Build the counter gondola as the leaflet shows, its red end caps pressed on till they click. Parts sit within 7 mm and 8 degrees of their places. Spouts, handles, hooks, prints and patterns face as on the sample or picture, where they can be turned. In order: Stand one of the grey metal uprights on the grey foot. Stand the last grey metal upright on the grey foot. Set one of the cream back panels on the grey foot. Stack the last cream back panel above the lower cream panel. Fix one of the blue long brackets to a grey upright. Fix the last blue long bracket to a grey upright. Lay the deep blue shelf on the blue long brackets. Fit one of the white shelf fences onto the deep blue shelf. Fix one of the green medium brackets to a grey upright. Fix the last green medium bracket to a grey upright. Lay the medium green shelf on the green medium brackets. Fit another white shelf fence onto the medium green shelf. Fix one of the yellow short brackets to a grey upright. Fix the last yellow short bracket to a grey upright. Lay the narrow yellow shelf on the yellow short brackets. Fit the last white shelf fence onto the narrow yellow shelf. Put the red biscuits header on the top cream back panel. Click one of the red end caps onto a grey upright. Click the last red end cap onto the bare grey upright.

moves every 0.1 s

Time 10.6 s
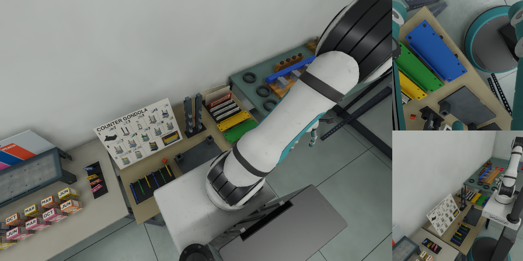C560 R613683352500600500413500451158t500410647i585472647m553573647r447573647l415472647e562542312 E470560

R499499500
E511498
E536494
E568489
E593484
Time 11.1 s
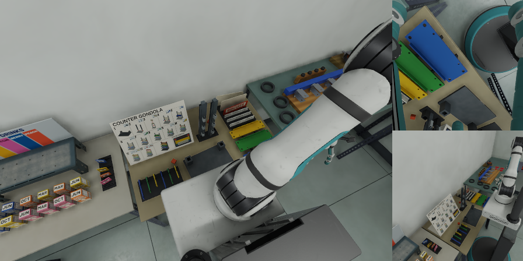C559 R626683337500600500408500462158t500410647i585472647m553573647r447573647l415472647e571542303 E477559

E599483
E582486
E551492
hold
hold
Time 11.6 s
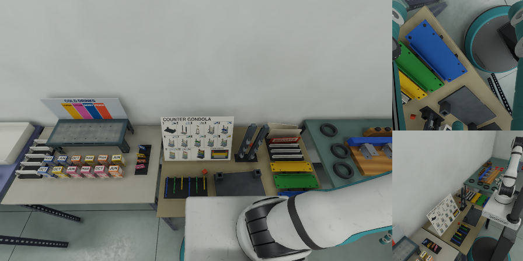C555 R656685280500600500400500500158t500410647i585472647m553573647r447573647l415472647e592543270 E500555

hold
hold
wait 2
R496499504500501500500
R494498507500502500500
R492498509500502500500
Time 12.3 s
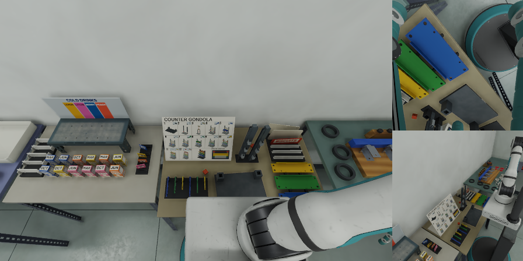C555 R655684281500600500400500502158t500410647i585472647m553573647r447573647l415472647e592543270 E500555

R493498509500502500500
R495498506
R498499502500501500500
R499499500
hold
hold
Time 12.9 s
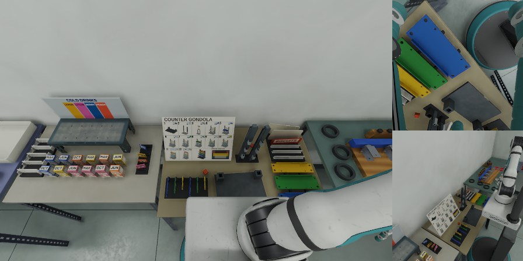C555 R653684283500600500400500504158t500410647i585472647m553573647r447573647l415472647e591542271 E500555

hold
R499499500
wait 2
Ri502500499l498500499
R499499500i509497496l491497496
Ri513496493l487496493
Ri516495491l484495491
Ri513496492l487496492
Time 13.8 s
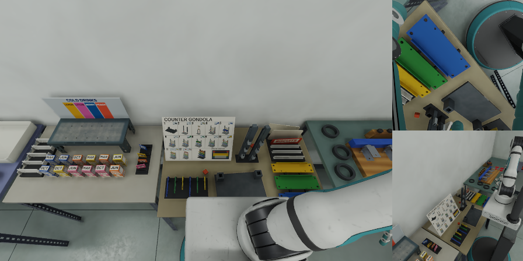C555 R653684283500600500400500504158t500410647i601467639m553573647r447573647l399467639e591542271 E500555

Ri512496491l488496491
Ri510496491l490496491
hold
hold
Ri502500499l498500499 B499498500
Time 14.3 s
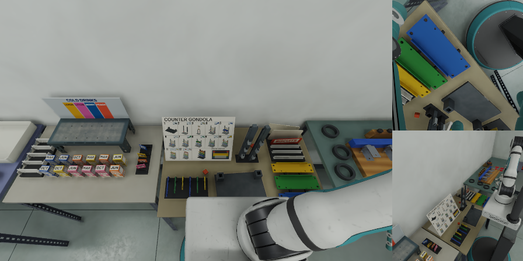C555 R653684283500600500400500504158t500410647i612463629m553573647r447573647l388463629e591542271 E500555

B497493500
B493485500
B490477500
B487470500
B484464500
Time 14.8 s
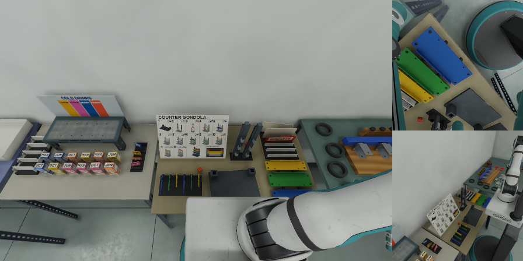C555 R654684283500600500400500504158t500410647i613464629m553573647r447573647l387464629e589542271 E500555

B482459501
B480456501
B480454500
B479454500
B480455500
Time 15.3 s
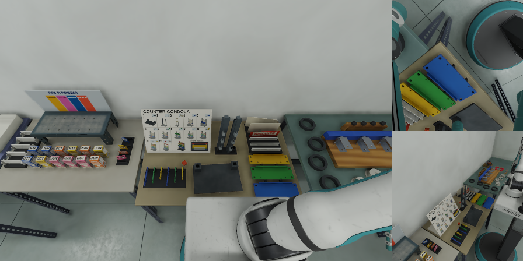C555 R653684283500600500400500504158t500410647i613464629m553573647r447573647l387464629e588542272 E500555

B481457501
B482460501
B484465500
B487471500
B491478500
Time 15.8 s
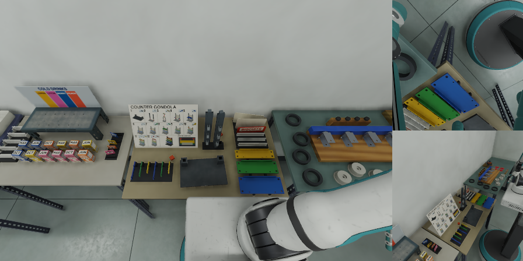C555 R653684283500600500400500504158t500410647i613464629m553573647r447573647l387464629e588542272 E500555

B494485500
B497493500
hold
hold
hold
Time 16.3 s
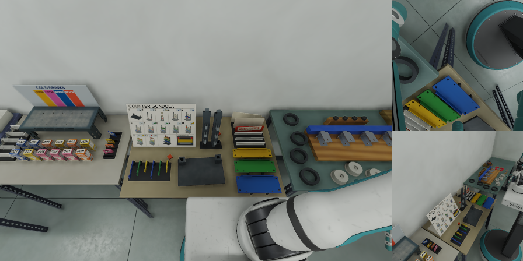C555 R653684283500600500400500504158t500410647i613464629m553573647r447573647l387464629e591542271 E500555

hold
hold
hold
hold
hold
R499502500
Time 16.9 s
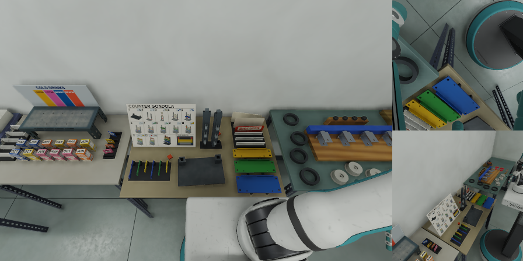C555 R653684283500600500400500504158t500410647i613464629m553573647r447573647l387464629e591542271 E500555

R499508500e500509500
R499516500e499517500
R499522500e500522500
R500525500e503524501
R500525500e503524501
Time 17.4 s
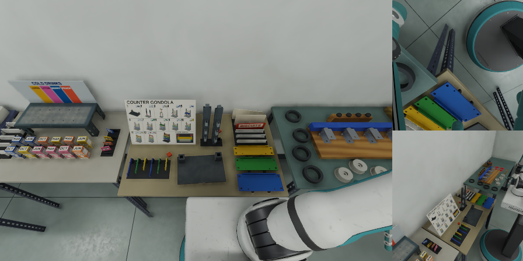C555 R654685283500600500400500504158t500410647i613464629m553573647r447573647l387464629e592541271 E500555

R499522500e501522500
R499520500e499520500
R499520500e500521500
R499520500e500521500
R499520500e500520500
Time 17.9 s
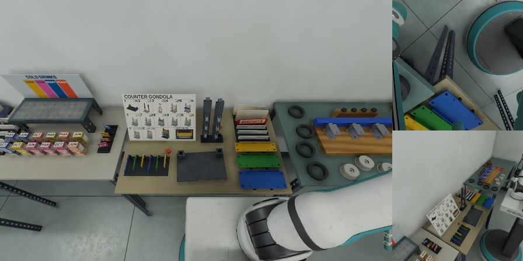C555 R654686283500600500400500504158t500410647i613464629m553573647r447573647l387464629e592542271 E500555

R499519500e499520500
R499519500e499520500
R499517500e498519500
R499512500e495516499
hold
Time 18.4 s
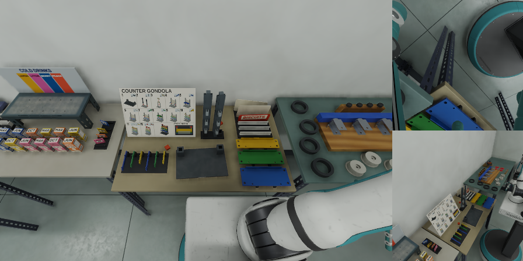C555 R653684283500600500400500504158t500410647i613464629m553573647r447573647l387464629e591542271 E500555

hold
hold
hold
hold
R495497505500501500500t500502500m499499500r501499500
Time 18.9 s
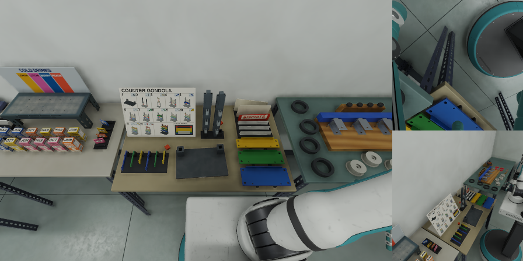C555 R653684283500600500400500504158t500410647i613464629m553573647r447573647l387464629e591542271 E500555

R490494512500503500500t500505500m497496500r503496500
R482489521500506500500t500508500m495493500r505493500
R475484529500509500500t500510500m494492500r506492500
R470480535500510500500t500510500m494492500r506492500
R467478538500511500500t500508500m494492500r506492500
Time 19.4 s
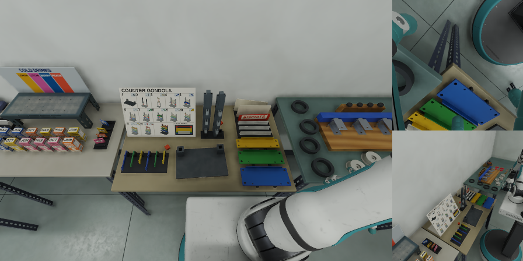C555 R642676297500600500402500519136t500424647i613464629m545562647r455562647l387464629e581537274 E500555

R466478538500511500500t500505500m494492500r506492500
R465478537500511500500t500505500m494491500r506491500
R465477536501512501500t500506500m494491500r506491500
R465476536501512501500t500507500m494491500r506491500
R464476536501511501500t500508500m493491500r507491500
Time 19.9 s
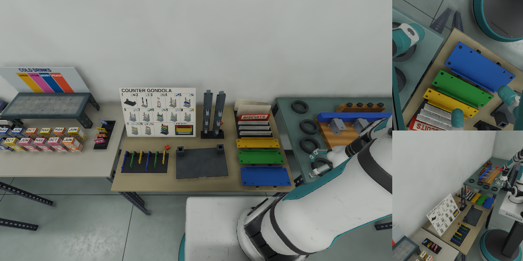C555 R623664317500600500408501539108t500434647i613464629m535548647r465548647l387464629e564532274 E500555

R464476535500511501500t500508500m493491500r507491500
R464476535500511501500t500508500m493491500r507491500
R464476535501511500500t500508500m493491500r507491500
R464476534501511500500t500508500m493491500r507491500
R464476533501512501500t500509500m493490500r507490500
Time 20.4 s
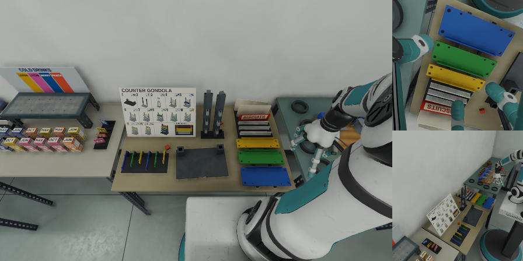C555 R606652334501600500417501556080t500445647i613464629m526536647r474536647l387464629e553530271 E500555

R464476534500512501500t500510500m493490500r507490500
R463477534500511501500t500510500m497495500r503495500
R462478534501511501500t500511499m497495499r503495499
R462479534501512501500t500511499m498497499r502497499
R462481535500512501500t500511500
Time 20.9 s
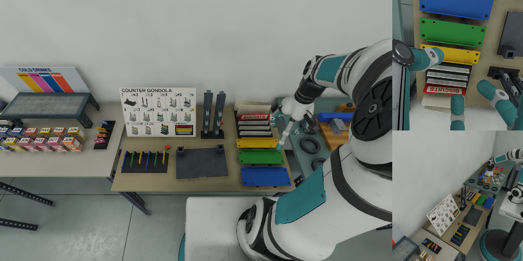C555 R584639354501600499433501574051t500464646i613464629m519526646r481526646l387464629e550529270 E500555

R461483535500511501500t500506498i499500501m496494498r504494498l501500501
R461485535501511501500t500499500i500499500m499499500r501499500l500499500
R461485535501512501500t500501501l500500499
R460487535500512501500t500507498i499500501m497496498r503496498l501500501
R459488535500511501500t500518492i497502503m492489494r508489494l503501503
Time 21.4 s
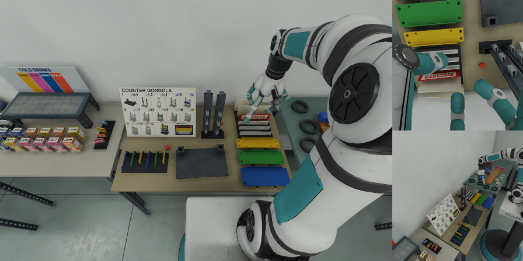C555 R562632373500600499450501587039t500472645i612463630m516522645r484522645l390464631e549531279 E500555

R460490535501511501500t500500501i501500499m501502501r499502501l498500498
R460491534501512500500
R459492534500512500500t500491504l497499497
R459494534501511501500m502503501l496499496
R462496532501510501500
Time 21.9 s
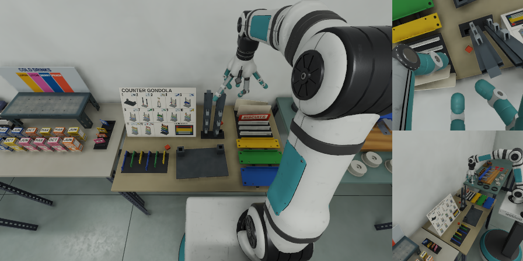C555 R540628392500600500470501595045t500469646i613463629m518525646r482525647l390464632e545535294 E500555

R465498529501510501500
R473505522501508501500
R483512515500505501500
R492515507
R498514502501501500500
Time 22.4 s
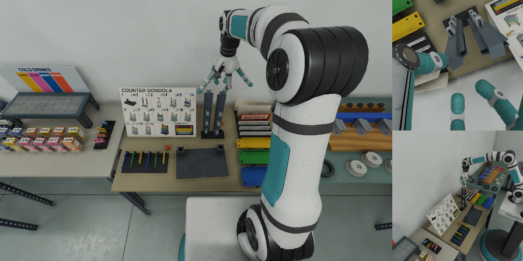C555 R529632402500600499480501598046t500469646i613463629m518525646r482525647l389465631e541541305 E500555

R501508499
R501503498
hold
R501499499
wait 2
R502498498
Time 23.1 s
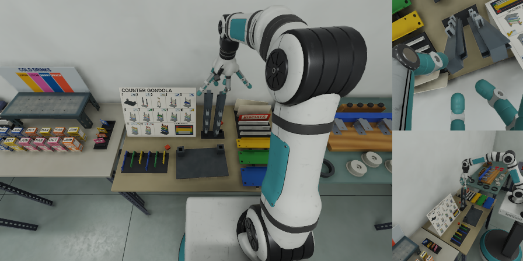C555 R529635402500600500480500598046t500469646i613463629m518525646r482525647l389465631e541541305 E500555

R503498498
hold
hold
hold
R501502499
R501506499
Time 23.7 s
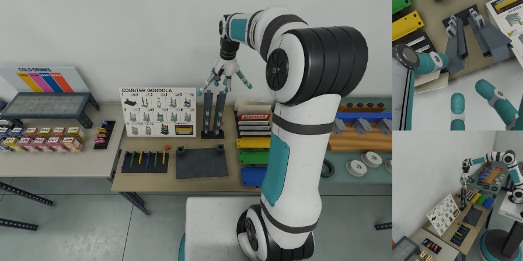C555 R529635402500600500480500598046t500469646i613463629m518525646r482525647l389465631e541541305 E500555

R501510499
R500512499
R501513498
R501513498
R501511499
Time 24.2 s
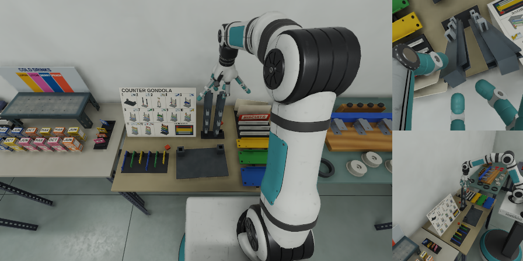C555 R529642402500600500480500598046t500469646i613463629m518525646r482525647l389465631e541542307 E500555

R501507499
R501503499
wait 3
Rt500503500m498497500r502497500l498499498
Rt500504500m497496500r503496500
Rt500504500r503496500
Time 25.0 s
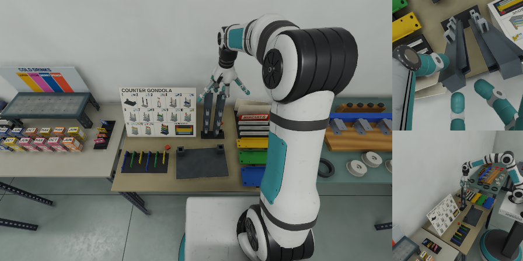C555 R529644402500600500480500598043t500471646i613463629m517524647r483524647l389464631e541542308 E500555

Rt500504500m497496500r503496500
Rt500504500m497496500r503496500l498499498
Rt500504500m497496500r503496500
Rt500504500m497496500r503496500
Rt500504500m497496500r503495500
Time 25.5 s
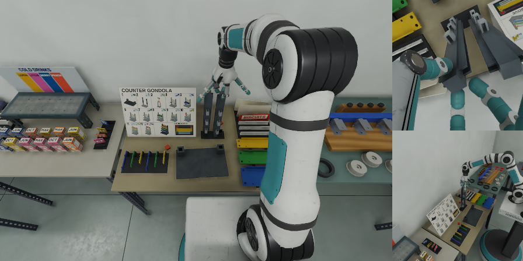C555 R529644402500600500480500598028t500478646i613463629m513518647r488517647l388464630e541542308 E500555

Rt500504500m497496500r503495500
Rt500505500m497496500r503495500
Rt500505500m497495500r504495500
Rt500499500m497495500r501499499
Rt500510494i497501502m495492495r506491494l501500500
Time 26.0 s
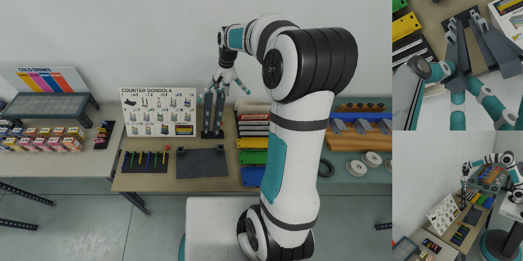C555 R529644402500600500480500598018t500481648i613463629m509513648r491513648l388464630e541542308 E500555

Rt500521487i494502505m490485488r511484488l503501503
Rt500529480i494502505m487481483r514480484l506502505
Ri494502505r512480485l506502505
Ri494502505m489481485l506502505
Ri494502505r511479485l506502505
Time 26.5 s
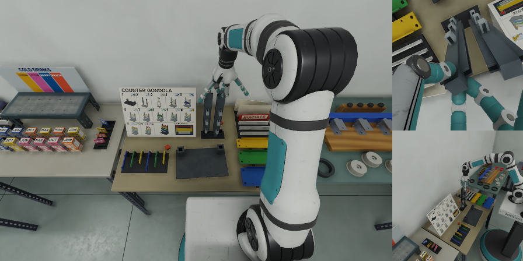C555 R529644402500600500480500598013t500483646i605466636m506512646r493512646l396466637e541542308 E500555

Ri494502504
Ri494502504m490480486r510479485
Ri494502504
Ri493502504
R501497499i494502503m491480485r510478485
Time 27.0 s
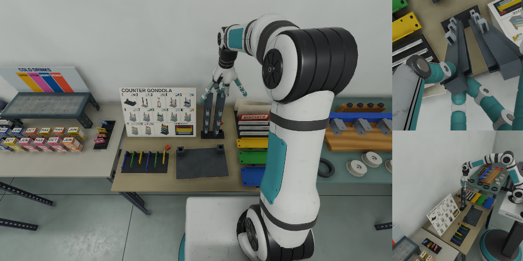C555 R529644402500600500480500598013t500483646i596469642m506512646r493512646l400467640e541542308 E500555

R501495499
R501492499i496501502m491479485r509478485
R501488498
R501483498
R501477499
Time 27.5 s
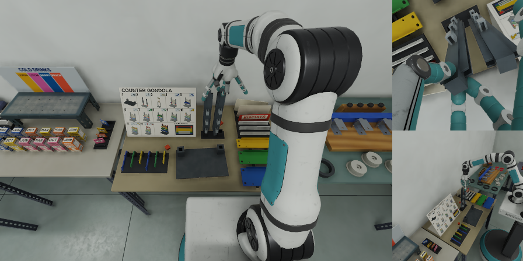C555 R529640401500600500480500598013t500483646i590471645m507511646r493511646l400467640e541541306 E500555

R501472498
R501470496m492479486r508478485
R501469494
R500471491501501499500
R500475486501501498500m493479485r507477485
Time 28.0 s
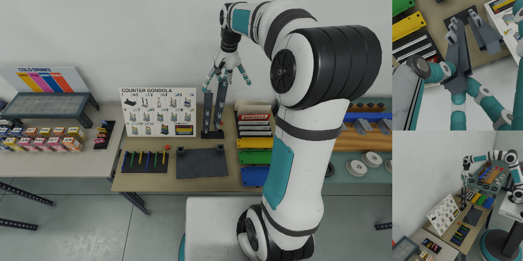C555 R529625399501600501481499598013t500483646i590471645m507511646r493511646l400467640e541538300 E500555

R499480479502502497500
R499484473503503497500
R497488467504503496500
R497491462504504495500
R497495460504504495500m494479486r506477485
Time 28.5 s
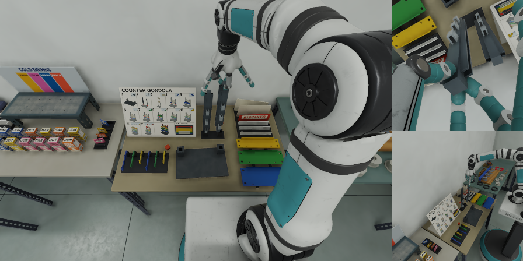C555 R527618387507600506485495599013t500483646i589471645m507511645r493511646l400467640e542532283 E500555

R497498460504504496500
R497500463504504496500
R497503467504503496500
R498507474503502497500m495479487
R499510481502502498500
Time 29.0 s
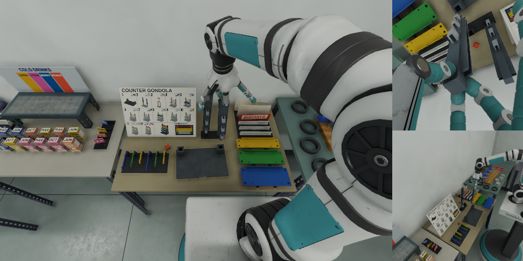C555 R525620368516598513491488599013t500483646i589471645m507511645r493511646l400467640e545529266 E500555

R500512487501502499500
R500512491
R501510495500500499500m496478487r505477486
R501507497
R501505499501500500500
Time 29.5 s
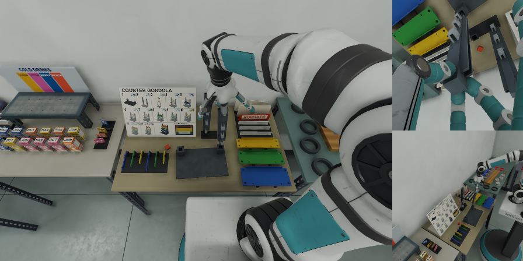C555 R525626363518597514493487599013t500483646i589471645m507511646r493511646l400467640e545529264 E500555

R501502499
R502500499
hold
Rm497478487r504476486
hold
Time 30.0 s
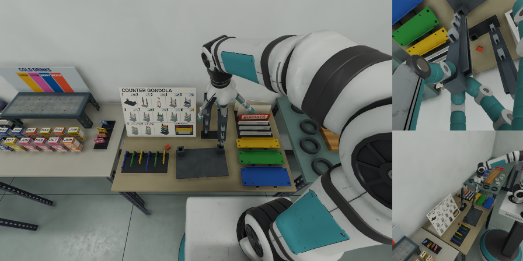C555 R525627363517597515493486599013t500483646i589471645m507511646r493511646l400467640e545529264 E500555

hold
R501499499
R501500498
R502501498t500528480r503476486
R502502498
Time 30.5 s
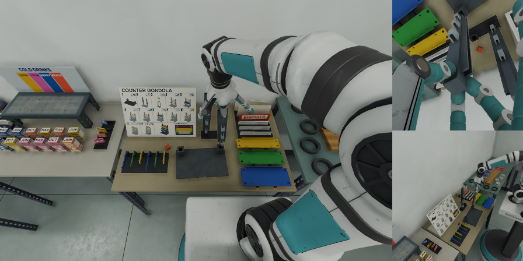C555 R525628363517597515493486599013t500482646i589471645m507511646r493511646l400467640e545529264 E500555

R501503497500501500500
R500503496
R500501496m498479488r502476486
R499500496
R498500496
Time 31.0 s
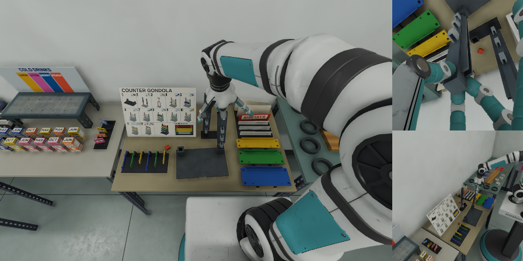C555 R524629362517597514494487599013t500482646i589471645m507511646r492511646l400467640e545529264 E500555

R498500496
R499499496
hold
R502499500
R504499502499500501500m499479488r501476486
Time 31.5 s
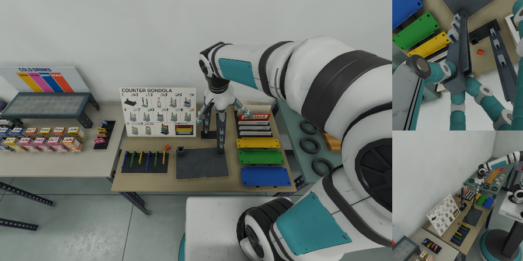C555 R524630361517597514494486599013t500482646i589471645m507511646r492511646l400467640e545529264 E500555

R506499505498500503500
R509499507497500504500
R511498510496500504500
R512497512496500504500
R513498512496500505500m500479489
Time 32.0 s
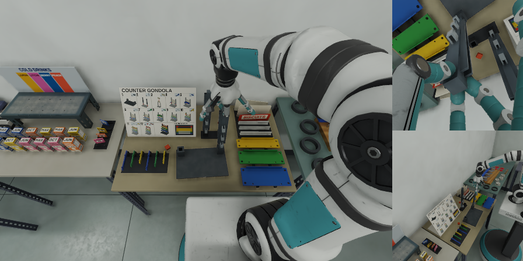C555 R527630365512599509494491599013t500482646i589471645m507511646r492511646l400467640e544529269 E500555

R513498512496500506500
R512498512496500505500
R511499510496500504500
R509499507497500504500m501479489r500476487
R507499505498500503500
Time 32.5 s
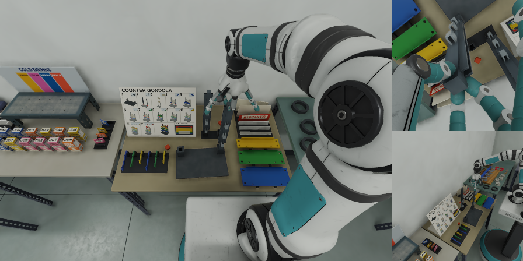C555 R533630371502600501495499600013t500482646i589471645m508511646r492511646l400467640e544530276 E500555

R505499503
hold
hold
R501498499500500501500
hold
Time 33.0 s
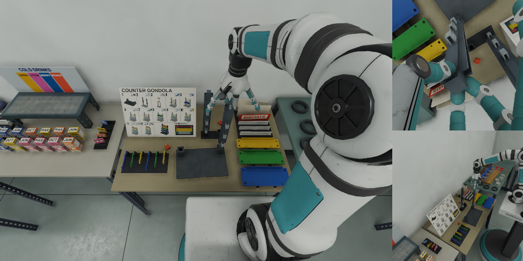C555 R534630373500600500495500600013t500482646i589471645m508511646r492511646l400467640e544531278 E500555

hold
R502501498t500529479m502479489r499476487
R502505497500499500500
R501510497
R501513498
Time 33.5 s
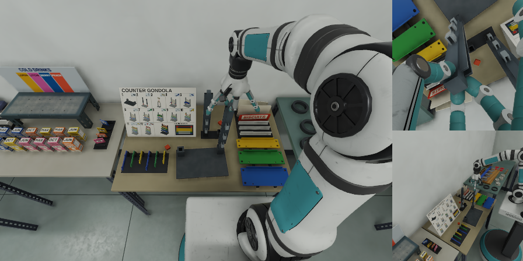C555 R534633372500600500494500600013t500482646i589471645m508511646r492511646l400467640e544531279 E500555

R501515499
R501515499
R501512499r498476487
R501508499
R501504499
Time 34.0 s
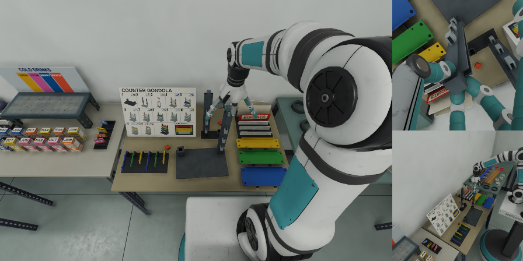C555 R534641372500600500494500600013t500482646i589471645m508511646r492510646l400467640e544531282 E500555

R501503498
hold
hold
hold
R502499499t500516491m500490495r500488494
Rt500499500m500499500r500499500
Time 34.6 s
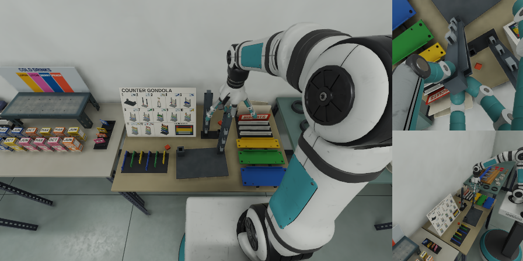C555 R534642372500600500494500600014t500482646i589471645m508511646r492511646l400467640e544532283 E500555

Rm501500500r499500500
Rm501500500r499500500
Rt500501500m501501500r499501500
Rt500500499
Rt500496499i502500499m504504500r496504500l499500499
Rt500491499i512496493m508510499r492510499l493498495
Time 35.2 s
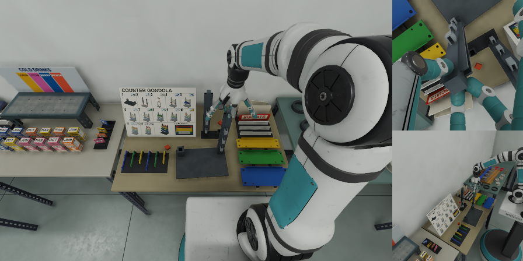C555 R534642372500600500494500600023t500477646i591470645m510514646r490514646l400467640e544532283 E500555

Rt500488500i515495491m509511500r491512500l490497492
Rt500492501i515495490m507509501
Rt500497501i512496491l493498494
Rt500501500i509497493
Rl497499497
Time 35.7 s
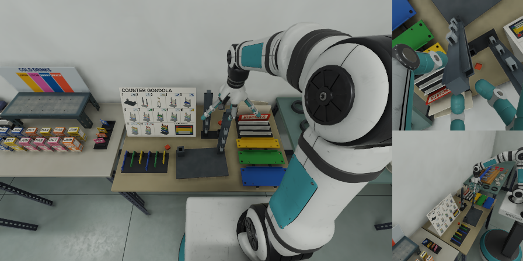C555 R534642372500600500494500600046t500468647i611464631m518525646r482525646l388464630e544532283 E500555

hold
Ri501500499
Rl497499497
R501496499
R501490499i502499498l497499497
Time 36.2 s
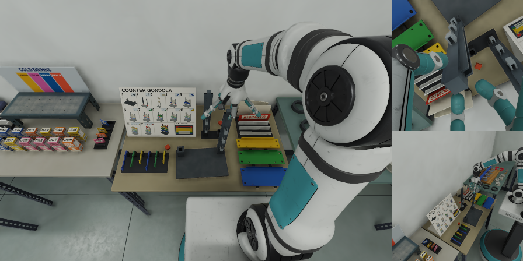C555 R534641372500600500494500600046t500469646i611464631m518525647r482525646l388464630e544532282 E500555

R501482499
R500474499
R498471503i501500499
R495475509500501500500
R489482519
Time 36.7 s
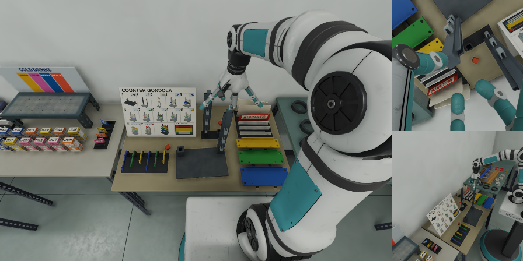C555 R532629375500600500495500600046t500469646i611464631m518525647r482525646l388464630e544531280 E500555

R483491529500502500500i502500498
R479496536500502500500
R476498540500503500500
R476498540i503499497
R478500536500502501500
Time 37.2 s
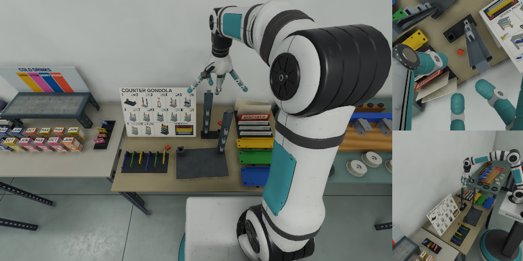C555 R520627395501600499498501600046t500469646i611464631m518525647r482525646l388464630e539537297 E500555

R483504529501502501500
R489511520
R494514511501501500500i502499498
R497514504
R500510500i501499499
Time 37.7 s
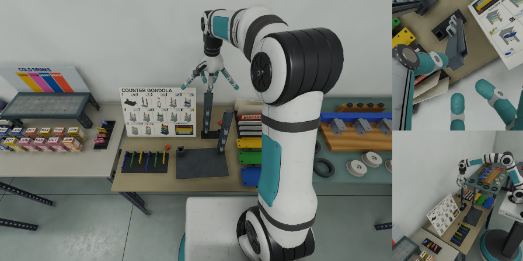C555 R515633403500600500501500600046t500469646i613463629m518525647r482525646l388464630e536543307 E500555

hold
hold
R501499499
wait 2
R501502499
R501506499
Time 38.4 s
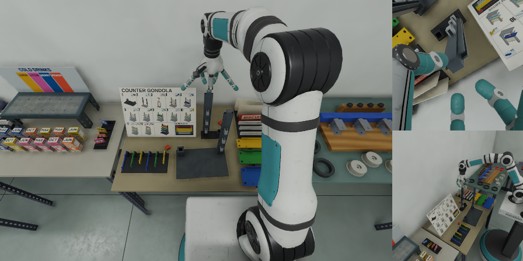C555 R515634404500600500501500600046t500469646i613463629m518525647r482525646l388464630e536543308 E500555

R501510498
R501512498
R501513499
R501513499
R502511499
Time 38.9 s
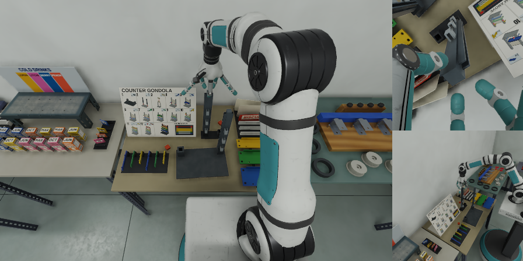C555 R515641404500600500501500600046t500469646i613463629m518525647r482525646l388464630e536544310 E500555

R502508499
hold
R501500499
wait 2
Rt500503500m498497500r502497500l499499499
Rt500505500m497496500r503496500
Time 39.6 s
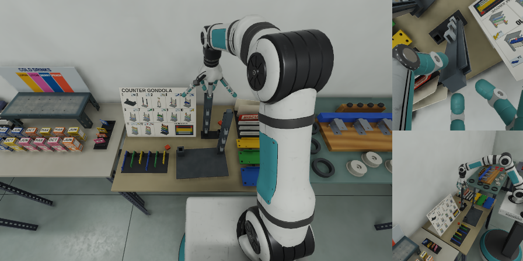C555 R515644404500600500501500600045t500470646i613463629m518524647r482525646l388464630e536545310 E500555

Rm497496500
Rt500505500m497496500r503496500l499500499
Rt500505500m497496500r503496500
Rt500505500m497496500r503496500
Rt500505500m497496500r503496500
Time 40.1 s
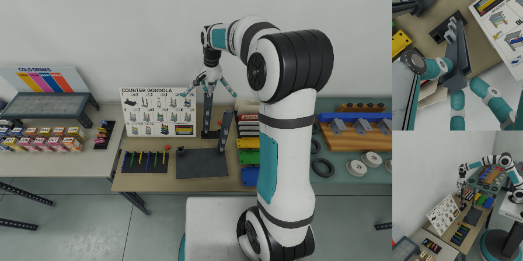C555 R515644404500600500501500600029t500478647i613463629m513518647r486519647l389464631e536545310 E500555

Rt500505500m497496500r503496500
Rt500505500m497496500r503496500
Rt500505500m497495500r503496500
Rt500500499m499499500r503495500
Rt500506497m496495497r503495497l499500499
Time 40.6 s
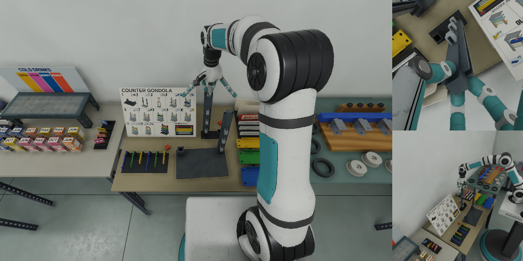C555 R515644404500600500501500600020t500482647i613463629m510514648r490514648l389464631e536545310 E500555

Rt500517490i497501503m491487491r508488491l501500501
Rt500527482i494502505m487481485r513482485l504501503
Rt500527481i492503507m488480485r513480484l506502505
Rt500527481l506502505
Ri494502505r510479486l506502505
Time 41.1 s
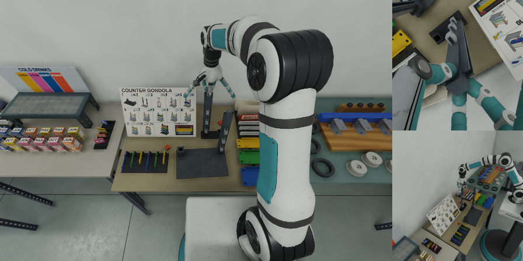C555 R515644403500600500501500600014t500484646i606466635m507513646r493513645l395466636e536545310 E500555

Ri494502505m490479486r509479486l506502505
Ri494502504l504501503
Ri497501502m491479486
R501497499
R501495499
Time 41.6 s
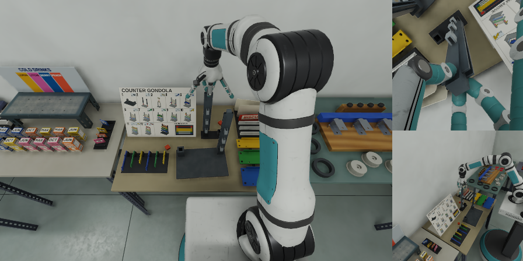C555 R515644403500600500501500600014t500484646i597469642m507513646r493513645l400467640e536545310 E500555

R501492499r508478485
R501488498m492478485
R501484498
R501478498
R501472499m493478486r507478486
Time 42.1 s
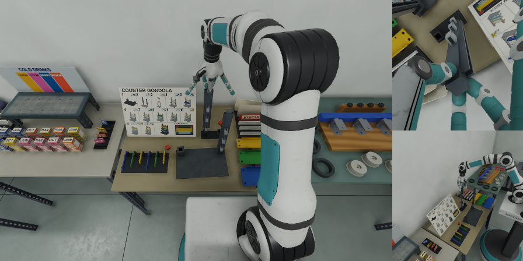C555 R515637403500600500501500600014t500484646i597469642m507513646r493513645l400467640e536543308 E500555

R500470497500500501500
R499470495
R497472492501499501500
R494474488501499501500m494478486r506477486
R492480482501499502500
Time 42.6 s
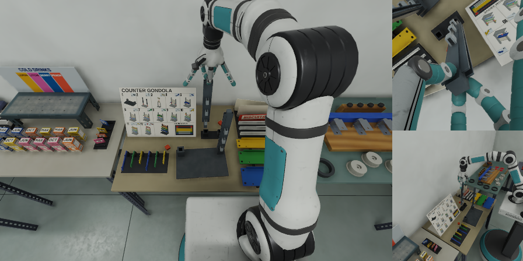C555 R513624401499600501500499600014t500484646i597469642m507513646r493513645l400467640e537540302 E500555

R489485477502499503500
R485488471502499504500
R481491465502499505500
R480494461503498505500m495478486r505478486
R478496459504498505500
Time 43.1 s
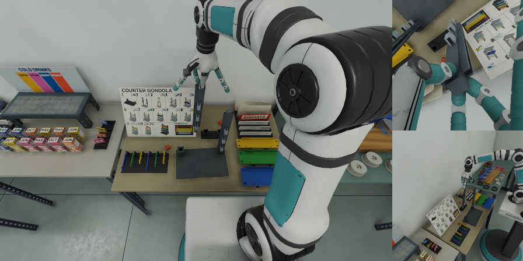C555 R504618385492600505498494600014t500484646i597469642m507512646r493513645l400467640e539533286 E500555

R479497459503498505500
R480498462503498505500m496478487r504478487
R482501466502499505500
R485504471502499504500
R489507478502499503500
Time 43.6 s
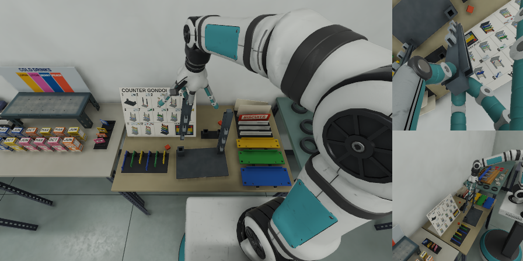C555 R492619367484598511496488599014t500484646i597469642m508512646r493512645l400467640e542529270 E500555

R492510484501499503500m497478487r503477487
R495512489
R498512493501500501500
R500510495501500501500
R500507497m498477487r502477487
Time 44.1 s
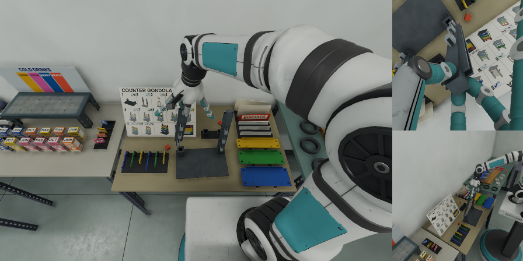C555 R489625361481597512495487599014t500484646i597469642m508512646r492512645l400467640e543529267 E500555

R501505498
R501502499
R501500500
hold
Rt500528480m499477488r501477488
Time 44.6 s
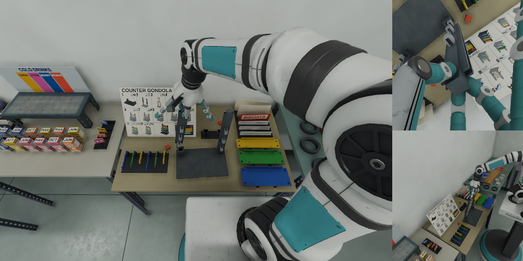C555 R489627361481597512495487599014t500484646i597469642m508512646r492512645l400467640e543529268 E500555

hold
hold
R502499498
R502499497
R503500496
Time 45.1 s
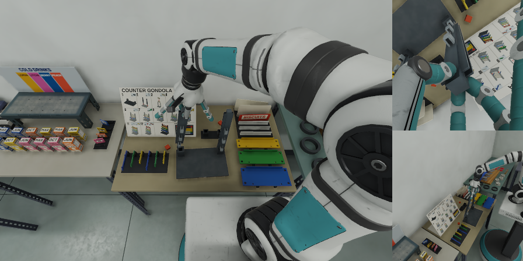C555 R489627361481597512495487599014t500484646i597469642m508512646r492512646l400467640e543529268 E500555

R503501496m500477488r500477488
R504503496
R504503495
R504503495500501501500
R504502495
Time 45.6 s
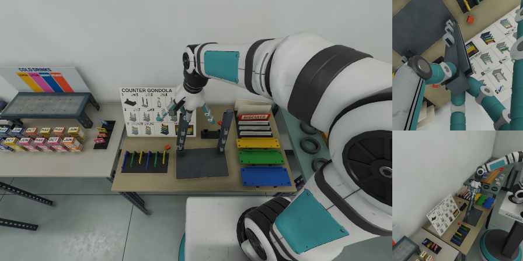C555 R490629359481597512496487599014t500484646i597468642m508512646r492512646l400467640e544529266 E500555

R505502495m501477488r499477488
R505501496
R505500496
R504500496
R503500497500500499500
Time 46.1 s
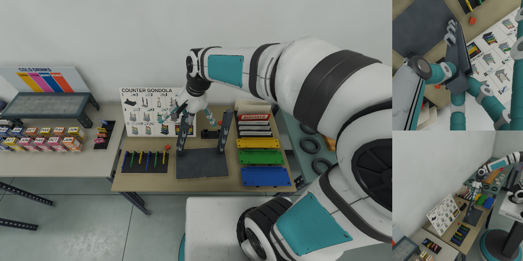C555 R492630357480597513496486599014t500484646i597468642m508512646r492512646l400467640e545529265 E500555

hold
R500500501499500499500m502477488r498477488
R497500503498500498500
R494500506498500497500
R491500509498500496500
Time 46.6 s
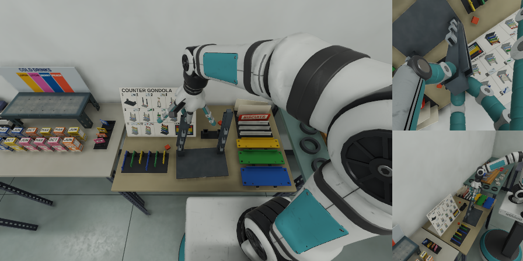C555 R491630359484598511496488599014t500483646i597468642m508512646r492512645l400467640e543529268 E500555

R489500510496500495500t500529479m503478489r497478489
R487500512495500494500
R486500513496500494500
R486501513496500494500
R487502512496500494500
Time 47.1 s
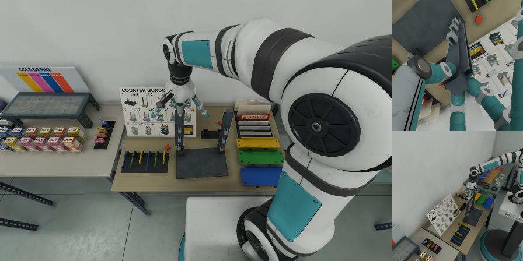C555 R484629365494600503495496600014t500483646i597468642m508512646r492512645l400467640e536531280 E500555

R489503510496500494500
R491503507497500496500m504478489r496477489
R495504505498500497500
R497504503499500498500
R499504501499500499500
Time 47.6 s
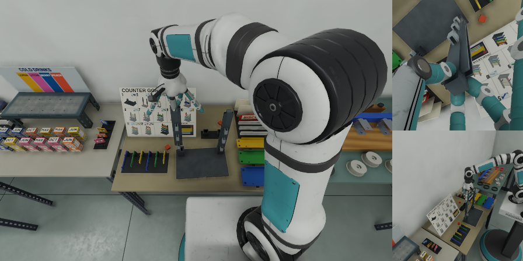C555 R480629369501600499495501600014t500483646i597468642m508512645r492512645l400467640e530534287 E500555

Rm505478490r495477489
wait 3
R501503499
R502501498m506478490
R502500498
R504498497501500501500
R505497495502500502500
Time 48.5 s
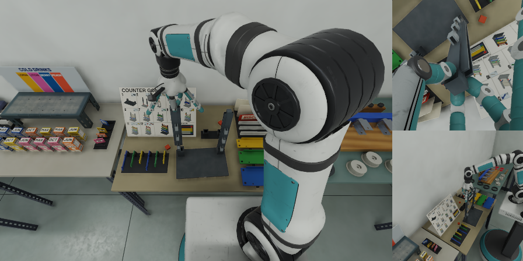C555 R480629368501600499495501600014t500483646i598468642m508512645r491512646l400467640e531534287 E500555

R507496494502500503500
R508495493502500503500
R509496493503500504500
R509497492503500505500
R510497491503500505500
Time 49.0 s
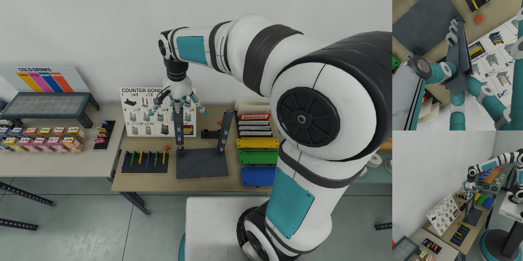C555 R483628366494600503495497600015t500483646i598468642m509512646r491512646l400467640e536532280 E500555

R510497491503500505500
R510497491503500505500
R510498491503500504500
R509498492503500504500t500530478m506478491r494477490
R508498493502500504500
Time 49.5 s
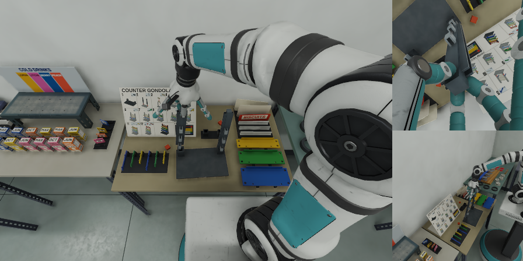C555 R488628362486599509496491599015t500483646i598468642m509512646r491512646l400467640e541530272 E500555

R506498495502500503500
R505498496m501478489r499480489
R503498498501500501500
R502499498m499477488r501480489
hold
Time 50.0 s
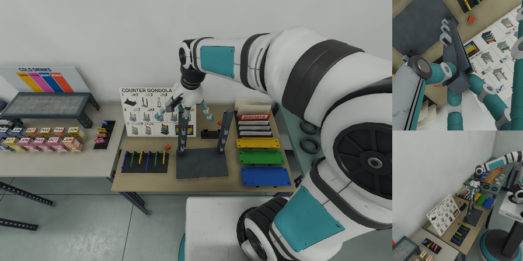C555 R489627360483598511496488599017t500484646i598468641m512512647r488510646l400467640e543529268 E500555

hold
hold
Rm498478487r502481489
R502498499500500501500
R502498499501500501500m497477487r503481489
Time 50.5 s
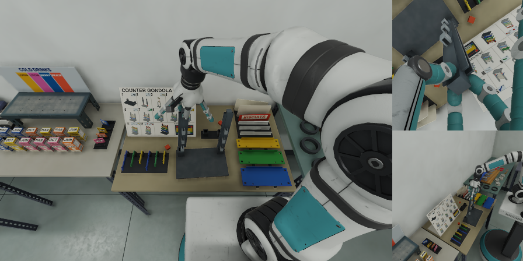C555 R489627360482598511496489599016t500484646i598468641m512511647r488510646l400467640e543529268 E500555

R502498499501501501500
R501498499501502501500
R501499499502503502500m496478487r504481489
R502499499502503502500
R503498499502503502500m495478486r505481488
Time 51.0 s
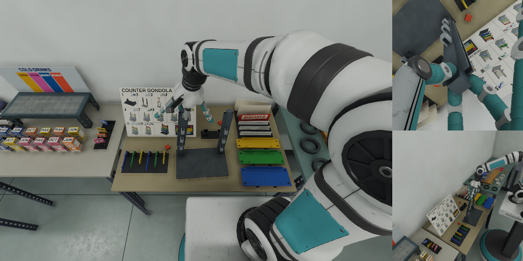C555 R489627360481597514500486599016t500484646i598468641m512511647r488510646l400467640e544529266 E500555

R502498499502503502500
R502499499502503502500
Rt500528479m494477486r506482489
R501498499501501501500
R501498499501501501500
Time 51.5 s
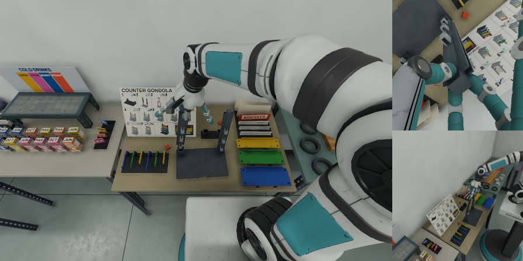C555 R490627360479596517505484599016t500484646i598468641m512512647r489511646l400467640e545529265 E500555

Rm493478485r507481488
hold
hold
R501499499m492478485r508481488
R502500499500501500500
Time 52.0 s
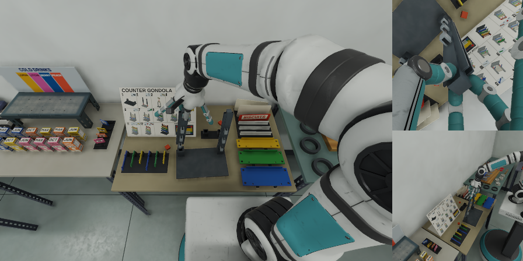C555 R490627360479596518505483598016t500484645i598468641m512512647r489511646l400467640e545529264 E500555

R502501499
R502502499500501501500m491478485
R502503498500502501500m490478485r509481487
R502503498
R503502498501501500500
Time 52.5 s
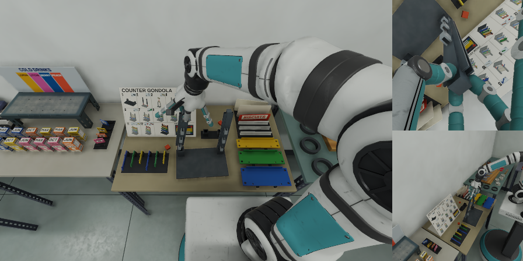C555 R490629360479596518508484598016t500485645i598468641m512512647r489511646l400467640e545529265 E500555

R504501497
R505500496m489478484r510481487
R505500496
R504500496
R503500497t500527480r511482486
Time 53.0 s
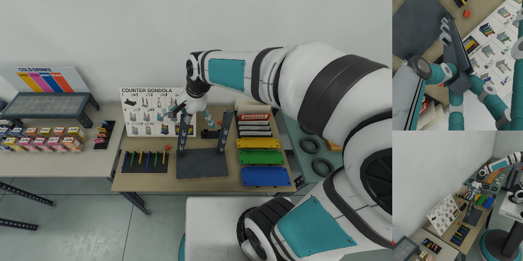C555 R492630359479596518508483598016t500485645i598468641m512512647r489511646l400467640e546529263 E500555

R502499499499501499500
R499499501
R496499504498500498500m487478484r511482487
R493498506498500497500
R490497508497500495500
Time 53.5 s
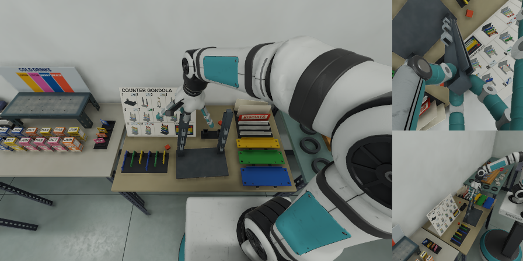C555 R490630360483597516509485599016t500485645i598468641m512512647r490512646l400467640e544529267 E500555

R489497510497500494500
R487498512496500494500
R486498511496500494500m486479484r512482487
R488498511496500494500
R489499509497500495500
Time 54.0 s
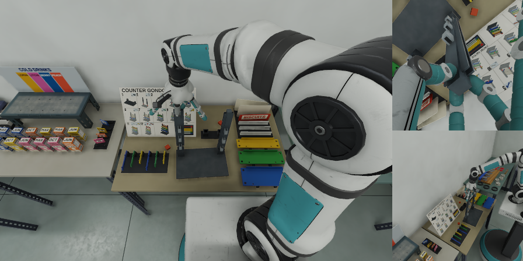C555 R484630365493599510507491599016t500485645i598468641m512512647r490512646l400467640e536531278 E500555

R492499507498500496500t501527481m486479484r513483486
R495499504498500497500
R497498502
R499499501
hold
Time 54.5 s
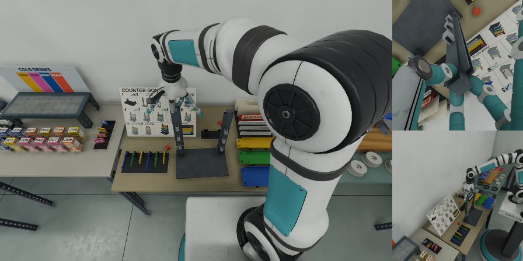C555 R480630369499600506507494600016t500485645i598468641m511512647r490512646l400467640e532533284 E500555

R501498499t501526481m485479483r514482486
hold
hold
R501501498500501499500
R501505497
R501510497500501500500
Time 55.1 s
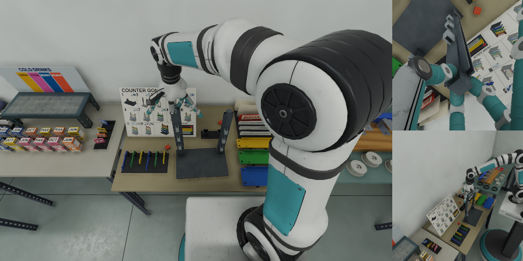C555 R480632368499600506508494600015t500485645i598468641m510513646r490512646l400467640e532533284 E500555

R501514498
R501516499t501526482r515483486
R501515499
R501511499
R502508498
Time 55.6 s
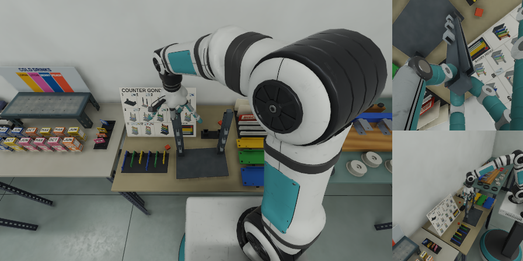C555 R480640368499600506508494599015t500486645i598468641m510513646r490513646l400467640e530534286 E500555

R502506499
R501504499
R501502499
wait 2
Rt500513492i501500499m492489492r508491493
Rt500501500i501500500m500499500r500499500
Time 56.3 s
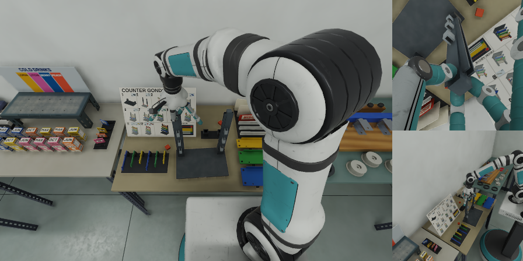C555 R480642368499600506508494599016t500485645i597469642m510514647r490513646l400467640e530534287 E500555

Rt500499500m501500500r500501500
Rm501500500
Rt500500499m501500499r500500499
Rt500500499i499500501m501501499r499500499
Rt500496499i500500501m503504499r497504499l499500499
Rt500490500i507497495m506508500r494508500l494498495
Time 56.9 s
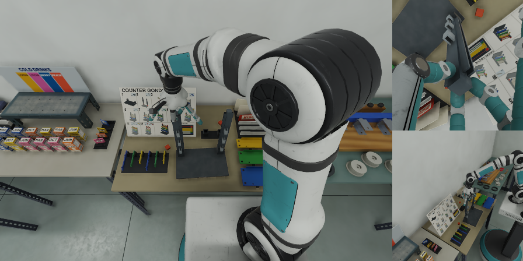C555 R480642368499600506508494599022t500482645i598468641m511516646r489515646l400467640e530534287 E500555

Rt500486501i510496492m507509500r493510500l495498496
Rt500491502i508497494m505507501l488496490
Rt500496501r497504501
Ri504499497l492498493
Ri505499496l496499497
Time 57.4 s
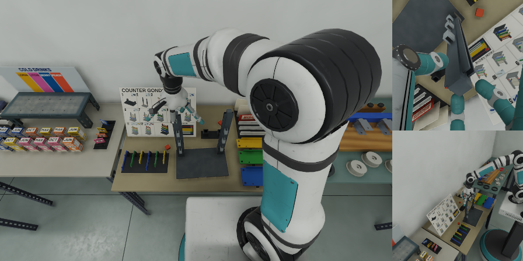C555 R480642368499600506508494599045t500469647i607465635m518525647r482525646l393465634e530534287 E500555

Ri504499496l496499497
Ri504499496
Ri503499497l496499496
R501496499
R501490499
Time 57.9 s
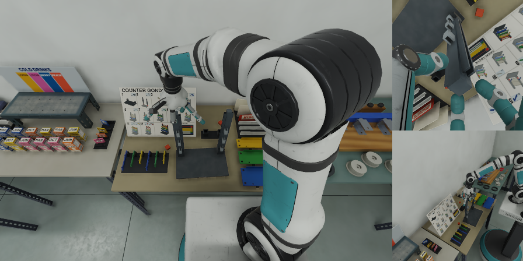C555 R480642368499600506508494599046t500470647i612464630m518525647r481525647l390464632e530534287 E500555

R501481499l496499496
R502473499
R505473502
R510479508501500500500
R517491515
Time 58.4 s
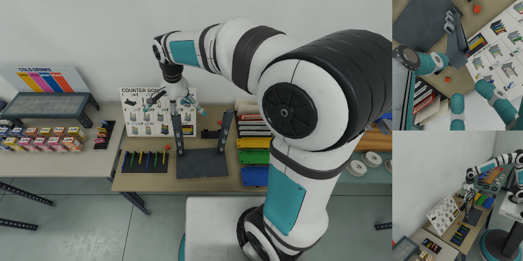C555 R482630370499600507508493599046t500469647i612463629m518525647r481525647l389464631e533533284 E500555

R524501522502500500500
R530509528503500500500
R535512532503499500500
R535513532503499500500
R533512530
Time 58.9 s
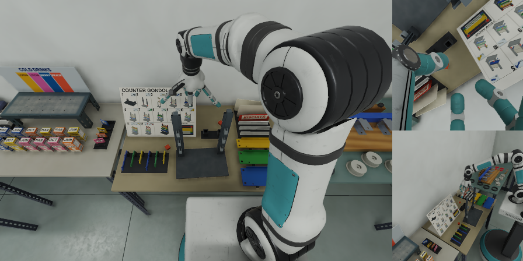C555 R497635385499599510507490599046t500469647i612463629m518525647r481525647l389464631e534535291 E500555

R526509524502500499500
R518506516502500499500
R510503507
R505500502
R502499500501500500500
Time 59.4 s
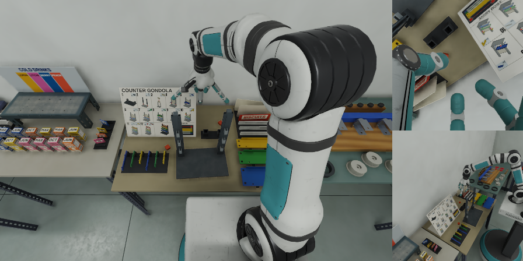C555 R505638393500599512507488599046t500469647i612463629m518525647r481525647l389464631e535537296 E500555

R501499499
hold
R501501499
R501508499e500509500
R501516499e500518500
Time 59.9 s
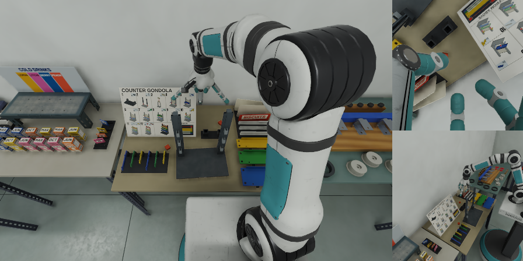C555 R505639394500599513507487599046t500469647i612463629m518525647r481525647l389464631e535537296 E500555

R501522498e500523500
R501521499e500522500
R501519499e500521500
R501512499e500516499
hold
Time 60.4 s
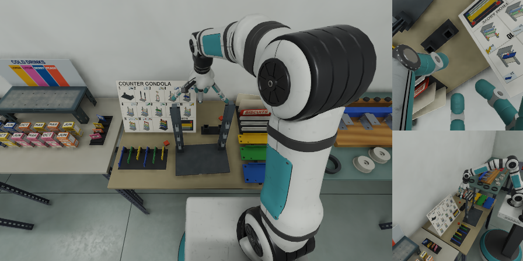C555 R505639393500599513507487599046t500469647i612463629m518525647r481525647l389464631e535537296 E500555

hold
hold
hold
hold
R508502502t500503500m498497500r502497500l498499498
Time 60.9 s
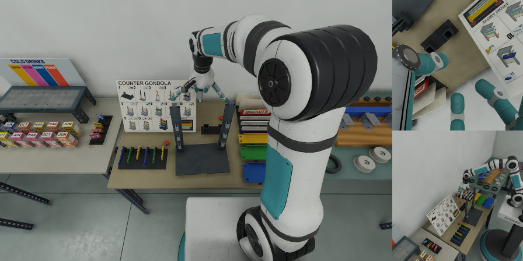C555 R505638393500599513507487599046t500469647i612463629m518525647r481525647l389464631e535537296 E500555

R515505506501499500500t500506500m496495500r504494500
R526510512502499500500t500509500m494492500r506492500
R536515516502499500500t500510500m494491500r507491500
R544519520503499500500t500504498m498497498r503497498
R547520522503499500500t500512494i496501503m493490494r508490494l501500501
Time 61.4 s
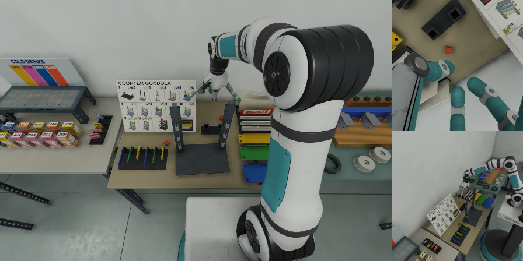C555 R520645401499599516505484599024t500481646i612463629m512516647r488516647l389464631e539539301 E500555

R548520522503500500500t500502501i501500500m498497500r502497500l499500498
R548519522504500499500t500501499i501500500m499498499r501498499l499500499
R547519522504499499500t500510494i497501503m494492495r506492495l501500501
R547520522504499499500t500499502i500500499m500501502r499501502l497499497
R548520523503499500500t500504499i499500500m498497499r502497499l498499498
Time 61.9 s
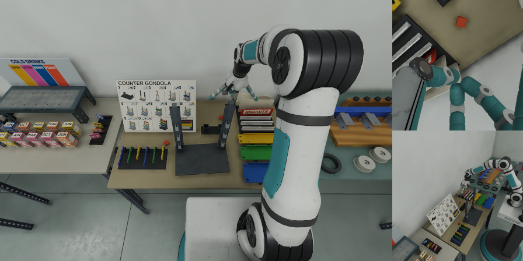C555 R548657415500598522504478598009t500488644i608465633m508510644r492510645l390464632e546544311 E500555

R548520522503499500500t500510494i500499500m493491494r507491494l501500501
R548520522504499499500t500498501i505498496m501501501r500501501l497499497
R547520522504499499500t500491506i504499497m503506504r497506504
R547520523504500499500i504499496
R547520522503500499500t500496502l496499497
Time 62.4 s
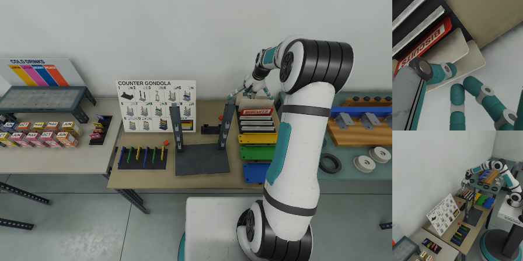C555 R573669427500596527502473596015t500484647i611464631m509512646r491512646l390464631e556555323 E500555

R546519522503499499500
R543520521503499500500l498500498
R534523516503500500500i501500499l499500499
R524525510503500499500
R512522505
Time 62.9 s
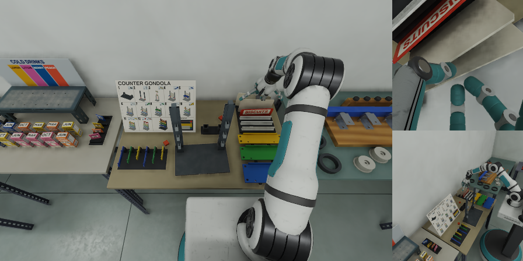C555 R591681436500595531501469595016t500484646i612463629m509513647r491513647l387464629e566569332 E500555

R504517501
R500508499
R500502499500500500500
hold
R500499499
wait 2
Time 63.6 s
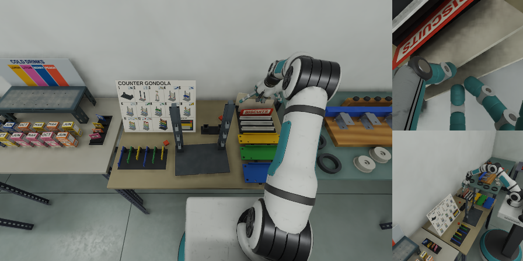C555 R591685437500595531501469595016t500484646i613463629m509513647r491513647l387464629e567571333 E500555

R499499499
R498499499
hold
hold
hold
R501503499
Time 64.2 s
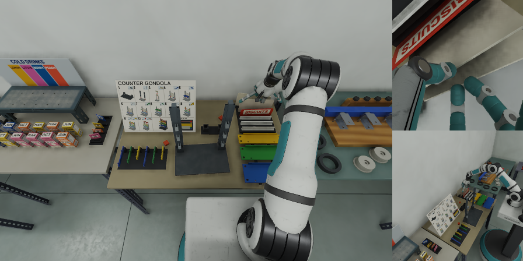C555 R591685437500595531501469595016t500484646i613463629m509513647r491513647l387464629e567571333 E500555

R501507498
R500511498
R500513499
R500513499
R500509499
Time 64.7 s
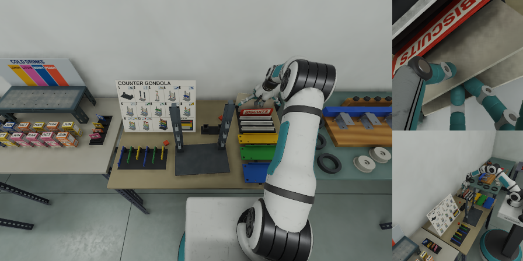C555 R591691436500595531501469595016t500484646i613463629m509513647r491513647l387464629e567574335 E500555

R500504499
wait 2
Rt500501500m499499500r501498500
Rt500504500m497496500r503496500
Rt500504500r503496500
Rt500504501m497496500r503495500
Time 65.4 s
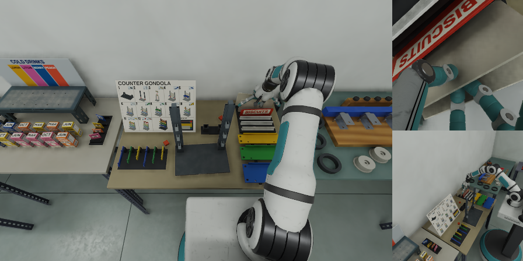C555 R591692436500595531501469595009t500487646i613463629m507510647r493510647l387464629e567575336 E500555

Rt500504500m497495499r504495499
Rt500505500m496495499r505494501
Rm495495502
Rt500505497i500500501m494494498r505495496l501500501
Rt500515489i497501503m490488488r511487487l505501504
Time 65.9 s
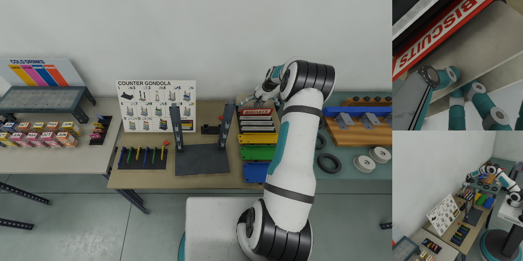C555 R591692436500595531501469595002t500491647i613463629m506506650r494506649l388464629e568575336 E500555

Rt500524481i494502505m485481479r516480479l506502505
R500499499t500526480i494502505m484480479r517479479l506502505
Ri494502505l506502505
Rt500524482i494502505r516478480l506502505
Ri494502505l506502504
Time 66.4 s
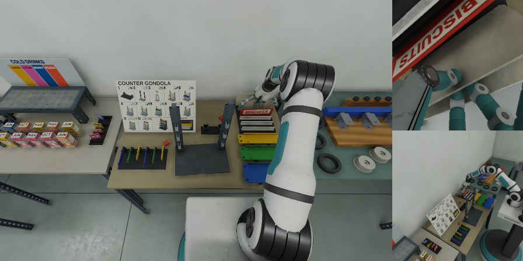C555 R591692436500595531501469595000t500493645i604466637m506506647r495506647l397467637e567575336 E500555

Ri494502504l506502504
R500498499i494502504l507502504
R500492499i493502504l507502504
R500484499i493502504l507502504
R500473499l506502503
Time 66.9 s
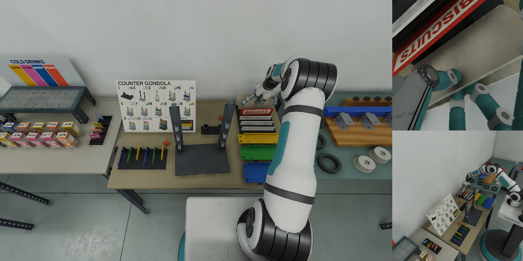C555 R591688436500595531501469595000t500493645i594469643m506506647r495506647l407470643e567573335 E500555

R500464499i495502502l505502503
R500459499
R499458498
R496457495
R490456491
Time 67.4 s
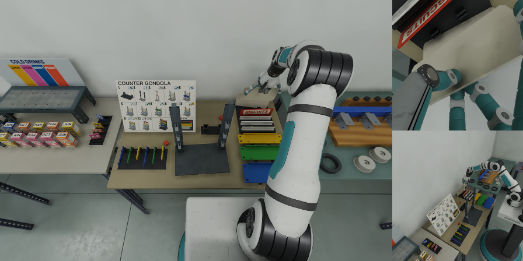C555 R590666435500595531501469595000t500493645i590471644m506506647r495506647l411471645e565563328 E500555

R482457485
R474460479
R470462475501499500500
R468463474
R468463473500499501500i499500501m484480481r517478479
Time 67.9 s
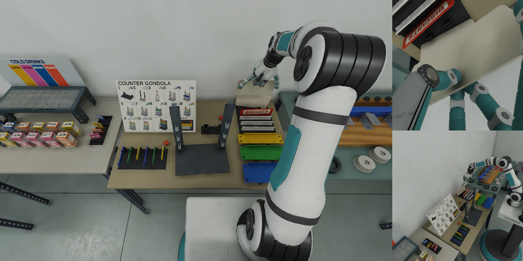C555 R575646424500595533500467595000t500493645i590471644m506506647r495506647l411471645e557547313 E500555

R468463474500499501500
R468463474500499500500
R469462474500499500500
R469462474
R469462474500499501500
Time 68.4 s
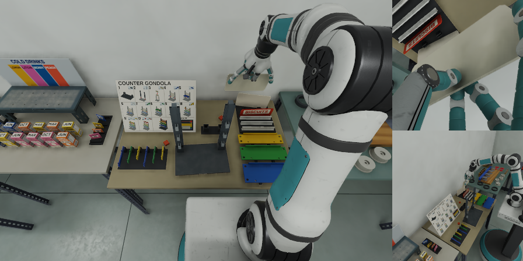C555 R558626411500594533499467594000t500493645i589471645m506506647r495506647l411471645e550536295 E500555

R470464474
R469465473500499500500
R467469471500499500500
R465473469500499500500
R464475467
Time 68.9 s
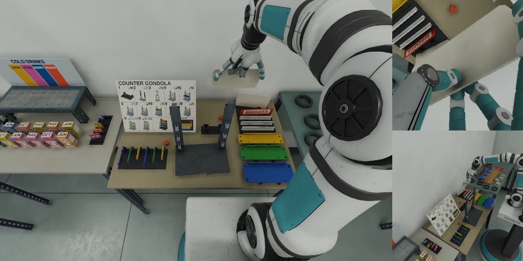C555 R539610396499594534497466594000t500493645i589471645m506506647r495506647l411471645e546530276 E500555

R463477466500499501500
R463478466500498501500
R463478466
R463479466500499500500
R464481466501499500500
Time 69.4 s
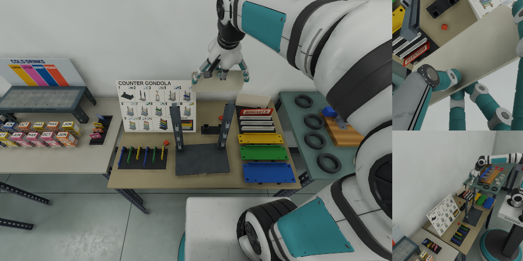C555 R519598378499594535495465594000t500493645i589471645m506506647r495506647l411471645e547529260 E500555

R467484469t501523483m483481482r517477478
R472489473501499501500
R480500480502499501500
R488511485503500501500
R495516491503500501500
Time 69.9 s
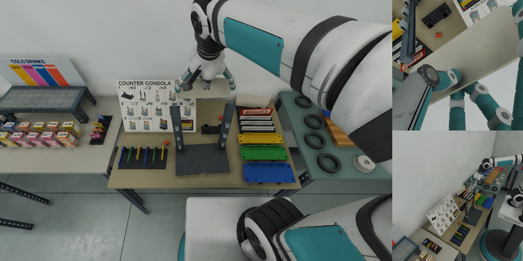C555 R507598367498592539495461592000t500493645i589471645m506506647r495506647l411471645e551530251 E500555

R499515495
R501508498501500501500
hold
hold
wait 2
R502500500
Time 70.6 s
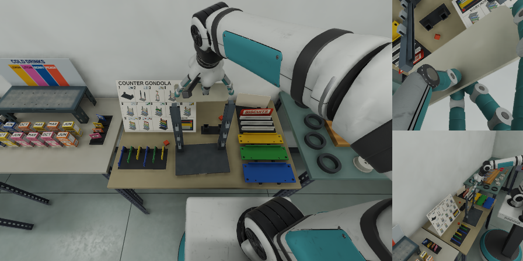C555 R506601366497591540495459591000t500493645i589471645m506506647r495506647l411471645e552530250 E500555

R503500501
hold
R502499500
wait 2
R501500498500499499500
R501501496
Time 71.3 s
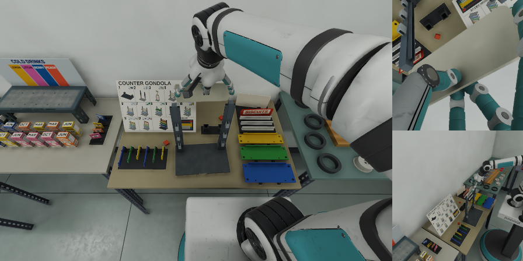C555 R507601366498591540494460591000t500493645i589471645m506506647r495506647l411471645e552530250 E500555

R502502496500500499500
R502502497501500499500t501523482r518477477
R501504498t501523483
R501505498
R502506499
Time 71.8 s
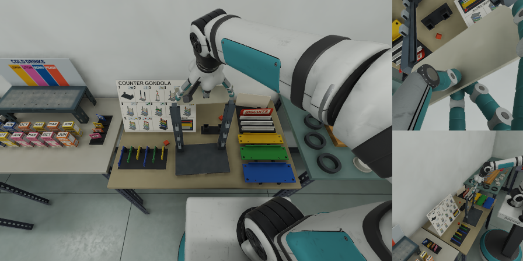C555 R507604365499591541493459591000t500493645i589471645m506506647r495506647l411471645e552530249 E500555

R502505500
R501505500
R501504499
R501502498499500500500
R502500498498500500500
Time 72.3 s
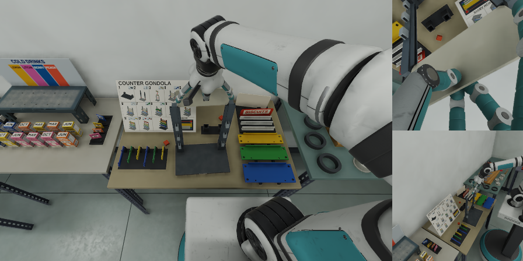C555 R507606365499591541493459591000t500493645i589471645m506506647r495506647l411471645e552530250 E500555

R501500501496500500500t501523483m484482483r518476477
R501500504494500499500t501523483
R501500508492500499500t501523483
R501501510490500500500t501523483
R501502511490500500500t501523483
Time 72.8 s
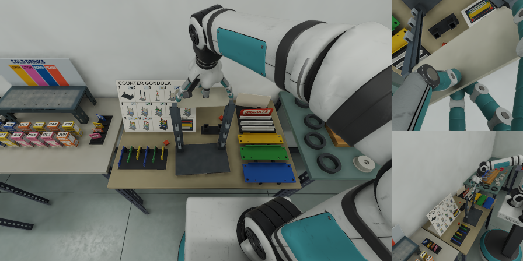C555 R507607367500596529493471595000t500493645i589471645m506506647r495506647l411471645e548529258 E500555

R501502510492500499500t501523483
R501501506495500500500t501523483
Rt501523483
Rt501523483
Rt501523483
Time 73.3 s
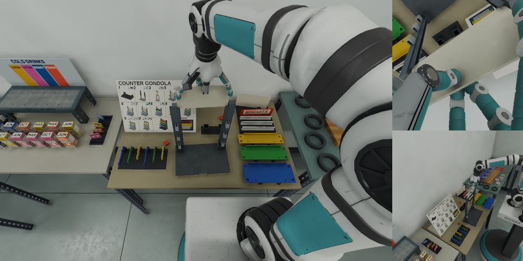C555 R507608370500598521493479598000t500493645i589471645m506506647r495506647l411471645e545529264 E500555

Rt501523483r518476476
Rt501523483
R501502499t502523483
R501506499500500499500t502523483
R501513499t502523483
R501522500t502523483
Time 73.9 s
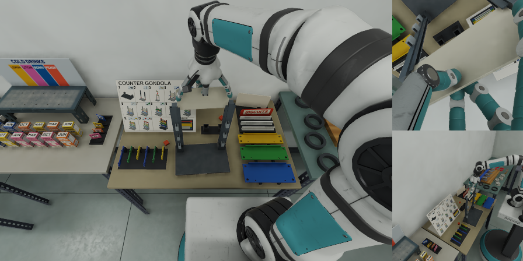C555 R507610370501598521493479598000t500493645i589471645m506506647r495506647l411471645e545529265 E500555

R501529500t502523483
R501535499t502523483
R501538499t502523483
R501539499t502523483
R502539499t502523483r519476476
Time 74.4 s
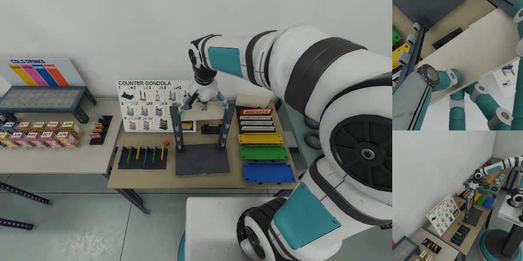C555 R506630370501598521493479598000t500493645i589471645m506506647r495506647l411471645e543529270 E500555

R502539498t502523483
R501539498t502523483
R501539499t502523483
R501539499t502523483
R501539499t502523483
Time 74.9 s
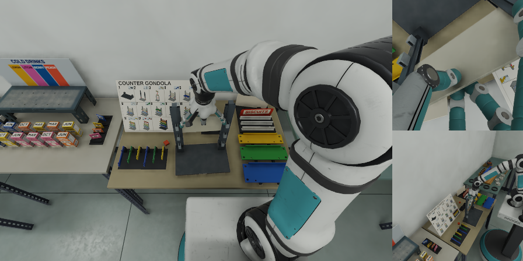C555 R507652370501598521493479598000t500493645i589471645m506506647r495506647l411471645e538531280 E500555

R501539499t502523483
R501539498t502523483m484483484
R501535498t502523483
R501529499t502523483
R501522499t502523483
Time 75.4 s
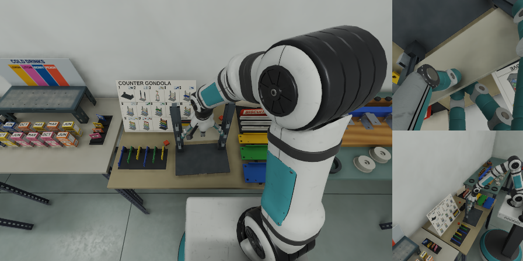C555 R507672370501598521493479598000t500493645i589471645m506506647r495506647l411471645e533536292 E500555

R501514499t502523483
R501508499t502523483
R501505499t502523483
R501503499t502523483
R501501499t502523483r519476475
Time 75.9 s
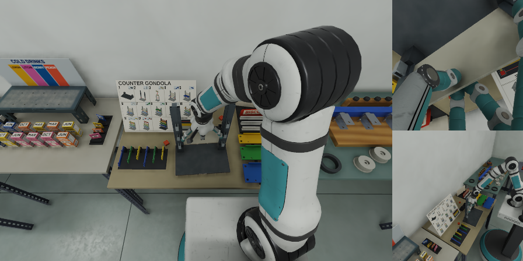C555 R507677370501598521493479598000t500493645i589471645m506506647r495506647l411471645e532537296 E500555

Rt502523483
Rt502523483
Rt502523483
Rt502523483
Rt502523483
R500499498t502523483
Rt502523483
Rt502523483
Rt502523483
R501498499499500500500t502523483
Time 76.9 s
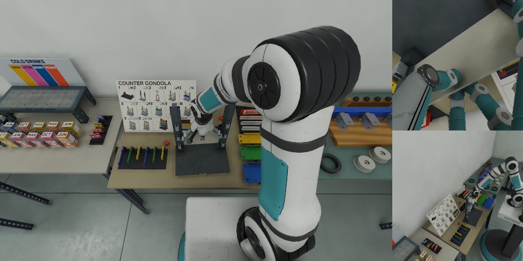C555 R506677369501598521493479598000t500493645i589471645m506506647r495506647l411471645e532537296 E500555

Rt502518488m488487489r515481483
R501499499t501506497m496495497r505493495
R502500498t500499500m500501500r500501500
hold
R501499498t500499499m500500499r500500499
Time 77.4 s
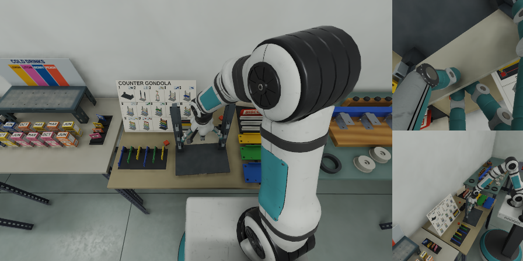C555 R507677369501598520493480598003t500492646i589471645m507508648r494508648l411471645e532537296 E500555

R501499498m500500499
R501498498t500497500m501501499r499501499
R501492498t500493501i508497496m503505499r496505499l492497496
R501485497t500493501i513496492m503505499r495506499l487496492
R501480494i513496492r496505499l487496492
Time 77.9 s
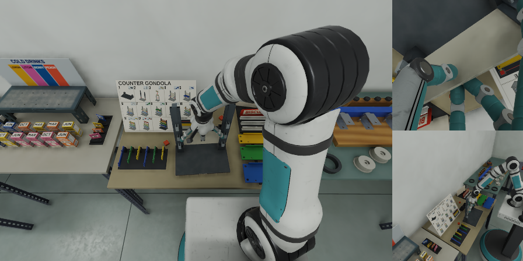C555 R507674368501598520493480598015t500485646i595469642m510512647r491512647l404469642e533536294 E500555

R502479489t500498501i513496491m501502500r499502500l488496491
R503483478i511497492l489496491
R506489468i509497493m499500500r501499500l491497493
R514493465l494498495
R523495468500501500500
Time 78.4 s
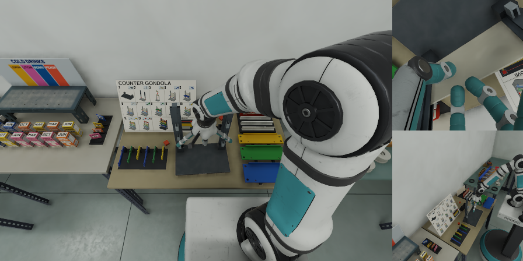C555 R509667356501598520493480598018t500483647i612464630m510514647r490514646l388464630e538531280 E500555

R535496477
R546497485499502500500l498499498
R553498491499503501500i500500499
R556498494
R557498499500503500500l499500499
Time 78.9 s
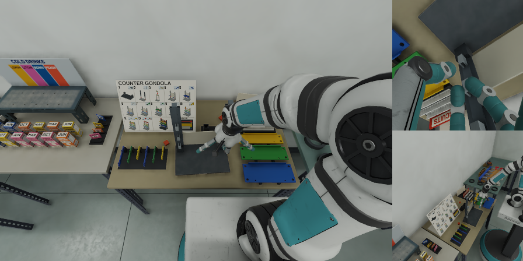C555 R533666348500598520496480598018t500483647i612464630m510514647r490514646l387463629e545529268 E500555

R557498505499503499500
R556498513499503499500i500500501
R554498521499503499500
R549498529500503499500i500500501l498499498
R543498537500503499500
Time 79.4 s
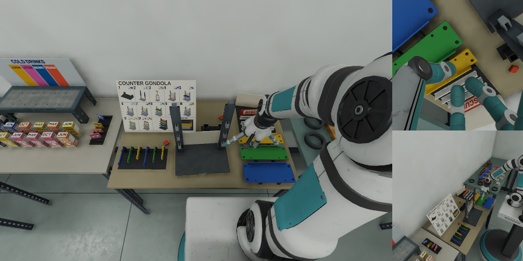C555 R561665356501598519501481598018t500483647i613463629m510514647r490514646l389464631e548530275 E500555

R536498545500503500500
R529499549499503500500i501500499
R524500552
R521501553500502499500i502499498
R518503553501503500500
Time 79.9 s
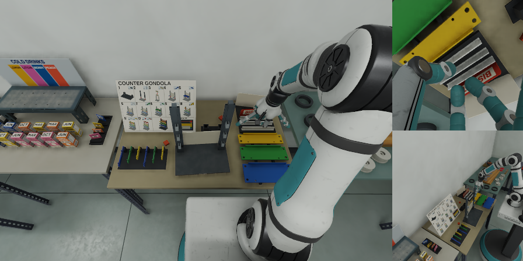C555 R576665382501599517506483598018t500483647i611464631m510514647r490514646l387463629e556537297 E500555

R516505553501503500500
R514506553500503500500i501500499
R512507553
R511508553501502500500
R510509554501503500500
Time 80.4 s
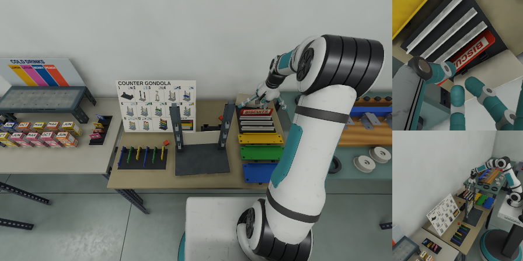C555 R583668408502599516510484598018t500483647i612464630m510514647r490514646l387463629e561551318 E500555

R509510554i502499498
R507511553501502500500
R506510551501502500500
R505511547500502500500i500500499
R505515537501502500500
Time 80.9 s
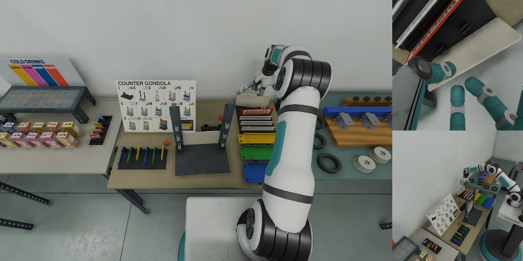C555 R587675439502599515515485598018t500483647i613463629m510514647r490514646l387463629e564576337 E500555

R503520526i501500499
R502519514i502499498
R501516505
R500509501i503499497
hold
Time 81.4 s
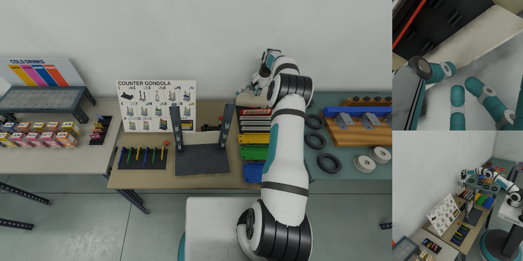C555 R588685447502599516516484597018t500483647i611464631m510514647r490514646l387463629e565589342 E500555

hold
hold
hold
R500502499
R500507498500501500500
R500512498
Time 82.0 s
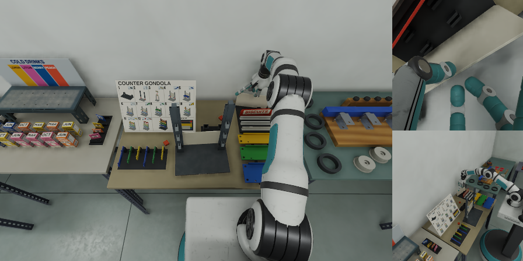C555 R588686447502599516516483597018t500483647i611464631m510514647r490514646l387463629e565590343 E500555

R500514499
R500512499
R500508499
R500504499
hold
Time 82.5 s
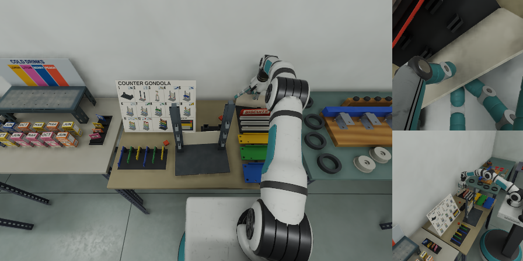C555 R588692447502599516517484597018t500483647i611464631m510514647r490514646l387463629e565593344 E500555

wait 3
Rt500502500i502500498m499498500r501499500
Rt500505500m497496500r503497500
Rt500505500m497496500r503496500
Rt500505500m497495500r503496500
Rt500505500m497495500r503496500
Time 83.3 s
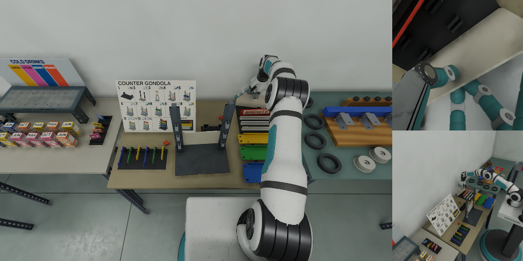C555 R588692447502599516517484597007t500489647i610465632m507510647r493510647l387463629e565593344 E500555

Rt500505500m496495500r503496500
Rt500506500m495494502r504496500
Rt500502499m497497499r504495501
Rt500511492i501499499m492490490r507491493l502501502
Rt500521484i499500501m486482482r512483485l505502504
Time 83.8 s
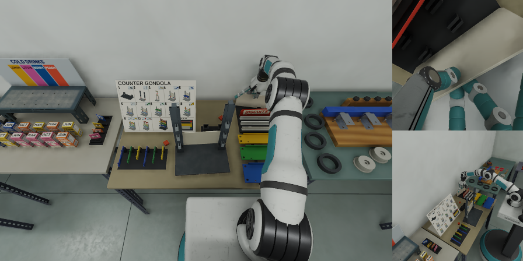C555 R588692447502599516517484597001t500493647i610464632m506507649r494507648l388464630e565593344 E500555

Rt500528477i496501504m482478477r516479478l507502506
Rt500526480i493502505m483478479r515479480l506502505
Ri493502505l506502505
Rt500524481i494502505m484478480l506502505
Ri494502504l506502504
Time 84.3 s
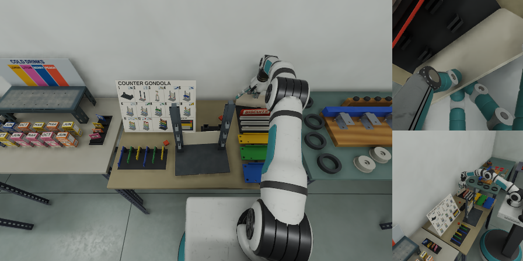C555 R588692447502599516517484597000t500494645i602467639m505507648r494507647l397467638e565593344 E500555

R500498498i494502504l506502504
R500492498
R500484499i496501502l505502503
R500472499
R500463499i496501502l504501502
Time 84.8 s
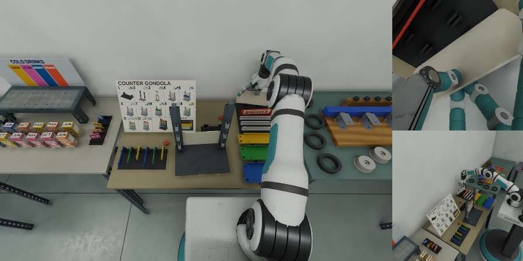C555 R588684447502599516517483597000t500494645i594469643m505507648r494507647l405469643e565589342 E500555

R500458498i496501502r515480482l503501502
R498457497
R492456492500499500500
R486457486i498501501
R478458478501498500500
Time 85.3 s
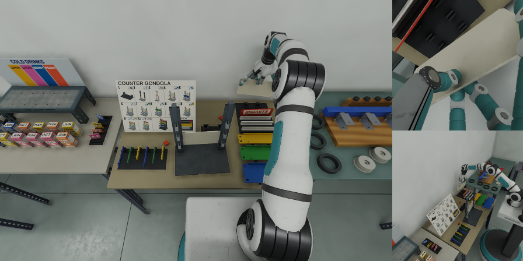C555 R584662443502599517515483597000t500494645i590470645m506507648r494507647l407470644e562575337 E500555

R473461472501497500500
R470463470501497500500
R469464470501498500500
R470464470501498500500
R470463470501497500500
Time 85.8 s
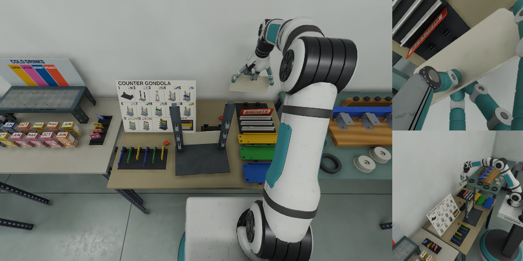C555 R568642428502598520511480597000t500494645i590471645m506507648r494507647l408470644e554552320 E500555

R470463470501497500500
R470462471501497501500
R471462471501498501500
R471462471501498500500
R470464470501497500500
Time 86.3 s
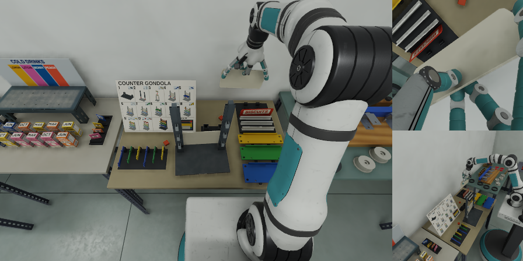C555 R551622413501597523506477597000t500494645i590471645m506507648r494507647l408470644e548538301 E500555

R469467468501497500500
R468470466501497500500
R467472464501497501500
R467475463501497501500
R467476463501498500500
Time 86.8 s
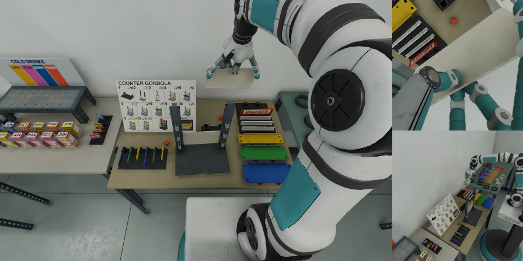C555 R533608394500597526501474597000t500494645i590471645m506507648r494507647l408470644e544531280 E500555

R466477463501498500500
R466478462501497500500
R466479461501497500500
R467479462501497501500
R470483465501498501500
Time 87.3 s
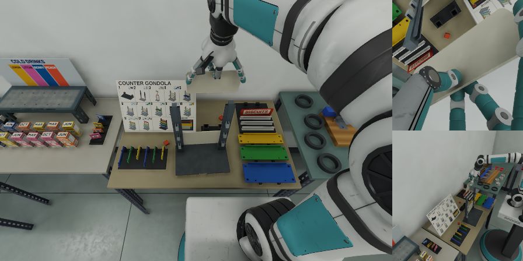C555 R514596375499596529496471596000t500494645i590471645m506507648r494507647l408470644e546529262 E500555

R475488470502498500500
R482500476503498500500
R489511483504499501500
R495516490504500501500
R499515495503500501500
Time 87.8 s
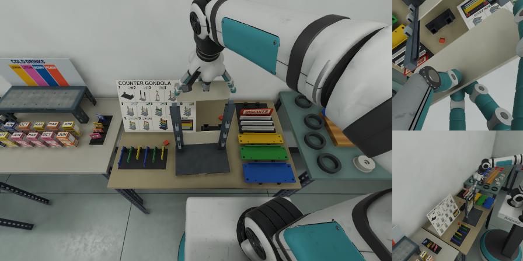C555 R507600366498594535495465594000t500494645i590471645m506507648r494507647l408470644e550530252 E500555

R501508497
R502502499501500500500
hold
hold
Rt500525480i499500500l499500499
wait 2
R502500500l502500501
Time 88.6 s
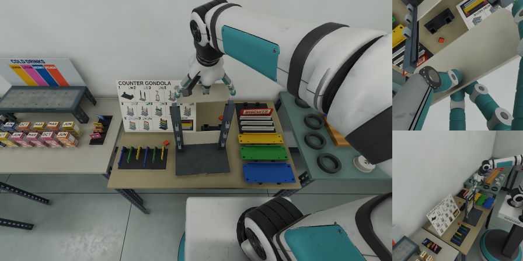C555 R507601365498593536495464593000t500494645i589471645m506507648r494507647l407470644e551530251 E500555

hold
hold
hold
R501501498500500501500
R502503497
R502504497
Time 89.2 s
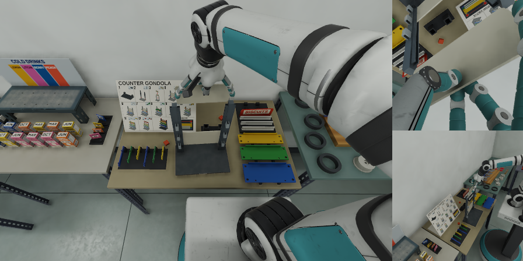C555 R507602365498593536495464593000t500494645i589471645m506507648r494507647l409470645e551530251 E500555

R502505499
R501506500
R501506500
R501504499
R502503499
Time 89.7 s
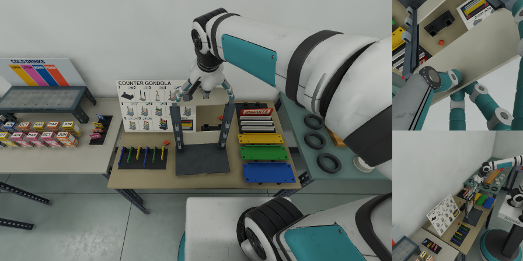C555 R507605365498593536495464593000t500494645i589471645m506507648r494507647l409470645e551530251 E500555

R502502498
R502501498498500500500
R501499501496500500500
R501500505494500500500
R501500508492500500500
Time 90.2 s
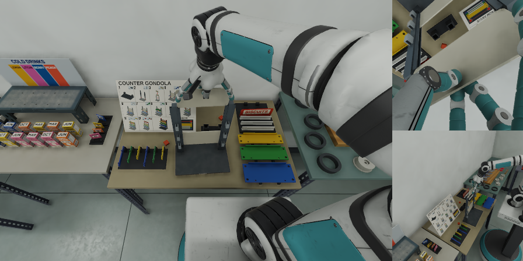C555 R507606365498595531495469595000t500494645i589471645m506507648r494507647l409470645e549529254 E500555

R501501510490500499500r514481483
R501502511490500499500
R500503510492500500500
R501501506495500500500
hold
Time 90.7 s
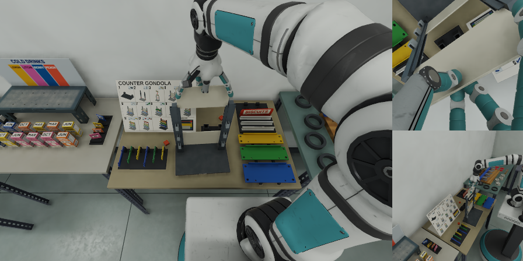C555 R507608370499599516495484599000t500495645i589471645m505507648r494508647l409470645e545529266 E500555

hold
hold
hold
hold
R501503499
R501509499
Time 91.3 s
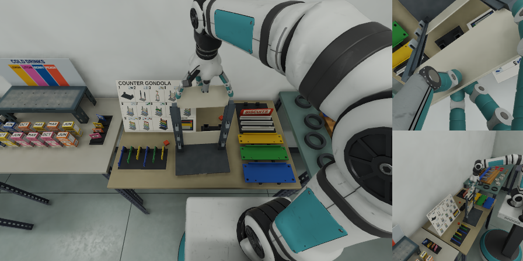C555 R507608370499599516494484599000t500495645i589471645m505507648r494508647l409470645e544529266 E500555

R501517499500501500500
R501525499
R501532499
R501536499
R501538499501500500500
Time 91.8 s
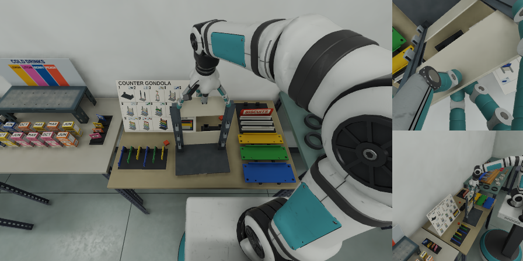C555 R507623370499599516495484599000t500495645i589471645m505507648r494508647l409470645e543529270 E500555

R501538499
R501538499
R501537499
R502531499
R502525499
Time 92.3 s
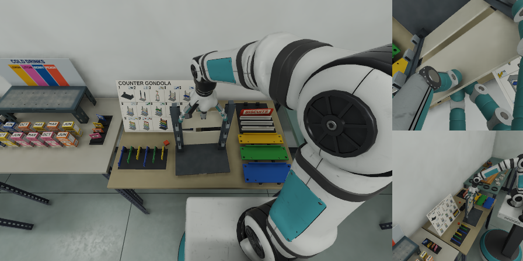C555 R507643370499599516495484599000t500495645i589471645m505507648r494508647l409470645e540531277 E500555

R501517499
R501510498
R501505499
R501504499
hold
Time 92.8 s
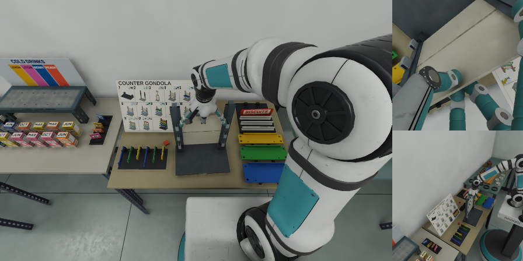C555 R507649370499599517495483599000t500495645i589471645m505507648r494508647l409470645e539531280 E500555

R501500499
hold
Rm483478479
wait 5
Rt500514491m491488491r508490493
Rt500501500m500499500r500499500
Rt500499500m500501500r499500500
Rm500500499r500500499
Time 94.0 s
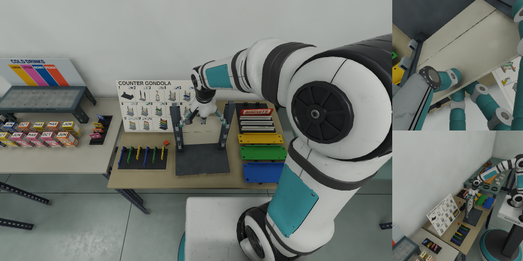C555 R507649370499599517495483598004t500493646i589471645m507509649r493509648l409470645e539531280 E500555

Rt500500499m500500499r500500499
Rt500499499m500500499r500500499
Rt500495499i502500499m502503499r498503499l499500499
Rt500490500i512496494m504505499r497504499l489496493
Ri513496492m503504499l484495490
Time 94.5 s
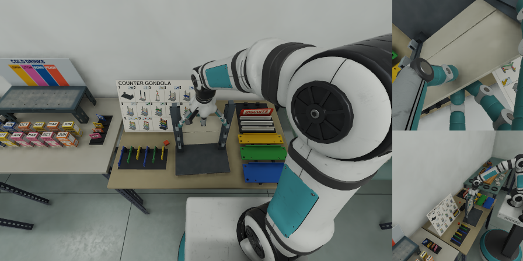C555 R507650370499599517495483598014t500485645i596469642m509512647r491512646l403468641e539531280 E500555

Rt500496501i513496492l485496490
Rt500499501i512496491l489497492
Ri510497492l493498494
Ri507498494
Rl497499497
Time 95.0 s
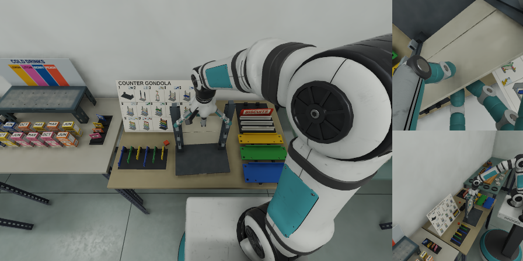C555 R507650370499599517495483598019t500483646i610464631m510514647r490514647l389464631e539531280 E500555

R501496498
R501491498
R501485496
R501480494i501500499
R501481489
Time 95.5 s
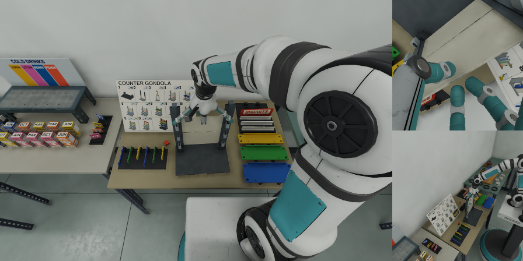C555 R507643368499599517495483598019t500483646i612464630m510514647r490514647l387464629e540530276 E500555

R502486482
R502491475
R502493469
R501494471
R501496479
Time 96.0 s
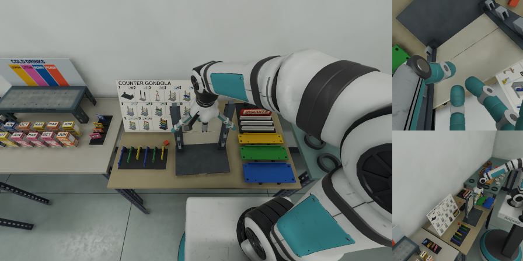C555 R507639355499599517495483598019t500483646i613464629m510514647r490514647l387464629e545529264 E500555

R501498488
hold
hold
hold
hold
hold
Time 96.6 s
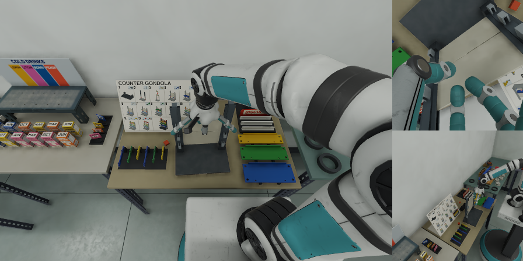C555 R507639353499599517495483598019t500483646i613464629m510514647r490514647l387464629e546529261 E500555

Rt500490504i496501503m506508503r494508503l504501503
Rt500466508i488504510m520527507r480528507l512504510
Rt500450505i479506514m533546504r467546504l521507514
Rt500446498i478507514m535549497r465549497l522507514
Rt500460493i484505509m525534493r475534493l516505509
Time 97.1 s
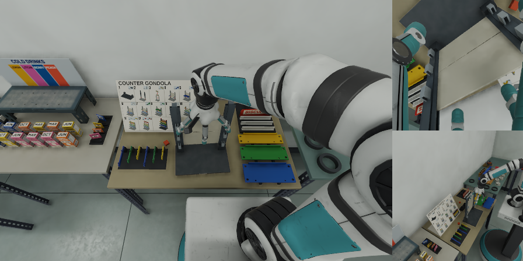C555 R507639353499599517495483598137t500425652i591470644m545562652r455562651l409470644e546529261 E500555

Rt500477494
hold
hold
Rt500500499 B499500500
B492496500
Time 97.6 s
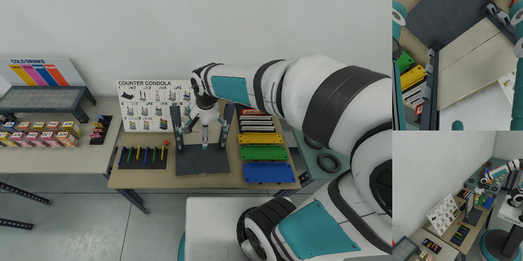C555 R507639353499599517495483598158t500410647i586472647m553572647r447573647l414472647e546529261 E500555

B479488500
B465481501
B456477501
B455476501
B461479501
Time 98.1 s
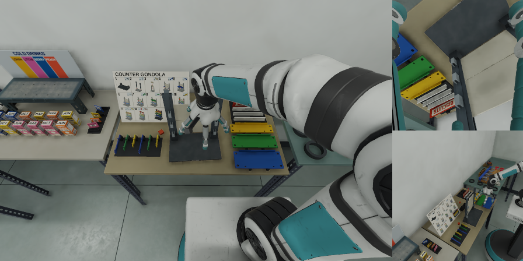C555 R507638353499599517495483598158t500410646i586472647m553572647r447573647l414472647e545529264 E500555

B473485501
B488493500
hold
hold
hold
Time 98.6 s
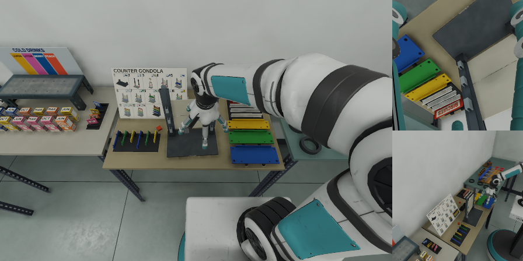C555 R507639353499599517495483599158t500410646i586472647m553572647r447573647l414472647e546529261 E500555

hold
hold
hold
hold
hold
R501501500
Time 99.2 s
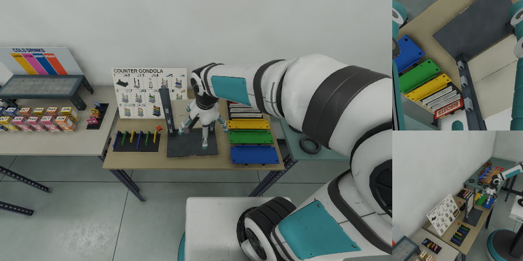C555 R507639353499599517495483598158t500410646i586472647m553572647r447573647l414472647e546529261 E500555

R501506499e500507500
R501514499e500515499
R501521499e500521500
R501525500e499522502
R502525500e499522502
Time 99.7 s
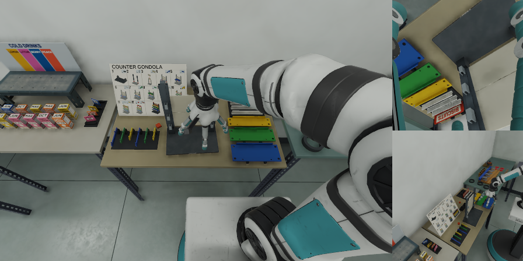C555 R507640353499599517495483598158t500410646i586472647m553572647r447573647l414472647e546529262 E500555

R502522500e500521501
R501519499e500521500
R501520499e500521500
R501520499e500521500
R501519500e500521500
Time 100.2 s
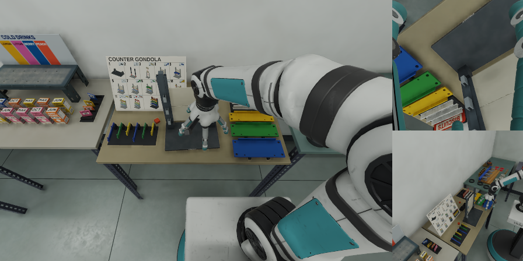C555 R507640353499599517495483598158t500410646i586472647m553572647r447573647l414472647e546530262 E500555

R501514500e501521497
R501507500e502515497
hold
R501500499
hold
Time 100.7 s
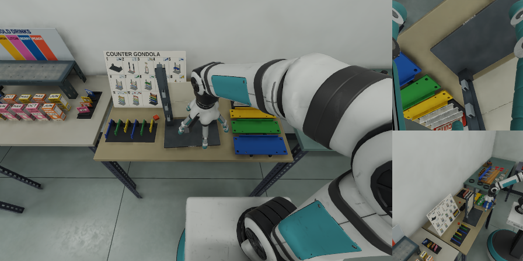C555 R507638353499599517495483598158t500410646i586472647m553572647r447573647l414472647e546529261 E500555

hold
R496501500500499500500t500501500i499500500m499500500r501500500l501500500
R490502501501498500500t500505500i495501500m497497500r503497500l504501500
R480505502501496499500t500508500i493502500m496494500r505494500l507502500
R471507503502493499500t500510500i491503499m495492499r505492499l509503499
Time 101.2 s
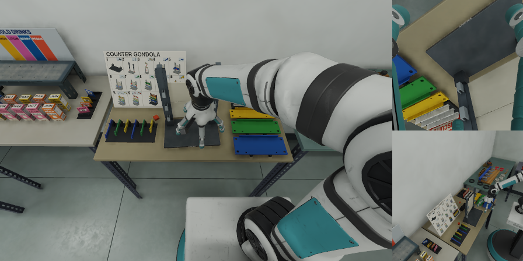C555 R503639353499598517493483598157t500414647i582473647m551570647r449570647l417473647e545529264 E500555

R463509505502491499500t500510500i491503499m494492499r506492499l510503499
R458510505502491499500t500507500i490503500m494492500r506492500l510503500
R455510505502491498500t500506500i490503500m494492500r506492500l510503500
R455510505503490498500t500505500i490504500m494492500r506491500l510503500
R456511505503490499500t500506500i490504500m493491500r506491500l510504500
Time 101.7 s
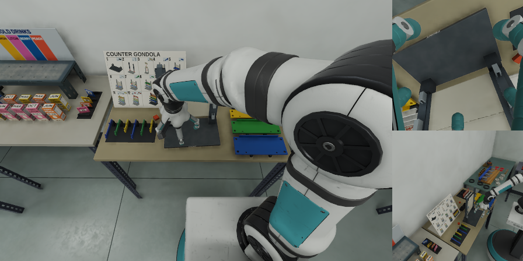C555 R479645357500598521475479595124t500428647i566478647m541556647r460556647l434478647e535531276 E500555

R456511505503490499500t500507500i489504500m493491500r506491500l510504500
R456510505503490498500t500507500i489503500m493491500r507491500l511504500
R455510505502491498500t500508500i489503500m493491500r507491500l511503500
R455510504502491498500t500508500i489504500m493491500r507491500l511503500
R456510505503490498500t500509500i489504500m493490500r507490500l511503500
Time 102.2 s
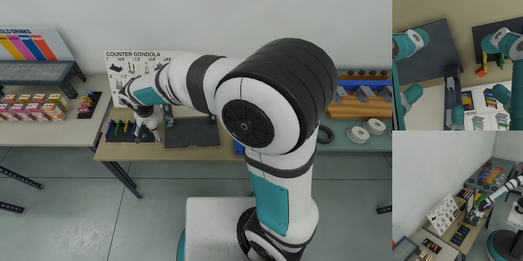C555 R455651360500597525458477588094t500440647i549484647m530542647r469542647l450484647e519537286 E500555

R456510505503490498500t500509500i489504500m493490500r507490500l511504500
R456511505502491498500t500509500i489504500m493490500r507490500l511504500
R456511504502491498500t500510500i489504500m494491500r507491500l511504500
R456510504503490498500t500510500i489503500m494491500r507491500l511504500
R456510505503490498500t500511500i489503500m493491500r507491500l511504500
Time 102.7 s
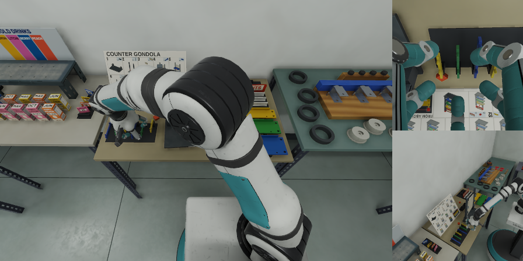C555 R431658363500596529442476578060t500455647i533490647m520528647r480528647l467489647e503547293 E500555

R456510505503490498500t500511500i489503500m493490500r507490500l512504500
R455510505503491498500t500511500i495502500m496495500r503495500l506502500
R456510505502491497500t500511500i495502500m497495500r503496500l505501500
R456510504502490497500t500511500
R457510505503491497500t500503499i494502498m496494498r504494498l506502498
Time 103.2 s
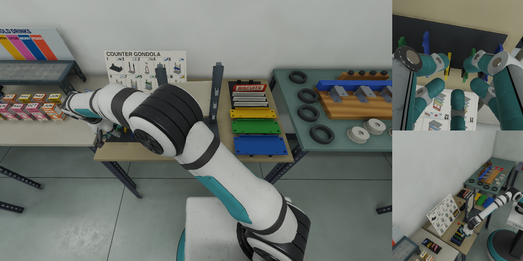C555 R407664366501594533428478565034t500473647i523493647m514519647r486519647l477493647e487563297 E500555

R461510505503492498500t500511495i483506491m490486491r510485491l517506491
R467512505502493498500t500503500i499500500m500501500r499500500l500500499
R477516507502495499500t500505499i495501498m497497498r503497498l505501498
R486519508501497500500t500509496i490503494m494492494r506492494l510503494
R494516508501498500500t500498501i506498502m504505502r497505502l494498503
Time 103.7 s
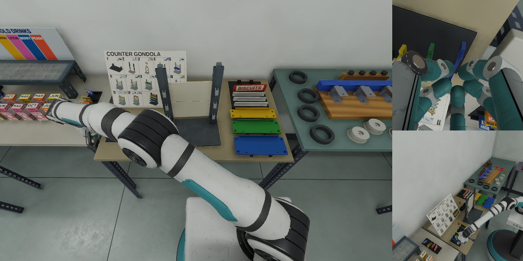C555 R391672370501593536420479556013t500482644i512496642m507510642r493510642l488496642e476582301 E500555

R498511506t500495503
R500505502i511497505
Rr497504502
hold
hold
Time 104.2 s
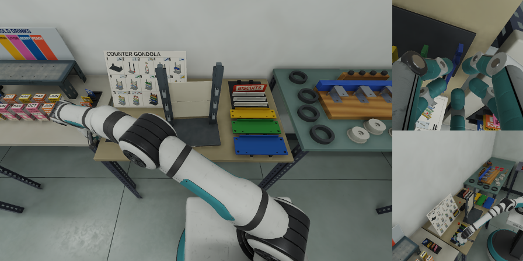C555 R390675372501593537420479556029t500477647i521493646m513518646r487518646l479493647e475585302 E500555

R502503501
R502507503
R502511502
R502513501
R502512500
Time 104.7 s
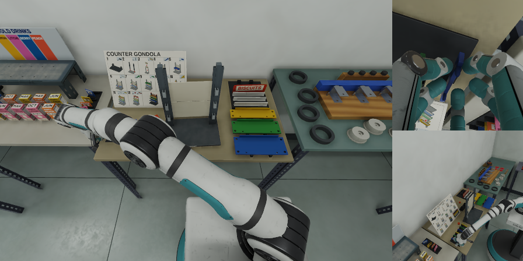C555 R390681373501593537420479556029t500477647i521493646m513518646r487518646l479493647e474588303 E500555

R501509499
R501504499500500501500
hold
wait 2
Rt500502500i499501500m500499500r501499500l501501500
Rt500506500i496502500m498497500r502496500l505502500
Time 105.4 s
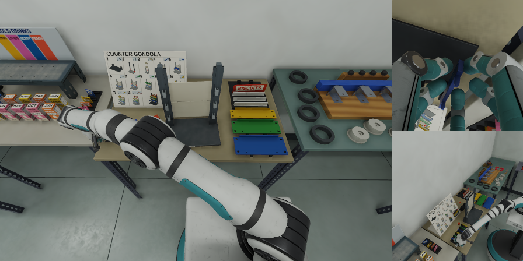C555 R390683373500593537420478556029t500477647i521493646m513518646r487518646l479493647e474589303 E500555

Rr503496500
Rt500506500i495501500m497497500r503496500l505501500
Rt500506500i495501500m497497500r503496500l505502500
Rt500500499i495501500m497497501r503496500l505502500
Ri494501499m497496500r503495499l501500499
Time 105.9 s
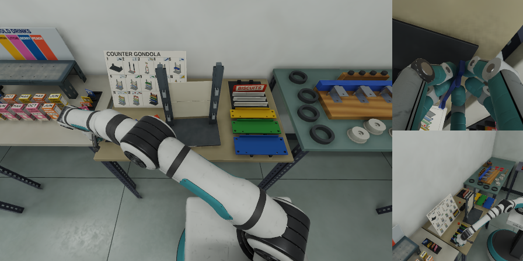C555 R390683373500593537420478556017t500484648i517496647m510514647r491514647l485495648e474589303 E500555

Rt500499499i493501499m497495500r503494499l500500499
Rm497495500
Ri494501500m497495500r503494500
Ri494501499m496495499r503494499
Ri492502501m495493501r504493501
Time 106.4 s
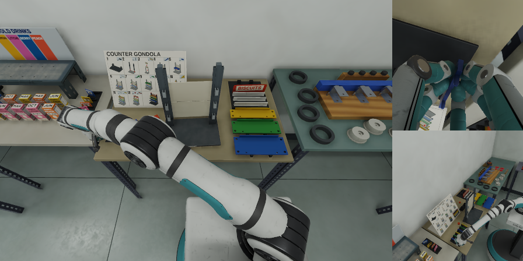C555 R390683373500593537420478556012t500482647i512497648m507509648r494510649l484494647e474589303 E500555

Rt500504498i488503498m493490498r506490498l506503497
R501499499t500512494i482505487m489485487r511484487l516507491
Rt500519489i473509476m483477475r517476476l525510483
Rt500521487i471510473m482475473r518475473l527511480
Rt500520488r518474475
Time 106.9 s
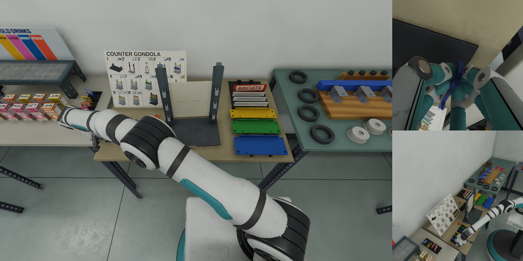C555 R390683373500593536420478556006t500485646i509498647m505507647r495508648l488493645e474589303 E500555

Ri471509477m482476477l524512483
Rl523512483
Rr518474476
hold
R501497498
R501492498
R501486498
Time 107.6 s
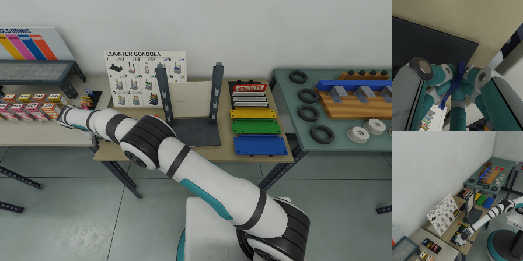C555 R390682373500593536420478555006t500486645i509498647m505507647r495508648l489494645e474588303 E500555

R501480498
R501477497
R501475494
R501475490l522513483
R502478482
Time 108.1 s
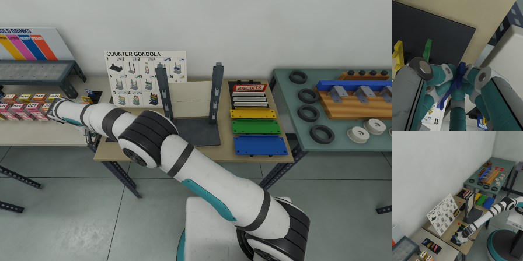C555 R390670370500593537420478556005t500486645i509498647m505507647r495508648l489493645e476582301 E500555

R503481476
R506484478l522514483
R512487482
R522488481499499499500
R531487478499498500500i470508476l521515483
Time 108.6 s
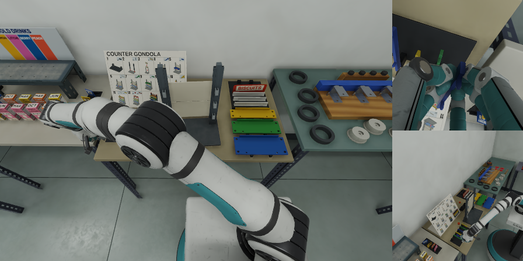C555 R397663359500593536419479555005t500486645i509498647m505507647r495508648l489493645e481569295 E500555

R539488480499498500500
R543491486
R548494493500499499500
R552496496500498499500
R554496498499498500500
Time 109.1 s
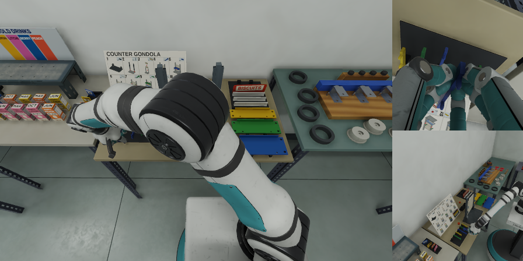C555 R421660354498593536417479552005t500486645i509498647m505507647r495508648l489494645e497550289 E500555

R554496499499498500500i469507475l520516483
R554496500
R554497500500498499500
R554497501499498499500
R553497502499498500500
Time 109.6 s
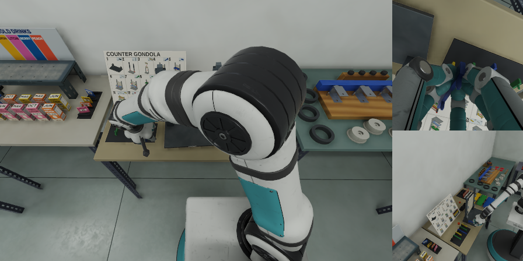C555 R450659354497594534415479549005t500486645i509498647m505507647r495508648l489494645e515538285 E500555

R548497503
R542498505500499499500t501517490i469507474l520517484
R531499513500499499500
R520500520
R510501520
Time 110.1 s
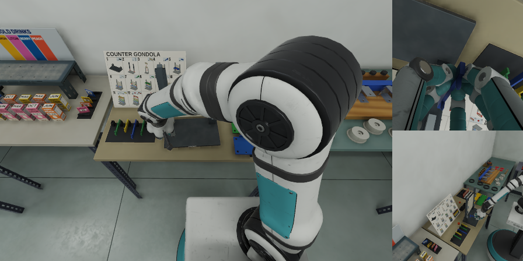C555 R467659361496594534414480548005t500486645i509498647m505507647r495508648l488494645e524535283 E500555

R504501516
R501499508
R501499502t501517490i468507474l519518484
hold
hold
R501498500
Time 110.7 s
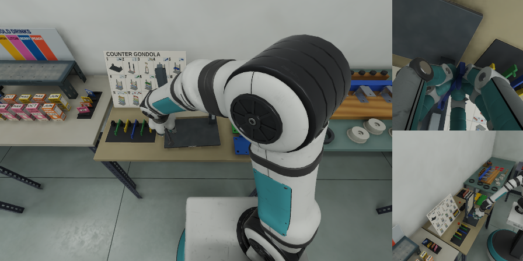C555 R467659364497594534414480548005t500486646i509498647m505507647r495508648l488494645e524535286 E500555

R500499502
R500499504501500501500t501517490i468507473
R501499505
R501499505
R500499505500500502500
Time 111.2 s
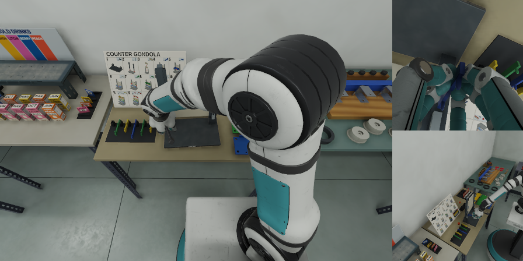C555 R467659367496594535415479548005t500486646i509498647m505507647r495508648l488494645e523536287 E500555

R500499504t501517490i467507472l518519485
R501499504501499501500
R501500505
R501500505501500501500
R500501503
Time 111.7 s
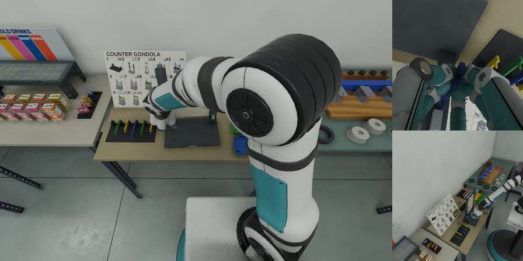C555 R466660370494593535415476547005t500486646i509499647m505507647r495508648l488494646e523536288 E500555

R501503501
R502503500
R504501499
R503501499
R501502499
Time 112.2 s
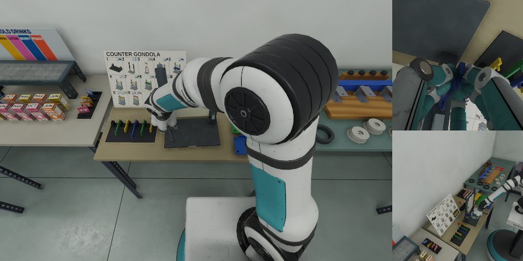C555 R467661370494593536415476547006t500486646i509499647m505507647r495508648l488494646e523537289 E500555

R500503499t501517490i466506471
R500504499
R500504499
R500504499
R501504499t501516490l517520485
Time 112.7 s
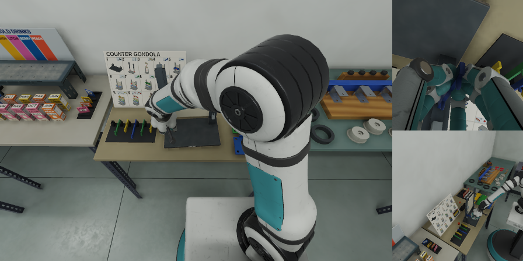C555 R467664370494593536415476547006t500486646i509498647m505507647r495508648l488494646e521538290 E500555

R501505499
R501504500
R501504500
R501503499
R501503499
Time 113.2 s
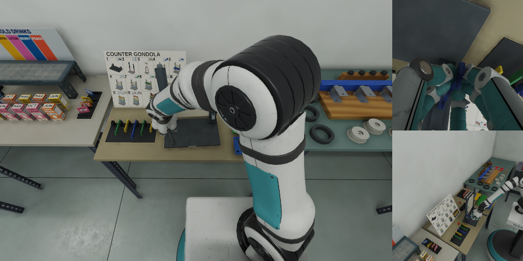C555 R467667370494593536415476547006t500486646i509499647m505507647r495508648l488494646e520538291 E500555

Rt501516490i466506470
hold
hold
Rt500508496i480503487m491486490r510486490l510508494
Rt500500501i500500501m500499500r500499500l501500500
Rt500499500i501500500m500500499r499500500l499500500
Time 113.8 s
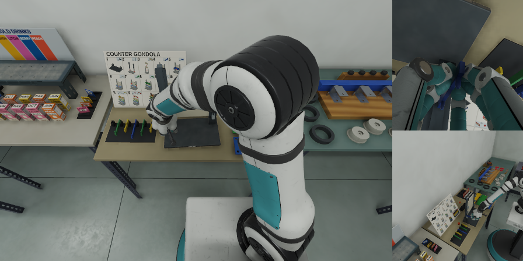C555 R467667370494593536415476547008t500485646i510498648m506509648r495509649l488493646e520539292 E500555

Rm499500499r500500499
Rt500500498i499500498m499499498r500500498l499501499
Rt500500499i500499499m499499499r500500499l499501499
Rt500496499i503498499m502502499r498502499l495501500
Rt500491500i509496499m505507499r494506499l490500500
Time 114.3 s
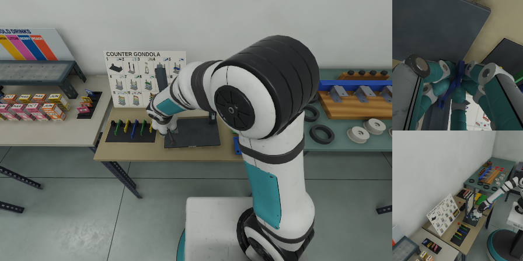C555 R467667370494593536415476547016t500481646i513497647m508511648r492512648l484493646e520539292 E500555

Rt500489500i511495498m506508498r494507498l489500500
Rt500494501i508496499m505506499r495506499l493500500
Rt500500501i504498500r497503500l499500501
Rt500503501i500499501l502500501
Rt500504500
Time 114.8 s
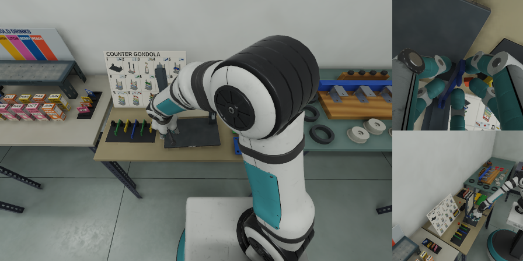C555 R467667370494593536415476547031t500475647i522493646m513518646r487518647l477493647e520539292 E500555

Rt500503500l502500500
hold
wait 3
R501496499
R501490499
R501483498
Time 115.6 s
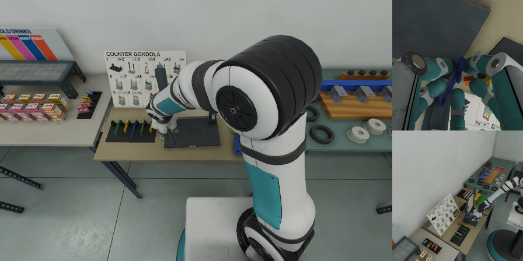C555 R467666370494593536415476547029t500477647i521493647m513518646r487518647l478493647e521538291 E500555

R500477497
R501477492
R501481486
R498488482
R492493482
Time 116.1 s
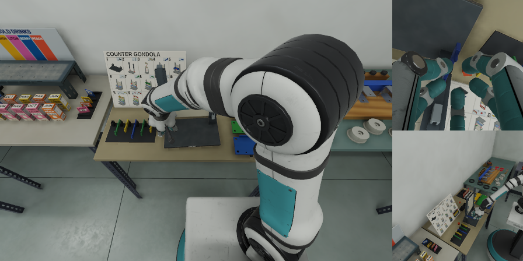C555 R466656365493593536415476547029t500477647i521493647m513518646r487518647l478493647e525534284 E500555

R483499487500501500500
R472505496500502500500
R462510503500503499500
R455512506500503499500
R451513507500503499500
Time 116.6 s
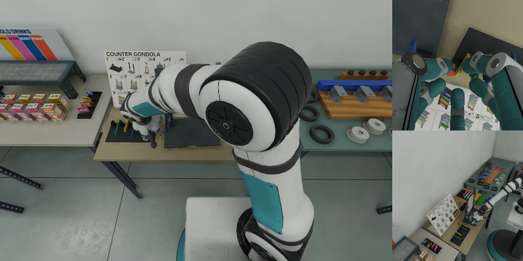C555 R450659363496593536417477550029t500477647i521493647m513518646r487518647l478493647e515539288 E500555

R451513507500503499500
R453513507501503500500
R456513507501503500500
R464516508
R475520509500501500500
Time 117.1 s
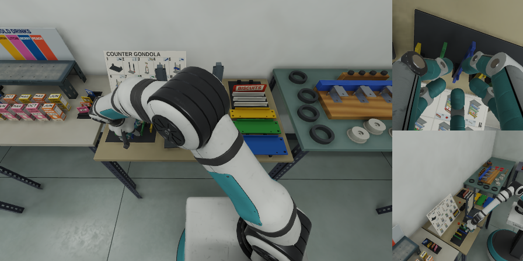C555 R426667368500593536419479555029t500477647i521493647m513518646r487518647l478493647e497553296 E500555

R486520509
R494516508
R499510505501500501500
hold
hold
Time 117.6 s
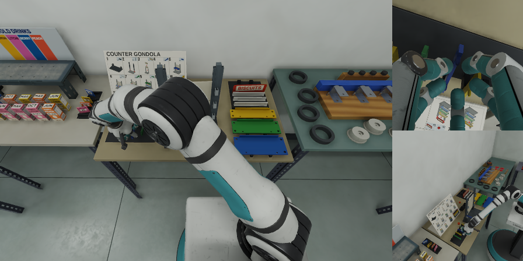C555 R422675371500593537419478555029t500477647i521493647m513518646r487518647l478493647e492560300 E500555

hold
hold
R501501501500501500500
R501504503
R501507503
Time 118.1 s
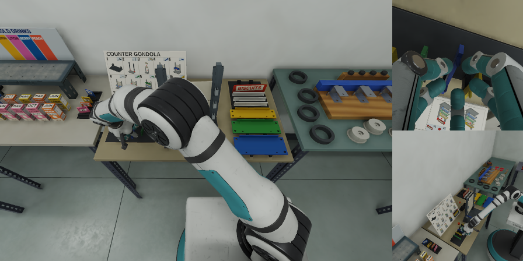C555 R421676372500593537420478556029t500477647i521493647m513518646r487518647l478493647e491561300 E500555

R501509503
R502511501
R501511500
R501509499
R501506499
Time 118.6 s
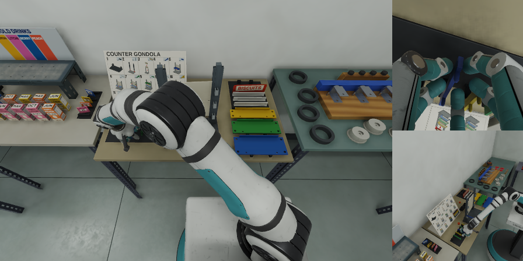C555 R422682373500593537420478556029t500477647i521493647m513518646r487518647l478493647e489564302 E500555

R501503499
hold
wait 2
Rt500504500i497502500m498498500r502497500l503501500
Rt500505500i495502500m497496500r503496500l505502500
Rt500505500i495502500r503496500
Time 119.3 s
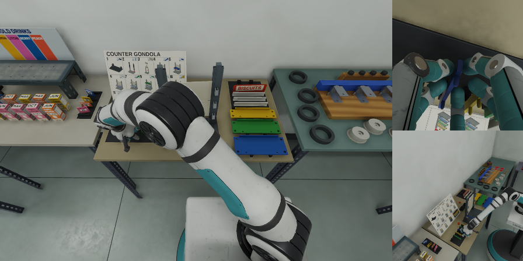C555 R422683373500593537420478556024t500480647i519494647m512517647r488516647l481493647e489564302 E500555

Rt500505500i495502500m497496500r503495500l505502500
Rt500502500i494502500m497496500r503495500l505502500
Rt500500499i494501500m497496500r504495500l503501500
Ri493501499m497496500r504494499l500500499
Ri492501499m497496500r504493499
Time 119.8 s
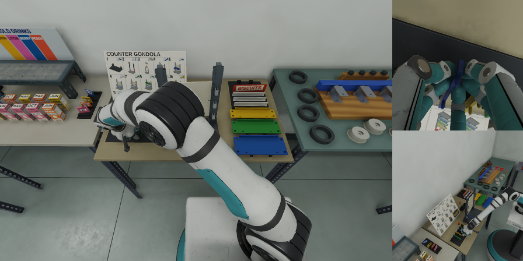C555 R422683373500593537420478556014t500482647i513497648m508511647r493512648l484494648e489564302 E500555

Ri492501499m497495500r504493499
Ri491502501m496495499r505492501
Rm495493501
Rt500504498i488503495m493490498r507490495l506503497
Rt500512494i479506484m489484486r513482484l516506491
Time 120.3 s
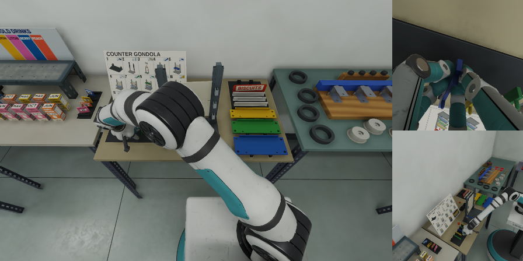C555 R421683373500593537420478556010t500481647i509497651m506509651r495507651l483493647e489564302 E500555

Rt500519489i471510474m483477475r518475474l525509483
Rt500521488i469511472m481476473r519474471l526511481
Ri470510474m482476476r518475473l523512483
Rt500518489i471509476r518475475l520513485
Ri471508476
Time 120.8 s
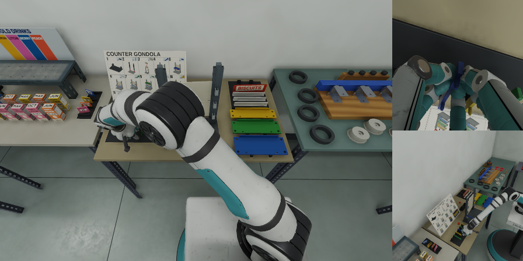C555 R422683373500593536420478556006t500485645i507498648m506508647r496506648l488493645e489564302 E500555

hold
hold
R501492499
R501485499l519514485
R501479499
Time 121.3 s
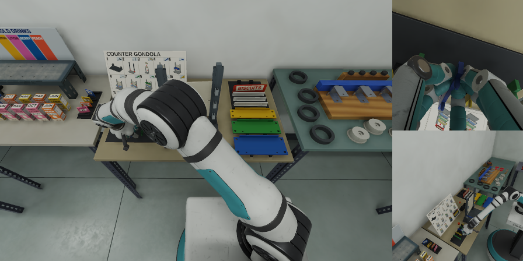C555 R422679373500593537420478555006t500485645i507498648m506508647r496506648l488493645e490563302 E500555

R502477498
R501475494i470507476m482476477l519515485
R502475488500501499500
R504476480
R510478475500500500500i470506476l518516485
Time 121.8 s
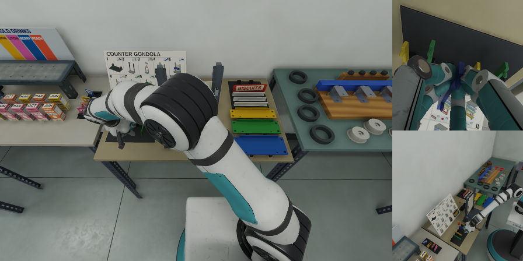C555 R423667367501593537420479556006t500485645i507498648m506508647r496506648l488493645e494556297 E500555

R522479478500499500500
R533478483
R541478485499498500500
R546477485r519474474l517517485
R549477485500499500500
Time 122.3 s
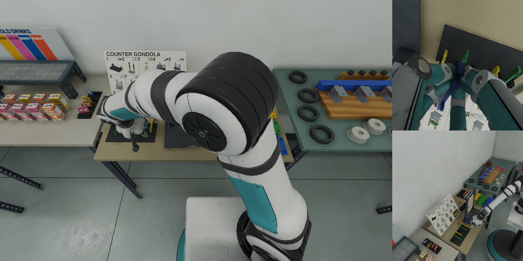C555 R442656358499593536419479554006t500485645i507498648m506508647r496506648l488493645e510541287 E500555

R551478485500498499500
R552481487499498499500
R553485489t501517490i470505476l517518486
R554491493499499500500
R555498496500498500500
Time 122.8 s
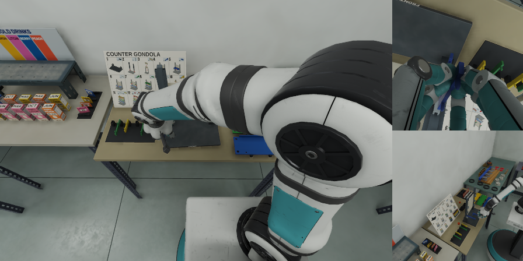C555 R470649353498594535417479551006t500485645i507498648m506508647r496506648l488494645e531531275 E500555

R556503500500498499500t501516490i470504476r520474473l516518486
R556506503499498499500
R555508505t501517490i469504476r518474476l516519486
R555509506500499500500
R555509506500498500500
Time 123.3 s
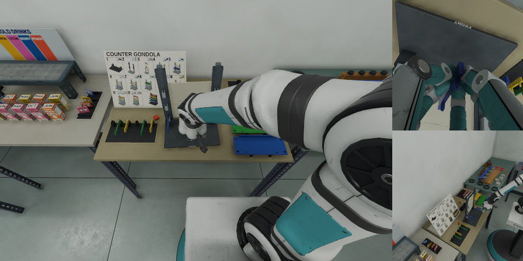C555 R499653355497594535415479548006t500485645i507498648m506508647r496507648l487494645e543529267 E500555

R554510507
R549510508500499499500
R542508510500499499500t501516490i469503476r518474474
R530507516
R520505522t501516490i469502476r519474474l515520486
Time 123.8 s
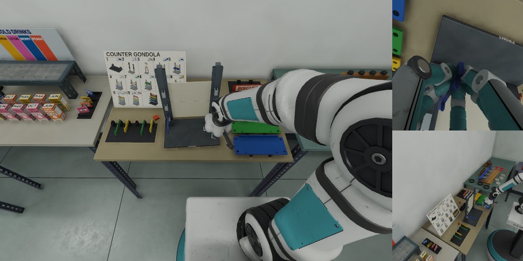C555 R520658361496594534414480547006t500485645i507498648m506508647r496506648l487494645e544529267 E500555

R510504523
R504502518
R501500509
Rt501516490
Rt501516490r519474473
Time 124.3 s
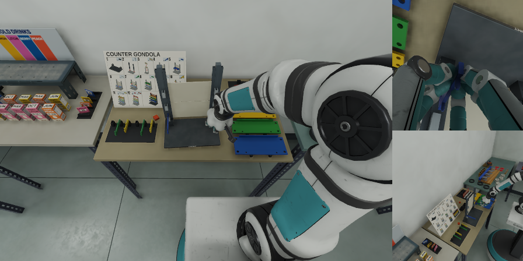C555 R522659367497594534414480547006t500485645i507498648m506508647r496507648l487494645e543530274 E500555

Rt501516490i469501476l514521487
R501499500t501516490
R501499502t501516490r520473473
R500500503500500501500t501516490
R500500504500500502500t501516491
R500500505t502516490
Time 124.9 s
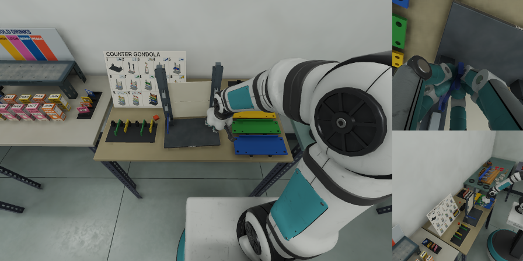C555 R522659369495594534414479547006t500485645i507498648m506508647r496507648l487494645e543530275 E500555

R500499505500501502500t502516490r520473472
R500499505t502517490i468501475r517474476l515521486
R501500505500501502500t502517490
R501500505t502516490i468500476r518474475
R500500504t502516490l514522486
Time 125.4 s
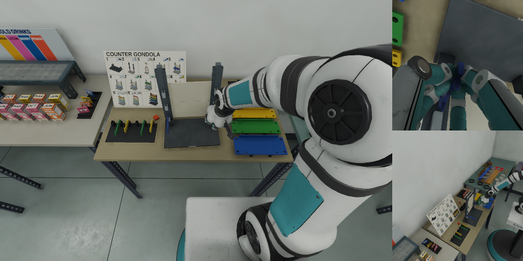C555 R521659372493594534416477548006t500485645i507498648m506508647r496507648l487494645e542531278 E500555

R500501504500501501500t502516490r519474474
R501503502t502516490l514522487
R502503501501500501500t502516490
R503502499t502516490i468499476
R503501499t502516490
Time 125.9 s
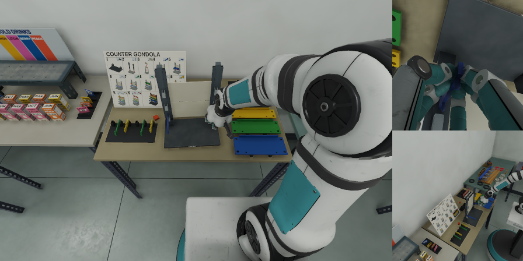C555 R521661373492594534416475549006t500485645i507498648m506508647r496507648l487494645e542531280 E500555

R502502499t502516490r519473473
R501503499t502516490
R500504499t502516490
R500505499t502516490r520473473l513522487
R500505499t502516490
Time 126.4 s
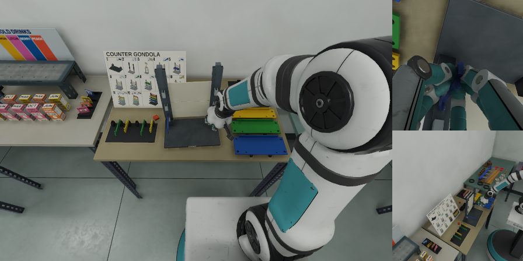C555 R521663373492594534416475549006t500485645i507498648m506508647r496506648l487494645e542531282 E500555

R501504499t502516490i468498476
R501504499t502517490i467499475r518474476l515522486
R501504499t502517490
R501504500t502517490i468498476r518473474l514522486
R501504500t502517490r519473474
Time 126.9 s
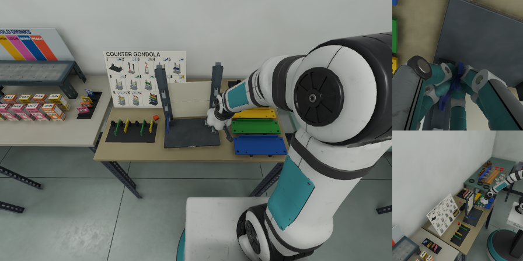C555 R521666373492594534416475549006t500485645i507498648m506508647r496507648l487494645e541532284 E500555

R501503499t502517490
R501502499t502517490
R501501499t502517490r519473473
Rt502516490
Rt502516490
Rt502516490i468497476
Rt502513493i474501482m486481484r515479481l513514490
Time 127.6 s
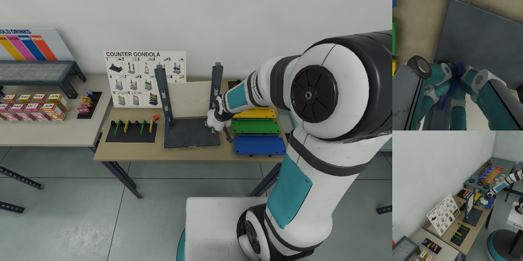C555 R521667373492594534416475549006t500485645i507498648m506508647r496506648l487494645e541532285 E500555

Rt501504498i491500496m495493496r506492495l504505498
Rt500499500i500500499m500500499r500500499l499500500
Ri500499499m500500499r499500499
Ri500499499r499500499l499501500
Rt500500499i500499499m499499499r499500499l499501500
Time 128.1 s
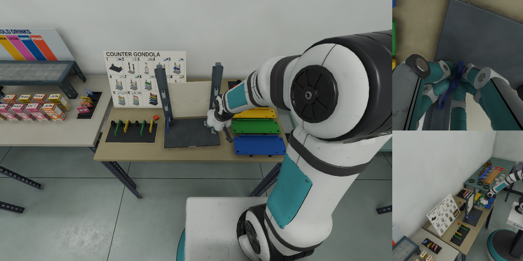C555 R521667373492594534416475549012t500482646i510498648m508511648r495509648l486492646e541532285 E500555

Rt500498499i502499498m500500499r498502499l497501499
Rt500493500i507497498m503505499r495506499l492500500
Rt500490501i511495498m505507499r492510498l489500501
Ri513495499r491510498
Rt500498501i507497501r495506500l497500501
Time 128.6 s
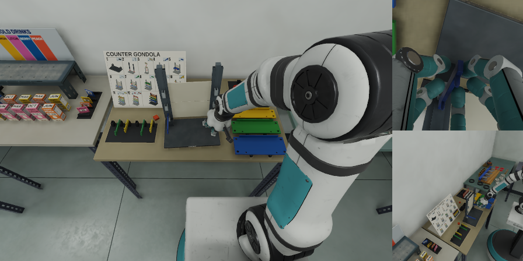C555 R521667373492594534416475549030t500473646i519494646m512517647r488517645l476492646e541532285 E500555

Rt500502500i502499501r498502501l502500500
Rt500503500r500499501
Rt500503500l503501500
Rt500503500
R501493499
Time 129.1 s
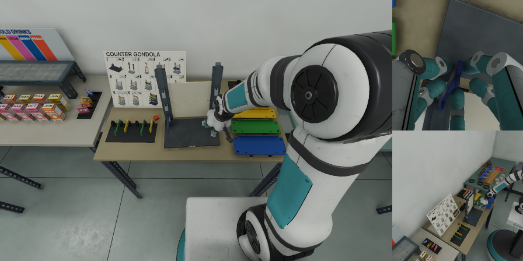C555 R521667373492594534416475549030t500477646i522493646m513518647r486518646l478493646e541532285 E500555

R501486498
R501478497
R501475495
R501478487
R502484479
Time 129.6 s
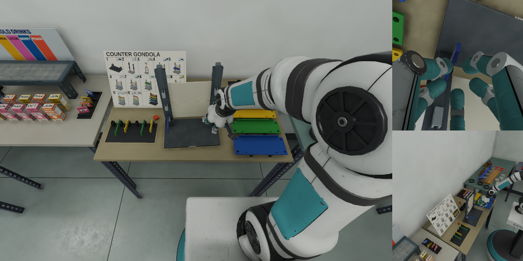C555 R521657370492594534416475548029t500477646i522493646m513518647r486518646l479493646e543530275 E500555

R502489479
R502493484
R502497491499500500500
hold
R501500499
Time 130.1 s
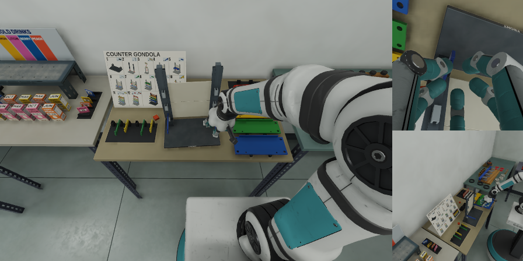C555 R522654363492594534416476549029t500477646i522493646m513518647r486518646l479493646e545529267 E500555

hold
R501499499i501500500l499500500
Rt500491504i513496504m506508503r495508504l487496504
Rt500469507i537488507m518525506r482526507l455485506
Rt500450504i570477495m531543503r471541504l435479498
Rt500450498i568478485m532544497r470541498l427476480
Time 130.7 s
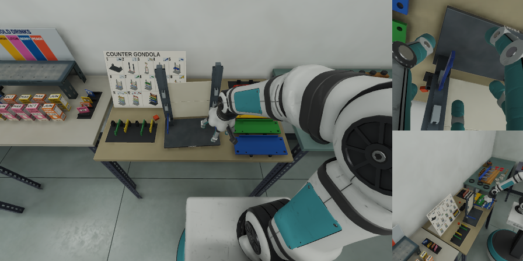C555 R522654363492594534416476549107t500437653i573476651m536550653r465549654l427476651e545529267 E500555

Rt500464493i552483477m523531493r477531493
Rt500481494
Ri514495489l490497492
Ri506498496l495498496
Ri503499497l497499497
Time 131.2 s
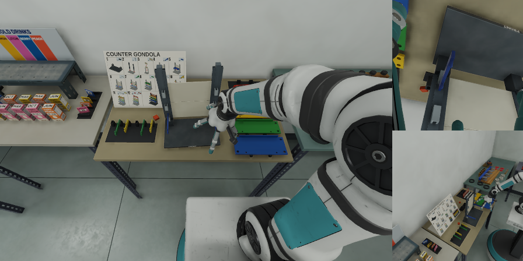C555 R522654363492594534416476549158t500410646i613463629m553572647r448572647l389464631e545529267 E500555

Rt500506500m499499500r501499500
R505500500500502501500t500511500m497496500r503496500
R511500499499505502500t500512500m495493500r505494500
R521500498497509502500t500510500m494492500r506492500
R529500498496512503500t500507500m494492500r506492500
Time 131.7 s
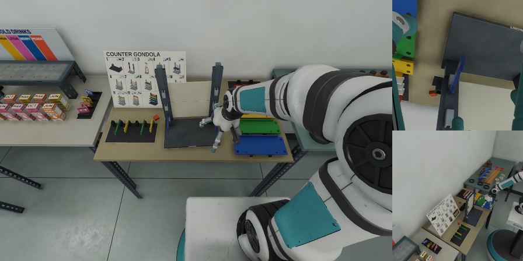C555 R528655363493595532422475557139t500425647i609464633m547564647r454564647l387463629e545529267 E500555

R534501499496514504500t500505500m494492500r506492500
R537502498495516503500t500504500m494492500r505492500
R539502498495517503500t500505500m497497500r502497500
R539502498495517503500m498497500r502497500
R539502498495517503500t500500501i504499497m497496500r503497500l501500501
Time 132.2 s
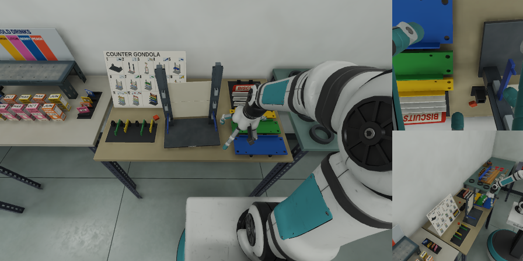C555 R548656362495597525444476580121t500432647i609464633m540556647r459556647l387463629e546529268 E500555

R538503498495518502500t500496500i504499496m500499500r500500499l500500499
R537505497495518502500t500500499m500499500r500499500l500500499
R535507497496517502500t500505500i501500498m498497500r502497500l499500500
R533510498496517501500t500514500i496501503m493491500r507490500l502501502
R531513498495517501500t500502500i501500499m499499500r501499500l499500500
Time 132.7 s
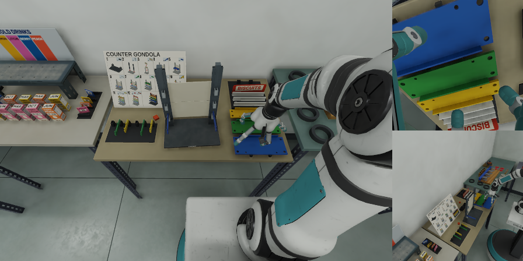C555 R566660361498598518474482595106t500438647i610464631m536549647r464549647l388464630e549530275 E500555

R528516498496517501500t500497500i501500499m502504500r498503500
R524518498496517501500
R518518499497514500500t500497500i501500499r498503500
R512517499498510500500i501500500
R506520499499506500500i500500501
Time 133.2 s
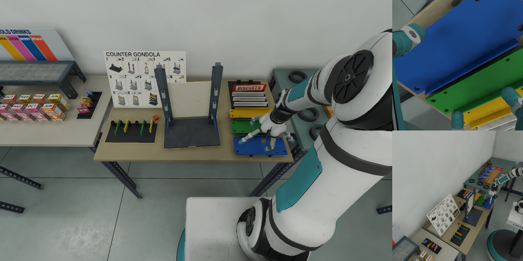C555 R576670360500599512499488599118t500433647i613464629m539554647r461554647l387463629e554533286 E500555

R503523499499504500500i501500500
R502521499
R501516499
R500508499
R500502499
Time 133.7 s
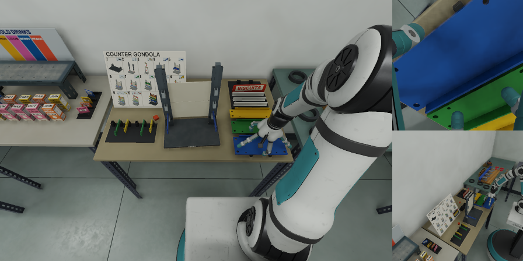C555 R577679360500599511501489599118t500432647i613464629m539555647r461554647l387463629e557536293 E500555

hold
hold
R500503499
R500508499
R500512499
R500514499
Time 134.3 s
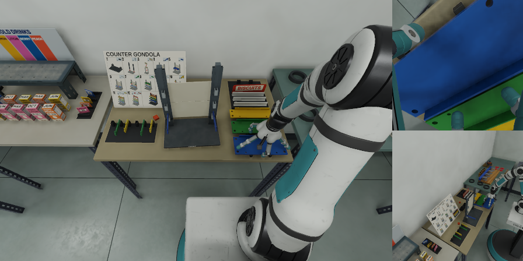C555 R577682360500599511501489599118t500432647i613464629m539555647r461554647l387463629e558537296 E500555

R501512499
R501510499
R500505499
R500501499
hold
hold
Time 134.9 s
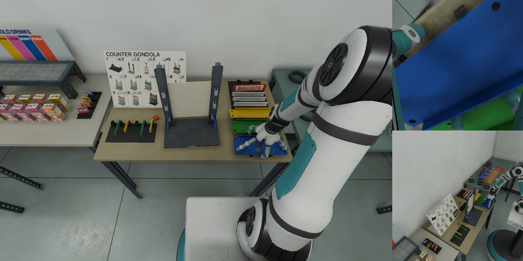C555 R577686360500599511501489599118t500432647i613464629m539555647r461554647l387463629e559539299 E500555

Rt500504500m499497500r502498500
Rt500505500m498496500r503497500
hold
Rt500503500m497496500r502496500
Rm497496500r502496500
Rm497496500r502496500
Rt500502500m500501500r503496500
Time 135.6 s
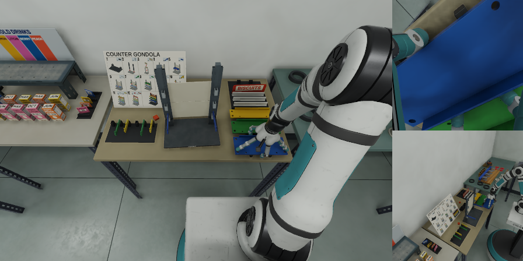C555 R577686360500599511501489599106t500438647i613464629m536549647r464549647l387463629e559539299 E500555

Rt500498500m500500499r500500499
Rt500510499i498500501m494491499r506492499l502500502
Rt500523496i495501504m487482497r512484497l505501504
Rt500532493i493502506m483477495r517477495l507502506
Ri494502505m485478495r515478495l506502505
Rt500534492i496501503m485474494r515474494l506502505
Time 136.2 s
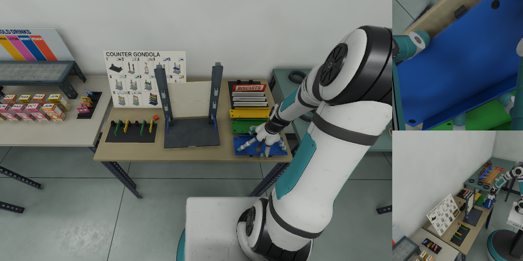C555 R577686360500599511501489599099t500440646i604466637m531547646r469547646l392465634e559539300 E500555

Ri497501502m486474494r514474494l506502505
Rm487474494r513474494l506502504
Rl506502504
hold
R500496499m488474494r512473494l506502504
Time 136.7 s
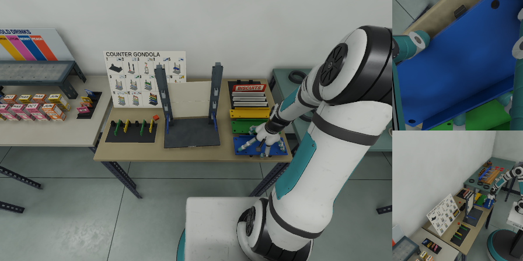C555 R577686360500599511501489599098t500440646i600468640m531546646r469546646l399467639e559539300 E500555

R500489499
R500479499
R498470499m489473494r511473494
R493465499
R486464499
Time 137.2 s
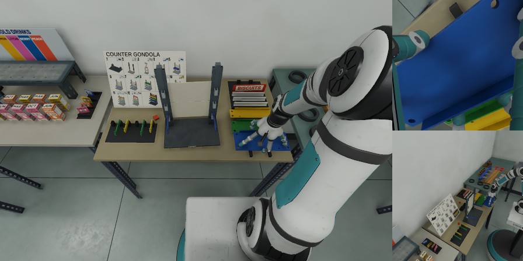C555 R574673360500599512501488599098t500440646i600468640m531546646r469546646l400467640e555534290 E500555

R477464498501499500500m490473493r510472493
R468462498
R461462498500499500500
R456467498500498500500m491472493r509472493
R451475499
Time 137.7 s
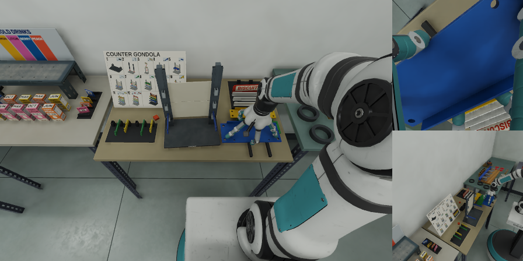C555 R555655359501599513499487599098t500440646i600468640m531546646r469545646l401467640e547530273 E500555

R448482500
R446489502500499501500
R445494505501498501500m492472494r508472494
R444496507
R444498508500499501500
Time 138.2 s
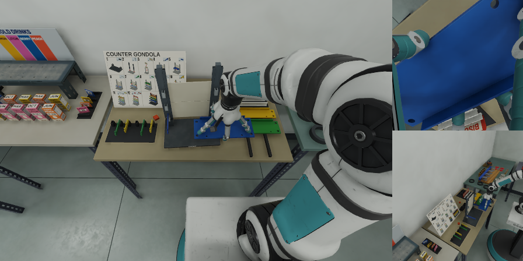C555 R525650361501599513497487599098t500440646i600467640m531545646r468545646l401467640e544529271 E500555

R445499509500499501500
R446501510501498501500m493472494r507472494
R450501511
R457502511
R468505514
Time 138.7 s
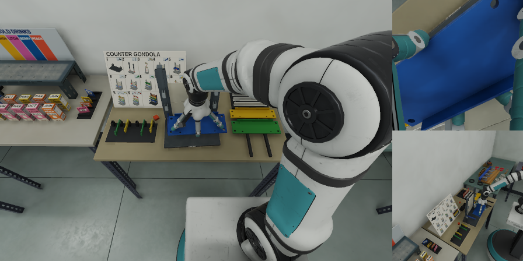C555 R499651367501599514495486599098t500440646i600467640m531545646r468545646l401467640e537532281 E500555

R479510520500499501500m494472494r506472494
R489512522
R495510518
R499506511m495472494
R501502504
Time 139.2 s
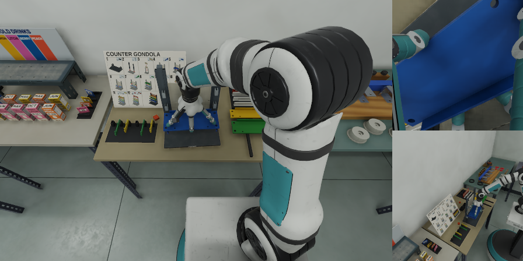C555 R494657376500599514495486599098t500440646i600467640m531545646r468545646l401467640e531536292 E500555

hold
Rm496472494r505472494
hold
R501499501
R502499502m496472494r504471494
R502501502499500501500
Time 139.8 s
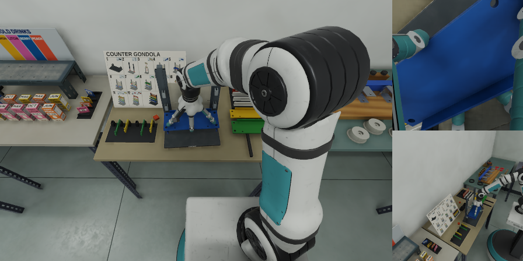C555 R495657377500599514495486599098t500439646i600467640m532545646r468545646l401467640e531536293 E500555

R502502501
R502503501
R501503500m497472494r503472494
R501503499
R501503499
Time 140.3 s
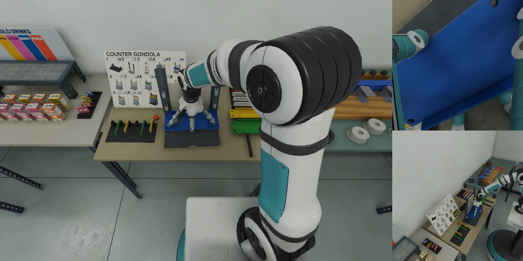C555 R495659378499599513495487599098t500439646i600467640m532545646r468545646l401467640e531537295 E500555

R501503499
R501503500m498472494r502471494
R501503500
R501503500
R500502500
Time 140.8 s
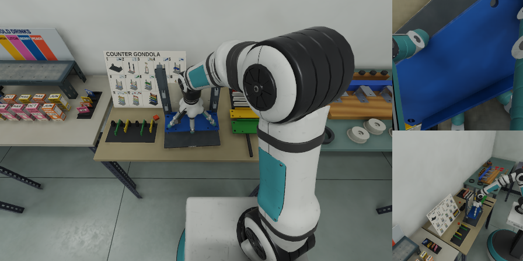C555 R495662378499599513495487599098t500439646i600467640m532545646r468545646l401467640e530538296 E500555

hold
Rm499472494r501471494
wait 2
R501499499t500518498m498486498r503486498l502501501
Rt500501500m500500501r501500500l500501500
Rt500499500m501500500r499500500l500501500
Rm501500500r499500500l500500501
Rm501500500r499500500
Rt500499500m501500500r498500500
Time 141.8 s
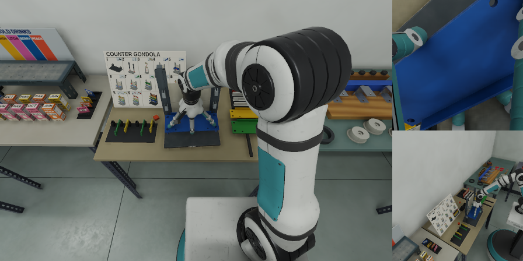C555 R495662378499599513495487599102t500436646i599468641m532547647r468547647l400467640e530538297 E500555

Rt500496500i502499499m504504500r496504500
Rt500492500i506498496m509510500r491509500l498500498
Rt500494500i512496491m507508500r493508500l490497492
Rt500498500i506498495r497505500l489497491
Rt500502500i506498495l489497491
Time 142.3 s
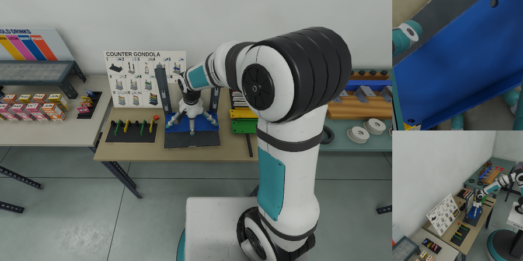C555 R495663378499599513495487599120t500429646i607465634m540554647r460554647l391464633e530538297 E500555

Rt500503500i506498495l494499495
Rm501502499
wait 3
R501495499i502500498
R501488499r499501499
R501482498m500502500
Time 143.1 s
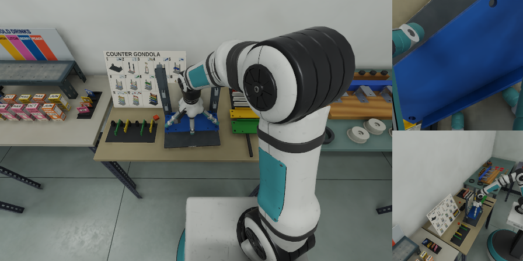C555 R495660378499599513495487599119t500432646i611464631m540554646r460555647l387464629e530537295 E500555

R501479494i503499497
R502480485
R503484473
R503488470m500499500r501499500
R502492475i502499498r501499501
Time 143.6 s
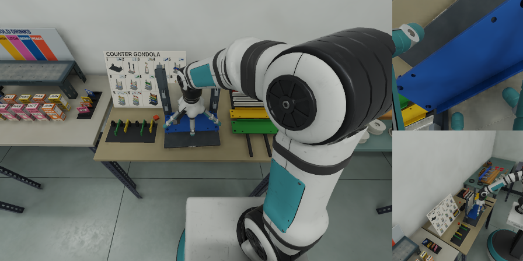C555 R495652369499599513495486599120t500432646i612464630m540556646r460555646l387464629e535533285 E500555

R502495485
R502498493i501500499
hold
hold
hold
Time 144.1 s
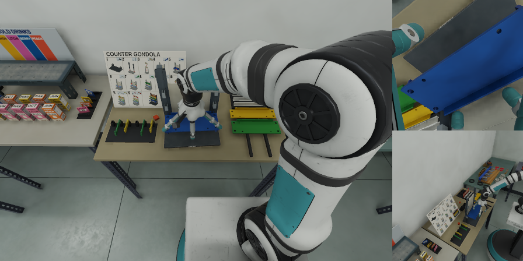C555 R496651365499599513495487599119t500432646i613464629m540555646r461554647l387464629e536532281 E500555

R508499498t500503500m498497500r502498500
R517500497t500507500m496494500r504495500
R530501496499500500500t500510500m494492500r505492500
R541502496t500509500m493491500r506491500
R550502498499501500500t500507500m493490500r507491500
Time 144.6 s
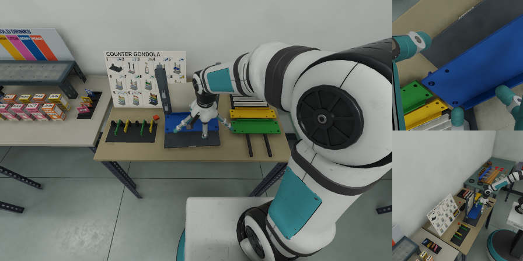C555 R510652364499599512495488599097t500443646i613464629m533546646r467546647l387464629e539531279 E500555

R554503502t500505500m493490500r507491500
R555503509499501499500t500506500m493490500r507491500
R554503514498501499500t500508500m493491500r507490500
R551502522t500510500m493491500r507490500
R547502529499501499500t500510500m493491500r507490500
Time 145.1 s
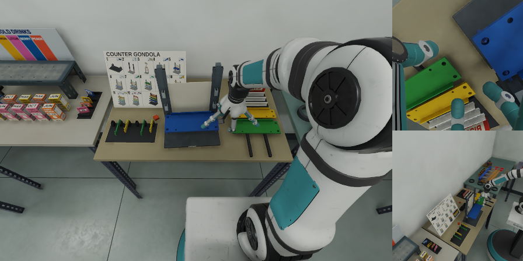C555 R538653371499600510496490599066t500455647i613464629m523532646r477532647l387464629e544531281 E500555

R542503536499501499500t500511500m493491500r507491500
R538503541499501499500t500511500m493490500r507491499
R534505543499501499500t500511500m493490500r507491499
R532506545t500511500m493490500r507490500
R530509545499501500500t500511500m497495500r506492500
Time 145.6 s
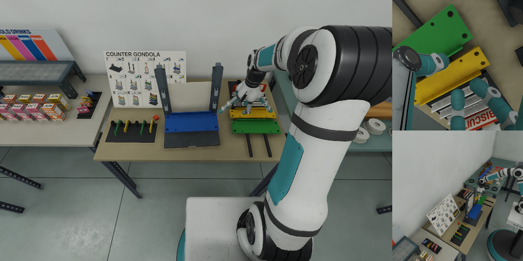C555 R557656394500600507498493600032t500472647i613464629m513518647r487518647l387464629e549538301 E500555

R528510546t500511500m497496500r503496500
R526512546500501500500t500501499m499498499r501498499
R525513546500501499500t500507496i497500502m494492496r505493496l502500501
R524515547500501499500t500502500i500499500m499499500r501499500l500499500
R522516547500501500500i501500499m500500501r500500501
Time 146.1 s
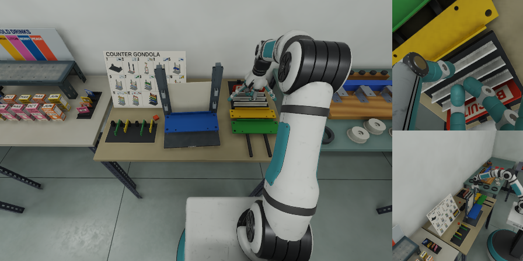C555 R570664419500600505500495600017t500481645i613463629m509513646r491512645l387463629e555555323 E500555

R520517544500501500500t500501502i501500499
R518517539500501499500t500506497i498501501m496495497r503495497l501501501
R513519530t500515491i497501502m491488492r508488492l504502504
R508522520500500500500t500500501i502499498m501501501r499501501l500500499
R504520510i502499498
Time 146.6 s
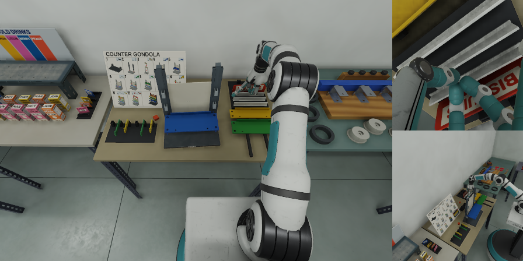C555 R577674435500600503500497600003t500491642i607465635m507507643r493507643l390464632e560577338 E500555

R502516503l496499496
R501508500i504499497l498499498
hold
Rl497499497
Ri503499497
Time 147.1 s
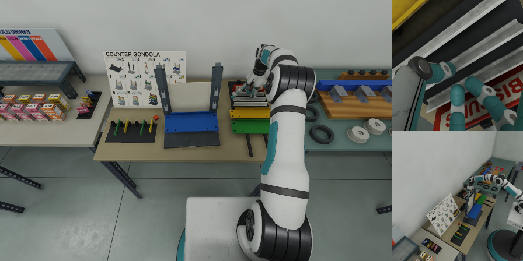C555 R578678436500600503500497600017t500483647i611464631m510513647r490513647l391464632e560580340 E500555

hold
Rl496499496
hold
R499499499
Rl497499498
hold
Rl498499498
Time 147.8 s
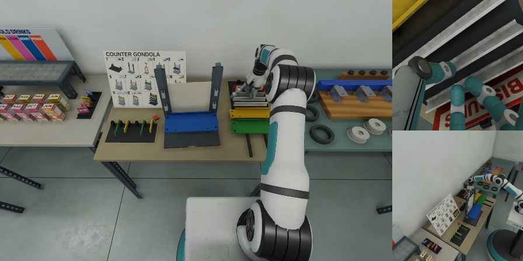C555 R577678436500600503500497600017t500483647i613464629m510513647r490513647l389464631e560580340 E500555

hold
R501501499
R501504498501501500500
R500508498
R500511498
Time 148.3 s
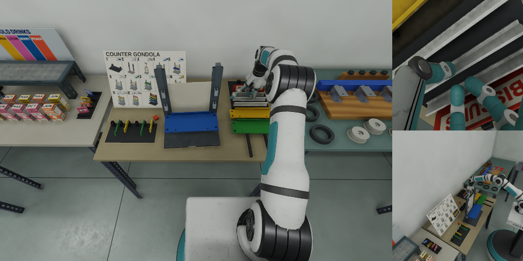C555 R577680436500600504501496600017t500483647i613464629m510513647r490513647l387463629e560580340 E500555

R500512499
R501510499
R500505499
hold
R500499499
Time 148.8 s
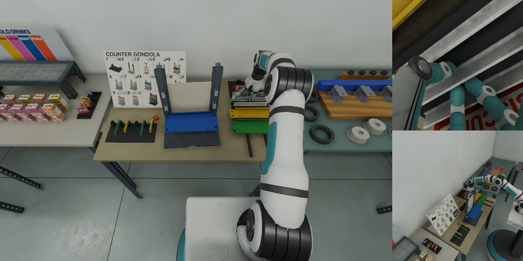C555 R577685436500600504501496600017t500483647i613464629m510513647r490513647l387463629e561582341 E500555

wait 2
Rt500504500m498497500r502497500
Rt500505500m497496500r503496500
Rt500505500m496496500r503496500
Rt500505500m496495500r504495500
Rt500505500m496495500r504495500
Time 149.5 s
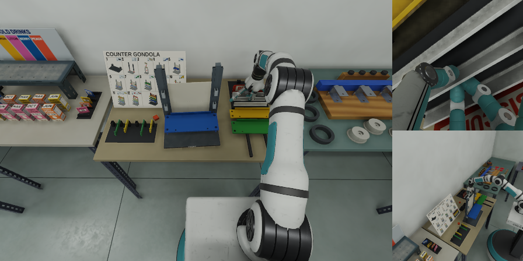C555 R577685436500600504501496600006t500490647i613464629m507509648r493509648l387463629e561582341 E500555

Rt500505500m495494501r505494501
Rt500505497m493492499r506493499
Rt500515489i496501504m490487488r510487488l502501502
Rt500524480i494502505m485480479r515480479l505502505
Rt500527479i494502505m484479477r517480478l507502506
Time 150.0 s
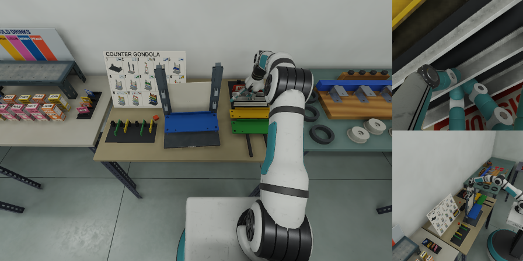C555 R577685436500600504501496600000t500493645i608465633m506507648r494507648l390464632e561582341 E500555

Rt500525481i494502505m484479479r516479480l507502506
Rt500523482i494502505l506502505
Ri494502505l506502505
Ri494502504m484479480
hold
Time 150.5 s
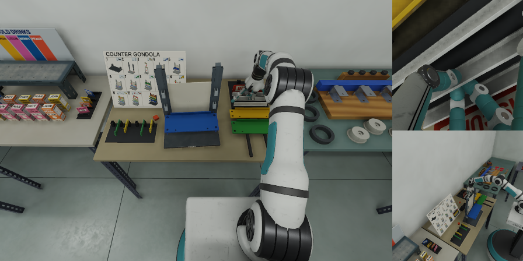C555 R577685436500600504501496600000t500494645i599468640m506507647r494507647l399467639e561582341 E500555

R500496499
R500489499i496501502
R500480498i495502503
R499473496
R497470489i496501502l501501501
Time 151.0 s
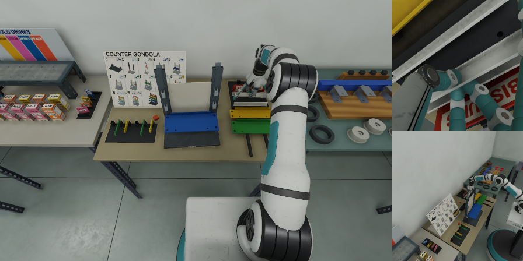C555 R577676435500600504501496600000t500494645i594470643m506507647r494507647l399467640e560578339 E500555

R493470479500499500500
R489473468
R485477458i498501501
R482479452501499500500
R479479451
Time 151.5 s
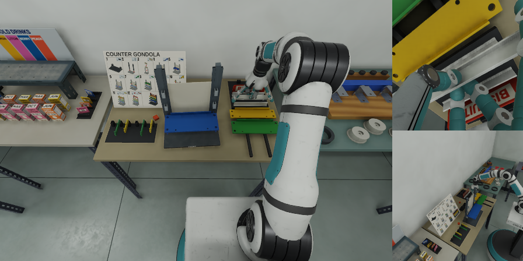C555 R569664415500600506500494600000t500494645i591471645m506507647r494507647l400468640e556556324 E500555

R478479452
R477480453
R474481454500499500500
R472481455
R470481456500499501500
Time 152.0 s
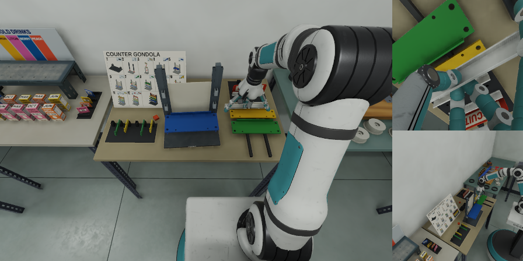C555 R555653391501600507499493600000t500494645i591471645m506507647r494507647l400468640e549539302 E500555

R467481459500499501500
R463482463
R459483467500499500500
R455484471
R452486475500499501500
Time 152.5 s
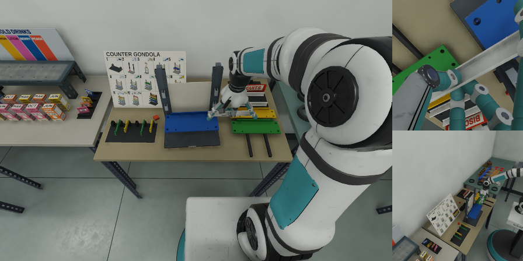C555 R533645373501600508497492600000t500494645i591471645m506507647r494507647l400468640e544531282 E500555

R450490479
R449494481500499501500
R448498483t500523482i498500500m484479482r516479481
R448503484500499501500
R454507488
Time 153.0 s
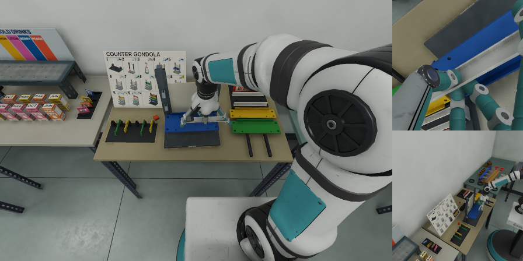C555 R506644364500600509495491599000t500494645i588471645m506507648r495507647l400468640e540530277 E500555

R464510492500499500500
R475514498
R484518504
R492520507
R498518507
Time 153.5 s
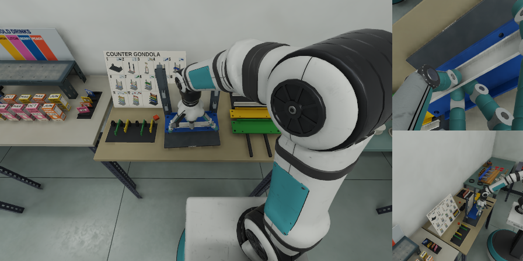C555 R495652365501600509495491599000t500494645i588471645m506507648r495507647l400468640e535533284 E500555

R501512505
R501504502501500501500
hold
hold
hold
hold
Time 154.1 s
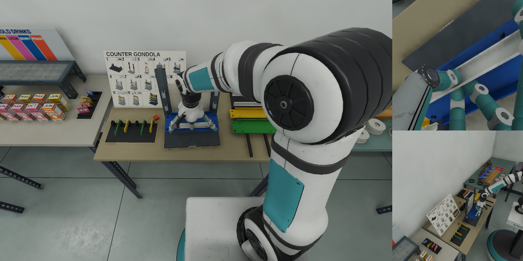C555 R495655366500600509495491599000t500494645i588471645m506507648r495507647l400468640e534533286 E500555

R501500499501500500500
R501500498502500500500
R501500498502500500500
R501500498502500500500
R501501499
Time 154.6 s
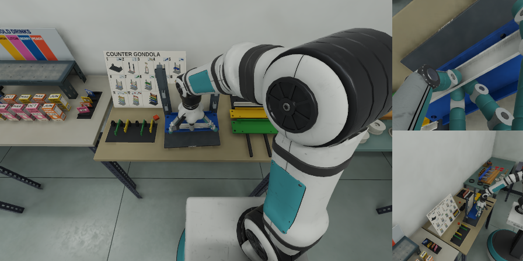C555 R495656366500599512495488599000t500494645i588471645m506507648r495507647l400468640e534533285 E500555

R501500499502500500500
R501500498502500499500
R501501498502500499500
R501502498502500500500
R501503499
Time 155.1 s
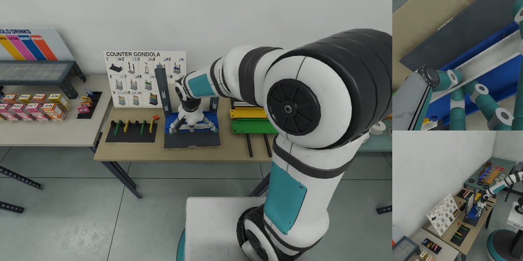C555 R495657365501599516495484599000t500494645i588471645m506507648r495507647l400468640e534533285 E500555

R501503499
R501503500t501524481m484480481r516480481
R501501502
R501501502
R501501499
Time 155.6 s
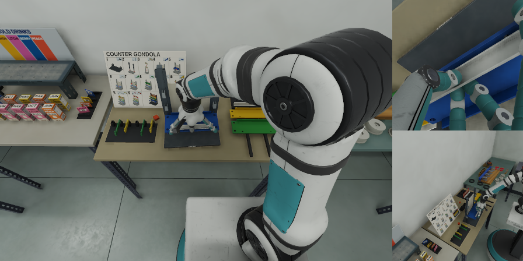C555 R495659366501599516495485599000t500494644i588471645m506508647r495508647l400468640e533533286 E500555

R501502498
R501502498
R501502499
hold
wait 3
Rt501518487m487484487r513484487
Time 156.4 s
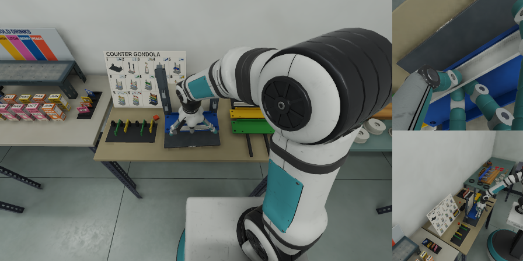C555 R495660366501599516495484599000t500494644i588471645m506508647r495508647l400468640e533534286 E500555

Rt500506496m496494496r505494496
Rt500499500m500501500r500501500
hold
Rm500500499r500500499
Rt500500499m500500499r500500499
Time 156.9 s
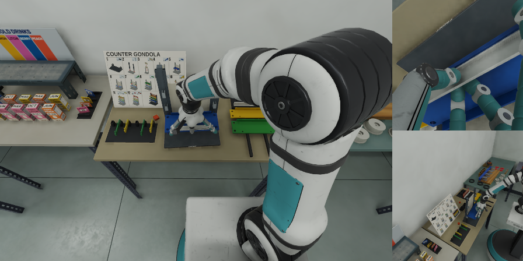C555 R495660366501599516495484599005t500492645i588471645m507510648r493510648l400468640e533534286 E500555

Rt500497500i503499499m501502499r498502499l498499499
Rt500491500i510497495m503505499r497505499l495498496
Rt500490501i513496493m503504499r497504499l495498496
Rt500494502i513496492l490497492
Rt500499501i512496492m501501500r499501500
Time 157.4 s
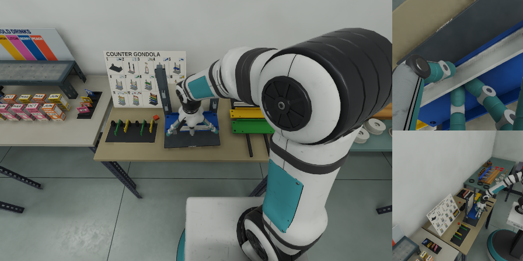C555 R495660366501599516495484599019t500482646i603466637m510514647r490514647l395466636e533534286 E500555

Ri510497492l494498495
Ri507498494l496498496
Ri504499497l496498496
Ri502499498
R501494499i504499496
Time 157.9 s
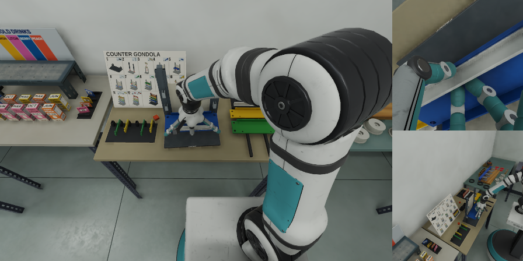C555 R495660366501599516495484599018t500483646i611464631m510514647r490514647l388463630e533534286 E500555

R501488499i502499498l499500499
R501481497
R501477494
R501477487
R502482481
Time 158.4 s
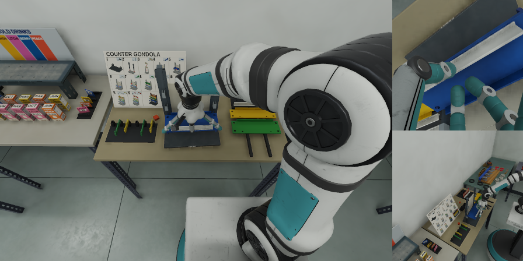C555 R495650362500599516495484599018t500483646i613463629m510514647r490514647l387463629e536531279 E500555

R502487481
R502491486
R501495493
hold
R501500499
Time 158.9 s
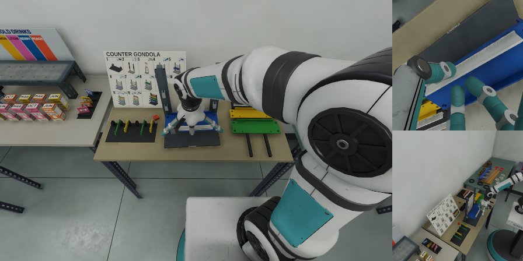C555 R496646358501599516495484599018t500483646i613463629m510514647r490514647l387463629e539530274 E500555

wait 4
R502499500
hold
hold
hold
Rt500496502i499501501m502503501r498503501l501500501
Rt500479507i493503506m512517506r488517506l507502506
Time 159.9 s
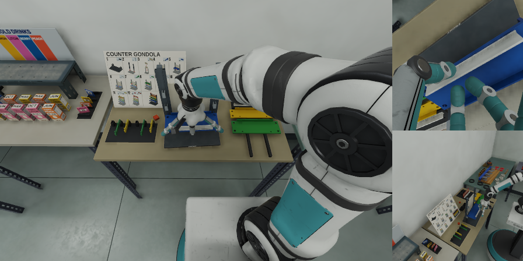C555 R496647358501599516495484599019t500482647i612463630m510514647r490514647l387463629e539530274 E500555

Rt500454507i483506512m528538506r472538506l517506512
Rt500440500i477507515m536550500r464550500l523508515
Rt500453494i480506511m531542494r469542494l520507511
Rt500470492l512504506
hold
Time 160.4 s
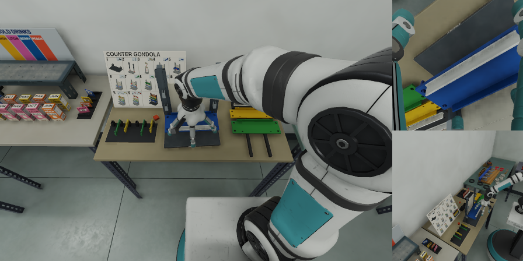C555 R496647358501599516495484599155t500414648i587472646m550569649r450569648l413472646e539530274 E500555

Rt500494498
hold
Rt500501500
R498500500500499500500t500508501i496501501m498498500r502498500l504501501
R494500500501498500500t500512501i493503501m496495500r504495500l508502501
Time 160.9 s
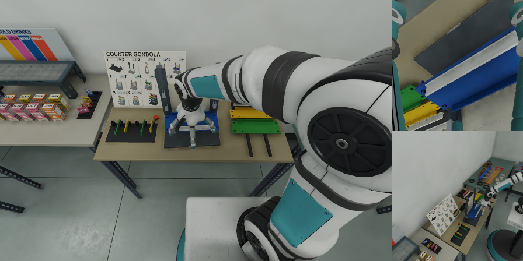C555 R496647358501599516494484599158t500411647i585472647m552572647r448572647l415473646e539530274 E500555

R487500501501497499500t500512500i490503500m494493500r506492500l510503500
R479500502501495499500t500509499i490503499m494492499r506492499l510503499
R470502503502492499500t500506499i491503499m494492499r506492499l509503499
R463503504503490499500t500505500i491503500m494492500r506492500l509503500
R459503505503489498500t500504500i490503500m494491500r506492500l510503500
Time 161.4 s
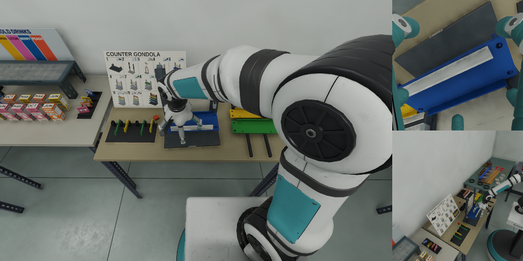C555 R482648359501598519483482597130t500427646i569477646m543559647r457559646l431477646e533532279 E500555

R458503505503489498500t500505500i489504500m494491500r506491500l511504500
R458503505503489498500t500506500i489504500m494491500r507491500l511504500
R458503505503489499500t500508500i489504500m493491500r507491500l511504500
R458504505502490499500t500508500i489503500m493491500r507491500l511503500
R458505505503490498500t500508500i489503500m493490500r507490500l511503500
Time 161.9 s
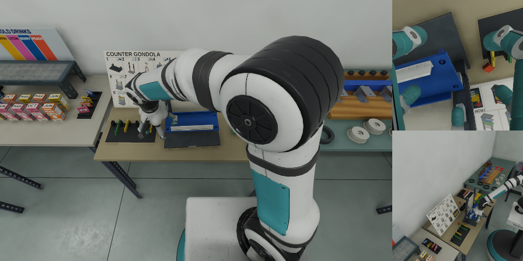C555 R459650363501597523463479590101t500437647i553483647m533546647r467546646l447483647e521536287 E500555

R458506505503489497500t500508500i489503500m493490500r507490500l511503500
R459507506503489498500t500509500i489504500m493490500r507490500l511504500
R460509507503489498500t500510500i489504500m493491500r507491500l511504500
R460510508503489498500t500510500i489504500m493491500r507491500l511504500
R460511508503489497500t500510500i489504500m493491500r507491500l511504500
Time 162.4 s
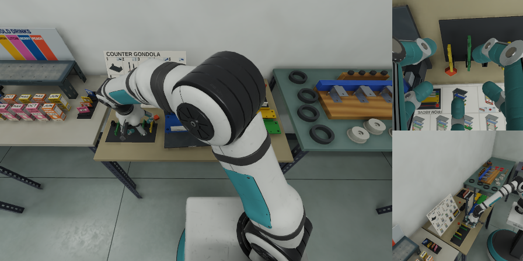C555 R437655367501596528444477580068t500451647i536488647m523531647r478531647l464488647e506545293 E500555

R460512508503489497500t500511500i489504500m493490500r507490500l511504500
R460512508503489497500t500511500i489504500m493490500r507490500l511504500
R461512508503490498500t500511500i495502500m497495500r503496500l505501500
R461513509503490498500t500511500i495502500m497495500r503496500l505501500
R463513509503490497500t500511500r502497500
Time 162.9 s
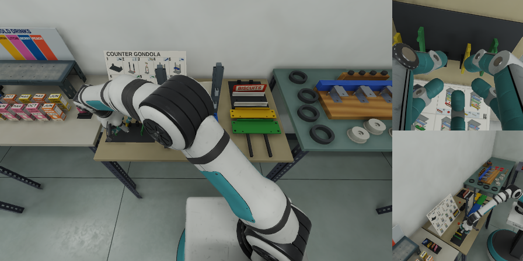C555 R415662372501594533429477566039t500469647i524493647m515520647r485521647l476492647e491560299 E500555

R467512508503491497500t500503499i494501498m497495498r503495498l505502498
R473512507503492498500t500510495i483505491m489486491r510485491l518506491
R480515508502494499500t500503500i500499500m500501500r499500500l501500500
R488518509501496499500t500504499i496501498m497496498r502497498l504501498
R494518509t500510495i488504493m493490493r508490493l512504493
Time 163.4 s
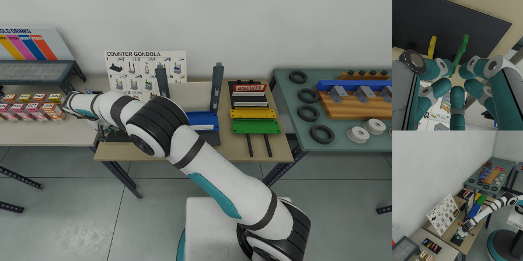C555 R401671377501593536420479556021t500478645i516494644m510514644r490514644l484495644e481575303 E500555

R498513507t500499502i505499503m503505503r497505503l494498503
R500507503m506508505
Rt500494504i511497505l489497505
hold
R501498499
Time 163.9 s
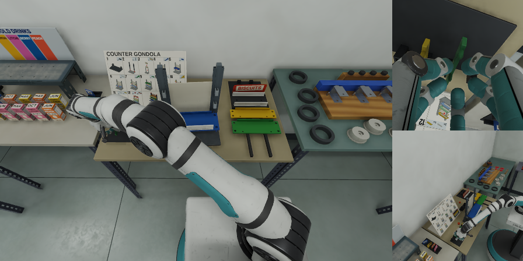C555 R401675379501593537420479556028t500478647i521493647m513517647r487518647l479493647e480579305 E500555

hold
R501501499
R501505499
R501509499
R501512499
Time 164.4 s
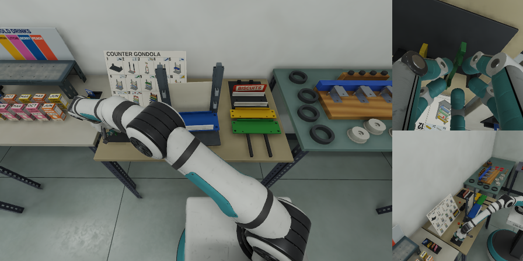C555 R401678379501593537420479556029t500477647i521493647m513518647r487518647l479493647e480580305 E500555

R501513499
R501511499
R501507499
hold
hold
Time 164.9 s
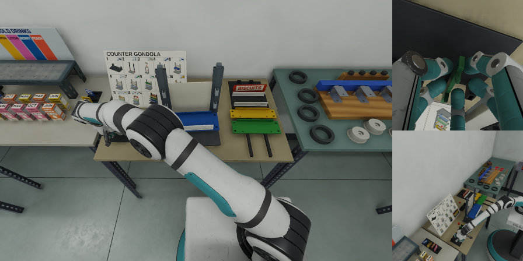C555 R401683379501593537420479556029t500477647i521493647m513518647r487518647l479493647e479582306 E500555

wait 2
Rt500502500i498501500m499498500r501498500l502501500
Rt500506500i495502500m497496500r503496500l505502500
Rm497495500r503495500
Rt500506500i495502500m496495500r503495500l505502500
Ri495502500m496495500r503495500l505502500
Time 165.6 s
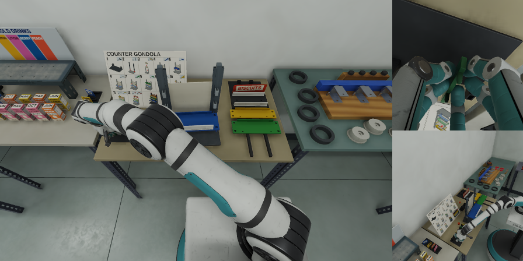C555 R401683379501593537420479556017t500483647i517495647m509513647r490514647l483494647e479582306 E500555

Rt500500499i494501499m496495499r504495499l501500499
Ri493501499m496495499r504494499l500500499
Ri493501499m496495499r504494499
Ri494501499m497495500r503494499
Ri493502499m496494502r505493501
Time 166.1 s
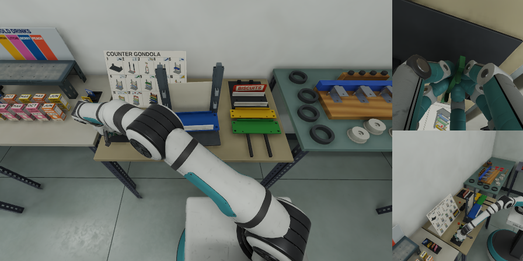C555 R401683379501593537420479556011t500482647i512496648m506508648r493510649l483493647e479582306 E500555

Ri491502501r505492501
Ri491503500m495494498l502502499
Rt500509495i485505489m490486488r510485487l512505493
Rt500516491i476508479m483478479r517477478l521508487
Rt500521487i470510471m480473472r520473470l527510480
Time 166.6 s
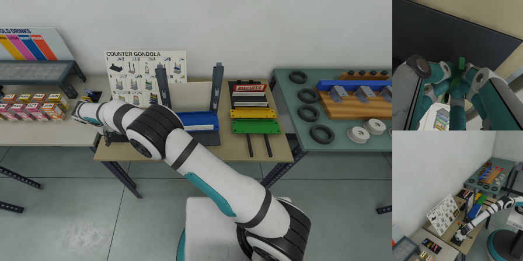C555 R401683379501593537420479556006t500484646i509496648m504505648r494507649l487493645e479582306 E500555

Ri471510475m481474475r520474473l524511482
Rm482475476l522512484
Ri472509477r519474475l521512485
Rt500518490
R501497498
R501492498
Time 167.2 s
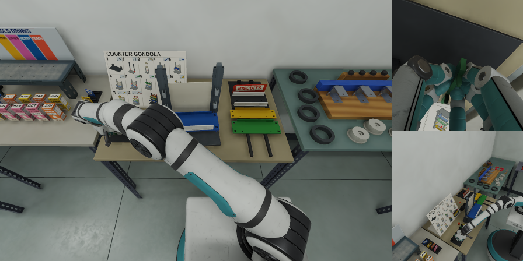C555 R401683379501593537420479555004t500485645i509497648m503505648r494508649l488493645e479582305 E500555

R501485498
R501479498
R501476497
R502475493t500517489l520513485
R502475489
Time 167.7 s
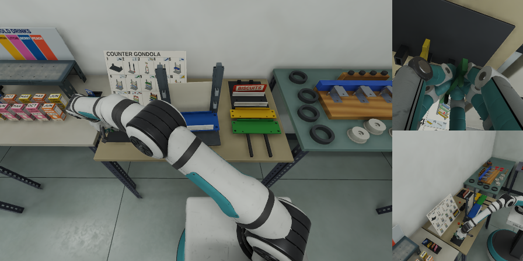C555 R401673378501593537420479555004t500485645i510498648m503505648r494508649l489493645e481577304 E500555

R506476482
R512478478
R525478481500499500500i470508476l519514485
R537479487500498500500
R546478490500498500500
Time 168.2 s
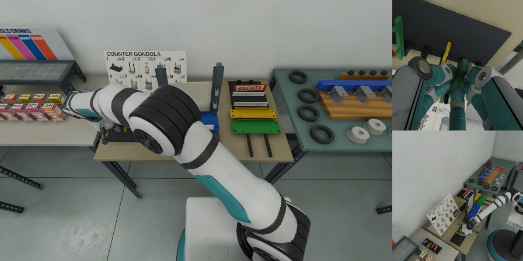C555 R410662370500593537419478554004t500486645i510498648m503505648r494508649l488493645e490560297 E500555

R550478491499498500500
R551477492499498500500i470508475l518515485
R551478492499498499500
R550478491499498499500
R551478491499498500500
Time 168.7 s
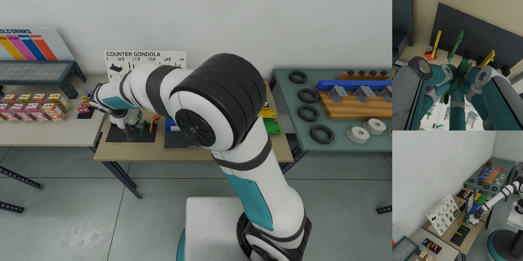C555 R434652366498593536417479551004t500486645i510498648m503505648r494508649l488493645e509542289 E500555

R551477491500498500500t501516490i469507475l518516486
R550478492500498499500
R546480494499498499500
R540483498
R530488507500499500500
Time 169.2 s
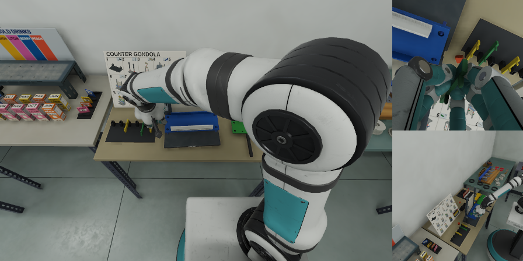C555 R461640362497594535415479548004t500486645i510498648m503505648r494508649l488493645e528532279 E500555

R519492515t501516490i469507474l517517486
R510496518
R504499516500500499500
R501500509
hold
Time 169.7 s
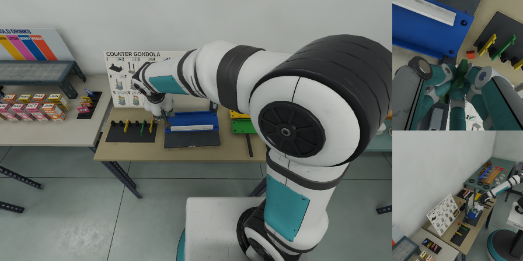C555 R466639369497594535414479547004t500486645i510498647m503505648r494508649l488494645e529533280 E500555

hold
Rt501516490i468507473l516518486
R501499500
R501499501
R501499502500500501500
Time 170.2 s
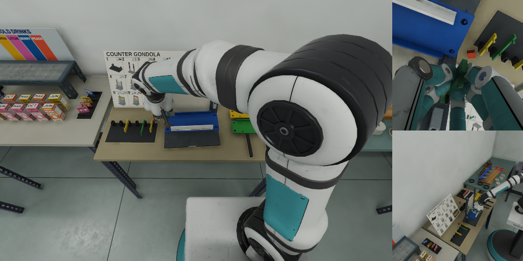C555 R466639370497594535414479547004t500486645i509498647m503505648r494508649l488494645e529533281 E500555

R501499503
R501499504501499501500
R501500505501499502500
R501500504t501516490i467506472l515519486
R501499504501500501500
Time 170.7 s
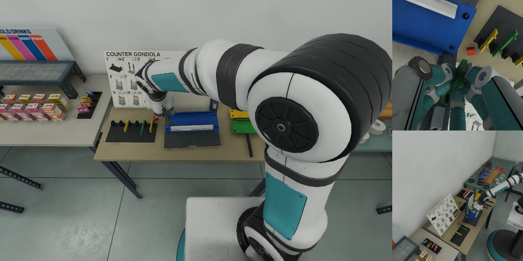C555 R466639372494593536414477546004t500486645i509498647m503505648r494508649l488494645e529533282 E500555

R501499504501500501500
R501499504t501515491l515519487
R501499504501499501500
R501500504501499502500
R501501503
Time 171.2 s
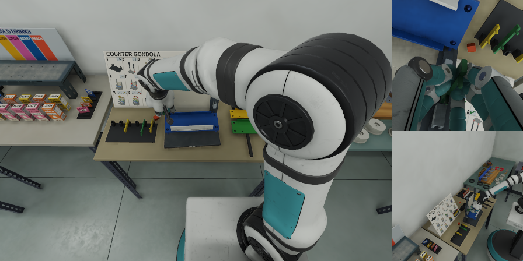C555 R466639375493593537414475545004t500486645i509498647m503505648r494509649l488494645e529533282 E500555

R501503502
R501503500t501515491i466506471
R502502499
R504501499
R503501500
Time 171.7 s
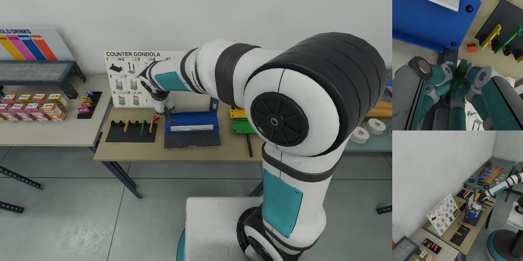C555 R467641376492593537415474545004t500486645i509498647m503505648r494509649l488494645e529534283 E500555

R501502500
R500504499t501515491i466506470l514520487
R500504499
R500504499
R500504499
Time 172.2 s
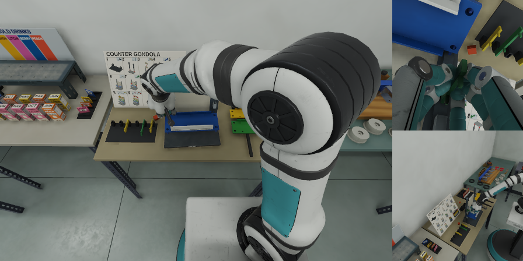C555 R466643376492593537415474545004t500486645i509498647m503505648r494509649l488494645e528534284 E500555

R501505499
R501505499
R501504500
R501504500
R501503499t501515491i465506469l513521487
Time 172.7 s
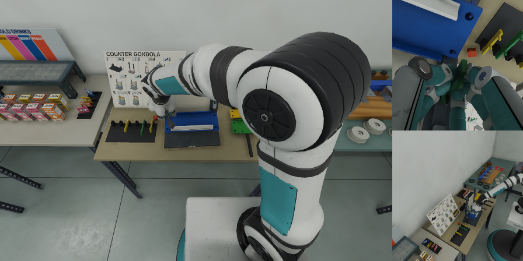C555 R466646376492593537415474545004t500486645i509498647m503505648r494509649l488494645e527535285 E500555

R501502499
hold
hold
hold
Rt501508496i480503487m491487490r511485489l508508495
Rt500499500i499500500m500499500r500499500l501500500
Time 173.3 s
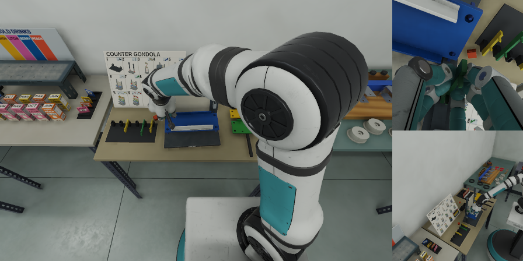C555 R466647376492593537415474545006t500485645i510498648m503505648r494509649l488494645e527535286 E500555

Ri501500500m500501499r500501500l499500500
Ri500500499m500500498r500500499
Rt500500499r500499498l499501499
Ri499499499m500499499r500499499l498501500
Rt500496500i503498499m502502499r498502499l494500500
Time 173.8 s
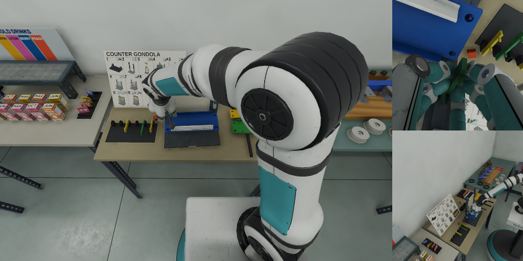C555 R466647376492593537415474545012t500482645i513497648m505508648r492512649l485492645e527535286 E500555

Rt500491501i508496499m506507499r496505499l489500501
Rt500489501i508496499m508510499r495507498l489500501
Rt500494501l495500501
Rt500500501r497503499l500500501
Rt500503500l503500500
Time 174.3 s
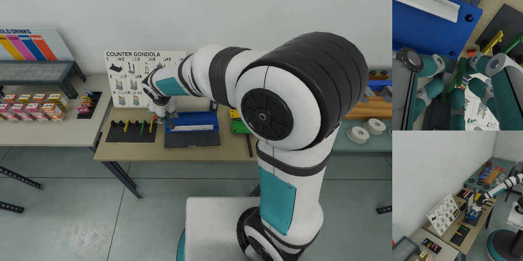C555 R466647376492593537415474545031t500473647i521493647m513517647r487518647l476492646e527535286 E500555

Rt500503500l503501500
Rt500503500
hold
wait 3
R501496499
R501490498
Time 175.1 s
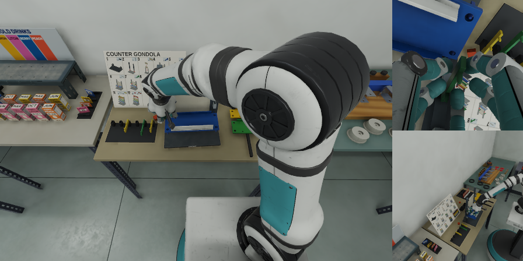C555 R466646376492593537415474545029t500477647i521493647m513518647r486518647l479493646e527535285 E500555

R501482497
R501476496
R501476492
R502481484
R501487478
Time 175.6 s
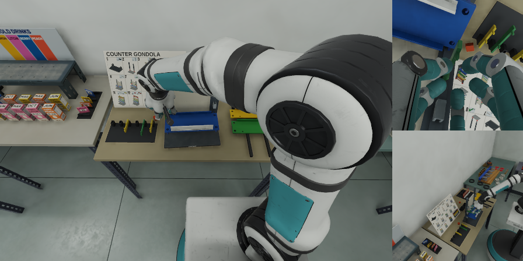C555 R467636371492592537415474545029t500477647i521493647m513518647r486518647l479493646e531532279 E500555

R499491477
R493498479500501500500
R485504483500502499500
R475512488499502499500
R465520494499503499500
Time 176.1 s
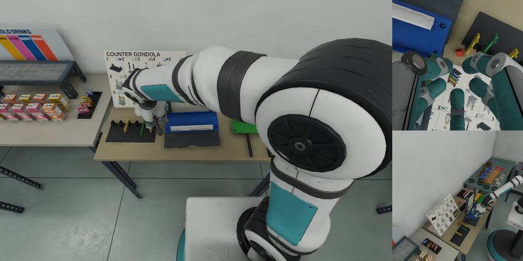C555 R458638362494593537416475547029t500477647i521493647m513518647r486518647l479493646e530532277 E500555

R460527501500503499500
R460532509500503499500
R464534515500503499500
R468537519500504499500
R473536520500503500500
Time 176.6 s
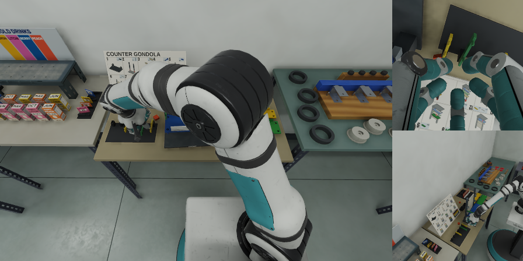C555 R440655368499593537418478553029t500477647i521493647m513518647r486518647l479493646e509543291 E500555

R478534519500503500500
R485531518
R492530516
R497525513
R500518509
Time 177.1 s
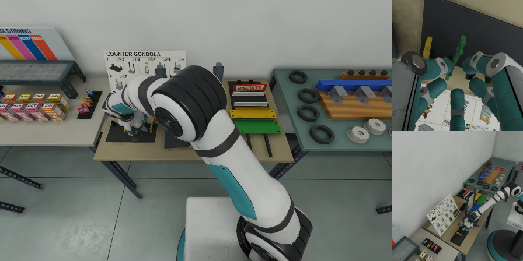C555 R432672377500593536419479555029t500477647i521493647m513518647r486518647l479493646e498555301 E500555

R501510506501501500500
R501504502
R501500499500500500500
hold
hold
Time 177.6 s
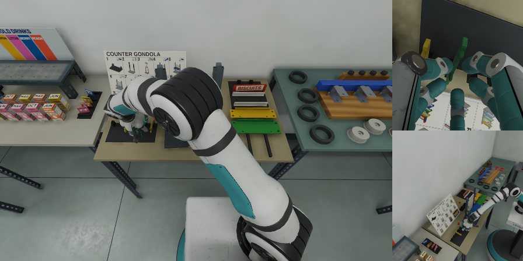C555 R432675379501593537420479556029t500477647i521493647m513518647r486518647l479493646e496557303 E500555

R500503499
R500508499
R500512499
R501513499
R501512499
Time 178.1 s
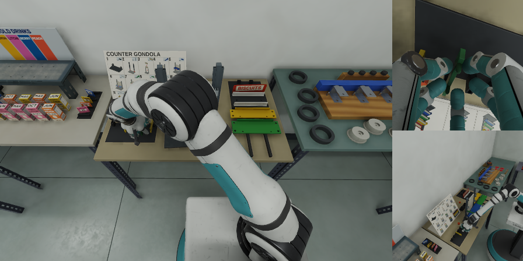C555 R432681379501593537420479556029t500477647i521493647m513518647r486518647l479493646e495560304 E500555

R501509499
R501504499501500501500
hold
hold
Rt500502500i498501500m499498500r502498500l501500500
Rt500506500i495502500m497496500r504496500l504501500
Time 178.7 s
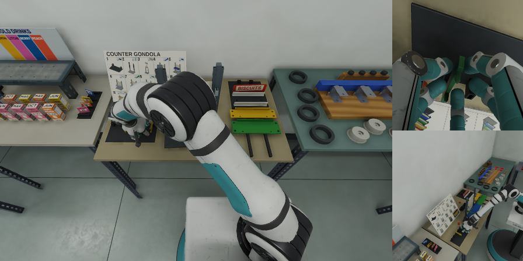C555 R432683379500593537420478555029t500478647i521493647m513518647r487518647l479493646e494561305 E500555

Ri495502500m497496500r504496500l505501500
Rt500506500i494502500m497495500r503495500l505501500
Rt500506500i494502500m497495500r503495500l505502500
Rt500500499i493502500m497495500r503495500l505502500
Rt500499499i492501499m496495500r504494499l500501500
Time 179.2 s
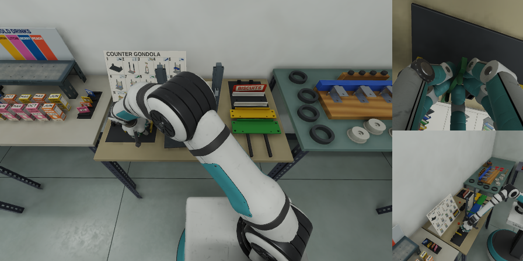C555 R432683379500593537420478555015t500484648i515497648m509511647r492513648l484495647e494561305 E500555

Ri491501498m496495499r504493499l500500499
Ri490502500m496495499r504493498
Rm495493501r505492500
Rt500505498i488503497m493491499r507490498l505503497
Rt500512494i481506485m489485487r511484487l516507491
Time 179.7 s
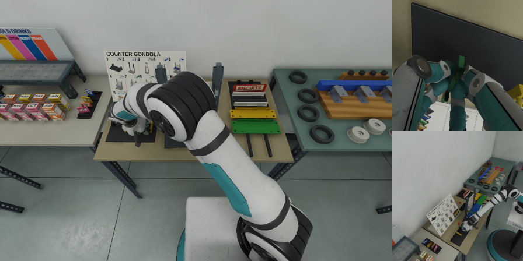C555 R432683379500593537420478555010t500482647i510497651m506508651r494509651l484493647e494561305 E500555

Rt500519489i472509475m484478476r517476476l525510484
Rt500521487i469510472m483476473r519474472l527511481
Rt500520488m483476476r519474475
Rm483477478r518475476l523512483
Ri470509476
Rl522513483
hold
R501497499
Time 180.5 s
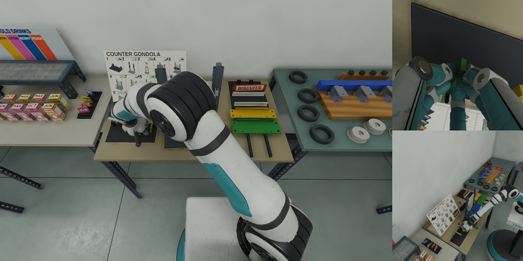C555 R432683379500593537420478555006t500485646i509498648m504507647r495508648l489493645e494561304 E500555

R501492499
R501486499
R501481499
R501477498
R501475494
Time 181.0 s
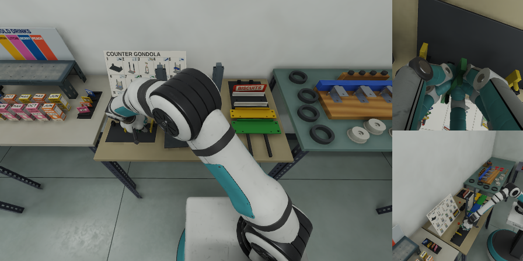C555 R432676379500593537420478555005t500486646i509498648m504507647r495508648l489493645e496557303 E500555

R501475488
R503476479
R506477472
R513478470i469509475l521514484
R521478472499499500500
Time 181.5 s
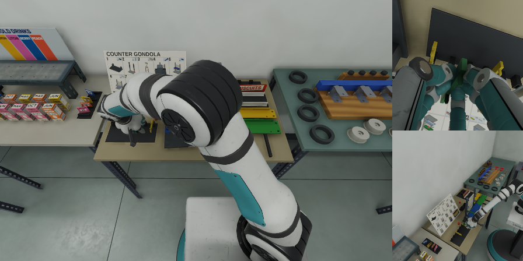C555 R435664368500593538420477555005t500486645i509498648m504507647r495508648l489493645e503548294 E500555

R529475472499498499500
R535473470
R538473469500499500500
R540474470499498500500
R543477475i468508474l520515484
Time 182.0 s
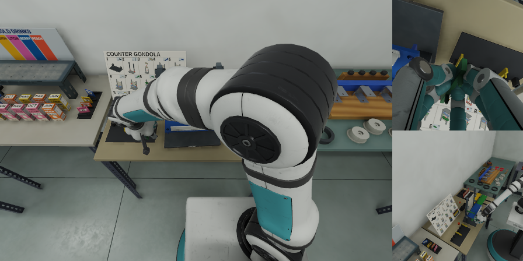C555 R452650352499593537418478553005t500486645i509498648m504507647r495508648l489493645e522534280 E500555

R546480481499499499500
R549483490499498500500
R552486499499498500500
R554489506
R554490511500499499500
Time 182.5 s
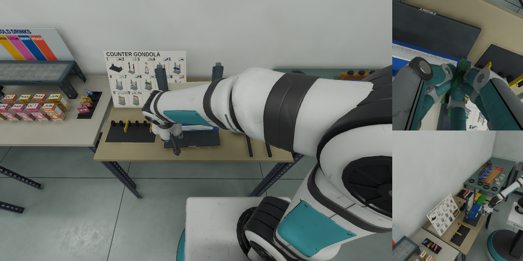C555 R476643348497593536416478550005t500486645i509498648m504507647r495508648l488494645e542529266 E500555

R553491514500498499500
R553493516i468508473l520516484
R553494518499498500500
R552494519
R549495520500499499500
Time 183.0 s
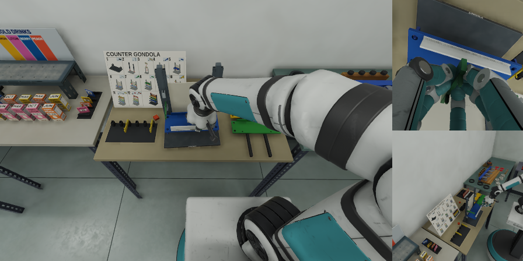C555 R506639357495594534415478548005t500486645i508498648m504507647r495508648l488494645e549529256 E500555

R544497521500499499500i467508473l519517485
R533498526500499499500
R521500529
R510501526
R504500519
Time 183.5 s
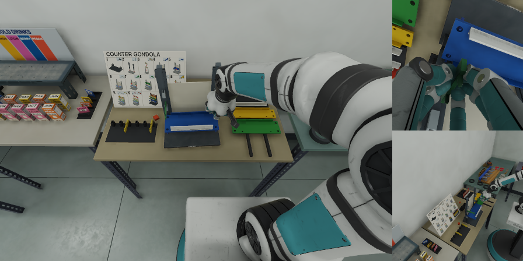C555 R521638370496594534414479546006t500486645i508498648m504507647r495508648l488494645e546529263 E500555

R501499509t501517490i467508472
hold
hold
hold
R501499500
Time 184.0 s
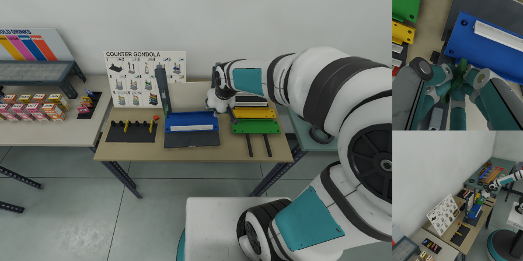C555 R521638372496594534414480547006t500486646i508498648m504507647r495508648l488494645e545529265 E500555

R501499502i466508471l518517485
R501499503501500501500
R501500504
R501500504501500501500
R501500504500500502500
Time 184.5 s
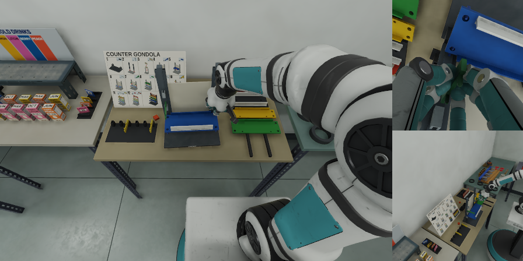C555 R521639375495593535414478546006t500486646i508498648m504507647r495508648l488494645e545529267 E500555

R501500504
R501500504501501501500
R501499504501501501500t501517490i465507470l518518485
R501499504
R501499505501500501500
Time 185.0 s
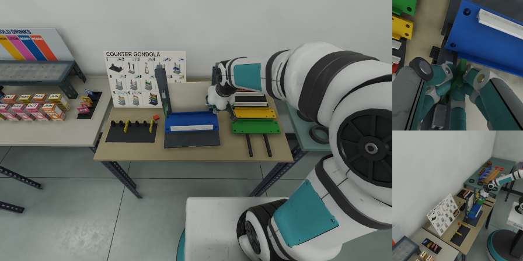C555 R521639377494593536415476547006t500486646i508498648m504507647r495508648l488494645e545529269 E500555

R500500505501500502500
R500501504
R501503502
R501503500t501517490l517519486
R503502499
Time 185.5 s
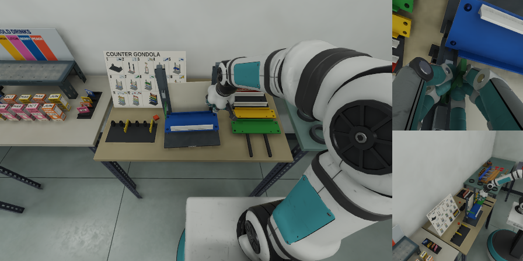C555 R521640379492593536415475547006t500486646i508498648m504507647r495508648l488494645e544529271 E500555

R504501499
R503502500
R501503500t501517490i465507469
R500504499
R500504499
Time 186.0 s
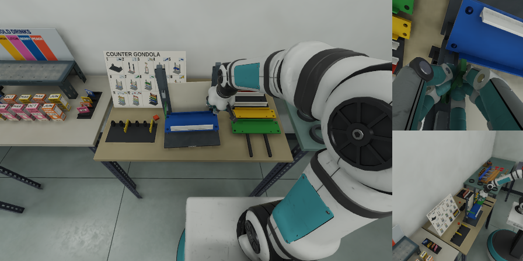C555 R521642379492593536415474547006t500486646i508498648m504507647r495508648l488494646e544530272 E500555

R500505500
R501505500
R501505499
R501504499
R501504499
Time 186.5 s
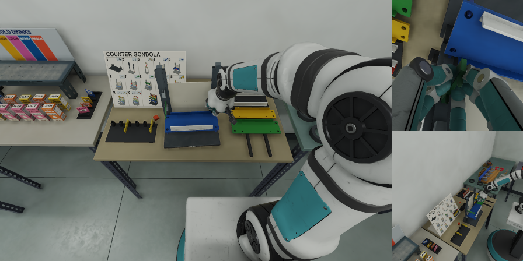C555 R521645379492593536415475547006t500486646i508498648m504507647r495508648l488494646e544530273 E500555

R501504500t501516490i464507468l517519486
R501504500
R501503499
hold
hold
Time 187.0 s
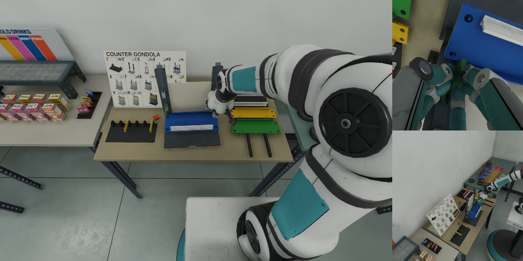C555 R521647379492593536415475547006t500486646i508498648m504507647r495508648l488494646e543530274 E500555

hold
Rt500508495i479504486m491487490r510486489l510508494
Rt500499500i499500500m500499500r500499500l501500500
Ri501500500m500500499r499500500l499500500
Ri500500499m500500499
Rt500500499r500500499l499502499
R501500500i500500499m499499499r500500499l499501500
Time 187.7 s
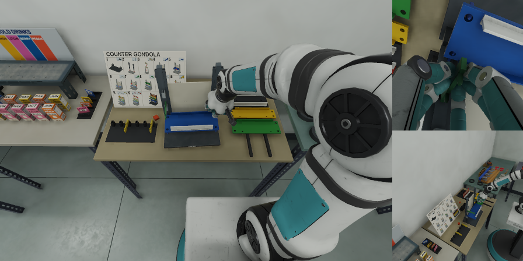C555 R521647379492593536415474547012t500483646i511498649m507510648r493511649l486492646e543530274 E500555

Rt500496500i503498499m501502499r497503499l495500500
Rt500491500i508496498m506507499r494507498l490500500
Rt500490500i510496498m506508499r494507498l488500500
R501499499t500495500i508497499m505506500l494500500
Rt500500501l499500501
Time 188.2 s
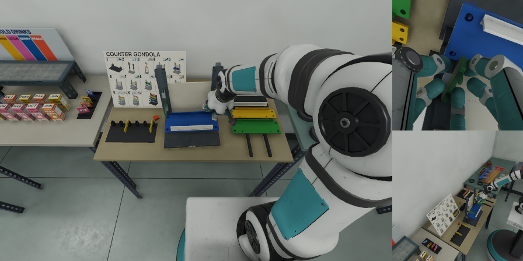C555 R521647379492593536415474547030t500473646i520494646m512517646r488517646l476492646e543530275 E500555

Rt500503500r499501500l503501500
Rt500503500l503501500
Rt500503500i500499500
hold
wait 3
R501496499
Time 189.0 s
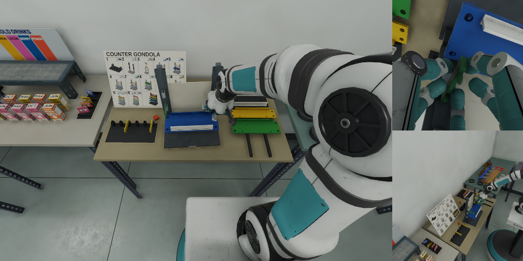C555 R521647379492593536415474547029t500478646i522493646m513518647r487518646l479493646e543530275 E500555

R501491499
R501484498
R501478497
R501477494
R502481488
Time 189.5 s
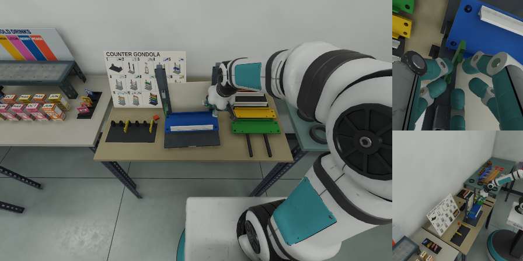C555 R521640378492593536415474547029t500478646i522493646m513518647r487518646l479493646e545529269 E500555

R502484480499501501500
R502483474499503501500
R501484475499504501500
R501487482498505501500
R501491491
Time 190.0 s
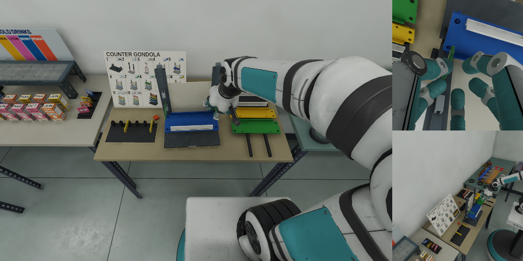C555 R521631367493593535418474552029t500478646i522493646m513518647r487518646l479493646e548529255 E500555

R501496497
R501499499500500501500
hold
hold
Rt500497501i504499502m502503501r498502501l495498502
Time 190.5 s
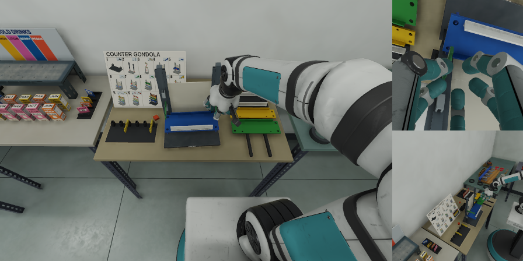C555 R521630366492593535419473552029t500478646i522493646m513518647r487518646l479493646e548529254 E500555

Rt500480506i520494506m512516505r489515506l472491507
R501499500t500459507i557482502m526535506r475534506l439480501
Rt500447501i575476488m531542502r468543501l423475485
Rt500455494i568478477m528539494r471539494l444482482
Rt500472493
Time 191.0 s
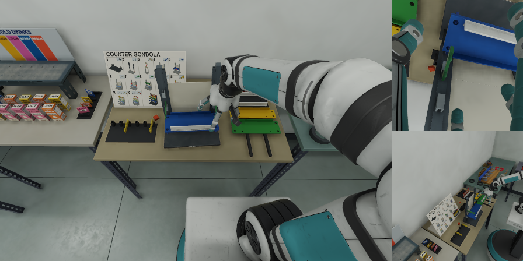C555 R521630366492593535419474553137t500422651i595469642m544561652r455561651l404469642e548529254 E500555

Rl487496491
Ri506498495l490497492
Rl492497493
hold
R504500500500502500500t500505500m498497500r502497500
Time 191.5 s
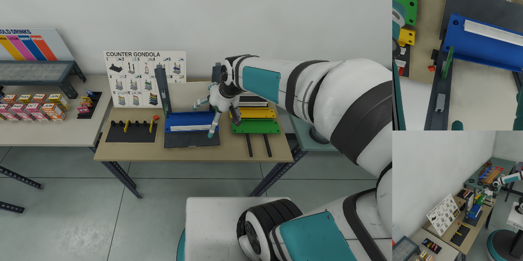C555 R521630366492593535419474553158t500409647i612464630m552572646r447572647l389464630e548529254 E500555

R510500501499503501500t500509500m496494500r505494500
R519501503498506502500t500511500m494492500r506492500
R530503506497511503500t500510500m494492500r506492500
R539507509496514503500t500508500m494492500r506492500
R543511512495516504500t500506500m494491500r506492500
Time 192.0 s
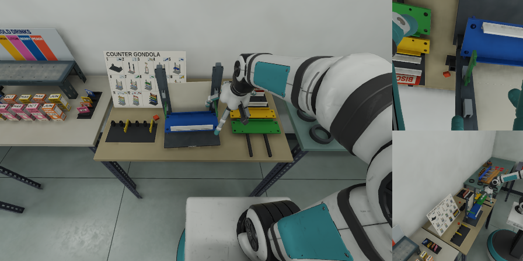C555 R533631369494595532429473565135t500425647i612464631m544561647r455561647l387463629e547529257 E500555

R544515514495517504500t500505500m494491500r507491500
R543518515495517503500t500506500m494491500r507491500
R541522515495517503500t500507500m493491500r507491500
R538526515495518502500t500507500m497496500r503496500
R535530515496518502500t500508500m497496500r503496500
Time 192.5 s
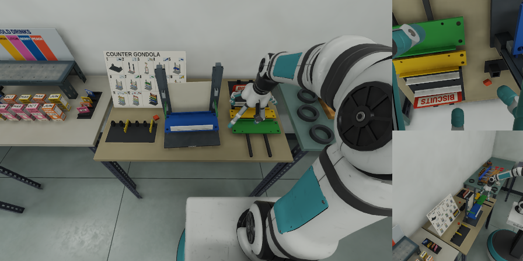C555 R555642376496597524456477586108t500435647i611464631m535549647r465548647l387463629e548530274 E500555

R532532514496517502500t500508500
R530534514496517502500t500499500m498497500r502497500l500500501
R528535514496518501500t500505499i499500501m494491499r506491499l503501503
R526535513497517501500t500500499i501499499m500499500r500499500l500500501
R523532511497515501500m501501500r499501500
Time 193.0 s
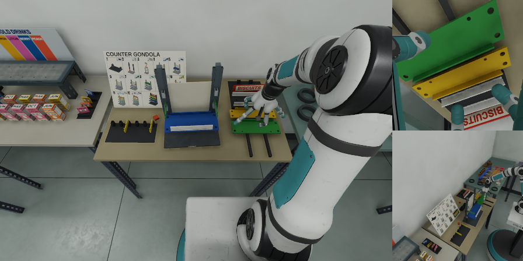C555 R571661384499599517486483598093t500442646i611464631m531542646r469542646l388464630e554536295 E500555

R519531509497512501500t500501500m502504500r497504500
R514532507498509500500i501500499m501502500
R508529503500506500500l498500498
R503522501
R501512499i502500498l498499498
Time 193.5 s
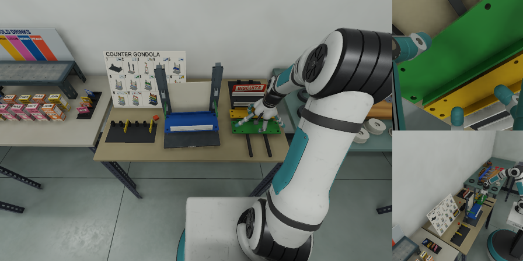C555 R577677387500599514501486599098t500443646i611464631m533546647r466546646l389464631e558543308 E500555

R500504499
hold
Ri503499497l499500499
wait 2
R500504499499500500500
R500508498l498499498
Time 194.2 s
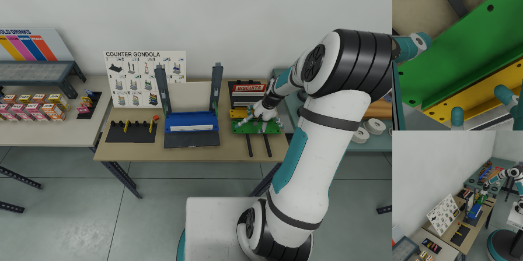C555 R577679387500599514501486599098t500443646i612464630m533546647r466546646l389464631e559544309 E500555

R500512499
R500513499
R500513499l500500499
R500510499
R500505499l499500499
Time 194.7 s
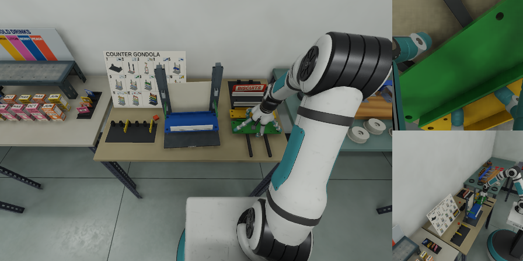C555 R577686387500599513501487599098t500443646i612464630m533546647r466546646l389464631e560547313 E500555

Rl498499498
hold
Rl497499497
Rt500502500i501499499m499499500r501499500
Rt500505500m497496500r503496500l498500498
Rt500505500
Rt500505500m497496500r503496500
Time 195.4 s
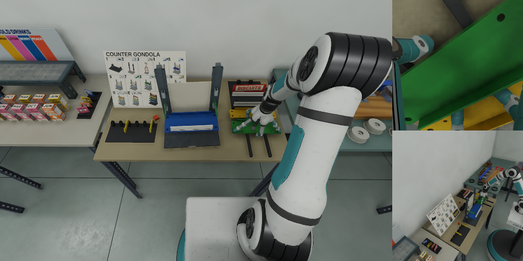C555 R577686387500599513501487599092t500446646i612463630m532544647r468544646l389464631e560547313 E500555

Rt500505500m497496500r503496500
Rt500505500m497496500r503496500l497499497
Rt500501500m500499500r501500500
Rt500511498i499501501m495492499r506492499l498499498
Rt500522493i496501504m488484495r511484495l501500501
Rt500531489i493502506m484477491r516477492l504501504
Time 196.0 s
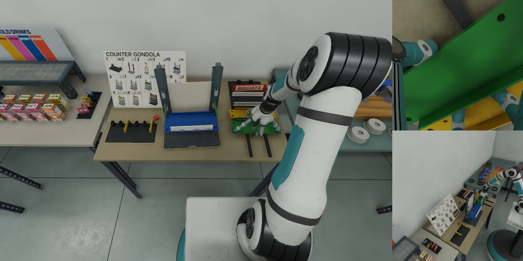C555 R577686387500599513501487599080t500452646i610464632m527540646r472540646l391465633e560547313 E500555

Ri494502505r514478492l506502505
Rt500531489i494502505m486476492r513476492l506502505
Ri494502505m487476492l506502504
Ri494502505m488476492
hold
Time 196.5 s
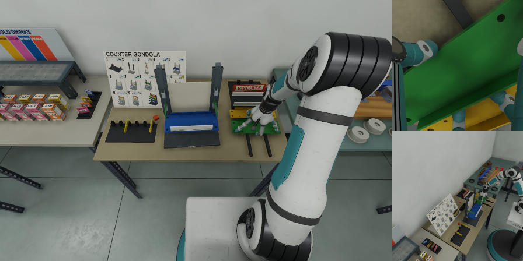C555 R577686387500599513501487599078t500452646i603466638m526539646r474539646l398467638e560547313 E500555

R500498499i497501502m489476492r511476492l507502504
R500492499
R500485499
R500476498i496501503m489475492l507502504
R498470494
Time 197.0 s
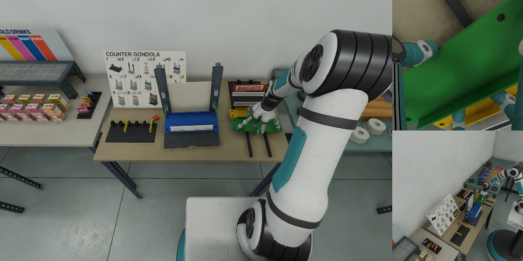C555 R577679386500599513501487599078t500452646i602466638m526539646r474539646l401468640e559545310 E500555

R495471487m490475492r510476492
R491476481i497501502l507502504
R485476473500499500500
R480473466m491475492r509475492
R476470463501499500500
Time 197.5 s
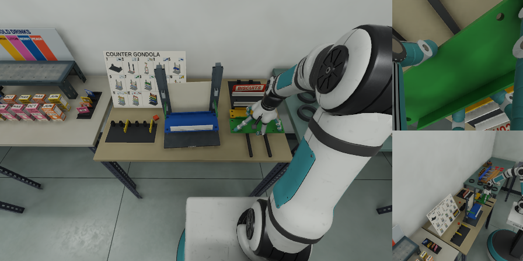C555 R569665373500599514500486599078t500452646i600467639m526538646r474538646l402468640e553535293 E500555

R473469463
R471469466
R468469469500499500500
R465468473m492475492r508475492l507502504
R461469477500499501500
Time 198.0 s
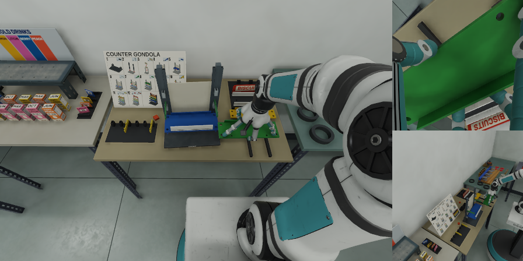C555 R552649357501599516499485599078t500452646i600467640m526538646r474538646l403468641e546529266 E500555

R457471486
R453474494500499501500
R451478503
R450481508500498500500m493475492r507475492
R449484513
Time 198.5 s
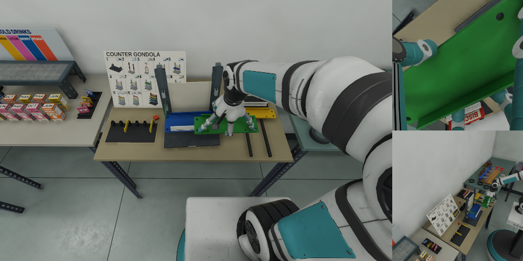C555 R526637357501599516497484599078t500451646i600467640m527538646r473538646l403468641e547529258 E500555

R449486517500499501500
R450488519
R452489520500499501500r506475492
R457492521t500532488m494475493
R465496522501499501500
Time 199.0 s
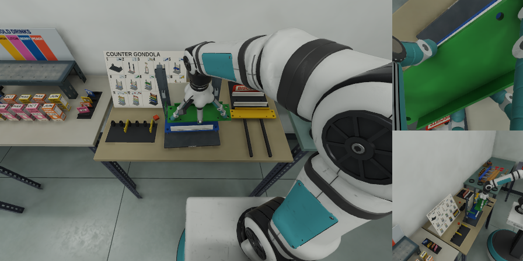C555 R501632367500599516496484599078t500451646i600467640m527538646r473538646l404468641e542530271 E500555

R475503525
R485508526
R493509522m495475493r505475493
R498507515
R500503506
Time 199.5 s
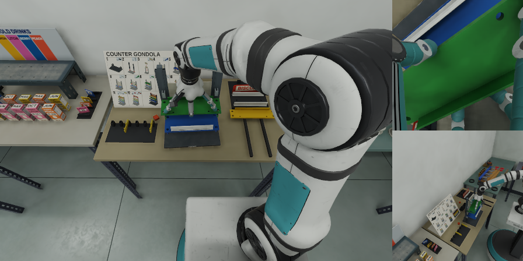C555 R495637378500599516495484599078t500451646i600467640m527538646r473538646l404468641e536532284 E500555

R501500501
hold
hold
Rm496474493r504475493
R501498499499499500500
R501499500
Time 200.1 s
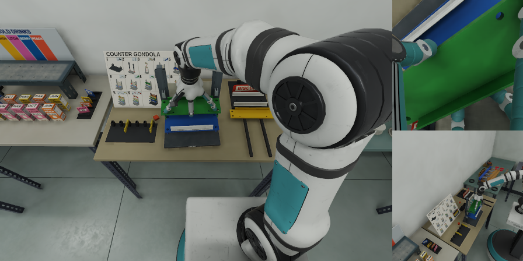C555 R494637378499599516494484599078t500451646i600467640m527538646r473537646l404468641e535533284 E500555

R502499501498500500500
R502499500498500500500
R501499500m497474493r503475493
R501500500499499499500
R501501500498499499500
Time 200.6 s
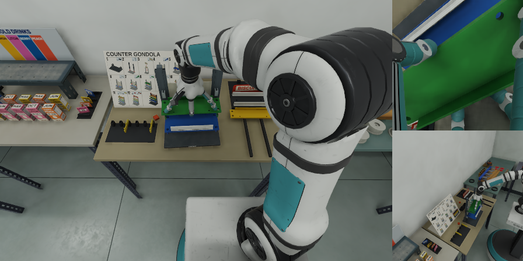C555 R495637379500599513494487599078t500451646i600467640m527537646r473537646l404468641e535533286 E500555

R501502500
R501503500
R501503499m498474493r502475493
R501503498
R501504499
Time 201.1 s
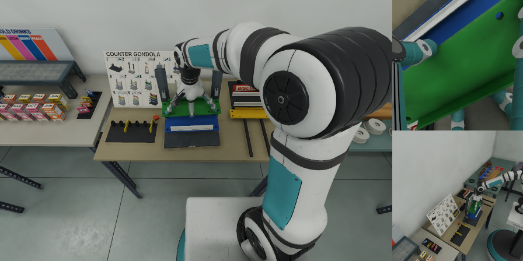C555 R495640379500599512493488599078t500451646i600467640m527537646r473537646l404468641e534534288 E500555

R501504500
R501504500
R501503500r501475493l506502503
R501502500
hold
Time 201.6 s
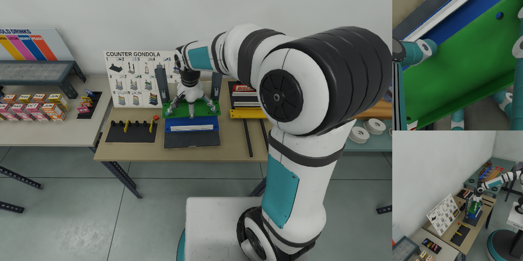C555 R495642380500599512493488599078t500451646i600467640m527537646r473537646l404469642e533534289 E500555

Rm499474493l507502504
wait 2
R501499499t500517496i501500499m497488498r502488498l503501501
Rt500501500i501500500m499500500r500500501l500500499
Rt500499500m501500500r499500500
Rm501500500r499500500
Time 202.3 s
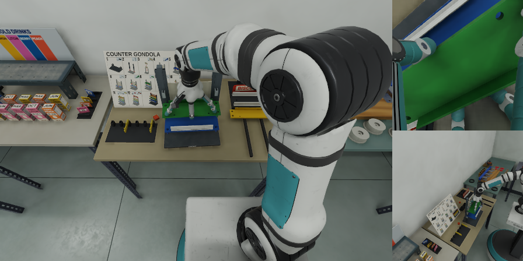C555 R495642380500599512494488599081t500449647i601466639m527539646r473538647l404468641e533534289 E500555

Rt500500499i499500501m501500500r499500500l501501501
Ri497501502m502500500r499501500l500500501
Rt500496500i499500501m504504500r496504499l499500500
Rt500493500i505499497m508508500r493509499l492498495
Rm508509500r492510499l488496492
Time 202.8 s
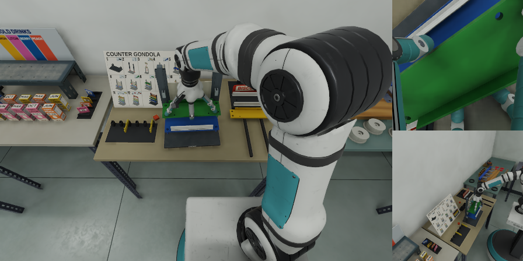C555 R495642380500599512493488599090t500444646i602466638m531542646r469541646l402468640e533534289 E500555

Rt500498500i511497490m503505500r494509499l487496491
Ri508498493m500501500r496506500l491497493
Rt500501500i508498493r497505500
Rm499500500r498505500
Ri504499496l499500499
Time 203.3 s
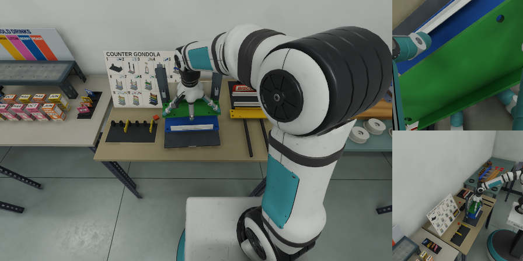C555 R495642380500599512494488599100t500442646i610464632m534546647r465546646l388464630e533534289 E500555

Ri503499497r499505500l499500499
Ri503499497
R501495500r500504500
R501488500
R501482498i503499497
R501478495r501504500
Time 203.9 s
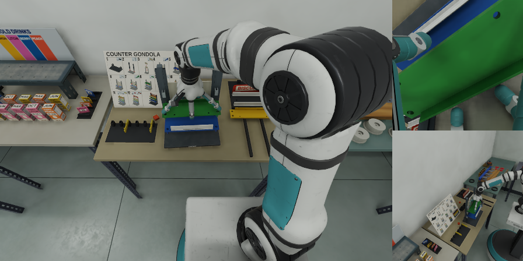C555 R495638379500599512494488599100t500442646i611464631m534547647r465547646l387463629e534534288 E500555

R502479486
R503483474
R503488469r500498500
R502491475r500497500
R502495485r501497500
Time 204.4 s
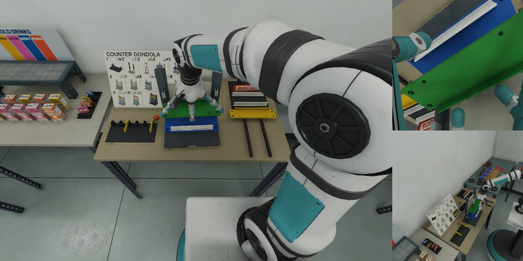C555 R495631368500599512493488599100t500442646i611464630m534547647r466548646l387464629e539531277 E500555

Rr501498500
R501499498
hold
hold
R508498499t500504500i501500499m498497500r502497500
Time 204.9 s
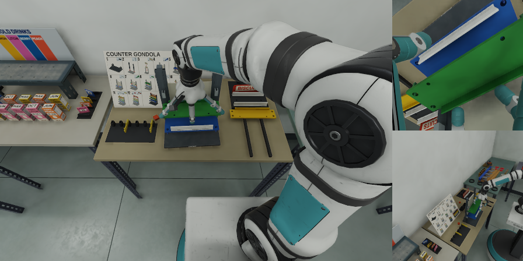C555 R495630367500599512493488599099t500442646i612464630m534547647r467547646l387464629e539530275 E500555

R517497500501501500500t500507500m496494500r504494500
R530495501503501501500t500510500m494492500r505492500
R540494503504501501500t500510500i502499498m494491500r506491500
R548495506505501500500t500511500m493491500r507491500
R552497509505501499500t500511500m493490500r507490500
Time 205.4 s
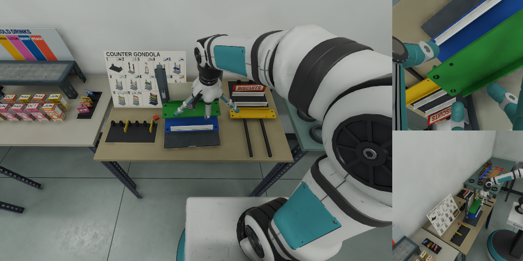C555 R512628369500598517495483598073t500456646i611464631m526536647r474536647l387464629e544529268 E500555

R553498513505501500500t500511500m493490500r507490500
R553499516505501500500t500511500m493490500r507490500
R552501519505501499500t500511500m493491500r507491500
R550504521505501499500t500511500m493491500r507491500
R546509527506501500500t500511500m493491500r507491500
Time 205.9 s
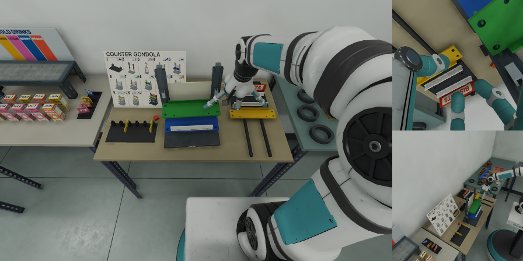C555 R537628377500597525496475597041t500472646i612464630m517524647r483524647l387464629e546529268 E500555

R542514532506501500500t500510500m494491500r507491500
R537518535506501500500t500507497i500500499m496494497r504494497l502500501
R533521537506501499500t500501500i501500499m499498499r501499499l500500499
R529523539506501500500t500501501m499498500r501498500l499500499
R526525540506501500500t500507497i502500498m496494497r504494497l501500501
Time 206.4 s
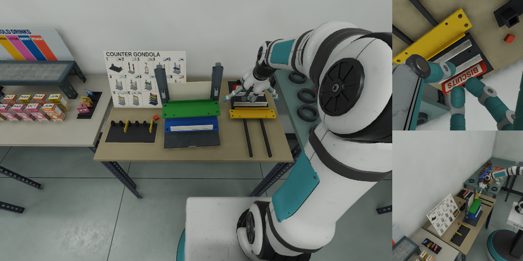C555 R557637395500594535498465594019t500483646i610464632m510514646r490515646l389464630e549532285 E500555

R523527541506501500500t500500501i503499497m500500501r499500501l499500500
R520528541506501500500t500499501m501501501r499501501
R518529541506501500500t500507496i501499499m496495497r503495497l502501502
R516529541506500500500t500500501i503499497m500500501r500500501l501500500
R515530542506500500500m501501501l500500499
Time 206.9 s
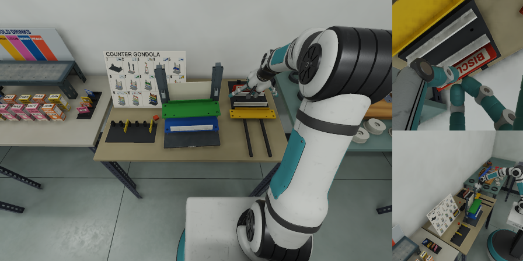C555 R570654419500590544499456590008t500489644i610464632m507510645r492510644l389464631e554542307 E500555

R515530542506501500500t500495503l498499498
R514531542506501501500i503499497
R512531540506501501500
R509531534
R505530525503500500500
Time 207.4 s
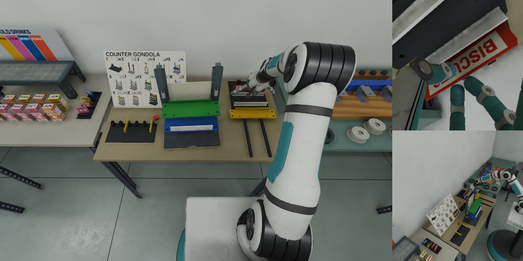C555 R577671440500586551501449586016t500484647i612464630m509513646r490513647l387463629e560559326 E500555

R501524516
R499516509
R499507504
hold
R500500499
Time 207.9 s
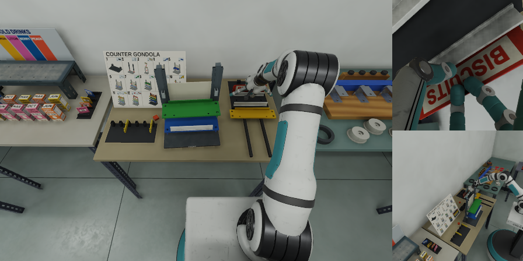C555 R578678445500585553501447585016t500484647i612464630m509513646r490513647l387463629e561565331 E500555

hold
hold
hold
R499499499
hold
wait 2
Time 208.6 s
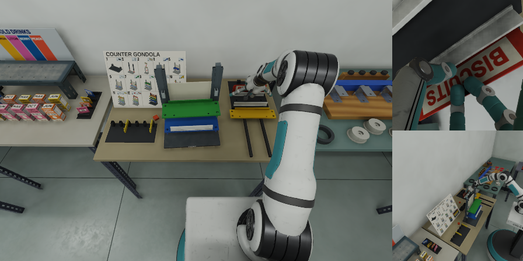C555 R578679445500585553501447585016t500484647i612464630m509513646r490513647l387463629e561565331 E500555

R500502499
R500506498501500500500
R500510498
R500512499
R500511500
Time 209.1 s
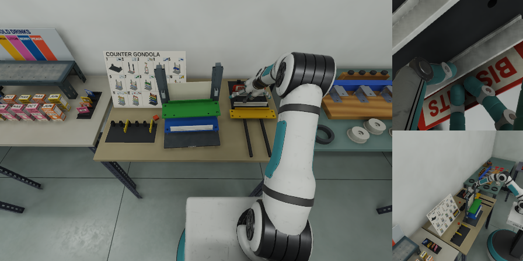C555 R577684445500584554501446584016t500484647i612464630m509513646r490513647l387463629e561567332 E500555

R500508499
hold
R500500499
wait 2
R501499499t500502500i501500499m499499500r501499500
Rt500506500m497496500r503496500
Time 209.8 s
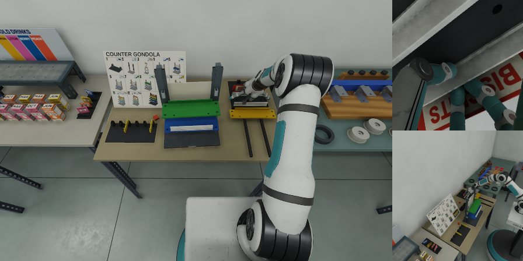C555 R577685445500584554501446584014t500485647i611464631m509512647r491512647l387463629e561569333 E500555

hold
R500499499t500506500i502499498m497496500r504495500
Rm497496500r504495500
Rt500506497m497496497r503496497l501500501
Rt500516489i499500501m491488491r509488490l505502504
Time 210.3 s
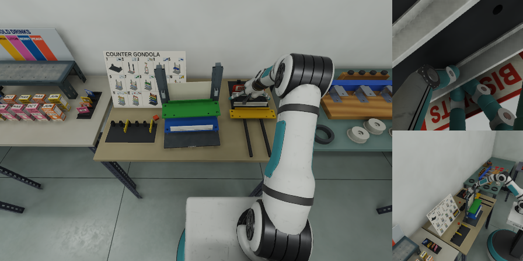C555 R577685445500585553501447585005t500490647i612464630m507508647r493508647l387463629e561569333 E500555

Rt500525481i495501504m487482484r514482483l506502505
Rt500526479i493502506m485481482r515481482l506502505
Ri494502505l506502505
Rt500525481i494502505l506502505
Ri494502505l506502504
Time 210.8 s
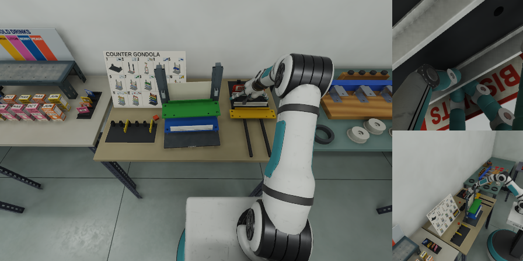C555 R577685445500585553501447585001t500493645i604466637m506507645r494507646l396466636e561569333 E500555

Rl506502504
Rl506502504
R500493501l507502504
R500487500
R500481498t500524482l507502504
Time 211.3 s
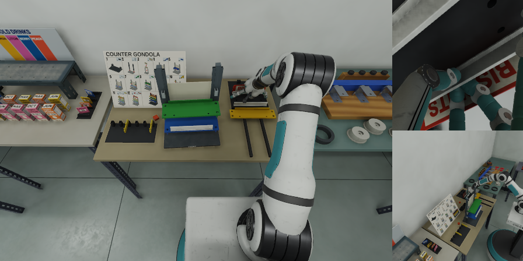C555 R577682445500584553501447584000t500492646i600467640m506506645r495506645l404469641e561567332 E500555

R500477495
R500470491t500525481m486483484r514483484l505501503
R499468485m486483485l504501502
R496470480499500500500
R494474475497500500500
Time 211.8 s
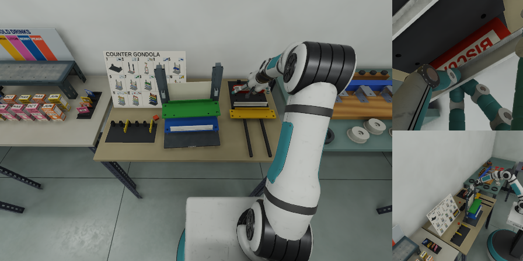C555 R576667438500585553501447585000t500492646i600467640m506506645r495506645l410471645e559557324 E500555

R491474468496500499500
R488471462496500499500
R486469459496499500500
R485469457496499500500
R485471456496499500500
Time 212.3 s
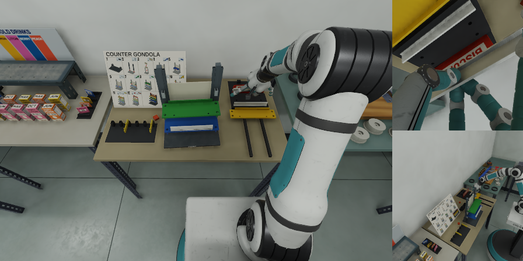C555 R569652417501588547500453588000t500492646i600467640m506506645r495506645l410471645e554542306 E500555

R485471456495499500500
R485472457495499500500
R484472457495499500500
R482473456495499500500
R480474457495499500500
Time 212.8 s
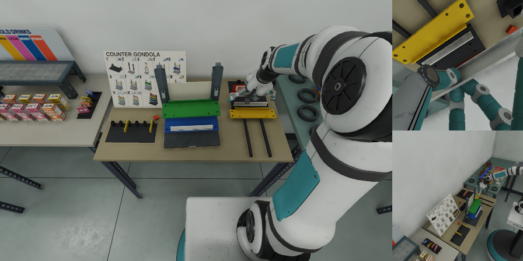C555 R560638394500592540498460592000t500492646i600467640m506506645r495506645l410471645e549532283 E500555

R474476460495499500500m485483484r515484485
R468479463495499500500
R462482467495499501500
R457485471494499501500
R454489476494499500500
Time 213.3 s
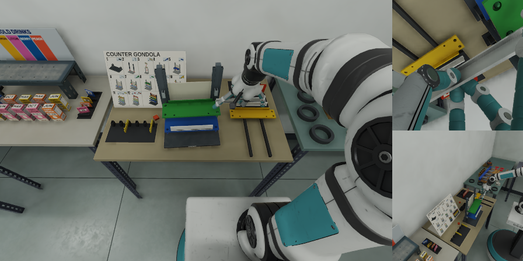C555 R541628377500595532497468595000t500492646i600467640m506506645r495506645l410471645e546529264 E500555

R451491480495499500500
R449494483495499501500
R448496486495499501500
R447498490495499501500
R448500492495499501500
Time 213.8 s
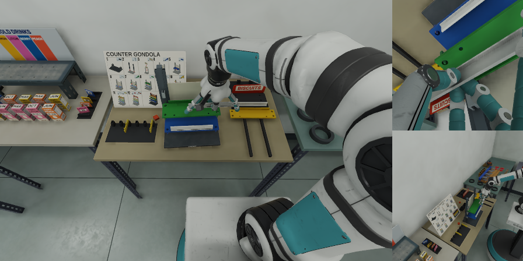C555 R516626369500597525495475597000t500492646i600467640m506506645r495506645l410471645e545529264 E500555

R451502494496499501500
R457504497497499501500
R469510501497499501500
R480516505
R490517507
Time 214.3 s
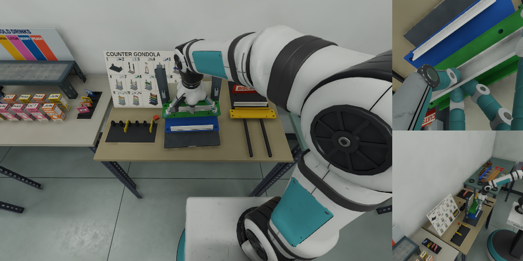C555 R495632369499598519494481598000t500492646i600467640m506506645r495506645l410471645e540530273 E500555

R497514506
R501507503
R502502500500500500500
hold
hold
Rm484483484
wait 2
R502498499
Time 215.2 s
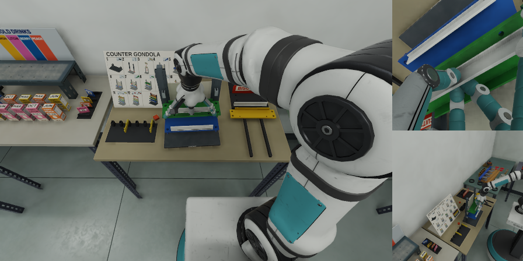C555 R495635370499598519494481598000t500492646i600467640m506506645r495506645l410471645e538531277 E500555

hold
hold
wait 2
R501500499499500500500
hold
R501500500498500500500
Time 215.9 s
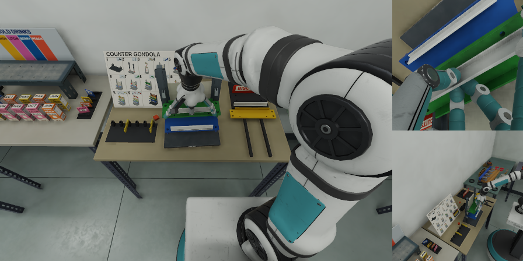C555 R495635370499598518494482598000t500492646i600467640m506506645r495506645l410471645e538531277 E500555

R501499500498500500500
R501499500498500500500
R501499499
R501500499499500500500
R501500499498500500500
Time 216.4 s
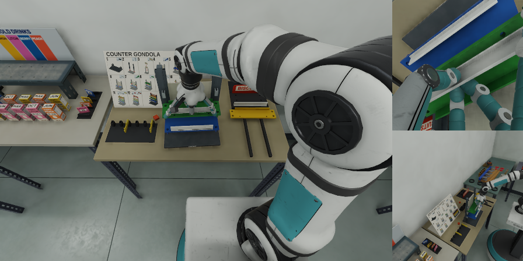C555 R495635370499599515494485599000t500492646i600467640m506506645r495506645l410471645e538531278 E500555

R501500499498500500500
R501500499498500500500m483484483
hold
R500499500498500500500
hold
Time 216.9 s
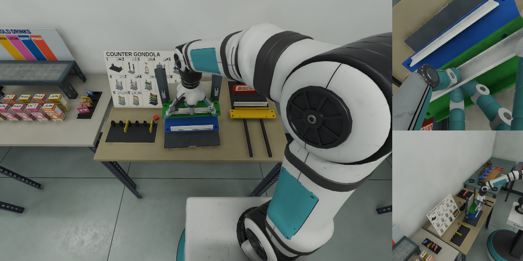C555 R495636370500599511494489599000t500492646i600467640m505506645r494506645l410471645e537531280 E500555

R501500500498500500500
hold
R501500499498500500500
R501500499
R501501499498500500500
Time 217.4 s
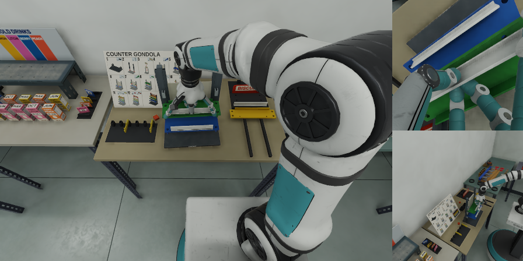C555 R495636370500600508494492600000t500492646i600467640m505506645r494506645l410471645e536532282 E500555

R501501499
R501502500499500500500
R501503499
R501503500
R501502501
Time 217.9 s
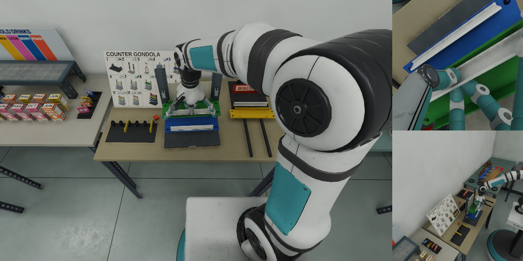C555 R495638371500600506494494600000t500492646i600467640m505506645r494506645l410471645e536532283 E500555

R501501502
R501501500m483483483r516485485
R501502498
R501502498
R501502498
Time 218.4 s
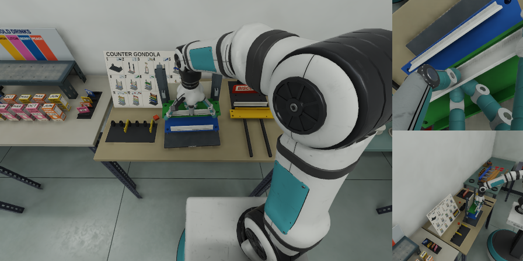C555 R495639371500600506494494600000t500492646i600467640m505506645r495506645l410471645e535533284 E500555

hold
R501499499
hold
hold
Rt500513491m491491492r509492493
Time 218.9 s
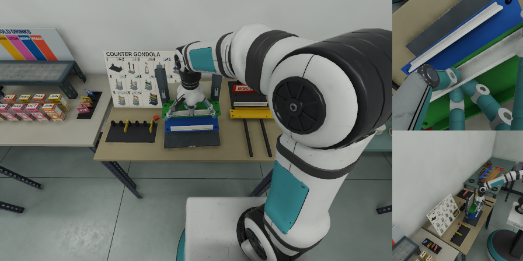C555 R495640371500600506494494600000t500492646i600467640m505506645r494506645l410471645e535533284 E500555

Rt500501500m500499500r500499500
Rt500499500m500501500r500501500
Rm500501500r500501500
Rt500500499r500501499
Rt500500499m500501499
Rt500496499i501500499m502503499r498503499l499500499
Rt500493499i507498495m502504500r498504500l489496494
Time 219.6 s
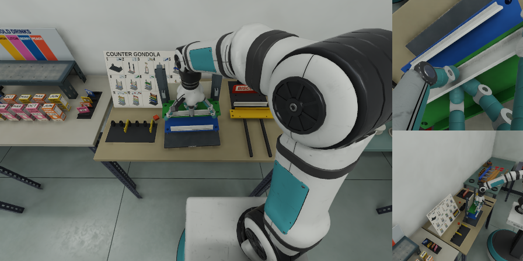C555 R495640371500600506494494600007t500489646i600467640m507509645r492509645l410471645e535533284 E500555

Rt500494500i508498494m502504501r498504501l487496492
Rt500497501i508497493l484495489
Ri506498494m501502501r499502501l487496490
Ri505498495l490497493
Ri504499496l494498496
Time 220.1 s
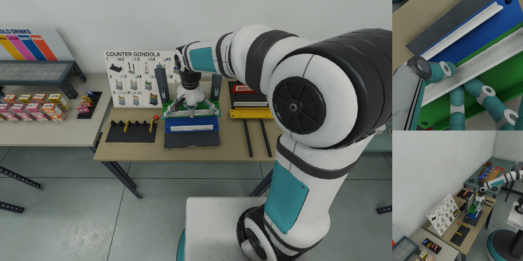C555 R495640371500600506494494600017t500483646i610464631m510513646r490513646l390464631e535533284 E500555

Ri503499498
R501495499
R501489499
R501482497
R502476493
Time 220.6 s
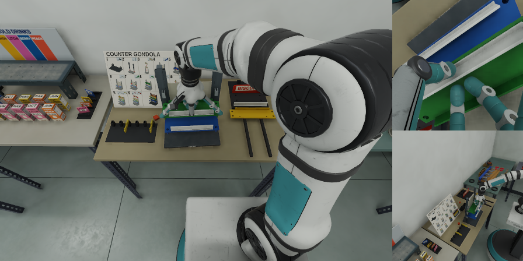C555 R495636371500600506494494600017t500483646i613463629m510513646r490513646l388464630e536532283 E500555

R501474487
R498475481501499500500
R492476482501497500500
R485474489502494499500
R482476497502493499500
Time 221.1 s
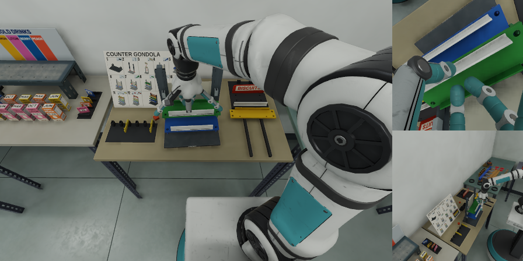C555 R491622364500600508490492599017t500483646i613463629m510513646r490513646l388464630e539530274 E500555

R485481500502494499500
R491488500501496500500
hold
R500499500
hold
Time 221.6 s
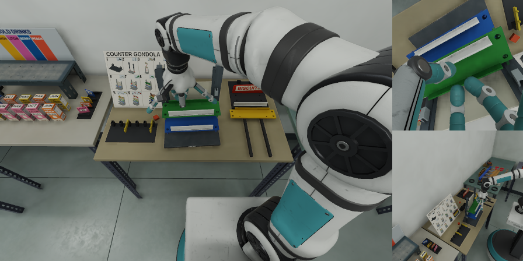C555 R487617364500599510483490598017t500483646i613463629m510513646r490513646l388464630e539530274 E500555

hold
hold
Rt500499500m501501500r500501500
Rt500489504i496501503m507509504r494509504l503501503
Rt500466508i488504510m520528508r480528508l512504509
Rt500451505i479507514m533546504r466547504l521507514
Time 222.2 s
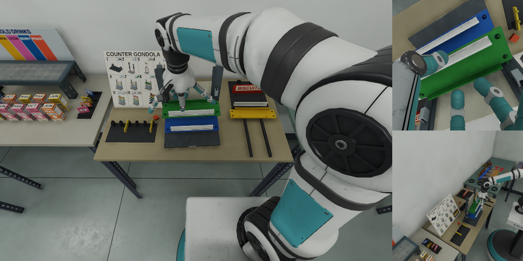C555 R487617364500600510483490598043t500469651i608465633m517523651r483523651l391465633e539530274 E500555

Rt500444496i478507513m535549496r465549496l522507513
Rt500459492i484505508r475534492l516505508
Rt500477494i492503504
Rt500491497m505507497
Rl501500501
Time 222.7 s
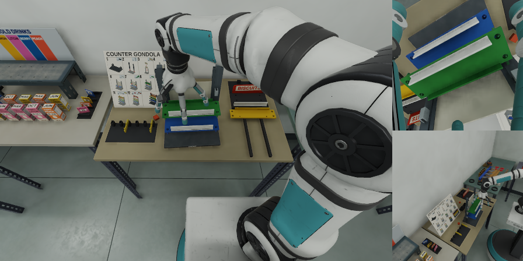C555 R487617364500600510483490598158t500409647i586472646m552572647r447572647l414472646e539530274 E500555

Rt500506500i498501501m500499500r501499500l503501501
R498500498t500511500i495502500m497496500r503496500l506502500
R493501498501498500500t500512500i492503500m495493500r505493500l509503500
R486503498502496500500t500510500i490503500m494492500r506492500l509503500
R480506497502495499500t500507500i490503500m494492500r506492500l509503500
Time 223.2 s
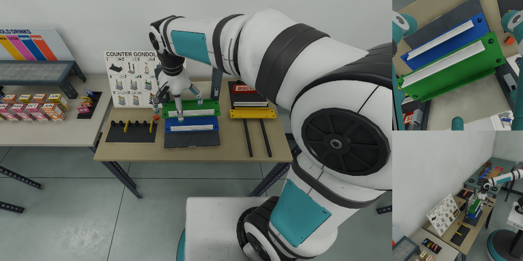C555 R482618364500599512480489597140t500424647i575476647m546564647r454564647l425476647e538530274 E500555

R474509497502493499500t500505500i490503500m494492500r506492500l510503500
R469511497503492499500t500504500i490503500m494492500r506491500l510503500
R466512498503491499500t500504500i490503500m494492500r507491500l510503500
R465514498503491499500t500506500i490503500m494492500r507491500l510503500
R465515500504491499500t500507500i490503500m494492500r507491500l511503500
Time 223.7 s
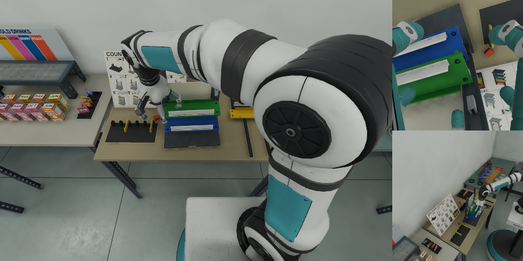C555 R464625363501599517465485592113t500432647i560481647m537551647r464550647l440481647e530532280 E500555

R466516501504491499500t500508500i490503500m494491500r506491500l511504500
R467516503503491499500t500508500i490503500m494491500r506491500l511504500
R468517503503491499500t500508500i489503500m493491500r507491500l511504500
R468518505504491499500t500508500i489504500m493491500r507491500l511503500
R468520505504491499500t500508500i489504500m493491500r507490500l511503500
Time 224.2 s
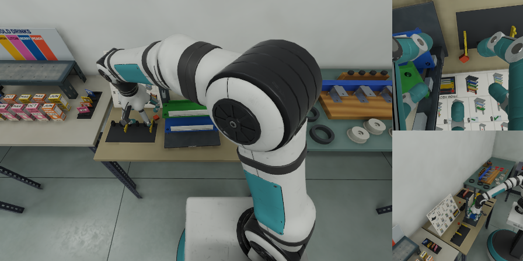C555 R446635366501597523449481584082t500445647i545486647m528538647r473537647l457486647e519537287 E500555

R469521506503491498500t500509500i489504500m493491500r507490500l511504500
R470521506503491498500t500510499i489504499m493490499r507490499l511504499
R472522508504491498500t500511499i489504499m493490499r507491499l511504499
R472523508504491498500t500511500i489503500m493490500r507491500l511503500
R473524508504492498500t500511500i488503500m493491500r506492500l510503500
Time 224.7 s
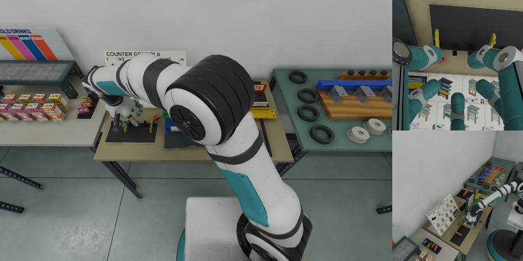C555 R430648370501596529435479573048t500461647i528491647m517524647r484523647l473491647e505546294 E500555

R473524508503492498500t500511500i495501500m497496500r503496500l505501500
R474524509503491498500t500511500i495502500m497496500r502496500l504501500
R475525510504491498500t500511500i497501500m498497500r501498500l502501500
R477524509504492498500t500505497i488504495m493490495r507490495l511504495
R479522508503493498500t500501500i499500500m499499500r501499500l501501500
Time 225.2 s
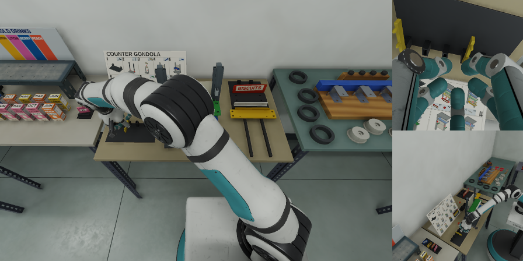C555 R416661376501594534424479561025t500476645i517494645m511515645r489515645l482494645e493559300 E500555

R483521508503494498500t500501501
R488522509502495499500t500508498i492503496m495493496r505493496l508503496
R493521509t500500501i502500501m501501501r499502501l498499501
R497519509501499500500t500501500i500500499m500499500r500501500l501500500
R499514506t500498501i506498502m504505502r496506502l494498502
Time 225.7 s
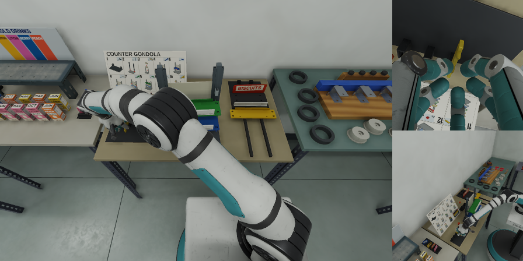C555 R411673381501593536420479556024t500478646i518494645m511515646r489516645l482494645e486569304 E500555

R501508503r498503501l496499501
R502503501r498502501l497499501
hold
hold
hold
R500502499
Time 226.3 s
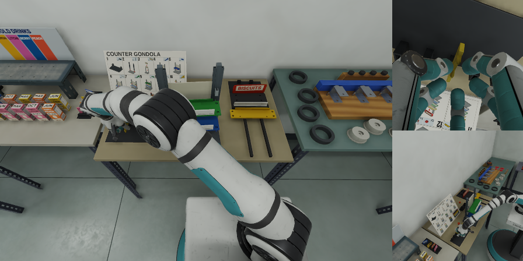C555 R411675382501593537420479556028t500478646i521493646m513518646r487518646l479493646e485571305 E500555

R500507500500499500500
R501512500
R501513499
R501512499
R501509499
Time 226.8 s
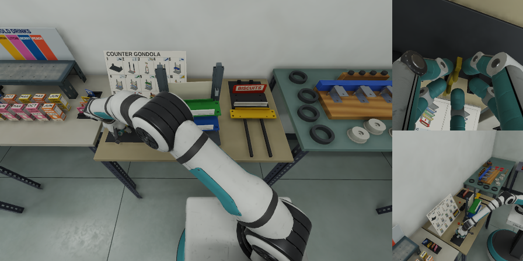C555 R411682382501593537420479556029t500478646i521493646m513518646r487518646l479493646e484574306 E500555

hold
R501501499
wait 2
Rt500501500i499500500m499499500r501499500l501500500
Rt500504500i496501500m497497500r503497500l504501500
Rr503496500
Rt500504500i496501500m497496500r503496500l505501500
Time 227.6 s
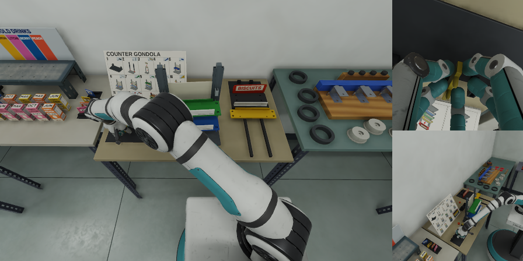C555 R411683382501593537420479556023t500481646i519494646m511516646r489516647l481494647e484575307 E500555

Rt500504500i496501500m498496500r503496500l505502500
Rt500502500i496501500m498496500r503496500l505502500
Rt500499500i495501500m497496500r503496500l500500499
Ri494501500m497496500r503495500l499500499
Ri494501499m497496500r503494499
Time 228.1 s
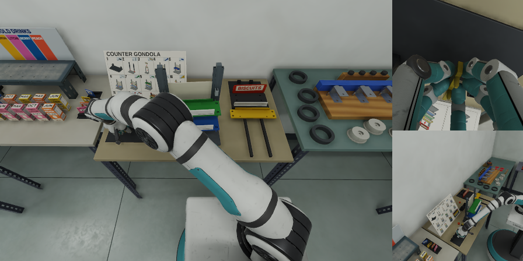C555 R411683382501593537420479556014t500482647i514496647m508511647r493511647l483494647e484575307 E500555

Ri494501499m497496500r503494499
Ri493502499m496495499r504493501
Rm495494501r505493501
Ri492503501m495494501
Rt500505498i489504496m493491495r507490493l506503497
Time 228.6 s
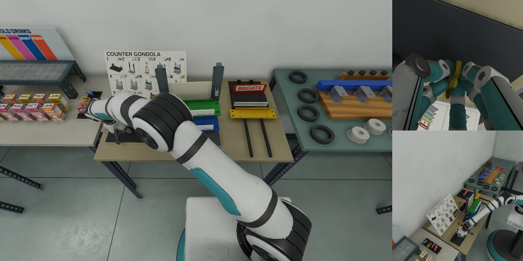C555 R411683382501593537420479555011t500481647i511496650m507508651r494508652l482493647e484575307 E500555

Rt500513493i481506485m488483483r514481483l517507490
Rt500519489i472509475m482476474r520473474l525510483
Rt500520488i472510474m482475473r520473473l526510481
Ri472509477m482476476r521472476l524511483
Rl521513484
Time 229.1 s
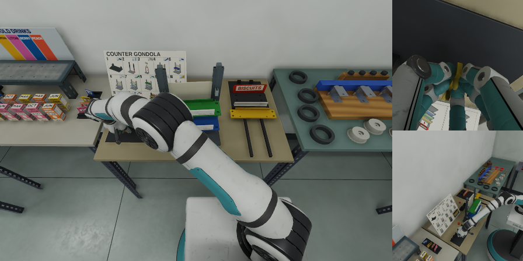C555 R411683382500593537420479555005t500484645i508497647m505507647r495506649l488492645e484575306 E500555

hold
Rr520472475
R501497498
R501492498
R501485498r521472474l520514485
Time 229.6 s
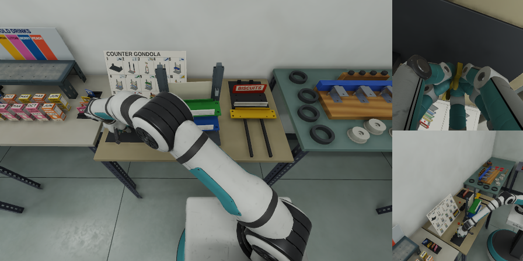C555 R411681382500593537419479555005t500484645i508497647m505507647r496506650l488492645e484574306 E500555

R501479498
R502475497
R502474493
R502473487
R505474481
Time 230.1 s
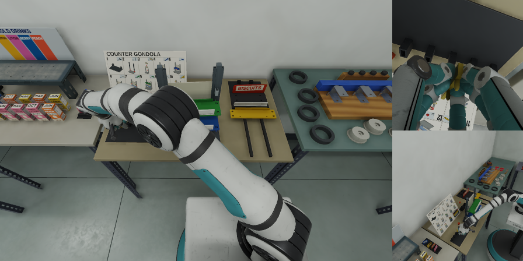C555 R412669378500593537420478555005t500484645i508498647m505507647r496506650l488493645e487568303 E500555

R511473478
R522471481500499500500l519515485
R533467486499498500500
R540464490499498500500
R541463491499498500500
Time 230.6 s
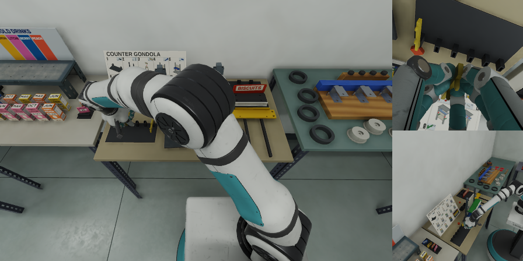C555 R426653370499593536418478553005t500484645i508498647m505507647r496506650l488493645e499550295 E500555

R542463491500498499500
R542463492500498499500
R542463492499498500500
R542463492499498500500l519516485
R542463491499498499500
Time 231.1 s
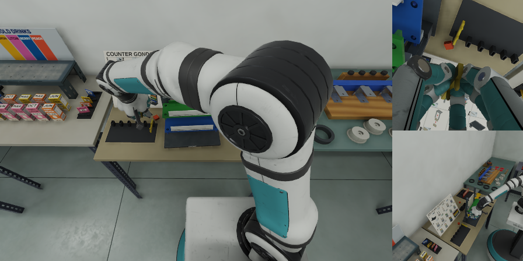C555 R448633366497593536416479550005t500484645i508498647m505507647r496506650l488493645e520536284 E500555

R542464491500498499500
R539467494500498500500
R534470498
R525479507499499499500t501518489r520472474l518517485
R516487515
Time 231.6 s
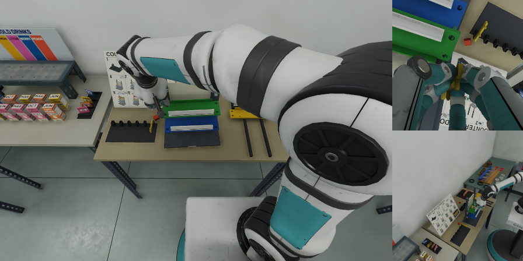C555 R465619366496594535414479547005t500485645i508498647m505507647r496506650l488493645e534531274 E500555

R508495518
R503498516
R501499509
hold
Rt501517490l517518486
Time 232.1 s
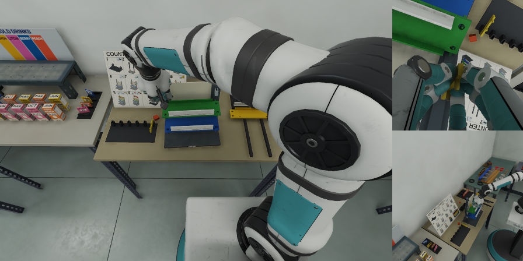C555 R466618372497594535414480548005t500485645i508498647m505507647r496506650l488493645e533531277 E500555

hold
hold
R501499501501499501500
R501499502t501517490r521471473
R501499503501500501500
R501499503501500502500
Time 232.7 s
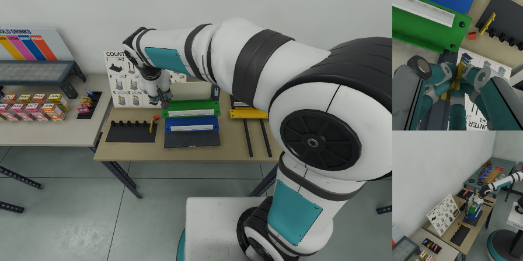C555 R466618373496593536414478547005t500485645i508498647m505507647r496506650l487493645e533531277 E500555

R501499503
R501499503501500502500t501517490l516519486
R500500504t501516490r521470472
R501500504501499501500t501516490
R501499504501499502500t501516490
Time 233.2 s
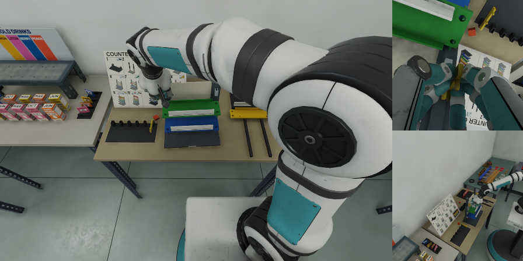C555 R466619375493593537415475546005t500485645i508498647m505507647r496506650l487493645e533531277 E500555

R501499503t501516490
R501499503501500502500t501516490
R501499503t501516490
R501499503501499501500t501516490r521469471l515520486
R501501503501499501500t501516490
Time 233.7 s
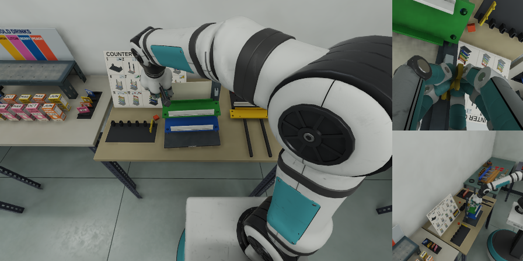C555 R466619377490592538415472545005t500485645i508498647m505507647r496506650l487493645e533531278 E500555

R501503501501500501500t501516491
R502503500t501516491
R503501500t501516491
R504501500t501516491
R503502499t501516491l515520487
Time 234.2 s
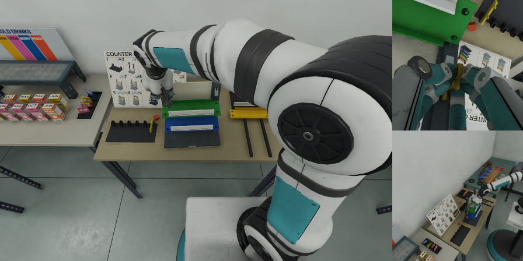C555 R466620378489592539415471544005t500485645i508498647m505507647r496506650l487493645e533531278 E500555

R501503499t501516491
R500504499t502516491
R500504499t502516491r521468470
R500504499t502516491
R501505499t502516491l514521487
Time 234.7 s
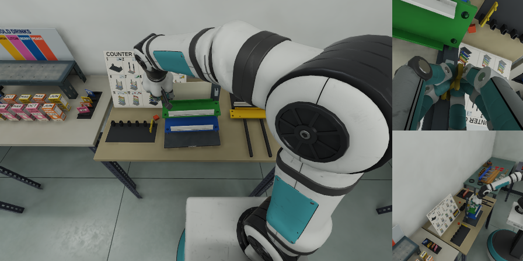C555 R466622378489592539415471544005t500485646i508498647m505507647r496506650l487493645e533532278 E500555

R501505500t502516491
R501504500t502515491
R501504499t502515491
R501504499t502515491
R501503499t502515491r521468469
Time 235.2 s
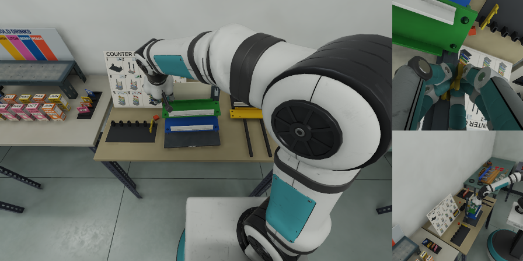C555 R466626378489592539415471544005t500485646i508498647m505507647r496506650l487494645e532532279 E500555

R501502499t502515491
Rt502515491
Rt502515491l513521487
R501499500t502515491
Rt502515491
Rt502515491
Rt502515491
R501499499t501508496i485505491m490487490r512482487l508509495
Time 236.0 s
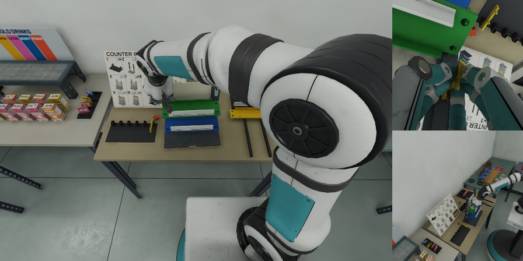C555 R466627378489592539415471544005t500485646i508498647m505507647r496506650l487494645e532532279 E500555

Rt500500501i499500500m500499500r500499500l501500500
Rt500499500i500500499m500500499r499501499l499500500
Ri500500499m499499499r499501498
Rt500500499i500500499m499499499l499501500
Rt500500499i500499499m500499499r500500498l498501500
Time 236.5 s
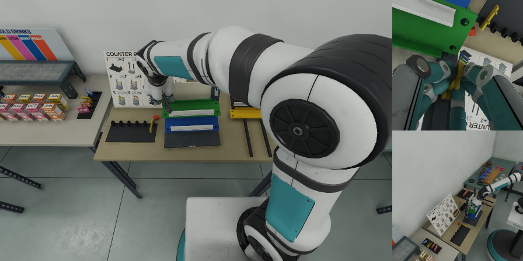C555 R466626378489592539415471544011t500482646i511498648m507510649r494509650l486492646e532532279 E500555

Rt500496499i503498499m502502498r498502498l494500499
Rt500491500i509496499m505506498r495506498l490500500
Rt500490500i512495499m506508499r494508498l489500500
Rt500495501i509497500r494508499l494500501
Rt500500501i504499500r496505500l499500501
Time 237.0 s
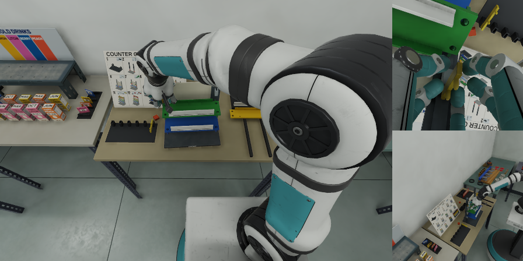C555 R466627378489592539415471544030t500472646i521493646m512517647r488516646l475492646e532532279 E500555

Rt500503500m501501500r498502500l502501501
Rt500503500l503501501
Rt500503500l503501500
Rt500503500
Rt500502500
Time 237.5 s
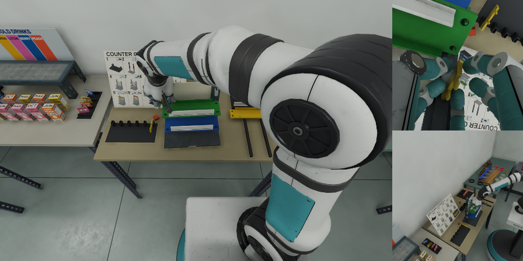C555 R466627378489592539415471544030t500477646i522493646m513518647r487518646l478493647e532532279 E500555

hold
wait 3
R501495499
R501490499
R501483498
R501477496
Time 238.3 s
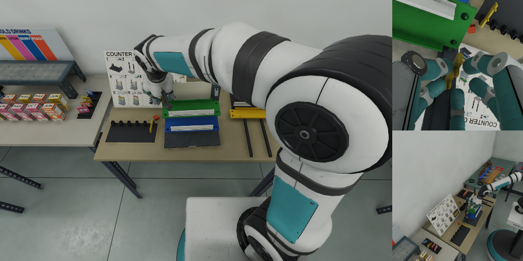C555 R466623378489592539415471544029t500478646i522493646m513518647r487518646l478493647e533532278 E500555

R501476492
R502481485
R502487479
R500492476
R497498476
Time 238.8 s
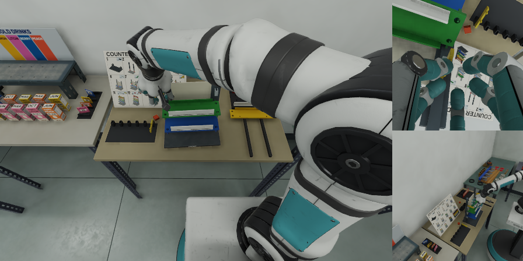C555 R466614370489591539415471544029t500478646i522493646m513518647r487518646l478493647e538530271 E500555

R492506478499501499500
R485517481499502499500
R478529482499503499500
R475537487499503499500
R475541496499502499500
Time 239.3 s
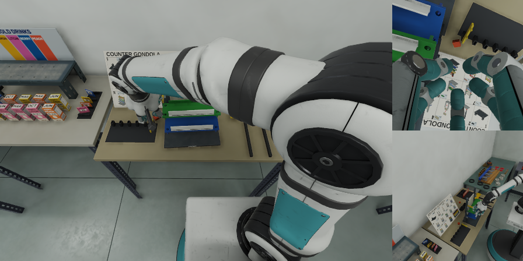C555 R455628360493592538416474548029t500478646i522493646m513518647r487518646l478493647e533531274 E500555

R477544506499502499500
R480545514500503499500
R484545518500503499500
R487544521500502499500
R489544524500502499500
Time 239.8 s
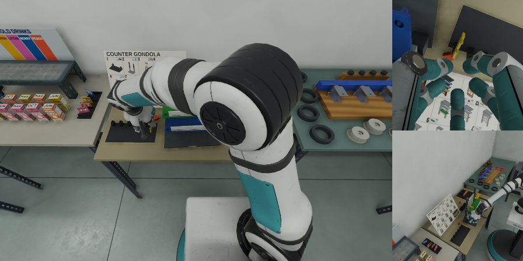C555 R446653369498593537418477553029t500478646i522493646m513518647r487518646l478493647e515539288 E500555

R490543526500503499500
R492541525500503499500
R495538522
R499530516
R501520510
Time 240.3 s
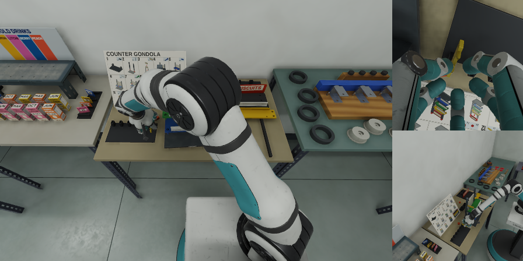C555 R443673380500593537420478555029t500478646i522493646m513518647r487518646l478493647e503552301 E500555

R501510505
R501503501500500500500
hold
hold
hold
R500503499
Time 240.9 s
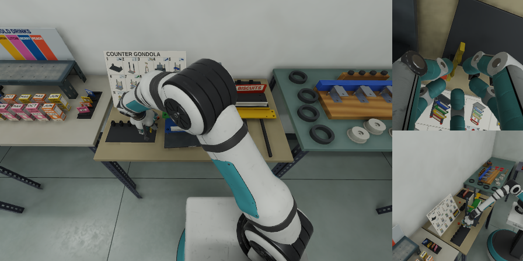C555 R443675381500593537420478555029t500478646i522493646m513518647r487518646l478493647e502554303 E500555

R500508499
R501512499500501500500
R501514499
R501513499
R501509499
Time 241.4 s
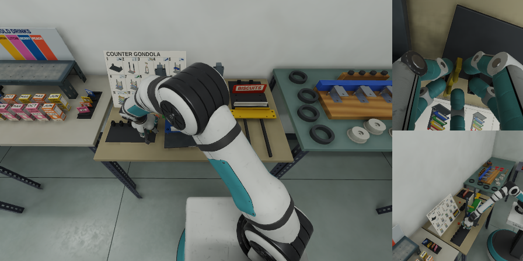C555 R443682381501593537420479556029t500478646i522493646m513518647r487518646l478493647e499557305 E500555

R501504499
R501501499
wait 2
Rt500501500i499500500m499498500r501499500l502501500
Rt500505500i496501500m497496500r503497500l505502500
Rm497496500
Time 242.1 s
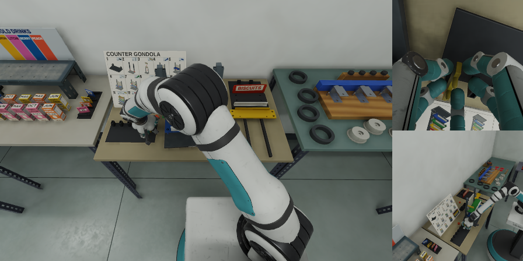C555 R443683381501593537420479556026t500479646i521493646m512517647r487517646l480494647e499558306 E500555

Rt500505500i496501500m497496500r503496500l505502500
Rt500505500i496501500m496495500r503496500l505501500
Rt500501500i495501500r503496500l505502500
Rt500499500i495501500m496495500r503495500l500500499
Ri494501500m496495500r503495500
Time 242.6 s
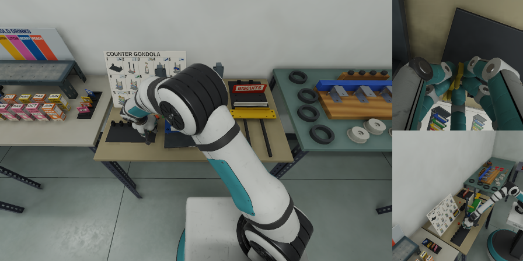C555 R443683381501593537420479556014t500483647i516496647m508510647r492513647l484494648e499558306 E500555

Ri493501499m496495499r503494499
Ri493501499m495493501r504494499
Ri493502499r504493500
Ri492502500r505492501
Ri490503501
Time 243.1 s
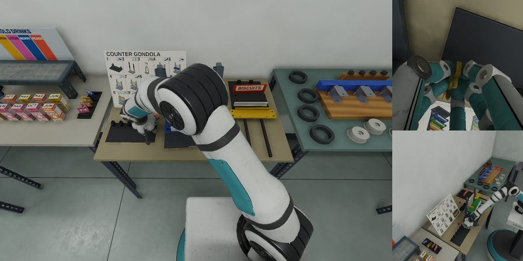C555 R442683381501593537420479556010t500481647i512496649m505507651r493510650l483494647e499558306 E500555

Rt500509496i486505492m490487492r510487489l510504495
Rt500516491i477508481m483477482r516478478l520508488
Rt500522486i470510472m478470473r521472469l527510481
Rt500520487i470510474r520473472l524510482
Ri470510476m481473476r520472474l521512484
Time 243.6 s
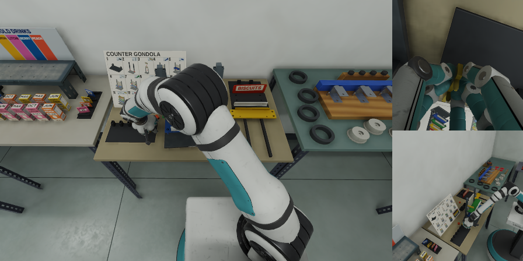C555 R442683381501593537420478556003t500485645i510497648m502503649r494508649l488493644e499558306 E500555

Rt500519489r520472475
hold
hold
R501492499
R501485499
R501480499
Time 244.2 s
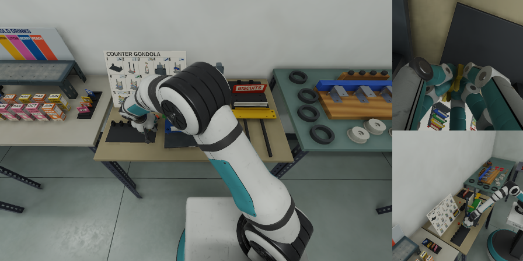C555 R442679381500593537420478556003t500485646i510498648m502503649r494509649l488493644e500556305 E500555

R501478498
R501475494
R501475488
R501476478m481473476l520513485
R502476470
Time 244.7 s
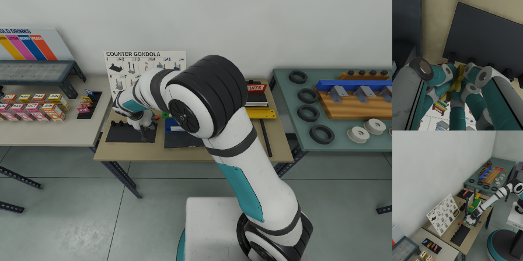C555 R443667374501593537420478556003t500486645i510498648m502503649r494509649l488493644e504549299 E500555

R508475465500499500500
R515473464
R522469464499498500500
R527467466499498500500l519514485
R531466469
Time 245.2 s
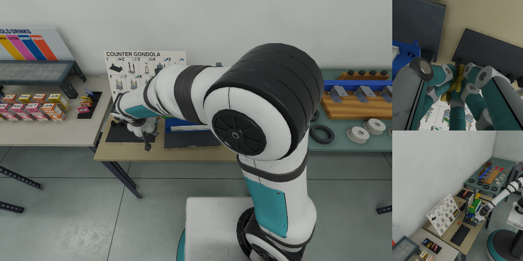C555 R451653358499593537419478554003t500486645i510498648m502503649r494509649l488493644e518537284 E500555

R534466472499499500500
R537466477499498500500
R541467482
R545470490500498499500
R547472499
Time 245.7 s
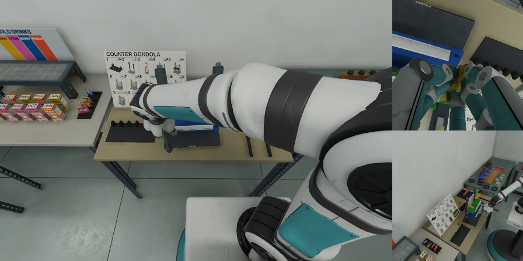C555 R473635347498593537417478551003t500486645i510498648m502503649r494509649l488493644e541529266 E500555

R549475506499499499500t501518489l519515485
R550477511499498500500
R550480515
R549481518500499499500
R549483521500499499500
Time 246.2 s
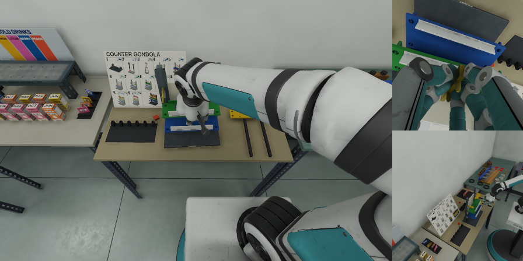C555 R499624354497593535415479549003t500486645i510498648m502504649r494509649l488493644e552530253 E500555

R548484523500498499500
R546486524t501518489l518516485
R541488525500499500500
R531492529
R520496532
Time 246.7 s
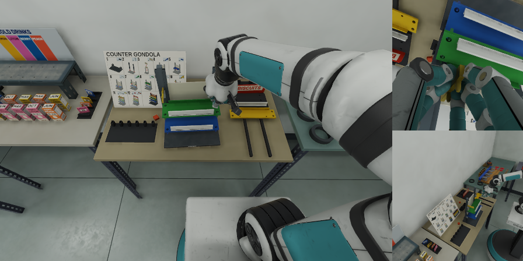C555 R519618368496594535414479547003t500486645i510498648m502504649r494509649l488494644e549530252 E500555

R510499527500500499500
R504500518
R501500509
hold
Rt501518489l518517485
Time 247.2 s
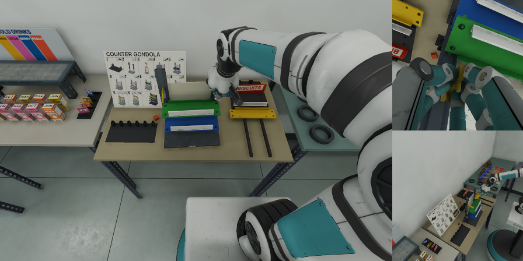C555 R521618375496594535414479547003t500486645i510498648m502504649r494509649l488494644e547529259 E500555

hold
hold
R501499501
R501499502501499501500
R501500503
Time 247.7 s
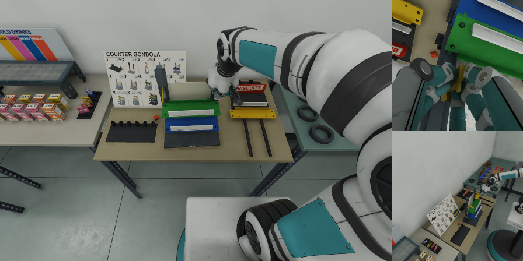C555 R521618376496594535414479546003t500486645i510498648m502504649r494509650l488494644e547529259 E500555

R502500504500499502500t501517489r521471474
R502500505500499502500
R502499505
R501499504501499501500
R501500504501499502500t501517489l517518485
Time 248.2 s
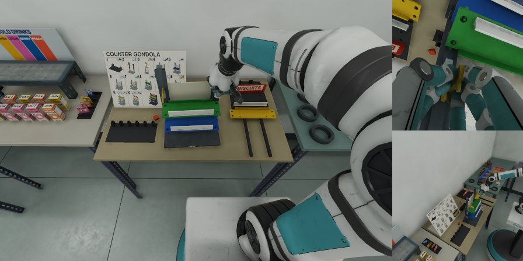C555 R521619379492593536414476544003t500486645i510498648m502504649r494509650l488494644e546529261 E500555

R501500504500499502500
R501500504500499502500
R501500504
R501501503501500501500
R502502501
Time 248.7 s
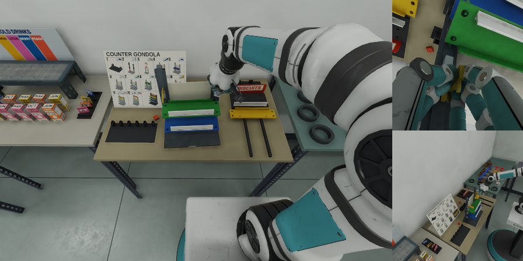C555 R521619381490593536414474543003t500486645i510498648m502504649r494509650l488494645e546529263 E500555

R502503500
R503503500
R504502500
R503502499
R501503499
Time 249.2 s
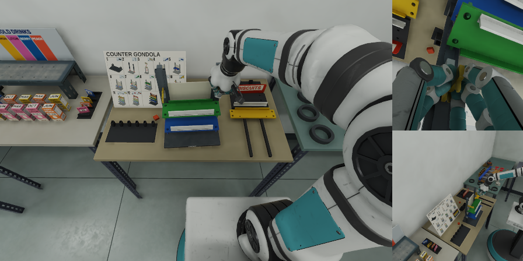C555 R521621381490593536414473543003t500486645i510498648m502504649r494509650l488494644e546529264 E500555

R500504499
R500505499t501517489
R500504499t501517489
R501504500t501517489
R501504500t501517489l516518485
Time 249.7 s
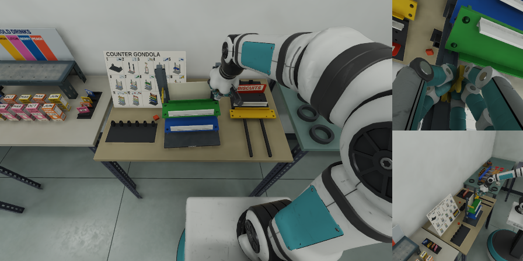C555 R521624381490593536414474543003t500487645i510499648m502504649r494509650l488494645e546529265 E500555

R501505499t501517489
R501505499t501517489
R501504499t501517490
R501503499t501517490
R501502499t501516490
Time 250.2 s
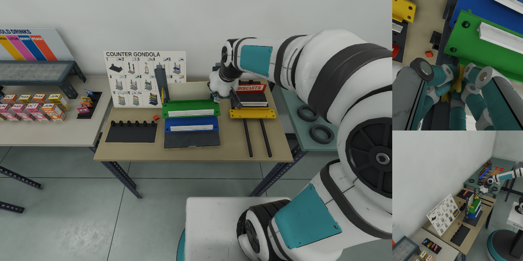C555 R521627381490593536414474543003t500487645i510499648m502504649r494509650l488494644e545529266 E500555

Rt501517489
R501500500t501517489
Rt501516489
Rt501516490l516519486
Rt501513492i477506483m485478483r516477482l514510490
Rt500504498i491502495m495492495r506492495l505505497
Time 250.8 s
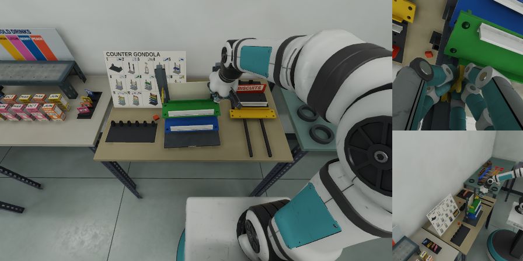C555 R521627381490593536414474543004t500486645i510499648m502504649r494509650l488494645e545529266 E500555

Rt500499500i501500500m500500499r500500499l499500500
Rm500501499r500501499
Rm501501497r500500498
Rt500500499i499500499r500499499l499501500
Rt500498500i501499499m502502498r499501499l497500500
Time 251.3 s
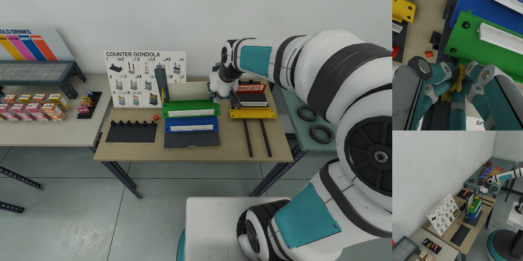C555 R521627381490593536414474543009t500484646i514498649m504506648r492513650l487493645e545529266 E500555

Rt500492500i505497498m505506499r497503498l491499500
Rt500489501i508495499m508510500r495506498l487498501
Rt500492501i506496499m508511500r495506498l490499502
Rt500498500r497504499l496500501
Rt500502500m503504500
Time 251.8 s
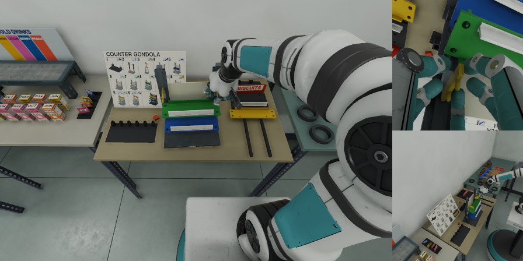C555 R521627381490593536414474543030t500474646i521494647m512517646r487518647l475492646e545529266 E500555

Rt500503500l502501500
Rt500503500l503501500
hold
Rl502501500
R501498499r500499500
R501494498
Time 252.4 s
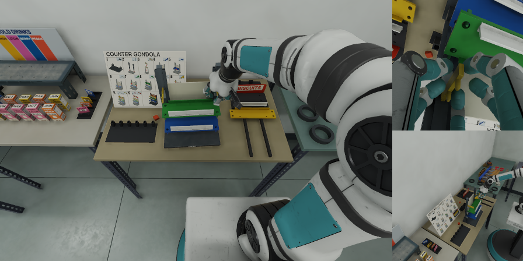C555 R521627381490593536414474543029t500478646i521493647m513518646r487519647l478493646e545529266 E500555

R501488498
R501481498
R502477496
R502479492
R503484486
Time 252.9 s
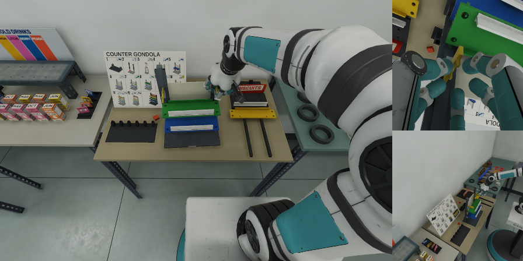C555 R521618379490593536414473543029t500478646i521493647m513518646r487518647l478493646e546529261 E500555

R507490478499501501500
R512494474498503502500
R519501475498507502500
R524505479498509502500
R521506486497507502500
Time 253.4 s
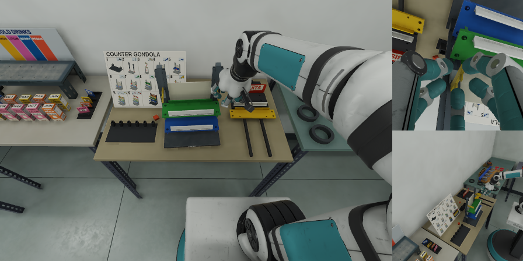C555 R528616368490593535419472551029t500478646i521493647m513518646r487518647l478493646e548530249 E500555

R515504492498505501500
R508503496
hold
hold
hold
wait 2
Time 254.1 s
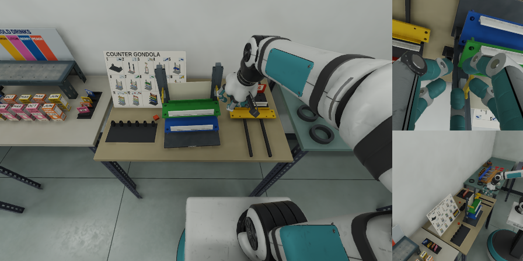C555 R532618365491594534421472555029t500478646i521493647m513518646r487518647l478493646e548530247 E500555

R501500500
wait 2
R501499500
hold
Rt500499500m501500500r500501500l500500501
Rt500490504i513496504m506508503r494508503l488496504
Rt500468507i543486506m519525506r482526506l461487506
Rt500451504i573476493m529540504r472538504l427476493
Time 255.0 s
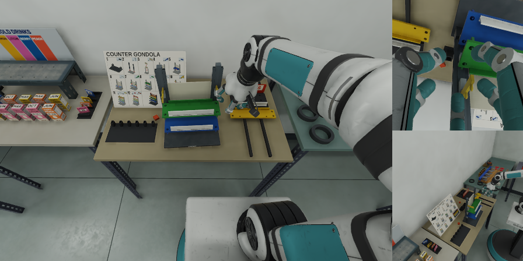C555 R532618365491594534421473555069t500456653i548485654m525534652r476534652l454485653e547530247 E500555

Rt500446496i572476481m531543498r469542498l428476482
Ri546485480m523532494r476532494l453485481
Rt500482495
Ri509497493l489496491
Rt500498499i507498494l492497493
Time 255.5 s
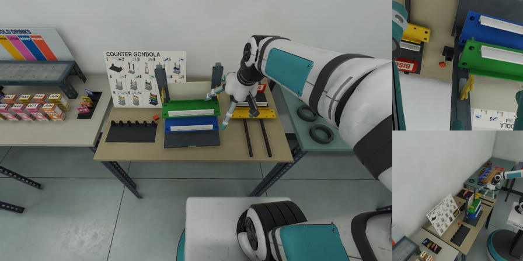C555 R532618365491594534421473555158t500410647i609465633m552572647r447572647l391465633e547530247 E500555

R502500500t500505499m500500499r501500499
R507499503499502501500t500511500i503499497m497496500r503496500
R514497508498505502500t500513500m495494500r505494500
R524498516497509502500t500510500m494492500r505493500
R533502524497513503500t500506499m494492499r506492499
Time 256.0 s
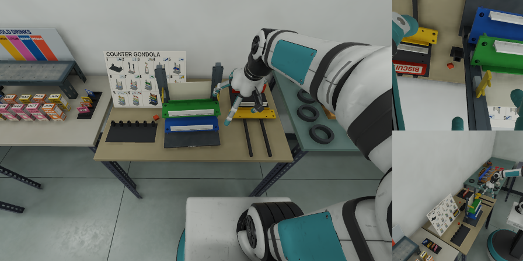C555 R539617370492595531428472563140t500425647i613463629m546564647r453564647l387463629e546530252 E500555

R538511530496516503500t500504499m494492499r506492499
R539519532496517503500t500504500m494492500r506492500
R535527532496517503500t500505500m494492500r506492500
R531532531496517503500t500506500m494491500r506491500
R527536530497517502500t500507500m493491500r507491500
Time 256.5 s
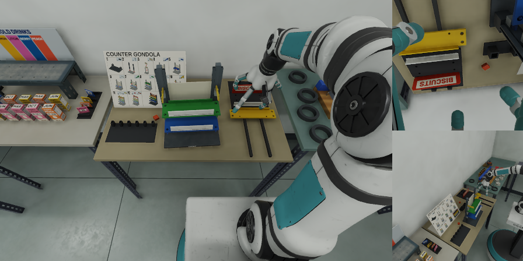C555 R558631387494597526453475584113t500433646i613463629m537551647r463551647l387463629e548530275 E500555

R525539529497516502500t500507500m493490500r507491500
R524541527497516502500t500508500m493490500r507491500
R523542526497516502500t500508500m494491500r507491500
R522543525498516501500t500508500m497496500r503496500
R521544523498516501500t500508500m498497500r503496500
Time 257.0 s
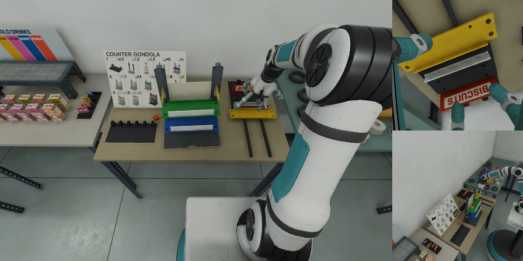C555 R570654401498598521481479596086t500445646i613463629m529540647r471540647l387463629e554539300 E500555

R519543521498516501500t500505500
R517541519498514501500t500505500m499498500
R513538513499511501500t500505500
R508535508500507500500t500502500m499498500r501498500
R504527503500503500500t500508498i496501503m495493498r505493498l503501503
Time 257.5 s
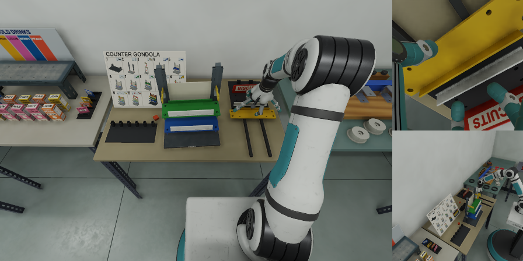C555 R577675409500598517501483598077t500452646i613463629m527537647r473537647l387463629e559551318 E500555

R501518500500501500500t500501500i500500501m499499500r500499500l500500501
R500508499m501502500r498502500
Ri502499498l499500499
Rr499502500
Rl498499498
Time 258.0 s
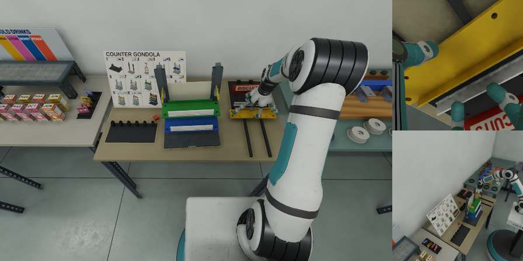C555 R577678409500598517501483598077t500453646i612463629m527537646r473537646l389464631e560553320 E500555

hold
hold
Rl499500499
R500499499
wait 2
R500503499
R500508498
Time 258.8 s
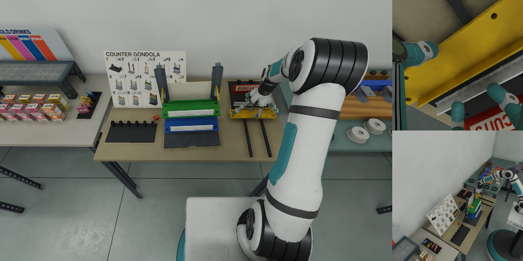C555 R577679409500598517501483598077t500453646i613463629m527538646r473538646l387463629e560553320 E500555

R500512498
R500514499
R500512499
R500510499
hold
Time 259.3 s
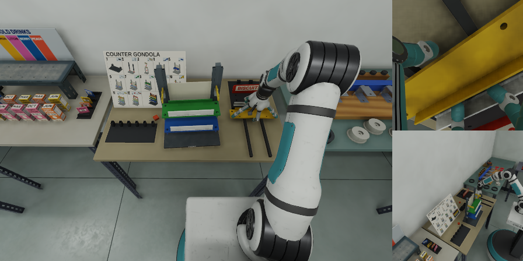C555 R577685409500598517501483598077t500453646i613463629m527538646r473538646l387463629e560556323 E500555

hold
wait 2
Rt500501500m499499500r501499500
Rt500504500m497496500r503496500
hold
Rt500504500m498496500r502496500
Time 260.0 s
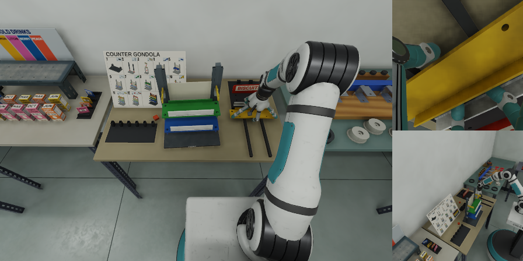C555 R577686409500598517501483598070t500457646i613463629m525535646r475535646l387463629e560556323 E500555

Rt500504500m498496500r502496500
Rt500504500m497497500r503496500
Rt500504500m497497500
Rt500501500m499500500r501500500
Rt500511496i498501502m495492497r505492497l503501503
Rt500522491i496501504m490484493r511484493l506502505
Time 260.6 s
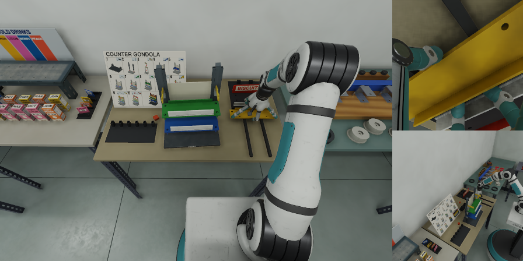C555 R577686409500598517501483598063t500460647i613463629m523532647r477532647l387463629e560556323 E500555

Rt500528486i494502505m486478489r515478489l506502505
Rt500527487i494502505m487480490r513479490l506502505
Rt500528487i494502505m488479491r511479490l506502505
Ri494502505l506502505
Ri494502504m490479491r510478490l506502504
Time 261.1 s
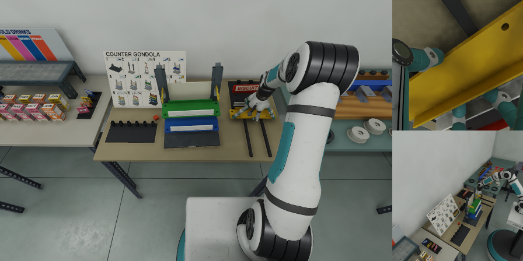C555 R577686409500598517501483598057t500462645i604466636m520530645r481530645l396466637e560556323 E500555

Ri494502504l506502504
R500493499i494502504
R500486499i494502504r509478490l506502504
R500476498
R500470496i494502504m491478491l506502504
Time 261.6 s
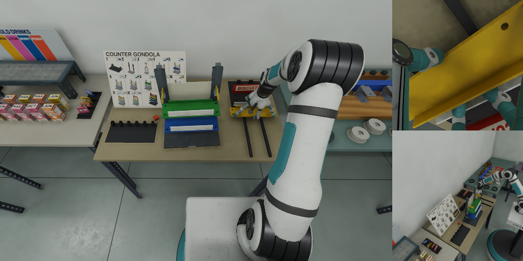C555 R577681408500598517501483598057t500462645i601467639m520530645r480530645l399467639e560554321 E500555

R498468491
R496470485i493502504r508477491l506502504
R494467477500499500500
R491463470
R488462465i493502504m492478491
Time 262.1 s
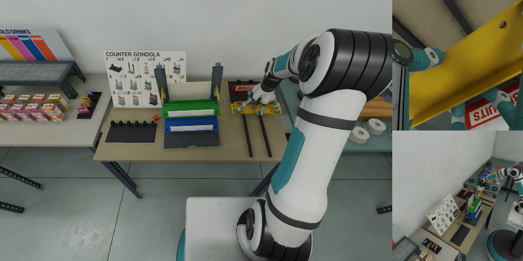C555 R574663399500598518501482598035t500476640i596469642m517520642r483520642l402468641e556542307 E500555

R486463463500499500500t500516493i494502503m489488493r512488493
R485464463t500505501i495502502m492495498r509496498l502501501
R487472470t500481513i521494485m506514509r495514509l483495487
R494486484t500482512m507512510r493511510
Rt500491508i518494487m504507508r495507508
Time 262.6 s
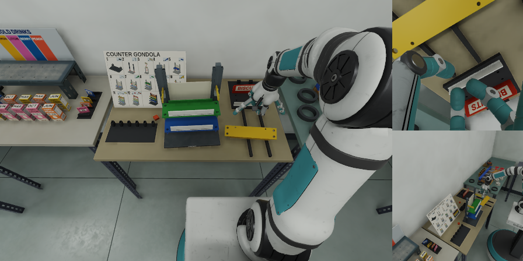C555 R568648384500598519500481598021t500481642i602467638m511515642r489514642l396466637e551533288 E500555

Rt500497504m500501503r500500503
Rt500461504m498497501r502497501l498499498
Rt500451500m497495500r504495500
Rt500465496m497495499r504495499
Rt500490496m496495500r504495500
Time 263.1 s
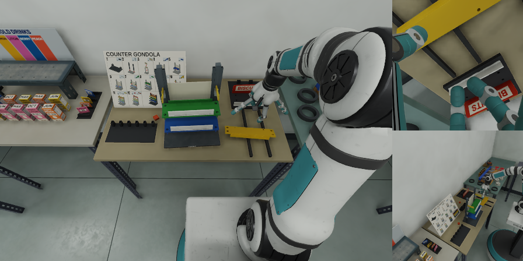C555 R568648384500598518500482598053t500432648i613463629m511515647r490514647l387463629e551533288 E500555

Rt500505499m496496500r504495500
Rt500508500m497496500r503495500
Rt500507499m496495499r504495499
Rt500505499m497495499r504495499
Rt500505500m496495500r505494502
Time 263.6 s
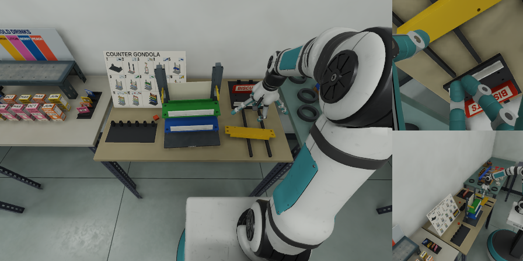C555 R568648384500598518500482598038t500440646i613463629m507509647r494508647l387463629e551533288 E500555

Rt500505500m496495500
Rt500505500m495494501
Rt500505500
Rt500505500r504497498
Rt500504500
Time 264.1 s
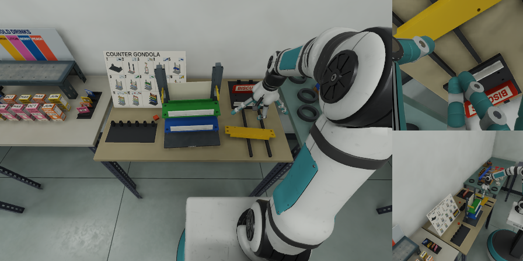C555 R568648384500598518500482598029t500448646i613463629m506504650r494504650l387463629e551533288 E500555

Rt500504500
Rt500504500
Rt500504500
Rt500504500
Rt500505500
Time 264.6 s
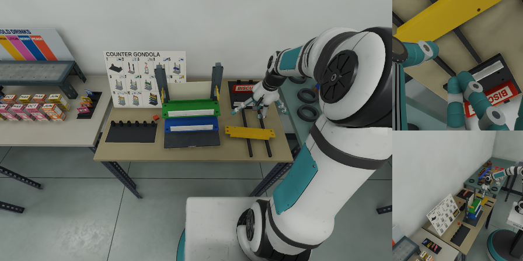C555 R568648384500598518500482598024t500454646i613463629m506503650r494503650l387463629e551533288 E500555

Rt500505500
Rt500505500r504499499
Rt500505500
Rt500505500
Rt500505500
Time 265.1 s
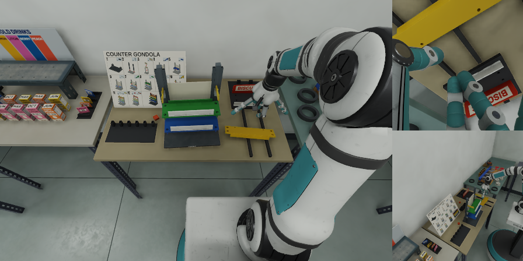C555 R568648384500598518500482598018t500462646i613463629m506503650r494502650l387463629e551533288 E500555

Rt500505500r503500499
Rt500505500
Rt500505500m497500499
Rt500505500
Rt500505500
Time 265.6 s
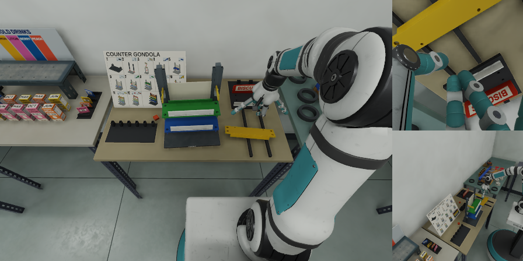C555 R568648384500598518500482598012t500470646i613463629m507503650r495500648l387463629e551533288 E500555

Rt500505500
Rt500505500
Rt500505500
Rt500505500r500504501
Rt500505500
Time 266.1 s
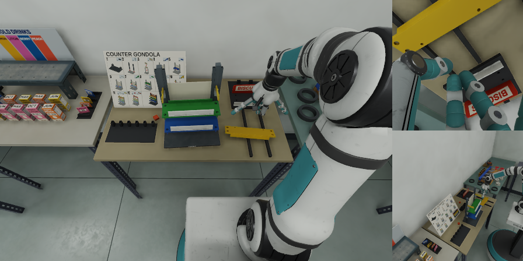C555 R568648384500598518500482598007t500478647i613463629m508504650r496498648l387463629e551533288 E500555

Rt500505500
Rt500505500
Rt500505500
Rt500505500
R502499498t500506500 B500501500
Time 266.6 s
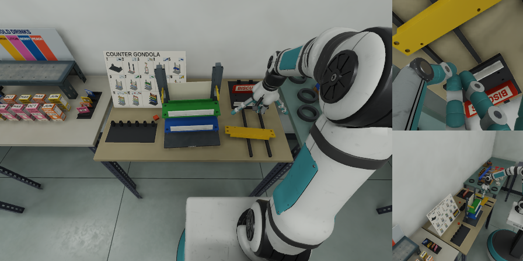C555 R568648384500598518500482598002t500485647i613463629m507504650r496498648l387463629e551533288 E500555

R503499498t500506500 B501502500
R504499498t500507499 B501504500
R506499498t500508499 B501506500
R508499497t500507496i499501501m495495496r502499499 B502507500
R509499496i496502504m495494497r502499499l503501502 B503509500
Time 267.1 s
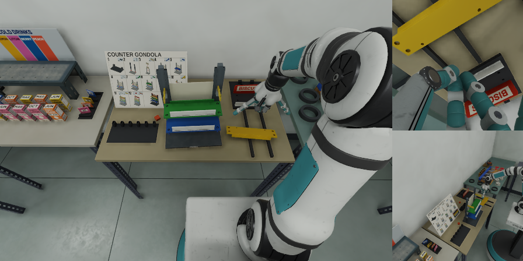C555 R570648383500598518500482598000t500490649i613463629m507505651r496501649l387463629e552533288 E500555

R510499497i494502505r502499499l504501504 B503510500
R511499497i494502505l505502505 B503511500
R512499496i495501504r502500499l506502505 B503512500
R514499495i495501504l503501502 B503513500
R514499495t500505497i496501503 B503514500
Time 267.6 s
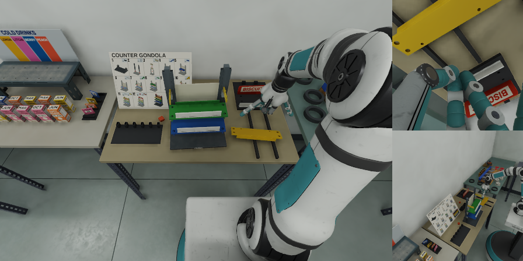C555 R576648382500598518500482598000t500489648i605466636m508504651r496500648l397466637e553533287 E500555

R515499495r502501500 B504514500
R516499495m495495497 B504515500
R516500495t500505497i499500501 B504516500
R516500495r501501499 B504516499
R516499495r502501499 B505516499
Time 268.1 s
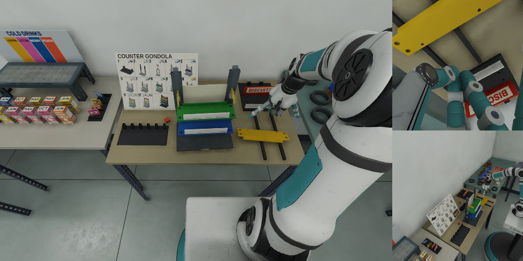C555 R583648380500598518500482598000t500489647i603466638m508504651r496501649l398467638e554533287 E500555

R517499495i501500499m496496497r502501498 B505516500
R517499495t500504498r501502499 B504516500
R516499495 B504516500
R516499494t500503498i499500501m496497498 B504516500
R515499495 B504515500
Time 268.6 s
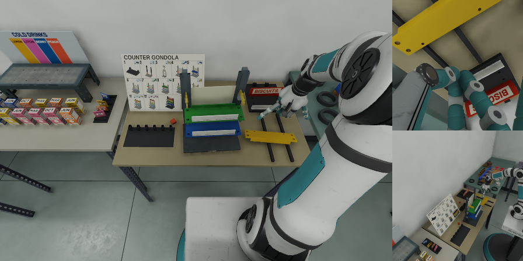C555 R593648377500598518500482598000t500491646i603466637m508502650r494503649l398467638e557533287 E500555

R514499496i499501501 B504514500
R514499496t500503499i501500499 B504513500
R513500496 B503513500
R512499496i501500499 B503512500
R510499496i499500501 B503510500
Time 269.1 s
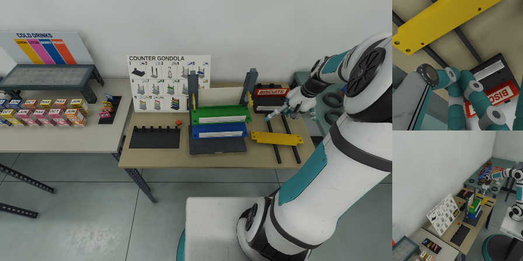C555 R600648376500598518500482598000t500491646i603467637m507502650r494504649l398467638e559534287 E500555

R509499496 B502509500
R508500497t500503499i499500501 B502507500
R506499497i501500499 B502506500
R504499498i503499498 B501505500
R503499498i502499498
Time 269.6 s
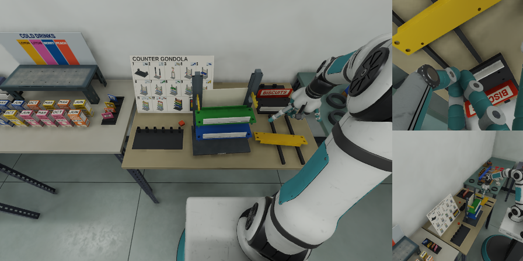C555 R604648374500598518500482598000t500491647i603466637m508502650r494504649l398467638e560534287 E500555

R502499498t500504498i500500499 B500501500
Ri500500499
Ri498501501
Rm496497498
Rr503498498
Ri499500501
Rm495497497
hold
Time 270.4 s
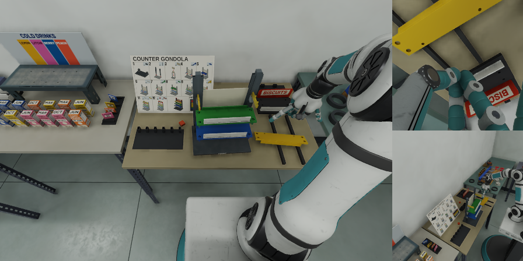C555 R604648374500598518500482598000t500492646i602467638m507503650r494504649l398467638e561534287 E500555

hold
R500503497502500500500t500503499m497497498r503498499l498499498
R500507493505500500500t500496500i503499498m501502500r499504501
R501514488510499501500t500486501i508497494m506509499r492514501l489497491
R501519485513499501500t500482501i510497492m511517499r488519499l489496491
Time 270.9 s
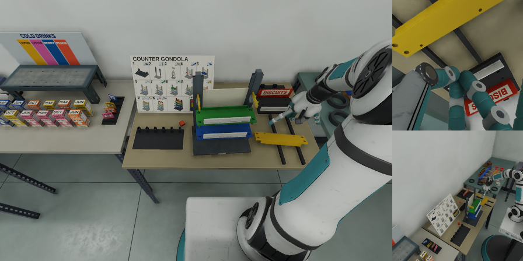C555 R604651373500597523499477597002t500490646i603466637m508504650r494506649l400467640e560533285 E500555

R501520483513499500500t500484500m510518498r488518499l491497493
R501519484513500500500i504499496m507513498r493510498l496499496
R502519485513500500500t500497500l497499497
R502518486512499500500m501503500r500501499
R501516487510499500500r500500499
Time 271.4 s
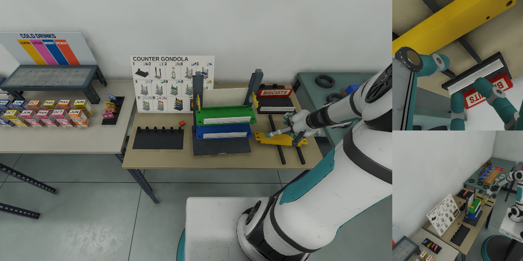C555 R605662365499588547498453588042t500472647i612464629m518522647r482524647l388464630e562533281 E500555

R501516488510500500500m499501500
R501516488510500500500r500499500
R501516487511499500500
R501517487512499500500m499500500r501499500
R502519488512499500500
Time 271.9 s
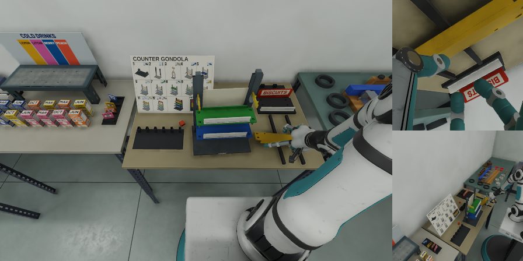C555 R605671359498578563498437578041t500472647i612463629m517523647r483523647l387463629e569535283 E500555

R502521492511500500500
R502522496510500500500
R501520501507500499500
R501515504504500499500
R500507503
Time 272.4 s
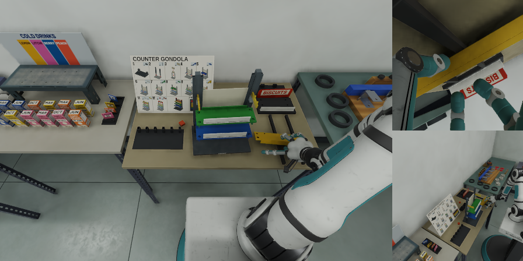C555 R606682358498567574498426567040t500472647i612463629m517523647r483523647l387463629e582543291 E500555

hold
R499499500
hold
R499500500
R499502501
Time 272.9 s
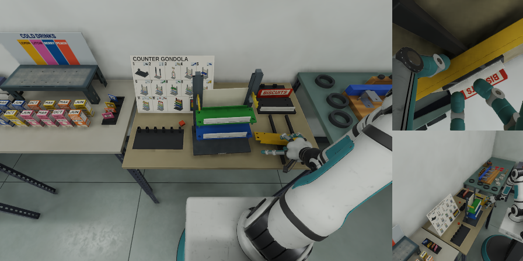C555 R606682358498567574498426567040t500472647i612463629m517523647r483523647l387463629e583543292 E500555

R498504502501499501500
R499506504
R500507505500500500500
R499506506
R499503507
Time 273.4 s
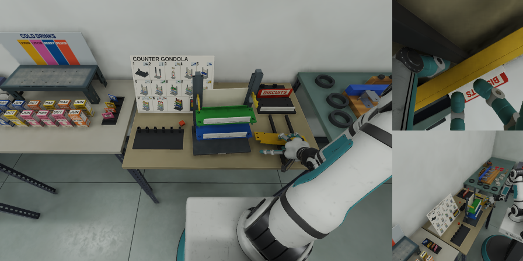C555 R605685360497567574498426567040t500472647i612463629m517523647r483523647l387463629e585546295 E500555

R500501507
R500500506
R500499505
R500498503
R500494502
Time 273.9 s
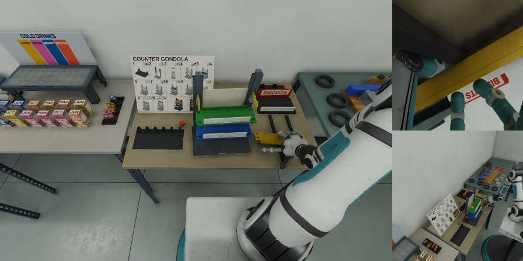C555 R605686364497567574498426567040t500472647i612463629m517523647r483523647l387463629e585547297 E500555

R500490501t500500499
R500488501499500500500
R500487502497501500500
R500487504495501500500
R500488506493501500500
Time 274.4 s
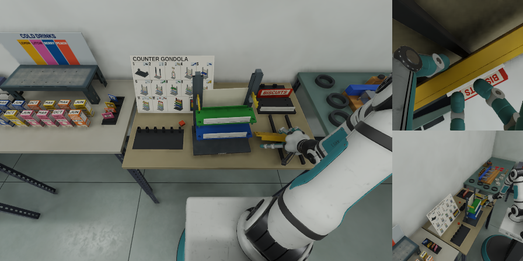C555 R605680365498570572498428570041t500471646i612463629m517523647r483523647l387463629e579542294 E500555

R500490507492502500500t500501500
R500491508490502500500
R500492509489501500500
R501493510489501500500
R501496510489502500500
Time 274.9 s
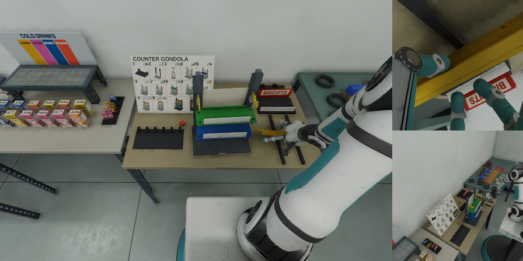C555 R606676370499582558500442582040t500472646i612463629m517523647r483523647l387463629e572539292 E500555

R501498509489502500500
R501499508490502500500
R501499507491502500500
R501500507491502500500
R501500506490502500500
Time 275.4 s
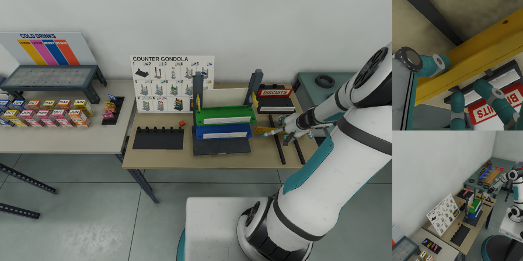C555 R606676374501591542503458591040t500472646i612463629m517523647r483523647l387463629e570539296 E500555

R500501506489502501500
R501501505489502501500
R501501505490502500500
R501501504490501500500
R501501503491501501500
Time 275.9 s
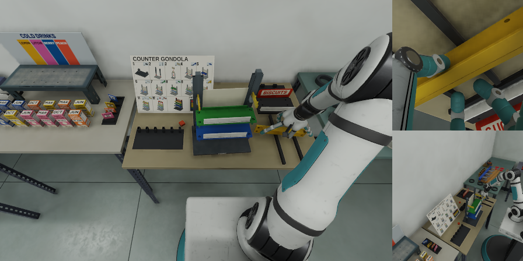C555 R607677377501597524506476597040t500472646i612463629m517523647r483523647l387463629e570542302 E500555

hold
R500499500498500500500
hold
hold
hold
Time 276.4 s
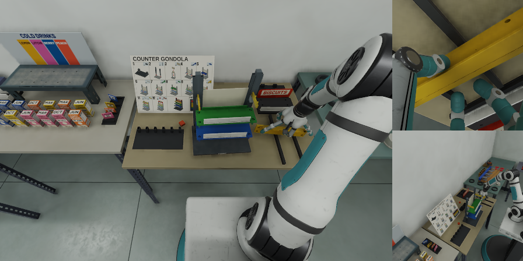C555 R607677377501598519507481598040t500472646i612463629m517523647r483523647l387463629e570544303 E500555

R500500500498501500500t500502500m498498500r501498500
R499501502496501500500t500505500m497496500r503496500
R498502504494502501500m497496500
R499503504493502501500t500505500m497496500r503496500
R499503504493502501500t500503499i500500501m498497499r502497499
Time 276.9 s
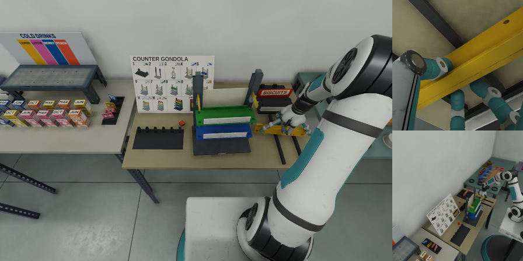C555 R606678379501599511509489599030t500478646i612463629m514519647r486519647l387463629e571546307 E500555

R499502504493502500500t500511494i497501503m493491495r506491495l504502504
R499501504493502500500t500501500i500500501m499499500r501499500l499500500
R499501503495501500500t500505498i498501502m497496498r503496498l502501502
R499500501497501500500t500508496i495502504m495493496r505494496l503501503
Rt500496502i501499498m502503501r498502501l499499498
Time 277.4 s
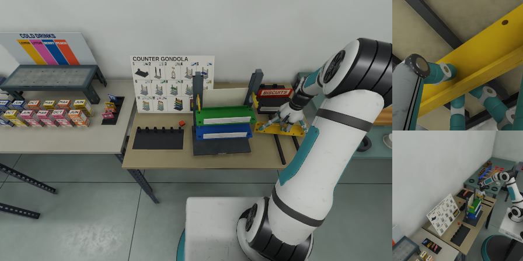C555 R606680380500600500512500599013t500487643i608465633m508512644r491512643l390465632e571550312 E500555

Ri504499496m504505503r497505503
Rt500491505i508497492m505506504r496506504l496499496
Rt500497502m502503502r498502502
Rt500499500m501501500
Ri504499496
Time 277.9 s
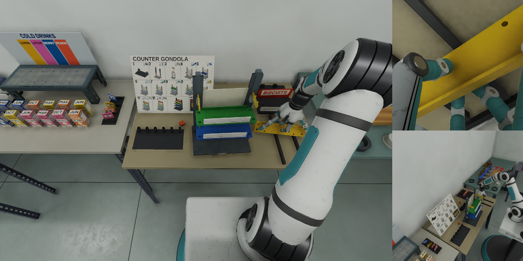C555 R606680380500600500512500599027t500479647i609464632m512517647r488517647l387463629e571550312 E500555

hold
R500500499t500499500m501501500r499501500
R500501500500501500500t500495500m503504500r497504500
R500503500500502500500t500492500m505506500r495507500
R500504500t500490500m506508500r494509500
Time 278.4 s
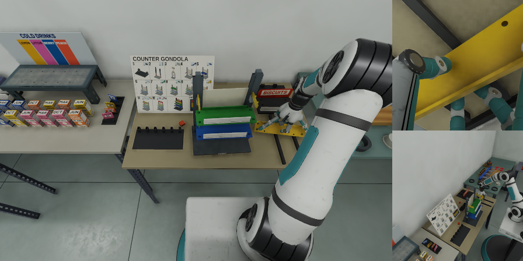C555 R606681381500600500514500599035t500474646i610465632m515521647r485521647l387464629e572550312 E500555

R500504500t500489500m507509500r494509500
R500505500t500489500m507509500r493509500
R500505500t500489500m507509500r493509500
R500506500t500492500m505507500r495507500
R500506501
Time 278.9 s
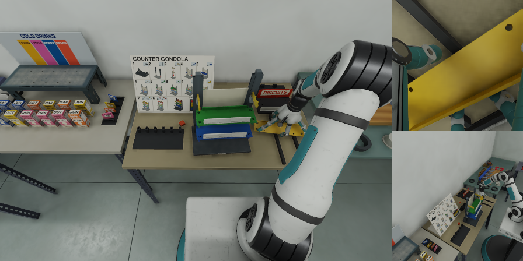C555 R606683381500600500514500599066t500458647i610465632m524533647r476533647l387464629e572552314 E500555

R500505501
R500504501
R500503501
R500503502
R501501503
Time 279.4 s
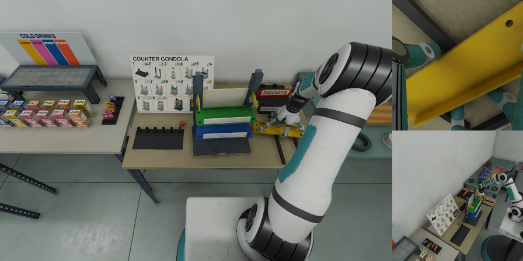C555 R606686382500600500514500599072t500456646i610465632m526536647r474536647l387464629e573554316 E500555

R501500504501500500500
R501500504503500500500
R500500503504500500500m501501500
R500500501503500500500
hold
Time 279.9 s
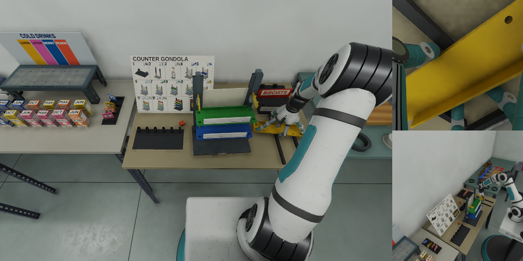C555 R606687384500600504514496599073t500455647i610465632m526536646r474536647l387464629e573554316 E500555

hold
R500499498503501499500
R501499496505501499500
R500500495505500499500
R500500496505500499500
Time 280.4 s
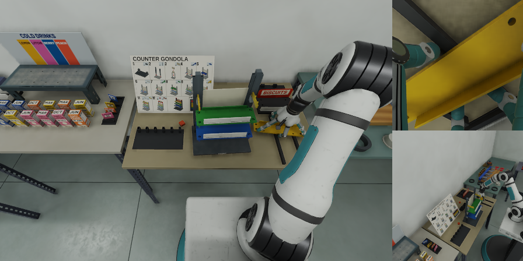C555 R607687383502600509515490598073t500455647i610465632m526536646r474536647l387464629e573552314 E500555

hold
hold
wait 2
Rt500502500i503499497m499499500r501498500
Rt500505500m497496500r503495500
hold
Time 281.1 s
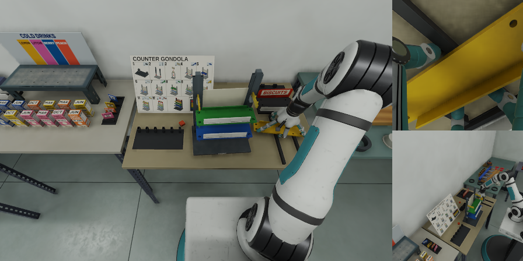C555 R607687383502599512515488598069t500458647i609465632m525535646r475534647l387464629e573551313 E500555

Rt500505500m497496500r503495500
Rt500505500m497497500r501499499
Rt500499500m497496500
Rt500503499m499499500r503497499l501500501
Rt500507497i501499499m498496498r505493498l503501503
Rt500512496i498501502m496493497r506491497l506502505
Rt500512496i495502504m495492497r505491497l506502505
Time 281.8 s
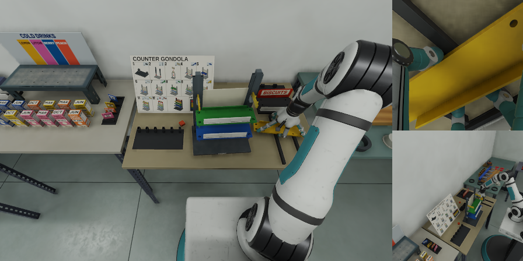C555 R607687383502599512515488598060t500461646i609465633m522531646r479531646l390464631e573551313 E500555

Ri494502505l506502505
Ri494502505m496493498l506502505
R500499499i494502505l506502505
Rm497492498r504491498l506502504
Rl506502504
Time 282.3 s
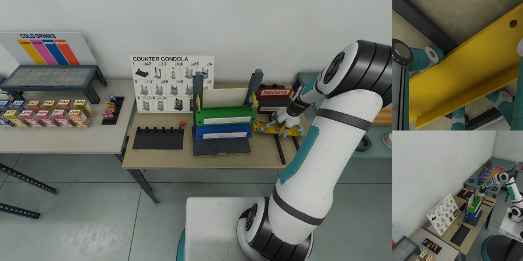C555 R607687383502599512515488598060t500462646i604466637m522531646r479531646l395466636e573551313 E500555

R500499499
R500496499r503490497l506502504
R500492499
R500485499l506502504
R500480499m498492497l507502504
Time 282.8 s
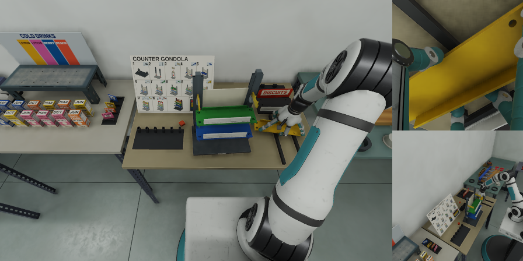C555 R607683383502599512515488598059t500461646i602467639m521531646r478530647l399467638e572549311 E500555

R500481500
R500487500l507502504
R500493500
R500497499l506502504
hold
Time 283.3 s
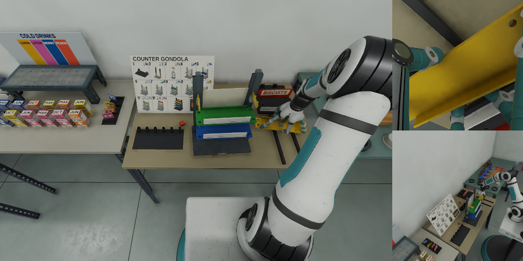C555 R607678383502599512515488598059t500461646i602467639m521530646r478530646l403468641e571547309 E500555

Rt500512496m499492498l507502504
hold
R500503499
R500507499l506502503
R500513499t500507498m495495499r506494498
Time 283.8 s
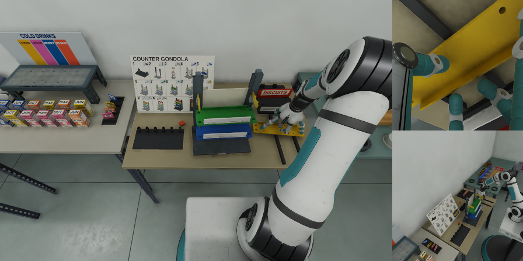C555 R607680383502599512515488598044t500472643i599468641m521524644r481523644l409470644e571548310 E500555

R500517499t500504500m495497499r505497499l502501501
R500515499t500494504i514495488m500504503r500504503l477493485
R499498498t500497504m500502503r499504505
Rt500499503m499500502r498506506
Rt500503501m497497501r500502504
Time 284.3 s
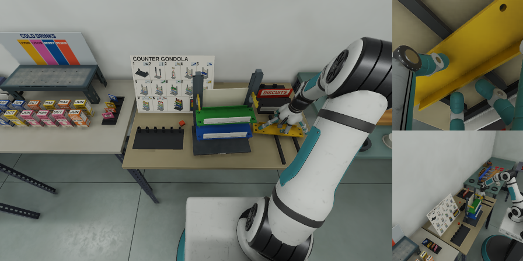C555 R607681383503599512515487598042t500471647i608465633m518524647r483522645l388464630e571548310 E500555

Rt500505500m497496500r502499501
Rt500506500m497496500
Rt500506500i504499496m497495500r502498501
Rt500505500m497496500r502498501
Rt500506500m497496500r503498501
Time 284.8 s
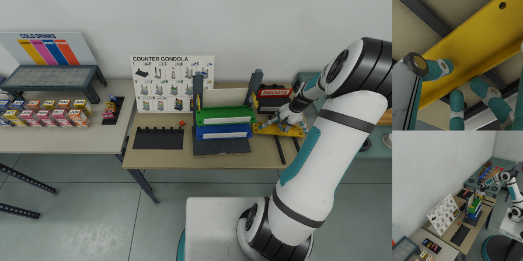C555 R607681384503599513515487598030t500479647i609464633m514519647r484520646l387464629e571548310 E500555

R499502498t500505500m499499500r503497501
Rt500506500m500500499r504497500
Rt500506500r504497500
Rt500506500r504496500
Rt500506500
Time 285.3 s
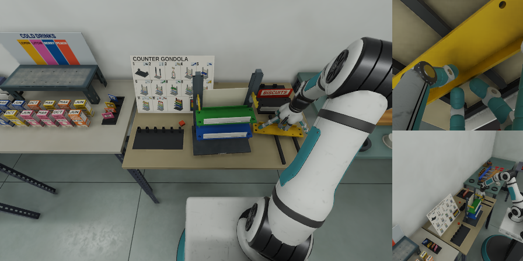C555 R607681384503599513515487598020t500489647i609464633m513519647r488516646l387464629e571548310 E500555

Rt500506500r503497501
Rt500506500r502497501
Rt500505499r503497500
Rr503496500
Rr503496500
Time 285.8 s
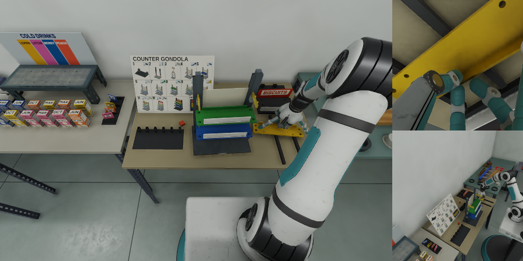C555 R607681384503599513515487598012t500496646i609464633m513519647r491512646l387464629e571548310 E500555

Rr502496500
Rr503496500
Rr502496500
Rr502497500
Rt500497500i502499498m497496500r500499500
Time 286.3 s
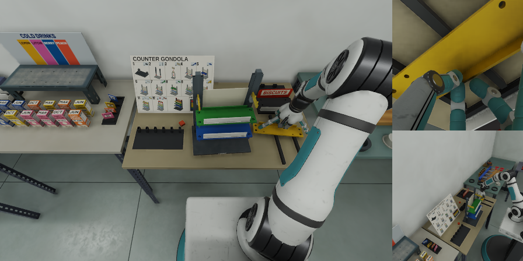C555 R607681384502599512515487598009t500495647i609464633m513520647r494508646l387464629e572548310 E500555

R499501498t500489500m495493500r497504500
R499496499500500500500t500486501m497494500r494509501
R498496501499499500500t500489500i504499496m498495499r493511501
R497498505498499501500m499496498
R496499508497498501500m500499499r498503500
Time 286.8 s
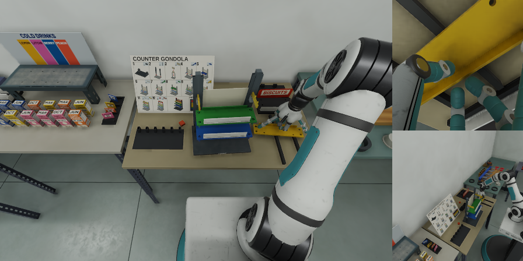C555 R606681385501599510514490598022t500481647i609465633m510514647r487517647l387464629e571549311 E500555

R496498508497498501500i502499498m501501500r501499500
R497498505m501502500
hold
Ri504499496
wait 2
R500501499500499500500i502499498
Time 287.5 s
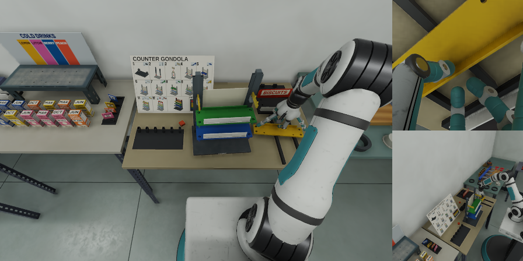C555 R605680387500600508512492599022t500481647i609465633m511515646r489516647l387464629e571550313 E500555

R500503499
R500505499500498500500
R500507498i504499496
R500508498
R500507499
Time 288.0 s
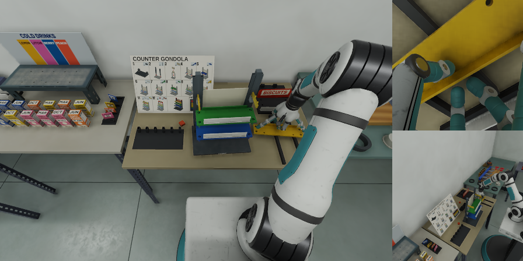C555 R605684387500600508510492599022t500481647i608464633m511515646r489516647l387464629e572552314 E500555

R500503499
R500501499
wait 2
Rt500501501m499498500r501498500
Rt500504501m497496500r503496500
Rr503496500
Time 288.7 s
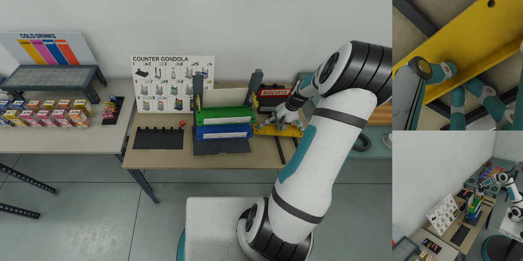C555 R605684387500600508510492599016t500485646i608465633m510513647r490514647l387464629e572552315 E500555

Rt500504500m497496500r503496500
Rt500504500m497496500r503496500
Rt500504500m497496500r503496500
Rt500504501m497496500r503495500
Rt500503501m496495500r504495500
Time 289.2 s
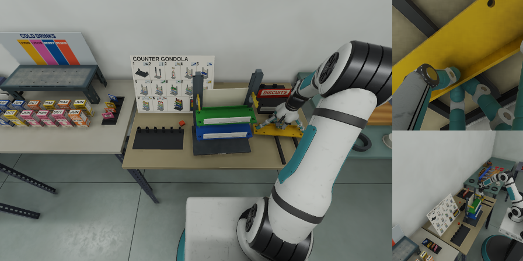C555 R605684387500600508510492599005t500491647i608465633m507509648r493509648l387464629e572552315 E500555

Rt500500499m498497498
Rt500511492i502499498m492490491r508489491l503501503
Rt500521484i499500500m486483484r513482483l506502505
Rt500525480i497501503m484480481r515480480
Rt500524481i496502504m485481482l506502505
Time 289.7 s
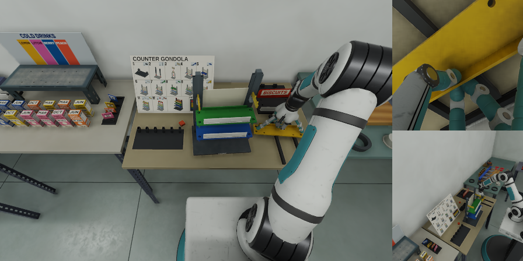C555 R605685387500600508510492599000t500493645i605466636m506507646r494507647l393465634e572552315 E500555

Ri496502503l506502505
Rr515481482l506502505
Ri498501501m485481483l506502504
Rl506502504
R500498499
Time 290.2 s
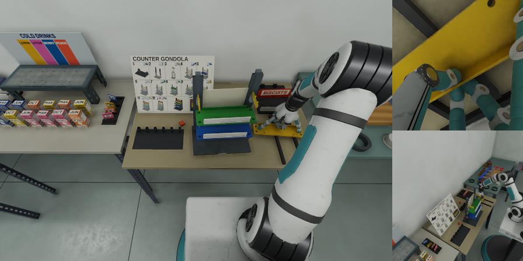C555 R605685387500600508510492599000t500493644i596469642m506507646r494507647l402468641e572552315 E500555

R500495499i503499498l505501503
R500490499
R500485499
R499483499r514481483l502501501
R499485499
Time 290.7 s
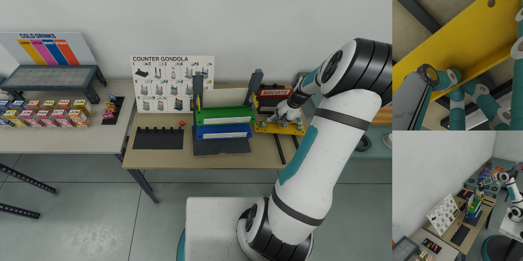C555 R605679387500600508510492599000t500493645i597469642m506507646r494507647l406469643e571550312 E500555

R500490500
R500495499l502501501
hold
R500499499
hold
R500498498l502500501
R500495493500499500500
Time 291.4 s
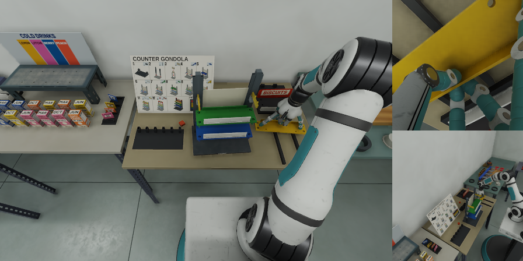C555 R605677386500600508510492599000t500493645i598469642m506507646r494507647l408470644e570549311 E500555

R500491486
R499485477
R496479469500499500500
R493473462500498500500
R489468459500498500500
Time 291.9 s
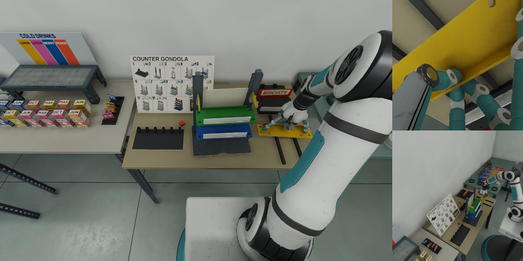C555 R603669373500600509508491599000t500493645i598469642m506507646r494507647l409470645e566540299 E500555

R485465460500498500500
R481464464500498500500
R476463468500498500500
R472462473500498500500t500524481m484481482r514482484
R468461478499498500500
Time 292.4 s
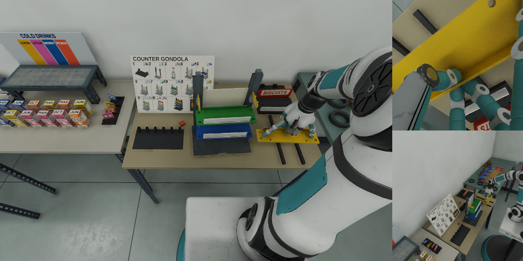C555 R594652357501600510504490599000t500493645i598469642m506507646r494507647l409470645e553530274 E500555

R465461483499498501500
R463462488500498501500
R460464494500498500500
R458466500499498500500
R456468505499498501500
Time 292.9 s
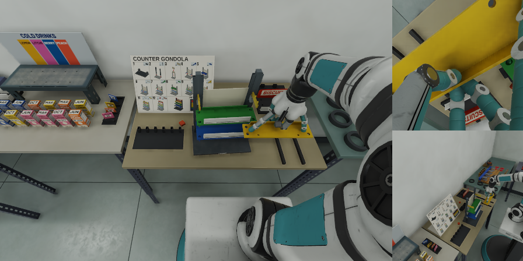C555 R572630351501600510501490600000t500493644i598469642m505507646r494507647l409470645e544529255 E500555

R456470510500498501500
R455472514500498501500
R455474518500498501500
R455477520500498501500
R456479522500498501500
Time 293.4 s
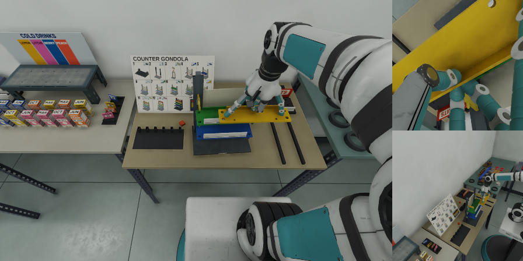C555 R550617357500600510498490599000t500493644i598469642m505507646r494507647l409470645e546529253 E500555

R459482523500498501500
R466487523501498501500
R474494522
R483502524
R490507525
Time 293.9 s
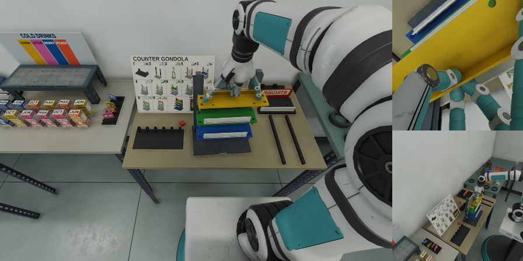C555 R531612370500599510495490599000t500493644i598469642m505507646r494507647l409470645e546529265 E500555

R496508520
R499506512m484480482r513482485
R501503504
hold
hold
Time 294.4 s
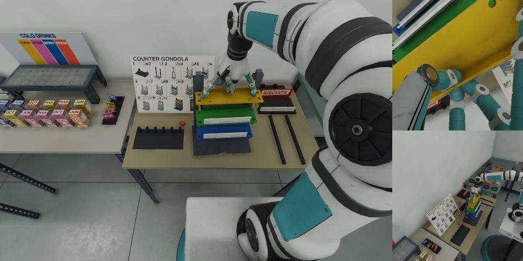C555 R530615376499599510495490599000t500493644i598469642m505507646r494507647l409470645e545530272 E500555

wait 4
R502498499
hold
hold
hold
R501500499
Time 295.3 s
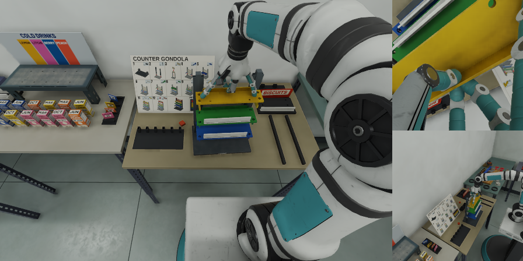C555 R530615376499599511495489599000t500493644i598469642m505507646r494507647l409470645e545530271 E500555

R501502500499499499500
R501504500t499524480m483480481r513483485
R501504500
R501504499
R501503499
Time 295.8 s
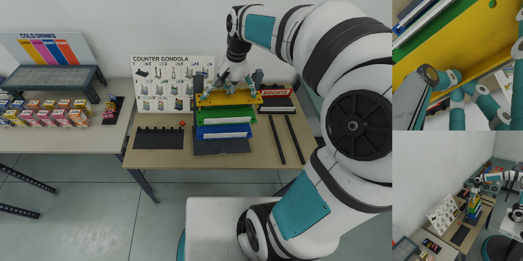C555 R530617377500600510494490599000t500494644i598469642m505507646r494507647l409470645e544530273 E500555

R501503499
R502504499
R502504500
R501503500
R501503500
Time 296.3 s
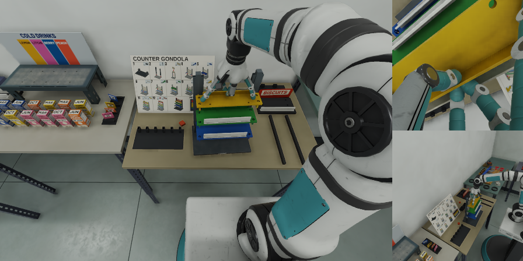C555 R530619377500600510494490599000t500494644i598469642m505507646r494507647l409470645e544530274 E500555

R501503500
R501502500
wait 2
Rt499524481r513483486
Rt499522483m485481483r512485488
Rt500510493i501500499m493491493r506493495
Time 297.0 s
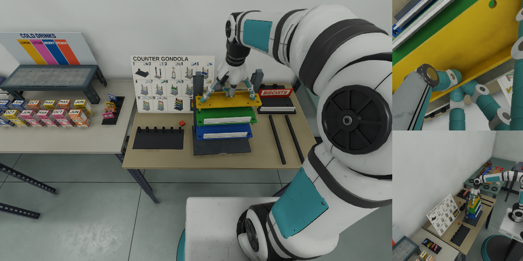C555 R530621377500600510494490599000t500494644i598469642m505507646r494507647l409470645e544530274 E500555

Rt500499500i501500500m500499500r500500499
Rm500501500r500501500
hold
Rt500500499m500501499r500500499
Rt500499499i499500501m501501499r499501499
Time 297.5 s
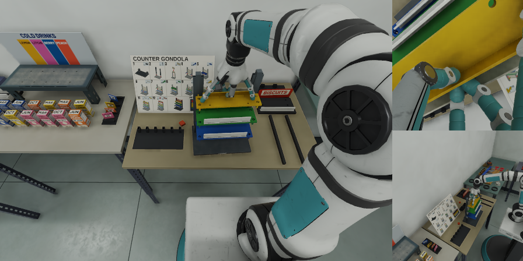C555 R530620377500600510494490599006t500491645i598469641m507509646r492509647l410470645e544530274 E500555

Rt500494500i502499499m503504500r497504500l496499498
Rt500492501i508497494r497504500l488496492
Ri507497495l484495489
Rt500495502i510496491m501502500r499502500l485495489
Rt500496502i508497493r500501500l489497492
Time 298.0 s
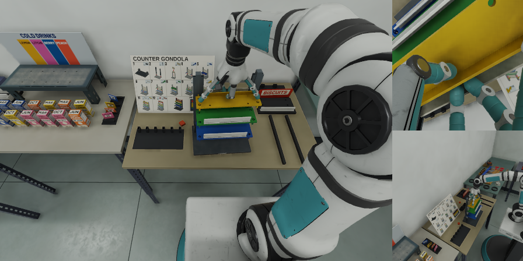C555 R530620377500600510494490599017t500484645i607465635m509513646r489513647l393465634e544530274 E500555

Rt500496503i507498494
Rt500496503i504499496l496499497
Rt500495503
R501496499i501500499
R501490498
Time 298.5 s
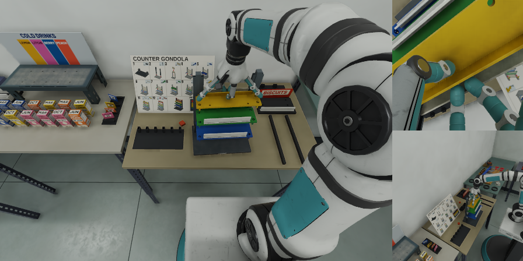C555 R530619377500600510494491599020t500480648i612464630m510514646r490514647l387464630e544530274 E500555

R501483496t500498501i501500499
R502479492t500503499
R503481483
R506485472
R512490468t500501499
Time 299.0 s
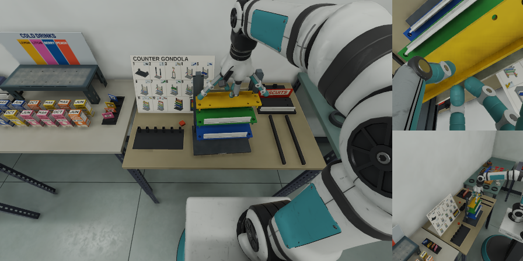C555 R532610369500599510494490599018t500482647i613464629m510514646r490514647l387464630e546529265 E500555

R521495471
R532501477
R542506483499501500500
R549510487
R552513490
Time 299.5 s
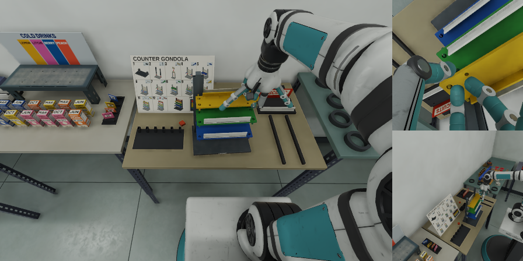C555 R551613359500600509495491599018t500483646i613464629m510514646r490514647l387464630e546529254 E500555

R553515493500501500500
R553516497
R552518503499501499500
R550521508499501499500
R547524515
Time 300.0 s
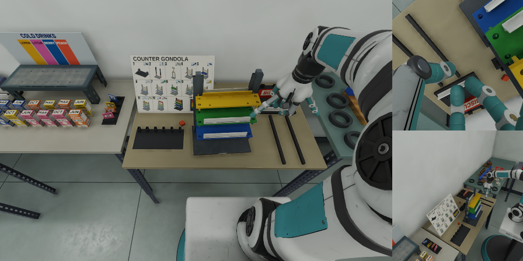C555 R578623359499600509496491600018t500483646i613464629m510514646r490514647l387464630e546529261 E500555

R543525522500501499500
R538526529
R532527535500501499500
R527528539
R524529541500501499500
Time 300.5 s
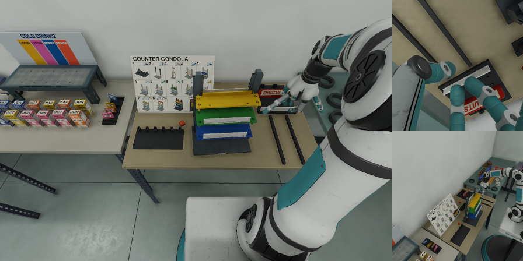C555 R596637376500600508497492600018t500483646i613464629m510514646r490514647l387464630e556533284 E500555

R521529542
R520530542501501500500
R519531542501501500500
R518532541
R516533540
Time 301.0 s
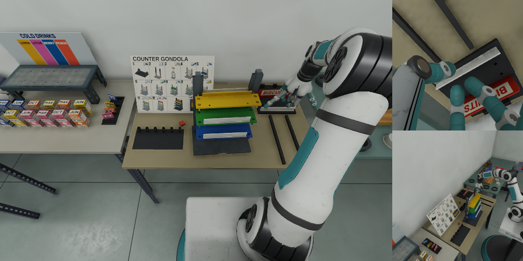C555 R607654398499600507499493600018t500483646i613464629m510514646r490514647l387464630e568546308 E500555

R515534540501501499500
R513532537
R510530533500501500500
R507530526
R504531518
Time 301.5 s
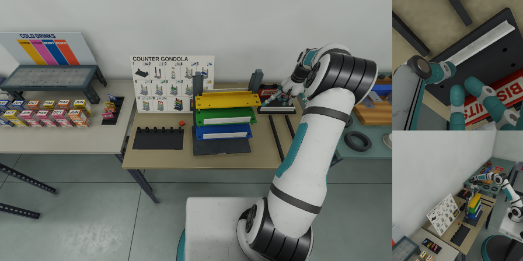C555 R613671414499600506500494600018t500483646i613464629m510514646r490514647l387464630e575564325 E500555

R502526509
R500519503
R499510500
R499503499
R500500499
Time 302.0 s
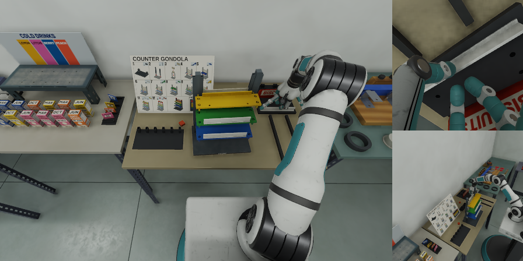C555 R613679416500600507500493600018t500483646i613464629m510514646r490514647l387464630e576569329 E500555

hold
hold
hold
R499499499
R498498499
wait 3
R500503499501500500500
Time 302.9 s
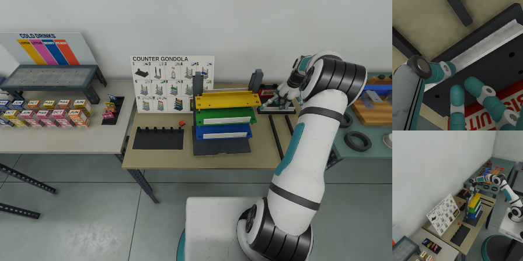C555 R613679416500600507500493600018t500483646i613464629m510514646r490514647l387464630e576569329 E500555

R500507499
R500510499
R500512499
R500511499
R500508499
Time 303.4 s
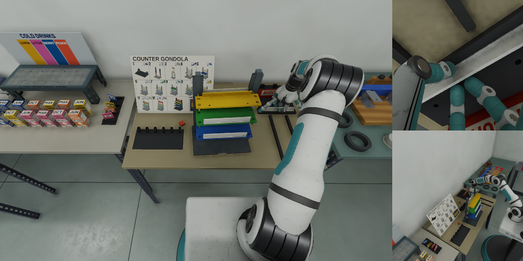C555 R613684416500600508500492600018t500483646i613464629m510514646r490514647l387464630e577572330 E500555

R500503499
hold
hold
hold
Rt500503500m498497500r503497500
Rt500505500m497496500r504496500
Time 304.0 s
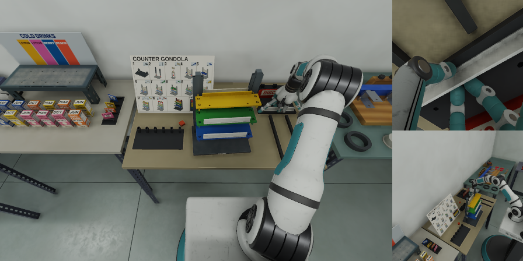C555 R613685416500600508500492600015t500484646i613464629m509513647r491512647l387464630e577572330 E500555

Rr504495499
Rt500505500m497496500r504495499
Rt500505500m497496500r503495500
Rt500505500m497496500r504495500
Rm495494502r505494502
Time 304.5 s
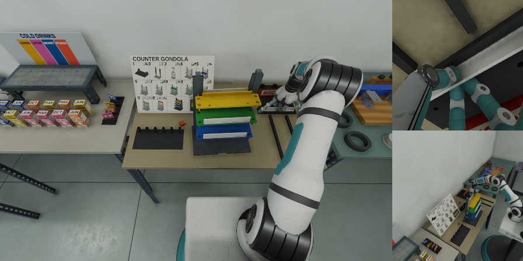C555 R613685416500600508500492600004t500491647i613464629m507508648r494508649l387464630e577572330 E500555

Rt500505497i500500501m494493499r505495496
Rt500515490i498501502m490487488r511487488l502501502
Rt500524481i494502505m484481478r516480479l505502505
Rt500526479i494502505m483479477r517478478l507502506
Rt500524481i494502505m484479479r516478480l507502506
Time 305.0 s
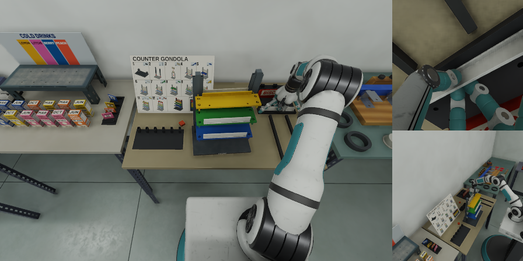C555 R613685416500600508500492600000t500494645i608465633m506507648r495507647l393465634e577572330 E500555

Ri494502505l506502505
Rt500523483i494502505m484479480l506502505
Ri494502504r516477480
R500496499i493502504
R500489499t500523482i493502504
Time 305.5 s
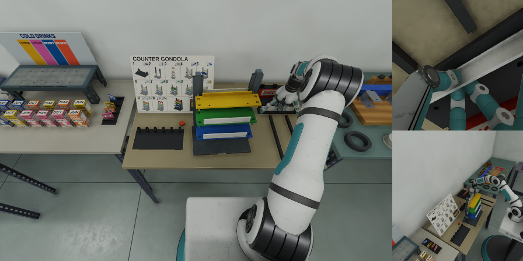C555 R613685416500600508500492600000t500494645i598468640m506507648r495507647l399468640e577572330 E500555

R499481499i493502504
R499473498i494502503m484479481
R497469493i494502503
R495467487
R491468478
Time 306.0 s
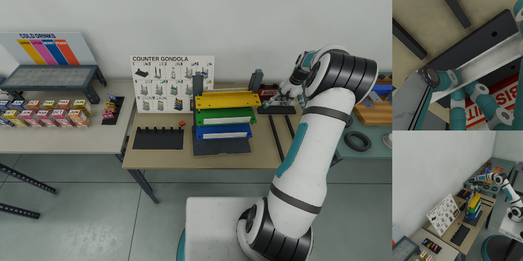C555 R611670412500600508500492600000t500494645i590471645m506507648r495507647l400468640e574563325 E500555

R488469470
R485469463500499500500
R483468459
R482467458
R482468458
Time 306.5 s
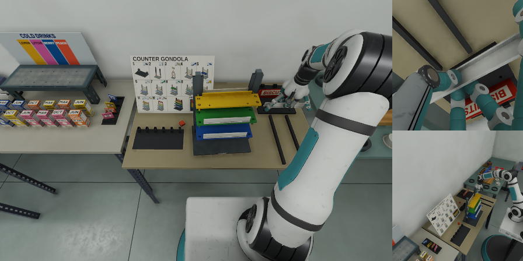C555 R603653392500600509500491600000t500494645i589471645m506507648r495507647l400468640e567545307 E500555

R482469457500499500500
R482469456m484480482r516477479l501500501
R482469456
R481470457499499501500
R478470459
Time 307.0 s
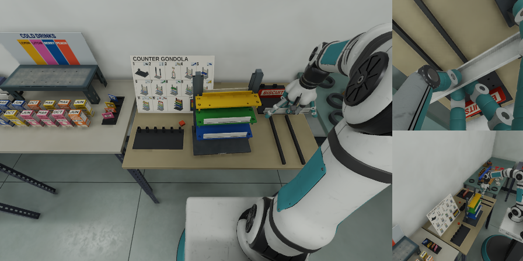C555 R593637370500600509498491600000t500494645i589471645m506507648r495507647l402468641e556532283 E500555

R474470462
R468470468500499500500
R461471475
R455472483499499500500
R452474490
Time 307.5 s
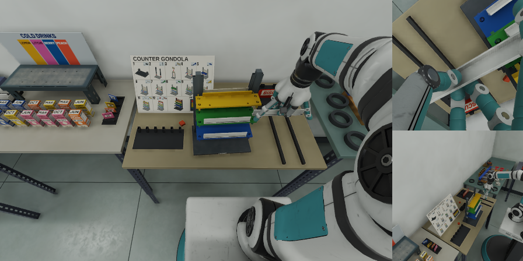C555 R573622356501600510497490599000t500494645i589471645m506507648r495507647l402468641e545529259 E500555

R451476497500499501500
R450478501500499501500
R449479505
R448480509500499501500t501523482m484481483
R450482511
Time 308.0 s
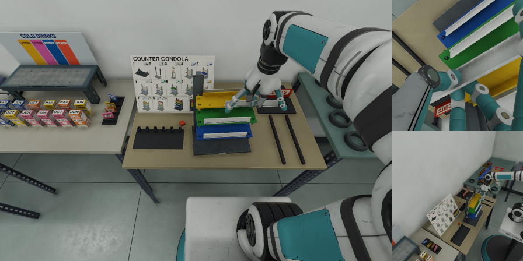C555 R546611358501600510495490599000t500494645i589471645m506507648r495507647l402468641e546529252 E500555

R454485512500499501500
R463493512t501523482r516476478
R474504513
R485512512
R494514510
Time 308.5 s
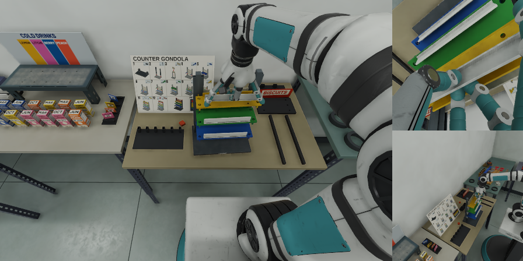C555 R531611364500600509495491599000t500494645i589471645m506507648r495507647l402468641e547529259 E500555

R499511506
hold
hold
hold
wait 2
R502500500
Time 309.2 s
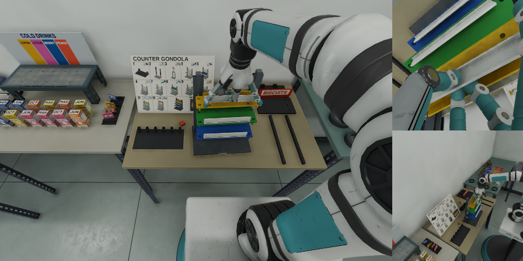C555 R530614365500600510495490599000t500494645i589471645m506507648r495507647l402468641e546529261 E500555

Rt501524481m484482483r517476477
hold
hold
hold
R502500499501499500500
hold
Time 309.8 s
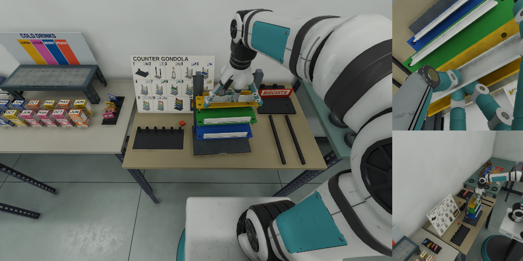C555 R531615366500599510494490599000t500494645i589471645m506508648r495507647l402468641e546529261 E500555

R501500498502500499500
R501501498
R501501498502500499500t501523481m484482484
R501501499t501523481
R501501499502500500500t501523481r517475477
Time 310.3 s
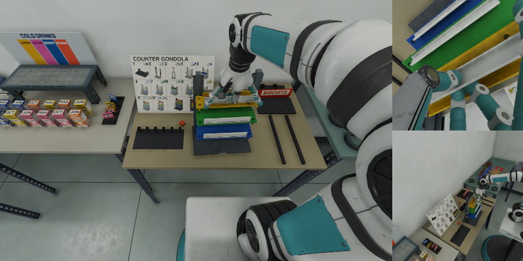C555 R531616365501599513494487599000t500495644i589471645m506508648r495508647l402468641e546529260 E500555

R501502499t501523482
R501502499501500499500t501523482
R501503499501500499500t501523482
R501504499t501523482
R501503500t501523482
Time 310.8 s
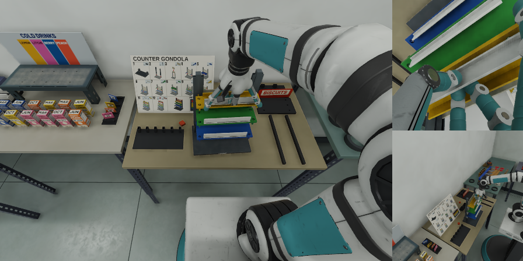C555 R531617365502599515494485599000t500495644i589471645m506508648r495508647l402468641e547529259 E500555

R501502502t501523482
R501501502t501523482r517475476
R501501500t501523482m484482484
R501502498t501523482
R502503498t501523482
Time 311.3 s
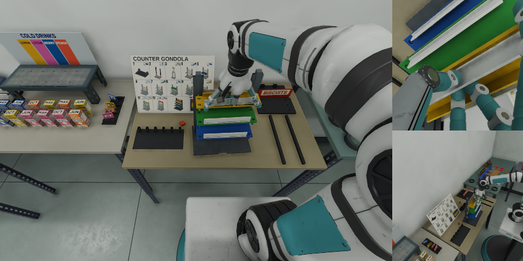C555 R531619365502599515494485599000t500495644i589471645m506508648r495508647l402468641e546529260 E500555

R502502499t502523482
Rt502523482
Rt502523482m484483484
Rt502523482
Rt502523482r518474476
Rt501512492m492491493r510486489
Rt500499500m500499500r500499500l499500500
Rm500501500r499500500
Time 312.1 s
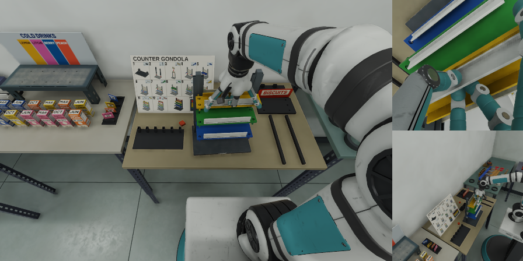C555 R531619365502599515494485599001t500494644i589471645m507509648r495508648l402468641e546529260 E500555

Rr500500499
Rt500500499m500500499r500500499
Rm500500499r500500499l501500501
Rt500496499i502499499m502503499r498503499l500500501
Rt500490501i511496494m503505499r496505499l493498495
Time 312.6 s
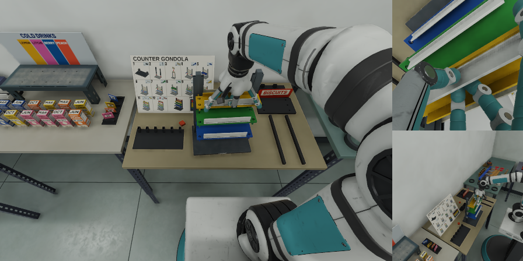C555 R531619365502599515494485599007t500491644i590471645m508510648r493510647l402468641e546529260 E500555

Rt500490502i513496492m502504499r497504500l490497492
Rt500495502i513496492r498502500l492497494
Ri512496492
Ri509497493l496499497
Ri507498494l495499496
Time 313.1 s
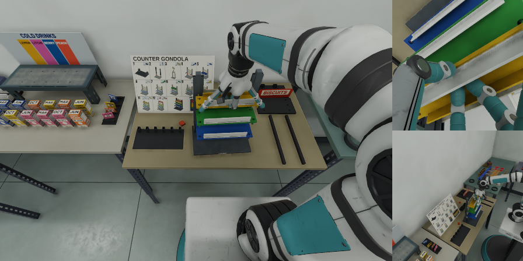C555 R531619365502599515494485599018t500483646i608465633m510514647r490514647l393465635e546529260 E500555

Rl495499496
R501496499l496499496
R501490499l497499497
R501483498l498499498
R501477495
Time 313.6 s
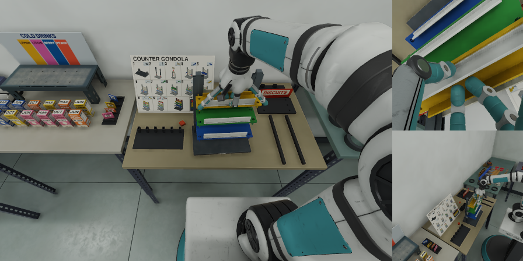C555 R531616365502599515494485599018t500483646i612464630m510514647r490514647l388464630e547529258 E500555

R502476489
R505479481
R512484480m500499500
R520489487
R530493497
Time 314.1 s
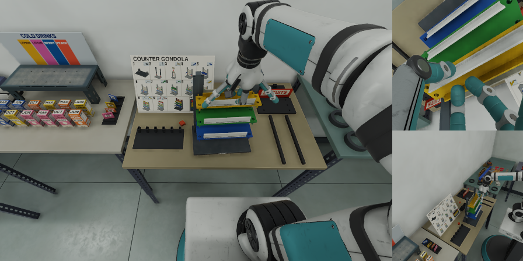C555 R535606358502599515494485599018t500483646i612464630m510514647r490514647l387464629e548530249 E500555

R541494504
R549496508
R552498511500500500500
R552501515
R551504519501501500500
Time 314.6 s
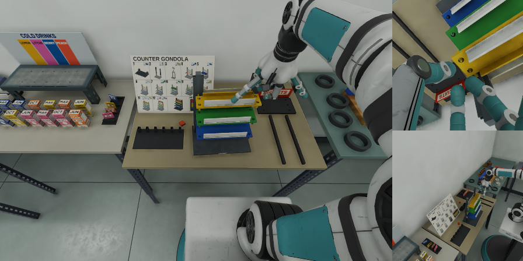C555 R560604363501599515493485599018t500483646i612464630m510513647r490514647l387464629e545529253 E500555

R550508522
R547512525
R543515529500500500500
R539518532
R536522535
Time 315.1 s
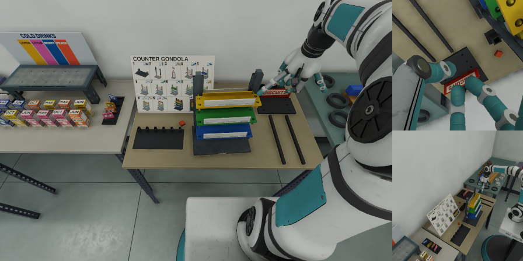C555 R584611377500599515494485599018t500483646i612464630m510513647r490514647l387464629e550530273 E500555

R532524537
R528526537501501500500
R526527538502501500500
R524528539
R521528540
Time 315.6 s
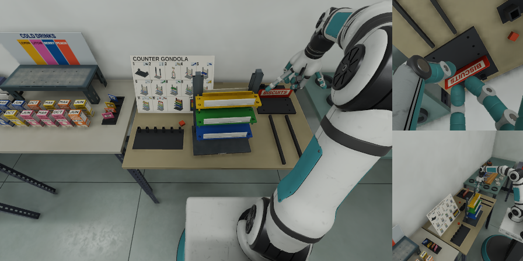C555 R599626397500599516495484599018t500483646i612464630m510513647r490514647l387464629e561538296 E500555

R519529540
R517530540
R516531540
R514532540501501500500
R512532540
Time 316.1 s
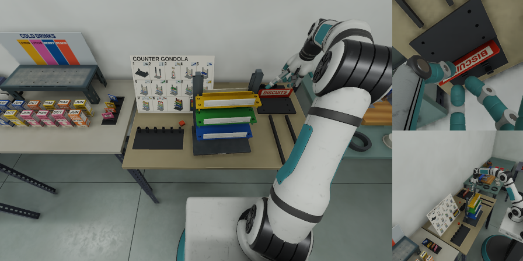C555 R609642418500599516496484599018t500483646i612464630m510513647r490514647l387464629e570554318 E500555

R511532541
R510532541502500500500
R508532539
R506532533
R504533525501500500500
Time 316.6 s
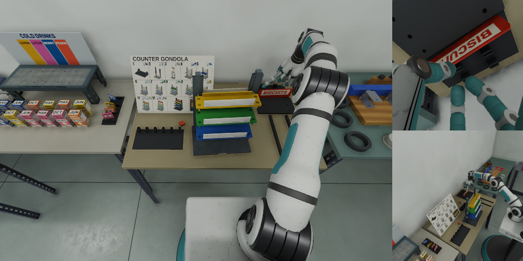C555 R615660439500599517496483599018t500483646i612464630m510513647r490514647l387464629e577581335 E500555

R502529515
R500522506
R500512501
hold
hold
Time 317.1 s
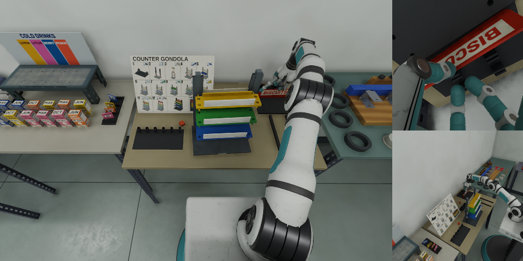C555 R616671443499599517496483598018t500483646i612464630m510513647r490514647l387464629e578591339 E500555

hold
R499499499
hold
R498499499
hold
hold
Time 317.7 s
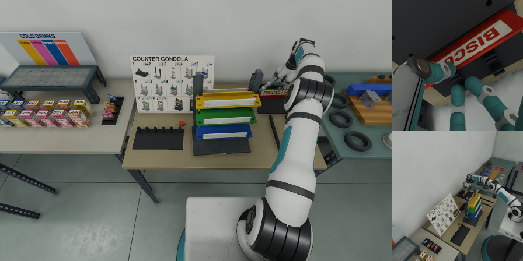C555 R615671443500598517496483598018t500483646i612464630m510513647r490514647l387464629e578591339 E500555

hold
R499503498
R499507498499500500500
R499511498
R499514499
R500512499
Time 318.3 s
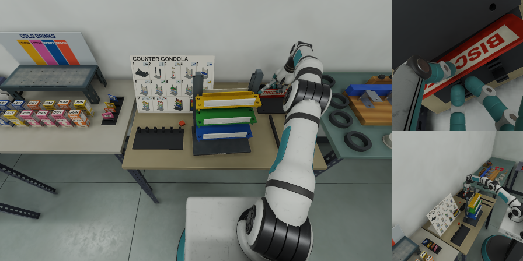C555 R615675443500599516496484599018t500483646i612464630m510513647r490514647l387464629e578593340 E500555

R500509498
R500504498
hold
hold
Rt500501501m498498500r501498500
Rt500504501m496496500r503496500
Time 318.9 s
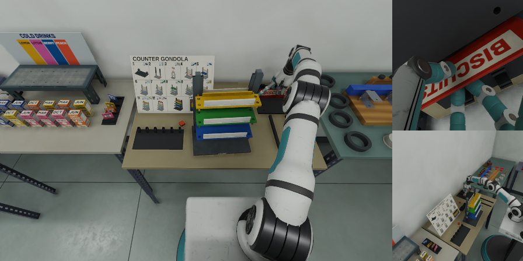C555 R615678443500599516496484599017t500483647i612464630m510513647r490513647l387464629e578594340 E500555

Rt500505500m496495500r503496500
Rt500506499m496495499r503495499
Rt500506499m496495499r503495499
Rt500505500m495494502r504496500
Rm495494502r504496501
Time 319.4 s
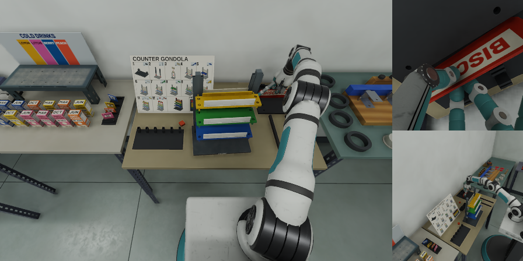C555 R615678443500599516496484599004t500491647i612464630m506508651r493508648l387464629e578594340 E500555

Rt500505497m495494495r504496497
Rt500515489i496501504m489486485r510488489l503501503
Rt500524481i494502505m484480478r515482482l506502505
Rt500525480i494502505m483478478r516480481l506502505
Ri494502505l506502505
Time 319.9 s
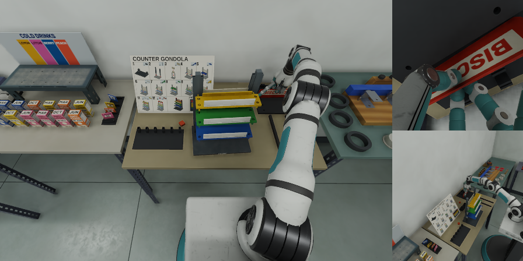C555 R615678443500599516496484599000t500494645i606466635m506506648r495507646l393465634e578594340 E500555

Rt500523482i494502505l506502505
Ri494502505l506502505
Ri494502504l506502504
R500497499i497501502l504501503
R500492499
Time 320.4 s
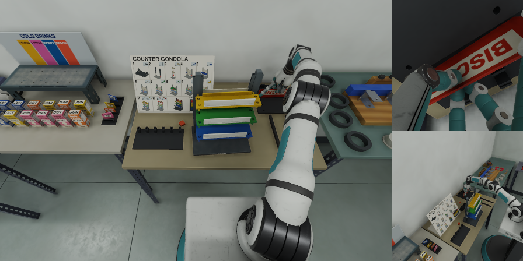C555 R615678443500599516496484599000t500494645i599468641m506506648r495507646l400468640e578594340 E500555

R499484499i497501502m483478480l503501502
R499474499l501500500
R498467498
R495461496l501500500
R490459492501500500500l504501502
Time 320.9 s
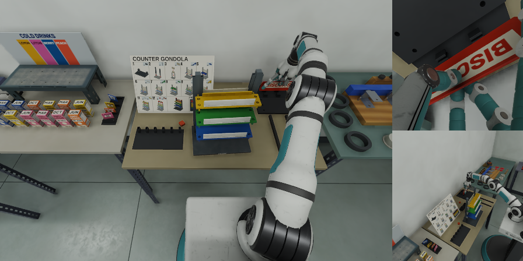C555 R613662442500599517496483599000t500494645i596469642m506506648r495507646l403468641e577587338 E500555

R482458486m483479480r515479481l505502503
R474459481502500500500
R469459477502500501500l504501502
R468459476502500501500
R468459477502500500500
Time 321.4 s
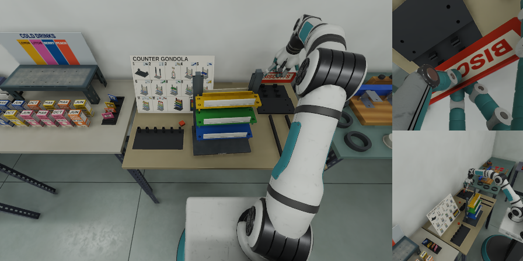C555 R599640432499598521496479598000t500494645i596469642m506506648r495507646l409470644e568561326 E500555

R468460477502499500500l502501501
R467459477502499501500
R468459477502500501500
R468459477502500500500
R468459477502500500500
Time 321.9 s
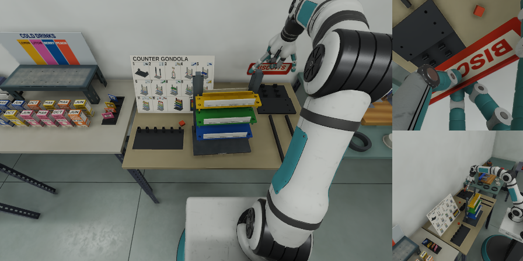C555 R581619420499597525496475597000t500494645i596469642m506506648r495507646l410471645e558544308 E500555

R467460477502499501500
R466463475502499501500
R464466473502500500500
R463468471502500500500
R463470470502500501500
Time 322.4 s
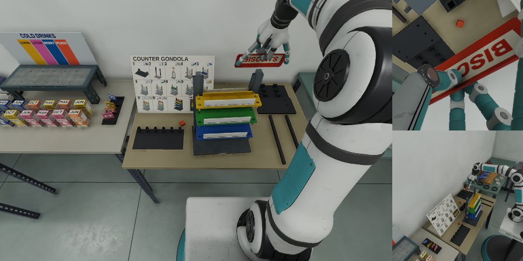C555 R562600407499595530495470595000t500494645i596469642m506506648r495507646l410471645e550534289 E500555

R463471470502500501500
R462472470
R462472469502499500500t501523482m483480481r516479480l501500500
R462473468502499501500
R463474468502500501500
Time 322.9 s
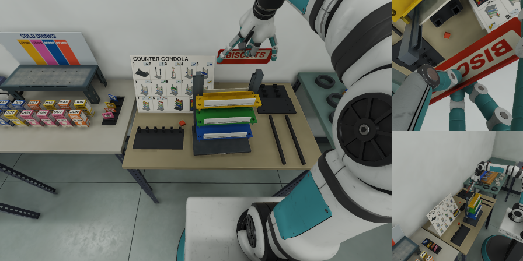C555 R541586391498594534495466594000t500494645i596469642m506506648r495507646l411471645e546529270 E500555

R467479472502500501500
R472486475503499501500
R481498481505499500500
R489509486507500501500
R495515491507500501500
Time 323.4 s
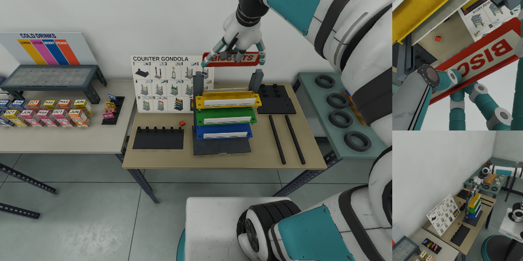C555 R529584381498591542495457590000t500494645i596469642m506506648r495507646l411471645e547529255 E500555

R499515494506500501500
R501509497
R502503499
hold
hold
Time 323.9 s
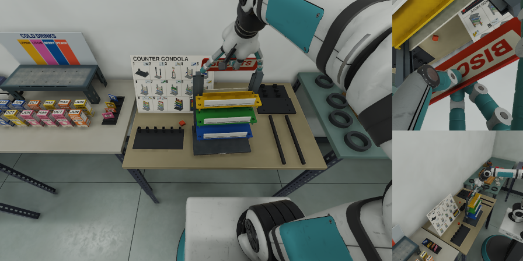C555 R529588380497589546495454589000t500494645i596469642m506506648r495507646l411471645e548530251 E500555

hold
hold
R502499500
R503499500
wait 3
R501501499501500499500t501523482m484480482r517479479
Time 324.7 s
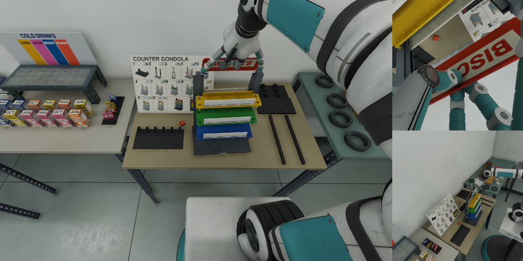C555 R530588380497589546495454589000t500494645i596469642m506506648r495507646l411471645e548530251 E500555

R500502499501501498500
R500502499500501498500
R500502499500501498500
R501504499500500499500
R501505499
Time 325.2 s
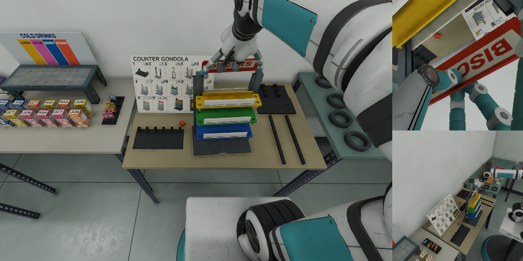C555 R529589380501588547495454588000t500494645i596469642m506506648r495507646l411471645e548530251 E500555

R501506499
R501505500t501523482m483481482
R501504500t501523482r516478479
R502504499t501523482
R501502498499500500500t501523482
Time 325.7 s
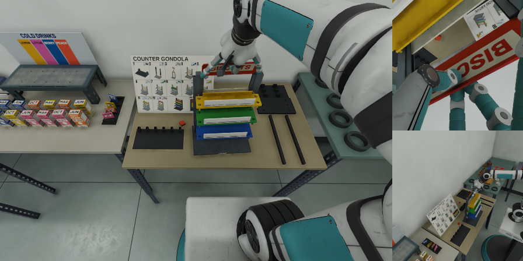C555 R529592380501589546494454588000t500494645i596469642m506506648r495507646l411471645e548530251 E500555

R501500498497500500500t501523482
R501499501494500500500t501523482
R501500504490500499500t501523482m484481483r517478479
R501500507487500499500t501523482
R501501509485500499500t502523482
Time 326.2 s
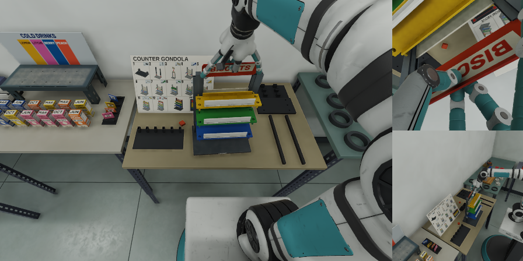C555 R529593381502593536494464593000t500494645i596469642m506507648r495507646l411471645e546529260 E500555

R501502510485500499500t502523482
R500502510487500499500t502523482
R501501506492500500500t502523482
Rt502523482
Rt502523482
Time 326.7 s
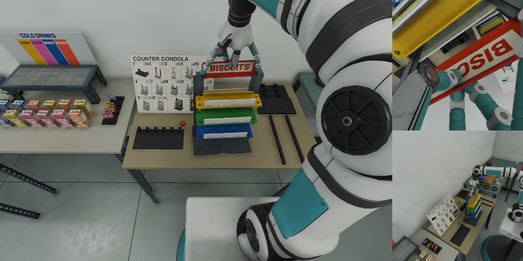C555 R529594385502599515494485599000t500494645i596469642m506507648r495507646l411471645e544530274 E500555

Rt502523482
Rt502523482
Rt502523482
R501500499t502523482
R501503499t502523482
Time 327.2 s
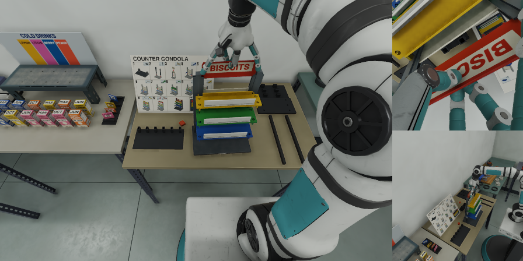C555 R529594385502599516494484599000t500494645i596469642m506507648r495507646l411471645e544530274 E500555

R501508499t502523482
R501515499499500501500t502523482
R501521499t502523482m484482483r517478478
R502522500t502523482
R501519499t502523482
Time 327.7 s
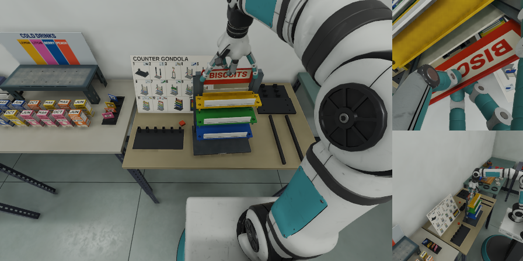C555 R529603385502599515494485599000t500494645i596469642m506507648r495507646l411471645e544530275 E500555

R501514499t502523482
R501509499t502523482
R501505499t502523482
R501503499t502523482
Rt502523482
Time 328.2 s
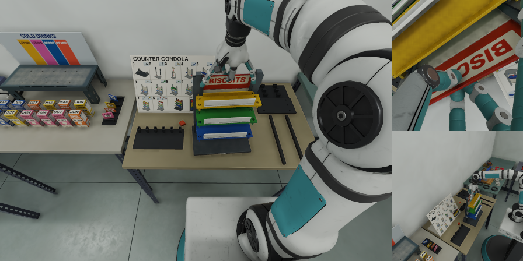C555 R529608385502599515494485599000t500494645i596469642m506507648r495507646l411471645e544530276 E500555

Rt502523482
Rt502523482
Rt502523482
Rt502517488m488487489r513484486
Rt500505497m496496497r504495496
Rt500499500m500501500r499500500
hold
Rt500500499m500500499r500500499
Rt500500499m500500499r500500499
Rt500497499m501502499r499502499
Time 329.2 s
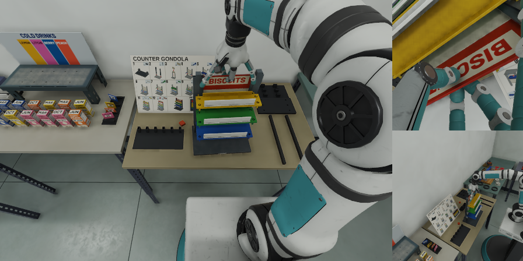C555 R529608385502599515494485599005t500491645i596469642m507509648r493509646l411471645e544530276 E500555

Rt500492500i506498496m504506499r497505500l491497495
Rt500491501i509497494m503505499l487496492
Rt500495502i509497494l487496492
Rt500499501i507498494l488496492
Ri504498496m500501500l491497494
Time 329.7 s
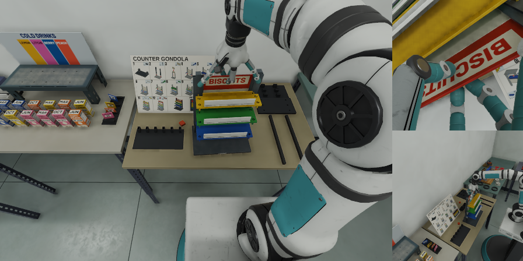C555 R529608385502599515494485599018t500483646i605466637m510514647r490513646l395466635e544530276 E500555

Ri505498496l493498494
Ri505498496l494498495
R502498499
R502492499i504499497
R502484499i504499496
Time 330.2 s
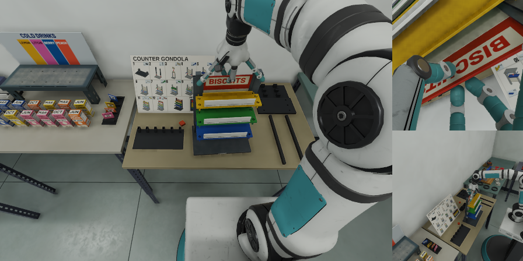C555 R529606385502599515494485599018t500483646i609465633m510514647r490513647l387463629e544530276 E500555

R502474499
R503468499i504499496
R503472499i502499498
R502481499
R501491499
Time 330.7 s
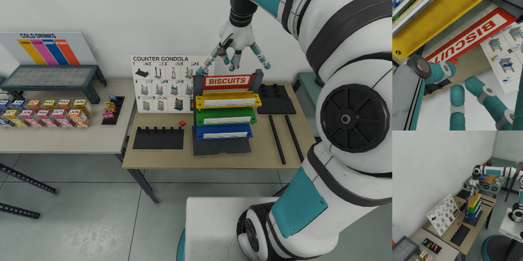C555 R530593385502599515494485599018t500483646i608465633m510514647r490513647l387463629e544530275 E500555

Ri504499496
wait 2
Rt500499501i502499498r499501500
Rt500488505i498500501m507510504r493510504l504502504
Rt500465507i490503507m521530507r478530507l513504510
Rt500446504i483506511m534547503r466548503l522507515
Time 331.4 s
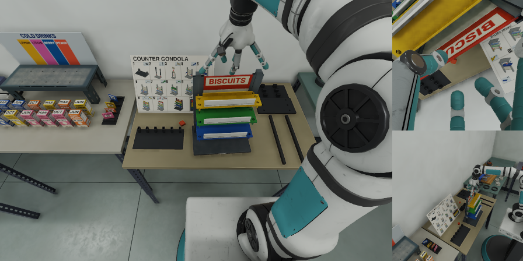C555 R530594385502599515494485599064t500459653i600467640m523532653r477532653l395466636e544530275 E500555

Rt500448497i483506509m535547496r466548496l522507513
Rt500462493i490503504m524532493r477532493l515505508
Rt500480494i497501500
Ri502499498m504506497
Ri503499497
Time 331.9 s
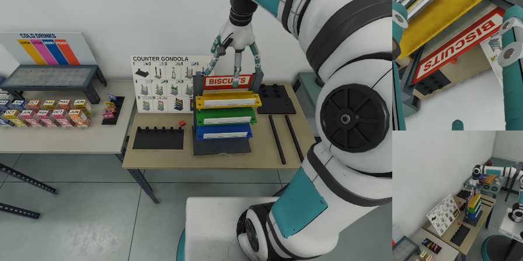C555 R530594385502599515494485599158t500410647i582473650m553572647r448572647l414472647e544530275 E500555

hold
R501498499i503499497
R501494499e500496501
R501489499e500489501
R502483499e500483500
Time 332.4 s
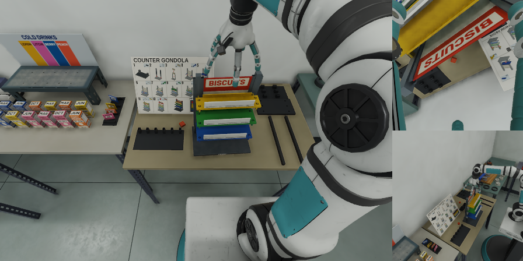C555 R530593385502599515494485599158t500410647i585472647m553573647r448572647l414472647e544531275 E500555

R502478499e500480500
R501473499e500479500
R501474499e500479500
R501477499e500479500
R501479499e500479500
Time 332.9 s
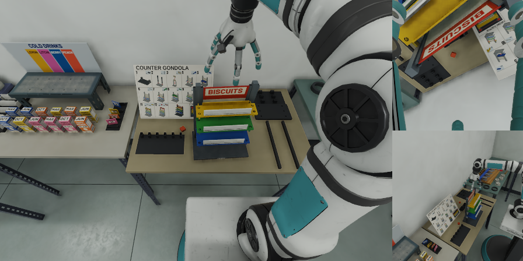C555 R530592385502599515494485599158t500410647i585472647m553573647r448572647l414472647e544531275 E500555

R501479499e500479500
R502478499e500479500
R502478499e500479500
R501478499e500479500
R501478498e500479500
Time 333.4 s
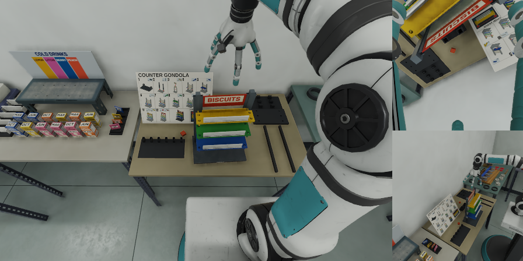C555 R530592385502599515494485599158t500410647i585472647m553573647r448572647l414472647e544531275 E500555

R501479498e500479500
R501480499e500479500
R501478499e500479501
R502478499e500479500
R502478499e500479500
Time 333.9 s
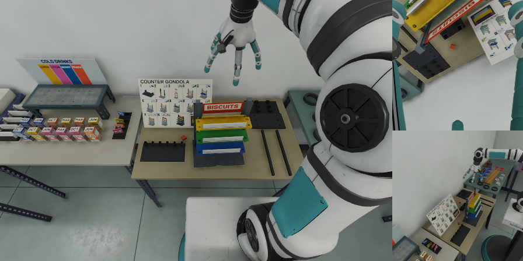C555 R530592385502599515494485599158t500410647i585472647m553573647r448572647l414472647e544531275 E500555

R502480499e500479500
R501485499e500479500
R501491498e500486500
hold
hold
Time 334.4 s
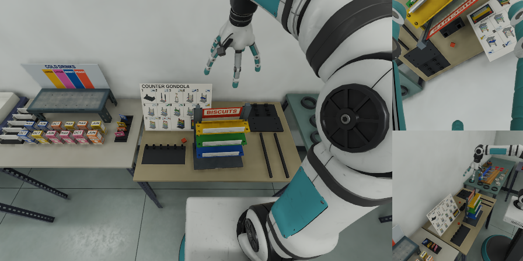C555 R530594385502599515494485599158t500410647i585472647m553573647r448572647l414472647e544530275 E500555

hold
hold
hold
B504504500
B513514500
B523525500
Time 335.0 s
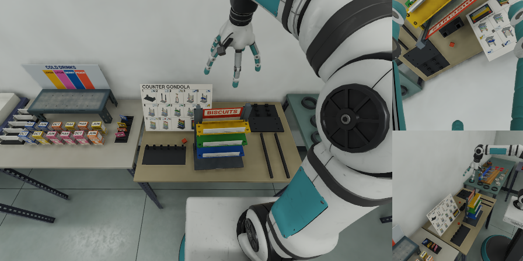C555 R530593385501599515494485599158t500410647i585472647m553573647r448572647l414472647e543530276 E500555

B532535500
B538541501
B541543501
B539541500
B535537500
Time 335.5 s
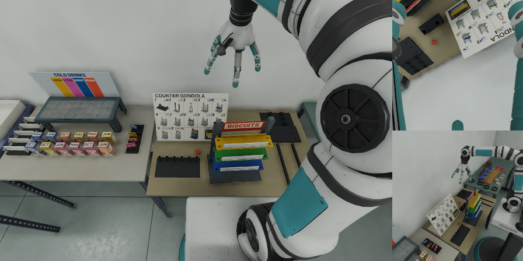C555 R530594385502599515494485599158t500410647i585472647m553573647r448572647l414472647e545530274 E500555

B527530500
B518520500
B508509500
R504498497
hold
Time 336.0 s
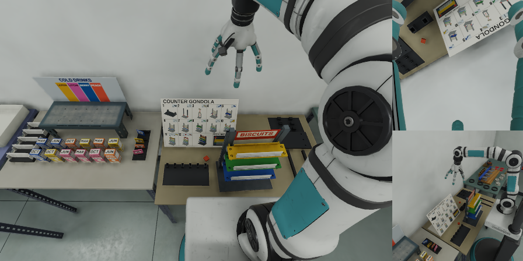C555 R531593384502599515494485599158t500410647i585472647m553573647r448572647l414472647e545530273 E500555

hold
hold
hold
hold
hold
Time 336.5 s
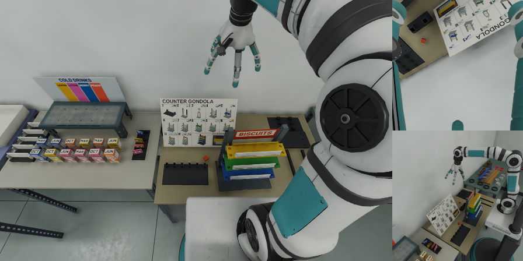C555 R530594385502599515494485599158t500410647i585472647m553573647r448572647l414472647e544530275 E500555

hold
R505505500500499500500t500504500i497501500m498498500r501498500l503501500
R508512501t500507500i494502500m496495500r503495500l507502500
R514523504499497500500t500509500i491503500m495493500r505493500l509503500
R519533506499495500500t500510500i491503500m494492500r506492500l509503500
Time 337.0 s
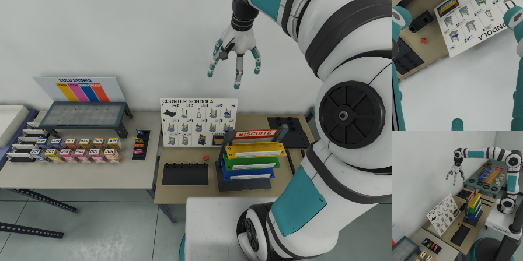C555 R532597386502599515492486599153t500415647i580474647m550569647r450568647l420474647e544530276 E500555

R523541508499495499500t500509499i490503499m494492499r506492499l509503499
R525544508499495499500t500507499i490503499m494491499r506492499l510503499
R525545508498494500500t500505500i491503500m494491500r506492500l510503500
R525546508498494500500t500506500i491503500m494492500r506492500l510503500
R526545508499494499500t500507500i490503500m494491500r506491500l510503500
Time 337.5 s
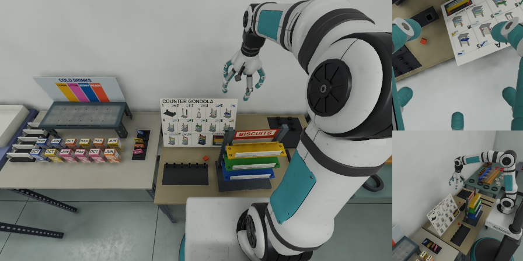C555 R545623391501599511481490598121t500429646i564479647m539554647r461554647l436479647e546533286 E500555

R525545508499494499500t500508500i489504500m493491500r507491500l511504500
R525545508499494499500t500508500i489504500m493491500r507491500l511504500
R525546508499494499500t500508500i489504500m493491500r507491500l511504500
R525546508499494500500t500508500i489503500m493491500r507491500l511504500
R525545508499494500500t500508500i489503500m493490500r507491500l511503500
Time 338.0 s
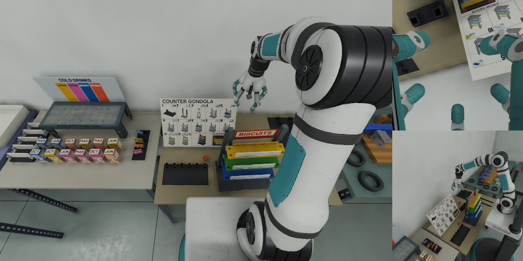C555 R558648396501600508470493595090t500442646i548485647m529540647r471541647l453485647e550538301 E500555

R525545508499495499500t500509500i489504500m493490500r507490500l511503500
R525545508499494499500t500510500i489504500m493491500r507490500l511503500
R525545509499494500500t500511500i495502500m497496500r503495500l505502500
R525546509499494500500t500511500i496501500m498497500r502496500l504502500
R524546508499494500500t500511500m499498500r501498500l502501500
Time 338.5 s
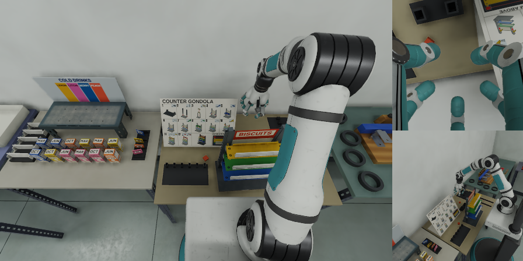C555 R571673401500600505459495591061t500458646i535489647m522530647r478530647l465489647e556550317 E500555

R524545508499494499500t500505499i489504497m493491497r507491497l511504497
R524545508499494499500t500500501i499500500m499499500r501499500l501500500
R525545508499494500500t500501500
R525546508499494500500t500502500
R525546508499495500500t500503500
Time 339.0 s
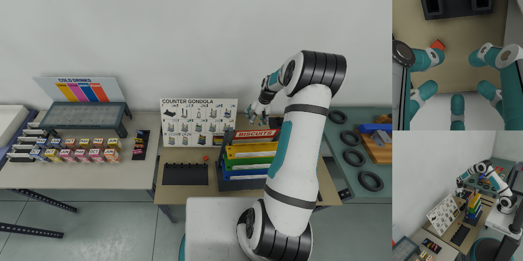C555 R584699405500600502449498586053t500463646i533489647m520528646r480527647l468489646e565567331 E500555

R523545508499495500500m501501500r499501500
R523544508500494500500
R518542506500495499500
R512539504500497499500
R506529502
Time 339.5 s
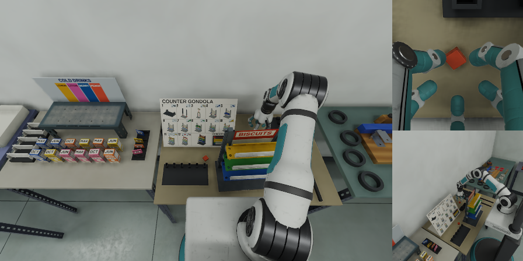C555 R594722409500600500442500581054t500465647i533489647m520528646r479528647l467489647e572588340 E500555

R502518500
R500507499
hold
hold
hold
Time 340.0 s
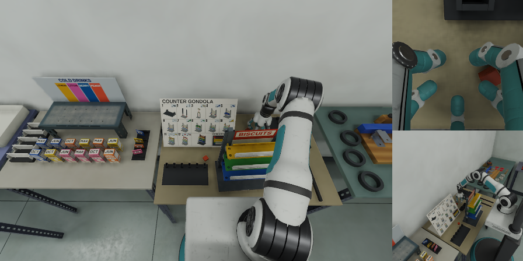C555 R595727409500600500442500581054t500465647i533489647m520528646r479528647l467489647e573592341 E500555

hold
hold
R499499499
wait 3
R494496501
R487495504
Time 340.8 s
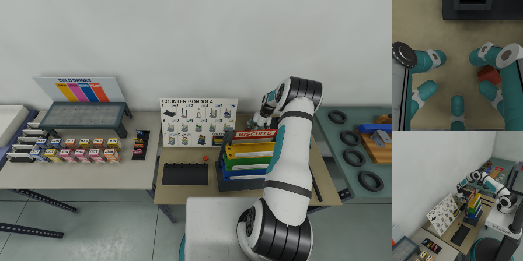C555 R595727409500600500442500581054t500465647i533489647m520528646r479528647l467489647e572591341 E500555

R479495507
R475497509
R477499508
R484502505
R492501502
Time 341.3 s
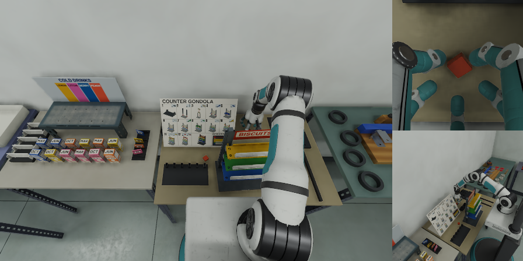C555 R583726414500600500442500581054t500465647i533489647m520528646r479528647l467489647e566592343 E500555

hold
hold
hold
R501503499499499500500
R501508499499498500500
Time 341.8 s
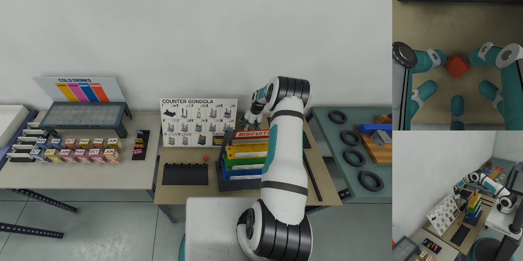C555 R583728414500600499441501581054t500465647i533489647m520528646r479528647l467489647e566592344 E500555

R500512499
R500513498
R500511499
R500509499
R500505499
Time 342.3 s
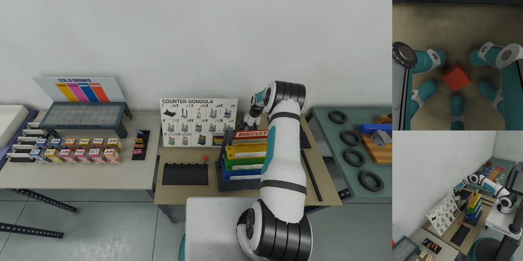C555 R583734414500600499440501580054t500465647i533489647m520528646r479528647l467489647e566598345 E500555

hold
hold
Rt500502500i498501500m499499500r501499500l502501500
Rt500505500i495502500m497496500r503496500l505502500
Rt500505500
Rt500505500i495502500m497496500r503496500l505501500
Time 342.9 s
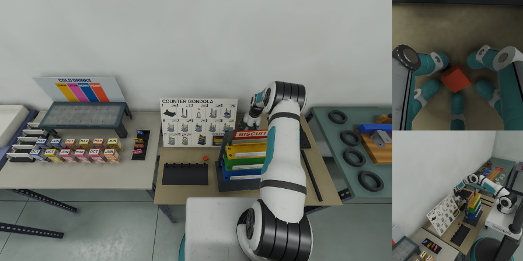C555 R583734414500600499440501580046t500469647i530490647m518526647r481525647l471491647e566598345 E500555

Rt500505500i495502500m497496500r503496500l505501500
Rt500505500i495502500m497496500r503496500l505502500
Rt500505500i495502500m497496500r503496500l505502500
Rt500505500i495501500m497496500r503496500l505502500
Rt500505500i494501500m497496500r503496500l505502500
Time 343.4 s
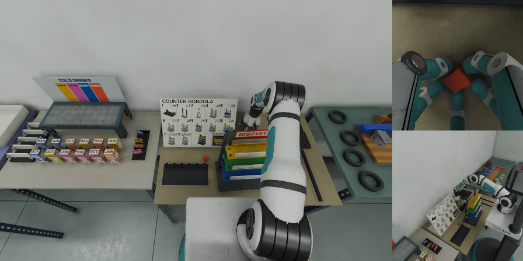C555 R583734414500600499440501580031t500478647i522493647m514520647r486519647l478493647e566598345 E500555

Rt500505500i494502500m497496500r503496500l505502500
Rt500501500i494502500m497496500r502498500l506502500
Rt500503498i496501498m498497498r502497498l504501498
Rt500508496i490503494m494491494r507491494l510503494
Rt500513494i484505490m490486491r510485491l517505490
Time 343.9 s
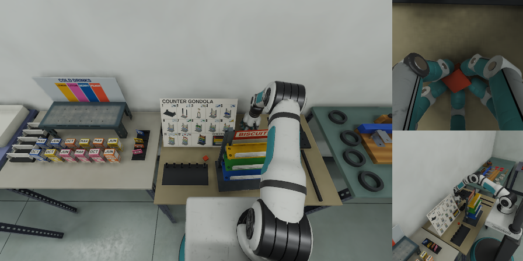C555 R583734414500600499440501580026t500480647i518494647m512517646r488517646l481494647e566598345 E500555

Rt500514493i482506489m490485490r510484490l518505489
Rr509485491
Ri483505490m492486491
Rm492486492
hold
R501498499
R501492499
R500484499
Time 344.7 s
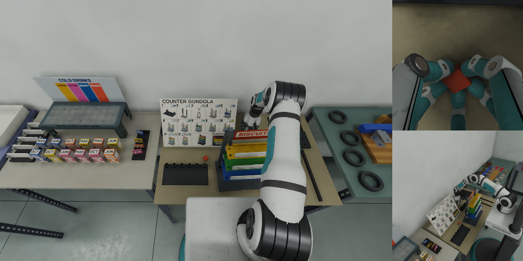C555 R583733414500600499440501580024t500480647i518494646m511517646r489517646l481495646e566597345 E500555

R500472498
R500463495501501500500i482504490m493485492r507485492
R501456490501503500500
R502453484501505499500
R503450479502506498500
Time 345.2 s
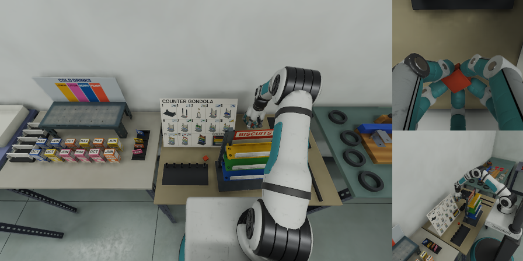C555 R583714410501600501444500583024t500480647i518494646m511517646r489517646l481495646e565579338 E500555

R503449477502507498500
R503449477502508499500
R502449477502508499500
R502449477502507499500m493486492l518503490
R502449477502507499500
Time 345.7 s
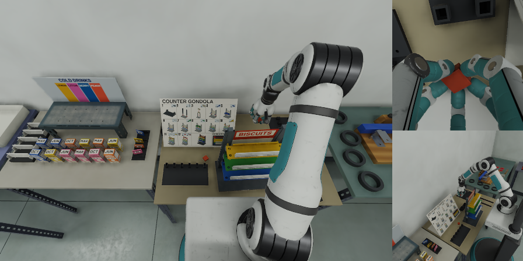C555 R584687398504600506455497589024t500480647i518494646m511517646r489516646l481494646e562555322 E500555

R503449477502507499500
R503449477502508498500
R502449477502508498500t500514492m494485492r506485492l518504490
R502449477502507499500
R503450476502507499500
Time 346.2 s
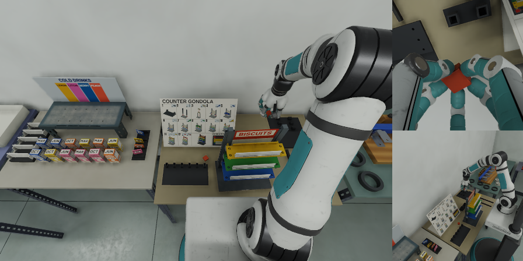C555 R585659386508599510468493595024t500480647i518494646m511516646r489516646l482494646e557539300 E500555

R503450475502508499500
R502452472503508499500
R503455468503508499500
R504462463503509499500
R504471460503509500500
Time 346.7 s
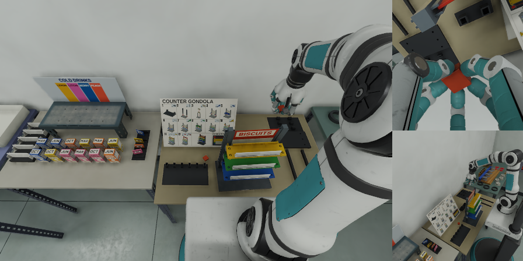C555 R587637373511598514481488597024t500480646i518494646m511516646r489516646l482494646e550530274 E500555

R503485461503508500500
R503497466502506499500
R502508476501504499500i482503489m495486492r505485492
R502515485501503500500
R501518493
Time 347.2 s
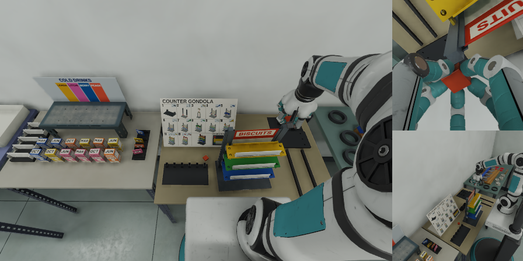C555 R588635356514597517493483598024t500480647i518494646m511516646r488516646l481494646e545529260 E500555

R501516497
R501509499
hold
R500500500
hold
Rt500515492i482504490m496487493r504485492l519504489
hold
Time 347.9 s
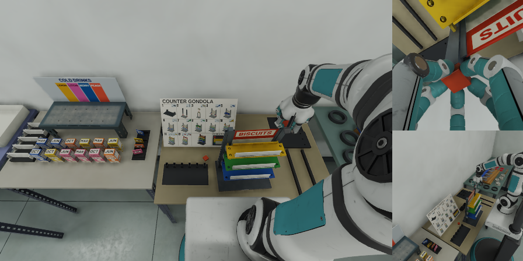C555 R588639355514597517493484598024t500480647i518494646m511516646r488516646l482494646e546529262 E500555

hold
R502500500
hold
R501500499
hold
hold
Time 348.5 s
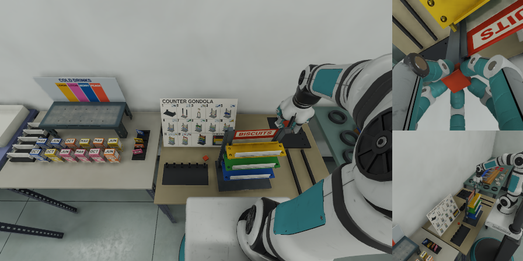C555 R588639355514597517493484598024t500480647i518494646m512516646r488516646l482494646e546529262 E500555

R500500499500499500500
R500501499499499500500
R500502499499499500500
R500503500499498500500m497487494r504486493
R500503499
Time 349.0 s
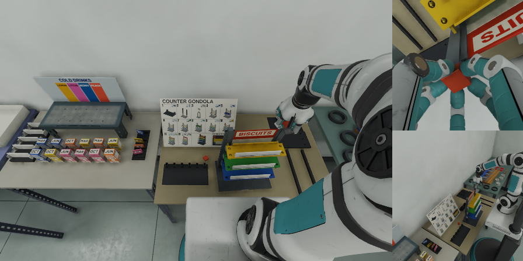C555 R588640355514598516491485598024t500480647i518494646m512516646r488516646l482494646e546529263 E500555

R500503499
R501504499
R501504500
hold
R502500501
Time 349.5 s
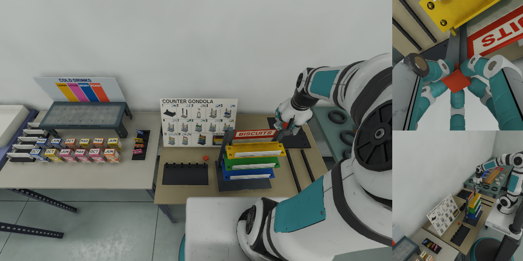C555 R588642355514598516490485598024t500480647i518494646m512516646r488516646l482494646e547529264 E500555

R503500503
R504500504
R504500503496500503500
R504500502493500506500
R504501503491500508500
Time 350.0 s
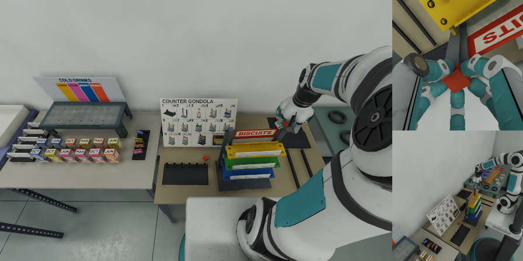C555 R589642357510599511491490599024t500480647i518494646m512516646r488516646l482494646e549529269 E500555

R503501503490500509500i481503489r503486493
R502502501492500507500
R501502500496500504500
R499502498
R498502496
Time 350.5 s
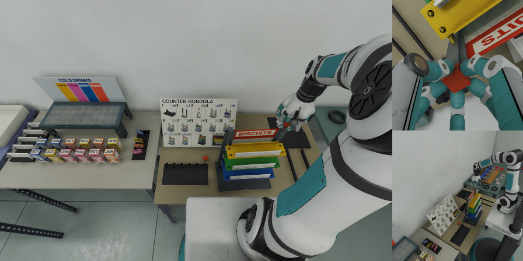C555 R589644357499600500492500600024t500480647i518493646m512516646r488516646l482494646e553531277 E500555

hold
hold
hold
hold
hold
R500499498t500516491m497488495r502486494l519503489
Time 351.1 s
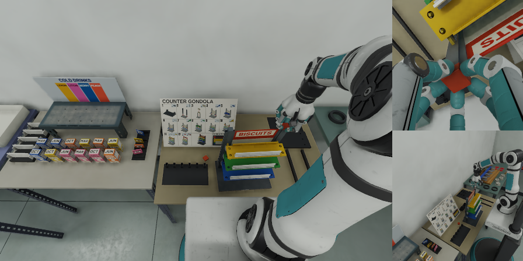C555 R589644356499600500492500600024t500480647i518493646m512516646r488516646l482494646e553531276 E500555

hold
hold
R500502499t500520487i477504486m494484491r505482490l524504485
R500504499t500528481i467508476m487474482r513473481l534508475
R500505499t500530478i464509472m485471478r515470477l537509470
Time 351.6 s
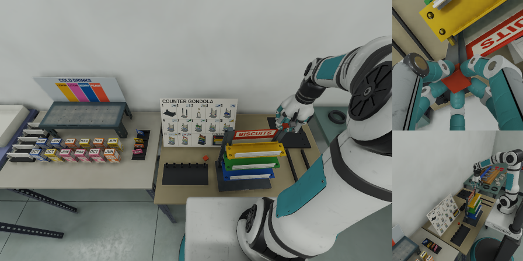C555 R589645356500600500492500600024t500480646i518494646m511516646r488516646l482494646e553531276 E500555

R501507499
R501509499t500529480i464508472
R500511499499500500500
Rt500527482i466511472m480471473r520471473l534511472
R500511499
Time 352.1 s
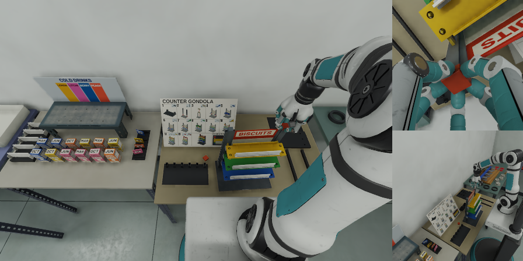C555 R589645357500600500492500600022t500481646i517495645m510516645r489516645l482495645e553531278 E500555

hold
hold
Rt500525484i466509474m484470475r517470475l534509474
R500509499
R500503499
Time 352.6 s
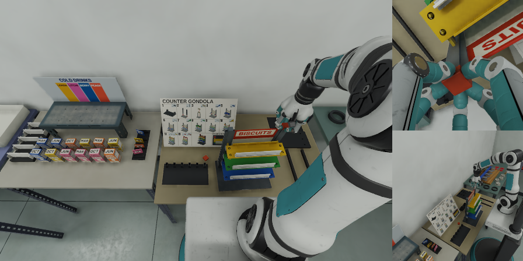C555 R589645357500600500492500600021t500482645i517496645m506517644r492517645l482496645e553531278 E500555

R500499499
R500499499
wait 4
R500499500
hold
hold
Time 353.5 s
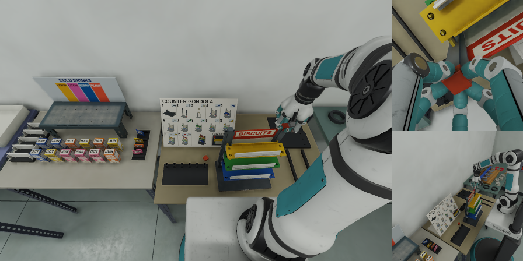C555 R589645356500600499492501600021t500482645i517496645m506517644r493517645l482496645e553531277 E500555

R501499500t500525484i467509475m484472477r516472476l533509475
Rt500512494i482505490m492485491r509485491l518505490
R500499500t500499500i499500500m500499500r500499500l501500500
Ri500500499m500500499r500500499l499500500
Ri500500499m500500499r500500499
Rt500500499i500500499m500500499r500500499
Rt500499499i501500499m501500499r499500499l500500499
Rt500495500i505499500m504503500r497504500l495498500
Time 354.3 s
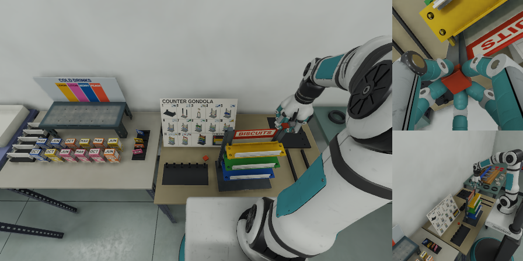C555 R589645357500600499492501600026t500478645i520495645m508519645r491519645l480495646e553531277 E500555

Rt500489501i511496501m510507501r491507501l490496500
Rt500487501i513495501m511509502r490509502l487494501
Rt500492501i509496501l491496501
Rr496503501
Rm502501500r498501500
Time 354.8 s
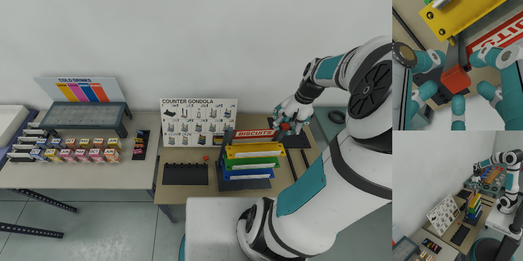C555 R589645357500600499492501600053t500465647i533490646m519528646r480528647l467490647e553531277 E500555

Ri501499500
Rm501500500
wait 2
R500497500
R499492500
R498485502500501500500
R496479503500502500500
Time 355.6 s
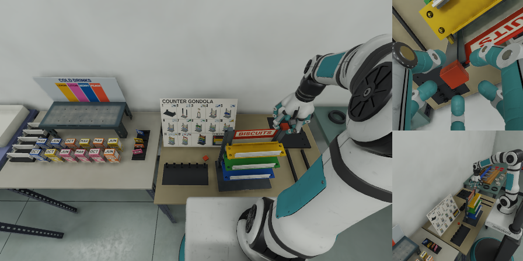C555 R588642357500600499492501600053t500465647i533489646m520528646r480528646l467490647e552530276 E500555

R496479503500502500500
R497483502
R499490501500501500500
R500496500
hold
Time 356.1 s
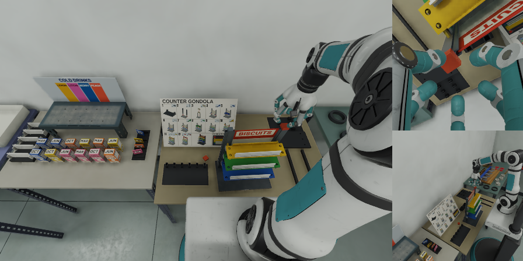C555 R587635358500600499495501600053t500465647i533489646m520528646r480528646l467490647e551530273 E500555

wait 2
B499502500
B497507500
B493514500
B490522500
B487529500
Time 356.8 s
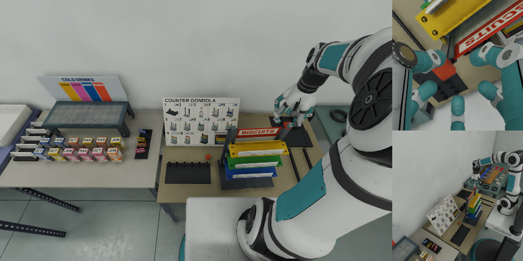C555 R587635358500600499495501600053t500465647i533489646m520528646r480528646l467490647e550530273 E500555

B484535500
B481539499
B480543499
B478547500
B477550500
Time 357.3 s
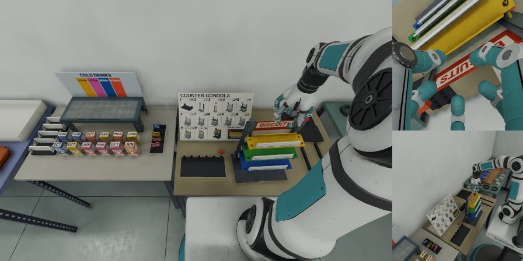C555 R587635358500600499495501600053t500465647i533489646m520528646r480528646l467490647e548530272 E500555

B476551500
B477551500
B477550500
B478548499
B479545499
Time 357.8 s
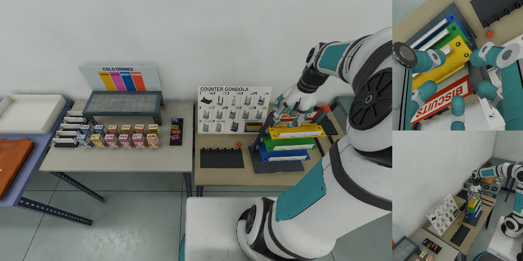C555 R587635358500600499495501600053t500465647i533489646m520528646r480528646l467490647e549530272 E500555

B481542500
B483537500
B485531500
B488525500
B491519500
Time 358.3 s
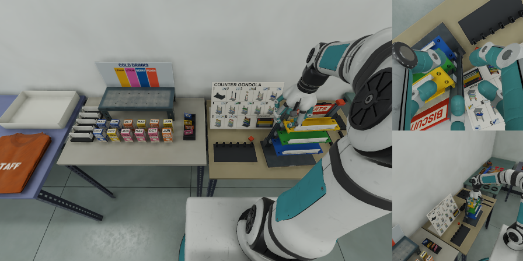C555 R587635359500600499495501600053t500465647i533489646m520528646r480528646l467490647e552530274 E500555

B495511500
hold
hold
hold
hold
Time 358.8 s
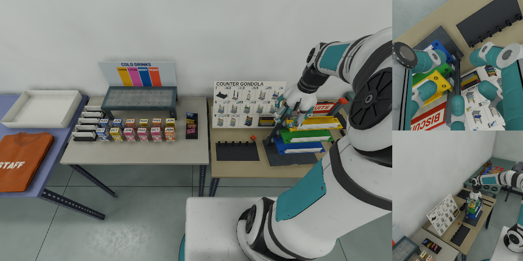C555 R587635358500600499495501600053t500465647i533489646m520528646r480528646l467490647e551530273 E500555

hold
hold
hold
hold
R500505502500502500500
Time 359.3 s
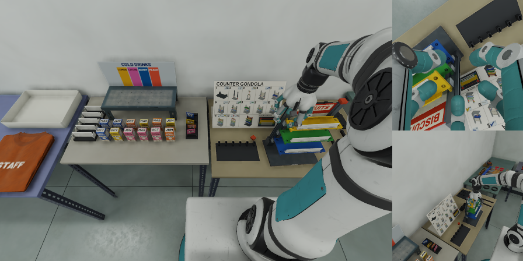C555 R587635359500600499495501600053t500465647i533489646m520528646r480528646l467490647e551530274 E500555

R498512507500504500500
R496522514499508500500
R494530519499511500500
R494538523499513500500
R494542525499515500500
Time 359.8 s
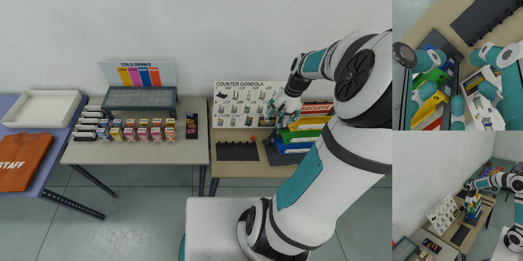C555 R584651368500600497514503599053t500465647i533489646m520528646r480528646l467490647e555533286 E500555

R495545526499515499500
R496544526499515499500
R498544525499515500500
R500544524499516500500
R502545523500516499500
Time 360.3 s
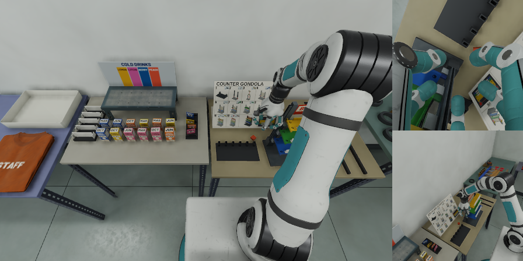C555 R583675382499600494542506591053t500465647i533489646m520528646r480528646l467490647e561545309 E500555

R503546523500515499500
R505546521499515499500
R506546520499515499500
R507547519499515498500
R508547518499515498500
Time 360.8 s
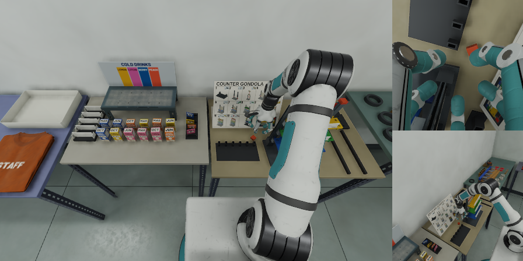C555 R586701393500600491566507575053t500465647i533489646m520528646r480528646l467490647e565564328 E500555

R509546517500515498500
R509545515500515499500
R507543511500511499500
R505538507500507499500
R503528503
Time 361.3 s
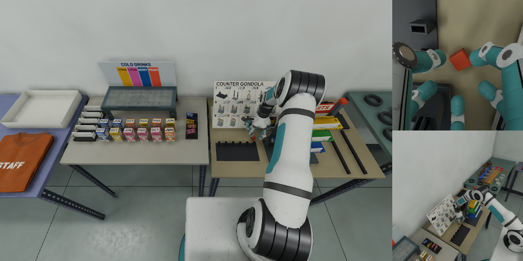C555 R589724400500599489580507560053t500465647i533489646m520528646r480528646l467490647e570585340 E500555

R501517500
R500507499501500500500
hold
hold
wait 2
R500503499
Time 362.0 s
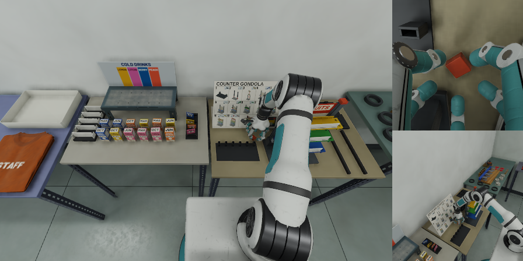C555 R590727400500599490580506560053t500465647i533489646m520528646r480528646l467490647e570588341 E500555

R499506499
R499510499
R499512499
R500511499
R500507499
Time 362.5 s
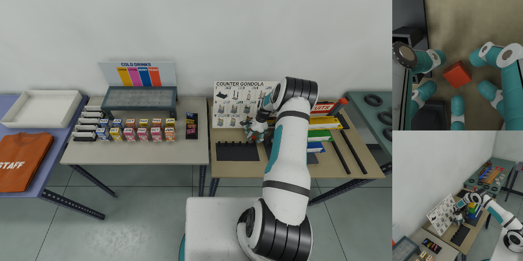C555 R589733400500599490580506560053t500465647i533489646m520528646r480528646l467490647e570593342 E500555

R500504499
hold
hold
Rt500502500i499500500m500500501r501499500l502500500
Rt500505500i496501500m498497501r502496500l505501500
Rt500505500
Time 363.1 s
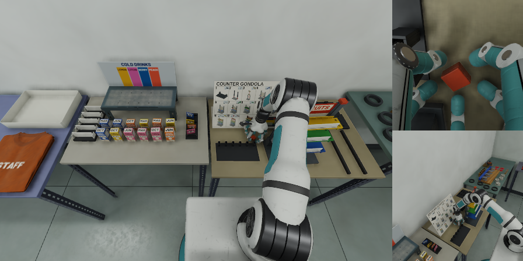C555 R589734400500600490580506560050t500468647i532490646m519527646r481527646l469490647e570593343 E500555

Rt500505500i496501500m498496500r503496500l505501500
Rt500505500i496501500m497496500r503496500l505502500
Rt500505500i496501500m497496500r503496500l505502500
Rt500505500i496502500m498497500r503496500l505502500
Rt500505500i496502500m498496500r503496500l505502500
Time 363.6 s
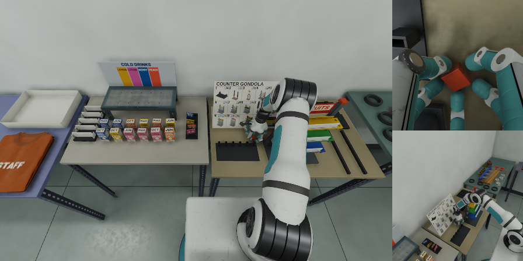C555 R589734400500600490580506560035t500476647i526491647m515521646r485521647l476492647e570593343 E500555

Rt500505500i495502500m498497500r503496500l505502500
Rt500505500i495501500m498497501r503496500l505502500
Rt500501500i495501500m497497501r502498500l505501500
Rt500500499i495501500m500501500r500500499l501500499
Ri495502500
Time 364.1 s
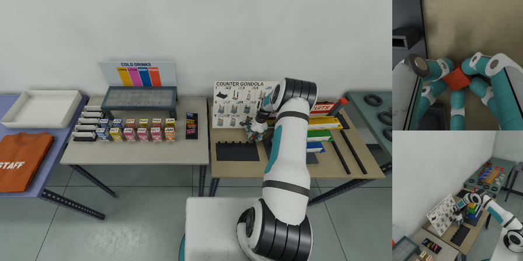C555 R589733400500600490580506560029t500478647i520493647m514518647r487518647l480494648e570593343 E500555

Rt500504498i497501498m497496498r502496498l505502497
Rt500509496i492503495m493490495r507490495l513504494
Rt500513494i486504491m489485492r511485492l519505491
Rt500511496i488504494m492488494r508488494l515504494
Ri488503494r505489495
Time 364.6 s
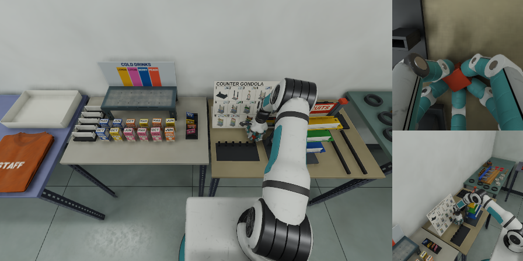C555 R589734400500599490580506560024t500480647i519494646m511517646r490517646l482495647e570594343 E500555

Rt500511495m495490495l514504493
hold
hold
R500493499
R500485499
R500474499
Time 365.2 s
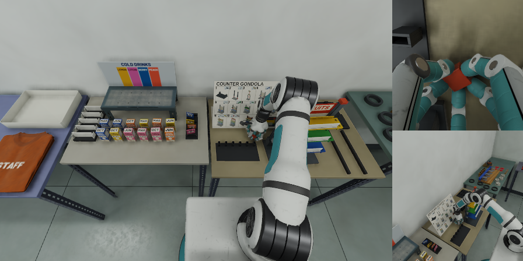C555 R589731400500600490580506560024t500480647i519494646m511517646r490517646l482495647e570591342 E500555

R500464499500501499500m495489494r504488494l515503492
R501455500499504499500
R501450501499506498500
R501448502499508498500t500512494i487503493m495488494r504487494
R500447502499508498500t500513493i485503492m494486493r505486492l517504490
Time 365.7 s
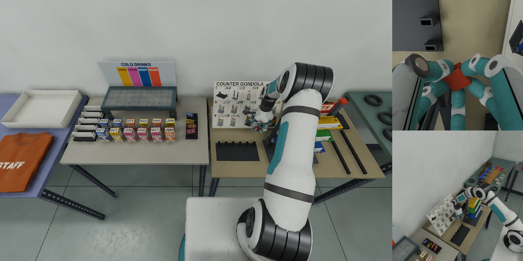C555 R589708400502599489584504553024t500480647i519494646m511517646r489517646l482495647e568575336 E500555

R501447502499508498500t500514492i484504491m493485492r507484491l519504489
R501446502499508497500t500515492i483504490m493484491l520504489
R501447501499509497500
R501447501499509497500r506484491
R502447501499508497500
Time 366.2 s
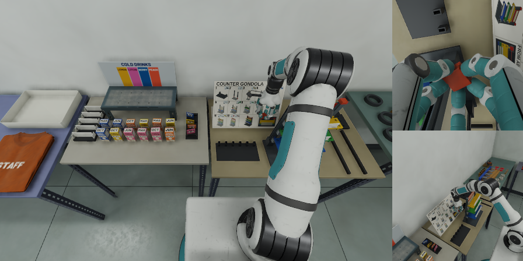C555 R590679402505599488592500539023t500480647i519494646m511516646r490516646l482494647e564561327 E500555

R503447500499508497500
R505447498499509497500
R508448495499509497500m494485492l520504488
R513450491499509497500
R517452488499510497500
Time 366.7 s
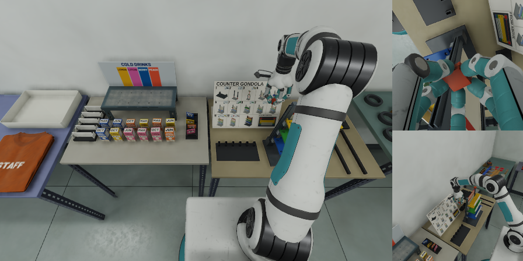C555 R594652400508599485597495524023t500480647i519494646m511516646r490516646l482494647e562552318 E500555

R522456483499510497500r505484492
R526462479499509497500
R526472479500508497500
R522483481500506498500
R515495486499504498500
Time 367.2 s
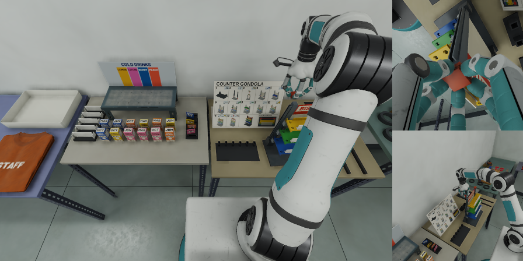C555 R606634391511598484599491509023t500480647i519494646m511516646r489516646l482494647e564545309 E500555

R510506491i482504490m495485492r504485492
R505512495500501499500
R502512497
R500507498
R500502499
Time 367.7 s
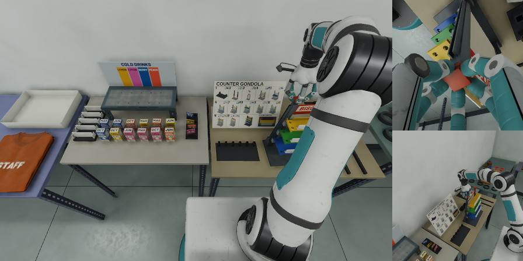C555 R609639388512598483599489506023t500480647i519494646m511516646r489516646l482494647e565546309 E500555

Rt500514493i485503492m497488494r502487494l517503490
Rt500512494i487503493m499490496r500489496l515502492
hold
R500500499l516503492
R500500499499500501500
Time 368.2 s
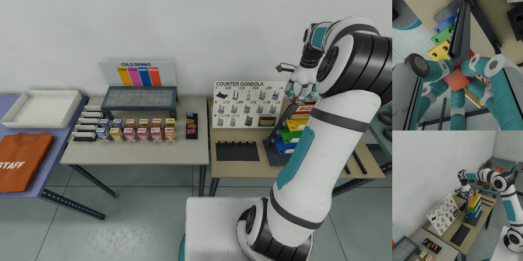C555 R609639388512598483599489507024t500480647i519494646m512516646r489516647l482494647e565546309 E500555

R500501499498501501500
R501501500498501501500
R500500500498501501500
R500500499498501501500
R500502499
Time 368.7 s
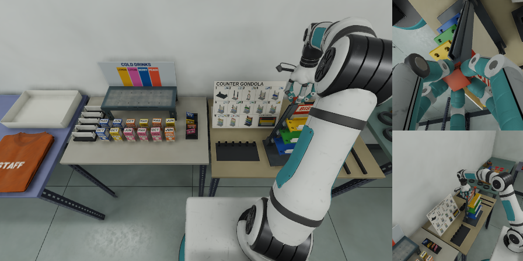C555 R609640389509597479599491505024t500480647i519494646m512516646r488516647l482494647e566548311 E500555

R500504499
R500503498
R500503498
R501501498
R502500498
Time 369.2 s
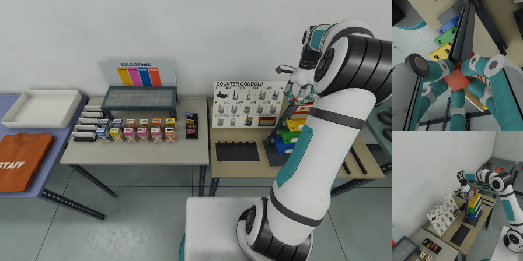C555 R609642388509597479600492505024t500480647i519494646m512516646r488516647l482494647e567548312 E500555

R503499496
R504499495501500501500i487502493m500490496l516503491
R504499495504500504500
R504500495506500507500
R504500495508500510500t500513493i485502492m498488495r502488494l517503490
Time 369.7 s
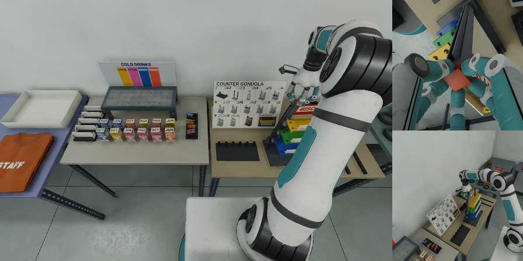C555 R610642387504599484600497505025t500480647i519494646m513516646r489516647l482494647e568547309 E500555

R504501496509500510500t500515492i483503491m496487494r503486493l519504489
R503501496507500507500t500516491i481503489m495485492r504485492l520504488
R501502497504500504500m495486493
R499502499m496486493
R498502500500500501500i482503490l520504489
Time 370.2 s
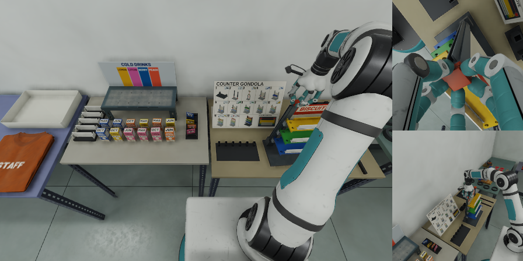C555 R611643387493600494600507505024t500479647i519493646m512516646r489516646l482494647e570545306 E500555

R498502500
Rt500512494i487502494m499491497r500490497l515502493
hold
Ri486502493l516502491
Rt500513494m499491496r500490496
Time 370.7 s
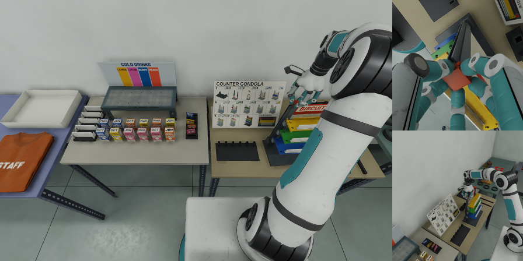C555 R610644387493600493600508505025t500479647i519493646m513516647r489516647l482494647e570546307 E500555

hold
R500500499t500519489i479504488m494484491r505483491l522504487
R500502499t500524485i473507482m489478486r509477485l529506481
R499504500t500525485i473507482m489478486r509477485
R499505499m491479486l529506480
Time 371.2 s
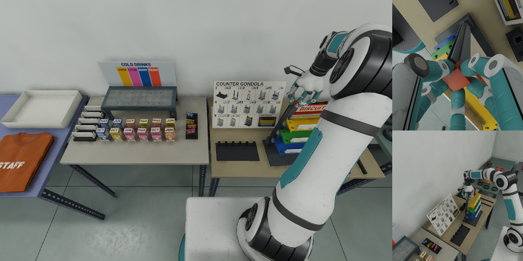C555 R610644387493600493600508505023t500480647i518494646m511515646r490515646l482494647e570546307 E500555

R500508499t500527482i470507479m489476483r511476483l533507476
R500510499t500530480i467508476m487474481r512473481l535508473
R500511499t500530479i465509473m486471478r514471478l538509470
Rt500529481i466511473m480471473r520471473l536512471
hold
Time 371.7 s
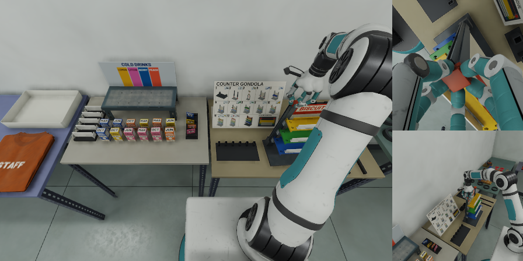C555 R611645388493600494600507505021t500480647i518494645m510515645r490515645l483495646e571546308 E500555

hold
R499504499
R499499499
R500498499
R500498499
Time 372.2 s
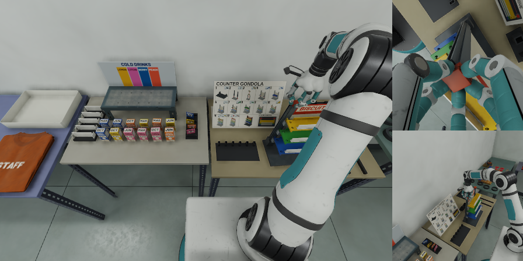C555 R610645388493599493600508505021t500480647i518495645m508515645r490515645l483496646e570546307 E500555

hold
hold
Rt500523486i472508481m485476480r516475480l530508478
hold
Rt500519489i477507485m488480485r513479485l525507484
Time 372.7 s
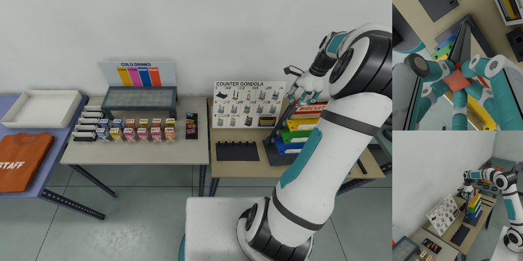C555 R610645387493600493600508505021t500480647i518495645m508516645r493516645l482496646e570546307 E500555

Rt500507497i492502496m496492496r502492496l510503495
Rt500499500i500499500m501500500r497500501l501500500
Rl500500499
Rt500500499i500500499m501500499r498500500l500500499
Rt500500499i500500499r498500499l500500499
Rt500498499i502500499m502502499r497502499l499500499
Rt500494499i507498500m505505500r493505500l493497499
Rt500490500i511496501m509508501r490509501l488495500
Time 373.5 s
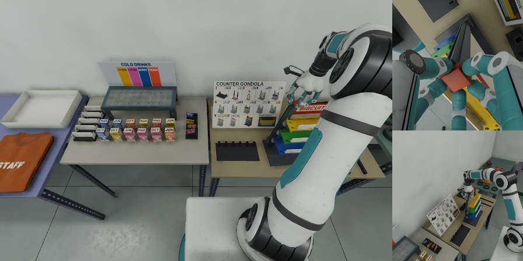C555 R610645388493600493600508505031t500475646i522493645m511519645r488519645l478494646e570546307 E500555

Rt500490500i512496501m509509501r491509501l488495500
Ri508497501m506506501l492497501
Ri503499501
hold
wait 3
R500498499
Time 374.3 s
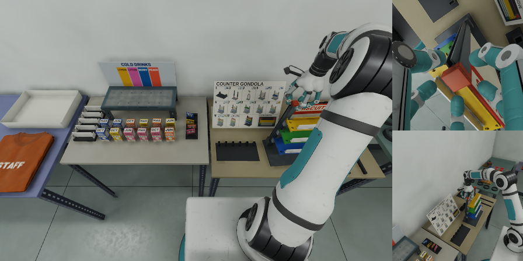C555 R610644388493600493600508505053t500465646i533490647m520528646r479528646l467489647e570546307 E500555

R500493499
R500486498
R500477495
R500470491
R500470481
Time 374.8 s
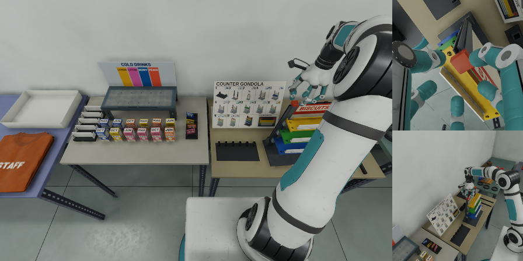C555 R610636386493600494600507505053t500465646i533490647m520528646r479528646l467489647e569543304 E500555

R500474470
R500476460
R500476455
R500478456
R500480461
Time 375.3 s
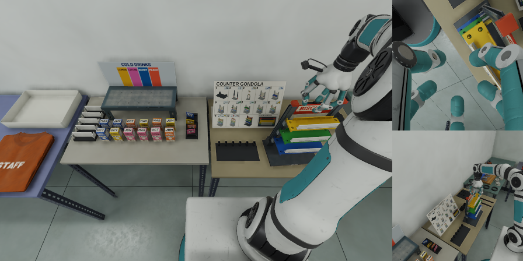C555 R610622364493600494600507505053t500465646i533490647m520528646r479528646l467489647e562534287 E500555

R500485471
R500491482
R500496491
hold
hold
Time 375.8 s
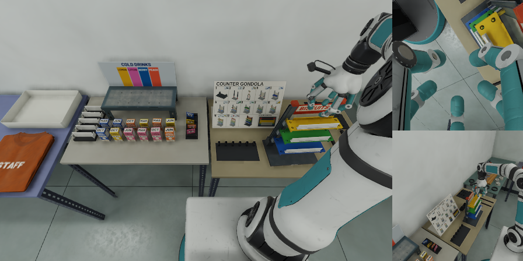C555 R610619358493600494600508505053t500465646i533490647m520528646r479528646l467489647e559532280 E500555

hold
hold
hold
hold
hold
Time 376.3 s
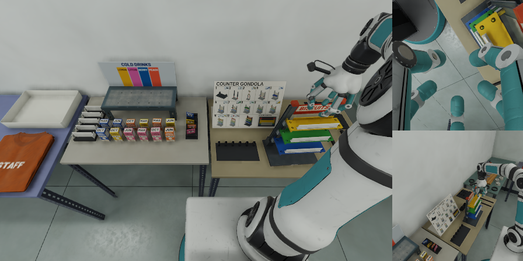C555 R610619358493600493600508505053t500465646i533490647m520528646r479528646l467489647e559532280 E500555

hold
hold
hold
hold
hold
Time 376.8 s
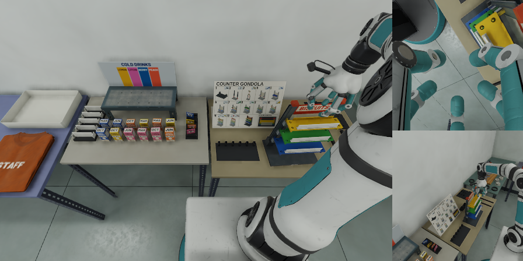C555 R610619358493600493600508505053t500465646i533490647m520528646r479528646l467489647e559532280 E500555

done
